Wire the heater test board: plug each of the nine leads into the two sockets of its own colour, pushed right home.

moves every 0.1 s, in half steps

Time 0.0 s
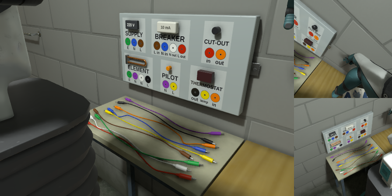C523 R572505359500600500567500574096t515488623i521606624m504606625r487607622l472604602e520444269

R497504501
Rm500498500
Ri498500500m500481499r500489501l500498501
R499502504i496500500m500456485r500458494l502476507
Ri495500500m502444462r502436467l506446496
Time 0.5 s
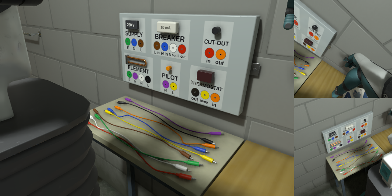C523 R572505359500600500567500574086t515488623i518605624m504573618r487578620l473590608e520444269

Rm502458456r503448447l507439468
R497504501i498500500m502482468r502476456l504462454
Rl502488463
Rm500499494l500500483
Rm500500496r500501495l501500494
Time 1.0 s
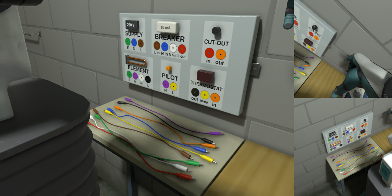C523 R572505359500600500567500574072t515488623i516605624m506544578r490540570l478539562e520444269

Rr500501496 B499503503
Rm500500498 B496509511
B491518523
B486527535
B482536544
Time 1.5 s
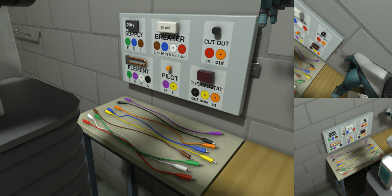C523 R562505372499600500561500579072t515488623i516605624m506544574r490540567l479539560e517443277

B479543553
B476548559
B473550563
B472551564
B472552565
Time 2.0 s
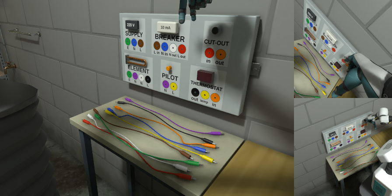C523 R524505408500600500543500590072t515488623i516605624m506544574r490540567l479539560e502445301

B473549562
B475545556
B479540551
B485532541
B489524531
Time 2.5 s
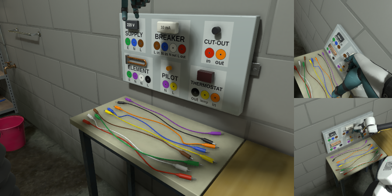C523 R487505427500600500526500597072t515488623i516605624m506544574r490540567l479539560e483444323

B493515519
hold
hold
hold
hold
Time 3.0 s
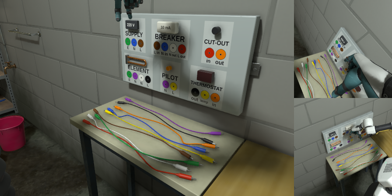C523 R483505429499600500524500597072t515488623i516605624m506544574r490540567l479539560e479444325

hold
hold
hold
hold
hold
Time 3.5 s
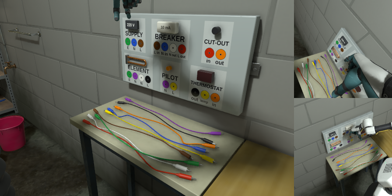C523 R482505429500600500524500597072t515488623i516605624m506544574r490540567l479539560e479444326

hold
hold
hold
R494504500
R496510500500504500500
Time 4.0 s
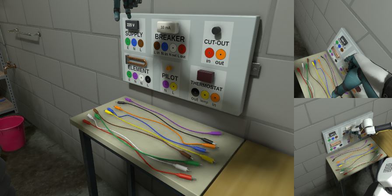C523 R482505430500600500524500597072t515488623i516605624m506544574r490540567l479539560e479444326

R497518501498508499500
R499526504498510499500
R498534506496514499500
R495540507497518501500
R493546508497520501500
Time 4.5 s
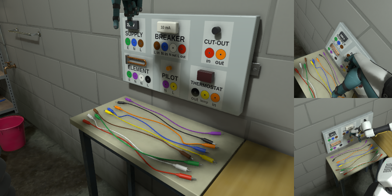C523 R482512431499600498535502594072t515488623i516605624m506544574r490540567l479539560e479444329

R491550507500520500500
R486556508502522501500
R482560508504524501500
R478562509505524504500
R473562509507522505500
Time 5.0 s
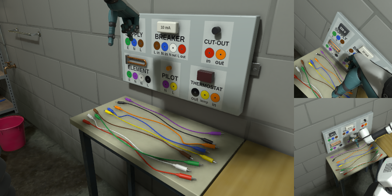C523 R480524432498600500550501587072t515488623i516605624m506544574r490540567l479539560e481447336

R469560508509520505500
R464560506510520508500
R458560504512518509500
R456556503511516510500
R453552500512514513500
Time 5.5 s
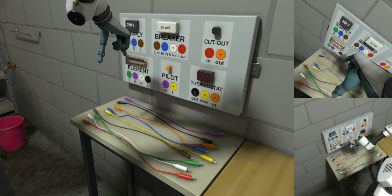C523 R470539434491599509563498578072t515488623i516605624m506544574r490540567l479539560e483451344

R453546500512514513500
R455542496512512513500
R459536495510510512500
R462530494508508514500
R467524496507506511500
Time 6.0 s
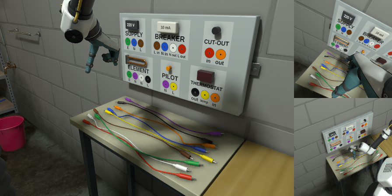C523 R461546433483597518569499572072t515488623i516605624m506544574r490540567l479539560e484455349

R474518497505504508500
R483512500
R491508501
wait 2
R496502500
hold
R496504500
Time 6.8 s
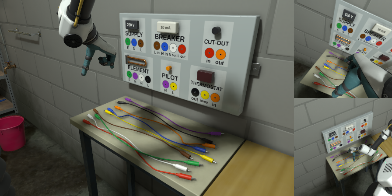C523 R458549433480596521571500571072t515488623i516605624m506544574r490540567l479539560e484456350

R497512501e504510484
R497528501e504526484
R497546501e506544485
R497558503e506552489
R497562503e505556491
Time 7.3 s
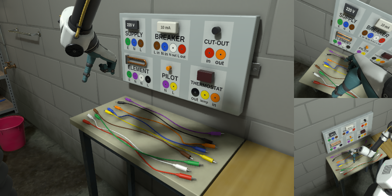C523 R458556433480596520571500571072t515488623i516605624m506544574r490540567l479539560e484463351

R497562503e506556489
R497554503500500500500e507554486
R495548502e509552482
R496548500e509554482
R496548500e509554482
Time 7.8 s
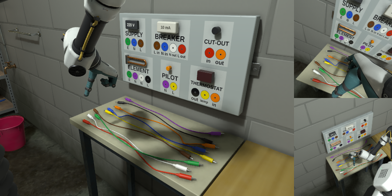C523 R458569433479596520571500571072t515488623i516605624m506544574r490540567l479539560e485477351

R497548501500500500500e509554482
R497546501e509554482
R497544501e510554480
R497540501e510554478
R496532500e510556472
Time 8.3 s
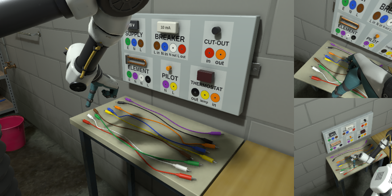C523 R458579433479596520570500571072t515488623i516605624m506544574r490540567l479539560e487490349

Re509540471
hold
hold
hold
R497506501
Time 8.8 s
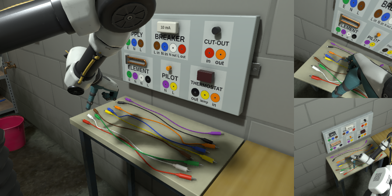C523 R458580433479596520570500571072t515488623i516605624m506544574r490540567l479539560e488495347

hold
hold
R497502503503498499500
R494500504503496499500
R495496507503492497500
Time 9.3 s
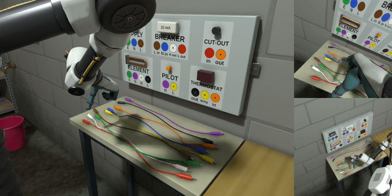C523 R458580433479596521570500571072t515488623i516605624m506544574r490540567l479539560e488496347

R494492511504488495500
R493488512507484492500
R492484516510480491500
R491482518510476489500
R490476520512474485500
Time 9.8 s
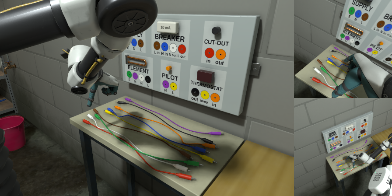C523 R457577436481595523561493579072t515488623i516605624m506544574r490540567l479539560e489497344

R490472520515470482500
R490470522517466478500
R492468522518464475500
R492464522519462471500
R490460522523460468500
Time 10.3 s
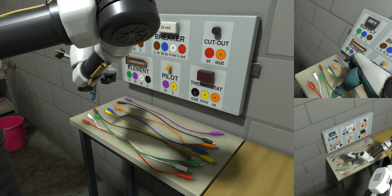C523 R456569441491595531534474590072t515488623i516605624m506544574r490540567l479539560e490501339

R490458520524458464500
R491456518526456458500
R491456518526456452500
R492456516528456447500
R494454515530458441500
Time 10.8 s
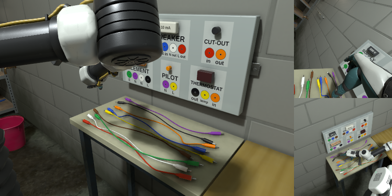C523 R456556445510585551484451586072t515488623i516605624m506544574r490540567l479539560e492509332

R495456513532458437500
R494456511534458432500
R494458511536460426500
R495460509537464422500
R495464509537466418500
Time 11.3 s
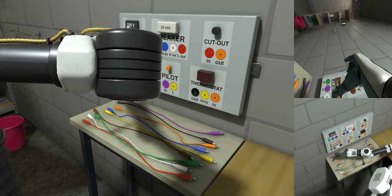C523 R457544448530555578431456558072t515488623i516605624m506544574r490540567l479539560e492521326

R493468506536468413500
R493472506538472410500
R493476506539476408500
R493480506539478406500
R492486505538480403500
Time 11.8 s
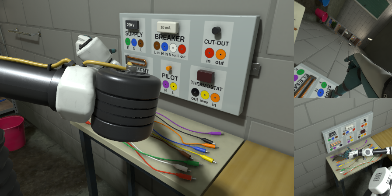C523 R456535449534508594406501534072t515488623i516605624m506544574r490540567l479539560e490535323

R491494507536482403500
R490498509534484402500
R489504513532486401500
R488510515531488400500
R489518517529490400500
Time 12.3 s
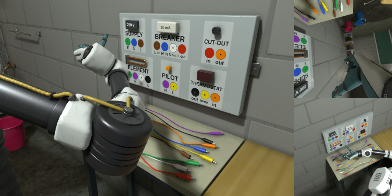C523 R453532451503460591434568532072t515488623i516605624m506544574r490540567l479539560e486551325

R489522517526490401500
R490528520523490404500
R492534522520492405500
R492540527517492408500
R494542528514492411500
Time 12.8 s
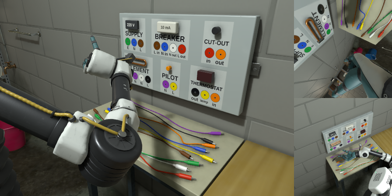C523 R450538455465456582490589544072t515488623i516605624m506544574r490540567l479539560e480564332

R495544530511490412500
R497548531508490415500
R497550531505490419500
R500550530501490422500
R502550530498490425500
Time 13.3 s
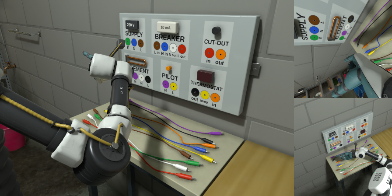C523 R448551462435490575549570552072t515488623i516605624m506544574r490540567l479539560e474573341

R502548529496490430500
R502548529495490434500
R503546527493488438500
R504546525490488441500
R504542523489488445500
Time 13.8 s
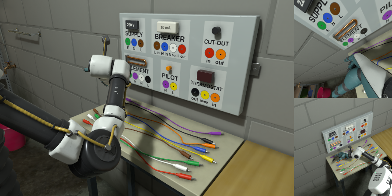C523 R450563469433526569573541555072t515488623i516605624m506544574r490540567l479539560e467579351

R503540520487488448500
R504536518488488453500
R503534516486488457500
R503530514487488461500
R502526511487488465500
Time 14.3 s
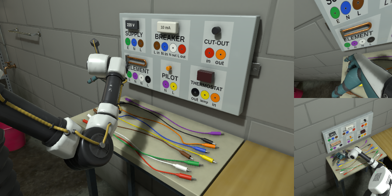C523 R451573473443558558578516560072t515488623i516605624m506544574r490540567l479539560e461582360

R501524509488490468500
R500522506487490472500
R500518506488492474500
R500514506491492479500
R500512504492492482500
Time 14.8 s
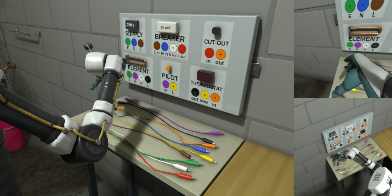C523 R453579475456577546575503566072t515488623i516605624m506544574r490540567l479539560e457583366

R499510502492494486500
R499508502494496487500
R497506501496496492500
R498504499498498495500
hold
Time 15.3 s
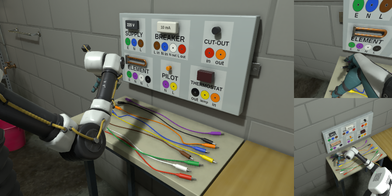C523 R453581475461583541572500569072t515488623i516605624m506544574r490540567l479539560e456583368

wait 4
R496502499
hold
R496502499
hold
hold
R496504499502502505500t500509501i500491501
R494508498504504512500t500512501i500489501
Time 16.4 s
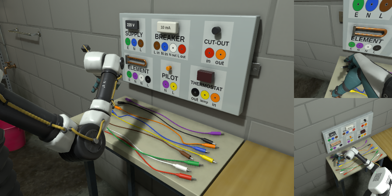C523 R453582475460582542573501568064t515493624i516600625m506544574r490540567l479539560e455583368

R494514498507506522500t500513501i500487501
R494518498509508529500t500512500i500487500
R495520496509512538500t500513500i500486500
R495520496511516545500t500513500i500488500
R498518495512518549500t500512500i500487500
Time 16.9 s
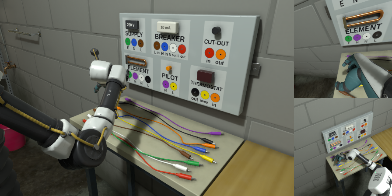C523 R451585475443564552576518562034t515512624i516580625m506544574r490540567l479539560e457584362

R498514493513520552500t500511500i500488500
R503508493512520554500t500509500i500488500
R503506493514520554500t500509500i499496500
R505502493514520554500t500504500i499499500
R505498491513522556500t501510498i501488497m500500499r500500498l500500499
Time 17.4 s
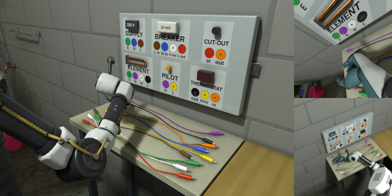C523 R452585475432533566573542554017t515524624i515569625m506543574r490540567l479539560e458586354

R505492491513522558500t500503500i500497500m501500500r500500499l500501500
R505490491514522559500t501514496i502486496m500500499r500500498l500500499
R507486492514522559500t499498501i499503501m500500501r500500501l500500501
R508482490516522561500i499505501
R510478489515522563500r500500501
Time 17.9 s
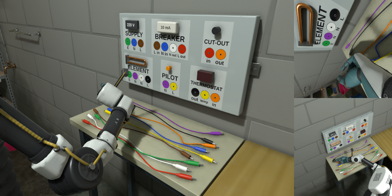C523 R454581473439493579555568548008t515530624i516563625m506543574r490540566l478539559e457588347

R511476487516522566500
R511472487516520566500
R512472485518520566500
R514472484520520567500
R517472483519520569500
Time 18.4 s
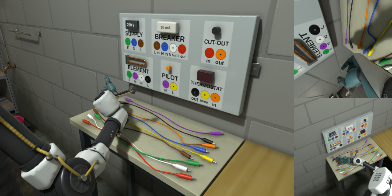C523 R459572470473452583517583553013t515527625i515566625m506543575r490540566l478539560e453591341

R518472481520518572500
R520472480520518573500
R521476478522518574500
R524476477522518574500
R526482476523516575500
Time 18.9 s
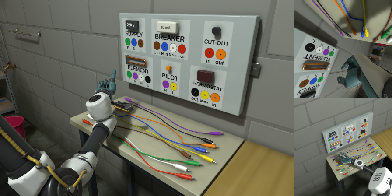C523 R467564465520436574477571567013t515527625i515566625m506543575r490540566l478539560e446595338

R528486476523516575500
R529492474523514577500
R529494474525514577500
R529500474525514577500
R528506476525514577500
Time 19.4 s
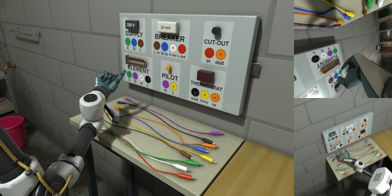C523 R475561459565452558452532581013t515527625i515566625m506543575r490540566l478539560e438599338

R526514476525512577500
R525520477525512577500
R522526481525512577500
R518528485525512577500
R514530490523510577500
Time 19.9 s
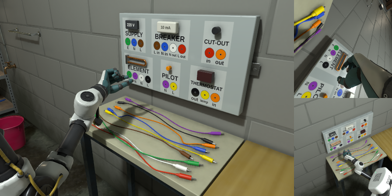C523 R481566454589493545455483588013t515527625i515566625m506543575r490540566l478539560e431601340

R510532495523508577500
R504532500522508574500
R501532503522510574500
R497532509520510573500
R493534512518508573500
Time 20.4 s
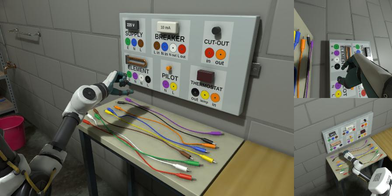C523 R482576455582540542483448583013t515527625i515566625m506543575r490540566l478539560e424602345

R489532519518506573500
R485532522515506569500
R481530527513508569500
R479528528512508566500
R476524531510508566500
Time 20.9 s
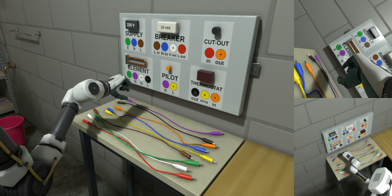C523 R478583460554571544518439577013t515527625i515566625m506543575r490540566l478539560e422601354

R475524533508506565500
R472520534506506564500
R472518534504506563500
R472512536501506560500
R472510536499506559500
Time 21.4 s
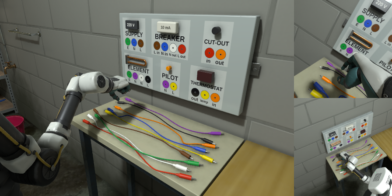C523 R470589469514587547551453572013t515527625i515566625m506543575r490540566l478539560e424598364

R470506536496506558500
R470504534494506555500
R472500530494506551500
R476498525493506547500
R478494519492506538500
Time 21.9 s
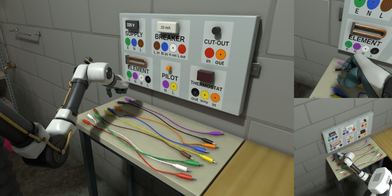C523 R462589477473586543570487570013t515527625i515566625m506543575r490540566l478539560e428593374

R482494515493504531500
R485494512495502524500
R489496507496502516500
hold
R496500500499500504500
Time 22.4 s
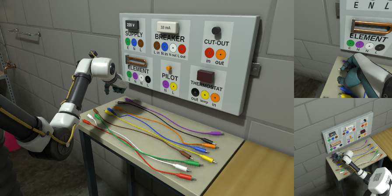C523 R459588479462583540572500569013t515527625i515566625m506543575r490540566l478539560e430590378

hold
R498500499500500500500
hold
hold
R513500505499498497500
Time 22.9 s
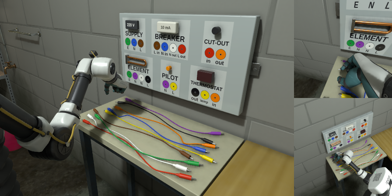C523 R459588479461583540572500569013t515527625i515566625m506543575r490540566l478539560e430590378

R526504512499496497500
R531520526501498498500
R525542537502502501500
R520552539
R521550536
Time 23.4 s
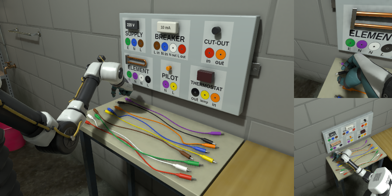C523 R465595487461583540572500569013t515527625i515566625m506543575r490540566l478539560e433587381

R520542527501502498500
R516532521
R510522512
R505514508
R503506503
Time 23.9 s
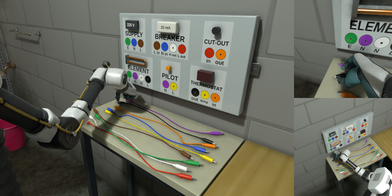C523 R469601491462583540572500569013t515527625i515566625m506543575r490540566l478539560e434585384

hold
R498502499
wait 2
R498508499
R498514499500502500500
R498520499
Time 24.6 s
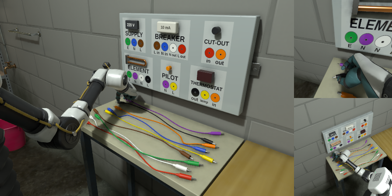C523 R469603491462583541573500569013t515527625i515566625m506543575r490540566l478539560e434585384

R498520499
R498520499500498500500
R498518499500494500500
R498514499
hold
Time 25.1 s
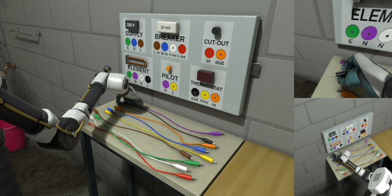C523 R469606491461583540571500570013t516527625i515566625m506543575r490540566l478539560e434586383

R498508499
hold
hold
Rt498506500i500496500
R496504499t499506500
Rt499507500i500496500
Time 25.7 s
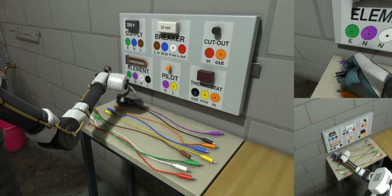C523 R469607491461583540571500570009t517529625i515564625m506543574r490540566l478539560e434585384

Rt498506499i500495500
R498504499t498506499
Ri500495500
Rt499503499i500497499r500500499
Rt500505498i501494498m500500497r500500497l501500498
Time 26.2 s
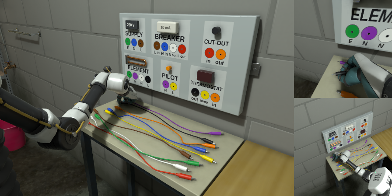C523 R469606491461583540571500570003t516534625i515561626m506543574r490540566l478539560e434586384

hold
R496504500t500507498i501494498m500500497r500500497l501500497
R487502506500498500500m500500497r500500497
R474500514m500500497r500500497l500500498
R456498526500496500500m500500497r500500497l500500498
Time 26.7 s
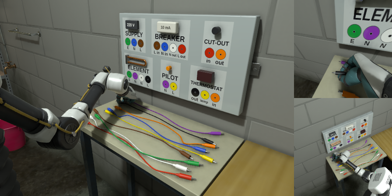C523 R468607492461583540571500571001t516535624i516559625m506544570r490540562l479539556e433585384

R444498535500494500500t499504499i500496499m500500497r500501498l500501498
R446498537500494500500
R454498532500494500500t500504499m500500499
R468498522
R478500513
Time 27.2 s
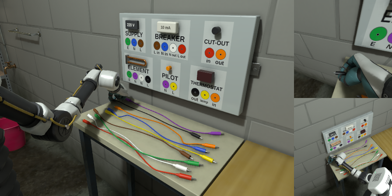C523 R456606500459583537567500574001t516535624i516559625m507544567r490541560l479540554e426583391

R489500507
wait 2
R498500499
hold
R498502499501500498500t500502500i500498500
R498504499497500497500t500499500i500499500
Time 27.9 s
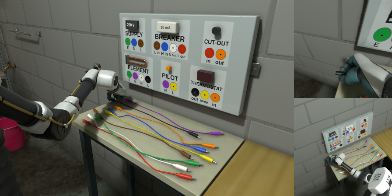C523 R455606501459583538568500574002t516535624i516559625m507544567r490541560l479540554e425582392

R496506500496498494500t500498500i500502500
R496506500494498493500t500497500i500503500
R496508499496500494500
R498504499
Rm500500501r500500501l500500501
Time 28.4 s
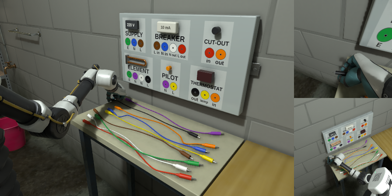C523 R455607501462586535567500574006t516532624i516561625m507544567r490541560l479540554e424581393

hold
hold
hold
Rt499499500i499501500
R500502500
Ri499501499
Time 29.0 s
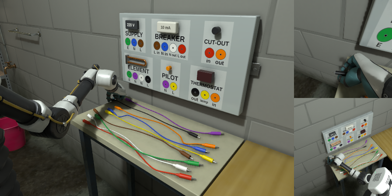C523 R455607501462586535567500574006t516532624i515562625m507544568r490541561l478540555e424581393

Ri499502499
hold
Ri499502500
Ri499503501m500500506r500499505l501499504
Rt499505499i500498500m500500505r500500504
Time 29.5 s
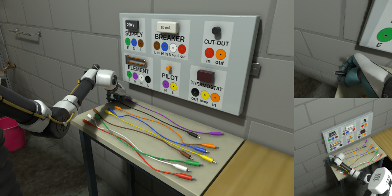C523 R455607501462586535567500574007t516531624i515563625m507544571r490540563l479539557e424581393

Rt500509498i501494499m500500501r500500501l501500500
Rt500512496i502490497m500500497r500500497
Rt500510497r500500497
Rt499505499i500496499m500500497r500500497l500500498
Rt499501500i500499500m500500497r500500497l500500498
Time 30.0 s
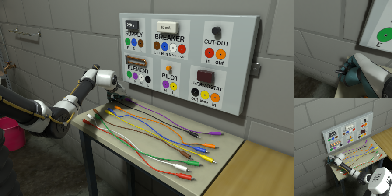C523 R455608501462586535567500574001t517536623i516560624m507544569r490540562l479540556e424581393

Rm500500497l500500498
Rt499502499m500500497r500501498l500501498
R499494497505500498500m500500499
R496482494514500497500
R494474493522500493500
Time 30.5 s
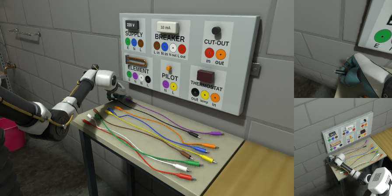C523 R455606500463584539567495574002t516536623i516561625m507544566r490541559l479541553e424583391

R494474493524498492500
R494480493527498491500
R494484493526498493500
R494490493526498493500t501502500
R496494494524498492500
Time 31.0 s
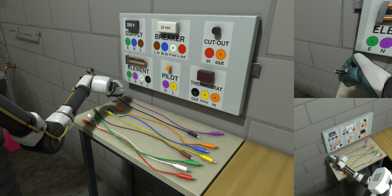C523 R454601500468577556565475572002t516535623i516561625m507544566r490541559l479541553e422589384

R496498494522498491500
R496498494522496491500t500503499
R495500496519496494500i500497499
R497502497
hold
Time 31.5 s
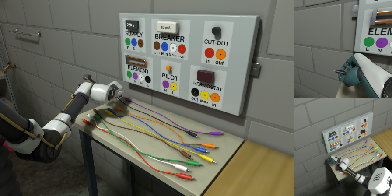C523 R454600499471570565562462569002t516536623i516561624m507544566r490541559l479541553e421592379

hold
R498500499
R497498497497500501500t500504499i500496499r499501500
R495492496493502502500t500505499m500500499r499501499
R493482491485504505500l500500499
R490472486478506509500m500501498
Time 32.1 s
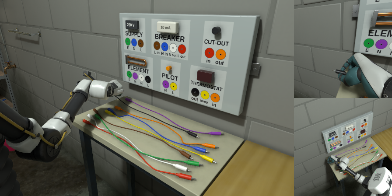C523 R453598498470573561564468570001t516536624i516561624m507544565r490542558l478541553e421592379

R495462475471512510500r500501499
R501454464468516512500i501495499
R511448453469524514500t501505499i501494499
R522446446474528514500t501507498i501493498r500500499l500501499
R531448439480534514500t501509497i501491497m500500499
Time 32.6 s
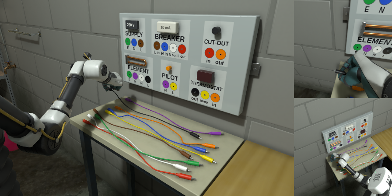C523 R455588489470582549576490564001t516536624i516560625m507545564r490543557l478541552e420589384

R539450436485538512500t501510496i502490496
R546454434492540510500t501512496i502489496r500501499
R550458435495540507500t501513495i502488495
R552462436499542504500i502488496
R551464438501544503500
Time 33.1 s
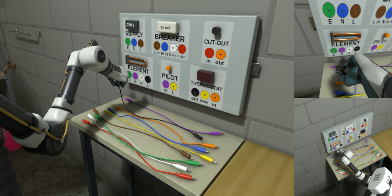C523 R468577473482583553594500533000t517537623i516560624m507545563r490543556l478542551e424589382

R548466441504542501500
R546470445503542499500
R545472448503542499500
R540476455501542498500t500511496i501488496
R536476460500542500500t500509497i501490497
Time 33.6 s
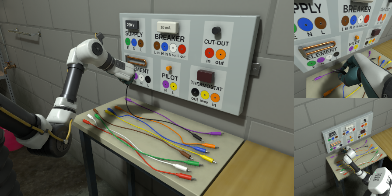C523 R480569460501582558600500499000t517537623i516560624m507545563r490543556l478542551e428589381

R530480466500544500500t500508498i501492498
R524484475500544500500t500506498i501493498m500500499
R518490481498542499500t500505499i500495499
R512496492496540500500t500504499m499500500
R507500498496540500500
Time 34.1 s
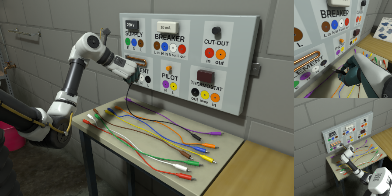C523 R486567456520583553593500464001t516536624i516560625m506545563r490543556l478542551e427586387

R501504509496540500500t500506498i501494498m500500501r500499500
R497506514496536500500
R496510518495532502500
R501512520497530503500
R506512524497528503500
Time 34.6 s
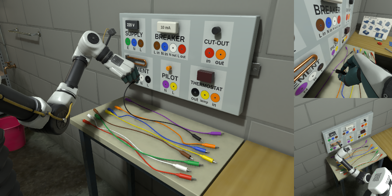C523 R487569459532585542580500439001t516536624i516560625m507545563r490542556l478542551e423579395

R509514527497524501500
R513514528497518501500
R519516530499514502500
R519512528499510502500
R517510523
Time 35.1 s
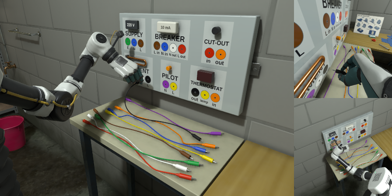C523 R491572466536586536571499429001t516536624i516560625m507545563r490542556l478542551e426571402

R513508518500502500500
R509504510
R502502505
hold
hold
hold
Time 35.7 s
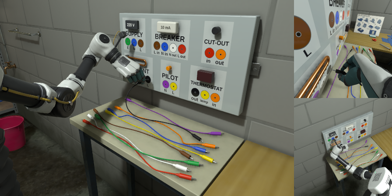C523 R493573468537586536571500429001t516536624i516560625m507545563r490542556l478542551e427569403

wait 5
R497500501500502500500
R500500504499502502500
R500502506497504501500
R502502505
R500502504497502501500
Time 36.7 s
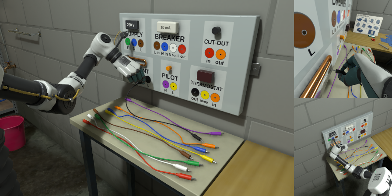C523 R494573469537587534569499428001t516536624i516560625m507545563r490542556l478542551e427567405

R502500505
R502500505
R503500503
R503500503
R503500503
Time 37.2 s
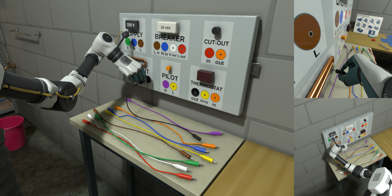C523 R495573471536587533569499428001t516536624i516560625m507545563r490542556l478542551e428565406

R500500504
R501500503
hold
R498500499
hold
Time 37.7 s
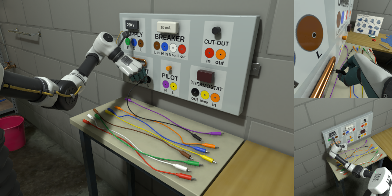C523 R495573471536587534569499428001t516537624i516560625m507545563r490542556l478542551e429564406

hold
R499500502500504500500t501509498i502490497m500500501r500500501
R502498505500508500500t501512497i502487496
R504496508500512500500m499500500r500501500
R505498510502510501500t502515494i502484494m500500499
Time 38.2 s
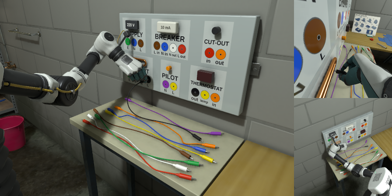C523 R496572472538587531565499424000t514537624i516560625m506545564r490543557l478542551e429561408

R505500510502510501500t504518493i503481492
R507500511503510499500t505520492i504478491r500500499
R507500509501510498500t506523490i505476489
R505498508501510498500t507526488i505474487
R505500508500508500500t508527488i506472487
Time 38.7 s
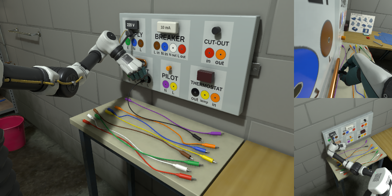C523 R497572474540587528558499419000t512539623i516560625m507545563r490543556l478542551e430555411

R507500509500508500500
Rt509526488
hold
hold
R501500503503500499500
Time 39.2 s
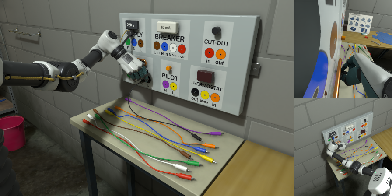C523 R497572474541587527556499417000t512539623i516560625m507545563r490543556l478542551e430551412

Rt511526488
hold
R499500502t506513495i503485494
R497500497t499500500i500499500
R492494493t500498500i500502500
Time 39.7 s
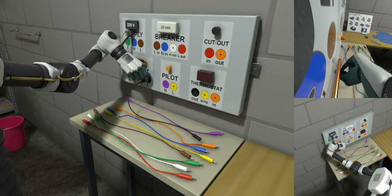C523 R497572474541587527556500417000t512537624i516561625m507545563r490543556l478542551e430552412

R486484486500498500500t500496500i500504500
R472472477501492498500t500497500
R458464465501484496500t500496500m500500501r500500501
R450470458501476498500t501495500i499500500m500499505r500500503l500500503
R458486457497468503500t502495500m500500506r500499504l501498505
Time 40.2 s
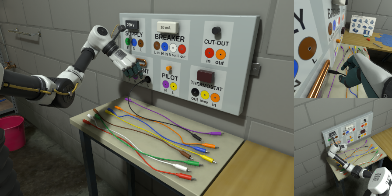C523 R489566468538587533566500424007t512532623i515565625m507544566r490543558l478542553e426563408

R474502461493464508500t503496501m500499504r500498507l500499503
R492514465488464510500i500500501m499500506l501498505
R504516467485464512500r500500503
R511520470482464513500m499500505r500500502
R512520473481464512500i500500499l500500502
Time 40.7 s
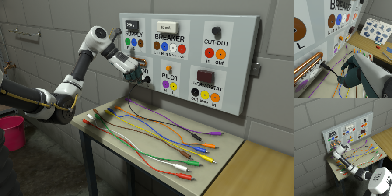C523 R488569460520593532585500448011t515529624i515565626m506543573r490541564l479539559e427573400

R514520473479464511500
R514520473477466511500r500499501
R516522474478466509500
R518522475476466508500
R517522477476466506500
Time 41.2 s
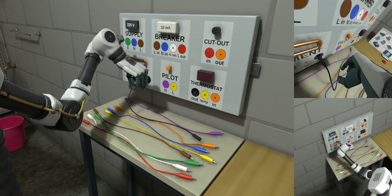C523 R492575454505598517597500474010t515529624i515565625m506543574r490540566l478539560e434576394

R517524477475466505500
R515524476473466503500
R513522477473468503500
R510522478472468500500
R506522479472468500500
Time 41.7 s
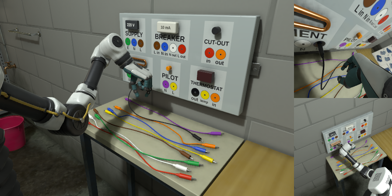C523 R495580448500600495600500501010t515529624i515565625m506543574r490540566l478539560e439578390

R501522479471470498500
R497520480470472495500
R487520482468474494500
R477516487466476494500
R461512490465482491500
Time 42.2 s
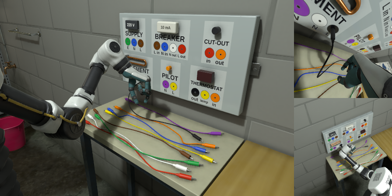C523 R494584443507595470597500524010t515529624i515565625m506543574r490540566l478539560e437580389

R456508486461486490500
R460506476460490487500
R471504464460490487500
R484504451462492488500
R492504446464492489500
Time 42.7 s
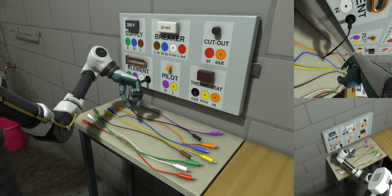C523 R487585436519581445595500532010t515529624i515565625m506543574r490540566l478539560e428583390

R498502448470492489500
R501502458476492491500
R501502468483496494500
R501502481489498496500
R499502491
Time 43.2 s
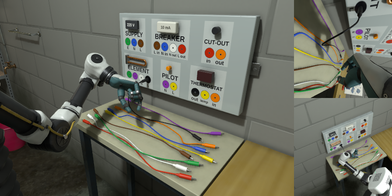C523 R488585426527568432593500536010t515529624i515565625m506543574r490540566l478539560e427587384

hold
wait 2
B501500492
B503500477
B506499458
B508498444
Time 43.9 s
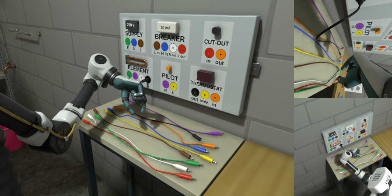C523 R493584419523568430595500531010t515529624i515565625m506543574r490540566l478539560e429587382

B509498435
B508498436
B507498443
B505498456
B503499475
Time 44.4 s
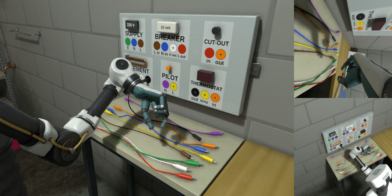C523 R508585395508568427599500511010t515529624i515565625m506543574r490540566l478539560e438587371

hold
hold
hold
hold
hold
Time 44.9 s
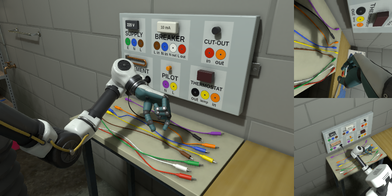C523 R509584393507568427600500509010t515529624i515565625m506543574r490540566l478539560e439587370

R513502500498496499500
R526504503496488499500
R550508510490480498500
R563512515488472498500
R567514525486464497500
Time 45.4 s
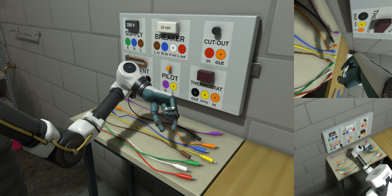C523 R518586394515564424598500520010t515529624i515565625m506543574r490540566l478539560e442586369

R562516534487460495500
R557524547489460494500
R556534557491464495500
R552544560493472495500
R549548557495482496500
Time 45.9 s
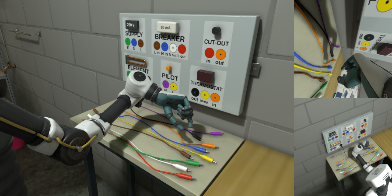C523 R533591405539556427588500547010t515529624i515565625m506543574r490540566l478539560e445584370

R541548549499488497500
R533542542
R526534533501496498500
R520526527
R513518518
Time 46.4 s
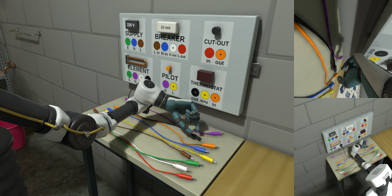C523 R541600414543554428586500552010t515529624i515565625m506543574r490540566l478539560e449577377

R508512512
hold
hold
R498502499
hold
hold
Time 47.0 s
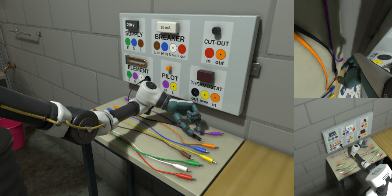C523 R543602416544554428585500552010t515529624i515565625m506543574r490540566l478539560e450575378

hold
R498506499
R499514497
R500518496
R499518497
R499518497500496500500
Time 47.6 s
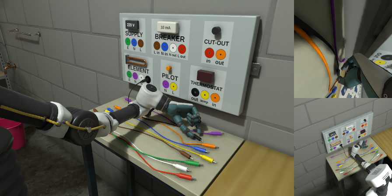C523 R543605416544554428585500552010t515529624i515565625m506543574r490540566l478539560e450576378

R496518499500494500500
R496514499500494500500
R497508501
hold
hold
Rt501506500i500497501
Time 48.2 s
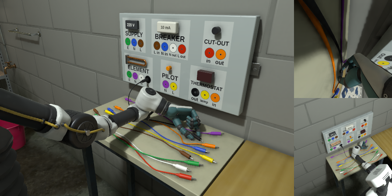C523 R543608416546554430584500555011t514528624i515564625m506543574r490540566l478539560e449577376

hold
R498502499i501496500
Rt501505500i501493500
Rt500505500
Rt500505500i501493500
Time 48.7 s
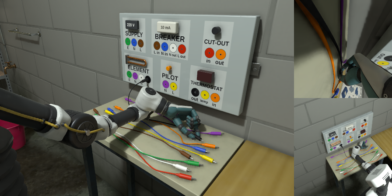C523 R543607416546554430584500555002t515535625i515560627m506543574r490540566l478539560e449577376

Rt501504499i501494498
Rt501509497i502489496m500500498r500500498l501500498
Rt502514494i503484493m501500497r500500497
Rt502515494i503484494l501500497
Rt502515495i503483494m500500497r500500497
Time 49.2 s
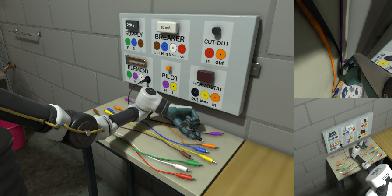C523 R543607416546554430584500555000t515536624i516559626m506544572r490540564l479539558e449577376

Rm500500497r500500497l500500498
Rm500500497l500500498
Rm500500497r500500497l500500498
R498502499
R498492499m500500497r500501497l500501498
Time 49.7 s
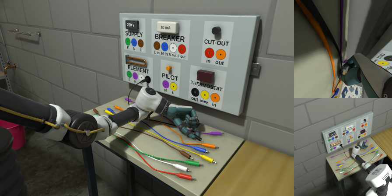C523 R543607416546554430584500555000t515536624i516559626m506544567r491540559l479539554e449577376

R498480499
R498472499t501513496i502486495m500500497l500501498
R498472499t501509497i501491497m500500497r499501499l500501498
R498482499500500500500t501508498i501492498m500501498
Rm500501500r499502500l500501500
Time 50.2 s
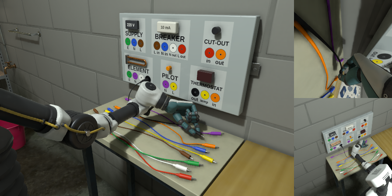C523 R543602416546555430584500555001t515536625i516559626m507544563r490541557l478541551e449577376

Rl500500501
Rm500500501r500501501
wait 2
R493486495
R489470490500496500500t501509497i501490497
R480446484500486500500r500500499
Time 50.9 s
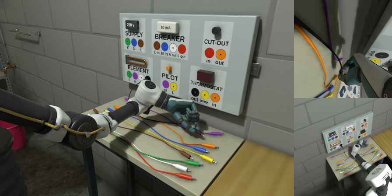C523 R543600415546555430583500556001t515536625i516559626m507545564r490543558l478541552e449578375

R475432480500476500500
R473430481500468500500
R475438487500462500500
R479452492500458500500
R484460496501456498500
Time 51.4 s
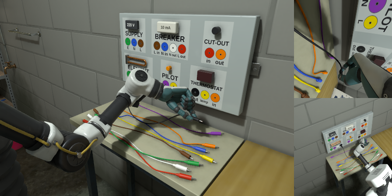C523 R538585412563555445565500576001t515536625i516559626m507545564r490542557l478541552e445587364

R486468497501458498500
R486472497500458500500
R488476498500458500500
R490478498500456500500
R490480498500456500500l501500499
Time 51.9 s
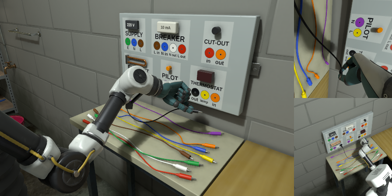C523 R536579413577555468538500592001t515536625i516559626m507545564r490542557l478541552e448591351

R489480500500458500500i502489496
R489480500500458500500t502511497i502488496m500500499
R489482500500458500500t502513496i502486495r500501499
R489484500499456502500t502512496i502489496l500501499
R489486502501456503500t501514496i502487496
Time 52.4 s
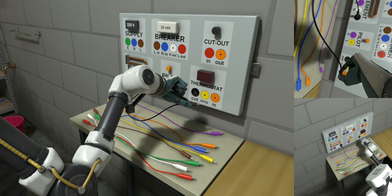C523 R534574414584555500500500600001t515536625i516558626m507545563r490543556l479541551e458588334

R489488502501456503500t502515495i503486495
R490490503501456503500t502517494i503484494
R490490503499456502500t502518494i503481493
R492492504499458502500
R492494505499458502500
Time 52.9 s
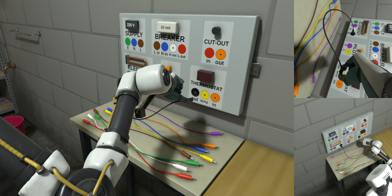C523 R532571416578556529464501593000t515536625i516558626m507545563r490543556l478542551e470575316

R495496507500458504500t502517494i503482493
R497498507500460504500
R498498510499464502500
R500498513499468502500
R501500515499470502500t501512496i502487496m500501499
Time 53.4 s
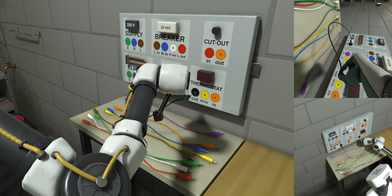C523 R531570419564557551438500578000t515536625i516558626m507545563r490543556l478542551e478564311

R506502517499472502500t501508497i502491497
R510504519500476500500m499500500
R513506522500480500500m500499501l500499501
R516508525500484500500i501491497
R516508525499488502500
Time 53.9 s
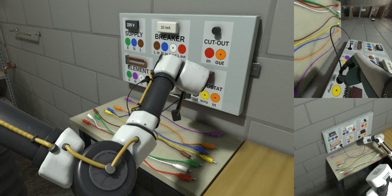C523 R534571424554558561425500566001t515535624i516558626m506545563r490543556l478542551e479565321

R513508522
R508506514500498500500
R504504508
R501500503
hold
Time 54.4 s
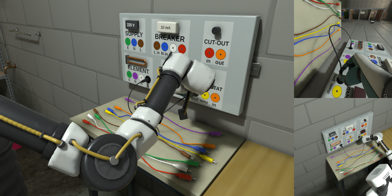C523 R537573428551558564422500563001t515535624i516558626m507544563r490543556l478541552e479566328

hold
hold
hold
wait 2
R499502502
R503502503501502498500
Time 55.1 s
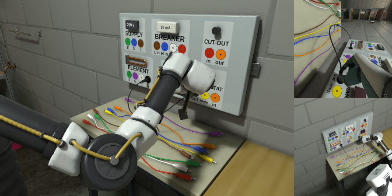C523 R537573428551558564422500563001t515535624i516558626m507544563r490543556l478541552e479566329

R504502506
R504500506
R504500506500502500500
R502500505
R502500505
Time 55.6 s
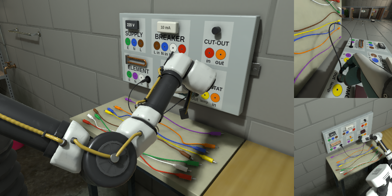C523 R538573429552558563423500564001t515535624i516558626m507544563r490543556l478541552e479567331

R502500505
hold
R501500503
R499500502
hold
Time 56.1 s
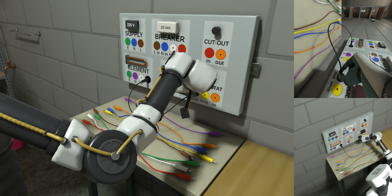C523 R539573430552558563423500564001t515536624i516558626m507544563r490543556l478541552e479567333

hold
Rr500499500
hold
Rt501511497i501489497
R499500502t502518494i503482494m500500501r500500501
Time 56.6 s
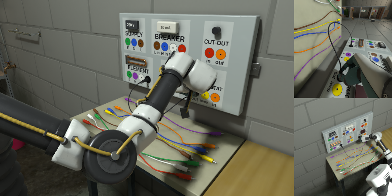C523 R539573430552557563423500564001t516536624i516559626m507544563r490542557l478541552e479567333

R503500503500496500500t503528488i505473487
R507500505t504535483i507465481
R506500507501494498500t505538480i508462477m500501499r500500499
R507500509501494498500l501501499
R508500507500494500500r500501499
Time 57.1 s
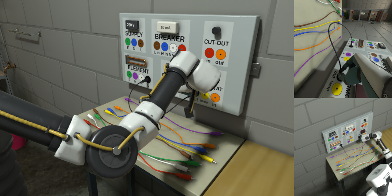C523 R540573431550557565421500561000t516537624i516558626m507545563r490542557l478541552e479566336

R508500507500496500500t504537480i508463478
R509502510500496500500
R510502512501496498500
R510502512500496500500
R509504510500496500500
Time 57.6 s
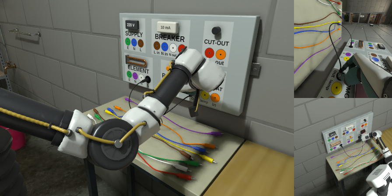C523 R542572432547558567418500558000t517538624i516558626m507545563r490543556l479542551e480564340

R511504510500496500500
R510504512
hold
hold
R503506503t501528487i506470485
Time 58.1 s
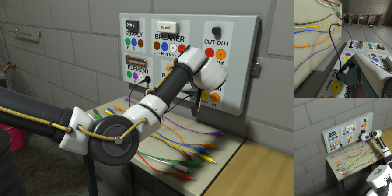C523 R542572432546558567417500556000t518538624i516558626m507545563r490543556l479542551e480563342

R495504496t500510497i502489497
R490494492t500499500i500501500
R483480483t501497500i500503500
R469458467t501496499i500504499
R455444454t499492500i499507499m500498503r500498503l500498504
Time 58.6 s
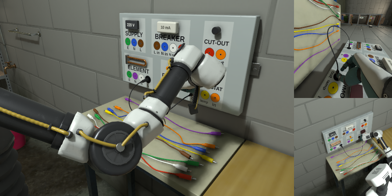C523 R539568429546558567418500557004t518534624i516562626m507545563r490543556l479542551e481563335

R443452453497510503500t498494500i499505499m500499503r500499503l500499503
R435472467490520509500t497496501i499502500m500499507r500498506l501498506
R438496490484528513500t498499500m500500504r500499503l500499503
R448510508484532515500l500500503
R458520521483534517500m499500502r500500502l500500502
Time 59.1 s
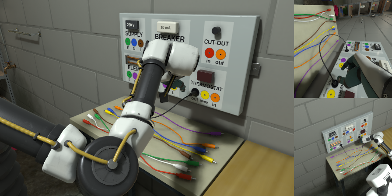C523 R527563423552566554428500569011t515529624i515566626m507544569r490541562l478540557e480564322

R462522522485534518500
R464522523485536518500m500500502
R464522521487536519500m500500502r500500502l500500501
R464522521486536520500m500500502
R463522518488534521500m500500502
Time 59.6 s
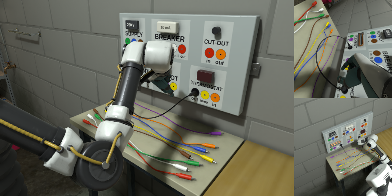C523 R519569428553580530451500587011t515529624i515566626m506543572r490541565l478540559e471576339

R461520518490534522500m500500502r500499501l501499501
R460520517492536521500
R460518515492536521500
R459518513492534522500
R459516513494534523500
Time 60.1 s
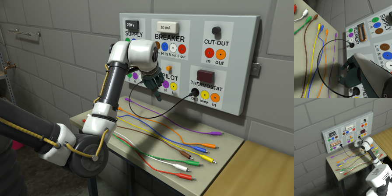C523 R509575431541591508481500598011t515529624i515565626m506543574r490540566l479539560e460582355

R460518511495534524500
R460518511498536523500
R458516510500534523500
R456516509500534523500
R457516506502534524500
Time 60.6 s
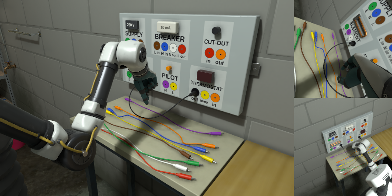C523 R498579433523597498509500600011t515529624i515565626m506543574r490540566l479539560e450585364

R457516506502536522500
R460514504505534521500
R462512505504528518500
R470510502505524517500
R478508502502516511500
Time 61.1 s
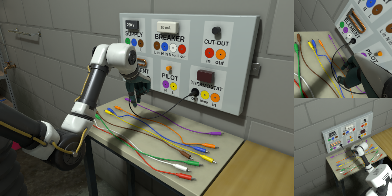C523 R490582434506600498533500594011t515529624i515565626m506543574r490540566l479539560e442587368

R485506501502512507500
hold
hold
hold
B500500501
B499502510
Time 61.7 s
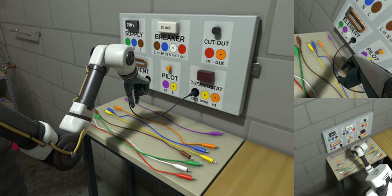C523 R488582435504600498536500593011t515529624i515565626m506543574r490540566l479539560e440588368

B497506526
B494510545
B492514558
R494500500 B492515565
B492515565
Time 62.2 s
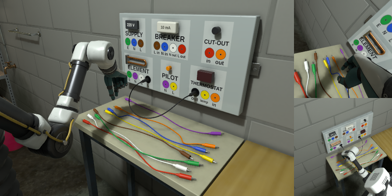C523 R463582455505600499519500598011t515529624i515565626m506543574r490540566l479539560e429588379

B493512556
B495509542
B497505524
hold
hold
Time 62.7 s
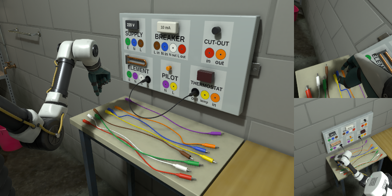C523 R448582464505600499509500600011t515529624i515565626m506543574r490540566l479539560e421588387

hold
hold
hold
R496500499499504502500t500498500i500501500
R500500500500510504500
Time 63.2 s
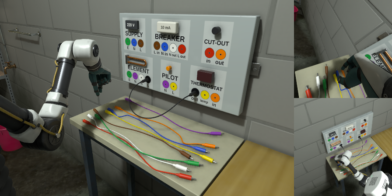C523 R448582464504600499509500600011t515528624i515566626m506543574r490540566l479539560e420588387

R502502501501520509500
R504502501504528512500
R503502503505532515500
R505502504505536517500
R506502507506538517500
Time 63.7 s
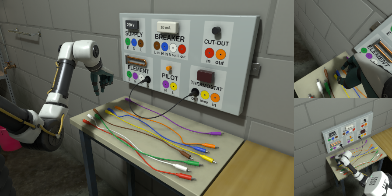C523 R449582465492600502534500594013t515527624i515566626m506543574r490540566l479539560e420588386

R506502507508538518500
R508504507509538516500
R510504508509538516500
R510506512512538515500
R510506512513538516500
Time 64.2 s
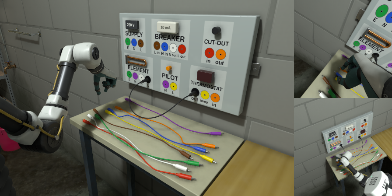C523 R452583468481597515562500579013t515527624i515566626m506543574r490540566l479539560e420589385

R512508513513538516500
R515508516514538514500
R516510519515538512500
R518512521515538512500
R521516525517538511500
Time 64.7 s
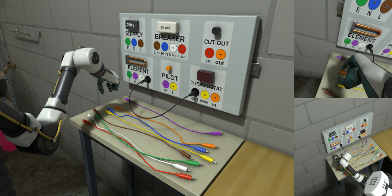C523 R456585473478592532583501556013t515527624i515566626m506543574r490540566l479539560e418590384

R526520529518536509500
R530528535518536509500
R534534540517534506500
R538540546515530506500
R540546547514524503500
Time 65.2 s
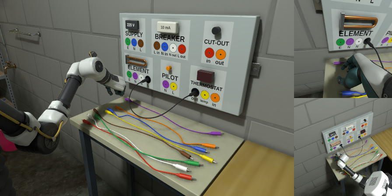C523 R463591482483586549594500533013t515527624i515566626m506543574r490540566l479539560e417590385

R540544542510516502500
R533540538506510500500
R527530531
R519526522
R513518516
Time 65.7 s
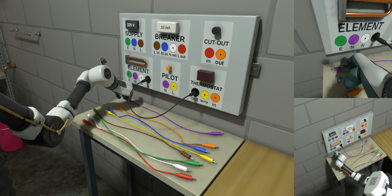C523 R472600492486583554597500525013t515527624i515566626m506543574r490540566l479539560e420587389

R507512509
R503506503
hold
hold
hold
R501506509
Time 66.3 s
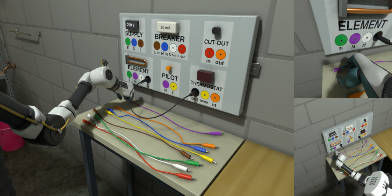C523 R473601492486583554597500525013t515527624i515566626m506543574r490540566l479539560e421586390

R506514519
R511518523
R511520521
R513518518500496500500
R511522517499492502500
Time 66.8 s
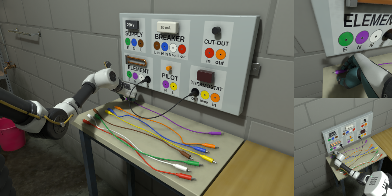C523 R476605498485583554596500527013t515527624i515567626m506543574r490540566l479539560e423583393

R508516512
R502514505
hold
hold
hold
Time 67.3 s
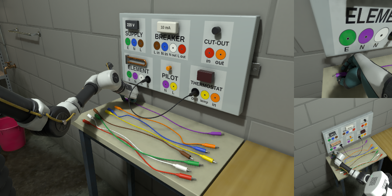C523 R477607499484583553596500529013t516527624i515566625m506543574r490540566l479539560e424581394

Rt499505500i500495500
hold
Ri500494500
Rt500504500i501494500
Rt500504500i501494500
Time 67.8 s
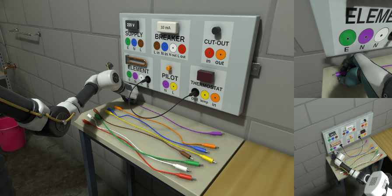C523 R477607499484583554596500529005t516532624i516560626m506543574r490540566l479539560e424581394

Rt500504500i501493500
Rt499503499i500496498
Rt500506498i501493497m500500497r500500498l500500498
Ri501494497r500500497l500500497
Rt500508498i501493498m500500497
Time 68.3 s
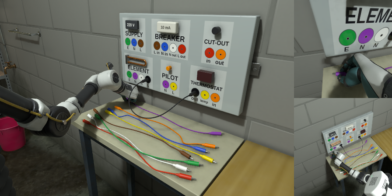C523 R477607499484583553596500529003t516532624i516557625m506543572r491540564l479539558e424581394

Ri501494499m500500497r500500497l501500497
hold
Rm500500497r500500497l500501498
hold
Ri501493498m500500497r499501498l500501499
hold
R496502499501498498500m500501499l500501499
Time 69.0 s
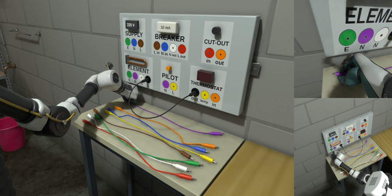C523 R477607499484583553596500529002t516533624i516556626m507544566r490541559l479540554e424581394

R489502496501494498500
R477502494500488500500
R458500493500478500500
R445500492500468500500
R437500496500462500500i500495498r500501500
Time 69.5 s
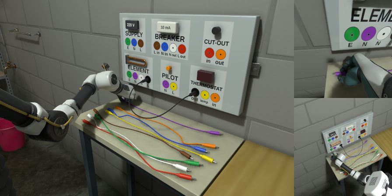C523 R470607497477583551591500541003t516533624i516556626m507545566r490541559l478541554e423584391

R439498503500458500500t499506499
R443498509500458500500m500499501
R453498512500462500500r500500501l501500501
R463498514500468500500i501495499
R474500514500474500500t500506498m500500501
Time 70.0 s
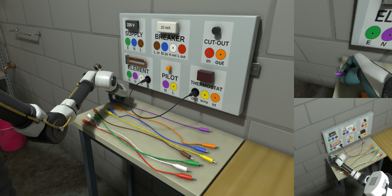C523 R457606499462583541574500567002t515533625i516557626m507544567r490541560l479541554e422584391

R483500511500482500500
R489500507500488500500
hold
hold
hold
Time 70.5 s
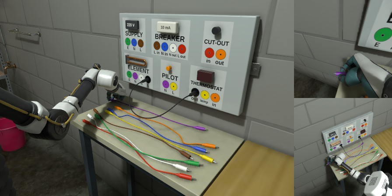C523 R455606501459583537567500574001t515534624i516557626m507544568r490541560l479541555e423583393

hold
R498502499499500497500t500504499i500496499
R498506499497500497500t500501500i500499500
R496508500496500494500t500499500i500501500
R496510500496500494500t500497500i500503500
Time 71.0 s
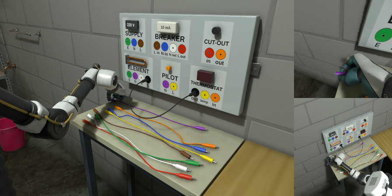C523 R455607501460584536567500574003t516533625i516558626m507544568r490541560l479541555e423583393

Rt500495500i500505500
Rt499495500i499507499m500500502r500500502l500500502
R498500499498500499500t499495500i499505499m500499503l500498503
Rt498496500i499502500m500499504
Rm500499503r500500502l500499503
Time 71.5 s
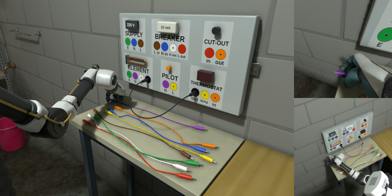C523 R455607501462586534567500574011t516527624i515564625m507543571r490541562l479539557e422582394

Rt499501500i500499500m500501503r500499504
Rt500507499i501494498m500501501r500499502l500500501
Rt500508499m500501498r500500499l501501498
Rm500500497r500500497
Rt500505499i500497499m500500497r500500497l501500497
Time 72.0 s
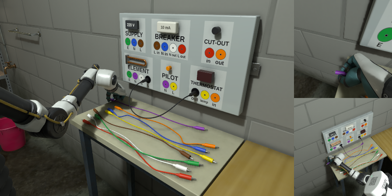C523 R455607501462586534567500574004t516533624i516559624m507544571r490541563l479540557e422582394

Rt500502500i500499500m500500497r500500497l500500498
Ri500498500m500500497l500500498
R498494499505504498500t499503500m500500497r500501498l500501498
R495482496515508495500t499503499i500497499
R494474493522514493500t500504499i501496499
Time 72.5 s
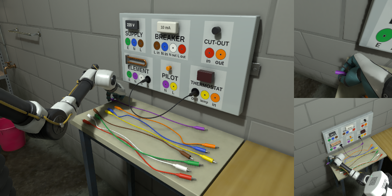C523 R455607501463586536568498573003t515533624i516559625m507544568r490541560l479540554e421584392

R493476491524514492500
R493480491525516490500
R492486493526514488500
R492488493524514488500t500505499i500496499
R494494493523514489500
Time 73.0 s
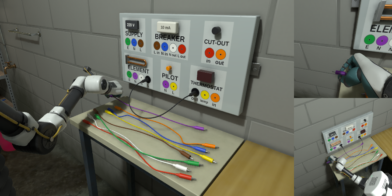C523 R454601500477578558576477561002t515534624i516558625m507544567r490541560l479541554e415591385

R491498495521514489500t500504499
R493500495521512489500
R493500495517508489500
hold
R498500499503502497500
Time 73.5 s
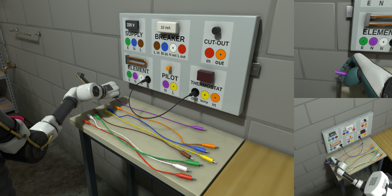C523 R453600499488570570578463551002t515534624i516558625m507544567r490541560l479541554e409594380

hold
hold
hold
R494496493497500503500t501505499i501495499
R492492488491500507500t501506498i501494498m500500499r499501499l500500499
R487484478481498512500m500501498r499501498
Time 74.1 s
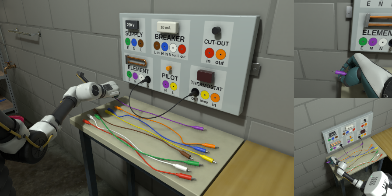C523 R453600499487571570578464551002t515534624i516558625m507544567r490541559l479541554e409594380

R482476468473498516500t501507498l500501498
R479468458468498518500i501493498
R479462447464502521500t501509498i501492498m500500498r500501499
R488456436468510522500t501511497i502490497r500501498l500500499
R497454427475520521500t501512496i502488496
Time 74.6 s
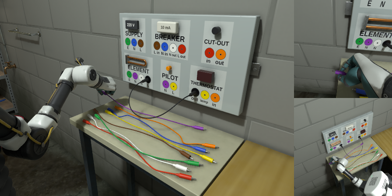C523 R449593489476582552582488556002t516534624i516558625m507545564r490543557l478542552e409592383

R512458428489530517500t501514496i502487495
R526460435500538511500t501515495i502485494
R547458443504542506500
R563454451502542501500
R573450463498540499500
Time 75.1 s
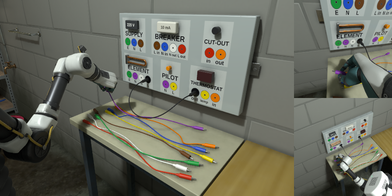C523 R457582472483582554596500529001t516535624i516557625m507545563r490543556l478541551e412593381

R573452476496540499500
R555460489494542498500t501512496i502488495m500500499
R531470497494542498500t501507498i501493498
R510480502496542499500
R501484503496544499500t501506498i501494498
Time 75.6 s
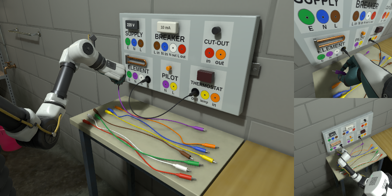C523 R469573469500584554600500499002t516535624i516558625m507545563r490543556l478541551e416587390

R496488505497544501500m499500501
R493490508497544501500r500500501
R493492508497542501500t500506498
R490494509498540499500
R494494511498538499500
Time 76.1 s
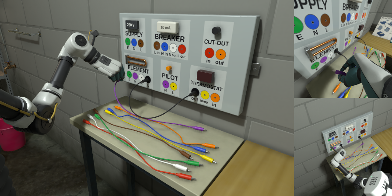C523 R469570471520585548592500461002t516534624i516558625m506545563r490543557l478541551e409580399

R495496513498536499500
R503498516500532500500
R506502517500530500500
R513504518500526500500
R518506521501524498500
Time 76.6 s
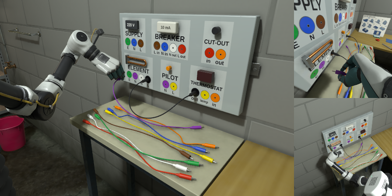C523 R471570475532586540579500438002t516534624i516558625m506545563r490543557l478541551e410572407

R521508523503518499500
R525508524503514499500
R524508522503508499500
R519508518503506499500
R513506511
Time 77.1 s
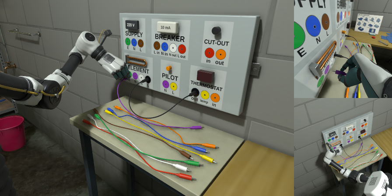C523 R477572480537585538571500430002t516534624i516558625m506545563r490543557l478541551e414565411

R506502507
hold
hold
hold
R499502502498502499500
R502502505497506501500
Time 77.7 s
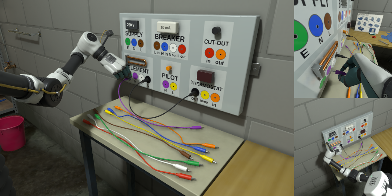C523 R478572481538585538571500429002t516534624i516558625m506545563r490543557l478541551e415564412

R504502506497506503500
R504502506499506504500
R502502505
R502500505499504502500
R500500504
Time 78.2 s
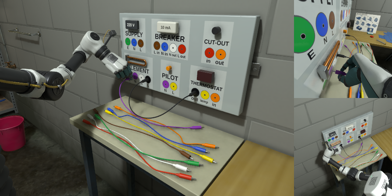C523 R480573483537586535568500426002t516534624i516558625m506545563r490543557l478541551e416559414

R500500504
R502500505
R503500503
R503500503
hold
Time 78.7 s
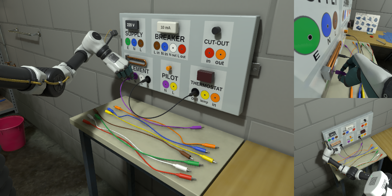C523 R481573484537586534567500426002t516534624i516558625m506545563r490543557l478541551e417556415

hold
hold
R501500503500504500500t501510497i501490496l501500501
R502500507500508500500t501512496i502487495l501500500
R505498510501510498500t502514496i503486495r500500499
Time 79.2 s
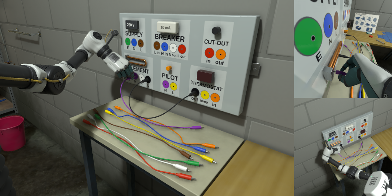C523 R481573485538586533565500424002t514535624i516557625m506545564r490543557l478541552e417554417

R505498510501510498500t504517494i503483493
R505498510500510500500t505520493i504480492m500500499
R505500508500510500500t506522492i504477490
R505500508500510500500t506524490i502474487
R505502510501508498500t509525489i498472485
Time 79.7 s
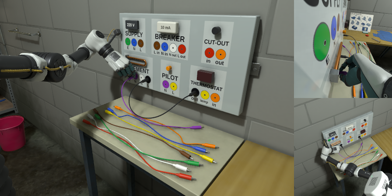C523 R483572487541586529559500419000t510538623i518556625m506545563r490543556l478541551e418544420

R505504510500508500500t512525488i503473485
R504504508502506501500t515525489i505473486
R502504505502504501500i505474487e507416515
Ri505473486
hold
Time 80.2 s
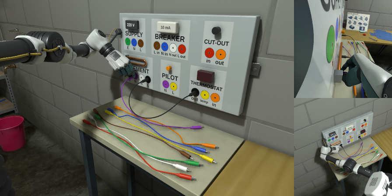C523 R483572488543586527554500416000t510539622i516556624m506545563r490543556l478541551e419529423

hold
Rt516524489
R501506503t508513496i502486494e501510503
R496506499t499500500i500499500e497546497
R495506496501496498500t500498500i500502500e495574490
R492508493501492496500t500496500i500503500
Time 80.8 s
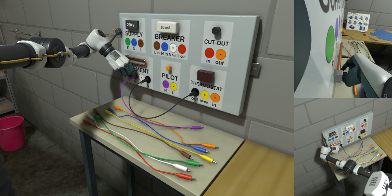C523 R483572488543586528554500416000t509538623i516558625m506545563r490543556l478541551e419536422

R491508490505484493500
R487506484508478490500
R486504480511472487500
R486504480511466487500
R488506481514464486500i499500499
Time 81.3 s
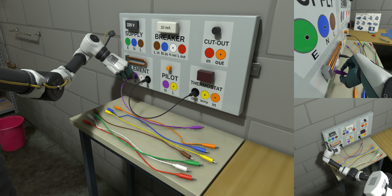C523 R481573485542581541570500428003t509535623i516561625m506545563r490543556l478541551e415562413

R488506481514462486500
R488506481516464487500
R489504483514468490500
R492504486512474492500i500499500
R493502489508482495500
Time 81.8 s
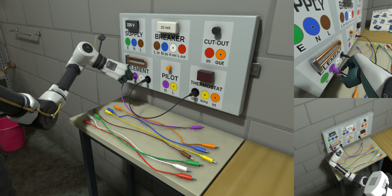C523 R479573482535572560586500449004t509534623i516562624m506545563r490543556l478541551e412579400

R496502494506490496500
Rt501498500m500500501r500500501l500500501
Rt503497501i500501501m500499505r500499502l500500503
Rm500499504r500497503l500499503
Rr500497503
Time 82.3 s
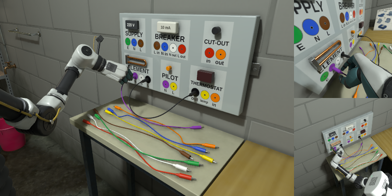C523 R478574482533569564589500454006t512532623i516562625m506544566r490541558l478541553e412582397

R497500497t502499501m500500502r500498503l500500502
Rt503500501i500498500m500500508r500500506l501499506
R497502497t502503501i500495500r500501506
R497502497t501504500
R498502495t500505500i500495500
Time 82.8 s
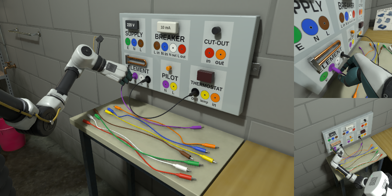C523 R478574481533569564589500454002t515534624i516559626m506543574r490540566l479539560e412582397

Rt501505500i501495500
Ri501495500
Ri500498500
R497500501t501507498i501491497m500500499r500500499l500500499
R497498501t502516494i503483493m500500497r500500497l500500497
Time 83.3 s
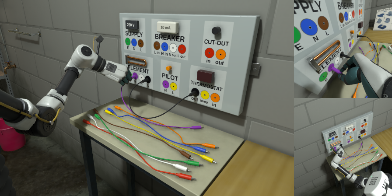C523 R478574481533569564589500454000t515537625i516555626m506544574r490540566l479540560e412582397

R499496504t502523491i504476490
R500496506m500500497r500500497l501500497
R503498510m500500497r500500497l501501498
R506500513m500500497l501501498
R510502514500498500500t503523491m500500497r500500497l500500498
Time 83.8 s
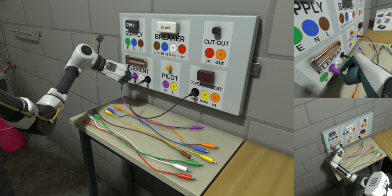C523 R478573481533570564589500454000t514537625i517553626m506544569r490540561l479540556e412581398

R511502517i503479490m500500497l500500498
R512500519t503518494i501485494m500500497r500501497l500500498
R512502524t503512497i501491497m500501498l500501498
Rt504512497i501493498m500501500r500501500l500501500
Rt505514496i502492497m500500502l500500501
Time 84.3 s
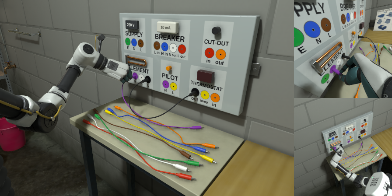C523 R480572482533570563589500454000t512535625i516552626m506544565r490541558l478541553e414580399

R506508517
Rt504515495i502490496r500500501
hold
R503506516t504516495
R495506507t504509497i501497498m500500502r500500502l500500501
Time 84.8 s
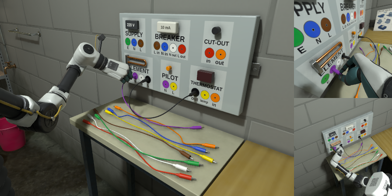C523 R480572482533570563589500454000t512535625i517552625m506544568r490541560l478541554e414580399

R488504498t503500499i499507500m500500505r500498503l500500502
R484494492t503494499i499512500m500500506r500498504l501498504
R480476480500496500500t501492500i498511500m500500502
R474458454500490500500i499509500m500500502r500500502l501499503
R474450433499482502500t500497500i499503500l500500502
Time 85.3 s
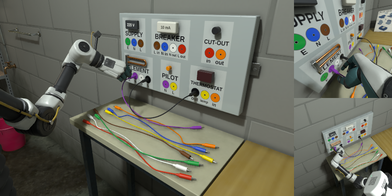C523 R476568478530570565591500458011t515528624i515565625m506544573r490539564l479539559e411582397

R478460432495472502500r500501501
R486472450488466504500i500499500r500501501
R491484473482462504500r500501501
R493490489479462505500
R494492498478462502500
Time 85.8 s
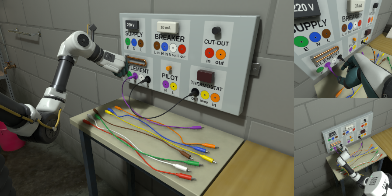C523 R472562469509578562599500486011t515528624i515565625m506544574r490540566l479539560e416585392

R495492502476464502500
R493492506477464500500
R495492509477464500500
R497496509477464498500
R499496508476464495500
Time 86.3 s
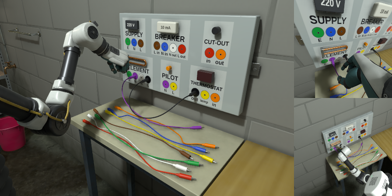C523 R471561470494588548599500513011t515528624i515565625m506544574r490540566l479539560e424581395

R500500506474464495500
R501502503475466493500
R503506499476468491500
R506510496474468490500
R510512489474468488500
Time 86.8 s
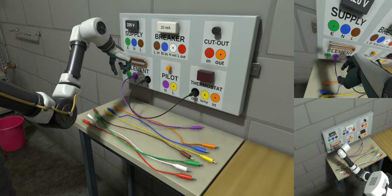C523 R472563469489597523591500542011t515528624i515565625m506544574r490540566l479539560e429576398

R514516484473468486500
R520524475472470483500
R524528470471474481500
R527532461472476479500
R528532453474476478500
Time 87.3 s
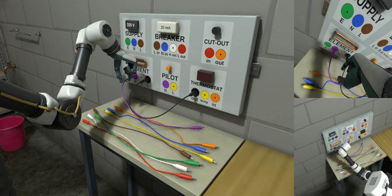C523 R478568463499600501580500560011t515528624i515565625m506544574r490540566l479539560e432576396

R525530445474474478500
R522528440475474476500
R517524436477472476500
R515524435479472475500
R512522434479472475500
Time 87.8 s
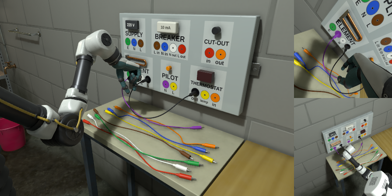C523 R485575447523596482562500578011t515528624i515565625m506544574r490540566l479539560e436583384

R511522431480472473500
R509518429483470472500
R508518426484470473500
R508516426486472474500
R507516428488472474500
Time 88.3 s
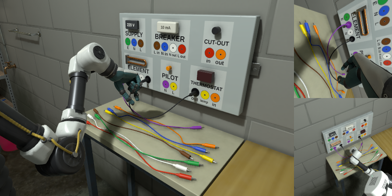C523 R488578430548585478542499591011t515528624i515565625m506544574r490540566l479539560e442590363

R504514437489476477500
R502510449492480482500
R499508468494486487500
R499504480496492492500
R497504490
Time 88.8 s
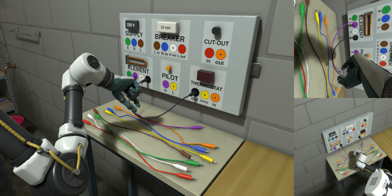C523 R490580420561577481529500596011t515528624i515565625m506544574r490540566l479539560e450588342

hold
hold
hold
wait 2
R497502503
hold
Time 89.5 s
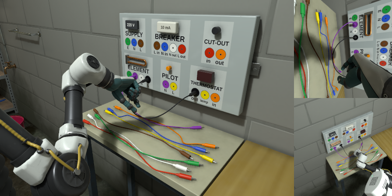C523 R490580420561577481529500596011t515528624i515565625m506544574r490540566l479539560e451588341

hold
hold
B499499501
B494495503
B486487507
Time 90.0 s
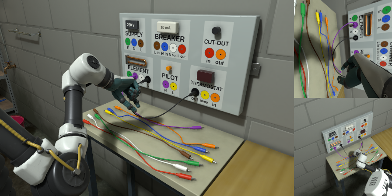C523 R490580420561577481529501596011t515528624i515565625m506544574r490540566l479539560e451588341

B478480512
R503500493 B473474515
B472473515
B473474514
B478479513
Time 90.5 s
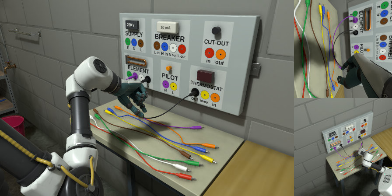C523 R496580410562577485524500597011t515528624i515565625m506544574r490540566l479539560e460588330

B486486509
hold
hold
hold
hold
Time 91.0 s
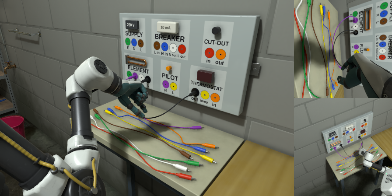C523 R496580409562577485523500597011t515528624i515565625m506544574r490540566l479539560e462588328

hold
hold
hold
hold
hold
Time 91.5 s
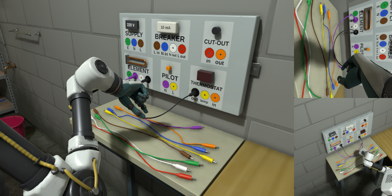C523 R497580409562577485523500597011t515528624i515565625m506544574r490540566l479539560e463588328

R503510497500500496500
R512522490498498489500
R525542479496496482500
R531554473495492475500
R535566470495484473500
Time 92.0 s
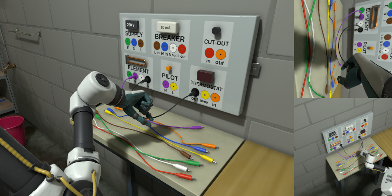C523 R501586406570570485521500598011t515528624i515565625m506544574r490540566l479539560e464587318

R536568473495476473500
R542562490498470478500
R553556511500470483500
R570542537500476489500
R580530553501484492500
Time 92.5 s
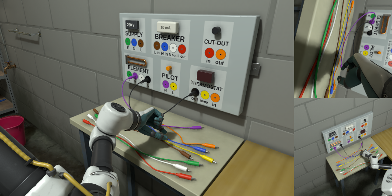C523 R516600406583556501499501600011t515528624i515565625m506544574r490540566l479539560e474574302

R583518563501490496500
R580514562501494496500
R571510556
R564506552501498498500
R554504544
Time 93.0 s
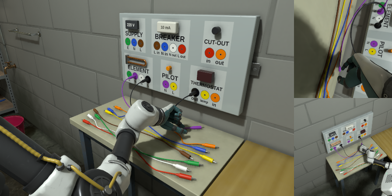C523 R534602420584554504495500600011t515528624i515565625m506544574r490540566l479539560e472580317

R546502538
R534502528
R528502523
R518502515
R511500510
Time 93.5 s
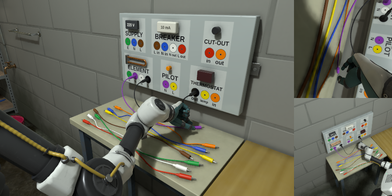C523 R542603426584554504495500600011t515528624i515565625m506544574r490540566l479539560e471581327

hold
hold
hold
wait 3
R499500497
Rl501500500
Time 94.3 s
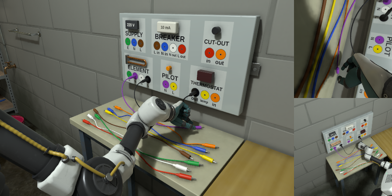C523 R542603426584554504495500600011t515528624i515565625m506544574r490540566l479539560e471581328

hold
hold
R505508504
R509514510
R512518513
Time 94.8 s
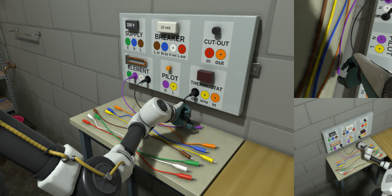C523 R543604427584554504495500600011t515528624i515565625m506544574r490540566l479539560e470582330

R510518514500498500500
R510518512500494500500
R509516510501492498500
R506514507l499500500
R501510503500498500500
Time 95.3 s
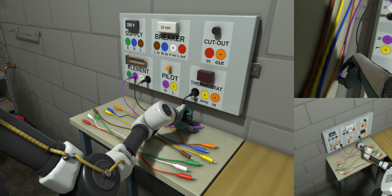C523 R546608430584554508491500600011t515528624i515565625m506544574r490540566l479539560e469583334

hold
Rt501505499i501496499
Rt502511497i502490497m500500497r500500497l501500498
Rt502517495i503484495
Rt501513496i502487496m500500497l501501497
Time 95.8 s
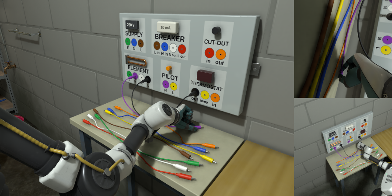C523 R546608430584554508491500600001t515536622i516559624m506544571r491540563l479539558e469583334

Rt501505499i501494498m500500497r500500497
Rt500502500i500496499m500500497l501500497
Rt501504499i501494498m500500497r499500497l500500498
R499502497t501507498i501492498m500500497r499500497l500500498
Rt501509497i501491497m500500497l500500498
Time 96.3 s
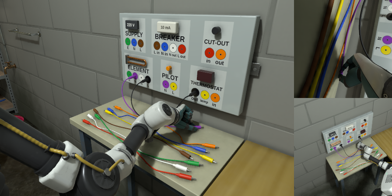C523 R546608430584554508491500600001t515535623i516559624m507544567r490540559l479540554e469583334

Rm500500497r500501497l500501498
Ri501490497m500500497l500501498
Rl500501498
R496498494m500501498r500501499
R488488485t501509498i502490497l500501499
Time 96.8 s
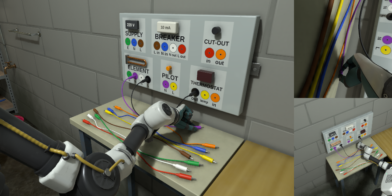C523 R545607430584554507491500600001t515535623i516558624m507545563r490542557l478541552e469582334

R482476479t501508498i501492497r500501499
R477470476t501504499i501496499r500501499
R480474480t501502500i500498500m500500501
R487486489r500500501l501500501
Rt500503499i500496499m500500502
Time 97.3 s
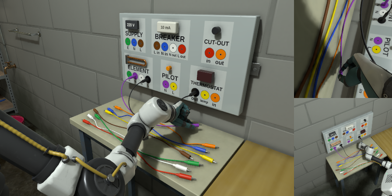C523 R542602426584554508491500600003t516535624i516559625m507545563r490542557l478542552e472580326

Rt500505499i501495499
Rl500499501
Rr500500501
hold
Ri500494498
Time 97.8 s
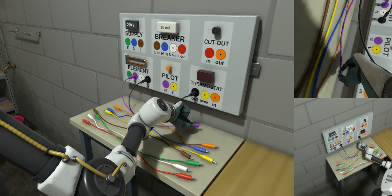C523 R542602426584554507491500600002t515535624i516559625m507545565r490542558l478541553e472580326

hold
R490500492t501506499
R480500484i501494498r500500499
R460498470l500501499
R439494456t500506498
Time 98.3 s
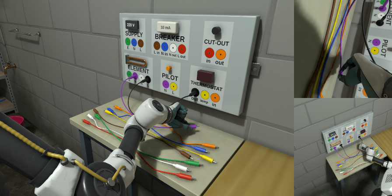C523 R537602422584554507491500600002t515535624i516559625m507545565r490542557l478541552e473579322

R420490447501498498500
R408488442t500507498i501493498
R400482448501500496500t501508498i502491498m500500499r499501499
R396474457501500496500t501510497i502490497
R395460478500498494500t501511496i502488496
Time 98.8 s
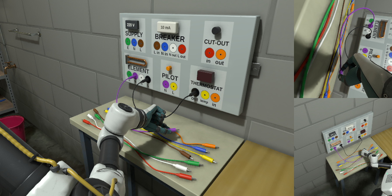C523 R515597410585552509490500599001t515535624i517558625m507545564r490543557l478542552e475573304

R402448500501498492500t501513496i501487495m500500499l500500499
R419438530500498489500t502515495i502485494
R436432553500496489500t502511497i502488496
R452428572500490489500t501507498i501494498
R464428580501482492500t501506498l501500500
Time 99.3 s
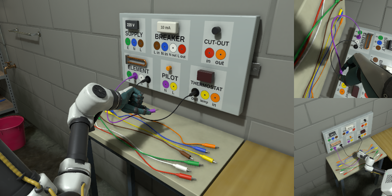C523 R499581420588545513485500599001t515535624i516558625m507545563r490543556l478542551e457591316

R478436577501474496500
R490448567500466500500t501507498i501492498
R502462552499460504500i501493498
R509474540499458508500t500508497i501492497
R513486528497458509500t501510497i502490496
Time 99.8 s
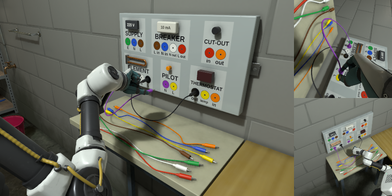C523 R498571435580547538457500590001t515535624i516558625m507545563r490543556l478542551e466586326

R515492523497460509500t501512496i502489496
R516498521495464509500t502514496i502487496
R517498523495466509500t502515495i502486495
R519500524495470509500
R521500525495472507500i503485494
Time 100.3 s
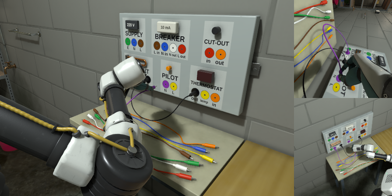C523 R502570440565553554435501576001t515536624i516558625m507545563r490543556l478542551e485563319

R524504528496476505500t501511496i502488495
R527506531496478505500t501506498i501494498
R527508531496484505500
R525508531497488503500
R521508525499492502500m500500501l500500501
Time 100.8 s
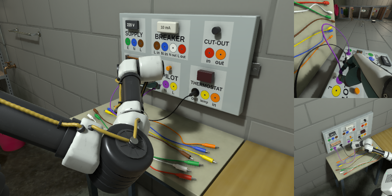C523 R508571447553557562424500565002t514535624i516558625m507545563r490543556l478542551e486563327

R516508521500494500500
R510506514
R505506508
hold
hold
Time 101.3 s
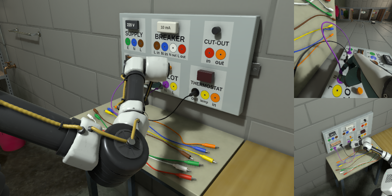C523 R511573451552557563422500563001t515535624i516558625m507545564r489543556l478542552e484565333

hold
R497500501500504500500
R499500504500508500500
R498500506500510500500
R499498504500510500500
R499500502500510500500
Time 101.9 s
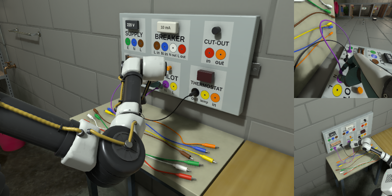C523 R511573452555558560426500567001t515535624i516558625m507545564r489543556l478542552e482568335

R499500502499510502500
R499500502
R499500504500504500500
R501500503
R501500503
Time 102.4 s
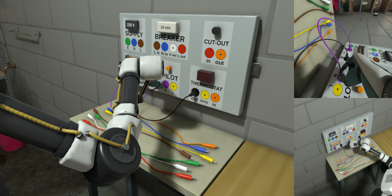C523 R512573453558558557430500571001t515535624i516558625m507545564r489543556l478542552e480570337

R503500503
R502502505
hold
R499500502
R500498500
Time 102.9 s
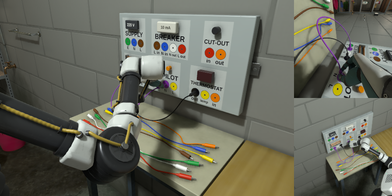C523 R513573454558558557430500571001t515535624i516558625m507545564r489543556l478542552e479570339

hold
hold
hold
R502500501t501511497i501490496r500500501
R506500502500496500500t502516495i502484494
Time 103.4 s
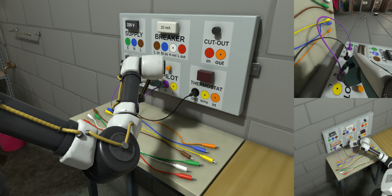C523 R513573454558558557430500571001t515535624i516558625m507545564r489543557l478542552e479570339

R509500503500494500500t502517494r500500499l501500500
R509500505t503520492i504481492m500500499r500500499l501500499
R508500507500496500500t503524490i504477489
R508502507500494500500t503527488i504473487
R508502507t504529486i502470484
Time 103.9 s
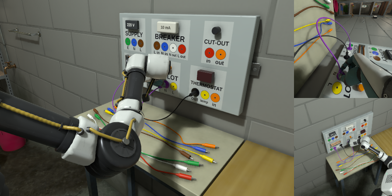C523 R515572455554559560426500567000t515537623i518558625m507545563r490543556l478542551e480569341

R508502507501494498500t505532484i504467481
R509502510t505534482i506466480
R512502509501496498500
R510502508500496500500
R512504509
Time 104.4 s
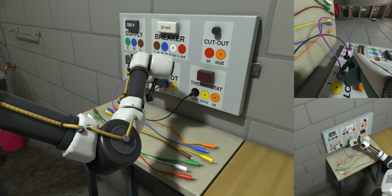C523 R516572456552559562424500565000t516538623i516558625m507545563r490543556l478542551e480568342

hold
R509504510501500498500
hold
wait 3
Rt502532483
R505506504t500517493i503481492
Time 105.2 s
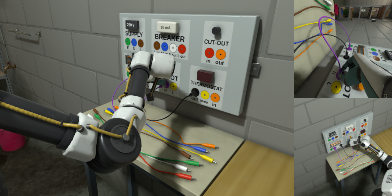C523 R516572456552558562423500564000t517538623i516557625m507545563r490543556l478542551e481567343

R501506498t499500500i500499500
R493500491t500498500i500502500
R488488487t500496500i500503500
R476468474
R461446456
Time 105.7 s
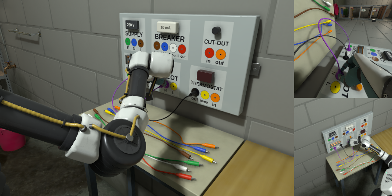C523 R514570454552558562424500564004t517534623i516561625m507545563r490543556l478542551e483566338

R440446444497504503500t500498501m500499504r500499502l500499503
R420464445490514509500t499497501i500501500r501497504
R408488455483522517500m499499508r500498506l501498506
R410506467480528520500i500501500r500499504
R417516476481532523500t499499500i499501500r500500503l500500503
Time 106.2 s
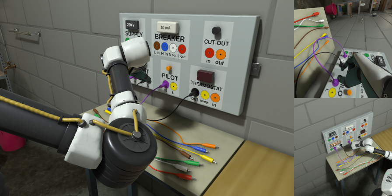C523 R497563442554568550432500573007t516531624i516562625m506543570r490540562l479540556e487561328

R422520482480532525500m500500502r500500502l500500502
R425520483482532525500m500500502r500500502l500500502
R425522483482532525500m500500502r500500502
R429524484484532526500m500500502r500500502
R428524486485532529500
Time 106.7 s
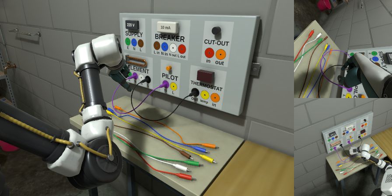C523 R481568437549583528451499587008t515531624i515563625m506543573r490540565l478540559e467582346

R433524490488532527500
R438526494488532527500
R443528498490532528500
R446526501491532529500
R450528503493530530500
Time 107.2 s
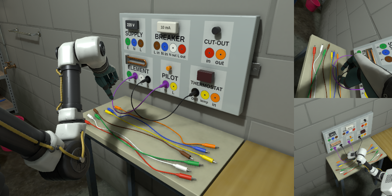C523 R464575435530595507479500598008t515531624i515563625m506543574r490540566l478540559e445590359

R455526507495530530500
R457528512497532531500
R462528516498532529500
R465530519500532530500
R470530523502530530500
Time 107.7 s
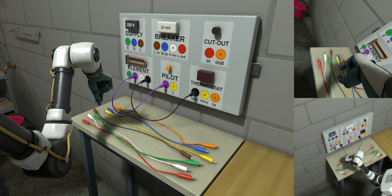C523 R455581437509600500502500600008t515531624i515563625m506543574r490540566l478540559e433592363

R473530526503532531500
R476530530506532530500
R479530533507532528500
R482532536509532529500
R487532540510532529500
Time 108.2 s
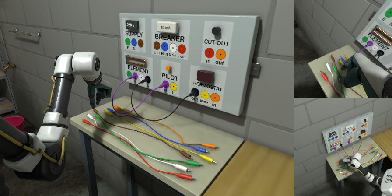C523 R448588445484599504528500596008t515531624i515563625m506543574r490540566l478540559e429593362

R491534541513532528500
R494534540514530526500
R498534540514530525500
R503530537514528525500
R509530538515528523500
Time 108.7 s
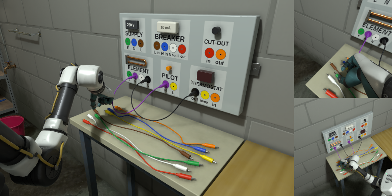C523 R447595455465592520551500586008t515531624i515563625m506543574r490540566l478540559e428595359

R520528533515524518500
R527526529512520513500
R533520525509516510500
R535514520506510507500
R530510511
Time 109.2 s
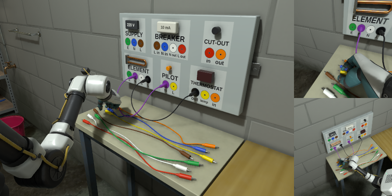C523 R453601464458583536566501576008t515531624i515563625m506543574r490540566l478540559e432595358

R521506506502502501500
R512502502
hold
hold
hold
hold
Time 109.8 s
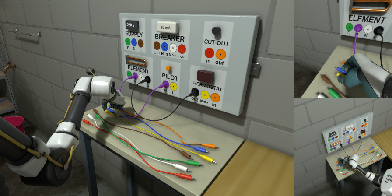C523 R457601465458583537566500575008t515531624i515563625m506543574r490540566l478540559e435594358

R499512497
R501520498
R501526498
R501520498
R499520497
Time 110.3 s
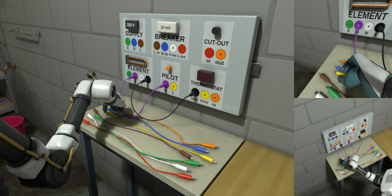C523 R457605465458583537566500575006t515531624i516559624m506543574r490540566l478540559e434594357

R499518497500500500500i499504501
Ri499506502
Ri499508502
R500512500i498510503
Ri498511503
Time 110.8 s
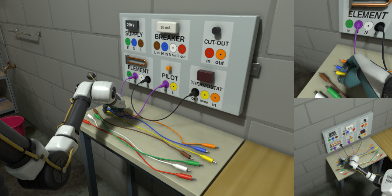C523 R457605465458583538566499575005t515530624i516558624m506543574r490540566l478540559e434595356

Ri498512503
Ri498511502
Ri500501500
R496500499t500491500i500509499
R496498499t500483500i500519498
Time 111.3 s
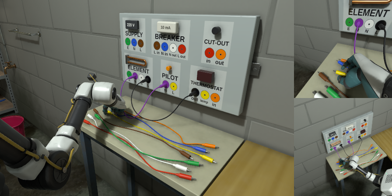C523 R457606465458583537566500575016t515526624i515571626m506543574r490540566l478540559e434595356

R498494499i500521498
R498494499t500490500i500509499
Ri500498500
hold
Ri500496501
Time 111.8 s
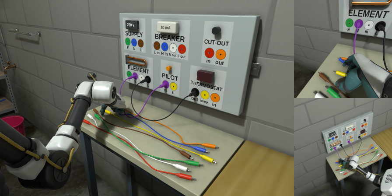C523 R457606465458583537566500575034t515513624i515581625m506543574r490540566l478540559e434595356

hold
hold
hold
R498490499t500509500i500491500
R498478499t500512500i500488500
R498476499i500487500
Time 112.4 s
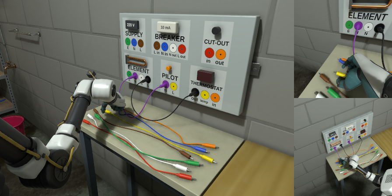C523 R457603465458583537566500575021t515522624i515571626m506543574r490540566l478540559e435594357

R499484497t500510500i500494500
R498492499t500502500i500495500
Rt500502500
Rt500502500i500495499
Rt501514497i502485496m500500498r500500498l500500499
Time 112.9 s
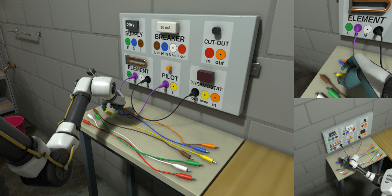C523 R457601465458583537566500575011t515528624i515563625m506543574r490540566l478540559e435594358

Rt500503499i500495499m500501500r500500501l500499500
Rt499499501i499504501r500500501
Rt499495502m500500502
hold
hold
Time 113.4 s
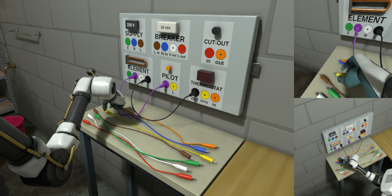C523 R457601465458583537566500575009t515530625i515564626m506543575r490540566l478539559e435594358

R499508497
R499514497
R499518497
R498518499
R498518499500498500500
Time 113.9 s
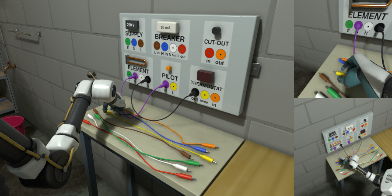C523 R457605465458583537566500575009t515530625i515564626m506543575r490540566l478539559e435595357

R498518499500494500500
R500514500
R498510499
hold
hold
Rt499507500i501494500
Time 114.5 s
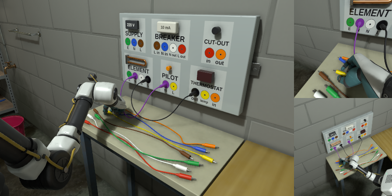C523 R457606465457583536564500577009t516530625i515564626m506543575r490540566l478539559e435595356

R498504499
Rt499507500i501494500
Rt499507499i501494500
Rt499505498i500496499m500500499
Rt499510497i501491497m500500497r500500497l501501498
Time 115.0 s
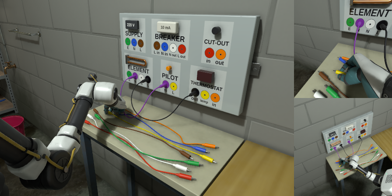C523 R457606465457583536564500577001t516535625i516559627m506543574r490540566l478539559e436595356

Rt499510497i501491497
Rm500500497r500500497l501501497
Rm500500497r500500497
hold
Rm500500497r500500497l500500498
hold
R492504504m500500497r500501498l500501498
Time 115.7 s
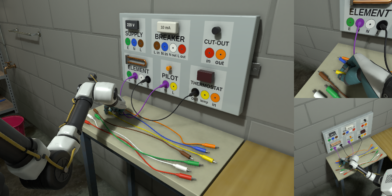C523 R457606465457583536564500577000t516536625i516558626m506544568r490540560l479540555e436595356

R483502511
R467502526
R451500541500502500500
R437500554500504500500
R435500555
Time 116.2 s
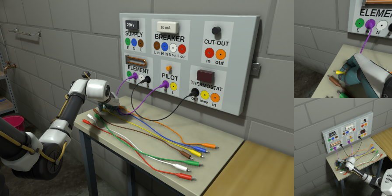C523 R449606472457583536565500576000t515536625i516558626m507544567r490541559l479541554e427593363

R441500551501504498500t500507498i501493498
R452500542501504498500
R463500531m500500501l500499501
R475500521500502500500r500500501
R485500512
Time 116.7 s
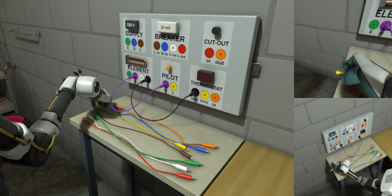C523 R439606482458583537567500574000t515536625i516558626m507544567r490541560l478540554e417590371

hold
hold
hold
hold
hold
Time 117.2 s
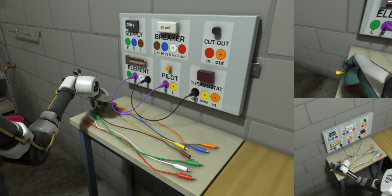C523 R438606482458583537567500574000t515536625i516558626m507544567r490541560l478540554e416589372

R498504499499500497500t501505499i501495499
R498506499498500495500t500502500i500498500
R497508501496500494500t500499500i500501500
R496508500494500493500t500497500i500503500
Rt499495499i499505499
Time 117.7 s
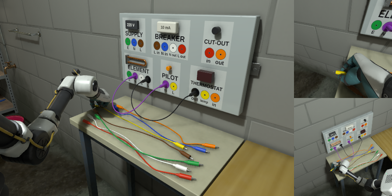C523 R438607482462586535567500574004t515534625i516561626m507544568r490541560l478540554e415589373

R498504499t499494499i499506499m500500502r500500502l500500502
Ri499503499m500501503l500499504
Rm500501503
Rt499497500m500500502r500500502
Ri500499500m500500502l501500502
Rt499500500m500499504r500499503
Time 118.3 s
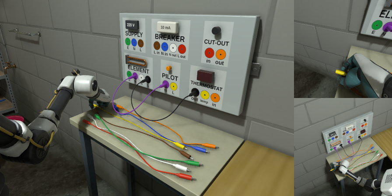C523 R438607482462586534567500574010t515529624i515564625m507544572r490541564l479539559e415588373

Rt500506499i501494499m500499501r500500501l501500499
Rm500500498r500500498l500500497
Rm500500497
R498502499t499503499i500498499m500500497r500500497l500500497
Rm500500497r500500497l501501498
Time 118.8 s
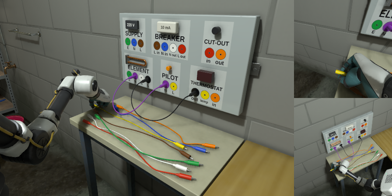C523 R438608482462586534567500574003t516534623i516559624m507544570r491540562l479539556e415588373

Rm500500497
R498492499m500500497r499501498l500501499
R498476499l500501499
R498462499t500502500i500498500
R498462499
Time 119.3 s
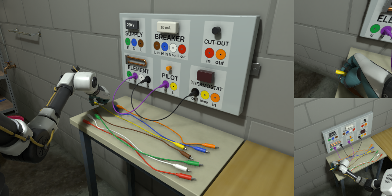C523 R438604482462586534567500574003t515534623i516559624m507544567r490541559l479541554e415588374

R498470499
Rt501503500
Ri500497499
hold
Rt500503499i501496499
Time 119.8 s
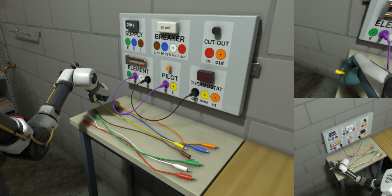C523 R438600482462586534567500574002t516534624i516559625m507544566r490541559l479541554e415587375

hold
R498498499t500504499i501495499
R499486497500502500500t500505499m500501499r500501499l500500499
R502470494500504500500r500501498
R511446487500510500500t500506498i500495498m500501498l500500498
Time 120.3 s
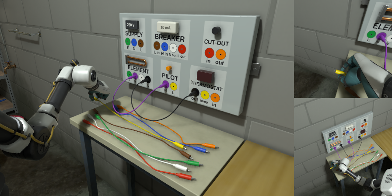C523 R439597482462586535568500573002t516535624i516559625m507545566r490542558l478541553e415587375

R523428479498518499500i501494498
R537412469499528497500
R546410462499536497500t501507498i501493498
R552414457497540497500t501508498i501492498m500500499r500501499l500501499
R553420456496542499500t501510497i501490497
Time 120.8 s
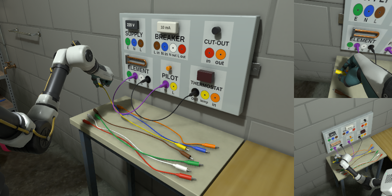C523 R449576474474587542585500553002t515535624i516559625m507545564r490543557l478541552e416584378

R555424456496542499500t502511497i502489496r500501499
R555430456496544499500t502513496i502487495r500500499
R555438456496542499500t502514495i503486494m499500499
R555442456496542499500t501515495i502486495
R557450457498542499500
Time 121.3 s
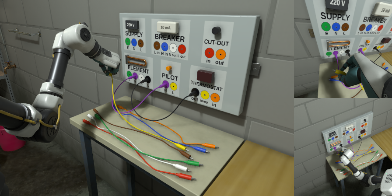C523 R464561464490588547598500521001t516535624i516558625m506545563r490543556l478542551e420579384

R558458458498542499500t501513496i501488496
R558470458498542499500t502511497i502489496
R560476458499542497500t501506499i501494498
R560486458501542498500t501505498
R562494459501542498500i501495498m500500501
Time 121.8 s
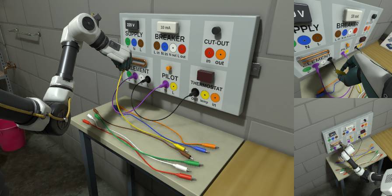C523 R477554455505588547599500490002t516535624i516558625m506545563r490543556l478542551e428575386

R562508459503542499500r500500501
R566518460503542499500
R565530462503542499500
R564534466503540499500
R560540471503538499500
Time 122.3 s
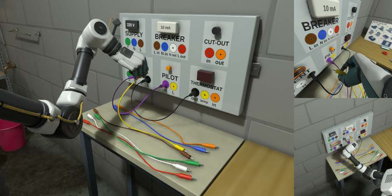C523 R494559446521587545590500457002t516535623i516559625m506545564r490543557l478542551e437575383

R558540475503534497500
R556538480503530497500
R556534487503528497500
R553532494503524499500
R549530501501520498500
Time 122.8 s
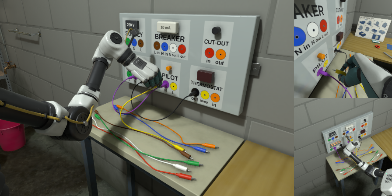C523 R509567442533586540576500436002t516535623i516559625m506545564r490543557l478542551e445575380

R540526508501514498500
R534520513501510498500
R525514513
R519510513500504500500
R512508509500502500500
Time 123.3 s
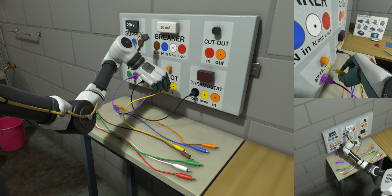C523 R517572445537585537571500429002t516535623i516559625m506545564r490543557l478542551e448571382

R506502507
R501500503
hold
hold
R503502499500498500500
R504502500499494502500
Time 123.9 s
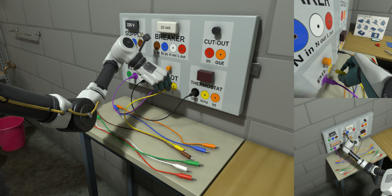C523 R519573446537585537571500430002t516535623i516559625m506545564r490543557l478542551e448570383

R509504499497494503500
R506502500497494503500
R506502500497496501500
R504500501500496500500
R504500501
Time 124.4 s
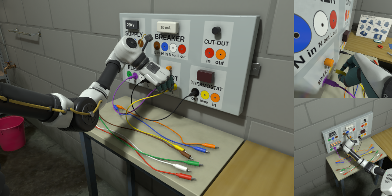C523 R520573446534587537574500433002t516535623i516559625m506545564r490543557l478542551e449569382

R503500503
R503500503
R502500505
hold
R501498503
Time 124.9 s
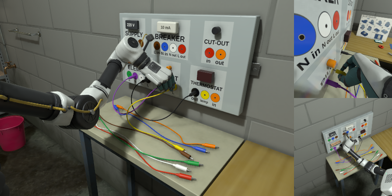C523 R521573448534587537574500433002t516535623i516559625m506545564r490543557l478542551e450568383

hold
hold
hold
hold
R499500502500504500500t501507498i501493498l501500501
R502498507500508500500t501512497i501488496
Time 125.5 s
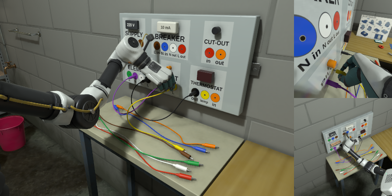C523 R522573448534587537574500432002t516535623i516559625m506545564r490543557l478542551e450568384

R503496510500510500500r500500499
R503496510500510500500t503515495i503485494l500500499
R505498510500510500500t504517494i503482493m500500499
R505500510500510500500t504520492i504479491
R505500510501510498500t505523490i505476489
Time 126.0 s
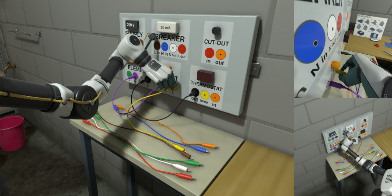C523 R523573449536587533568500427000t514536623i516559625m506545563r490543556l478542551e449562388

R507500511501510498500t506525489i505474488
R506500513503508499500t507526488i505472486
R506500513502506501500
R505502510503504499500
R505500510
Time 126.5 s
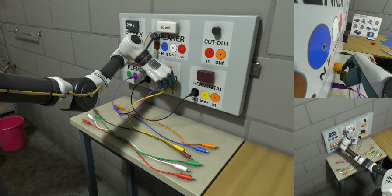C523 R523572450539587530562500422000t511538623i516559625m506545563r490543556l478542551e449558391

hold
Rt511525489
hold
hold
hold
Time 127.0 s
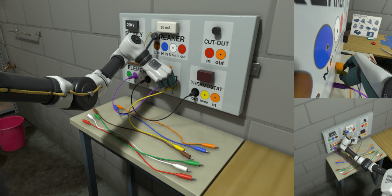C523 R524572451539587531562500421000t512538623i516559625m506545563r490543556l478542551e449557391

hold
R498502499t506514495i503484494
R493500495t500501500i500498500
R487490489t500498500i500502500
R479474482t499496500i499504500
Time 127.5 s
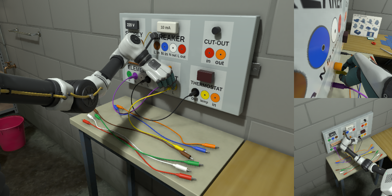C523 R523572450539586531562500422002t513536623i516561626m506545563r490543556l478542551e448559390

R462456471503496497500
R447446463505492493500t500495500m500500501r500500501l500500501
R451456471501480496500t502496501m500499505r500499502l500499504
R469472486494470504500t502496501i500501500m500499504r500498506l500499503
R483484500490462511500m500499507r500499504l501498505
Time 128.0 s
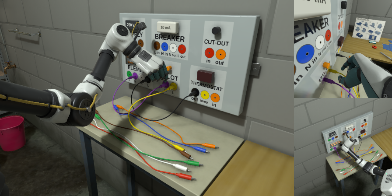C523 R514562445535586536573500432009t514530624i515564625m506544566r490541560l478541554e447567386

R489488507487460512500t501499500l500500503
R491488507485460512500t501499500m500500503r500500502l500500503
R490488509484458509500m500500502l500500502
R490488509482460508500m500500502r500500502
R492490510482460508500r500500502
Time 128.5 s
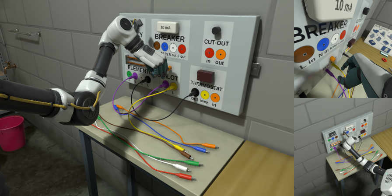C523 R511559447515593533592500460010t515529624i515565625m506543572r490541563l478540558e450566385

R494490511480460508500m500500502r500500502l501500501
R494492511481460506500m500500502r500500502
R491492512482462504500
R488494510482462504500r500499501l500499501
R486496510480462501500r500499501
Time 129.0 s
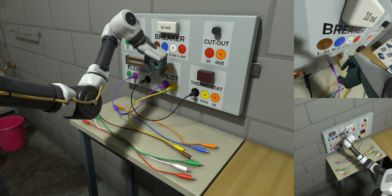C523 R509558450501598520600500491010t515529624i515565625m506543574r490541566l479539559e451562387

R484496509478462501500
R480500508477462498500
R476502506475464497500
R471506504474464495500
R467510503474466495500
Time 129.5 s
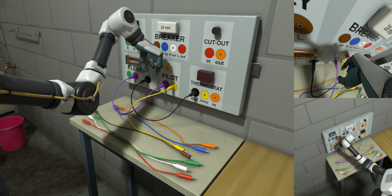C523 R504558451500600500598500522010t515529624i515565625m506543574r490540566l478539560e449560389

R460516500473466492500
R452522497471468491500
R441528491468472488500
R432534488467476486500
R420546481464480482500
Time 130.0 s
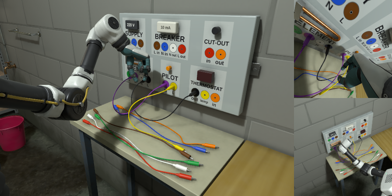C523 R492564449512596476590500544010t515529624i515565625m506543574r490540566l478539560e440565390

R413554476465484480500
R414556468463488480500
R422550463463490480500
R440540454463492478500
R459530449463492478500
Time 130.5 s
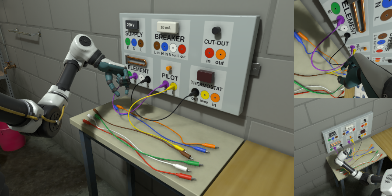C523 R475575440531581451585499553010t515529624i515565625m506543574r490540566l478539560e421576386

R482516446467494479500
R499504451474496484500
R511496459481498489500
R513494471488498493500
hold
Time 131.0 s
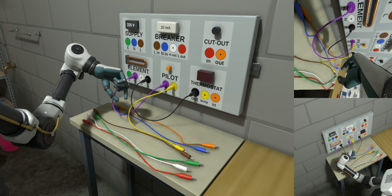C523 R476575430541568439583500556010t515529624i515565625m506543574r490540566l478539560e418582381

R502500494
hold
hold
B500501495
B502504481
B504509462
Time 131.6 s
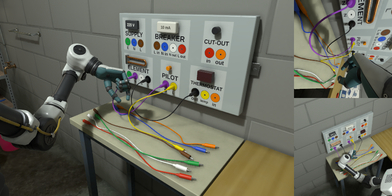C523 R479575426539567437585500553010t515529624i515565625m506543574r490540566l478539560e419582380

B506512447
B506514441
B506513443
B504510456
B503505475
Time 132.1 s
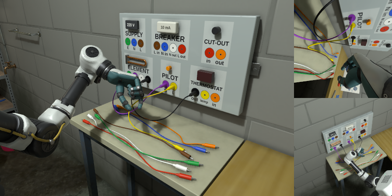C523 R490575409527567431593500537010t515529624i515565625m506543574r490540566l478539560e423582373

hold
hold
hold
hold
R498500499
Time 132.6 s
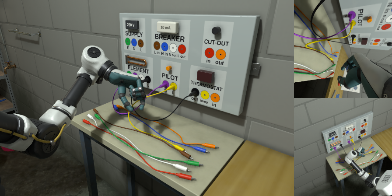C523 R491575408527567431593500536010t515529624i515565625m506543574r490540566l478539560e423582373

R508504495500496500500t500504499i500496499
R525508490502490501500t502513497i502487497m500501498r500500498l501501498
R547514481500482500500t501505499i501495499m500501500r500500499l501500500
R568520478501476498500t501513496i502487496m500500498r500501498l500500498
R583530473495472496500t499493502i498508502m500500502r500500501l500500501
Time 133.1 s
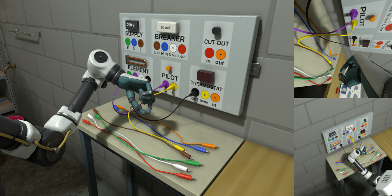C523 R499577406533568434589501545000t516538622i517555623m506544573r490540565l479539559e428585368

R590538471492468493500l500500501
R586548474486468491500
R579554478485472488500
R561560484487478489500i500501500
R545564487491484490500
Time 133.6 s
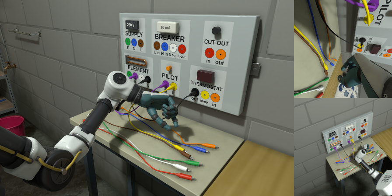C523 R521589400553557438576500565008t515530624i515563625m506544575r490540566l479539560e438590353

R529562491496488494500
R517556494498492495500
R508548496
R503538499
R500526500
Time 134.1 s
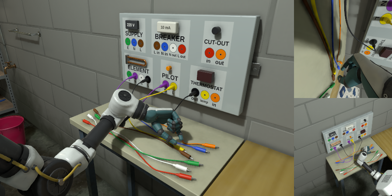C523 R525601399558555439573500569008t515530624i515563625m506544575r490540566l479539560e439593347

R498516499
hold
R498504499
hold
hold
hold
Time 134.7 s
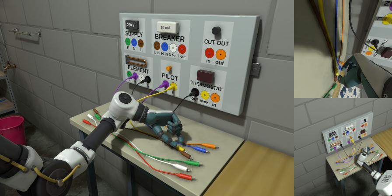C523 R525603399558555440573500569008t515530624i515563625m506544575r490540566l479539560e438593346

R498510499
R498518499
R498524499
R498522499
R498516499
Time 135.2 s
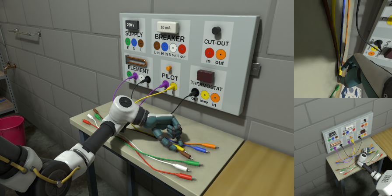C523 R525607399558555439573500569008t515530624i515563625m506544575r490540566l479539560e438593346

R498510499500498500500
hold
hold
hold
Rt500494500i500507500
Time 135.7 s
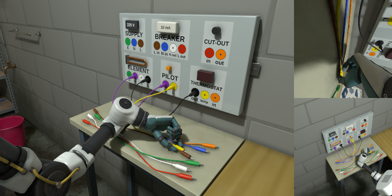C523 R525607399558555440572500569008t515530624i515563625m506544575r490540566l479539560e438593345

Rt500483500i500517500
hold
hold
hold
hold
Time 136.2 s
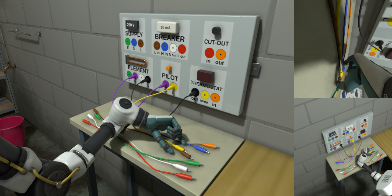C523 R525607399558555440572500569033t515514624i515580625m506544575r490540566l479539560e438593345

hold
hold
hold
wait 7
R498490499t500513500i500488500
R498478499
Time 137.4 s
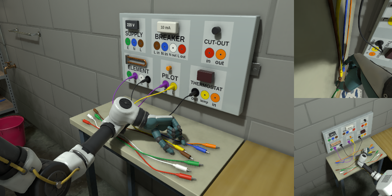C523 R525607399558555440572500569030t515515624i515578625m506544575r490540566l479539560e438593345

R498472499t500512500i500488500
R498476499t500502499i500497499
Rt501511497i501488497m500500498r500500498l500500498
Rt500502500i500497500m499500500r500500501l501500500
R498500499r500500501l500500501
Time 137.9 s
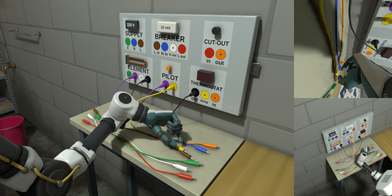C523 R525602399558555440572500569008t515530623i516563624m506544573r490540565l479539559e439593346

Rm500500501l500500501
Rt501512497i502488497m500500498r500500498l500500499
Rt500500501i499500500m501500500r499500500l500500499
Rt501509498i501492498m500500499r500500499l500500499
Rt499494502i498507502m500500501r500500501l500500501
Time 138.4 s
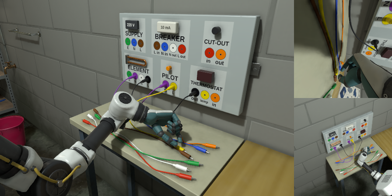C523 R525602399558555440572500569003t515533623i516559624m506544573r490540565l479539559e439593346

Ri499505501
R498506499m500500501
R498516499500502500500
R498524499
R498524499498502499500
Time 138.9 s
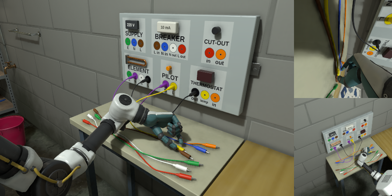C523 R525605399558555439573500569010t515529625i515564625m506544574r490540566l479539560e438593346

R500518500
R498514499
hold
R497504501
hold
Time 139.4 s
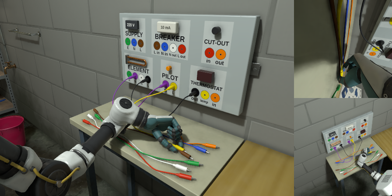C523 R525607399557554439573500569010t515529625i515564625m506544574r490540566l479539560e438593346

hold
hold
Rt501495499i500506500
Rt501484499i500516500
Rt500485500
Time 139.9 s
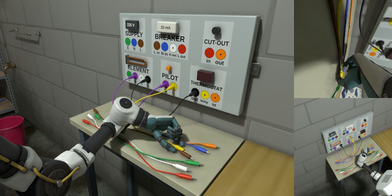C523 R525607399557554439573500569018t515524624i515570625m506544574r490540566l479539560e438593346

Rt500487500
Rt500495500
Rt500499500i500501500
hold
hold
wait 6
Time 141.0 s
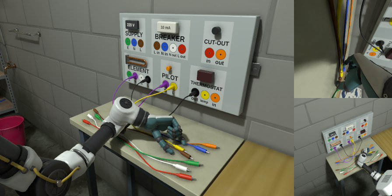C523 R525607399557554439573500569034t515513624i515580625m506544574r490540566l479539560e438593346

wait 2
R498490499t500512500i500488500
R498478499
R498472499t500512500i500488500
R498478499t500504500i500495500
R498486499t500503500i500496500
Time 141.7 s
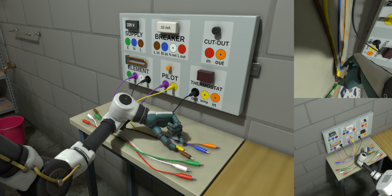C523 R525603399558554439573500569015t515526625i515567625m506544574r490540566l479539560e438593346

R498494499t500504500
Rt501507498i501493498m500500499r500500499l500500499
Rt500503500i500499500m499500500r499500500l501500500
Rt501509498i501491498m500500499r500500499l500500499
Rt501516495i502484495m500500497r500500497l501500497
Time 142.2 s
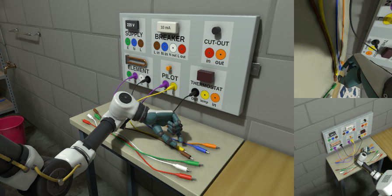C523 R525602399557554439573500569006t515532624i516562625m506544574r490540566l479539559e439593347

Rt499498501i499502501m500500501r500500501l500500501
Rt499492502r500500501l500500501
Ri498511503m500500502
R498504499
R498510499
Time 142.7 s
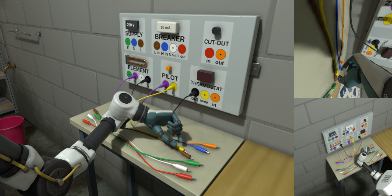C523 R525603399557554439573500569008t515530624i515563626m506544574r490540566l478539559e439593347

R498516499
R498518499
R499518497501496498500
R497518497501492498500
R497516497500492500500
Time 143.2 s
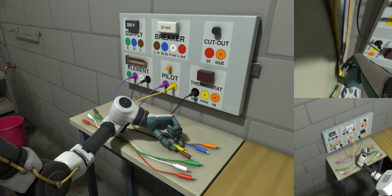C523 R525607399559554440571500570010t515529624i515564626m506544574r490540566l478539559e438594345

R498510499
R499506502
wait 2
R498504499
Ri500502500
Rt501506500i501496500
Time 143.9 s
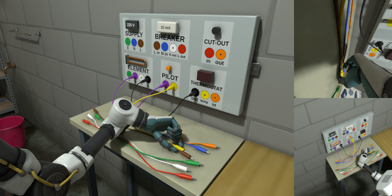C523 R525608399560554441570500571010t514529624i515563625m506544574r490540566l478539559e438594344

R498502499
Ri501495500
Rt501506500i501494500
Rt500506500i500498500
Rt500507499i500499499
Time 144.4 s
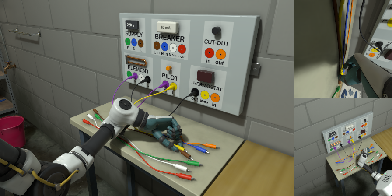C523 R525607399560554441570500572004t515533625i515561627m506544574r490540566l478539559e438594344

R499500497t500508499
R498490499t500509499
R498480499t500507499
R498472499t501509497i501491498
R498472499t501513495i502485496m500500497r500500498l501501498
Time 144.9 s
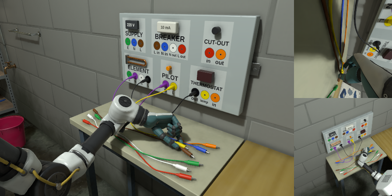C523 R525604399560554441570500572001t515537625i515563626m506544574r490540566l478539559e438594344

R498480499t502517493i503481494r500500497
Rm500500497r500500497l501500497
Rt501513495i502487496m500500497r500500497l501500498
Rt500509497i502491498m500500497r500500497l500500498
Ri501491498m500500497r500500497l500500498
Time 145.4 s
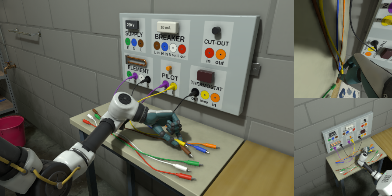C523 R525602399560554441570500572001t516537625i516562626m506544569r490540561l479540556e439593345

Rm500500497r500500497l500500498
Rm500500497r500501498l500501498
Rm500500497
Rl500501499
Rr499501499
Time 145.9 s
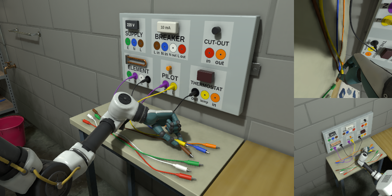C523 R525602399560554441570500572001t517537625i515562626m507544565r490541559l478541553e439593345

R497494501t499510497
R497480501t499511497i502490497r500501499l500500499
R493458508501496498500r500501499
R485436518499488497500m500501499
R474424535497478497500
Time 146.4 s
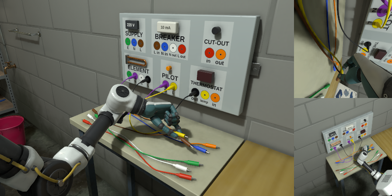C523 R524595401562554443568500574001t516537625i516561626m507544565r490542557l478541552e439593346

R464422551496470494500i501490497
R455430562495462492500
R454442566495460492500
R458454561496458492500
R468462552498458493500
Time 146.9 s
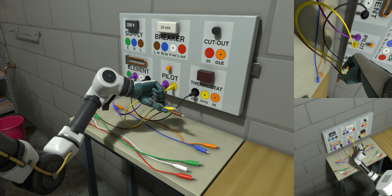C523 R515578417581548465540500592001t516537625i515561626m507545564r490542557l478541552e432593352

R477468538498456493500t500512496i502489497
R488474527500456496500t499511496i501490497r500501499
R498478516500458500500t500512496i502489497
R508482507499458502500t500513496i502488496m500500499l500501499
R515484501501458503500t500515495i503486495
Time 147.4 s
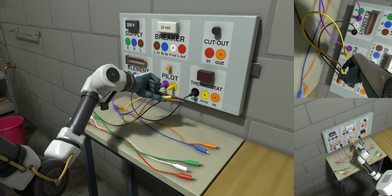C523 R514572423589546494506500600001t517537625i515561626m507545564r490543557l478541552e436593347

R519488494501456503500t500517494i503484495
R524490488501456503500t500518493i503483494r500500499
R528492483499456504500t500520493i502482494
R532496478500456506500i502482493m500500499
R537496475497456507500
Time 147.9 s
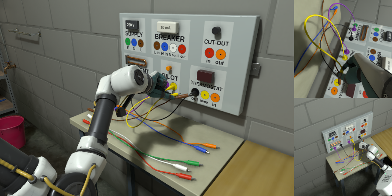C523 R521570421584548526470500595000t516538625i515560626m507545563r490543556l478542551e458586325

R539498474497458507500
R541498477497458507500
R540502479497460507500
R541500481497464507500t501519493
R540502485498468506500t501516494i503485495
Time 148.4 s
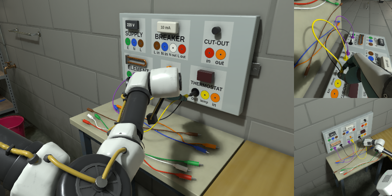C523 R531570417569553549442501581000t516538625i515560626m507545562r490543556l478542551e478561304

R540500489498470506500t501518493i503483494
R536502494499472504500t501516494i503484495
R535504498499474504500t500511496i501489496
R533506504499478504500t500509497i501490497
R533508510497482503500m500500501
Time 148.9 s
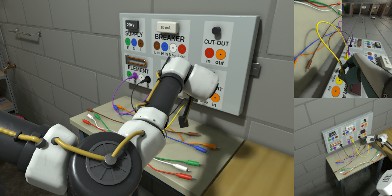C523 R539571416557556561427500569000t516538625i515561626m507545562r490543556l478542551e482555309

R529508515497486501500r500500501
R522508517498490499500
R514508514
R507506509500498500500
R503504503
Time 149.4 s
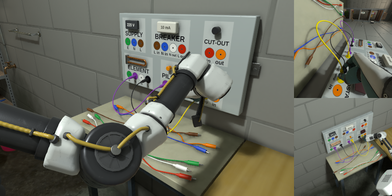C523 R544573420551557564422500563000t516538625i515561626m507545563r490543557l478542551e481558322

R502500501
hold
hold
hold
R496502500500504500500
R497502501500506500500
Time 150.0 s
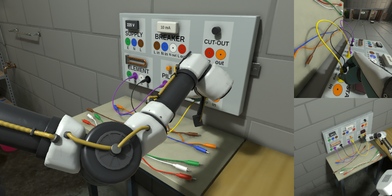C523 R545573420552557564422500563000t516538625i515561626m507545563r490543557l478542551e481558323

R497502501500508500500
R499500502499506502500
R499502504499506502500
R499502504500506500500
R499502502
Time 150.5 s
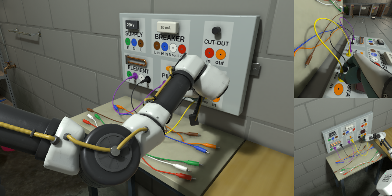C523 R545574421555557561426499567000t516538625i515561626m507545563r490543557l478542551e481559324

R499500502500504500500
R501500503
R501500503
R501500503
R500500504
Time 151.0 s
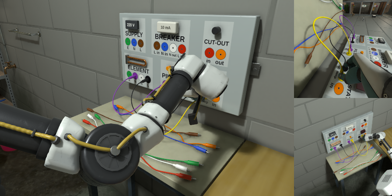C523 R546574422556558560427499569000t516538625i515561626m507545563r490543557l478542551e480559325

R500500504
R501500503
hold
hold
hold
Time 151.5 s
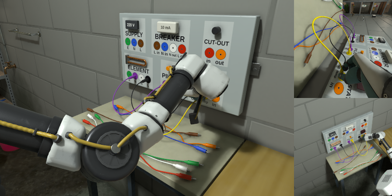C523 R547574423556558560427499569000t516538625i515561626m507545563r490543557l478542551e480559327

R502498501498498499500t501514496i502485495m500500501l501499501
R505496504498496499500t502519493i503480492
R507496505500494500500l501500500
R506498507t502521491i504478491m500500499r500500499
R506500507500494500500t503525489i505475489l500501499
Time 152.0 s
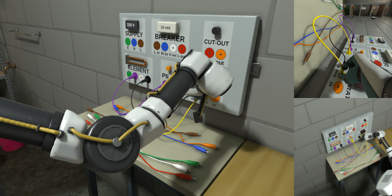C523 R548573424554558561425500566000t516539625i515560626m507545564r490543557l479541552e481558331

R506502507t503529487i506471487
R506500507501494498500t503532484i506468484
R508502507501496498500t503535482i507465482
R507500509501496498500t503538479i508462478
R509502510500498500500
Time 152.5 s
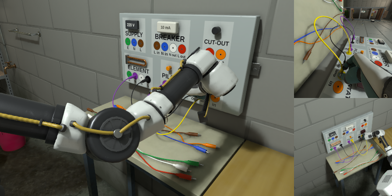C523 R550573425551558563422500563000t517540624i516560626m507545563r490543556l478542551e481556335

R509500510500496500500
R508500507t503536480
hold
hold
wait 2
R502502501t501528487i506469486
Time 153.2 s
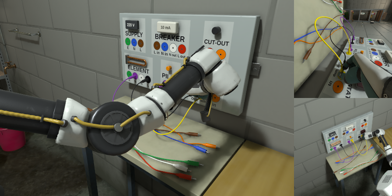C523 R550573425549558564421500561000t518541624i516561626m507545563r490543556l478542551e481554338

R496500494t500510497i502489497
R492492488t500499500i500501500
R488482481501504498500t500497500i500503500
R481472465501514498500t501495499i500504499
R475470448501524498500t499489499i500505499m500499505r500499502l501498502
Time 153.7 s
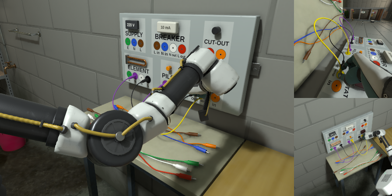C523 R549571422552558563423500564002t518538624i515565626m507545563r490543556l478542551e482556329

R475484442500534500500t498491500m500499504r500498506l500499503
R478502445502538501500i500499500m500500506r500500505l501498506
R482524451502540501500i499497500m499500506r500499503l500499504
R483542455503540499500t499500500m499500506r500500502
R482564461503538499500t499500500m500500502r500500502l500500502
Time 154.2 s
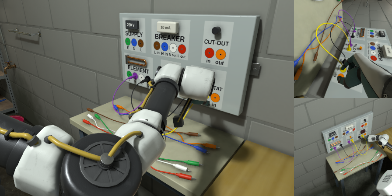C523 R545572408569557544446500584011t516529624i515566625m506544572r490541562l478540556e482551301

R483580466503538499500i500499500m500500502r500500502
R486588480501538498500m500500502r500500502
R488584493501540496500r500500502l500500502
R489574513501542496500
R490562526501542496500r500499501
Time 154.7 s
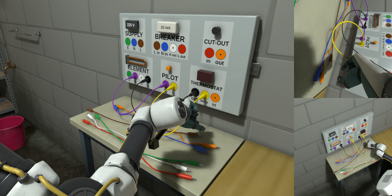C523 R542591404580556521475500597011t515529624i515565625m506544574r490541565l478539559e470572303

R490548539500540496500r500499501
R490540543499538497500
R490528545499534497500
R491522541499532497500
R493516536499526497500
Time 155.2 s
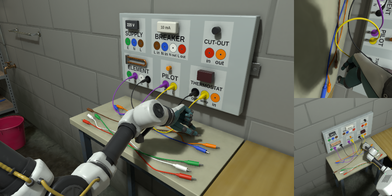C523 R541600413583555496505500600011t515529624i515565625m506544574r490540566l478540560e454588328

R493514531501522498500
R495508526501518498500
R494508521500514500500
R497504514500510500500
R497504509500506500500
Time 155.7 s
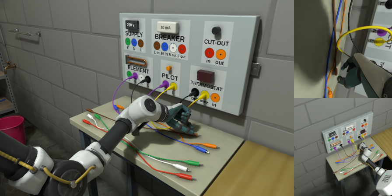C523 R540602418582555484519500598011t515529624i515565625m506544574r490540566l478540560e449589341

hold
hold
hold
R499506497501502498500
R499512497499504497500
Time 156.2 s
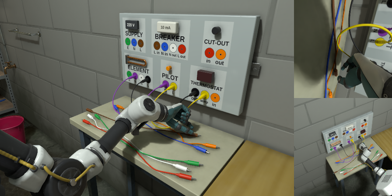C523 R540603419582555482521500598011t515529624i515565625m506544574r490540566l478540560e448589342

R497518497499506497500
R499518497
R499518497500498500500
R499518497500494500500
R499512497
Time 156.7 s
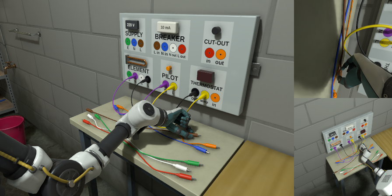C523 R540607418582554482522500598011t515529624i515565625m506544574r490540566l478540560e448590341

R498508499
R498504499
hold
hold
hold
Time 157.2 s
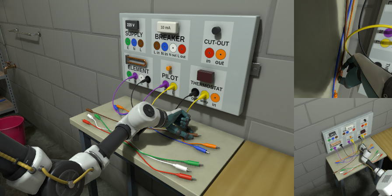C523 R540608418582554483521500598011t514529624i515565625m506544574r490540566l478540560e447590341

hold
Rt501504500i501494500
hold
R498502499t501504500i501494500
Rt500504500i501493499
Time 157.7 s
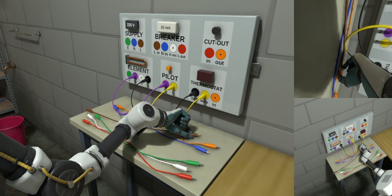C523 R539607418582554483521500598005t515532624i515561626m506544574r490540566l478540560e447590341

Rt500504500i501493499
Rt500504500i501493500
Ri501495499
R499500497t501509497i502489496m500500498r500500498l501500498
R498492493t502516495i503483494m500500497r500500497
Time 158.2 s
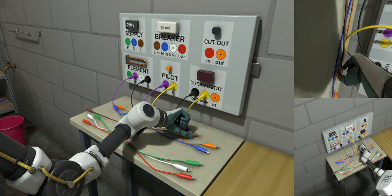C523 R539607418582554483521500598001t515534625i516557626m506544573r490540565l479540559e447590341

R495482483500504500500t502516495i503483494m500500497l501500497
R491474467500512500500t501512497i502488496m500500497r500500497
R485474449500522500500t501508498i501491497m500500497r500500497l500500498
R479482437500530500500m500500497l500500498
R474494433500536500500m500500497r500500497l500500498
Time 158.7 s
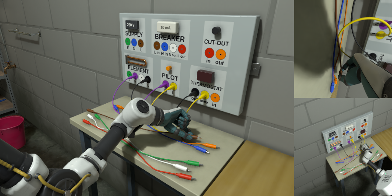C523 R537603409579554473532500595001t515534625i516557626m506544569r490540561l479540555e447592336

R472500436500536500500t501510497i502490497m500500497r500501498l500501498
R472504443500532500500t501512496i502489496m500500497r500501498l500501498
R476506450498528499500t501513496i502487496m500500497r499501498l500501498
R478510456498524499500t501511497i502488496m500500497l500501498
R483516466500520500500t501510498i501490497m500501498r499501499
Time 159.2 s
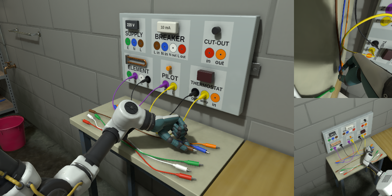C523 R531604395570554454555500584001t515534625i516557626m506544564r490541558l478541552e444594331

R486520474500514500500t501509498i501491497m500501500r500502499
R491518484m500500501r500501500
R493516491l500500501
Rr500500501
hold
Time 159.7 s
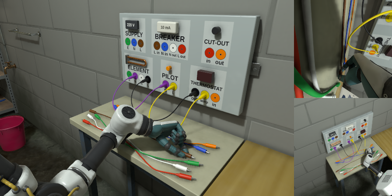C523 R529607391567554450560500580002t515534625i516557626m506544565r490542558l478541552e442595330

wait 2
Rt501507498i501493498m500500501
Rt500502499i500498499
Rt500499500i500501500m500500499
Rt500497500i500503500m500500499
Rt500495500i499505500
Rt500492499i499509499m500498503r500498503l500500502
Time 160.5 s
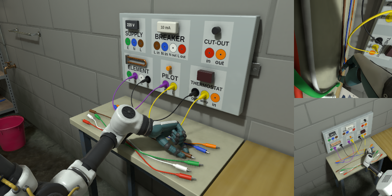C523 R529607391567554450560500580006t514531625i516560626m506544564r490542558l478541553e442595330

Rt500497499i499506499m500498504r500498504l501498505
Rm500500507r500499503
R499498497t501502500m500501505r500500502l500499502
R500490489502500501500i500499500m500501504r500500502l500500502
R502474477503498503500r500499503
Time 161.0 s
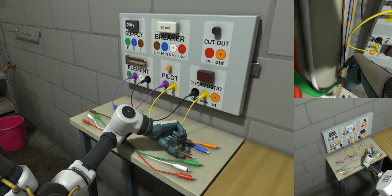C523 R529606391567555450560500580012t515528624i515566625m507543572r490540562l478540557e442595329

R506450462506496507500m500500502r500500502
R505430453510496512500m500500502r500500502
R492422469516496521500r500500502l501499501
R473428498520498531500
R452454542524500534500
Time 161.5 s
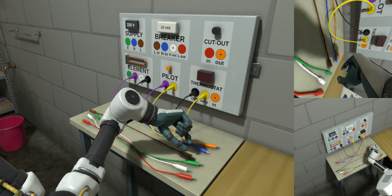C523 R528592384560568458557500582011t515528624i515565625m507543574r490540566l479539560e454589318

R436476570525502537500
R419488579524502534500
R410484571522502534500
R410478565522504532500
R416474565524506532500
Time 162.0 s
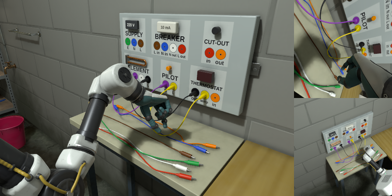C523 R509588401538588473559500581011t515528624i515565625m507543574r490540566l479539560e448591336

R436476564522508527500
R453482557517510523500
R471488545511508517500
R483494530508506512500
R491498514
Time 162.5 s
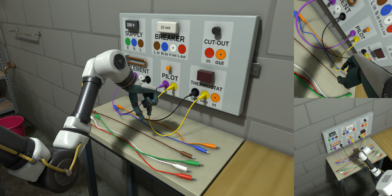C523 R498584414520597483563501577011t515528624i515565625m507543574r490540566l479539560e443589351

hold
hold
hold
B499501505
B496502518
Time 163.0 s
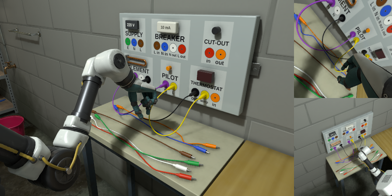C523 R497584416519597484563500577011t515528624i515565625m507543574r490540566l479539560e442589351

B492504537
B489506553
B487507560
B488507557
B490506547
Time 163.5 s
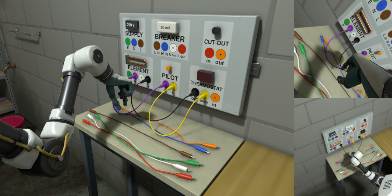C523 R474583434522597488548500588011t515528624i515565625m507543574r490540566l479539560e433589361

B494503528
hold
hold
hold
hold
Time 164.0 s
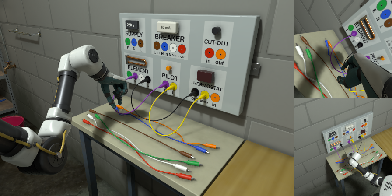C523 R471584437522597488545501589011t515528624i515565625m507543574r490540566l479539560e430589363

hold
hold
hold
hold
R487502500503502503500t500501500
R475502499505504508500t500505499i501495499m500500499r500501499l500500499
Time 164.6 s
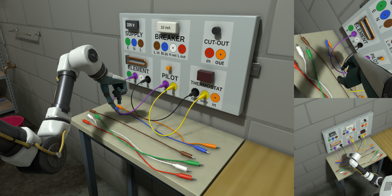C523 R470584437522597489546500589011t515529624i515565625m507543574r490540566l479539560e430589363

R454504502509508516500t500501500i500499500m499500500r500501500l500501500
R440506506512510524500t500505499i501495499r500500499l500500499
R427510513517514530500t500499500i500502500m500500501r500500501l500500501
R421512522519516530500
R421516539520516531500
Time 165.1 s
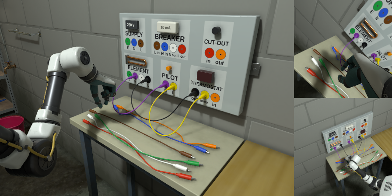C523 R457585439505600497552500585006t515532624i516562625m506543574r490540566l479539560e421591364

R428520556522514532500i499501501
R444526565522514532500
R466530564524512532500
R488536555525512531500
R504542546527510531500
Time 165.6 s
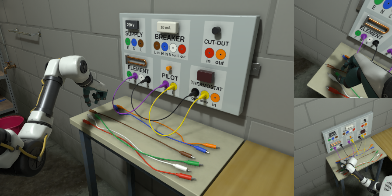C523 R443590454480597515562500579009t515530624i515564626m507543574r490540567l479539560e415592364

R517544540527510531500
R532544542527510529500
R550536549521508523500
R565528554515506516500
R574514553
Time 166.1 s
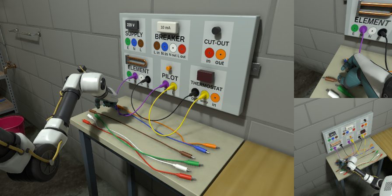C523 R449599466460585535567501574009t515530624i515564626m507543574r490540567l479539560e427591361

R572510542
R565504533503500499500
R557502523
R546502519
R537502514
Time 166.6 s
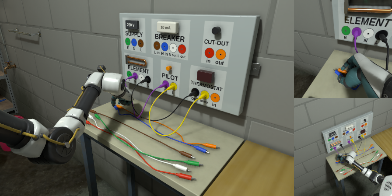C523 R466601475458583538568500573009t515530624i515564626m507543574r490540567l479539560e436584367

R522502510
R513502505i500499499
R506500502
hold
hold
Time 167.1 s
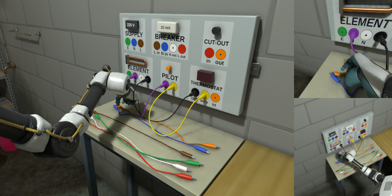C523 R470602477459583538568500573008t515530624i515563625m507543574r490540567l479539560e438581369

Ri500501500
hold
R498504499
R501510503i500501501
R501516503
R501518503
R503514503
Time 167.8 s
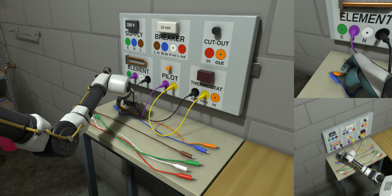C523 R470604477459583538568500573009t515530624i515565626m507543574r490540567l479539560e437581369

R506508507500502500500
R505506508500504500500
R502510505
R499512502
R498512499
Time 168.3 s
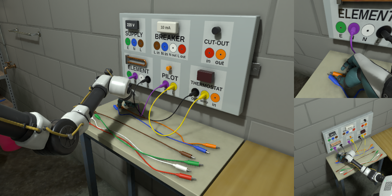C523 R472606479459583539569500572010t516529624i515565626m507543574r490540567l479539560e437580371

Rt499500501
hold
Rt499500500
hold
hold
Rt499505500i500494500
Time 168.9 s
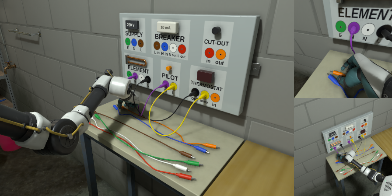C523 R472607479460583539569500572009t516530624i516564626m507543574r490540567l479539560e437580371

hold
Ri500493500
Rt499505500i501493500
Rt499505500i501493500
Rt499505499i501493498m500500499r500500499l500500499
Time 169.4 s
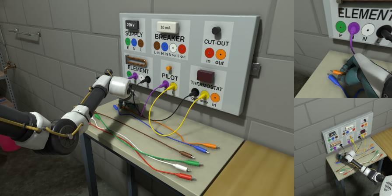C523 R472606479460583539569500572001t516534625i516557627m507543574r490540567l479539560e437580371

Rt500510497i502489496m500500497r500500497l500500497
Rt500511497i502489496l501500497
Rm500500497r500500497
Rm500500497r500500497l501501497
hold
Rm500500497r500500497
R494504504m500500497r500501498l500501498
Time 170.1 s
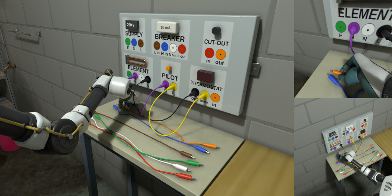C523 R472606479460583539569500572000t516534625i516556626m507543569r490540561l479540555e437580371

R486504514
R474502531500498500500
R459502547m500501499r499501499
R449502558500496500500
R440500559t500509497i501490497
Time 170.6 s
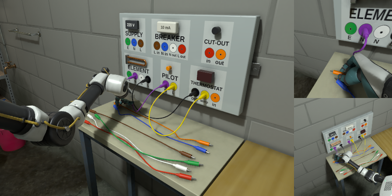C523 R467606485459583538569500573001t516535625i516556626m507544566r490541559l479541554e432577378

R443500551t500510497i501489497
R449500541501498498500
R460500528t500508498i501491498m500500501
R472502517l500500501
R482502508r500500501
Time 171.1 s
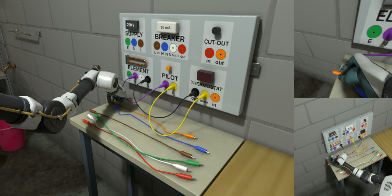C523 R455606496459583538567500574001t515534625i516556627m507544567r490542559l479541554e425573386

R492502504t500509498m500499501l500499501
hold
Ri501491497
Rt501511497i502490497
Rt501512497i502489497m500500499r500500499l501500499
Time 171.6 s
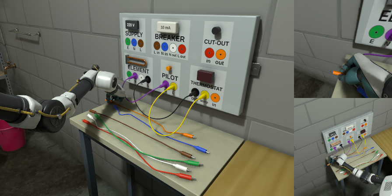C523 R454606496459583538567500574001t515534626i516556627m507544568r490542560l478540555e424572386

Rt501511497
Rt501508498i501493498m500500501r500500501l501500501
Rt500501499i499501499m500500505r500499504
Rt500497499i499510500m500500506r500499505l501498503
Rt500497499i498512500m500500506r500501503l501498503
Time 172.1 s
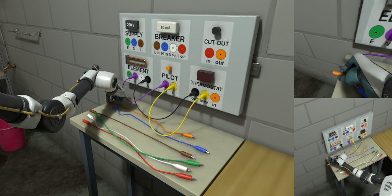C523 R454606496459583538567500574003t515533625i516558627m507543571r490540563l479539556e424572386

Rt500497499i499510498m499500504r500500502
Ri500505497r500500502l500500502
Rm499500500
Ri500499500m500500499
R495500502499500497500i500498501l500501501
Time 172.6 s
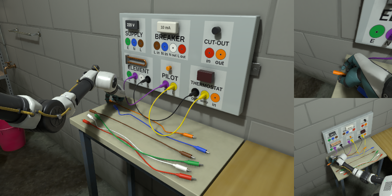C523 R454606496459583538567500574009t515530624i516566624m506544575r490541566l479538559e424572386

R492500505495500496500
R486500510494500493500
R486502510496500494500
R492506505
R497510501499500497500
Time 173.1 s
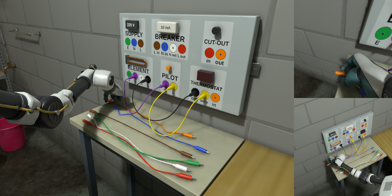C523 R452607498462585535567500574009t515530624i516564625m506543574r490541566l479539560e422570388

hold
Rt499500500
Rt500503500i500498500
Rt499504499i500497499m500500497r500500498l500500498
Rr500500497
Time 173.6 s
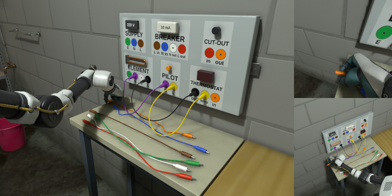C523 R452608498462586535567500574006t516532624i516562625m506543573r490541566l479539559e422570389

Rt499503499i500498499m500500497l501500497
Ri500499500m500500497r500500497
Rl500501498
Rm500500498r500501498
Rl500501499
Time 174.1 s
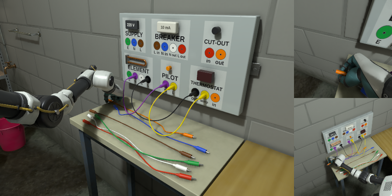C523 R452608498462586535567500574004t516533623i516560624m506544569r490541562l479540556e422570389

hold
hold
hold
hold
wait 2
Rt499502500i500499500m500500499
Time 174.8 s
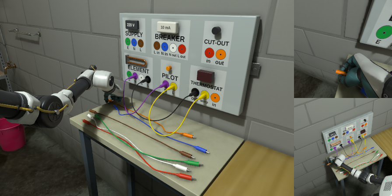C523 R452608498462586535567500574004t516533623i516560624m506544569r490541561l479540555e422570389

Rr500500499l500500499
Rt499503500i500498500
Rt499503499i500497499m500500499r500500498
Rt499505499i500496499m500501498l500500499
Rt499506498i500495498m500500497r500501498l500501498
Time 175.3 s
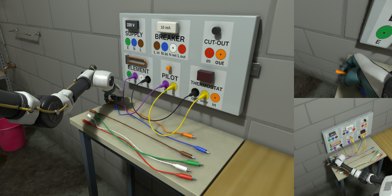C523 R452608498462586535567500574002t516534624i516559624m506544567r490541560l478540554e422570389

R499494497505504498500t499504499i500497499m500501497
R498480495515508495500t500505499i501496499r500501498
R494472493522512493500t500504499i501497499l500500499
R491474495524514492500t500503499
R491482495525516490500t500503499m500499501r499500501l501500500
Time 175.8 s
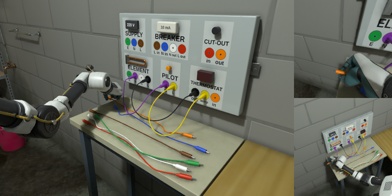C523 R453604498467583544571491570002t516535624i516560624m506545564r490542557l478541552e419577384

R494486493526516488500l501500501
R494488493526514488500i500498500
R493494495523512489500t500504499i500496500
R493498495521512489500i500497499m500500501
R495498496522512487500t501503499i500497499
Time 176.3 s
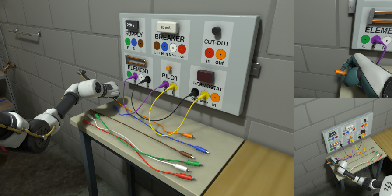C523 R452601497482574564577470556002t516535624i516560625m506544565r490542558l478541553e414584377

R493500495517510489500t501504499i500496499
hold
hold
Rl500499501
hold
R498498499i501495498
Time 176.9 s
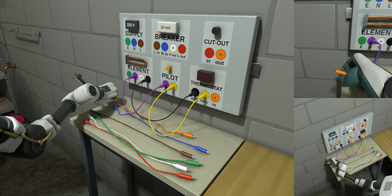C523 R452600497488570570578463550002t516535624i516560625m506544566r490542559l478541553e412586375

R497492497495498502500t500505499i501494498l501500499
R492484493490496505500m500500499r500500499l501501499
R485468488481492510500t501506499
R482456480474490514500m500501499
R482440468466488517500t501507498m500501499r500500499l500500499
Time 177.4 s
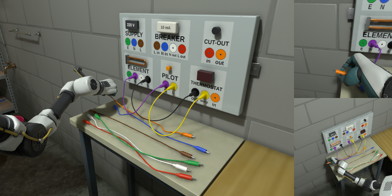C523 R449595494481576562578473557002t516535624i516559625m506544565r490542558l478541553e413585376

R489434455463492518500t501508497i501492498m500501498
R506426438466498517500t501510497i502491497r500501498
R523428425471506515500t501511496i502489496l500501499
R547436415481518512500t501513496i502487496
R561448410490528509500t501514495i502486495
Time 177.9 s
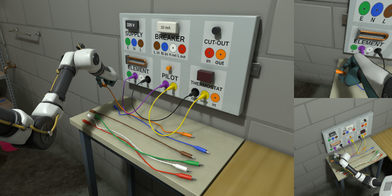C523 R452579479470585543580498560001t516536624i516559625m507545563r490543556l478542551e420581378

R573462408498536506500
R576468411503538503500t501515495
R580472410504540501500
R580476412502540501500
R580480412502540501500
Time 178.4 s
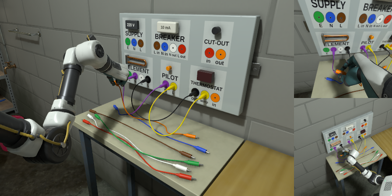C523 R470571458482584551594500533001t516536624i516559625m507545563r490543556l478542551e434585367

R579484414502540501500
R580488412500538500500t501512496i501488496
R581490413500538500500t501510497i501490497
R581492415500538500500t501505498i501494498
R584494416501540498500i501494498
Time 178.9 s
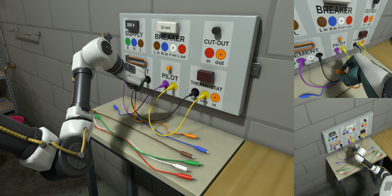C523 R491568438498584555600501502001t516536624i516559625m507545563r490543556l478542551e452582350

R587494421499542497500
R588496424498542499500t500507498m500500501r500500501
R590496429498542499500
R593498432500542500500
R594498437500542500500
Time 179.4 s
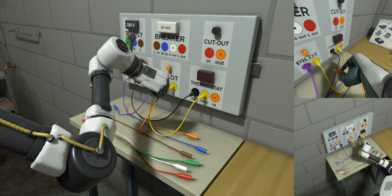C523 R513567420517584552595500468002t516535624i516559625m507545564r490543557l478542551e469570333

R594500441500542500500
R590502452497538501500
R586506464497536501500
R580508479497532501500i501493498l501499501
R576512492498528499500t500509498i501491497r500500499l501500500
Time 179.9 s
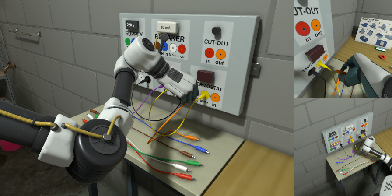C523 R534567410530584544582501443002t516535624i516559625m507545564r490543557l478542551e473563335

R566516505498522499500t501510497i502490497m500500499
R555516514498516499500t501512496i502488496
R544516520497512501500t501513495i502487495
R534514523498508499500t501515495i502485494
R523512524498504499500
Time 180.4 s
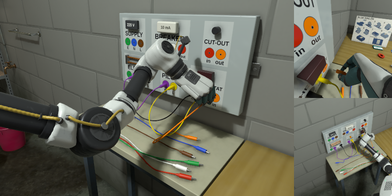C523 R549571412536586537572501430001t516536624i516559625m507545563r490543556l478542551e468564353

R516510519498502499500
R508506514500502500500t501510497i502490497
R504504508t501505498i501494498
hold
Rm500500501
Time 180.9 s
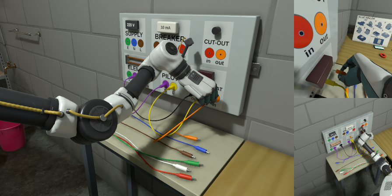C523 R552573416536586536571500429002t516535624i516559625m507545563r490543556l478542551e466562359

hold
hold
R500500500500498500500
R503500499500494500500
R504500500500494500500
R504500500501494498500
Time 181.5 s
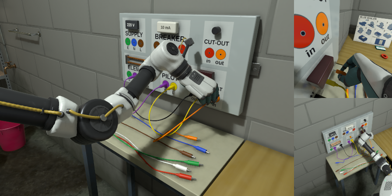C523 R553573416535586537572500431002t517535624i516559625m507545564r490543556l478542551e466562359

R504500501500494500500
R504500501
R502500501500498500500
R501500503
R500500504
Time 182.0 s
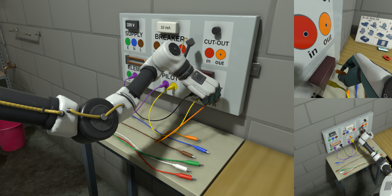C523 R554573417534586538574500433002t517535624i516559625m507545564r490543556l478542551e466562359

R502498505
R501500503
R502500501
hold
hold
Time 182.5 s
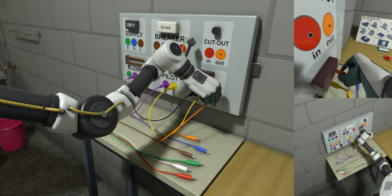C523 R555573418534586538574500433002t516535624i516559625m507545564r490543556l478542551e466561361

hold
R499500504500504500500t500508498i501493498r500500501l500499501
R500498506500508500500t501513496i502488496
R500498511500510500500r499500500
R501498509501510498500t503515495i503484494m500500499r500500499l500501500
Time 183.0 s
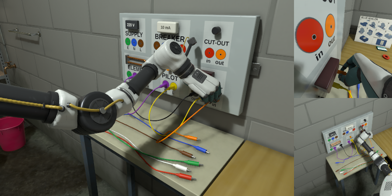C523 R556573419535586536572500430001t515536624i516559625m507545564r490543557l478541552e465559365

R502500511501510498500t503518494i503481493
R505500510501512498500t504521492i504478491
R505500510500510500500t504524490i504476489l501500499
R503500510500510500500t506526489i505473487
R505500510503508499500t507527488i505471486
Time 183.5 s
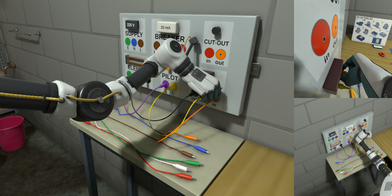C523 R557573420539586533565500424000t513538623i518559625m507545563r490543556l478542551e463554371

R504500512503506499500i504471485
R504500512503504499500t509526488
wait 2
R501502509
Rt512525488
hold
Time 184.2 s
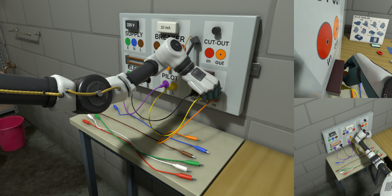C523 R557572420540586531562500421000t511539623i516559625m507545563r490543556l478542551e462551374

R500502506t507513495i503484494
R493502502t499500500i500499500
R493502497503496499500t500498500i500502500
R491504495503492497500t500496500i500503500
R491502490505486493500t500497500
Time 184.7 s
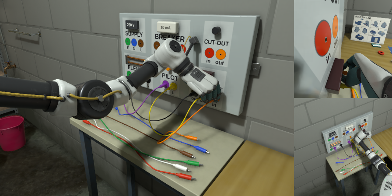C523 R557573421540585533564500423002t511536623i515563626m507545563r490543556l478542551e462555371

R489502483508480490500
R489500479511474487500
R489502479516470487500t500498500m500500501r500500501l500500501
R489504479516468487500t502497501i500499500m500499505r500499502l500498504
R488504481515468488500
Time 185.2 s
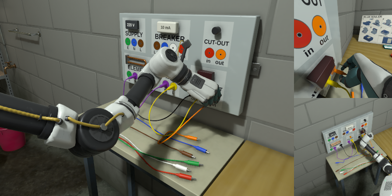C523 R555573417540578549578500438006t511533623i516564626m507545564r490543557l478541552e468566349

R489504483514470490500m500499503r500499502l501499502
R490504486514476492500t501499501m500499503r500500503l501499502
R492504488510480495500t502499501m500500505r500500504l501499504
R494502493507488498500t502499500i499500500r500500504
R495500496504492500500m499501504l500500503
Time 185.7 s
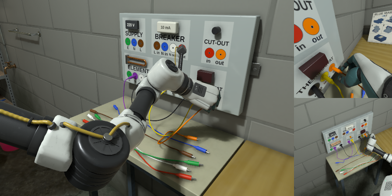C523 R552574415533570563588500453007t514531624i516563626m507543571r490542562l479539557e476560326

Rr500500502
Rm500500502r500500502l500500502
hold
Rm500500501r500499501
Rt501504500i501494500r500499502
Rr500499501
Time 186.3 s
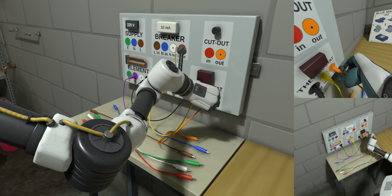C523 R552574415532570564589500455005t515532624i516561626m506544574r490541566l479539560e477558324

Ri501494500
Rt500503501i501494500
Rt500503501i500499500
Rt500504500
R498500499i501494499
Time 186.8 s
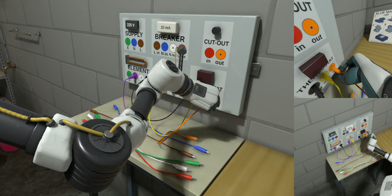C523 R552574415532570564589500455000t515536625i516557626m506544574r490541566l479539560e477558324

R500498500t501508497i502488497m500500498r500500498l500500498
Rt501510496i502485495m500500497r500500497l501500497
R500498504t501512496i502485495m500500497
R502498507t501514495i503484494m500500497r500500497l501501497
R503498510t501516495i503483494m500500497r500500497
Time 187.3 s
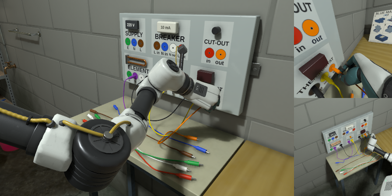C523 R553573415533570564589500454000t515536624i516554626m506544570r490541562l479540556e476559325

R504500512t502518494i504482493m500500497l500500498
R507502515t502520493i504480491m500500497r500500497l500500498
R508502518t502523491i504478490m500500497l500500498
R509502521m500500497r500501497l500501498
R508502524t503524491m500500497l500501498
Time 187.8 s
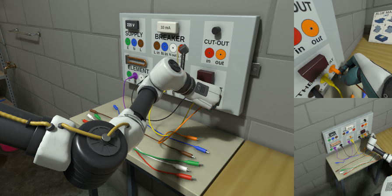C523 R554573415533570563589500454000t514536625i517551625m506544565r490541558l479540553e475561329

R506500524m500500497l500501498
Rm500501498r499501498
hold
hold
R497496509t503521492i503482492r500501500
R489494502t502510496i501494496m500499505r500499504l500500502
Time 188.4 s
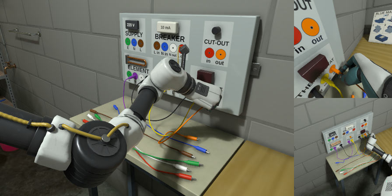C523 R554574415533570563589500453000t514536624i517552626m506545563r490542556l478541551e475562330

R482484496t501497499i499508499m500500506r500498508l501498506
R475470493501500498500t500492500i498512500m500498508l500499504
R455450483496508500500t501490501i499511500m500500504l501498504
R436444476490512505500t500493501m500500502r500500502l501499503
R422464486481504510500t500498500i499502500m500500502r500500502
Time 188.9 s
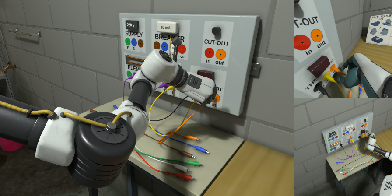C523 R547566413535572561587500450011t515528624i515565625m506544571r490540564l479539558e479553323

R415494498471490515500m500500502l500500502
R417522512468480518500i500499500m500500502
R423530518466474517500m500500502
R428534520467472513500
R430534521468470512500
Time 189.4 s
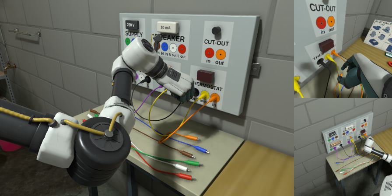C523 R528569414518588544593500464011t515529624i515565625m506543574r490540566l479539559e475561330

R434534518469470510500
R436532517469470508500
R441532514470470506500
R448530513470468506500
R453530510469466503500
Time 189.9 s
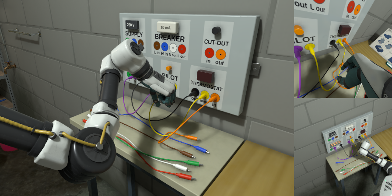C523 R513577418503597523599500488011t515529624i515565625m506543574r490540566l479539559e466572341

R457528506470466502500
R463526503473466498500
R468522501473466498500
R473520498474464497500
R478518496476464495500
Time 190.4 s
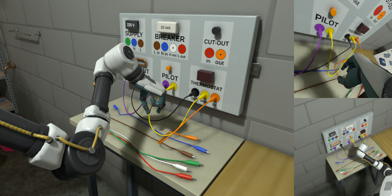C523 R505583418500600500599500516011t515529624i515565625m506543574r490540566l479539559e459577347

R483518494477464494500
R483514494478464492500
R481510495474466490500
R477504498474466488500
R473500503473468486500
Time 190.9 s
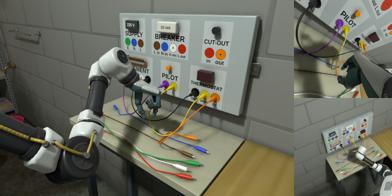C523 R501586416509598481590500544011t515529624i515565625m506543574r490540566l479539559e455581348

R472496507474470484500
R469494510473472481500
R467490509472474479500
R464488510472474479500
R464486512472476477500
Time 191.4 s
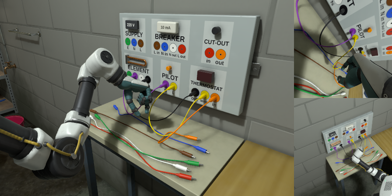C523 R495583418530588464577500564011t515529624i515565625m506543574r490540566l479539559e442586357

R467486513476480478500
R472488511481484482500
R480490508488488487500
R486496503493492491500
R491498501
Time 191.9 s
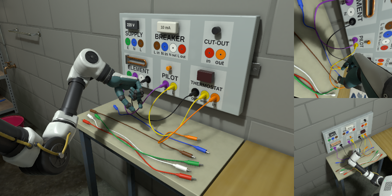C523 R490580420546578457568500573011t515529624i515565625m506543574r490540566l479539559e432589362

hold
R498500499
hold
hold
B499497497
R498500499498500499500 B495490489
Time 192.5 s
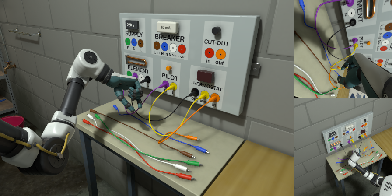C523 R490580421547577457568500574011t515529624i515565625m506543574r490540566l479539559e432589362

B489481479
B484472470
B481467464
R502502494502500501500 B480467463
B483471468
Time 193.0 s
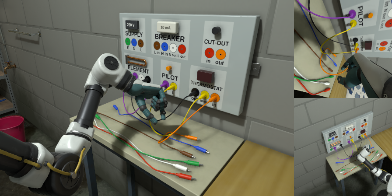C523 R509580399543577452574500567011t515529624i515565625m506543574r490540566l479539559e447589344

B488479477
B494490489
hold
hold
hold
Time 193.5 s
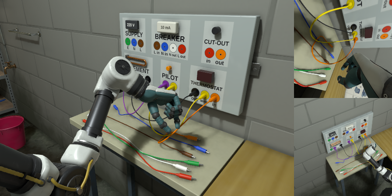C523 R518580386540577450578500563011t515529624i515565625m506543574r490540566l479539559e452589337

hold
hold
hold
hold
hold
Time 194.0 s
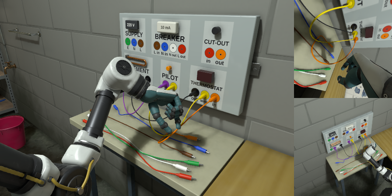C523 R519580385540577450578500563011t515529624i515565625m506543574r490540566l479539559e452589336

R487494506497496497500
R475488514493492495500
R458478532491486490500
R448472549486482486500
R456472573483482483500
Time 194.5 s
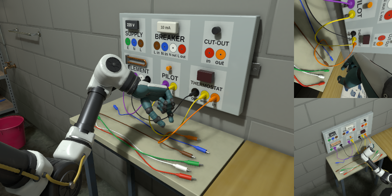C523 R513576391548572450573500569011t515529624i515565625m506543574r490540566l479539559e444589342

R474484582482484480500
R497516554485480482500
R512552513490474488500
R536578490495472492500
R553582496496474494500
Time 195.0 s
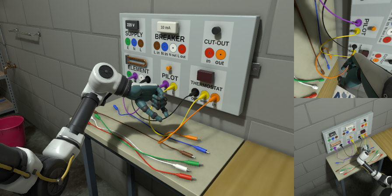C523 R513581401565559452559500581011t515529624i515565625m506543574r490540566l479539559e438591343

R565578515498480495500
R567568533498486495500
R564556539500490496500
R556546538499492497500
R550536531501494498500
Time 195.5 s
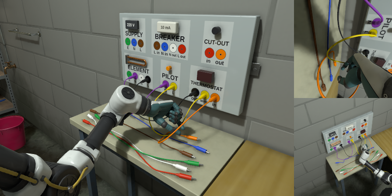C523 R529596408572556459549501587011t515529624i515565625m506543574r490540566l479539559e447590339

R543530529501494498500
R534524523501496496500
R525520518
R517514513499498497500
R510508508
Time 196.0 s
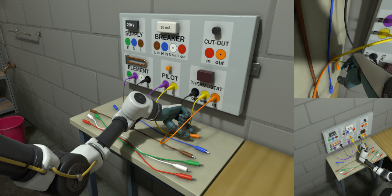C523 R537602413574555461547500588011t515529624i515565625m506543574r490540566l479539559e451586343

hold
hold
Ri500499500
R498502499
hold
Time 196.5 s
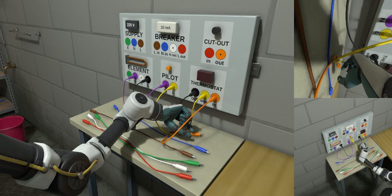C523 R538602413574554461546500589010t515529624i515565625m506543574r490540566l479539559e451585344

hold
R499500502500496500500
R502500505500490500500i499500500
R506500507501482498500
R507500509501478498500
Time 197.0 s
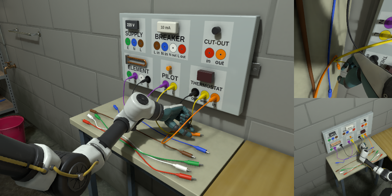C523 R538602414576554464543500590010t515529624i515565625m506543574r490540566l479539559e452586342

R509500510501476498500
R509500510499474497500
R509502510499476497500
R507500509501478498500
R506502507500482500500
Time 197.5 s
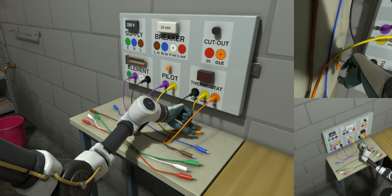C523 R541602418583553481523500597010t515529624i515565626m506543574r490540566l479539559e454587338

R504502506500484500500
R505500504500488500500
R503500503501492498500
R501500503501494498500
R499502502500496500500
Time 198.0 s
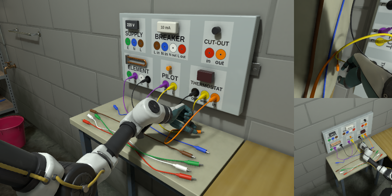C523 R543602419585552489513500599010t515529624i515565626m506543574r490540566l479539559e456587335

hold
hold
Ri500500499
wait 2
R500500504t500488500i500515500
R501500509i500518500
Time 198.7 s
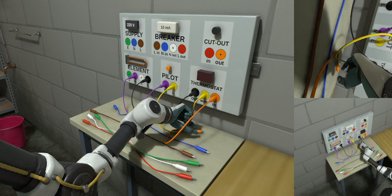C523 R543602419584552490512500599014t515527624i515567625m506544575r490540566l479539559e456587336

R501500515i500517500
R499502519i500510499
R501500522t500498500i500504500
R501500522499500502500i500498500
R501500520i500495501
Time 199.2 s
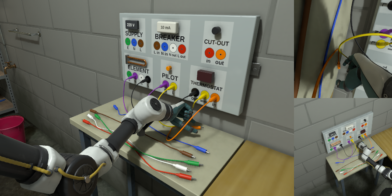C523 R543602424584553489512500599032t515516624i515584625m506544575r490540566l479539559e456585340

R501500515i500494501
R500500511
R500500506
R499500504i500499500
hold
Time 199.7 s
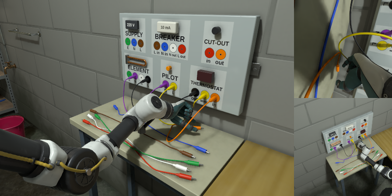C523 R544602426584553489512500599030t515516624i515578625m506544575r490540566l479539559e456583343

hold
hold
R500508504502502501500
R502514507501504503500
R503518510501504503500
R502518507501504503500
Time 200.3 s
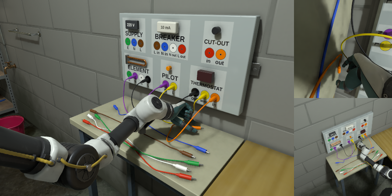C523 R545605428583555488514500599030t515516624i515578625m506544575r490540566l479539559e456582345

R500516504
R499514502
R498510499
R498506499
R498504499
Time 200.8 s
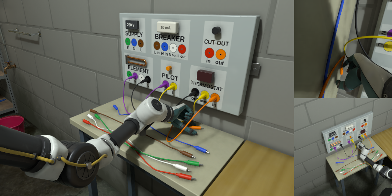C523 R545607428583555488515499599030t515516624i515578625m506544575r490540566l479539559e456581346

hold
hold
R499502502t500504500i500495500
hold
R500502504t500504500i500495500
R500502504t500504500i500495500
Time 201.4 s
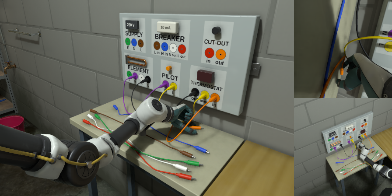C523 R545608428583555488515500599024t514519624i515572625m506543574r490540566l479539559e456581346

R500500506t501504500i500495500
R500502504t501504500i500495500
R500502504t501504500i500494500
R500502504t501504500i500494500
Rt500504500i500494500
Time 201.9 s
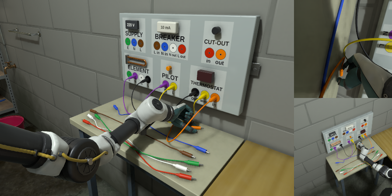C523 R545607430583555488515499599015t514524624i515564626m506543574r490540566l479539559e456580348

Rt501504500i501494500
Rt501504500i501494500
Rt501505500i501493500
Rt500505500i501493500
Rt500505500i501492499
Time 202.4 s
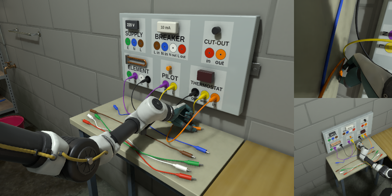C523 R545607430583555488515499599005t515531624i516558627m506543574r490540566l479539559e456579348

Rt500505500i501492499
R498502499t500501500i501495499
R496492494t501507498i502489497m500500499l500501499
R489482490t501514496i503483494m500500497r500500497l501501498
R483474483t502515496i503483494l501501497
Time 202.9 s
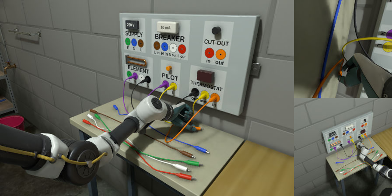C523 R544606429583555488515500599002t515531625i517554626m506544573r490540564l479539558e456581347

R480474480500500500500t501511497i502489496m500500497r500500497
R485484484t501509498i501491497m500500497r500500497l500500498
Rm500500497r500500497l500500498
Ri501490497m500500497l500500498
Rm500500497r500501498l500501498
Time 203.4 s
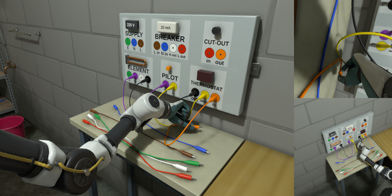C523 R542603426582555488515500599003t515531625i516554626m506544568r490540561l479540555e455583343

hold
hold
Ri501490497m500501499r500501499l500500499
R494500498t501511497m500501499
R486500491t501512497i501489496m500501498r500501498
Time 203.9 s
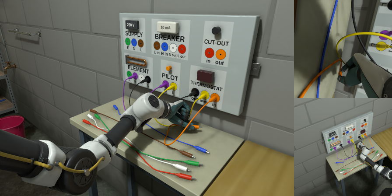C523 R542603426582555488515500599003t515530625i516553626m506544566r490541559l478541553e455583343

R472498479l500501499
R451496460r500501498
R431492445500498500500
R416484433500494500500
R414474427499490502500t501514496i502487495m500500499l501500499
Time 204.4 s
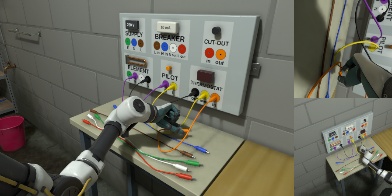C523 R528600415583555490512499599003t515531625i516553626m506545564r490542557l478542552e449592331

R421454430499482504500t502515496i503485495
R439436439500474506500t502517495i503484494
R476418466500464506500t502519494i503482493m500500499
R514412492500458506500t502520494i502480492r499501499
R542406513498456506500t503521493
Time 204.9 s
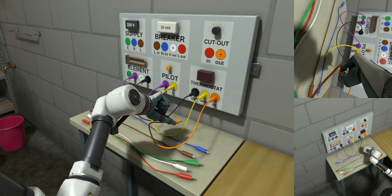C523 R521584407580559511487500599002t513531625i519552626m506545563r490543556l479542551e457593314

R552404519498456506500i501480491
R556402516498456506500
R553400511499456504500
R550398504501458503500
R548396498502458501500
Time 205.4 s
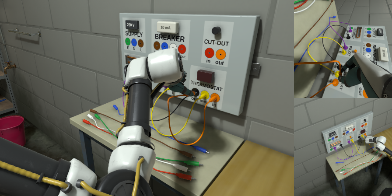C523 R533561411570561537453500588002t513531625i517553626m506545563r489543556l478542551e486569307

R542398490503460499500
R535406485503462499500
R533414485503466499500
R532424488503470499500t505518494i502483493
R533436497503474497500t505513497i501488496
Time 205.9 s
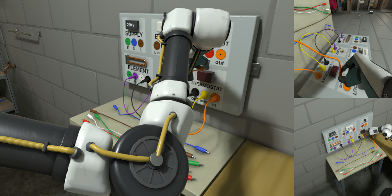C523 R542539409558560556430500572002t513532625i518553626m506545563r489543556l478542551e497549305

R534450506503478497500t505511497i501489496
R533468514503482499500
R531480520503488499500t502512497
R525494520500494500500i501492497m500500501
R517500517
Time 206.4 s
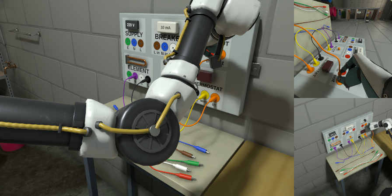C523 R550533414551558563422499563004t516528625i517551625m506545563r489543556l478542551e496545321

R508504512500498500500t500516496r500500501
R504504506
R500502500501500498500
hold
hold
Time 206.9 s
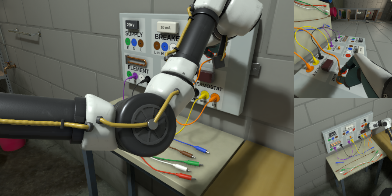C523 R552534415551558564422500562004t515529625i517551625m506545564r490543557l478542551e495544326

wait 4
R495502496
hold
hold
hold
R496500499500502500500t500515496i501493498
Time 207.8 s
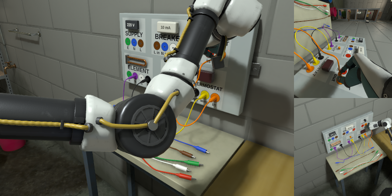C523 R551534415551558564422500563004t515529625i517551625m506545564r490543557l478542551e495545325

R497500501500504500500
R497500503500506500500
R496500505500508500500
R494500504
R495500502500506500500
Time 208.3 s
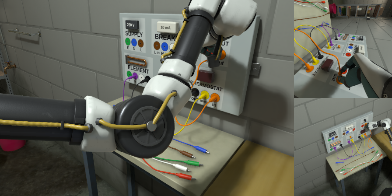C523 R551534416554558561425499566004t514530625i517553626m506545564r490543557l478542551e494546326

R497498501
R499500502
R499500502
R499502502
R501500503t500513497i501490497
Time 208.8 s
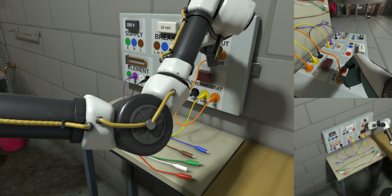C523 R552534417554558560426499567004t514530625i517553626m506545564r490543557l478542551e494545328

R501500503500502500500
R499500502
R499500502t500514496i502488496r500500499
Rt500516495i502486495m500500499
Rt500518494i503484494
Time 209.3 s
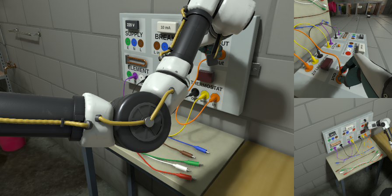C523 R552533418555558560426499568003t514531625i516553626m506545564r490543556l478542551e493545329

Rt500519494i503483493
Rt501521493i504481492
R499502502i503480492
Rt501521493
hold
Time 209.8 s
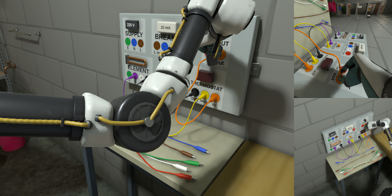C523 R552533418555558560427499568003t514531625i516552626m506545563r490543556l478541551e493545330

hold
hold
R497502497
R494502493t500521494i503482493
R490502492
R488500491t501518495i502485495
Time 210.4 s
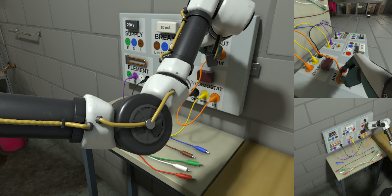C523 R552534417555558560427499568002t510531625i518551626m506545563r490543556l478541551e494546328

Rt504512497i499492497
Rt508510498i500494498
Ri501493498m500500501r500500501l500500501
R497500497m500500502
hold
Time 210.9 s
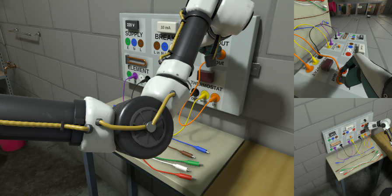C523 R551534417555558560427499568003t512530625i516552626m506545564r490543557l478541552e494546327

hold
hold
hold
hold
R497500497501502498500
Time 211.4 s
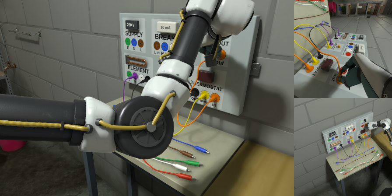C523 R551534416555558560427499568004t513530625i516552626m506545565r490543557l478541552e494546327

R499500497501506498500
R500500496501508498500
R500502496500508500500
R499502497500506500500
hold
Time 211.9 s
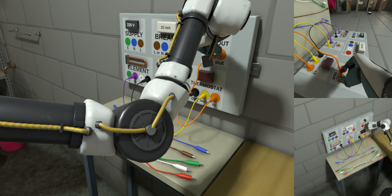C523 R552534416558558557430500571004t513530625i516552626m506545565r490543557l478541552e494547326

R498500499501502498500
R499500502
R501500503
R501500503
R499500502
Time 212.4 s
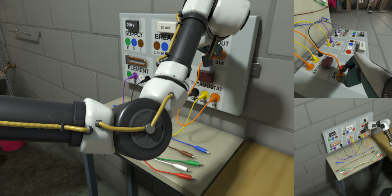C523 R553534417559557557431500572004t513530625i516552626m506545565r490543557l478541552e493547327

R499500502
Rt501514496i502491497
Rt501515496i502489497m500500499
Rt501516495i502488496r500500499
Rt501517495i502485495l500500499
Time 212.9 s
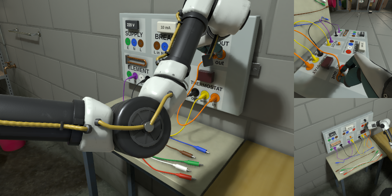C523 R553533417559558557431500572003t514531625i517553626m506545564r490543557l478541552e493547328

Rt501519494i502484494m500500499
R497502497
R494502493
R493502491i503484494
R489500490t501515496i502488496r500501499
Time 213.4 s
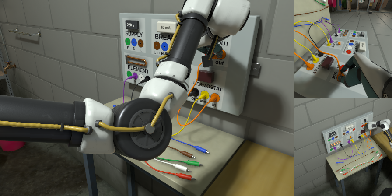C523 R553534417559557557431500572003t513531625i516552626m506545563r490543556l478541551e494547327

R489498490500500500500t501511497i501492497
Rt502511497m500500501r500500501l501500501
R495500496
hold
hold
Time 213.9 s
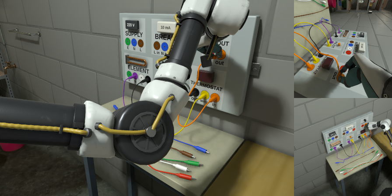C523 R552534416559558557431500572004t513530625i517551625m506545564r490543557l478541552e494548325

hold
R496500500
R493502502499500502500
R492502504
R492502504497500501500
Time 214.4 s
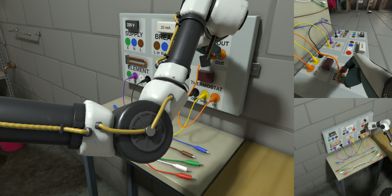C523 R551534417558558556431499572004t513530625i517551625m506545564r490543557l478541552e494548326

R495502502
hold
R497502501
R499502502
R501500503
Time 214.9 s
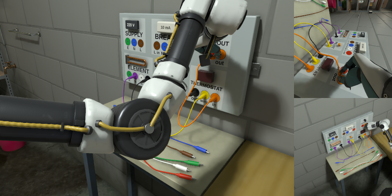C523 R552534418558559556431500572004t513530625i517551625m506545564r490543557l478541552e493548328

R503500503
hold
R499500502
Rt502515496i501493498m500500501
Rt502517495i501491497m500500499
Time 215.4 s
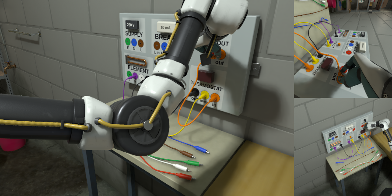C523 R552534418558559556431500572004t514529625i517551625m506545564r490543557l478541552e493547330

Rt502518495i502490497r500500499
Rt502518495i502487495l500500499
Rt502519494i503485494
Ri503484494
Rt502520494i502486495r500500499
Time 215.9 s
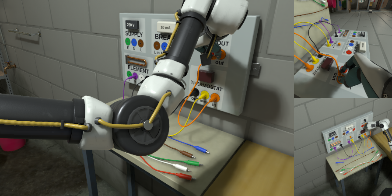C523 R552534418558559556431500572003t513530625i520550626m507545563r490543556l478541551e493547330

Ri500487495
R496502499500500500500t504520494
R498502499
hold
hold
hold
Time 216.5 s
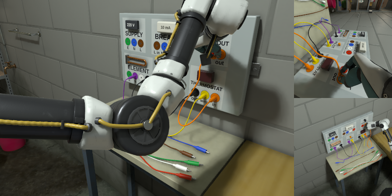C523 R552534418558559556431500572003t512530625i517551625m507545563r490543556l478541551e493547330

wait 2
R495500496
R492500493
R491502490
R490500488t505516496i501491497
Rt505512497i501495498
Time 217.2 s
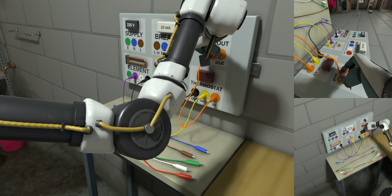C523 R551534417558559556431500572003t512530625i517551626m507545563r490543556l478541551e493548327

Rm500500501r500500501l501500501
Ri501493498
Rt502513497
hold
hold
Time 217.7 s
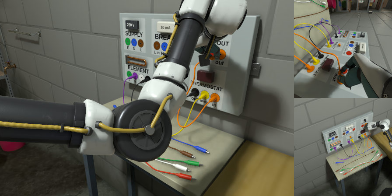C523 R551534417558559556431500572003t515531625i516553626m506545564r490543557l479541552e493548327

Rt500511497i501491497m500500501r500499501l500500501
hold
R499500497500498500500
hold
R501498498500496500500
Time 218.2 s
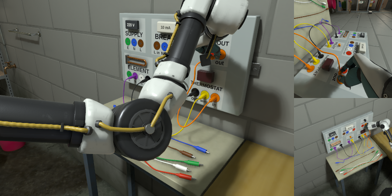C523 R551534417558559556430500572003t514531625i516554626m506545565r490542558l478541552e493547327

hold
hold
R498500499500498500500
R499500502
R501500503
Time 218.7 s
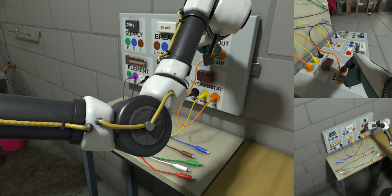C523 R552534417556559557429500570003t514531625i516554626m506545565r490542558l478541552e493546329

R501500503
R501500503
hold
R498500499t500510498i502489497
hold
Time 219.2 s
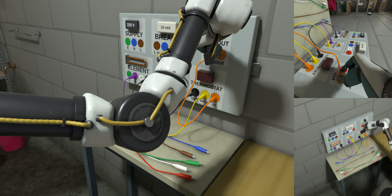C523 R553534418556560557429500570003t514532625i516554626m506545565r490542558l478541552e493546330

hold
hold
Rt500513497i501493498
hold
hold
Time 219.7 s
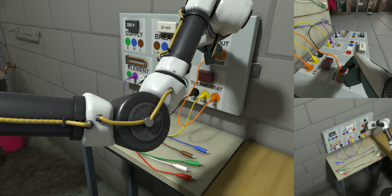C523 R553534418556559557429500570003t514530625i517553626m506545565r490542558l478541552e493545330

hold
hold
R500500500500498500500
R503500503500496500500t501515495i502486495
R507500505500494500500t501522492i503480492
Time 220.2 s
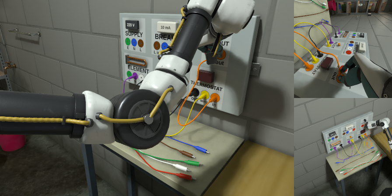C523 R553534418556560558428500569003t514531625i517553626m506545565r490542558l478541552e493545331

R506502507500494500500t502528489i504474488m500500499r500501499
R508502507500494500500t503532487i506470485l500500499
R506502507t504534485i506467482m500500498r499501498
R506502507501496498500t504537482i506464479
R507504509501496498500t505540479i508461475
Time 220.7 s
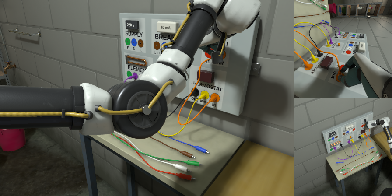C523 R555533419553560560425500566001t514533624i517552626m506545563r490543556l478541551e492541335

R509504510500494500500
R508504512500494500500
R507504511t507539481i508461476
R507506511501496498500
R507506511
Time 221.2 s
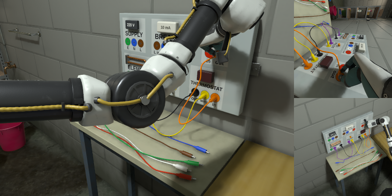C523 R556533420551560562423500564000t513534624i517553626m506545563r489543556l478541551e492538338

hold
hold
R501508503t504530487i506468483
R493506495t501511497i502489496
R487496489t500499500i500501500
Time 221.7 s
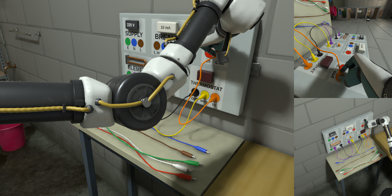C523 R556533420551559562423500563001t514533624i517553626m506545563r489543556l478541551e492539337

R481480482t501497500i500503500
R466456466t501495500i499504500
R449444447500502500500t501491500i498513499m500499505r500499502l500499502
R435458444493510506500t500497500i498510499m500500505r500498506l501498506
R430488453487518512500t501500500m500497506r500499504
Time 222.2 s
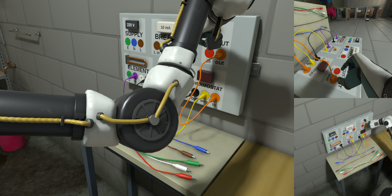C523 R546525411552562559425500566013t514526624i515565625m507544567r490541560l478540555e496542326

R433518473482524519500m500499506l501500502
R439536486479528522500m500500505r500500502l500500502
R448546498480530525500t500501500m500501504
R451548499480532525500i500499500l501499503
R452550502482532525500r500500502l501500502
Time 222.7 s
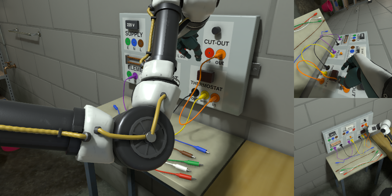C523 R533534408550579535443500582011t515528624i515565625m507543574r490541563l479539559e494549323

R455548500482530525500r500500502
R457548506484530526500
R461548507486530527500r500499501
R462548509488532527500r500499501
R465544508490530528500
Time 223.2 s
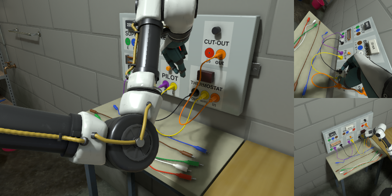C523 R525545409539591515463500593011t515528624i515565625m507543574r490541565l479539559e488556330

R465544508491530529500r500500501
R467544509491530529500
R468542512493532530500
R468542512495530530500
R468542512497530531500
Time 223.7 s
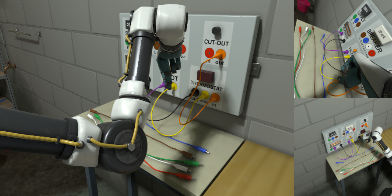C523 R516556411515599502490500600011t515528624i515565625m507543574r490540566l479539559e483562335

R471542510498530529500
R471542510500532530500
R472542511502532530500
R472542511503530531500
R472540511504528529500
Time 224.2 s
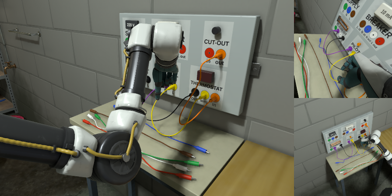C523 R508566414489599502516500599011t515528624i515565625m507543574r490540566l479539559e480567334

R475536510505526525500
R480528508506522519500
R485520505503516514500
R489512502503510510500
hold
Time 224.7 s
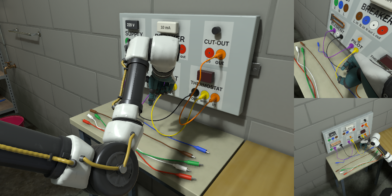C523 R504571416477597507529500596011t515528624i515565625m507543574r490540566l479539559e479571330

hold
R498500499
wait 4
R498500499
hold
hold
B500501505
R498500499 B499504518
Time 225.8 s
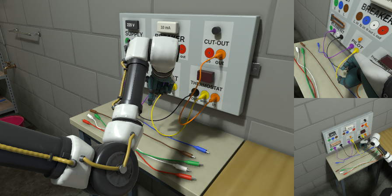C523 R503571417476597507529500596011t515528624i515565625m507543574r490540566l479539559e479571330

B498508536
B496512553
B496515563
B496516565
B496514559
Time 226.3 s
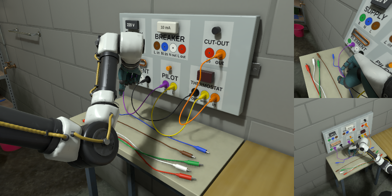C523 R477571438475597503512500599011t515528624i515565625m507543574r490540566l479539559e467571349

B496511547
B497506529
hold
hold
hold
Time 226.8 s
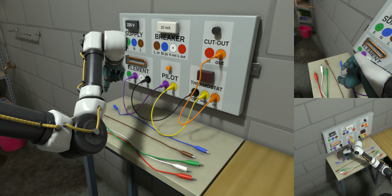C523 R461571447475597501503500600011t515528624i515565625m507543574r490540566l479539559e459571357

hold
hold
hold
hold
hold
hold
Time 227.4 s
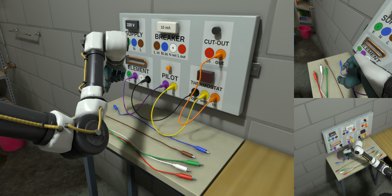C523 R462571447475597501503500600011t515528624i515565625m507543574r490540566l479539559e460571357

R490506498501504503500t500503500i500498500
R480512497500510506500t501511497i502490497m500500498r500500498l500500498
R466520494500518511500t501505499i501495499m499500500r500500499l500499500
R453526493501526513500t500498501i500502501r500500501
R447532493505532517500m500500502r500500501l500500501
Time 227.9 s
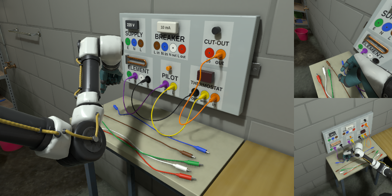C523 R456574447470595504513500599002t516534623i516560624m506543573r490540565l478539559e458576354

R443536492504536518500i499504501
R446538491506538519500
R448538489506538519500
R455538490508536520500
R459540489508534518500
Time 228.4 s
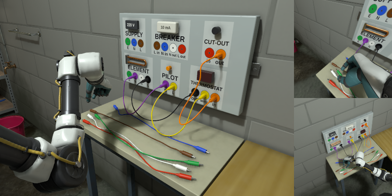C523 R444582445459589520543500591009t515530625i515564625m507543575r490540566l478539560e446588347

R466548489509530516500
R469556491508526512500
R479564494505520508500
R484562496504514506500
R492556499501508503500
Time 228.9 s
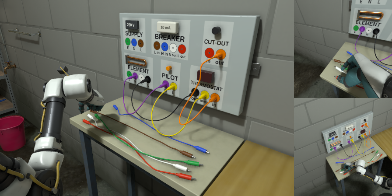C523 R438595444455583533560500580009t515530625i515564625m507543575r490540566l478539560e434597338

R494544500502504501500
R496532500
R498520499
hold
R497504501
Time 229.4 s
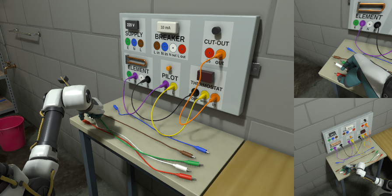C523 R437601444456583535561500579009t515530625i515564625m507543575r490540566l478539560e431598335

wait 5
R499504502
hold
hold
hold
R497508501
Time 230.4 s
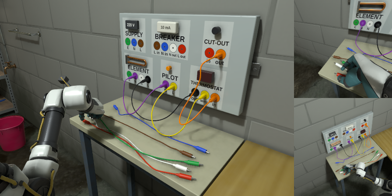C523 R437602444456583535561500579009t515530625i515564625m507543575r490540566l478539560e431598335

R498514499498502499500
R498520499
R500520500
R500520500500498500500
R500518500500494500500
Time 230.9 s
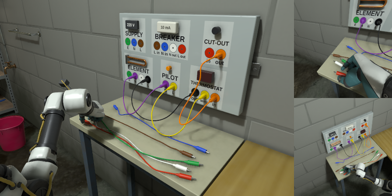C523 R437605444456583534561500579009t515530625i515564625m507543575r490540566l478539560e431599334

R497514501
R497510501
hold
hold
Rt499507500i500495500
hold
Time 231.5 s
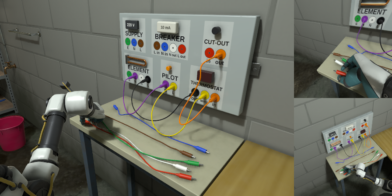C523 R437606444455583533560500580007t516531625i515563625m507543575r490540566l478539560e431598333

Ri500495500
Rt499507499i501495500
Rt499504498i500497499m500500499
Rt499507497i501494497m500500497r500500498l501500498
Rr500500497
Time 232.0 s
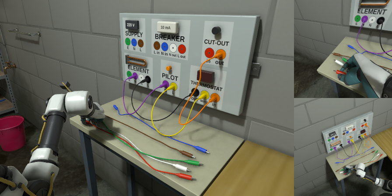C523 R437607444455583533560500580001t516536625i516559625m507543574r490540565l478539559e431599333

Rt499508498i501493498m500500497l501500497
Rm500500497r500500497
Rm500500497r500500497l500500498
R497504503m500500497l500500498
R490504511
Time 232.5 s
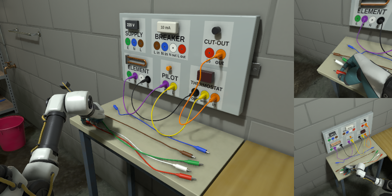C523 R437607444455583533560500580000t516536625i516559625m507544569r490540561l479539555e431599333

R480504520500502500500m500500497r500501498l500501498
R461502537500506500500
R446502548500508500500
R436500557500510500500
R439500556501510498500t501506498i501494498r500501499
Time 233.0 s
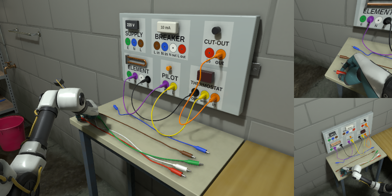C523 R429606452456583535563501578000t515536625i516559625m507544566r490541559l478540554e417599342

R446500548501508498500i501495499r500501500
R458500540501506498500t501505499m500500501l501500501
R469500527500506500500r500500501
R480502518
hold
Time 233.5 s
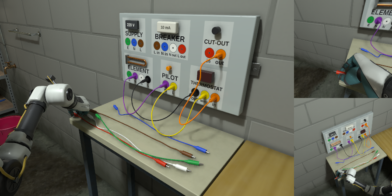C523 R419606461459583537567500574000t515536625i516559626m507544567r490542560l479540554e405596350

hold
hold
R497504501499500497500t501504499i500496499m500500501
R497506501497500497500t500501500i500499500m500500501
R496508500496500494500t500499500i500501500m500500499
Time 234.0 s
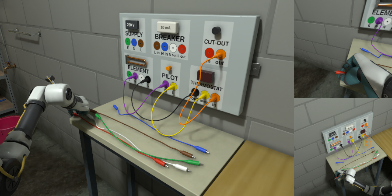C523 R419607461460584537567500574001t516536625i516560626m507544568r490542560l479540554e405595351

R497510501496500494500t500497500i500503500m500500499
Rt500495500i500505500
Rt499494499i499505499m500500502r500500502l500500502
R498502499498500499500t499494499i499503499r500500503l500499504
Rl500499504
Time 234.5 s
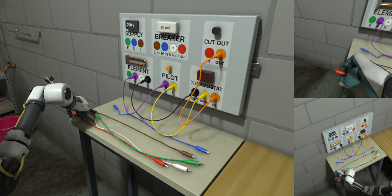C523 R419608461462586535567500574009t516530624i515565625m507544568r490542562l479540556e404595352

R498502499t498497500m499500502r500500502
Rt499502500i500499500m499500505r500499503l500500502
Rt500505499i501497499m500500503r500499501l500500499
Rm500500499r500499499l500501498
Rt500505499i500496499r500500497
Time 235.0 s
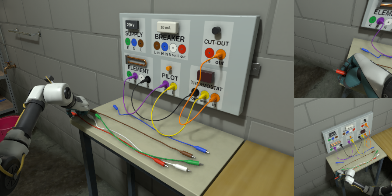C523 R419608461462586534567500574007t516531624i516564625m506544572r490541564l478539558e404595352

Rt500504500i500497500m500500497r500500497l501501498
Rt500504499i500497499m500500497r500500497l501501498
Rt499501500i500499500m500500497r500500497l501501498
Rt499501500i500498500r500501498l500500498
hold
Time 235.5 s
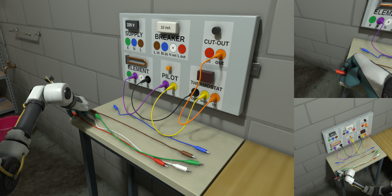C523 R419608461462586534567500574003t516535623i516561624m506544567r490541560l479541555e404595352

Rt499502500
R498500499i500498499
R498490499503500503500t500503499i500497499
R499476497508500507500
R501460498512500513500
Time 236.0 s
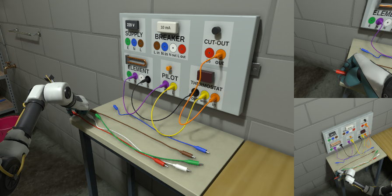C523 R419605461460584536567500574002t516535623i516560624m506544567r490542559l479540554e404595351

R501456498514500514500
R501458498512500513500
R499468497508500512500t500503499i500496499m500501499r499500499l500500499
R500476500505500508500
R500486500505500504500t501504499r500501499
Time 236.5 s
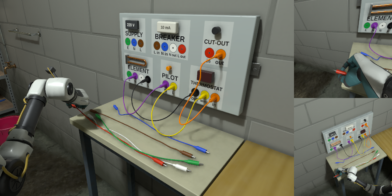C523 R419596461452577543567501574002t516535623i516560624m507544566r490541559l478540553e408596350

R497494501m500500499
Ri501496499r500501499l501501499
hold
Rt500505499i501495499m500500499l500501499
Rr500500499
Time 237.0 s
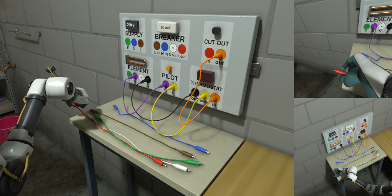C523 R419595461452576544567500574002t516536623i516560625m507544565r490543558l479541552e408596350

R501492498498502499500t501508498i501492498l500500499
R503478493497506497500t501509497i501491497m500501499
R509454486496512494500t501510497i501490497r500501499
R518434479493518491500i501489497
R532414478489526490500t501510497m500500499
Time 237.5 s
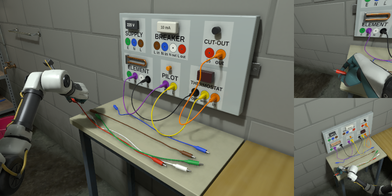C523 R421588459457578545572500569001t516536623i516559625m507545563r490543556l478541551e406594353

R544404478488532491500t501511497i502488496
R558404481489536494500t501513496i502487495
R570412483491538495500t502515495i503485494
R579420489493540495500
R586426493495542496500t502516494
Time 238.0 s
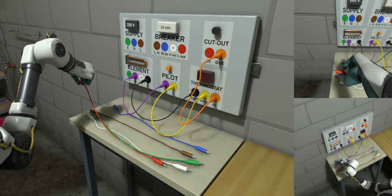C523 R437566454475584549589500546001t516536624i516559625m507545563r490543556l478541551e409586366

R591434497498542499500
R596440499500540500500
R598444500502540501500
R599448498503542499500
R598450496503542499500
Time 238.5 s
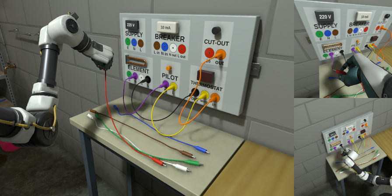C523 R461551454492584554599501513000t516537624i517559625m507545563r490543556l478541551e423575376

R595454491501542498500
R594456484501542498500
R591458478500542500500
R589462473500542500500
R586464470498542499500
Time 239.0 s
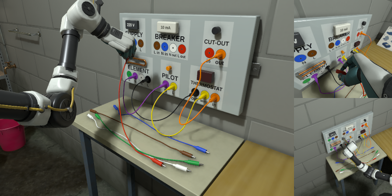C523 R484541451511584554598501479000t516537624i517559625m507545563r490543556l478541551e435564381

R580470463498542499500
R575472459498542499500
R569476457497538501500
R566480460496536500500
R563484468497532501500
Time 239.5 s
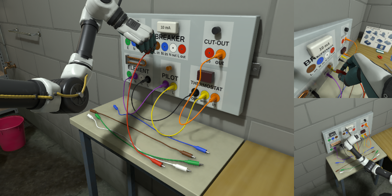C523 R503535442527585546586500448000t516537624i517559625m507545563r490543556l478541551e444554383

R561488474497530501500
R558492483497524501500
R555494489497522501500
R548500498498518499500
R543502505500514500500
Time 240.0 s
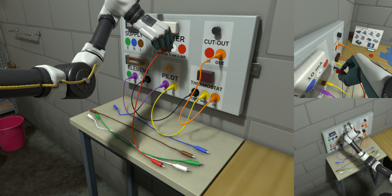C523 R518533438535586537573500432000t516537624i517559625m507545563r490543556l478541551e449544384

R532506512
R523504513500504500500
R513504511
R506502507
R501502503
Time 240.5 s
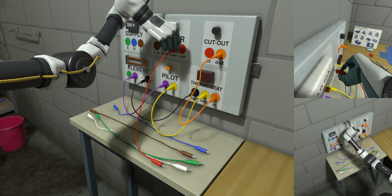C523 R524534441536586535570500429000t516537624i517559625m507545563r490543556l478541551e449538386

hold
hold
hold
Rt503515495i502484494
hold
R498500495
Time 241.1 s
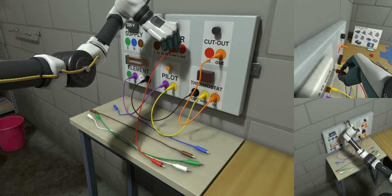C523 R524534441536586536571500429000t517537624i516559625m507545563r490543556l478541551e449538386

R496500492
hold
hold
hold
Rt500515495
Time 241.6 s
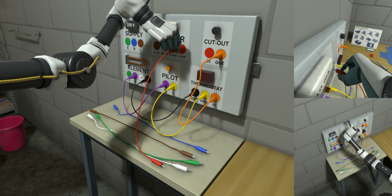C523 R524534441536586536571500429000t518537624i516559625m507545563r490543556l478541551e449538386

hold
hold
R499500497500496500500
R503500499500492500500
R504500500499490502500
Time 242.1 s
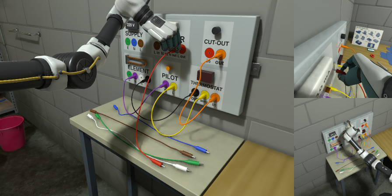C523 R524534441535586536572500431000t517537624i516559625m507545563r490543556l478541551e450539385

R504502500497490501500
R503500499497490501500
R503502499500490500500
R503500499500494500500
R502502501500496500500
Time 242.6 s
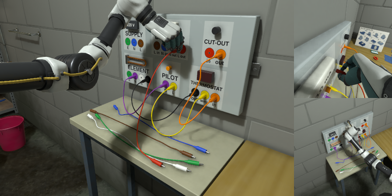C523 R526534442531587538577500436000t517537624i516559625m507545563r490543556l478541551e451539384

R502500501
R501500503
R502498501
R501500503
hold
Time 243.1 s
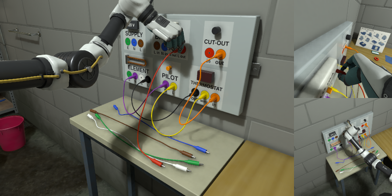C523 R527534442531587538578500437000t517537624i516559625m507545563r490543556l478541551e451537385

R500500500
hold
hold
hold
R494500493
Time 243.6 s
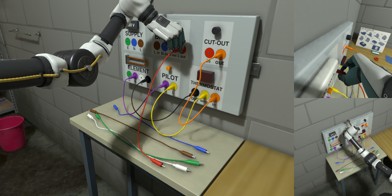C523 R527534443531587538578500437000t517537624i516559625m507545563r490543556l478541551e451537385

R491500490t500514495i502485494
R489502490
R490500488t499513495i502486495
hold
Rt500513496
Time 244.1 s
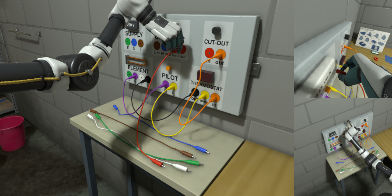C523 R526534441531587538578500437001t516537624i516559625m507545563r490543556l478541551e451540384

hold
Ri502487495
hold
hold
R497500497500502500500
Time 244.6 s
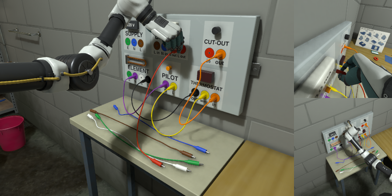C523 R526534441531587538578500437001t516536624i516559625m507545563r490543556l478541551e451539384

R499498497499504502500
R501498496
R501498496499504502500
hold
R499498497500504500500
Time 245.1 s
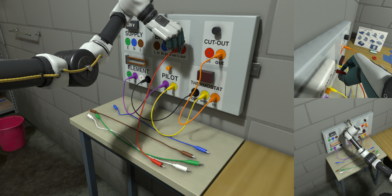C523 R526534441531588537576501435001t516536624i516559625m507545563r490543556l478541551e451537385

R500500500
R502500501
R501500503
R501500503
R502500501
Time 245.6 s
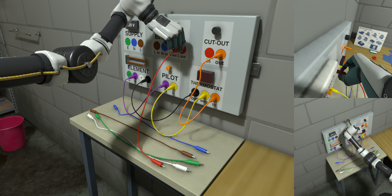C523 R527534442531588536575500434001t515536624i516559625m507545563r490543556l478541551e451535386

R500500500
hold
hold
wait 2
Rt503513495i502488496
R498500499t504521491i504480492m500500501
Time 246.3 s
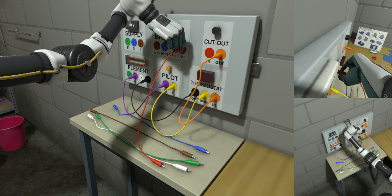C523 R528534443531588536575500434001t515536624i516559625m507545563r490543556l478541551e451534386

R499500504500506500500t505528487i505473487
R500500506500510500500i505472486
R500500511501510498500i503471485
R502502511501510498500i505471486m500500499
R504504512500510500500t507527487i506472486
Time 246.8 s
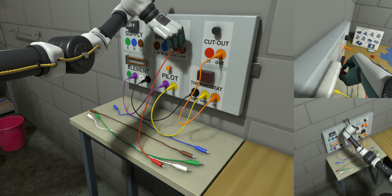C523 R528534444534588534571500429000t514538623i516559625m507545563r490543556l478541551e449528388

R503502510500510500500
R503502510500508500500
R503504510501508498500
Re498408495
R500506506503502499500t512526488
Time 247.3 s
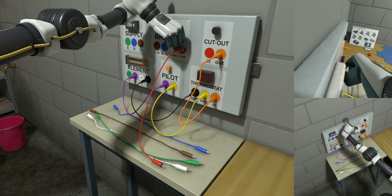C523 R529533445536588530565500424000t510539623i516559625m507545563r490543556l478541551e447512388

hold
hold
hold
Rt514526488
Rt511520492i504478491e503478499
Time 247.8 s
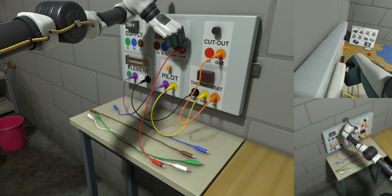C523 R529533445536588531565500424000t510539623i516559625m507545563r490543556l478541551e447509388

R498504499501500498500t504507498i501492498e502514501
R491504495t500499500i500501500
R488508491503496497500t500497500i499503500
R487506489504492495500t500497500
R487504484507486492500
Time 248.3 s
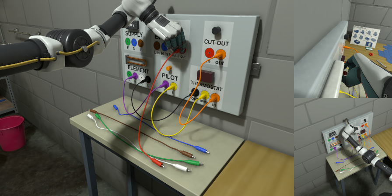C523 R529534445537587534567500426003t510536623i515563625m507545563r490543556l478541551e448525388

R485500482510480489500
R487502478513476488500
R489504479516472487500
R489506479516470487500t501497500m500500502r500499502l500499501
R488504481518470485500t502497501i500499500m500499504r500498503
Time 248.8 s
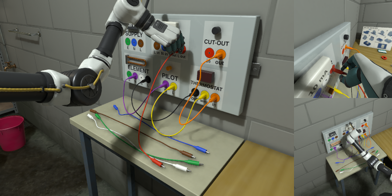C523 R526535442537579549580500440005t510534623i515563625m507545563r490543557l478541551e453548379

R490502481518472487500t503497501m500499505r500498504l500500503
R491502484516476491500t503498501i500499500m500500504r500499504l501499503
R492502488511482493500i500501500m500500504r500499504l501498504
R493502491508488496500t502499500i500501500m499501504r500499505l501499505
Rr500499503
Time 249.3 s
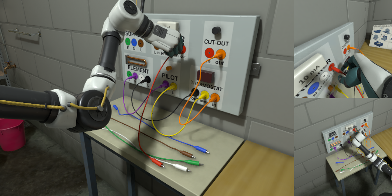C523 R524535439533570564589500455008t514531624i515563625m507544570r490540563l479539557e461559366

R497500497t501499500m500500502r500500502
Rm500500502r500500501l500500501
Rr500500501
Rm500500502
hold
hold
Rm500499501
R498502499
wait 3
R499500497t500504500i500495500
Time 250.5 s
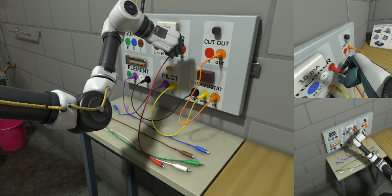C523 R524535439532570564590500455008t515530624i515564625m506543574r490540566l479539559e461559366

hold
Ri500495500
Rt500504500i501495500
Ri501495500
R498500499t500503500i501494500
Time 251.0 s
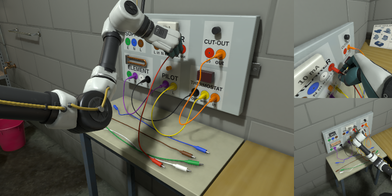C523 R525535439532570564590500455000t515536624i516557626m506543574r490540566l479539559e461559366

Rt500504500i500499499
R499498502t501507498i501491497m500500499
R499498504t502514495i503484494m500500497r500500497l500500498
R500498506t503519493i504479492l501500497
R503500510t503521492i504478491m500500497r500500497
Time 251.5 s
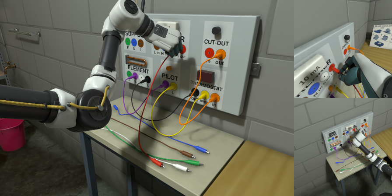C523 R525534439532570564589500455000t514536624i516554626m506543571r490540563l479539557e461559366

R506502513t503522491i504478490m500500497r500500497l501501497
R507502515m500500497r500500497
R508504518m500500497l500500498
R511506521m500500497r500500497l500500498
R511508523
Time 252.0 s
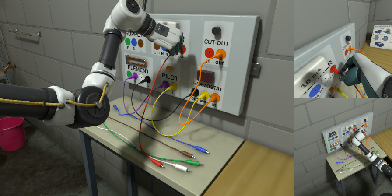C523 R526534440533570564589500455000t512535624i517552625m506544567r490540559l479540554e460557368

Rt504516495i503486495m500500497r500501498l500501498
R504508518503498499500
Rt505518494i503485494m500501499r499502499l500501499
Rt504520493i501483492
Rt504522492i500484492m500501500
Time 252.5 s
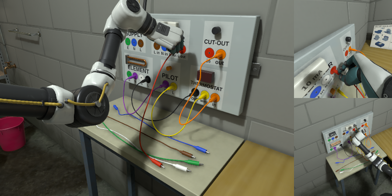C523 R527532441533568565589499455000t514540623i522548624m506544565r490542557l478541552e460557368

R502514518t504518494i497488494r500501500
Rt504511497i498491496
Rt506511496i501489495
Rt506513496
R492524504t506511496i502490495m500500501r500500501l500500501
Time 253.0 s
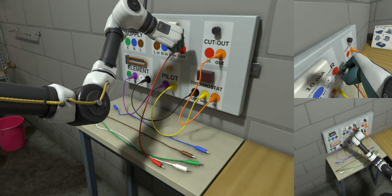C523 R527532442533568566589499455000t510541623i518548624m506545565r490542557l478541552e460556369

R483524494t505503499i499500499m500499504r500500502l500500502
R476518485t504492501i498512501m500500506r500498507l500499503
R474506484t504487502i498515501m500500506r500499504l501498506
R473482479t501486502i498512501m500500503
R466456466i499508500m500500502r500500502
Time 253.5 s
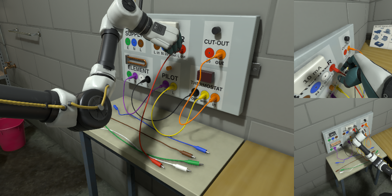C523 R523532439532569565590500456007t515531624i516562625m507544571r490541563l479539558e461559367

R463452446497498501500t500497500i499503500m500500502l500500502
R474468431490494505500r500500502
R500500430482488508500t500501500r500500502
R532536443474482512500m500499501
R546562457470478512500r500499501
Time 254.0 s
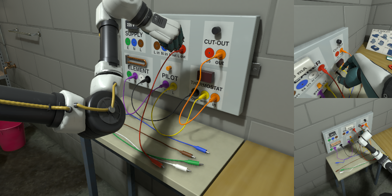C523 R522530424523578558593500463011t515529625i515565625m507544574r490541566l479539560e471556356

R539572465465476513500i500499500
R521568467466476511500
R507566469467476509500
R501564468467476507500
R495564468467476507500
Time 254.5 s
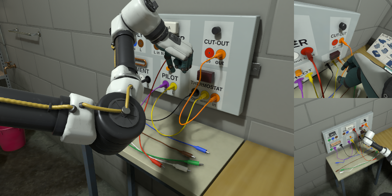C523 R526545417508592539598500481010t515529625i515565625m507543574r490540566l479539560e482551338

R490562469468476505500
R488562470469476503500
R487558472470478502500
R488550476474482501500
R489538483480486501500
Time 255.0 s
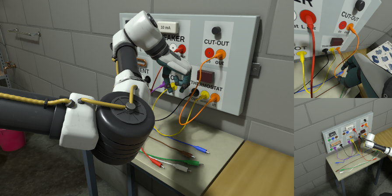C523 R523560409500599514600500500010t515529625i515565625m507543574r490540566l479539560e487547328

R492526488487490501500
R492516493491494501500
hold
hold
hold
hold
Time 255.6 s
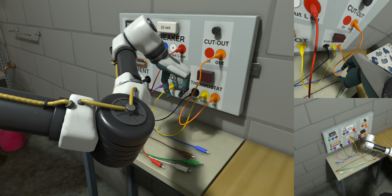C523 R522563408499600509600501504010t515529625i515565625m507543574r490540566l479539560e487547327

B504501493
B511504480
R497502501 B520507464
B528509450
B536511438
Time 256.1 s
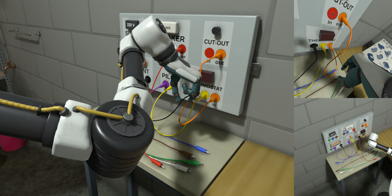C523 R530563398500600510600501493010t515529625i515565625m507543574r490540566l479539560e486548323

B540513430
B542513425
B543512423
B542512426
B538511432
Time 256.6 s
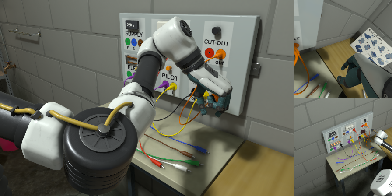C523 R544563374502600509594501467010t515529625i515565625m507543574r490540566l479539560e481547313

B531510443
R495498496501500498500 B525508456
B517506470
R496500494 B508502486
hold
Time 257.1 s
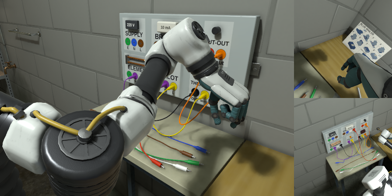C523 R548563363504600509590501456010t515529625i515565625m507543574r490540566l479539560e478545306

hold
hold
hold
hold
hold
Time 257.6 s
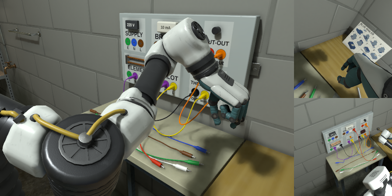C523 R547563362504600509590500456010t515529625i515565625m507543574r490540566l479539560e478546307

hold
hold
R496504500497496501500t500501500i500499500
R493508502492492504500
R487514506485486507500
R484518509478480509500
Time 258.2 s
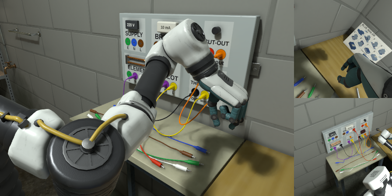C523 R547564363501600505592501461009t515530625i515564625m507543574r490540566l479539560e477551311

R478524513473474509500
R475526514469470508500
R473526516467470507500
R470526517468470505500
R468526518469470503500
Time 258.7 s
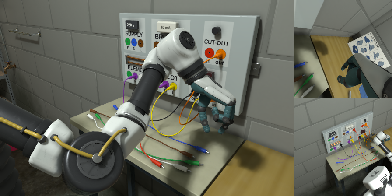C523 R542569365496598483598500480009t515530625i515564625m507543574r490540566l479539560e473564325

R466526517470468502500
R463526518470468502500
R461526520470468500500
R456528522470468500500
R454528521471466498500
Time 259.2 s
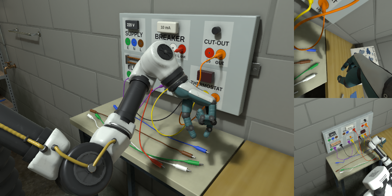C523 R534575369503591459600500506009t515530625i515564625m507543574r490540566l479539560e466575333

R451526522472466496500
R451526522473466492500
R446526525473466492500
R444526524476466491500
R442528525476464491500
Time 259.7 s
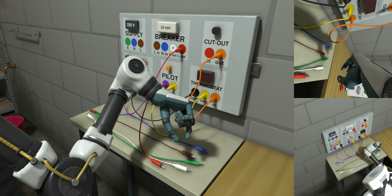C523 R522581375523577441593500536009t515530625i515564625m507543574r490540566l479539560e452587338

R442532525476464489500
R442536523477466487500
R445540522480468486500
R450544520483470487500
R454548519485472488500
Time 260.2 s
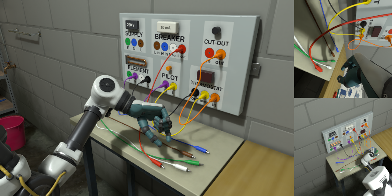C523 R511588380545564438581500559009t515530625i515564625m507543574r490540566l479539560e431598338

R461552513487476489500
R468556512491480490500
R478552507494488493500
R488544504497492497500
R493532502
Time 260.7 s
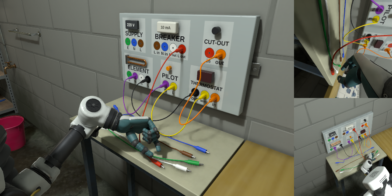C523 R504599383559555441570500571009t515530625i515564625m507543574r490540566l479539560e417601334

R496522500
R497510501
hold
hold
R499506497500502500500
R500510494
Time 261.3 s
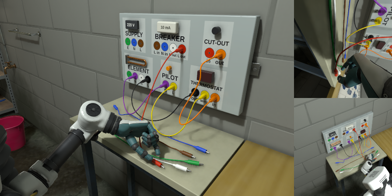C523 R504603383560555442570500572009t515530625i515564625m507543574r490540566l479539560e416601333

R499514491
R499514491500502500500
R498514493
R498512495
R491508490501506498500
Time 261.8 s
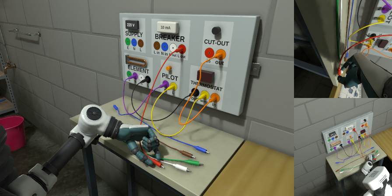C523 R504606381559555441571500571009t515530625i515564625m507543574r490540566l479539560e416601330

R484504486501508498500
R479502482500510500500
R479504482500510500500
R486508486
R492514493
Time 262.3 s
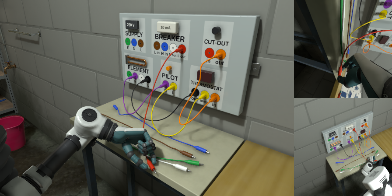C523 R501606377555555437575500566009t515530625i515564625m507543574r490540566l479539560e413602329

R498512499
R499510502
hold
hold
hold
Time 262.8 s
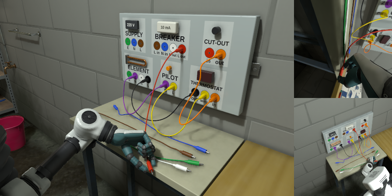C523 R500608377555555437575499566009t515530625i515564625m507543574r490540566l479539560e412602329

R501502503499516502500
R500500504501530503500
R502500505501534503500
R500500504502530501500
R501500503502526501500
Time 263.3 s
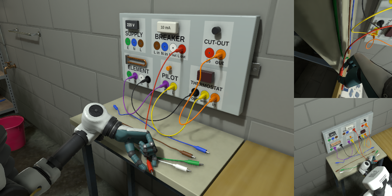C523 R500607377540556427588500548009t515530625i515564625m507543574r490540566l479539560e415601337

R501500503502524501500
R501500503504528501500
R501500503504532501500
R501500503502528501500
R501502503500518500500
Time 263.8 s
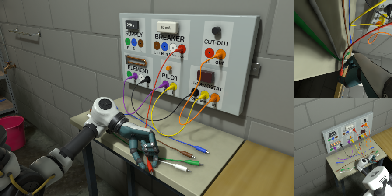C523 R500607377522558421596500528009t515530625i515564625m507543574r490540566l479539560e421600346

R499502502500508500500
hold
hold
R497502501t500505500i501495500
R497502503
Rt500505500i501495500
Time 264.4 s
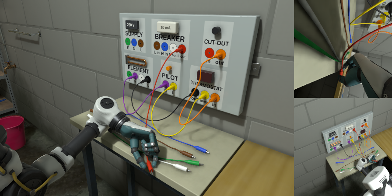C523 R500607378521558421597500525006t515532625i515563626m507543574r490540566l479539560e421599348

R497502501t500505500i501494500
Rt500505500i501494500
R498500499t500502499i500496499
R498492499t500507498i501492497m500500499r500500499l500500499
R498480499t501512496i502487495m500500497r500500497l500500497
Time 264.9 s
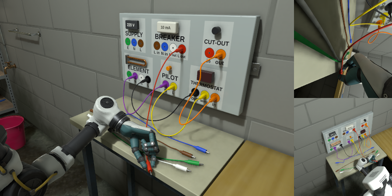C523 R500607378521558421597500526001t515535625i516559626m507543574r490540566l479539560e421599348

R498472499t501511496i502490496l501500497
R498474499t501507497i501494498m500500497r500500497
R498482499m500500497r500500497l501501498
Rt501507498m500500497l500500498
Rm500500497r500500497l500500498
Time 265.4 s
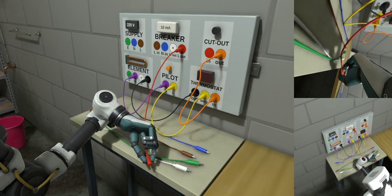C523 R500602378521558421597500526001t515535624i516558626m507544569r490540561l479540555e423599349

Rm500500497r500501498l500500498
hold
R497494501t501508498i501493498m500501498r500501499l500501499
R497480503500498500500m500501498r500501498l500501499
R500458511502494501500l500501499
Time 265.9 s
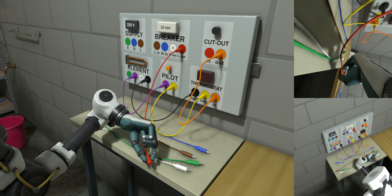C523 R500600378521558421597500526001t515535624i516559626m507545566r490541559l479540553e423598350

R504436525504488500500m500500498l500501499
R510420542506478500500r499501499l500501499
R513416558507468503500
R517420570509462505500
R517430575509460505500
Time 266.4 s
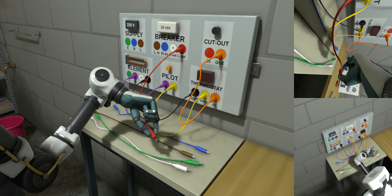C523 R504583389534562430590500544001t515536624i516559626m507545564r490542557l478542552e426595359

R519438575509460503500
R518446573509458505500
R520448567509458505500
R521450559507458505500t501509497i501491497r500501499
R520452550505458504500t502511497i502490497l500500499
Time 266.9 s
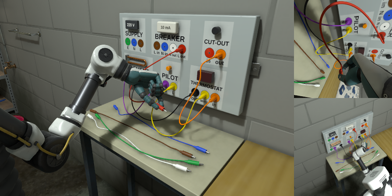C523 R510570407552568449570500572001t515536624i516559626m507545564r490542557l478542552e431589369

R518456543503458503500t502512496i502488496
R519458535502456501500t502514495i503486495m500500499
R519460528502456501500t501515494i502485494
R519460522500456500500t502517494i503483493
R520462516500458500500
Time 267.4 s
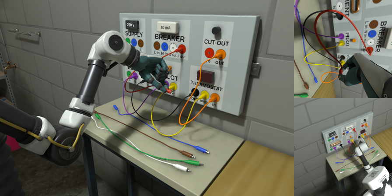C523 R515560416566570471541500591000t515536624i516558625m507545563r490543556l478542551e441584369

R519464511501458498500
R519464505501458496500
R520464503501458496500
R522466499500458496500
R521470495500458494500
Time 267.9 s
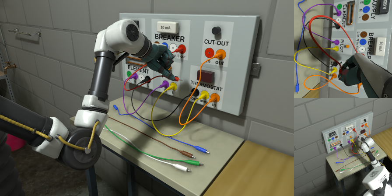C523 R521551419574568494507500600000t515536624i518558625m507545563r490543556l478542551e457579357

R521470491500456494500
R519472488502456494500
R520470486502456494500
R520472486503458493500
R524470488503458493500
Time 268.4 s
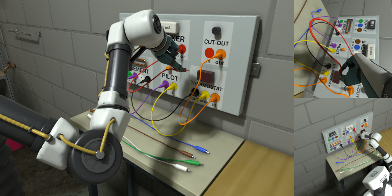C523 R527543417575563521472501596000t515536624i518558625m507545563r490543556l478542551e473565330

R525474490504458495500
R525474490504460495500t504517494i501484494
R526476493504462495500
R525478495504464495500t504515495i501487495
R525480496506466496500t502513496i501488496
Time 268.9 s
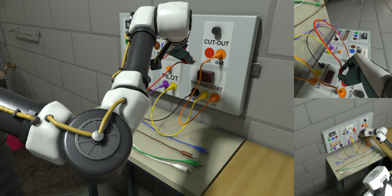C523 R533537416567559546443501582000t517536624i516558625m507545563r490543556l478542551e480548317

R524484498506470496500t501507498i501493498r500500499
R523486500503474497500t500507498
R522490504503476497500
R522492508503480497500m500500501r500500501
R526496512503482497500
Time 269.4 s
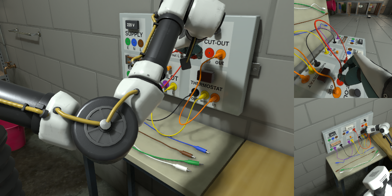C523 R539534417557555561427500568001t517536624i516559626m507545563r490543556l478542551e482546325

R522498515501486498500
R517502517501490498500
R512504515
R507504509
R501502503t499508498
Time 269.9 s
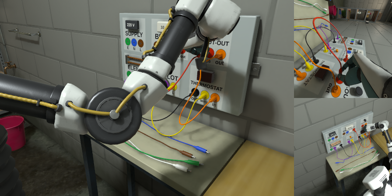C523 R544534421553554566422500562001t517536624i516559626m507544564r490543557l478542551e483546336

R498502499
R496502499500500500500
hold
hold
R499498502500502500500
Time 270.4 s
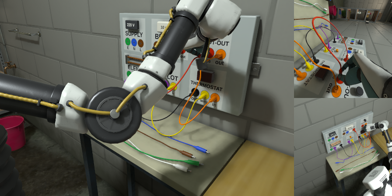C523 R544534421552554566422500562001t516536625i516559626m507544564r490543557l478542551e482546337

R502498505500504500500
R506498507
R504500506498504499500
R504500506
R500500504
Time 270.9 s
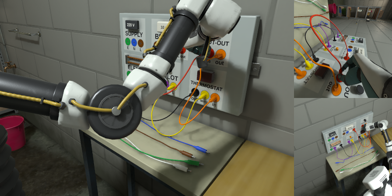C523 R546534423554555564423500564001t516536625i516559626m507544564r490543557l478542551e482546340

R500500504500500500500
R500500504
hold
R499500502
hold
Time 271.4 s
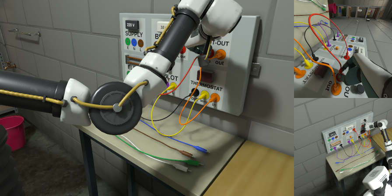C523 R547534424554555564424500564001t516536625i516559626m507544564r490543557l478542551e482545343

hold
hold
R502502501500498500500t500513496i502488496l501500501
R505502504500496500500t501518493i503483493
R506500507500494500500l501500500
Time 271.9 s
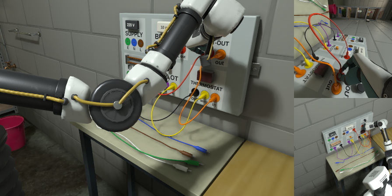C523 R548534424553555565422500563000t516537624i516558625m507544564r490543557l478542552e482544344

R505500508t501521491i504479491r500500499
R505502508500496500500t502524489i505475489m500501499
R505504508500494500500t502528487i505472486
R505502508t503530485i505468483
R507502509501496498500t503533483i507465481
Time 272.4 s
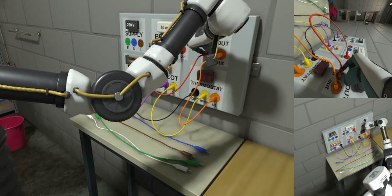C523 R549533425550555567420500560000t517538624i516558625m507545563r490543556l479542551e483541349

R508504512501496498500t503535481i507464479
R508506512500496500500i508464479
R510506514500496500500i507464479
R508504514
R507504511
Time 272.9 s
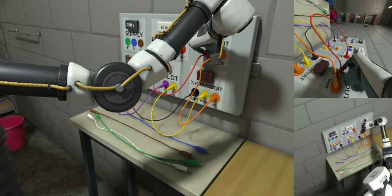C523 R550533426547555568418500557000t518539623i516559625m507545563r490543556l478542551e483538352

hold
Rt501533482
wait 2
R499506504t499517493i503480492
R494506498t500499500i500499500
R488496491t500498500i500502500
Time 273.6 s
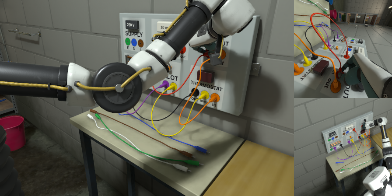C523 R550533426548555568418500557000t518538623i516559626m507545563r490543556l478542551e483538352

R482482485t500496500i500504500
R469460467t500494500i500505499m500500502r500499502l500499501
R454446453t498493501m500498506r500499504l500499504
R435454444494508504500m499499505l500499503
R423478450488518510500t498497501m499499507r500499506l501499506
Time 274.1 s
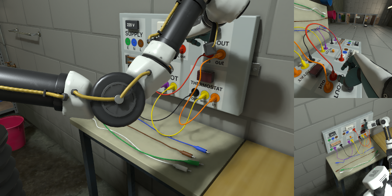C523 R543525419549556567419500559009t517530624i516565625m507544567r490542560l478541554e484541339

R421504466484526515500t498499500m499501504r500499505
R425518478481528516500m500501503r500499505
R430526487482530521500m500500502r500500502l500500502
R431528489482530521500m500500502r500500501
R436530489483532523500r500500501l500499501
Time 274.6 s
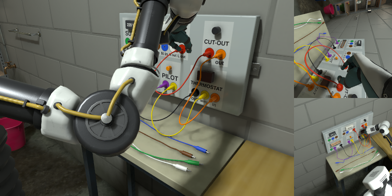C523 R526529413553572546435500576011t515529624i516566625m506544572r490541565l479540559e483544324

R438532490483532523500m500500502
R440532490485532524500
R439532492485530524500
R441534493487532525500
R443534494488532526500
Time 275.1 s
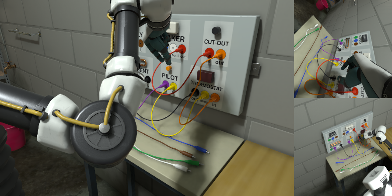C523 R512537410546586522456500590011t515529624i516566625m506544574r490540566l479539560e481548323

R446536497490532526500
R447536499490532526500
R452536503492532527500
R454536504494532528500
R457536507496532528500
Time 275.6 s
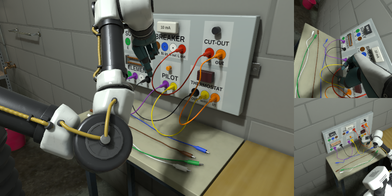C523 R500545410529595506482500598011t515529624i516566625m506544574r490540566l479539560e478557329

R459536508497532526500
R459536513498532527500
R463538514498532527500
R464538517501530526500
R466538517503530527500
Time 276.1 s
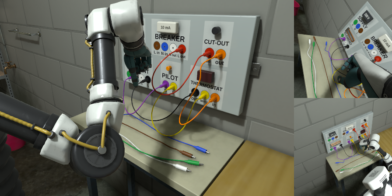C523 R490554412508600500509500600011t515529624i516566625m506544574r490540566l479539560e472566336

R469538520504532525500
R471538521505532525500
R471538526507532526500
R473540526507532526500
R474540529510532525500
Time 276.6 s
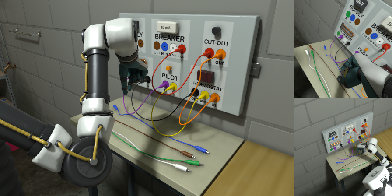C523 R483563418486599505534500594011t515529624i516566625m506544574r490540566l479539560e465576340

R476540530511532523500
R478540530512532524500
R480538531513532522500
R483534528513528518500
R485528524510522514500
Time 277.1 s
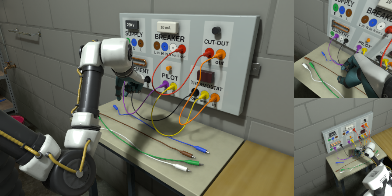C523 R478572426471594520557500582011t515529624i516566625m506544574r490540566l479539560e454585343

R489522517507514509500
R491514512504510506500
hold
hold
hold
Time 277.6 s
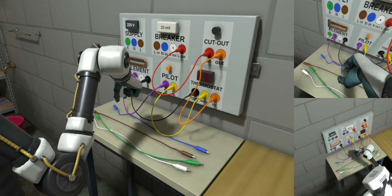C523 R477574429468591526564500577011t515529624i516566625m506544574r490540566l479539560e449588345

B499500504
B495499516
B489499534
R496500499 B483498551
B480497563
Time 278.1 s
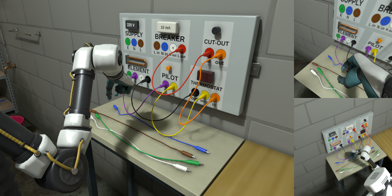C523 R468574435466591523557500582011t515529624i516566625m506544574r490540566l479539560e448588348

B478497569
B478497570
B479497565
R497502501 B483497555
B488498540
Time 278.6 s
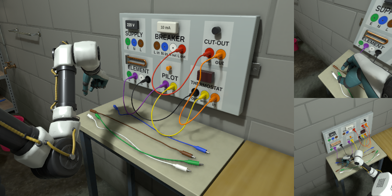C523 R441574447462591514535500594011t515529624i516566625m506544574r490540566l479539560e442588358

B493499523
hold
hold
hold
hold
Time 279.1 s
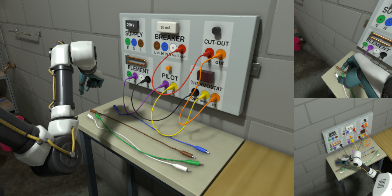C523 R438574448461591513533500594011t515529624i516566625m506544574r490540566l479539560e441588360

hold
R496500499i499501500
R494502504501504503500t500503500i500498500
R491506514501510503500t502515496i502487497m500500498r500500498l500501498
R488512521502520505500t500505499i500496499m500499500r500500499l501500500
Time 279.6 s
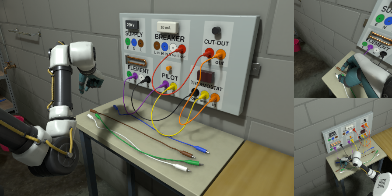C523 R437575450461591515537500593000t516537623i516559624m506544573r490540565l478539559e439589361

R487518523504528508500t501515495i502486495m500500498r500500498l500500498
R493528519507536511500t499491502i499506502m500500501r500500501l500500501
R498534512507540511500m500500501l500500501
R502540505507540509500i498509503
R503544503506538507500
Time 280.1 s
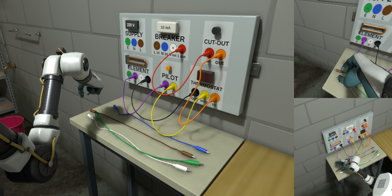C523 R437582454460586532562500578008t515530624i515563625m506543574r490540566l479539560e424595361

R504556501506536507500
R502564501507532505500
R501566498505524504500
R501562498504514501500
R500552500502508501500
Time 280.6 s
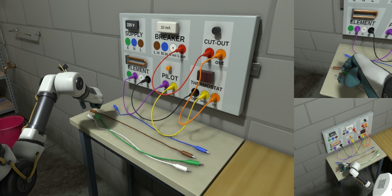C523 R438594455464583542576500565009t515529624i515564625m506543574r490540566l479539560e412599354

R500546500
R498530499
R498520499
hold
hold
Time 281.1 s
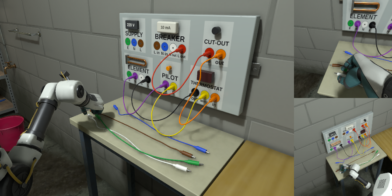C523 R438601455465583543577500563009t515529624i515564625m506543574r490540566l479539560e410600351

hold
R497508497
R496514494
R496520492500498500500
R498518493502496501500
R498514495502492501500
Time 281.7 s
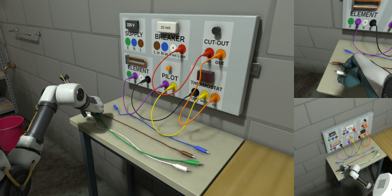C523 R438604454464583543577500564009t515529624i515564625m506543574r490540566l479539560e411601348

R495508496500488500500
R495508496500490500500
R496512499500494500500
R496514499
R496512499
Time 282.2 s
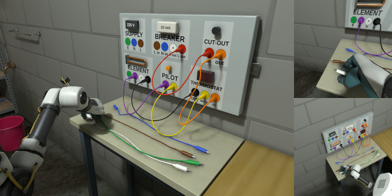C523 R437606453462583541573500569009t515529624i515564625m506544574r490540566l479539560e413601346

hold
hold
hold
Rt500504500i501495500
hold
hold
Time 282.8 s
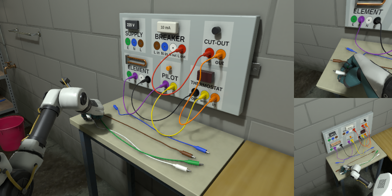C523 R437607453462583541573500569005t516532624i516561625m506543574r490540566l479539560e413601346

Rt499504500i500495500
Ri500496500
Rt499504500i500499500
Rt499503499i500496499
Rt500506498i501494498m500500497r500500497l500500498
Ri501493498l501500497
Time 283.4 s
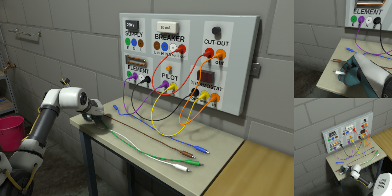C523 R437607453462583541573500569002t516534625i516558626m506543574r490540566l479539560e413601346

Rt499507498i501492498m500500497r500500497
Ri501493498m500500497r500500497l501501497
Rm500500497r500500497
R492502504500498500500m500500497l500500498
R479502509500492500500m500500497r500501498l500501498
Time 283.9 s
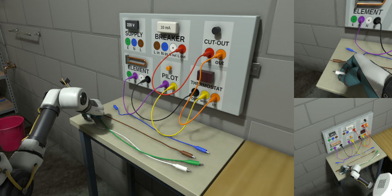C523 R437607453462583541572500569001t516534624i516557626m506544569r490540561l479540555e413601346

R460500521500484500500
R441500532500476500500
R433498537500472500500
R439498533500474500500t501505499i501495499
R452498525500480500500l500500501
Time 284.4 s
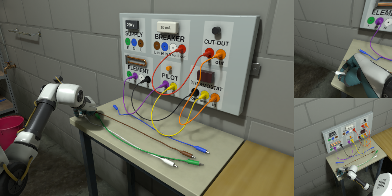C523 R426606459456583534561500580001t515534624i516557626m507544567r490541559l479541554e406600354

R467500515502486501500m500500501r499500501
R482500508
R490502503500496500500
hold
hold
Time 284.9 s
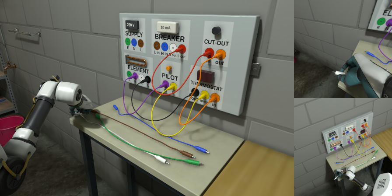C523 R420606462453583530553500585001t515534625i516557626m507544568r490541560l478541555e403599357

hold
R498504499499500497500t501504499i500496499
R498506499498500495500t500501500i500499500
R496508500496500492500t500499500i500501500
R496508500496500492500t500497500i500503500
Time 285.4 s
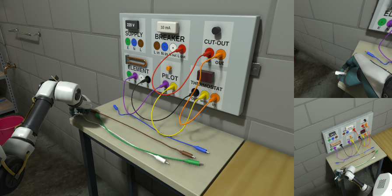C523 R420607462455585528553500585003t516533625i516558626m507544568r490541560l478541555e402599358

Rt500495500i500505500
Rt499494500i499507499m500500502r500500502l500500502
Rt498494500i499504499r500499503
Rm500501503r500498503
Rm500500502r500499503l500500502
Rt498505500i500495500m500499505r500500503l501498503
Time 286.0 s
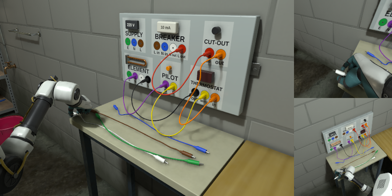C523 R420607463456586528553500585011t517528624i515564625m507544571r490539564l478541557e401598358

hold
Ri501495500
Rt499505500i501494500
Rt499505500
Rt499501499i500498499
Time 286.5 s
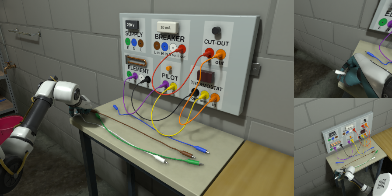C523 R420607462456586527553500585002t517533625i516558626m507543575r490540566l479539559e401598358

Rt499506498i501494498m500500499r500500499l500500499
Rt499509497i501491497m500500497r500500497l501500497
Rt499506498i501495498
Ri501494498m500500497r500500497
Rm500500497r500500497l500500498
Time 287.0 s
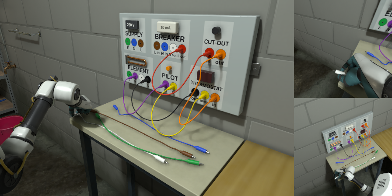C523 R420607462456586527553500585002t517534624i516558625m507543572r490540563l479539557e401598358

Rm500500497
R501492498501500503500
R501478498505500508500m500500497r500501499l500501499
R501466498511500517500
R501466498515500523500
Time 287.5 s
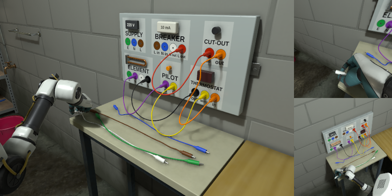C523 R420604462452582530553500585002t516534624i516558625m507543567r490540560l478540554e404599358

R501474496514500520500m500501499r500501499l500501499
R499486497
R496496499502500505500
hold
R498502499
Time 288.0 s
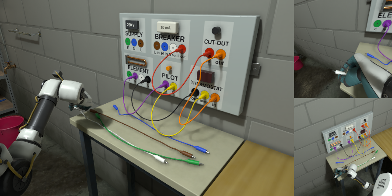C523 R420600462444575535553500585002t515534624i516558625m507544566r490541560l478541554e408599355

R499498497t501507498r500501499
R500488496499500497500t501508498i501493498m500500499
R502472490498502495500r500501498l501500499
R506444485496504492500m500500498
R510420480495506490500t501507498i501492497
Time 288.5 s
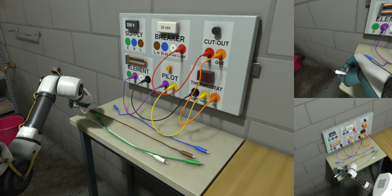C523 R421595461447577534554500584002t516534624i516558626m507544565r490542558l479541553e408599357

R517400477493510489500
R524396477492518488500t501508498i501491497l500501499
R532402482491528490500t502510498i502490497m500500499r500501499
R538414489493536491500t502511497i502488496
R544432495494540493500t502513496i502487495m500501499r499501499l500500499
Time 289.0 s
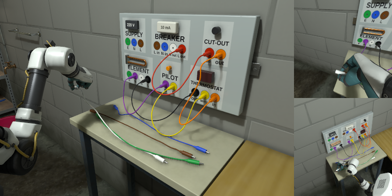C523 R428572457460583538568500573002t516534624i516557626m507545564r490543557l479542552e406593371

R544450501495542496500t501515495i502485494
R545468506496542499500t502516494i503484493m500500499
R543478510498544499500i503484494r500500499
R542486513499542497500t501513495i502487495
R541490515501542498500t501512496i502488496
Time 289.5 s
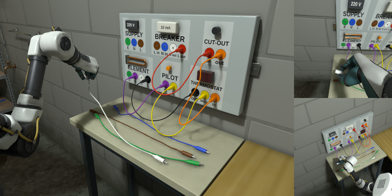C523 R440564459476585547589500545001t517535624i516557625m507545563r490543556l478542551e404588381

R539496515501542498500t501513496i502486495
R540496513500544500500t500508498i501491497
R540498513500544500500t500506499i501492498
R540498513502544501500t500507498
R538502512503542499500m500500501r500500501l500500501
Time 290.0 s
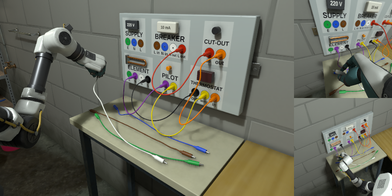C523 R450563462493585553599501512002t516534625i516557626m507545563r490543556l478542551e404584386

R539502510501542498500t501508498
R539504510501542498500
R540504508501542498500
R540508508503542499500
R540508508503542499500
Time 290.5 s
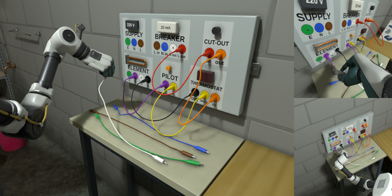C523 R461563465513584552597500477002t517534625i516558626m507545564r490543557l478542552e407580391

R538512508502542501500
R537512505500540500500
R535516504501538498500
R534516506501534498500
R534516511501532498500
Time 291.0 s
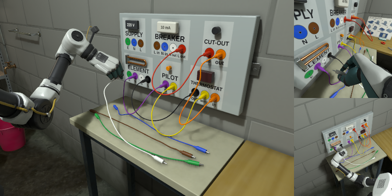C523 R471567467529584546585500447002t517534625i516558626m507545564r490543557l478542552e412574395

R536514513500528500500
R536516518500524500500
R535516521502522501500
R532516523503516499500
R530514522501512498500
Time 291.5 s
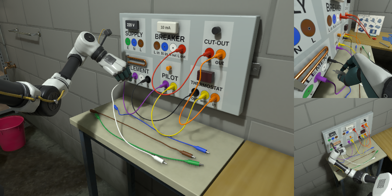C523 R480570470537584540573500432002t517534625i516558626m507545564r490543557l478542552e417566401

R524512522500506500500
R517510517
R510506512
R506504507
hold
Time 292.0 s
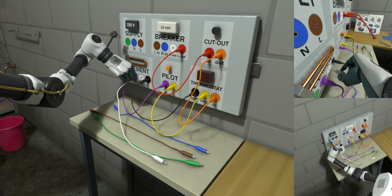C523 R485573475539584539571500429002t517534625i516558626m507545564r490543557l478542552e420561404

hold
hold
R500502500500498500500
R504502501500496500500
R506502502500494500500
R506500502500494500500
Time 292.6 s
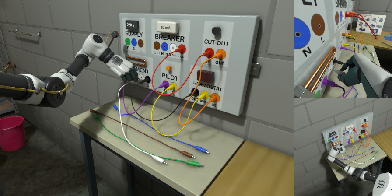C523 R486573476538584540573500431002t517534625i516558626m507545564r490543557l478542552e420560404

R503500503500494500500
R503500503
R502500505500498500500
R503500503
R503500503
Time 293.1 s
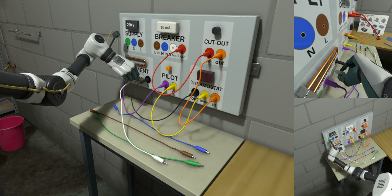C523 R487573477537584541574500433002t517534625i516558626m507545564r490543557l478542552e421560404

R503500503
R503500503
hold
R500500500
hold
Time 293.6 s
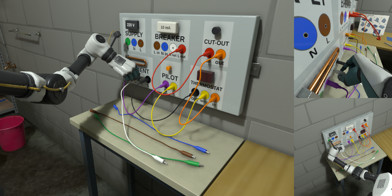C523 R488573478537584540574500433002t516534625i516558626m507545564r490543557l478542552e421558405

hold
hold
R499500502500504500500t501508497i502490496
R500498506500508500500t501513496i502486495
R503498510500510500500i503486494r500500499
R503500510500510500500t502517494i503483493m500500499l501500499
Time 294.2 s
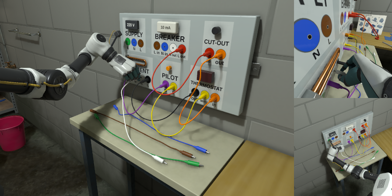C523 R489572479538584539571500430002t516534624i516557625m507545564r490543557l478542552e422555406

R505500510500510500500t503520493i504480491
R505500510500510500500t503523491i504477490
R505500510501510498500t504525490i505475488
R505500510503510499500t506528488i506472486
R505500510502508501500t507528487i506470484
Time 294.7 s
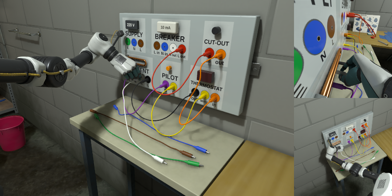C523 R490573480542584535565499424000t514536624i516557625m507545563r490543556l478542551e422545410

R505500510502506501500
R504500508500504500500
hold
hold
Rt509526488
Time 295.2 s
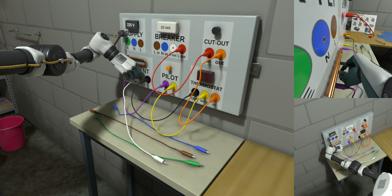C523 R490573481543584533562499422000t513537623i516558626m507545563r490543556l478542551e422538412

hold
R499500504t505514496i503484494
R496500499t499500500i500499500
R490494492t500498500i500502500
R486482486t500496500i499503500
R473466475t501494500i499505499m500500502r500499502l500499501
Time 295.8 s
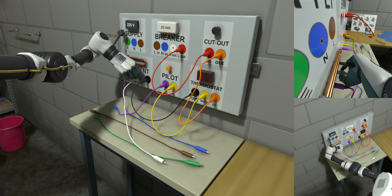C523 R490572480542584533562500422003t512535623i516561626m507545563r490543556l478542551e422544411

R460450459t502494500i499505499m500497504r500498504l501497503
R453450448499496502500t502496501i500503500m499500505r500499503l500498505
R460464447493486506500i500501500m499500504r500499506l500499503
R470482455487474512500m500500503r500499505l500500502
R481500465484466515500m500500506r500499505l500501503
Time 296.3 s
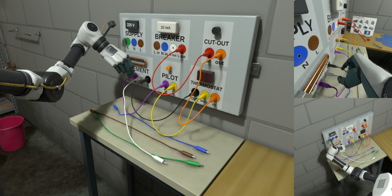C523 R481562470536587534569500428011t514529624i515565625m506544568r490540563l478539555e419558405

R489510477482464515500r500500502
R495516483482464515500m500500504r500500502l500500503
R498516489481464512500
R498518489481464512500
R497518490479464509500l501500501
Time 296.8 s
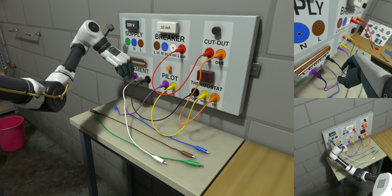C523 R479565466518594529586500449010t514529624i515565625m507543574r490540566l478539559e421564401

R499518491479464509500
R499520491478464509500
R500520489476464508500
R499518487475464505500
R499514485475466504500
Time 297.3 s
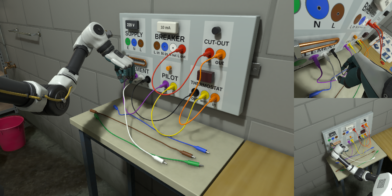C523 R478570463503599512598500479010t514529624i515565625m507543574r490540566l479539560e424566399

R499514480473466503500
R498514478471468502500
R495514475471468502500
R495510473470468500500
R494510470471468498500
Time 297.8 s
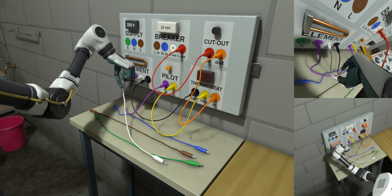C523 R478573457501599489600500506010t514529624i515565625m507543574r490540566l479539560e425568397

R495508468470470495500
R494508466469472493500
R492506463469472491500
R491508460469470491500
R492506459467472490500
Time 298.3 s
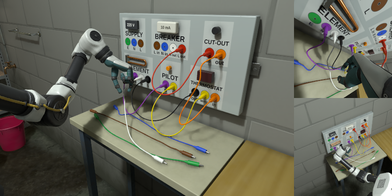C523 R477575448511593466595499531010t514529624i515565625m507543574r490540566l479539560e423573394

R493504457468472488500
R491504454469474486500
R490504452470474484500
R490504452470476483500
R491502454472476483500
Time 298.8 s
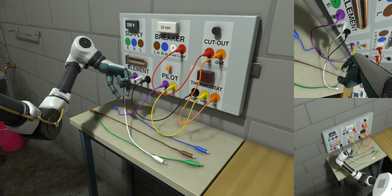C523 R477575438529581449587500549010t514529624i515565625m507543574r490540566l479539560e419581387

R492502459476480485500
R494502466481484487500
R496502477488490491500
R497502486493496495500
R498500493497498497500
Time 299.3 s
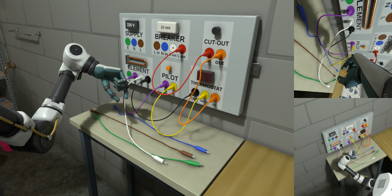C523 R476575430544569442579500561010t514529624i515565625m507543574r490540566l479539560e416586381

hold
hold
hold
B500499496
B498495483
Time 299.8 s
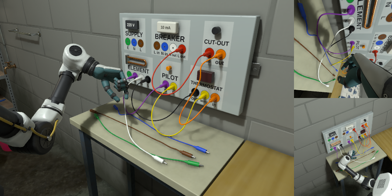C523 R477575429545568442579500561010t514529624i515565625m507543574r490540566l479539560e416586380

B495491465
B493488453
B494488454
B496491467
hold
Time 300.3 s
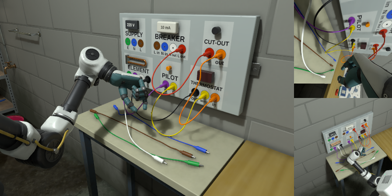C523 R494575407536568436587500549010t514529624i515565625m507543574r490540566l479539560e427587368

R491500507
hold
hold
hold
hold
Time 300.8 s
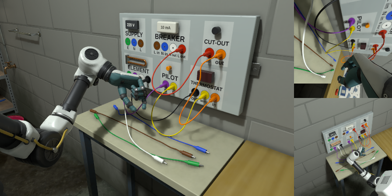C523 R493575408537568436587500550010t514529624i515565625m507543574r490540566l479539560e426586368

hold
hold
hold
hold
hold
R497508486497498497500t501502500i500499500
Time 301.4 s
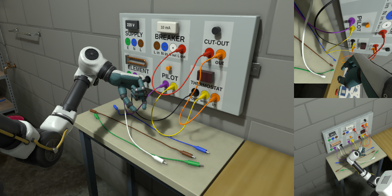C523 R493575408537568436587500550010t514529624i515565625m507543574r490540566l479539560e426586368

R496516471491494495500t501507498i501494498m500500499r500500499l500500499
R501532447486486491500t501500500i500499500m500500501r500501500l500499500
R511542430483478489500t500499500r500501500
R532552420485472490500r500500501l500500501
R550552423490468492500
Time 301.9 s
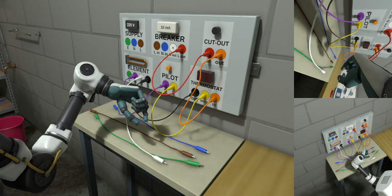C523 R496582396549559435580500560008t515530624i515564625m507543574r490541566l479539560e426595352

R553558439495470496500r500499500
R543562454497476497500
R528564472498484499500
R516560480499490497500
R508552490
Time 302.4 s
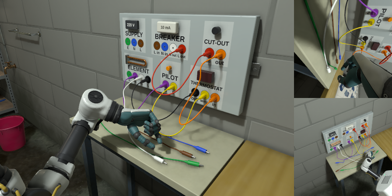C523 R506596386561555444567500574008t515530624i515564625m507543575r490540566l479539560e434598327

R502544494500498500500
R501530498
R498520499
R498510499
hold
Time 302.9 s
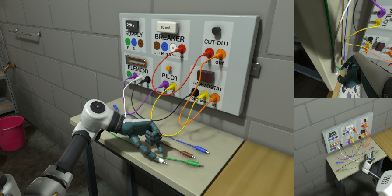C523 R507602385562555444567500574008t515530624i515564625m507543575r490540566l479539560e433598324

hold
hold
R496508499
R494514498501498498500
R494520498
R495518496
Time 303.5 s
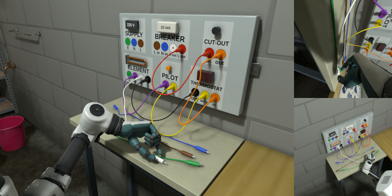C523 R506604385563555445566500575008t515530624i515564625m507543575r490540566l479539560e432598322

R492512493500502500500
R488506487500506500500
R483502483500510500500
R483504483500510500500
R487508489500508500500
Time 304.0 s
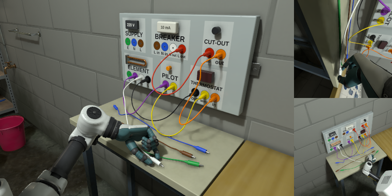C523 R503606382560555442570500572009t515530624i515564625m507543575r490540566l479539560e430599321

R493512495
R498514499
R500510500
hold
hold
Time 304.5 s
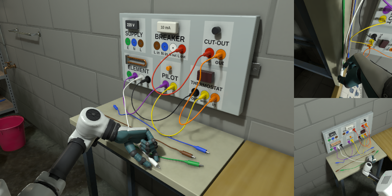C523 R503608381559555441571500570009t515530624i515564625m507543575r490540566l479539560e429599321

hold
R500502504500516500500t500504500i501495500
R503502510498530499500
R503502510500526500500t500504500
R500502506500512500500t500504500i501494500
Rt500499500
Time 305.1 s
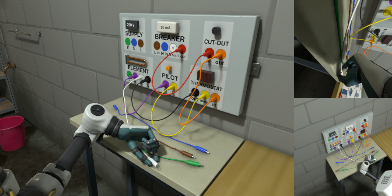C523 R503607382550555433580499560003t515533624i516560626m507543575r490540566l479539560e429599329

R496500499
R497492497t501505499i501494498m499500499r500500499l500500499
R499482497t501513496i501490496m500500497r500500497l500500497
R500472500i501492496l501500497
R499472502500500500500t501508498i501496498m500500497r500500497
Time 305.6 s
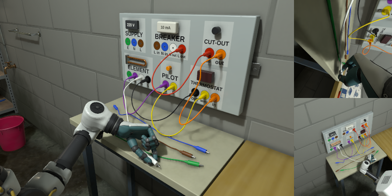C523 R503605382550555433580500560001t515534624i516557625m506543573r490540564l478539558e430599330

R497482501t501506498m500500497r500500497l501501497
Rm500500497r500500497
Ri501494498m500500497r500500497
Rm500500497r500501498l500500498
hold
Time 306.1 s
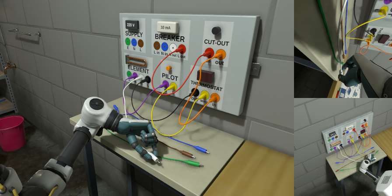C523 R503602382550555433580500560001t515535624i516558625m507544568r490540560l479540554e430599330

R497494501t501507498i501493498m500500497r500501498l500501498
R497480501
R494458511500492500500m500501498r499501498
R487436523500482500500m500501498
R480426537498472499500
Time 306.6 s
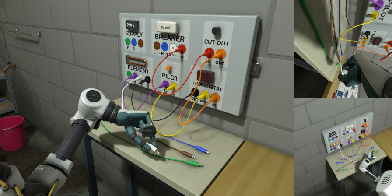C523 R502595384553555436577500564002t515535624i516558625m507544565r490541558l479541552e431598332

R474426548498466499500
R473436556499460497500r500501499l500500499
R472446558501458498500
R473454556501456498500
R473456556500456500500
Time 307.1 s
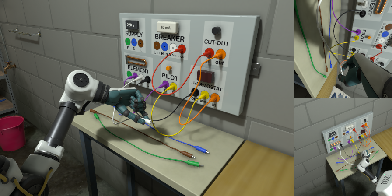C523 R497580398571554455553500585002t515535624i516558625m507545564r490542557l478541551e425599340

R473460556500456500500r500501500
R475462555500458500500
R478462554500458500500t502509498i501491498
R483460551501458498500t501508498i500492498r500500499
R486460548501458498500t501510498i501490497m500500499
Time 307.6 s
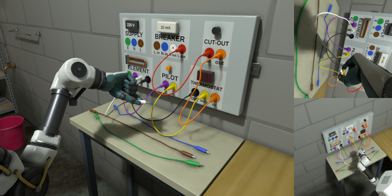C523 R492570412582554482521500598002t515535624i516558626m507545564r490543557l478541551e423597346

R490458545500456500500t501511497i501489496
R495456543500456500500t501513496i502487495
R500454540502458501500t502515494i503486494l500501500
R505454538501458503500t502517494i503484494
R510450536501456503500
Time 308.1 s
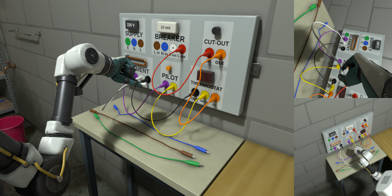C523 R492558425583554515482500598001t515536624i517558625m507545563r490543556l478542551e437593348

R518448532499456502500
R524446528499456502500t502516494
R529446526499458502500
R532444523501458503500
R537446520501460503500
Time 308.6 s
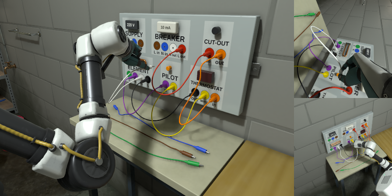C523 R499545433572555542449501586000t515536624i517558626m507545563r490543556l478542551e467575337

R538450518500464504500
R539454521499466504500
R540460524499470502500
R540466525500472500500
R539472527502476501500
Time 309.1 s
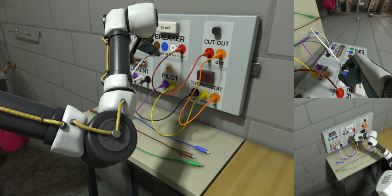C523 R508536439558556558429501570000t515536624i517558626m507545563r490543556l478542551e479559336

R536478528501480503500t502510497i501489496m500501500
R533488527499486502500t501506498i500493497
R527496525500490500500
R519502522i501493498
R513504516m500499501
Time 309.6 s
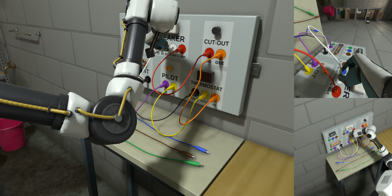C523 R515533445552557564422500563002t515535624i516558625m507545563r490543556l478542551e478555347

R507504509500500500500
hold
hold
R496500499
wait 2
R498502499500502500500
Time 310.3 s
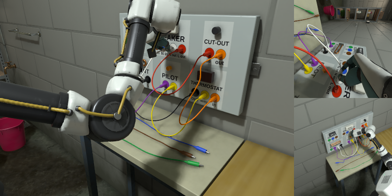C523 R516534447552557564422500563002t515535624i516558626m507544564r490543556l478542551e477555349

R499502502500506500500
R499502502500508500500
R499500504500510500500
R499500504500510500500
R499500504500508500500
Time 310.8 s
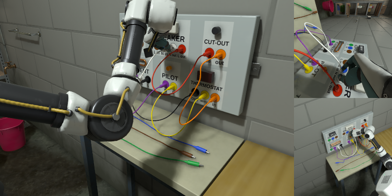C523 R517534448556557560427499568002t515535624i516558626m507544564r490543556l478542551e476556351

R499500502500506500500
R499500502
R501500503500502500500
R501500503
R503500503
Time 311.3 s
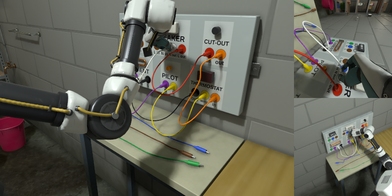C523 R518534449557557559429499570002t515535624i516558626m507544564r490543556l478542551e475556353

R501502503
R501502503
R499500502
R500500500
hold
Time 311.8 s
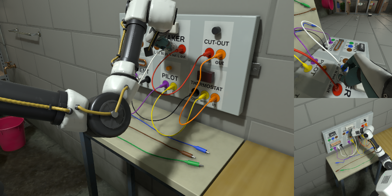C523 R519534449557557559428499570002t515535624i516558626m507544564r490543556l478542551e474556355

hold
hold
R502500501501498498500t500511497i502488496r500500501l501499501
R506500502t501516494i503483493
R507500503501496498500t501519493i503481492l501500500
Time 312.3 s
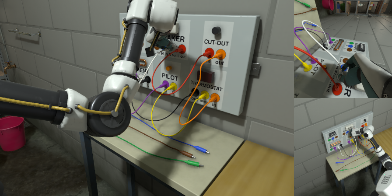C523 R519534450557557560428500569001t515535624i516557625m507544564r490543557l478541552e475556355

R509502503501496498500t502522491i504478490r500500499
R511502506501494498500t502526489i505475488m500501499
R512502509503494499500t503529487i506472485
R508502507t504532484i506469482
R510502508501496498500t504536482i507466480
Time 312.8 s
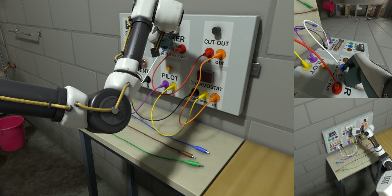C523 R521534450554556563425500566000t516535624i516556625m507545563r490543556l479542551e475554356

R511504510501496498500
R510504512
R512506513500498500500t503536481i507467481
R514506514500498500500
hold
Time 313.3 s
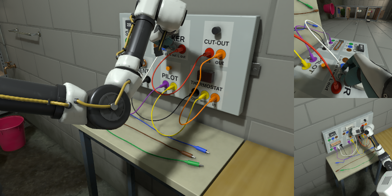C523 R521533451553556564423500564000t517536624i516556625m507545563r490543556l479542551e475552357

hold
hold
hold
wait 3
R504506501t501522491i504478490
R498504495t500504499i501496499
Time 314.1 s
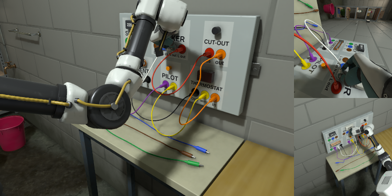C523 R522534451552556565423500563000t517536624i516558625m507545563r490543556l479542551e475552357

R492494488t500498500i500501500
R484480481t500496500i499503500
R465460463500504500500t500494500i499504500m500500502r500499501l500499501
R447446446497510501500t499494500i499506499m500501504r500499504l500498504
R436452431497518501500t498496501i499504500m500499505l500499503
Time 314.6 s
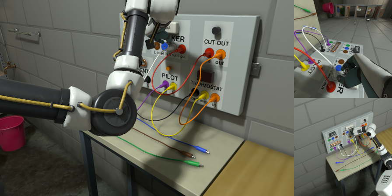C523 R515526444555556562425500567010t517530624i515564625m507546565r490542559l478540553e478553351

R435472427497528503500m499498507r500499507l501499505
R449504430499536504500m499499504
R464528437499542502500m500501503r500499505l500499504
R480544446500544500500m500500502l500499502
R485550449500544500500m500500502l500500502
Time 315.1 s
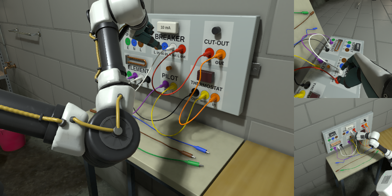C523 R507529428571557541450500586011t515529625i515565625m506544571r490540566l479539559e480556333

R490552452500544500500m500500502
R492556452500544500500m500500502
R493558450500544500500
R494560449500544500500
R492560442499544497500m500500501
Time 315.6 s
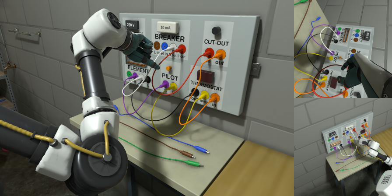C523 R506543415581558514483499599011t515529625i515565625m506544573r490540566l479539560e474567328

R489562436499544497500
R485566426498544499500
R484570417499544502500
R492578418498542499500
R503584424499544497500
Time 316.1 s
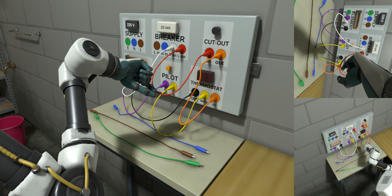C523 R504559396581557485518500598011t515529625i515565625m507544574r490540566l479539560e463580320

R514592439499544497500
R524594453497544497500
R532600465497544497500
R540602472496544494500
R552602481498542495500
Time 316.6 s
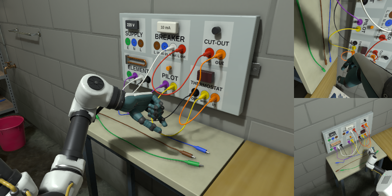C523 R511582385571555456552500585011t515529625i515565625m507544574r490540566l479539560e449590317

R565596492498536495500
R579580510499526497500
R588560528500514500500
R585538540
R578524544503496503500
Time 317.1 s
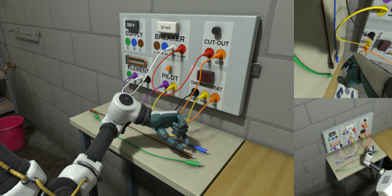C523 R530597389564554445565500576011t515529625i515565625m507544574r490540566l479539560e450590326

R566518541503492503500
R555516535
R543518529
R532516523503496499500
R520514516
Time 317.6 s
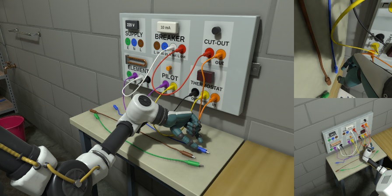C523 R541602396565555448562500578011t515529625i515565625m507544574r490540566l479539560e453587336

R512510509
hold
hold
hold
R498506499500502500500
R500512500
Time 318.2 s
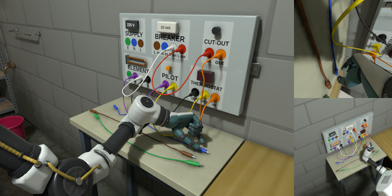C523 R542603397565555448562500578011t515529625i515565625m507544574r490540566l479539560e453587337

R500518500
R498518499
R498520499500498500500
R496518499500494500500
R498514499
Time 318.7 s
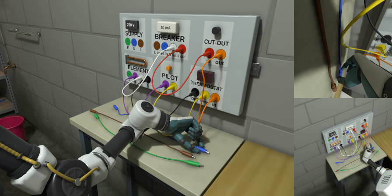C523 R542607397566555449561500579011t515529625i515565625m507544574r490540566l479539560e452587337

R499508497
hold
hold
Rt501506500i501495500
R498502499
Rt501506500
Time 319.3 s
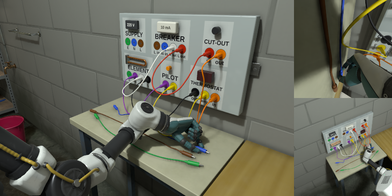C523 R543607397566555450561500580006t514532625i515563626m507544574r490540566l479539560e452587336

Rt501506500i501494500
Rt500505500i500494500
R499500497t500506500i501493500
R499492497t501506498i501493498
R499480497t501513496i502486496m500500498r500500498l500500498
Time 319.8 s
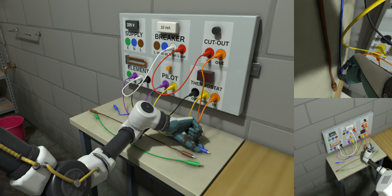C523 R542607397566556449561500580001t514536626i515560627m506544574r490540566l479539560e453587336

R498472499t502515495i503484495m500500497r500500497
R498472499t501512497i502489497m500500497l501500497
R497482501m500500497r500500497
Rm500500497r500500497l501501498
R498498499m500500497l500500498
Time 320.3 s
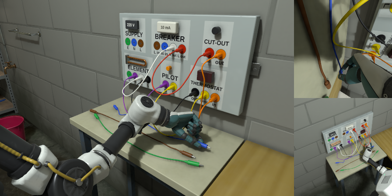C523 R542602397566556450561500580000t515536625i516559627m507544569r490540561l479540555e454587336

Rm500500497r500500497l500500498
hold
Rm500500497r499501498l500501498
R496500499i501488496
R486498491499496497500t501513496
R470494483499494497500i502488496r500501499l500501499
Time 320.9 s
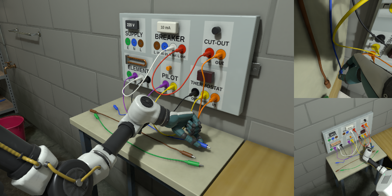C523 R542602397567555450560500580000t515536626i516559627m507544565r490541558l478541553e454587335

R445486469499488497500m500501499
R423478461498482499500
R402468459498476499500r500501499
R391458466498472499500t502515495i502486495m500500499l500500499
R389448484500468500500t501516495i502484495r500501499
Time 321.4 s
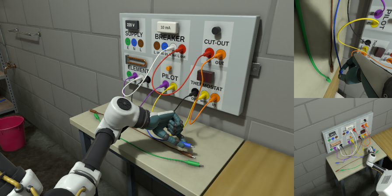C523 R524596389575554461547500588001t515536625i516559626m507545564r490542557l478542552e452589315

R393440501500464500500t502518494i503483494m500500499r500501499
R401432521501462503500t502519493i503481493m500500499
R411426533500462504500t503521493i504479492
R421422545500460504500t502522492i503478491
R431418553500458504500
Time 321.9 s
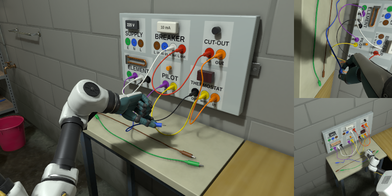C523 R502579395582555485517500598000t514537625i518559627m507545563r490543556l478542551e449589309

R439416561500458504500t503521492
R448414566500458504500
R458412572500458504500
R468410574500456504500
R478412575499456504500
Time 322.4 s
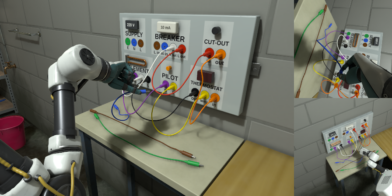C523 R491558411580558514482500598000t513537625i516558627m507545563r490543556l478542551e454587327

R488414579499456504500t505521492
R500420581499458502500
R512424581502458501500
R529434577503460499500
R539446572503464497500
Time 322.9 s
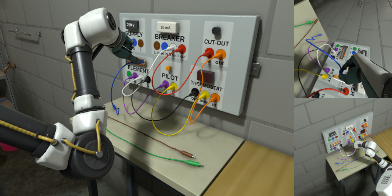C523 R492539431570559540450501586000t514537625i516558626m507545563r490543556l478542551e467573344

R545460564503468499500
R546470560503470499500
R545482551502472501500
R543492546502476501500
R538498535499480502500
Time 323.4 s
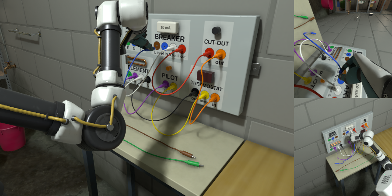C523 R502533445560558556432500573000t514537625i516558626m507545563r490543556l478542551e472562353

R531502531499482502500t504517495i503484495
R523504524499486502500t503512496i501488496
R519506518500490500500i501488496
R513504511500494500500
R509502505500496500500
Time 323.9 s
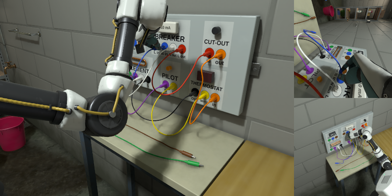C523 R509533452551559562423500564001t516536625i516559627m507545563r490543556l478542551e472557358

hold
hold
R496502499
hold
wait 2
R497500501t500513496m500500501
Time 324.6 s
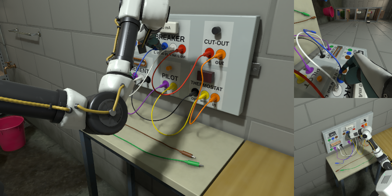C523 R509534453551559563422500563001t516536625i516559627m507545563r490543556l478542551e472557359

R500500504
R502500507
R502502507501502498500
R500500504
R501500503
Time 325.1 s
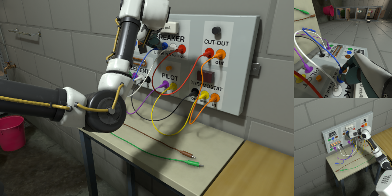C523 R510534454552559562423500564001t515536625i516559627m507545564r490543556l478542551e471556361

R501500503
R503500503
R501500503
R501500503
hold
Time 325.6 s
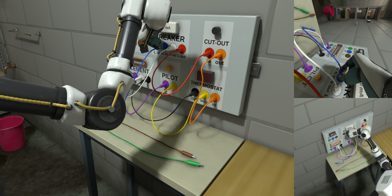C523 R511534455552559562423500564001t515536625i516559627m507545564r490543556l478542551e471556362

hold
Ri502486495
Rt501515496i503485495m500500499
Rt501517495i503483494
R500502500500498500500t502526490i505475489m500499500
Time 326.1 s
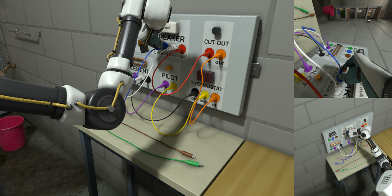C523 R511534455552559562423500564000t515536626i516558626m507545563r490543556l478542551e471555362

R501502503500496500500t503537482i506464481r500500501
R504502506500496500500t505542477i509460476
R506502507500494500500t504541478m500501500r499500500
R508502507500494500500i508460476m500501499
R506502507500494500500r500500499
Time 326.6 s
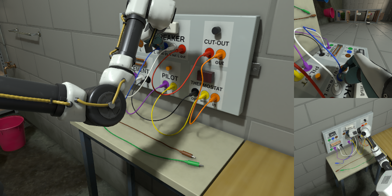C523 R513534456549559564420500560000t516538625i516558626m507545563r489543557l478541551e471554363

R507502509
R509504510500496500500
R508504512500494500500
R510504512
R508504512501496498500
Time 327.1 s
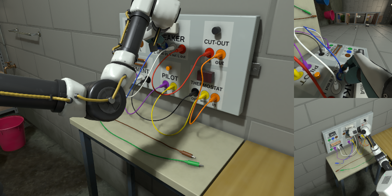C523 R514533457546559566418500557000t516538625i516558626m507545563r490543556l478541551e471551365

R508506512501496498500
hold
R508506512t504540478
hold
hold
R500508504t501522491i504477491
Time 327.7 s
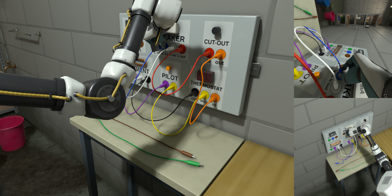C523 R514533457545559567417500556000t518539625i516559626m507545563r490543556l478541551e472550365

R495506496t499500500i500500501
R488500491t498497500i500503500
R482486485t499495500i501504499
R470466472t499490500i500507498m500500502r500499502l500500501
R458450457t499491499i500507497m500497504r500498504l501499504
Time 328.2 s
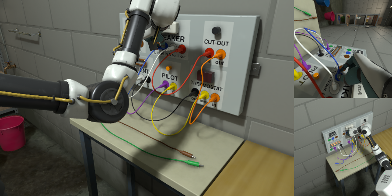C523 R512531455546559567417500556006t517533625i516562627m507545563r490543557l478541551e473551363

R447458442499500502500t498495499i499504499m500500505l500499503
R441486435497500503500m500498505r500497504l501498505
R443534447492500505500t499501500i500498500m500500503r500499505l500500503
R450572462489502507500i500498500
R448592472488508510500m499500502r500501503l500500502
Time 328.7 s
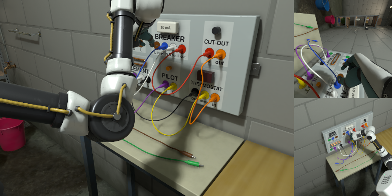C523 R500531443545563564418501557011t515528624i515566625m507543569r490540564l478540557e477556348

R441588474488514508500
R428574471490520509500m500500502r500500501
R421560471491526507500m500500502r500500501l501500501
R426544475493526506500m500500502
R437532479493524506500m500500502
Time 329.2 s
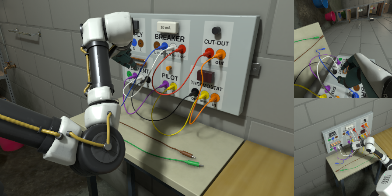C523 R484548436550570551428500570011t515528624i515565626m506543572r490540566l479540559e471570340

R456520486496516505500m500501502l500499501
R472512490497510503500
hold
R493502495500502500500
hold
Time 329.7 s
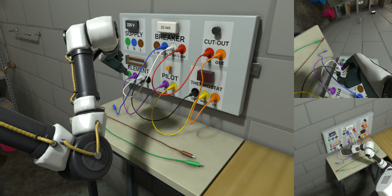C523 R478551434552573545435500576011t515528624i515565626m506543574r490540566l479539560e464576344

hold
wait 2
R497502501
hold
R497502501
hold
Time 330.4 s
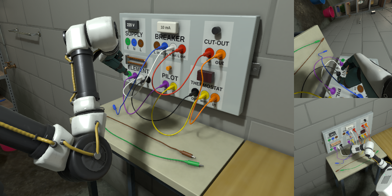C523 R478551434552573545435500576011t515528624i515565626m506543574r490540566l479539560e464576344

hold
B503502502
B512508509
R495502502 B523515518
B531521523
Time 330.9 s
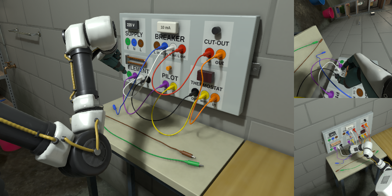C523 R475551440551572547433499574011t515528625i515565626m506543574r490540566l479539560e462576352

B531521523
B524516517
B512508509
hold
hold
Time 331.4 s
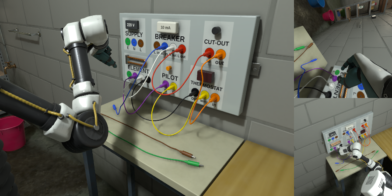C523 R465552459549573549429500571011t515528624i515565626m506544574r490540566l479539560e459576366

hold
hold
hold
hold
hold
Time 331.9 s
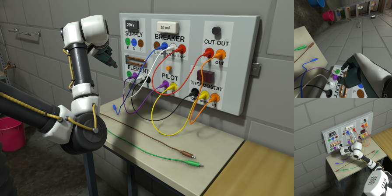C523 R465552459549573549429500571011t515528624i515565626m506544574r490540566l479539560e457576368

hold
hold
hold
R495504502497504501500t500502500i500498500
R494506504496510505500t500501500i500499500
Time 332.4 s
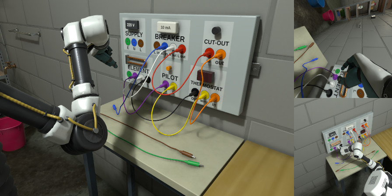C523 R465552458549573548430500571010t515529624i515565626m506544574r490540566l479539560e457577368

R493510506492518510500
R493514508489524513500
R490520511485530518500
R489522513484534520500
R490524511486534520500
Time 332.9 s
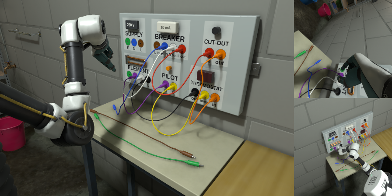C523 R464556460547583531446500584009t515530624i515564626m506544574r490540566l479539560e444580382

R490524511488534521500
R490524509490536522500
R490524511491536524500
R490524509492536522500
R492524510494534523500
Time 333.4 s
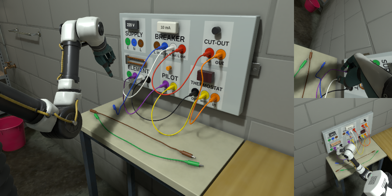C523 R462562462536593511472499596009t515530624i515564626m506544574r490540566l479539560e433580390

R490526509495534524500
R490526509495536524500
R491526507497536525500
R489526507500536523500
R489528507502536524500
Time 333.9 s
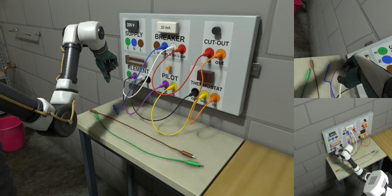C523 R459568464518598500501500600009t515530624i515564626m506544574r490540566l479539560e429580392

R487528506502536524500
R487528506502534522500
R486530503504534523500
R486532503507536522500
R487532501509536522500
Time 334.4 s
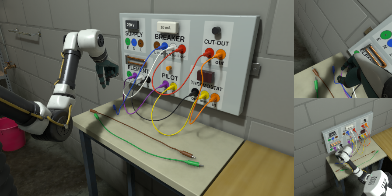C523 R456574465500600500527500596009t515530624i515564626m506544574r490540566l479539560e426583390

R484532503509536521500
R485530501509536521500
R482532502510538519500
R481534499513538518500
R479536499513538518500
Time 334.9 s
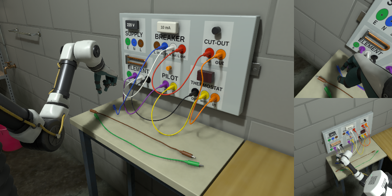C523 R452581466485598510555500583009t515530624i515564626m506544574r490540566l479539560e420589385

R479536499513536516500
R479536499516536514500
R479538499516536514500
R479538499516538514500
R481536499517538513500
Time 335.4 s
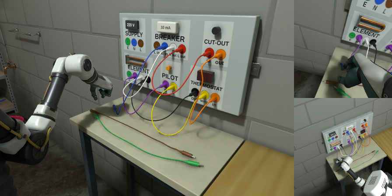C523 R447590467477593530580500561009t515530624i515564626m506544574r490540566l479539560e409594378

R480538501519538511500
R482538502520538510500
R485536505518536509500
R497532509517530506500
R522526521511522504500
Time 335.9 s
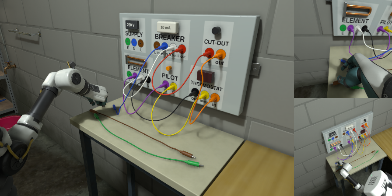C523 R444598469482585550594500534009t515530624i515564626m506544574r490540566l479539560e397597372

R548520531508514501500
R562512534
R560508527502502501500
R551504519
R538502512
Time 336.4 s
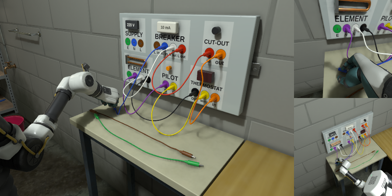C523 R457601476484583553596500528009t515529624i515564626m506544574r490540566l479539560e409595375

R525502507
R514502503
R506502500
R500502500
hold
hold
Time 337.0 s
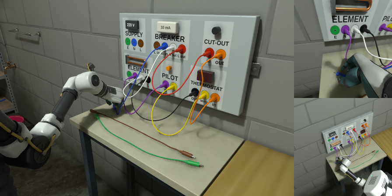C523 R461602477484583553596500528009t515529624i515564626m506544574r490540566l479539560e413595376

R498508499
R499514502
R499518502
R499518502
R498518499501496498500
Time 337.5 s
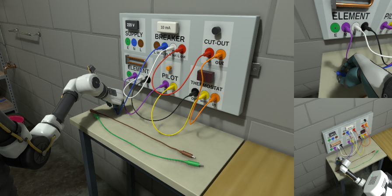C523 R461604477484583553596500528009t515529624i515564626m506544574r490540566l479539560e413595375

R499518497501492498500
R499512497
R498508499
R498506499
hold
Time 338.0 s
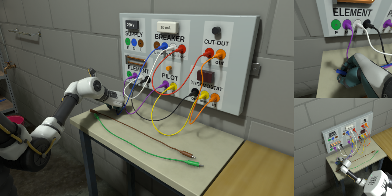C523 R461607477483583553595499532009t516530624i515564626m506544574r490540566l479539560e414595374

Rt499500500
hold
hold
Rt499505500i500495500
hold
Rt499505500i500494500
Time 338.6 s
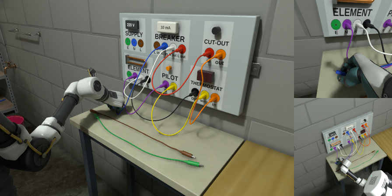C523 R461607477482583553595500532004t516533625i515560626m506544574r490540566l479539560e414595374

Rt499505500i501494500
Rt499505500i501494500
Rt499503499i501496499
Rt499509497i501491497m500500498r500500498l500501498
Rt499510497i501490497m500500497r500500497l501500497
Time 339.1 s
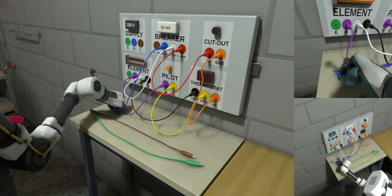C523 R461607477483583553595500532001t517534625i516557626m506544573r490540565l478539559e414595374

Rm500500497l501500497
R498504499m500500497r500500497l501500497
Rm500500497r500500497
hold
R495504502500498500500m500500497r500501498l500501498
R491504507500492500500
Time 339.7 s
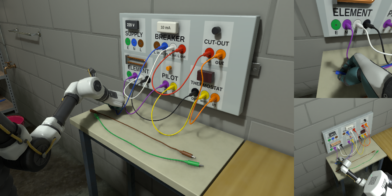C523 R462607477483583553595499532001t516534625i516557626m506544568r490540561l479539555e414595374

R481504516500484500500
R473502526500474500500m500500499r499501499
R466502534500466500500
R460500539500460500500
R459500540500460500500t499507498i501493498
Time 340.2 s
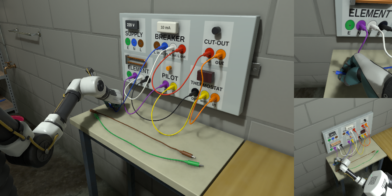C523 R455606483471583548586500552001t516535625i516557626m507544566r490541559l479540554e415594377

R460500539500462500500i501492498m500500501
R466500534500466500500
R473500526500472500500t500507498r500500501l500500501
R480500520500480500500m500500501
R485502512500486500500
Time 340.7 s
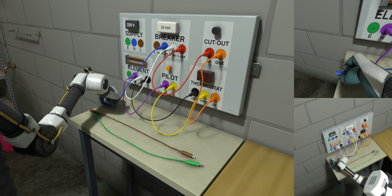C523 R448606491460583539569500572001t515535625i516557627m507544567r490541560l478540554e417590383

R489500507500492500500
hold
hold
hold
R498504499499500497500
R498506499497500497500t500505499i501496498m500500502r500500501l501500501
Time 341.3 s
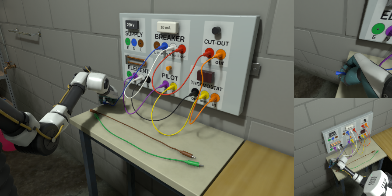C523 R447606491459583537567500574001t515535625i516557627m507544568r490541560l478540555e417590384

R497508501496500494500t500499499i500502498m500500504r500500502l501499503
R497510501496500494500t500496500i500506499m500500502l500499504
Rt499496499i499506499m500500502r500500502l500499504
R498504499t499496500i499506500m500500502r500500502l500500502
R498500499498500499500i499502500r500500502
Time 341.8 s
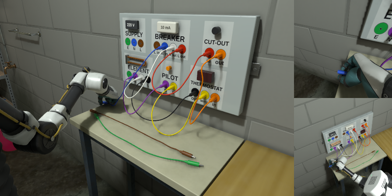C523 R446608492462585535567500574007t516531624i515563625m507544572r490541563l478539559e416589385

Rm500500502r500500502
hold
Rt499498500
Rt499505500i500495500r500499501
hold
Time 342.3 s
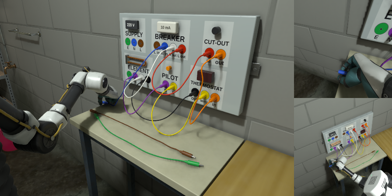C523 R446607492462586534567500574007t515531625i515562626m507544574r490540566l478539559e416589386

Ri501495500
Rt500505500i501495500
Rt499501500i500499500
Rt500507498i501493498r500500499
Rt500511496i501489496m500500497r500500497l501500497
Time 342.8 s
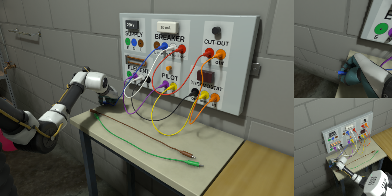C523 R446607492462586534567500574002t516535625i516559626m507544574r490540566l478539559e416589386

Rt500508498i501492498
Rm500500497r500500497
Rm500500497r500500497l500500498
Rm500500497l500500498
hold
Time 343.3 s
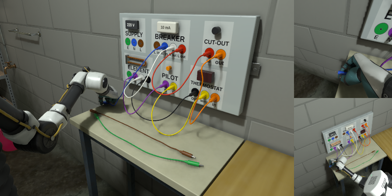C523 R446607492462586534567500574001t516535625i516558626m507544569r490540561l479540555e416589386

R498496499m500500498r500501498l500501498
R499484497
R498474499
R498472499
R498478499
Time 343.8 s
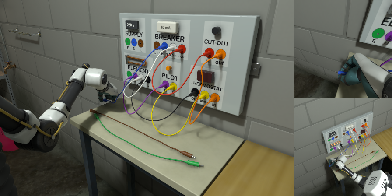C523 R447604492462586534567500574002t515535625i516558626m507544567r490541559l478541553e417589386

hold
hold
hold
R498486499t500509497i501491497m500500499r500501500
R500470496502502501500t500510497m500500498r500501499
R506442489502510501500l500501499
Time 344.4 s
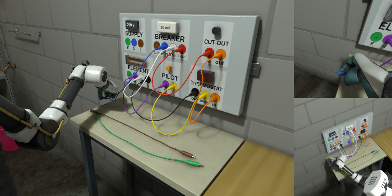C523 R447600492462586535567500574001t515535625i516558626m507544566r490541559l478541553e417588387

R511424481503518503500m500500498r500501498
R519404473505528504500
R526402465505534504500
R530406460507538505500t501511497i502490497m500500499l500500499
R531412456507540505500t501512496i502488496r499501499
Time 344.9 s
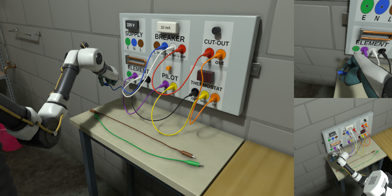C523 R452579485468583546582500557001t515535625i516558626m507544564r490542557l478542552e418587389

R529420455509542505500t501514495i502486495m500501499
R529424457507542503500t501516495i502484494m500501499
R528428459507542503500t501517494i503483493r500500499
R527430461507542503500t502518494i504481493
R526436465507542503500l501500499
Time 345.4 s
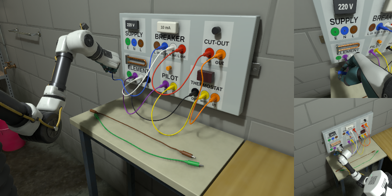C523 R460560476484579560597500526001t515536625i517558626m507545563r490543556l478542551e417584392

R524438470508540501500
R522440474506540500500
R519442477504542500500
R517446483504542500500
R513452488503542499500t504517494i498483493
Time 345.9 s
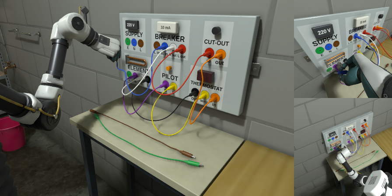C523 R467546470505575566600500492000t514536624i521557626m507545563r490543556l478542551e414578401

R513456494503542499500t505515495i498485494m500500499
R509460499501542498500t505510497i498490496
R507466505500542500500t504509497i501491497
R504472512500540500500t501509497m500500501
R503478516500538500500l500500501
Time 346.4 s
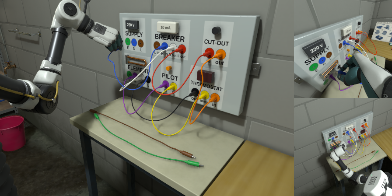C523 R470536470528574561591500458002t518535625i516558626m507545563r490543556l478542551e411567410

R503482520498534499500
R505486521498530499500
R509488522497528501500
R512492526499524502500
R517494528500522500500
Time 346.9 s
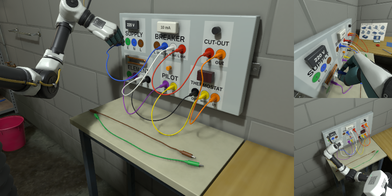C523 R473533476541576551578500437002t517535625i516558626m507545563r490543556l478542551e411557416

R520502531500516500500
R521504529500512500500t499509498
R518506526500508500500
R514506520
R510506512
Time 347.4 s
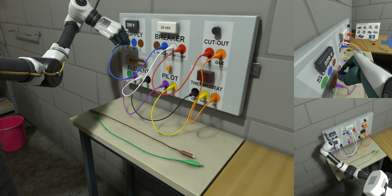C523 R478534482546576546571499429002t516535625i516558626m507545563r490543556l478542551e415549419

R506502507
R501502503
hold
hold
hold
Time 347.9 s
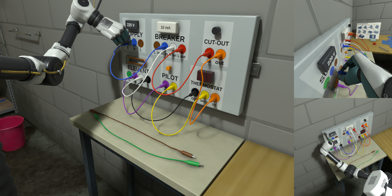C523 R480534484546576546571500430002t516535625i516558626m507545563r490543556l478542551e415548420

Rt499510497
hold
R497500497
hold
R497498497
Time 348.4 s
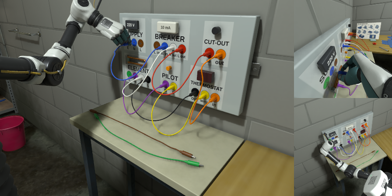C523 R480534484546576546571500430002t515535625i516558626m507545563r490543556l478542551e415548420

hold
hold
R500500500
R502502501499496502500
R504502501
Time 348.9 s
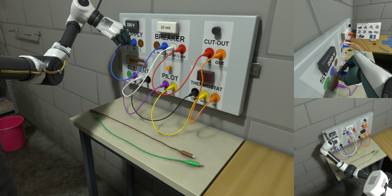C523 R480534484546576546571500430002t515535625i516558626m507545563r490543556l478542551e416548420

R504500501499494502500
R503500503
R503500503
R503502503
R503500503
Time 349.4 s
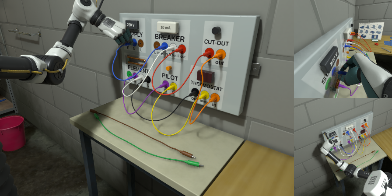C523 R481534485544576547573500432002t515535625i516558626m507545563r490543556l478542551e417547420

R502500505
hold
R501500503
hold
R500500500
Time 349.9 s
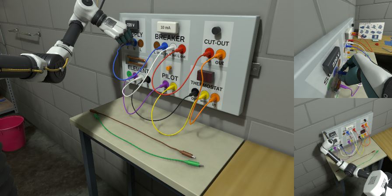C523 R482534486544576547573500432002t515535625i516558626m507545563r490543556l478542551e417546420

hold
hold
R499500502500502500500
R500500506500506500500
R501500509500510500500
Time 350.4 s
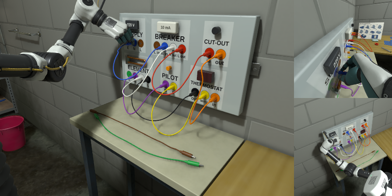C523 R483534487544577547572500431002t514535625i516558626m507545563r490543556l478542551e418545421

R501500509500510500500t502511496i502489496
Rt502512496i502487496
Rt502514496i502485495m500500499
R499500502501500498500t503515495i503483494
Rt503517494i504481492l500500499
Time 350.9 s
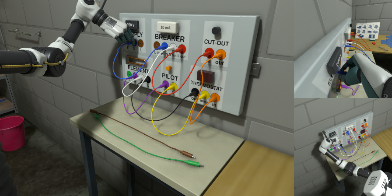C523 R483534488547577544569500428001t514536625i516559626m507545563r490543556l478542551e418541422

Rt503518493i504480492
R498500499
hold
R497500501t503517494
hold
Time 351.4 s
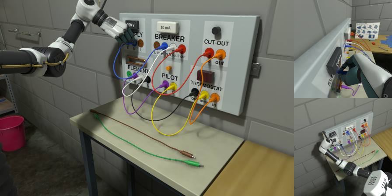C523 R483534488547577544569500427000t514537624i519559626m507545563r490543556l478542551e418542422

hold
hold
R496500499t503511497i500487496
R493500497t501502499i500498499
R491502495503496499500t500498500i500502500
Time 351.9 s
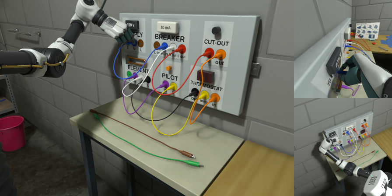C523 R483534487547576544569500427002t515536624i519560627m507545563r490543556l478542551e418542421

R488502491503490499500t499496500i500504500
R487502484503480497500t499494500i499504500m500499502r500499501l500499501
R485502477506474496500i498503499m500499505r500499502l501497503
R484506475507470494500t500497500i497501499m499499506r500498506l501499504
R484506475508470495500m499500506r500499504l501499503
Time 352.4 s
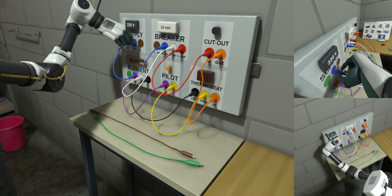C523 R480535484540573555581500441009t514530624i516564626m506544568r490541560l478540554e416553418

R484506479507472494500m499500506l501500506
R487502482506476496500m500500502r500498503
R492502488503484497500m500500502r500498503
R495502492503490499500m500500502r500499503
Rl500500501
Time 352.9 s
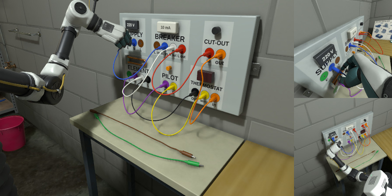C523 R478535481532570564589500454009t514530624i516564626m506544573r490539564l479539559e415562413

R497502497m500500502r500501501
Rr500501501
Rr500501501
Rr500500501
R496500499t501505500i500495500r500500501
R496498499501500498500
Rt500505500i500494500
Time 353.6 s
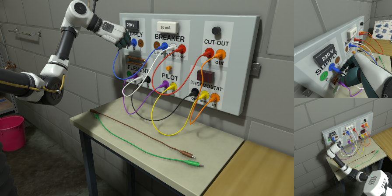C523 R478535481533570564589500455003t515534624i516560626m506544574r490540566l478539560e415563413

Rt500505500i500494500
R498500499t500504500i501494500
Rt500505500i501494500
Rt500503499i501495498
R500500500t501513496i502486495m500500498r500501498l501500498
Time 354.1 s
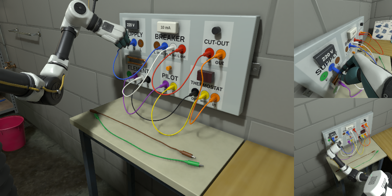C523 R478535481533569564589500455000t515536625i516555626m506544574r490540566l478539560e415563413

R501500503t502521492i504479491m500500497r500500497
R503498503t502524491i504477490m500500497l501500497
R504498506i505476490m500500497r500500497
R507500511t503524491m500500497r500500497l501500497
R508502514m500500497r500500497
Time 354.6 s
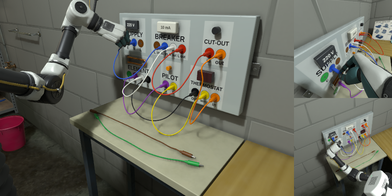C523 R479534482533570564589500454000t514537625i516554626m506544569r490540561l479539556e416562413

R509504516m500500497r500500497l500500498
R509504516m500500497r500501497l500500498
R508504518
R509506521m500500497r500501498l500501498
hold
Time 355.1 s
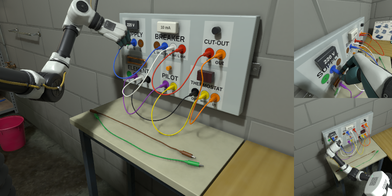C523 R480534482533570563589500454000t512536625i516553626m506544565r490541558l479540553e417560414

hold
Rt505525490m500501498r499501499l500501499
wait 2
R498508510r500501499l500501499
R489506500t504519493i503484493m500500502r500500501l500500501
R485498494t503505498i500498498m500498504r500500502l501499504
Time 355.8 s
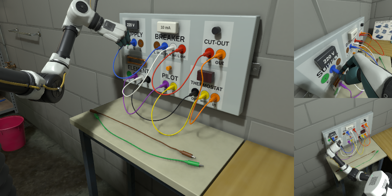C523 R479534482533569564589500454000t513537625i516554626m506545564r490542557l478541552e416561413

R481484487t502494499i499509499m500499507r500499505l501498507
R473462469500500500500t501491499i499511499r500499505l500499504
R467446445500502500500t501490500i499511499m500500503r500499503
R462448424t500495500i499506500m500500502r500500502l500500502
R462466411503498499500i500501500m500500502r500500502
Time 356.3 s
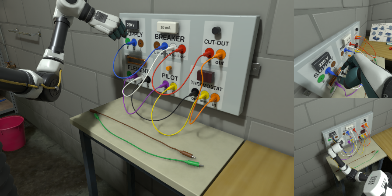C523 R473524472533569564589500454012t515528624i515566625m506544570r490541563l478540558e413560414

R462502407505486498500i500499501m500500502r500500502
R462536407508474496500m500500502r500500502
R463564416510466497500m500500502r500500502l501500501
R467574422510464497500m500500502
R477580425507470498500m500500502l501499501
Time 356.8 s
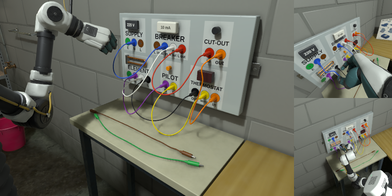C523 R464535452519564575597500475011t515528624i515565626m506544573r490541565l479540560e408578402

R488584423503476499500
R504582425494490500500
R516582427487502501500
R524584441477512504500
R526592452472512507500
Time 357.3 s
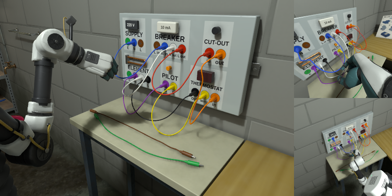C523 R467555435516570569598500478011t515528624i515565626m506544574r490541566l479539560e415594377

R523596468467508507500
R518598479467504507500
R512588490469502508500
R506574496475500505500
R503550499483498505500
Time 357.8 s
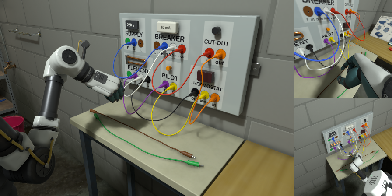C523 R471576431513586550597500476011t515528624i515565626m506544574r490541566l479539560e420597365

R500532500489498502500
R500516500
hold
R496502499
hold
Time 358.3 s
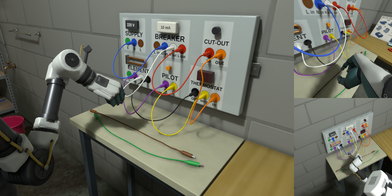C523 R471579431512587547597500476011t515528624i515565626m506544574r490541566l479539560e420598363

hold
B498498497
B493491487
B488484477
B486481473
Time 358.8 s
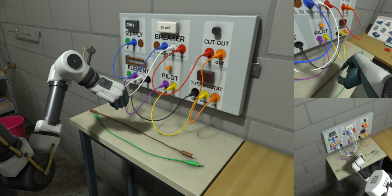C523 R477578422514587547596500472011t515528624i515565626m506544574r490541566l479539560e423598358

B489486480
hold
hold
hold
hold
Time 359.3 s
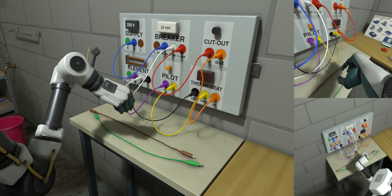C523 R480578417515587546595500470011t515528624i515565626m506544574r490541566l479539560e425598353

hold
hold
hold
hold
hold
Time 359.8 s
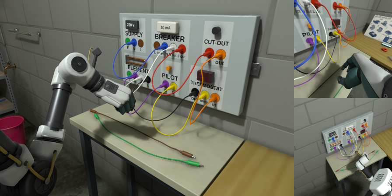C523 R481578416515587546595500470011t515528624i515565626m506544574r490541566l479539560e426598352

hold
hold
R499508497497496501500
R500516496493492502500
R500530494484484503500
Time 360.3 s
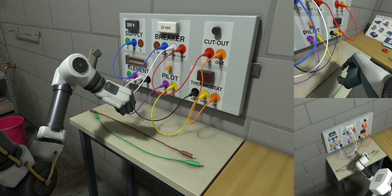C523 R481580416513588545596500472011t515528624i515565626m506544574r490541566l479539560e427598351

R501538492479478505500
R504546489473472505500
R507548486471470504500
R511546483469470503500
R514542480468470501500
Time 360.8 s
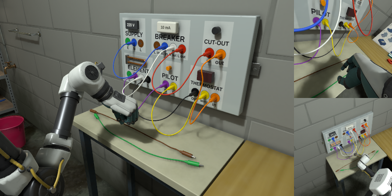C523 R483591412501597524600500496011t515528624i515565626m506544574r490541566l479539560e434597343

R519538477468472499500
R522536476467472498500
R528532472467472496500
R531526469467472496500
R539520463466474494500
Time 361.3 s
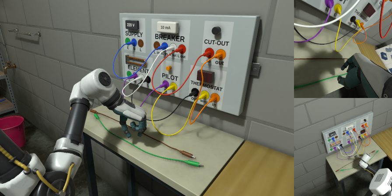C523 R490599404500600497598500519011t515528624i515565626m506544574r490541566l479539560e443594335

R543514458467474492500
R548510456466474489500
R548506456466474487500
R549502461467474486500
R546500462467474486500
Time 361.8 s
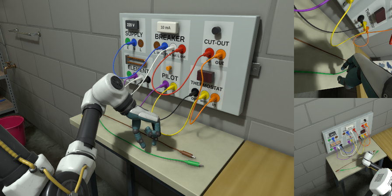C523 R502600393513595471592500540011t515528624i515565626m506544574r490541566l479539560e454587326

R545496465470474484500
R542494468470474484500
R540492472470474483500
R536490477471474481500
R534488483473474479500
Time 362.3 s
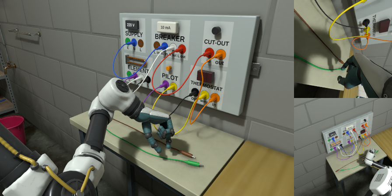C523 R513597385533582453581501559011t515528624i515565626m506544574r490541566l479539560e460582319

R533488487474474478500
R533488493474474478500
R531494497477474476500
R532502506481476478500
R532514512482478480500
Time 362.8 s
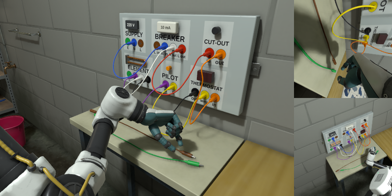C523 R522595384557564448567500574011t515528624i515565626m506544574r490541566l479539560e460580315

R532524523485482484500
R530532528488486485500
R525534531495490490500
R518530526498494495500
R510522519499496497500
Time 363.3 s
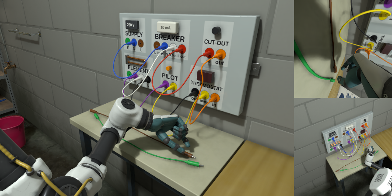C523 R529601390566555450560500580011t515528624i515565626m506544574r490541566l479539560e455586321

R504514512
hold
R499502502
hold
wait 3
R499502502
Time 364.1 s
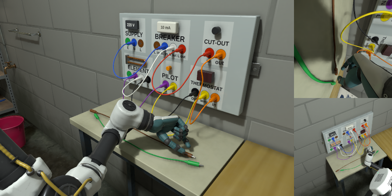C523 R529602391567555450559500580011t515528624i515565626m506544574r490541566l479539560e454587323

hold
hold
R500500500
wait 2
R498508499
R498514499
R498520499
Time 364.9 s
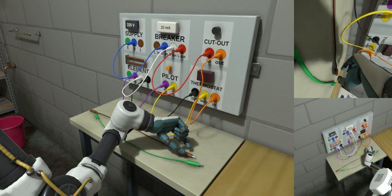C523 R530604391567555450560500580011t515528624i515565626m506544574r490541566l479539560e453587323

R497520501
R497520501500496500500
R498518499500494500500
R498514499500494500500
R498510499
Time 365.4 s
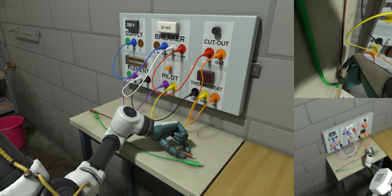C523 R530607391569555452557501582011t515528624i515565626m506544574r490541566l479539560e452588322

hold
hold
R498504499500500500500t501503501i501494500
R498502499
Rt500504500i501493499
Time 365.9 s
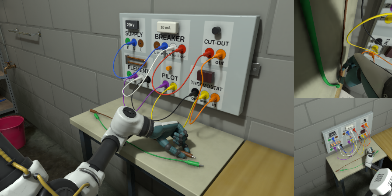C523 R530607391569554452557500582007t515530625i515561626m507544574r490541566l479539560e452588322

Rt500506500i501492500
Rt500506500
R498502499i501493500
R498492499t501504498i501493497l500500499
R498482499t501509496i502488495m500500497r500500498l500500498
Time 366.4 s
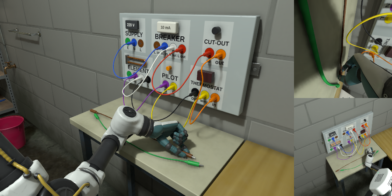C523 R530607391569555452557500582002t515533625i516556626m506544574r490541566l479539560e452588322

R500472500t502513495i503486494r500500497l501500497
R498474499t501510497i501492497m500500497
R497482501t501508498i501494498m500500497r500500497l501500497
Rm500500497r500500497
Rt501507498m500500497l500500498
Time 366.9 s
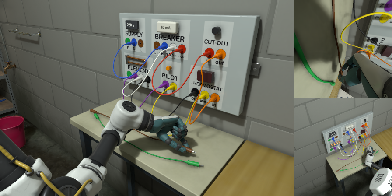C523 R530602391569555452557500582002t515533624i516557626m507544569r490540561l479539555e454586321

Rm500500497r500501497l500501498
hold
R495496496t501508498i501492498m500500497
R486484491499498497500r500501498l500501499
R471466481499496497500i501492497m500501498l500501499
R457446473498494495500l500501499
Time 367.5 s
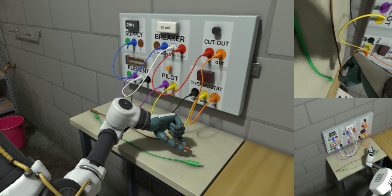C523 R526598389570554453555500583002t515533624i516556626m507545565r490542558l479541553e455585318

R443428468498492495500
R436414472498492495500t502510497m500500499r499501499l500501499
R430404482499494497500t502511497i502490497
R430400493498496499500t502513496i502488496
R433398509498496499500t502514496i503486495m500500499l500500499
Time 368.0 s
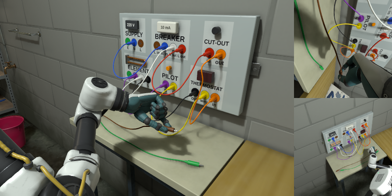C523 R512576384574551457550500586002t515534624i516557626m507545564r490543557l478542552e463575308

R436398523498492499500t502516495i503484494
R440400540499488497500t502517494i503483493r500501499
R448404553498480495500
R453408564496474492500t502515495i500484494
R459412570493468489500t503513496i500486495
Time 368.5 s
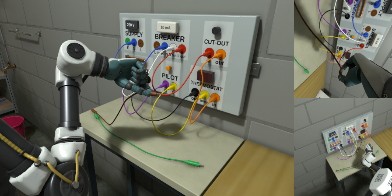C523 R501555394580549466539500592001t514535624i518556626m507545563r490543556l478542551e451590336

R463418576496464488500t503508498i500491497m500500499
R469428578496460488500t502507498i501492497
R472436575497458490500m500500501
R476446570498456495500t501509498i501491497m500500501
R478458564501456498500t502511497i502489496
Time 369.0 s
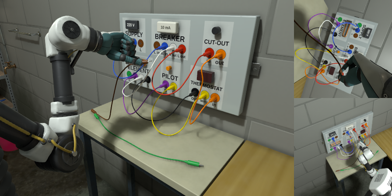C523 R494537413591541493508501600002t516534624i516557626m507545563r490543556l478542551e441588364

R480468561501456503500t502512496i502487496
R483476558500456504500t502514496i503486495m500500499
R486482555500456506500t502515495i503484494
R488490551499456508500t502517494i503482493
R489496547498456510500
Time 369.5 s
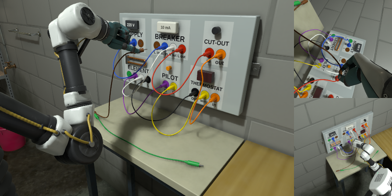C523 R491531428586544524473500596001t516534624i517557626m507545563r490543556l478542551e455581362

R491500548496456511500
R495504549496458511500
R500504551494460511500
R506504551494462511500
R515504552494464511500
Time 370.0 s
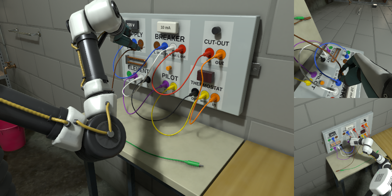C523 R490532442568553551440501580001t516535624i516557626m507545562r490543556l478542551e471568351

R522506551497468509500
R526506550497472507500
R531506550496476505500
R530506545497482503500t501514495i502485494
R530506541497486501500t501509497i501490496
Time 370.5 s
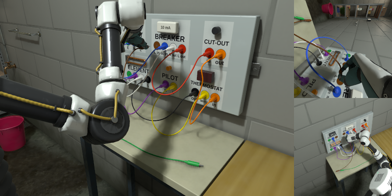C523 R497533455554558561425500566001t515534624i516556626m507545562r490543556l478542551e473563359

R527506531499490502500t501507498i501492497
R521504523499494502500m500500501
R516504514r500499500
R509502510500498500500
R504502506
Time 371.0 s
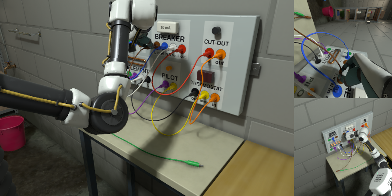C523 R502534460551559563422500563002t516534624i516557626m507545563r490543556l478542551e472560365

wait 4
R497500497
hold
R495500496
hold
hold
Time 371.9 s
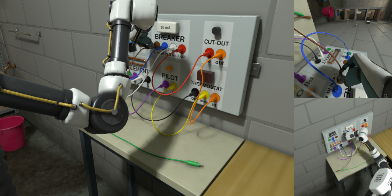C523 R502534460551559563422500563002t516534624i516557626m507545563r490542556l478542551e472560365

hold
R500502500500502500500
R501502503500504500500
R500500504498506499500
R499500504
R499500502500504500500
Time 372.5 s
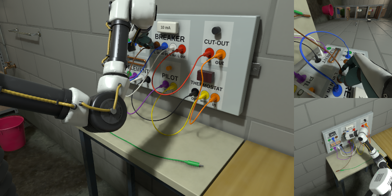C523 R502534461552559561424500565002t516534624i516557626m507545563r490542556l478542551e471560367

R501502503
R501500503
R500500504
R501500503
R503500503
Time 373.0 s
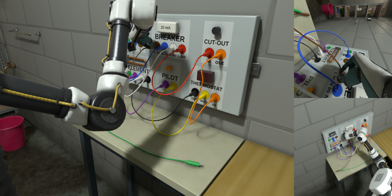C523 R503534462553559561425500566002t516534624i516557626m507545563r490542556l478542551e470560368

R501500503
R499500502
hold
hold
R502500501500498500500t501510497i502490497r500500501l501500501
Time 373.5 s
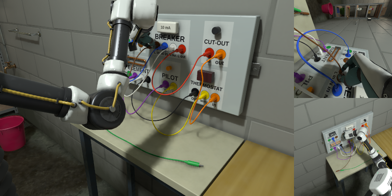C523 R504534462553559561425500566002t516534624i516557626m507545563r490542556l478542551e470560369

R505500504500496500500t501516494i503485494m500500501
R507500505500496500500t501518493i503482493
R506502507500496500500t501520493i503480492m500500499r500501499
R508502507501494498500t502523491i504476489l500500499
R510502508501494498500t502526489i505473487
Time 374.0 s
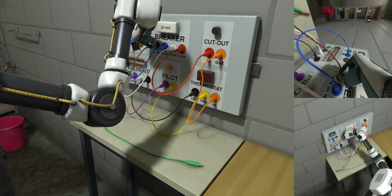C523 R505534463551560562423500564001t516535624i516557626m507545563r490543557l478542552e470558370

R508502507t503530486i506470484
R510502508500496500500t503533484i506467481
R509504510500496500500t503535482i507463478
R511504510500496500500
R513506511500496500500
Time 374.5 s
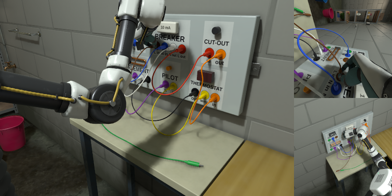C523 R506533464548560564420500560000t517536623i517556626m507545563r490543556l478542551e471556371

R514506514
R512506513501498498500
hold
hold
R502506501t502527488i505471485
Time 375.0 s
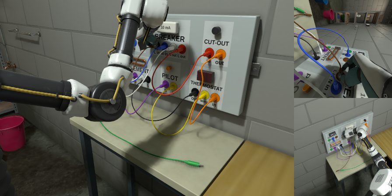C523 R507533465547559565419500558000t517536623i517557626m507545563r490543556l478542551e471556372

R495504496t500509497i501489496
R491494490t500499500i500501500
R484480481t500497500i500503500
R469460467t501496500i500504500
R457446450500502500500t500493500i499507499m500499505r500498503l500499504
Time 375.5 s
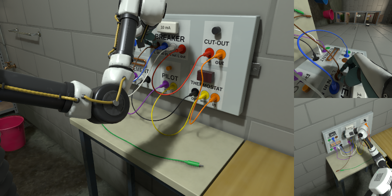C523 R504530462547559565419500558004t516533623i516560626m507545563r490543556l478542551e473556369

R459452438494508504500t499495501i499506500m500499504r500499503l500499503
R469470433488518510500i499503500m499499508r500498507l501498506
R486492439484526515500m499500504r500500504l501499503
R502508449481530516500m500501504r500500504l500500503
R513518458480530518500m500500502r500500502l500500502
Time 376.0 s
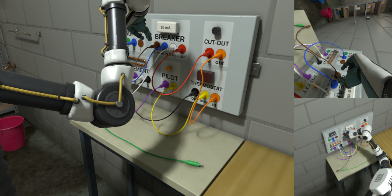C523 R499524449550567554427500568011t516528624i515565626m506543570r490541562l479540557e477554362

R516520461482532521500m500500502r500500502
R518522462483532522500m500500502
R518524462483532522500m500500502r500499501l501500501
R514526467485532522500m500500502r500499501
R509526471485532522500
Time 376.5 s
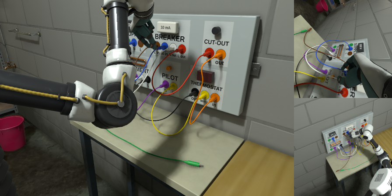C523 R504530438548583528449500586011t516528624i515565626m506543573r490541565l479539559e478553360

R500528477487532525500r500500501
R492530480488530526500r500500501
R485532482490532526500
R478534483491532524500
R473534486493532525500
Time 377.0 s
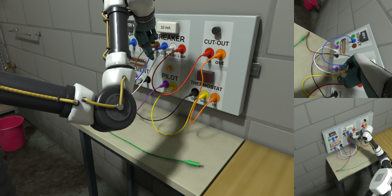C523 R502538433534594509473500596011t516528624i515565626m506543574r490540566l479540559e477555359

R468536488494530528500
R466536489496530528500
R461536490498530529500
R458536493498532527500
R453538493500532528500
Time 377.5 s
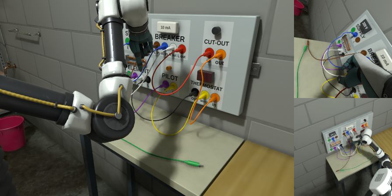C523 R493546431513599500499500600011t516528624i515565626m506543574r490540566l479540559e476559355

R450540496500530528500
R448540496502530529500
R445540499505530527500
R443540498507530528500
R441540499509530529500
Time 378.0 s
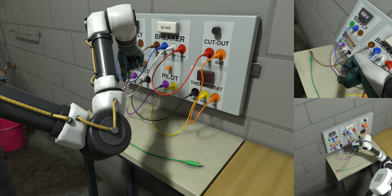C523 R480556430490599503524500597011t516528624i515565626m506543574r490540566l479540559e475565347

R442540500507530526500
R447536499507526522500
R455530500508520518500
R466520500506514513500
R478514501504508508500
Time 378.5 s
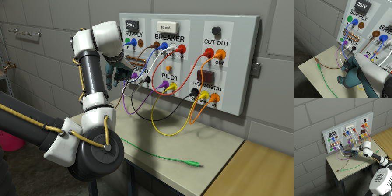C523 R469563431474596512543500590011t516528624i515565626m506543574r490540566l479540559e471572340

hold
R494504500
R496500500500500500500
hold
hold
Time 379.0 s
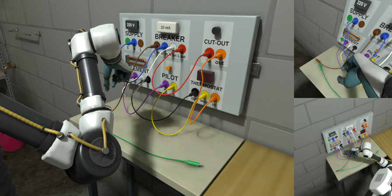C523 R467564431473595513544500590011t516528624i515565626m506543574r490540566l479540559e470573341

R498502499 B502503504
B506509515
B510516526
B510516527
B506510516
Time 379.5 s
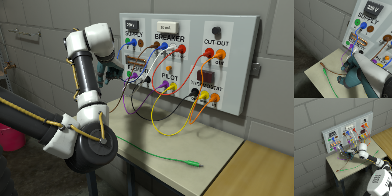C523 R458564441472595512539500592011t516528624i515565626m506543574r490540566l479540559e465573352

hold
hold
hold
hold
hold
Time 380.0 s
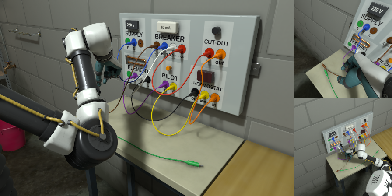C523 R458564442472595512538500592011t516528624i515565626m506543574r490540566l479540559e466573352

hold
hold
hold
hold
R486508503502504501500t499501500i500499500
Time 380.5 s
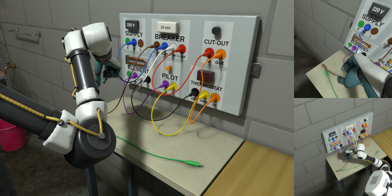C523 R457564443472595511538500593011t516528624i515565626m506543574r490540566l479540559e465573353

R472518511501510503500
R454532521504516508500
R443546532505522510500t500501500
R438560545508528514500
R442570558511532517500
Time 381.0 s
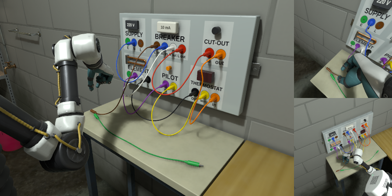C523 R447571449468593519550500586009t515530624i515564626m506543574r490540566l479540559e440589365

R455576564512532519500
R470576564515530518500
R482576555513524516500
R488576543511518510500
R491568529508510507500
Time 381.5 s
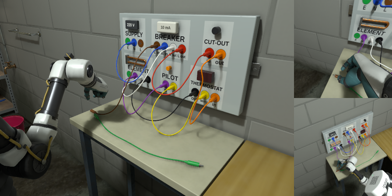C523 R440589464461585536568501573009t515530624i515564626m506544574r490540566l479540559e415597368

R494562517505506504500
R497552509504504501500
R497544503
R497530501
R498520499
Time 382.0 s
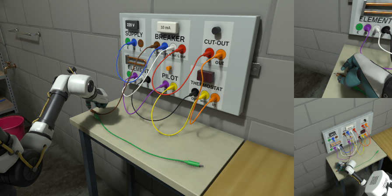C523 R439600466460583539570500571009t515530624i515564626m506543574r490540566l479540559e411599364

hold
hold
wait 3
R497500501
hold
hold
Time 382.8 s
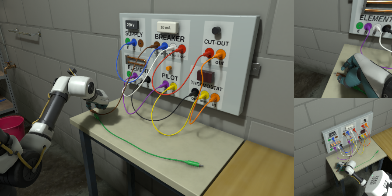C523 R440601467460583539570500571009t515530624i515564626m506543574r490540566l479540559e411599364

hold
R498508499
R498514499500502500500
R498520499
R498518499
R498518499500496500500
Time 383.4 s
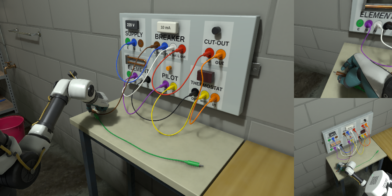C523 R440604467461583539571500571009t515530624i515564626m506543574r490540566l479540559e410599363

R498518499502494501500
R500516500500494500500
hold
R498504499
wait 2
R498504499t499505500i500494500
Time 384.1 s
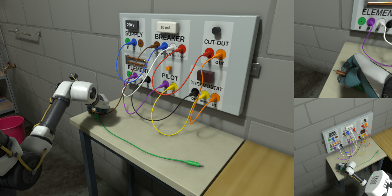C523 R440606467459583538569500573009t516530624i515564626m506544574r490540566l479540559e412599362

hold
Ri501493500
Rt499505500i501493500
Rt499503500i500497500
Rt500505498i501494498r500500499
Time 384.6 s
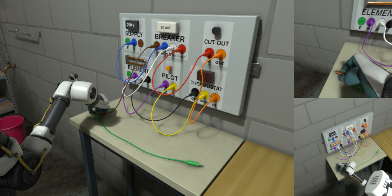C523 R440606467459583538569500573002t516534625i516558627m506544574r490540566l479540559e412599362

Rt500507498i501493497m500500497r500500497l500500498
Rt500509497i502492497
Ri501491498m500500497r500500497l500500497
Rm500500497r500500497
Rm500500497r500500497l500500498
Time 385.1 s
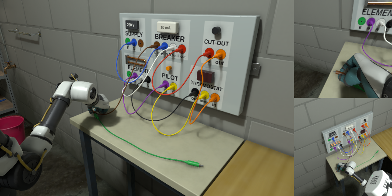C523 R440606467459583538569500573001t516534625i516557626m506544570r490540562l479540556e412599362

Rm500500497r500500497l500501498
R492504504
R480502514500498500500m500501498r500501498l500501498
R468500524
R456500533500496500500
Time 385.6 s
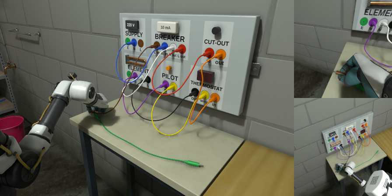C523 R437606469459583538568500573001t516535625i516557627m506545567r490541559l478541553e409599364

R458500532t500507498i501492497
R468500524t500506499i501493498m500499500r500500501l501500501
R482500513m500499501
Ri501493498
Rt500508498
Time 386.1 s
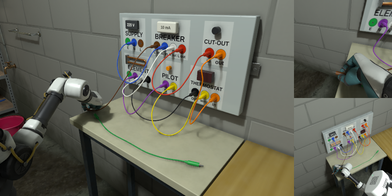C523 R431606474459583537567500574001t515534625i516557627m506544567r490541560l479541554e402597369

R498500499
hold
Rm500500501r499500501l500499501
R497504501499500497500t501505498i501496498m500500502r500500502
R497506501498500495500t501500499i500502499m500500502l500500503
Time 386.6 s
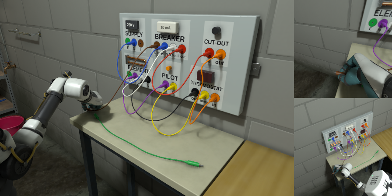C523 R431606474459583537567500574001t515534625i516557626m506544568r490541561l479540555e402597369

R496508500496500494500t500496499i499506499m500500502r500500502l500500503
R496508499496500494500t500496500i499506499m500500502r500500502l500500503
Rt500496500i499506499m500500502
Rt500498500i500503500m500500502r500500502
R498502499498500499500i500501500m500500502r500500502l500499501
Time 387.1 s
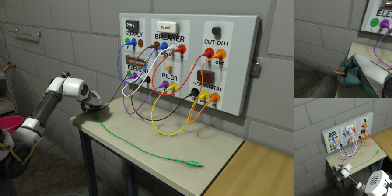C523 R431607474462585535567500574008t516530624i515564625m507544572r490541563l478540558e401597370

Rt499501500i500501500m500500503r500499503
Rt499505499i500497499m499500500r500499500l501499500
Rt500505499m500500498r500500498l501500498
Rm500500497
Rt500503499i500498499m500500497r500500497l500500497
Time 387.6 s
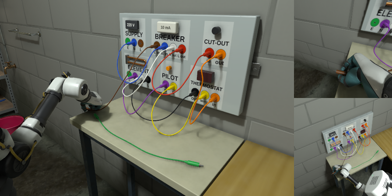C523 R431607474462586534567500574003t516534623i516562624m506544571r490540564l479539557e401597371

Ri500499500m500500497r500500497
Rm500500497l500501498
Rm500500497r499501498
Ri500499500l500501499
Ri500498500r500501499
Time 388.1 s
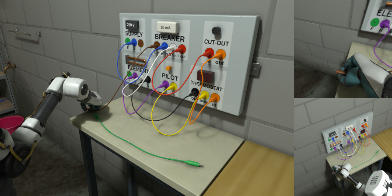C523 R431607474462586534567500574002t516535623i516561624m506544567r490541560l478540555e401597371

Rr500501499l500500499
R500488500497500503500t500502500
R500466500490500509500
R501444503484500515500
R500436504477500521500i501497499
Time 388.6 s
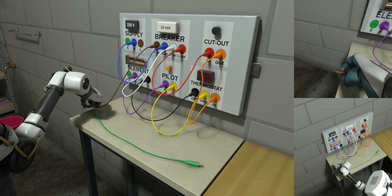C523 R431602474457585530567508574002t516535623i515561625m506544567r490542559l478540554e403595375

R501448503478500519500t500503499
R500470500t500504499i501496499m500500499r500500499
Rt500505499i500496499l501501499
Ri500495499m500501498r500501498
Rt500505499m500501498l500501498
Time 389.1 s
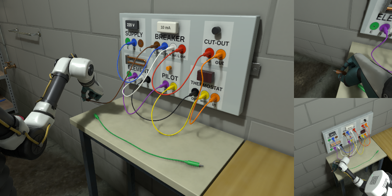C523 R431595474450584522566521572001t516536623i516561625m507544566r490542558l479541553e408591382

Rt500506498i501494498r500501498
Rt500508498i501492498m500500499
R498494499505498498500t501510497i502490497m500500499
R500482500510498495500
R506458496520502492500t501511496i502489496m500500499
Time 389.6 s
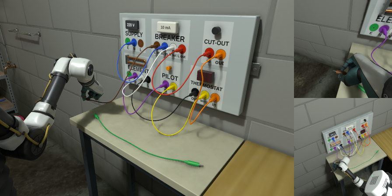C523 R431594474451584523565518574001t515537624i516560625m507545564r490543557l478541552e408592381

R514436490525508490500t501512496
R527418480525520490500i501488496r500500499l500500499
R538408472521530491500
R542410467513538494500i502488496
R542416467505542498500t501514495i502486495
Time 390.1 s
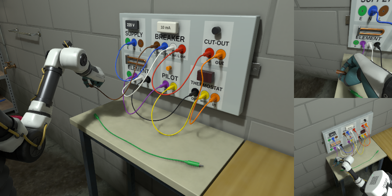C523 R439575470463581545578500562000t515537624i516560625m507545563r490543556l478541551e408592381

R540424472502542501500t501515495
R539420476500544500500
R536418483498542499500i503485495
R534412489499544497500
R536408496498542499500
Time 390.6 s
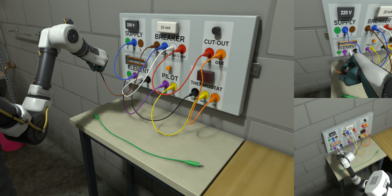C523 R448557466479581555594500535000t515537624i516560625m507545563r490543556l478541551e407584393

R536404501496542499500
R540404506496542499500
R540414508496542499500
R540430508498544499500
R538448506498544499500
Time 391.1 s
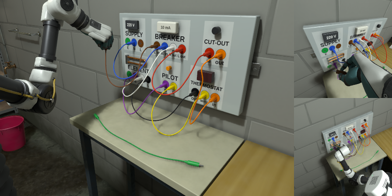C523 R460534467502583556600500497000t515537624i517559625m507545563r490543556l478541551e410566409

R538466506501544498500
R538476506501542498500
R537488505503540499500
R537492505503540499500t502515494
R535500504503538499500
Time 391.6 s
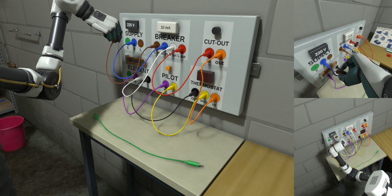C523 R470529469521582553593500463000t515537624i517559625m507545563r490543556l478541551e414558414

R535500504501536498500
R531506507501530498500
R531506509503528499500
R529512513503524499500t503514495
R527512514503522499500
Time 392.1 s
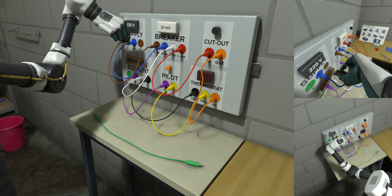C523 R479529471535581547580500440000t516537623i517560625m507545563r490543556l478541551e418553416

R523516517501520498500
R519514518503516499500
R515516518503512499500
R511516517503508499500
R507512511501506498500
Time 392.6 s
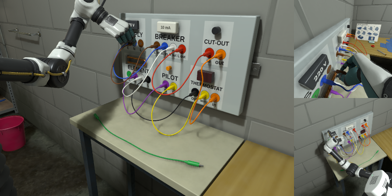C523 R484533475541581543572500431000t516537624i517560625m507545563r490543556l478541551e421549417

R504506508
R499502502500502500500
hold
hold
hold
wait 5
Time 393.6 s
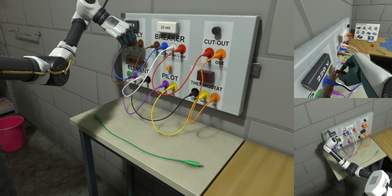C523 R485534476542580542571500429000t516537624i517560625m507545563r490543556l478541551e421548417

R500502500497502503500
R502502501
R502500501494502504500
R502500501497502503500
R502500501497502503500
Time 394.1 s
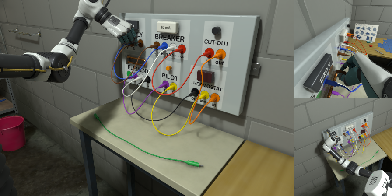C523 R486534477540583539570500428000t516537624i517560625m507545563r490543556l478541551e422545418

R502502501497502503500
R499500502
R499500502
R501500503
R503500503
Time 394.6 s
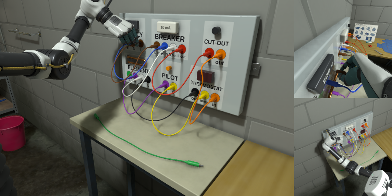C523 R487534478540584537569500428000t516537624i517560625m507545563r490543556l478541551e422543419

R503500503
R501500503
hold
R498500499
hold
hold
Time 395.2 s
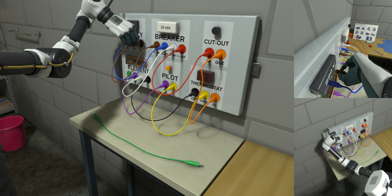C523 R488534478540584537569500428000t517537624i517560625m507545563r490543556l478541551e423542419

R499500502500504500500t502522491i503477490
R502498505500508500500t503526488i504473486
R504498508500510500500t504528488i505472486
R504500508500510500500
R505502510502510501500t505528487
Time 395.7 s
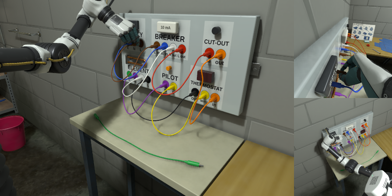C523 R488534479541584535565500424000t515538624i516559625m507545563r490543556l478541551e423537420

R507502511503510499500
R507502511501510498500
R507502511501510498500
R507502511500508500500
R508504512502506501500
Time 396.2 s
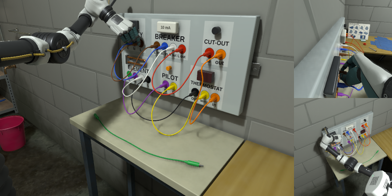C523 R489534481545584531558499418000t512539623i516560625m507545563r490543556l478541551e423529421

R507504509502504501500t510526488
hold
hold
hold
R499506502t506514495i502485494
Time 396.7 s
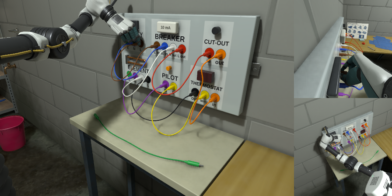C523 R490533481545584530556500417000t511539623i516560625m507545563r490543556l478541551e424527421

R495506496501498498500t499500500i500499500
R494506493501494496500t500498500i500502500
R493506491502488494500t500497500i500503500
R490504486507480494500
R488504481508472490500
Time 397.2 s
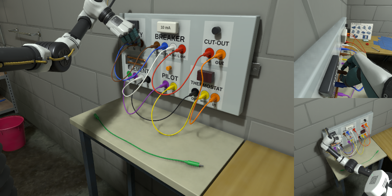C523 R489534481545582535562500421003t511536623i516563625m507545563r490543556l478541551e423537420

R487502478510466489500i500499500
R487504478511464487500i500498500
R489504479512464490500
R490504481512466490500
R492502482512470492500
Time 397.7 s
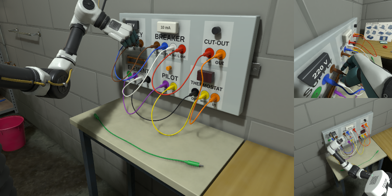C523 R486535476538573556583500444003t511535623i516562625m507545563r490543556l478541551e421557413

R492502486511474493500t501497500m500500502r500499502l500499501
R495502490508482495500t502496501i500501500r500497503l501497503
R496502494506488496500m500497504r500498506l501498505
R497502497t502497501m500499506l501500504
R497502497500498500500t502498500m500500504r500500503l501500503
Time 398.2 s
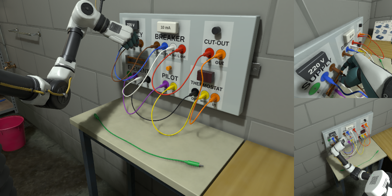C523 R486535475533569564589500455007t513531624i516563625m507543568r490540562l478539555e422564408

Rt502499500m500500503r500500502
Rm500500502r500500502l500500502
R496500499r500500502l500500502
Rt500504500i500496500m499501505r500500503l500500503
R494500500
R494502500i500496500
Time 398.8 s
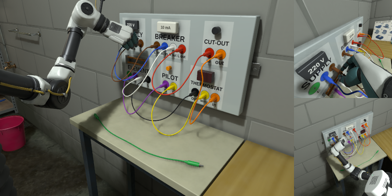C523 R485535475533570564589500454003t515534624i516560625m506543574r490540566l479539559e422564409

Rt500503500i500496500
Rt500503500i500496500
Rt500503500i500501500
R498500499t500503501
R500498500t500504500
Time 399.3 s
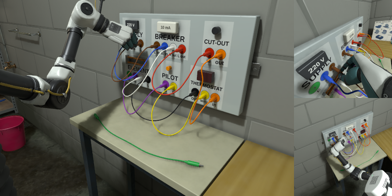C523 R485535475533570564589500454000t515537625i516559625m506544575r490540566l479539560e422564409

Rt500505500
R504498501t501504498i501496499m500500499
R505498504t502511496i502488497m500500497r500500498l500500498
R505500508t502518493i503481493r500500497l501500497
R505500510t503522491i504479491m500500497
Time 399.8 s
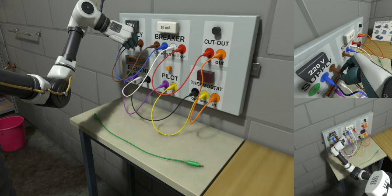C523 R486534475533570564589500454000t514539624i516557625m506544573r490540564l479539558e422563409

R507502515m500500497r500500497l501501497
R510502519m500500497r500500497
R509506527i499482492m500500497l500500498
R509508527t502520493i497487495m500500497r500500497l500500498
hold
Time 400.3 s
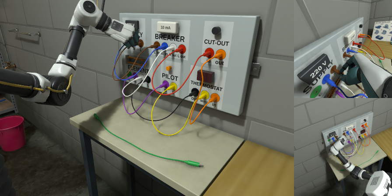C523 R487534476534570563588500453000t511536625i517554623m506544568r491540560l479540554e423562410

Rt505519494i501489497m501500497l500501498
Rt505515495i501493498r499501499
Rt505511497i500497499m500500499r499502500l500501500
Rm500500502r500501501l500500502
Rr500500502
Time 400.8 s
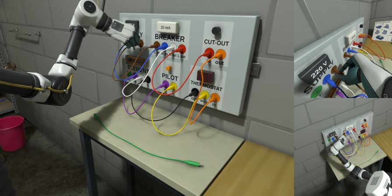C523 R488534477533569564589500454000t511536625i516556624m507544566r490541559l478541553e424562410

R500510513m500500502
R491508501t504507498i500497499m500500502r500500502l500500502
R486506493t504499499i500503500r500500502l501498503
R481496489t503493500i499506501m500500502
R477480481t501491500i499505500m500500502r500500502l501499503
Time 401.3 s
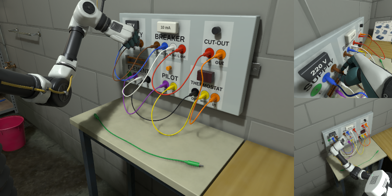C523 R486534476533570564589500454005t515533624i515563626m507544570r490541562l479539557e422563409

R468458467i499504500m500500502r500500502
R459448451t500497500i500502500m499500502r500500502
R459456427503500497500i500501500m499500502r500500502l500500501
R468474409508500496500m500500502
R487502393513500494500m500500502
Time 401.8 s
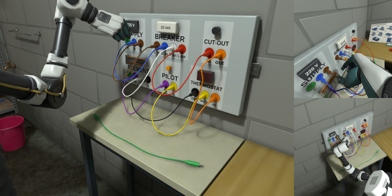C523 R479525464534568566589500455011t515528624i515565625m506544573r490541565l479539559e419564409

R505522389515498493500r500499501
R520540388516498491500m500499501
R524548394514498492500
R523564404510498495500
R518576417505496498500
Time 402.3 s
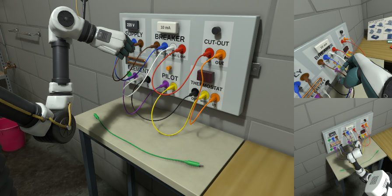C523 R483535437536557574590500457011t515528624i515565625m506543574r490540566l479539559e430583388

R512590432500494500500
R508598443493492502500
R504606455488490504500
R503608463485490505500
R502608473485490507500
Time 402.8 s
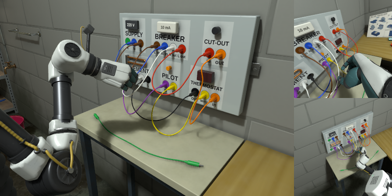C523 R485556425530562573593500463011t515528624i515565625m506543574r490540566l479539559e444591349

R499606478485490507500
R497594486485490507500
R497580490485492505500
R497552497490494503500
R496536499493496502500
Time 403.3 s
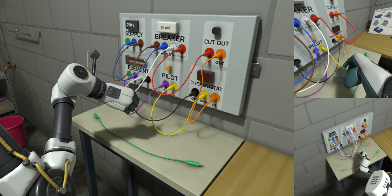C523 R485578421521571567595500469011t515528624i515565625m506543574r490540566l479539559e446589329

R496518500
hold
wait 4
R497502503
hold
hold
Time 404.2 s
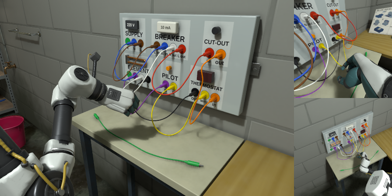C523 R485579421521572566595500470011t515528624i515565625m506543574r490540566l479539559e445590329

R497502503
hold
hold
B500501501
B501503502
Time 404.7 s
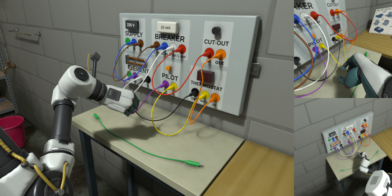C523 R485579422521572566595500470011t515528624i515565625m506543574r490540566l479539559e445590329

B501505502
hold
hold
hold
hold
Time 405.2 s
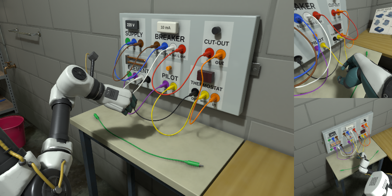C523 R483579423521572566595500470011t515528624i515565625m506543574r490540566l479539559e444590330

hold
hold
hold
R485502507500496500500t500503500i500498500
R469502514498488499500t501509498i501491498m500500498r500500499l500501499
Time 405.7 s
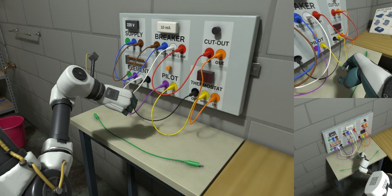C523 R483579423521572566596500470011t515528624i515565625m506543574r490540566l479539559e443591331

R448504525498480499500t501505499i501496499m500501500r499500500l500501500
R431504536498472499500t500498500i500501500r500500501
R421508545496464500500m500500501r500500501l500500501
R418508553494460500500i499503501
R424512555494458500500
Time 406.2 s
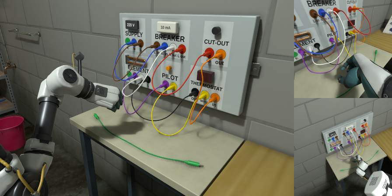C523 R469580430506574567600500491008t515530624i516563625m506544574r490540566l478539559e422600342

R430516555491458501500
R440518557492458499500
R447520557490460498500
R454524555490460498500
R459528553490462498500
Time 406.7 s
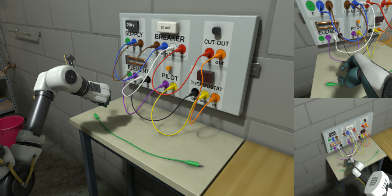C523 R452584445483579559596500528009t515530624i515564625m506543574r490540566l478539560e410601353

R463538548493466497500
R467548543493470495500
R474554531495478496500
R483554522496484499500
R490550511498492499500
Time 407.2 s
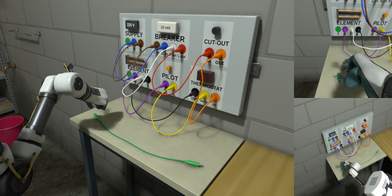C523 R446594454473583550588500548009t515530624i515564625m506543574r490540566l478539560e407601356

R493540506
R496528500500498500500
R497518501
hold
R498504499
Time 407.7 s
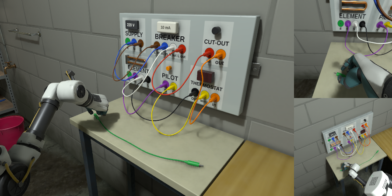C523 R445601455471583548586500551009t515530624i515564625m506543574r490540566l478539560e407601354

hold
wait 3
R499502497
hold
hold
hold
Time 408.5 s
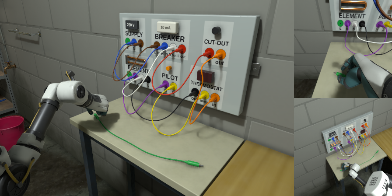C523 R445602455471583548586500551009t515530624i515564625m506543574r490540566l478539560e407601353

R498508499
R499514502
R499518502501502498500
R500518500
R498520499500498500500
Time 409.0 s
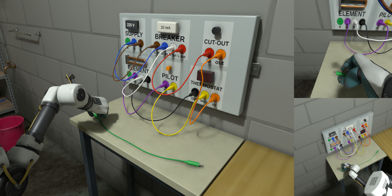C523 R445605455472583549587500550009t515530624i515564625m506543574r490540566l478539560e406601352

R498518499500492500500
R498514499
R498510499
hold
hold
Rt500504500i501495500
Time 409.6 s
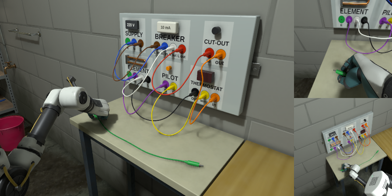C523 R445607455471583548585500553009t515530624i515564625m506543574r490540566l478539560e408602351

hold
Ri500495500
Rt499504500i500495500
Ri500495500
Rt499502500i500499500
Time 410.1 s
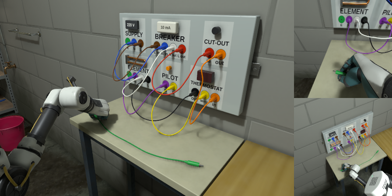C523 R445607455471583548585500553002t516533625i516558626m506543574r490540566l478539560e408602351

Rt500503499i501495498r500500499l501500499
Rt499505498i501494497m500500497r500500497l501500497
Rt499507498i501492498
Ri501494498m500500497r500500497
Rm500500497r500500497l500500498
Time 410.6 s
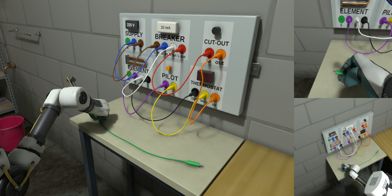C523 R445607455471583548585500553001t516534624i516556626m507543571r490540563l479539557e408602351

Ri501494498m500500497r500500497l500500498
R497504503
R493502512500496500500m500500497r500501498l500501498
R487502525500490500500
R475502544500484500500
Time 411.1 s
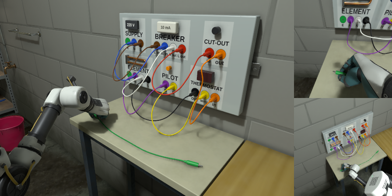C523 R444607457469583547583500555001t515534624i516557625m507544567r490540560l479540554e408601353

R467500560500478500500t501506498r500501499
R461500571500474500500t501504499i501495499
R463500572500474500500m500500501r500501500
R466498562500478500500l500500501
R474498548501482498500
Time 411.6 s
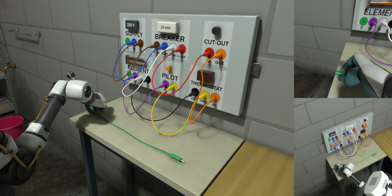C523 R436606472461583540571500570002t516534624i516557626m507544567r490542559l479541554e406598367

R482500532503488499500
R488500521502492501500
hold
hold
R496502499
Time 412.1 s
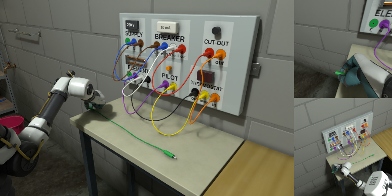C523 R433606477458583537567500575002t516534624i516557626m507544567r490542560l478541554e406597371

hold
hold
hold
R498504499499500497500t500503499i500498499
R498506499496500494500t500499500i500499500
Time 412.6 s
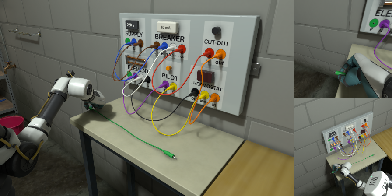C523 R433607477459583537567500574002t516533624i516557626m507544567r490542560l478541554e405597371

R497508501494500493500t500498500i500502500
R497508501494500493500t500496500i500504500
Rt500496500i500505500
hold
Rt500497500
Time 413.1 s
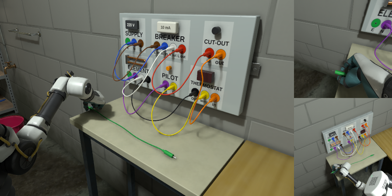C523 R433608477462586534567500574008t516529624i516562626m507544567r490542560l478541554e404596373

Rt499498500
Rt499498500
Rt499505500i500493499m500500507r500499506l501499505
hold
Rt499505500
Rt499505500i500497500
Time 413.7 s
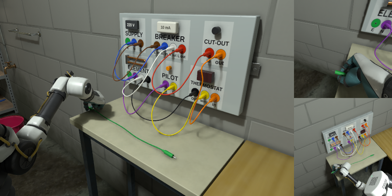C523 R433608477462586534567500574004t516531625i516557626m507544574r490541565l479539559e404596373

Rt499504499i500496499
Rt500507497i501492497m500500497r500500498l500500498
Rt500510497i502489496r500500497
Rt500508497i501492497m500500497l500500497
Rt500505499i501496499m500500497r500500497
Rm500500497r500500497l500500498
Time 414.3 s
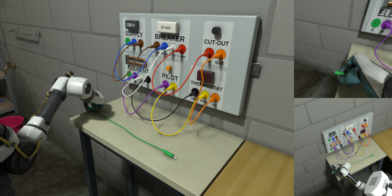C523 R433608477462586534567500574003t516532624i516556625m507544571r490541562l479540557e404596373

Rm500500497l500500498
Rm500500497r499501498l500501498
R498492499503500503500
R499478497508500507500
R500466496514500514500
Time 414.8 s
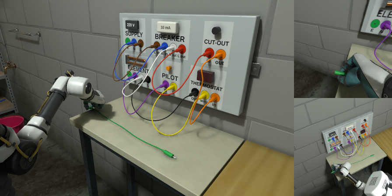C523 R433606477460584536567500574003t516532624i516556626m507544567r490541559l478540554e405596372

R501466496518500520500
R501474496516500519500
hold
hold
hold
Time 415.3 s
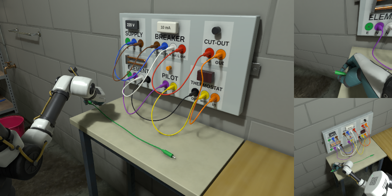C523 R433600477451575544567500574003t516532624i516556626m507544567r490541559l478541554e410597369

R501486498497500497500i500494498
R504468495495502492500t501506498m500500499r500501499l500500499
R510440491488506487500t501508498i501492497m500500498r500501498
R517424483485512484500l500501498
R528416476486524486500i501491497m500501498
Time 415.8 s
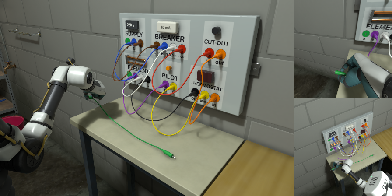C523 R436591475458581540570500572003t516532624i516556625m507544565r490542558l478541553e409595375

R536424471490532492500t501510498i502490497r500501499
R543438477495540496500t501512497i502489496m500501498r500501499l501500499
R545452489497542497500t501514496i502487495
R543468505497542497500t501515495i502485494r500500499
R544478520494542498500t502517494i503484493
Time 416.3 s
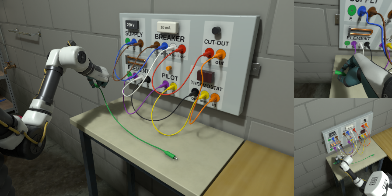C523 R446577471475585546588500547003t516533624i516555625m507545563r490543557l478541551e407591384

R540484530494542498500r500500499
R536488530494542498500t501514495i502486494
R530488524495542496500t500509498i501491497
R523488517497542497500t500507498i501493498
R517488511499542497500
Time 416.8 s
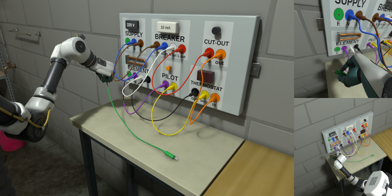C523 R456573478493587548599500514003t516533624i516556626m507545563r490543556l478541551e406584394

R515490506500542500500t501507498m500499501
R513490500502542501500r500500501
R509490499503542499500
R507488498503542499500
R508488496503542499500
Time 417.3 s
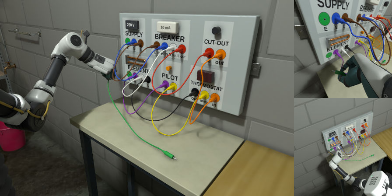C523 R460571479510587548598500480003t516533624i516556626m507544564r490543557l479541551e403578400

R507490498503542499500
R509492499503540499500
R509494503503536499500
R511496506503534499500
R511502510501530498500
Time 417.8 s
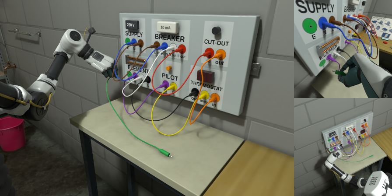C523 R463569479526586544586500450003t516533624i516556626m507544564r490543557l479541551e404572406

R512502513501528498500
R513506518503524499500
R513508522503522499500
R516512525503518499500
R516512525501514498500
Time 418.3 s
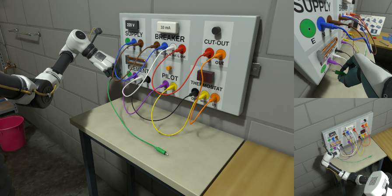C523 R467570484536585539575500433003t516533624i516556626m507544564r490543557l479541551e407564412

R514514525503510499500
R509512521
R507508515502502501500
R504506508500502500500
hold
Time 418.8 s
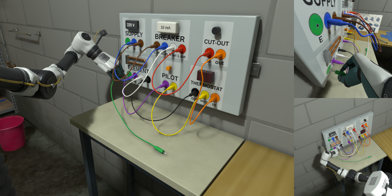C523 R470573488538584538571500429003t516533624i516556626m507544564r490543557l479541551e410558415

hold
hold
R502500501
R506500502
R507500505
R507502505
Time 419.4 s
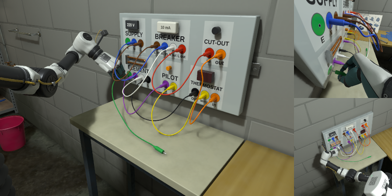C523 R472573489538584538571500429003t516533624i516556626m507544564r490543557l479541551e411557416

R505500504
R503500503
R501500503
R501500503
R503500503
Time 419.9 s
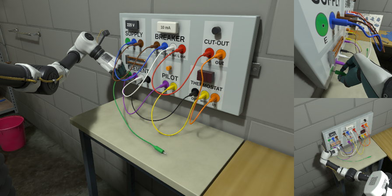C523 R473573490538584538571500429003t516533624i516556626m507544564r490543557l479541551e411555417

hold
hold
hold
R499500504500498500500t502509498i502490497
R502500507500496500500t502513496i502486494
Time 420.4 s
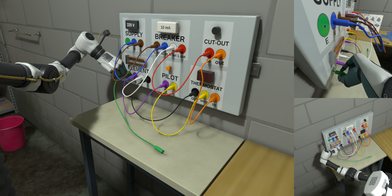C523 R474573491538584538571500429003t515533624i516556626m507544564r490543557l479541551e412554417

R503498510500496500500i503485494r500500499
R505498508500496500500t503517495i503482493m500501499
R507498511501496498500t504520493i504480491
R508502512501494498500t504522492i504477489
R507502511t504524490i505474487
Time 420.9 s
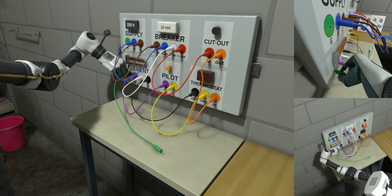C523 R475573492537585538573499432002t515534624i516556625m507545563r490543556l479541551e413552418

R507500511502496501500t505527488i506471485
R508498514502496501500t506528488i506470484
R508500514503494499500
R508500514503496499500
Rt505528487
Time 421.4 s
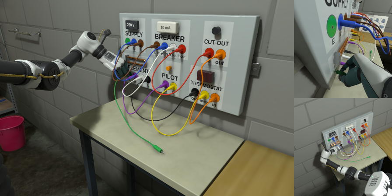C523 R475573493536585539575499434001t514535624i516556625m507545563r490543556l479541551e413552418

hold
hold
hold
hold
R499500504t503514495i503483493
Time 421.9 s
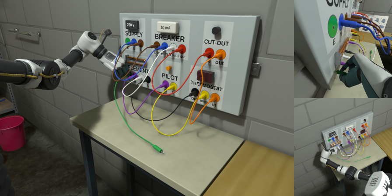C523 R475573493535585539575499434000t512536623i516557626m507545563r490543556l479541551e413551418

R492500499503498499500t501500500i500499500
R491502497503494497500t500498500i500502500
R489504494506492496500t500496500i500503500
R488504487510486491500t500496500i500503499
R485504482515482488500
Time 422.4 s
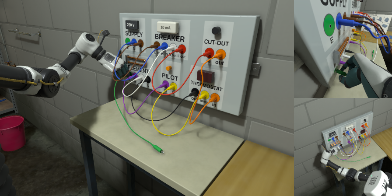C523 R474573493536582544578500437006t512532623i516561626m507545563r490543556l479541551e412559415

R485506477518478487500t500499500
R486506480519478488500t501500500i500502500m500500502r500499502l500499502
R487506482517480489500t502500501m500498506r500498504l500499504
R488504485514482490500m500499504r500499503l500499503
R492502488509488493500t502499501m499499507r500497504l501499505
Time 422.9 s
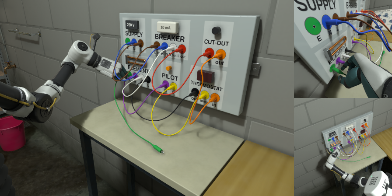C523 R471573489534572561588500452008t513531624i516564625m507544567r490541560l478540554e407575404

R494502493506492496500r500499505
Rm499500505l501499504
Rm500500502r500501503l500500502
R499500497m500500502r500500502
Rl500500501
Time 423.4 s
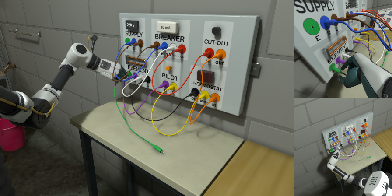C523 R471574488533570564589499455009t514530624i516564626m506543573r490540565l479539559e407577401

hold
Rt501505500i500495500m500500501
R496502499
R496502499502500501500i500495500
Rt500504500i500494500
Rt500504500
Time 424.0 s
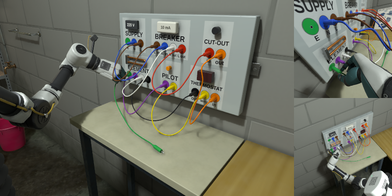C523 R471574488532570564589500455001t515535624i516559626m506543574r490540566l479539560e406578401

Rt500504500i500499500
R498500499t500502499i501495498
R500498500t501509497i502488496m500500498r500501498l500500498
R501498503t501512496i503484495m500500497r500500497l501500497
R503496503t501510497i502488496m500500497
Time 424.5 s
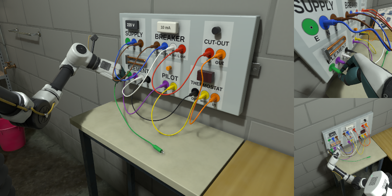C523 R471574488532570564589500455000t515537624i516555626m506543573r490540564l479539558e407577401

R504498506t501512496i502487495m500500497r500500497l501501497
R505498510t501515495i502485494m500500497r500500497
R506500513t502517494i503483493m500500497l500500498
R509500516t502519493i503482492m500500497r500500497l500500498
R513500518t503521492i504480491m500500497l500500498
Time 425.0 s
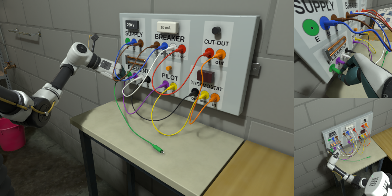C523 R471573489533570564589500454000t515536624i517554625m506544568r491540560l479540555e407576402

R513500522t503522491i503479490m500500497r500501497l500501498
R508502524i500480491m500500497l500501498
Rm500500497
Rm500501498r499501499
Rm500501498l500501499
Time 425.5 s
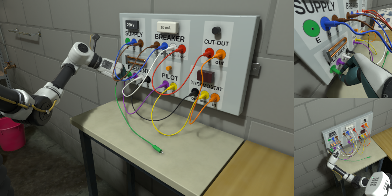C523 R473573489533570563589500454000t513536624i516552625m506544564r490541557l479541552e408575403

hold
R504504518i503481491r500501499
R496504511t503516494i502488494m500500502r500500501l501499501
R489502502t503503498i500502499m500500505r500499506l501498503
R484492496t501494500i498511500m500498508r500499505l501498506
R477478487t502492500i499511500m500499508r500499504l500499504
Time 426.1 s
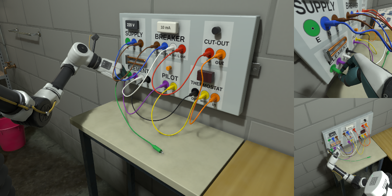C523 R471573489533569564589500454000t515536624i516557625m506544568r490541561l479540555e407576402

R456462475t501492501i499510501r500500502
R437454462498498499500i499505501r500500502l500500502
R433464452490492505500t500499500i500501500m500500502r500500502
R443482447480484508500i500499500r500500502
R462498447472478511500r500500502l500500502
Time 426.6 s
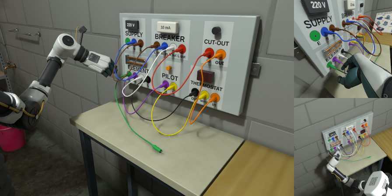C523 R459565480528574561591500459011t516529624i515566625m506543574r490540564l479539558e398578400

R476506450470474512500r500500502
R485508454468474512500i500499500
R487510455467474509500
R488508457466474506500
R488508457466474506500
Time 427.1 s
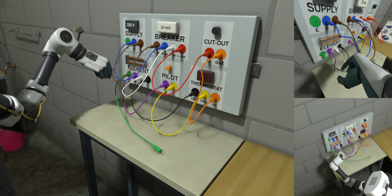C523 R454567469509589544598500480011t515529624i515565626m506543574r490540566l478539560e398580399

R490510458466474505500
R490510458467474503500
R492512459465474502500
R492512459466474500500
R492512459466474500500
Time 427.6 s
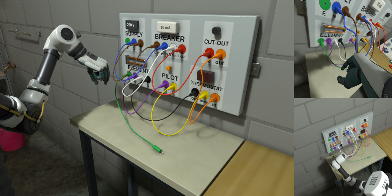C523 R452570458500598518600500501011t515529624i515565626m506543574r490540566l478539560e401580398

R492514459467474498500
R494514457465474496500
R497516456466474494500
R500514455467474492500
R502516454467474492500
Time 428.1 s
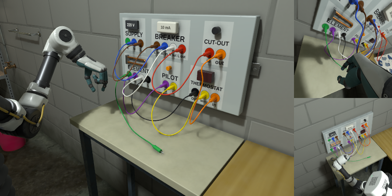C523 R452573447502600491597500523011t515529624i515565626m506543574r490540566l478539560e401583396

R505516451466476489500
R509518448466476487500
R514518445467476486500
R519520443467478486500
R527522438467478486500
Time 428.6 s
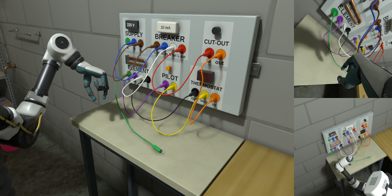C523 R455577434516593466591500542011t515529624i515565626m506543574r490540566l478539560e400588389

R535524434468478484500
R551526427466480481500
R561526422469482480500
R572526422471486481500
R579526425475490482500
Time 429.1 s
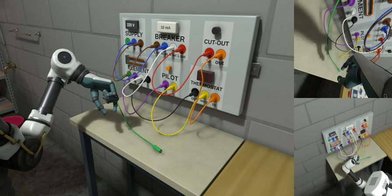C523 R467581418534579449584500555011t515529624i515565626m506543574r490540566l478539560e409596373

R586528430478492483500
R587530432480494484500
R586534440481494487500
R585540448481496487500
R580546463485496488500
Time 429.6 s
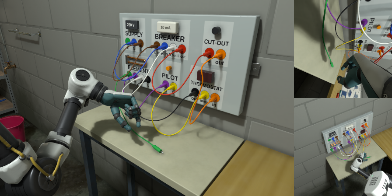C523 R490589400547562437580500560011t515529624i515565626m506543574r490540566l478539560e431596349

R569548476489496490500
R555548490492496493500
R544546501
R533540508497498497500
R523532513
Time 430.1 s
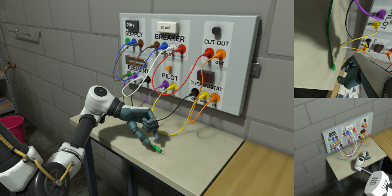C523 R504599397551555434579500562011t515529624i515565626m506543574r490540566l478539560e439593341

R513522511
R507514509
R503508503
hold
hold
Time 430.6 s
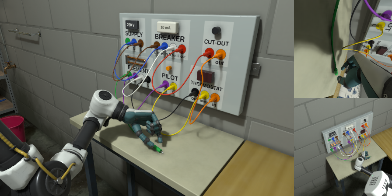C523 R507602399552555434578500562011t515529624i515565626m506543574r490540566l478539560e439594342

hold
R496508499
R496514499
R496520499
R497520501
R497520501498496499500
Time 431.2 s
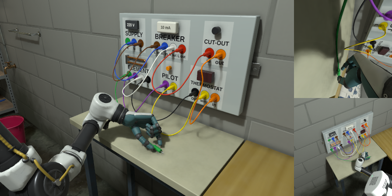C523 R506605399552555434578500562011t515529624i515565626m506543574r490540566l478539560e437594342

R497518501498492499500
R498514499
R498508499
hold
hold
Rt500504500i500495500
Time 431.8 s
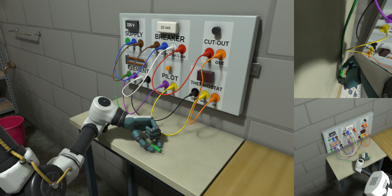C523 R506608399554554436576500565011t515529624i515565625m506543574r490540566l478539560e436595341

R499502497
Ri501494500
R499502497500500500500t500504500i501493499
Ri501493499
R498500499t500503500i501493499
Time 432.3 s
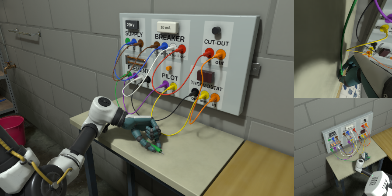C523 R506607399555554436576500565003t515534624i516559626m506543574r490540566l478539560e437594340

R498490499t500501500i500496499
R498480499t501507498i501492497m500500498r500500498l501500499
R497472501t501511496i501491496m500500497r500500497l501500497
R497474501t501507498i501495498m500500497
R498484499m500500497r500500497
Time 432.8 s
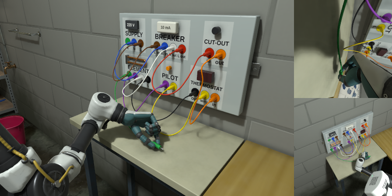C523 R506603399554554436576500565001t515534624i516557625m506544572r490540564l479539557e438594341

R498492499m500500497r500500497l500500498
Rm500500497l500500498
Rm500500497r500500497l500500498
hold
R495496496i501494498m500500497r500501498l500501498
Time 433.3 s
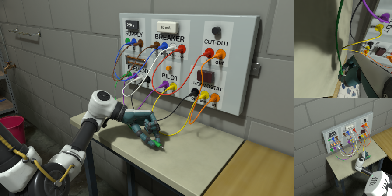C523 R506602399554554436576500565002t515534624i516558625m507544567r490540559l479540554e439594341

R488484491t501507498
R480460486500496500500m500501497r500501498l500501498
R467434486501490498500
R460412494501482498500
R457400506499476497500r499501499l500501499
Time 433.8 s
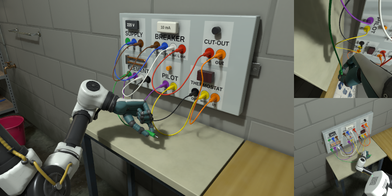C523 R500588397560554441571499571002t515534624i516558625m507545564r490541557l478541552e440593337

R458392521496470499500t501509497i501492497
R460390532496466499500t501507498i501494498
R463394542497462497500r500501500
R467396548499462497500
R470400553499460497500i501493498
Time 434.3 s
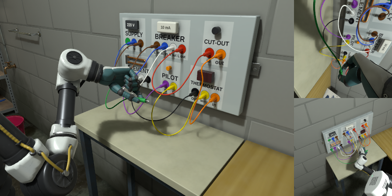C523 R492562407575552460547500588002t515534624i516558625m507545564r490543557l478542552e441592347

R470400557499458497500
R470408559500456496500
R468416563499456497500t501508497i501491497m500500499r500500499
R467424565501456498500t501510497i501490497
R467432567500456500500t501512496i502488496
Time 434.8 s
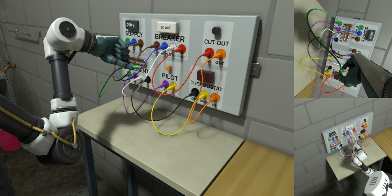C523 R487543421585550486516500599002t515535624i516558625m507545563r490543556l478542551e440588370

R466442568500456500500t501513496i502487496r500501499
R465452570500456500500t501515495i502485494
R467460573502456501500t502516495
R466468575501456503500i503485494
R465478577501456503500
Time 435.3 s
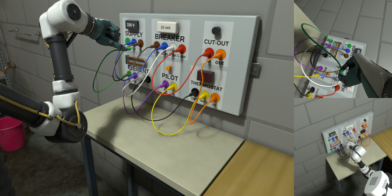C523 R479531442584551520477500597001t515535624i516557625m507545563r490543556l478542551e440580384

R462486580499456504500
R462494580499456504500
R463498582499456504500
R468504580499460504500
R473506579500462504500
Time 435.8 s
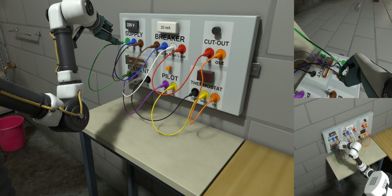C523 R470530462571554546445501584001t515535624i517557625m507545563r490543556l478542551e440575390

R477508575498464506500
R482508570499468504500
R488508566499472504500
R493510564499476502500
R501510556499480502500
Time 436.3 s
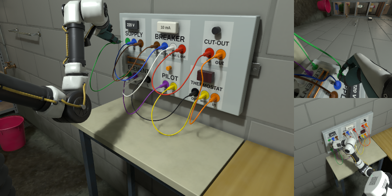C523 R467532479556557560427500568001t515535624i517557625m507545563r490543556l478542551e441570395

R505510549500484500500t502513495i501488495l500500499
R509508538500490500500t502511496i501489496
R509508529500494500500t502510497i501491497
R508508520t501506498i501494498
R504506512502498501500l501500501
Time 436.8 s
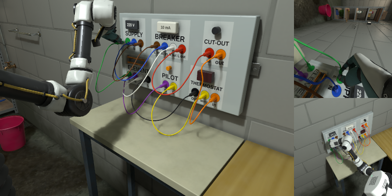C523 R470533487552557563423500563002t516535624i516558625m507545563r490543556l478542550e442566398

R502504505r500500501
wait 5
R497500497
hold
hold
hold
R498500499500502500500
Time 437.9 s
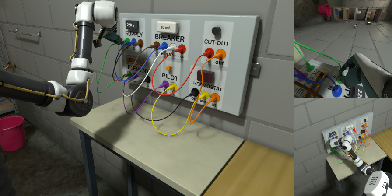C523 R470534488552557564422500563002t516534624i516558625m507545563r490543557l478542551e442566398

R499500502498504499500
R500500504498506499500
R500500504
R500500504500504500500
R503500503
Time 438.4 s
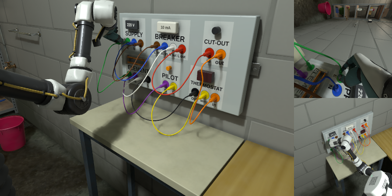C523 R471534489554557562424500565002t516534624i516558625m507545563r490543557l478542551e441565399

R503500503
R503500503
R501500503
R500500504
R501500503
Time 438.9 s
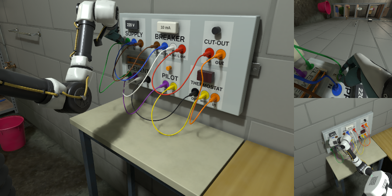C523 R472534491554557562425500566002t516534624i516558625m507545563r490543557l478542551e441564400

R501502503
hold
hold
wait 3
R500500500500498500500t501511497i502489497m500500501r500499500
R503498503t501517494i502484494
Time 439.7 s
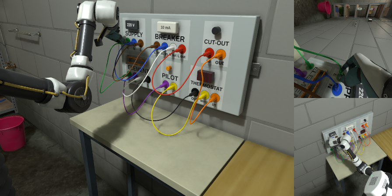C523 R473534491554558562425500566002t516534624i516557625m507545563r490543557l478542551e441564400

R507498505500496500500
R508500507500494500500t502519493i503482492m500500499r500500499
R510502508500494500500t502522491i504478490
R510502508500494500500t502526489i505475488
R508502507t502529487i505472486
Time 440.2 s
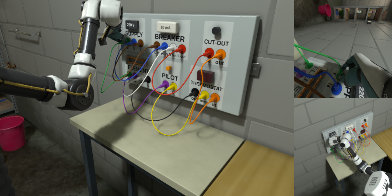C523 R474534492551558563422500563000t517535623i517557625m507545563r490543556l478542551e443562400

R508502507502496501500t502532484i505468483
R509504510502496501500t503535482i507466480
R513504511501496498500
R513506511501496498500i507465479l500500499
R513506511
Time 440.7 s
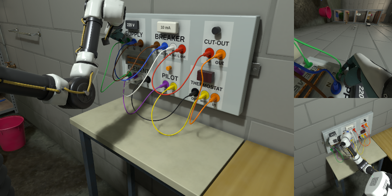C523 R475533493549558566420500559000t517537623i516557625m507545563r490543556l478542551e445560400

R509504510500498500500
hold
hold
hold
hold
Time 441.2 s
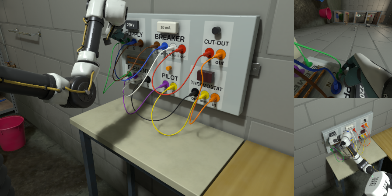C523 R475533493547558566419500558000t518537623i516557625m507545563r490543556l478542551e446560400

hold
hold
R502504501t500528487i505471485
R496502494t500511496i502488496
R490494488t500499500i500501500
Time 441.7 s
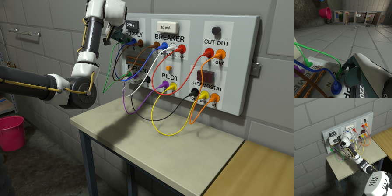C523 R475534493548558566419500559000t517536623i517558626m507545563r490543556l478542551e446560399

R484480481t501497500i500503500
R469460467t501495500i500504499
R455444454t499492500i499507499m500500502r500498503l500499501
R435446450t498494501m500499507r500498506l501498505
R417460459497498501500t498496501m500500506r500499505l500499504
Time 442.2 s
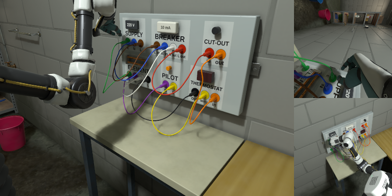C523 R466524484548557566419500559012t516528624i516566625m507544567r490541560l478540553e445560400

R400486487497498503500i499501501m499500505r500500503l501499506
R395504512494498504500m499501504r500500502
R395514523492500504500t499500500m500500502r500500502l501499504
R400508516492500504500m500500502r500500502l500500502
R412504508494502504500m500500502r500500502
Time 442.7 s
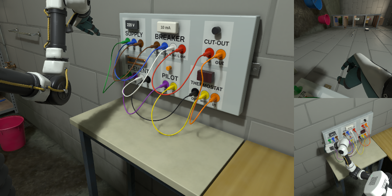C523 R442524487546562564419500558013t515527624i515567626m506544571r490541563l479539559e422562411

R425498502494502504500r500500502l500500501
R440498501m500500502
R452500502497500501500r500500502
R466502500497500501500
R477502500
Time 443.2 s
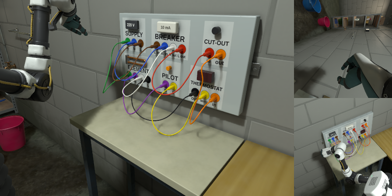C523 R431524487545565562419500559013t515527624i515567626m506544574r490541566l479539560e406560414

hold
hold
hold
hold
hold
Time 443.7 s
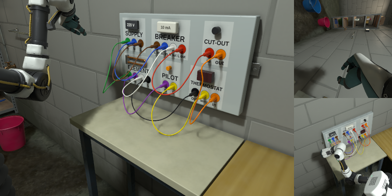C523 R430524487545565561419500559013t515527624i515567626m506544574r490541566l479539560e405560415

hold
hold
hold
hold
hold
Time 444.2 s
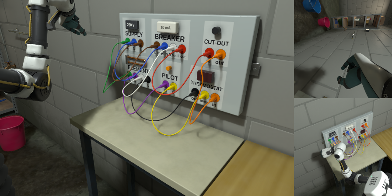C523 R430524487545565561419500559013t515527624i515567626m506544574r490541566l479539560e405560415

done
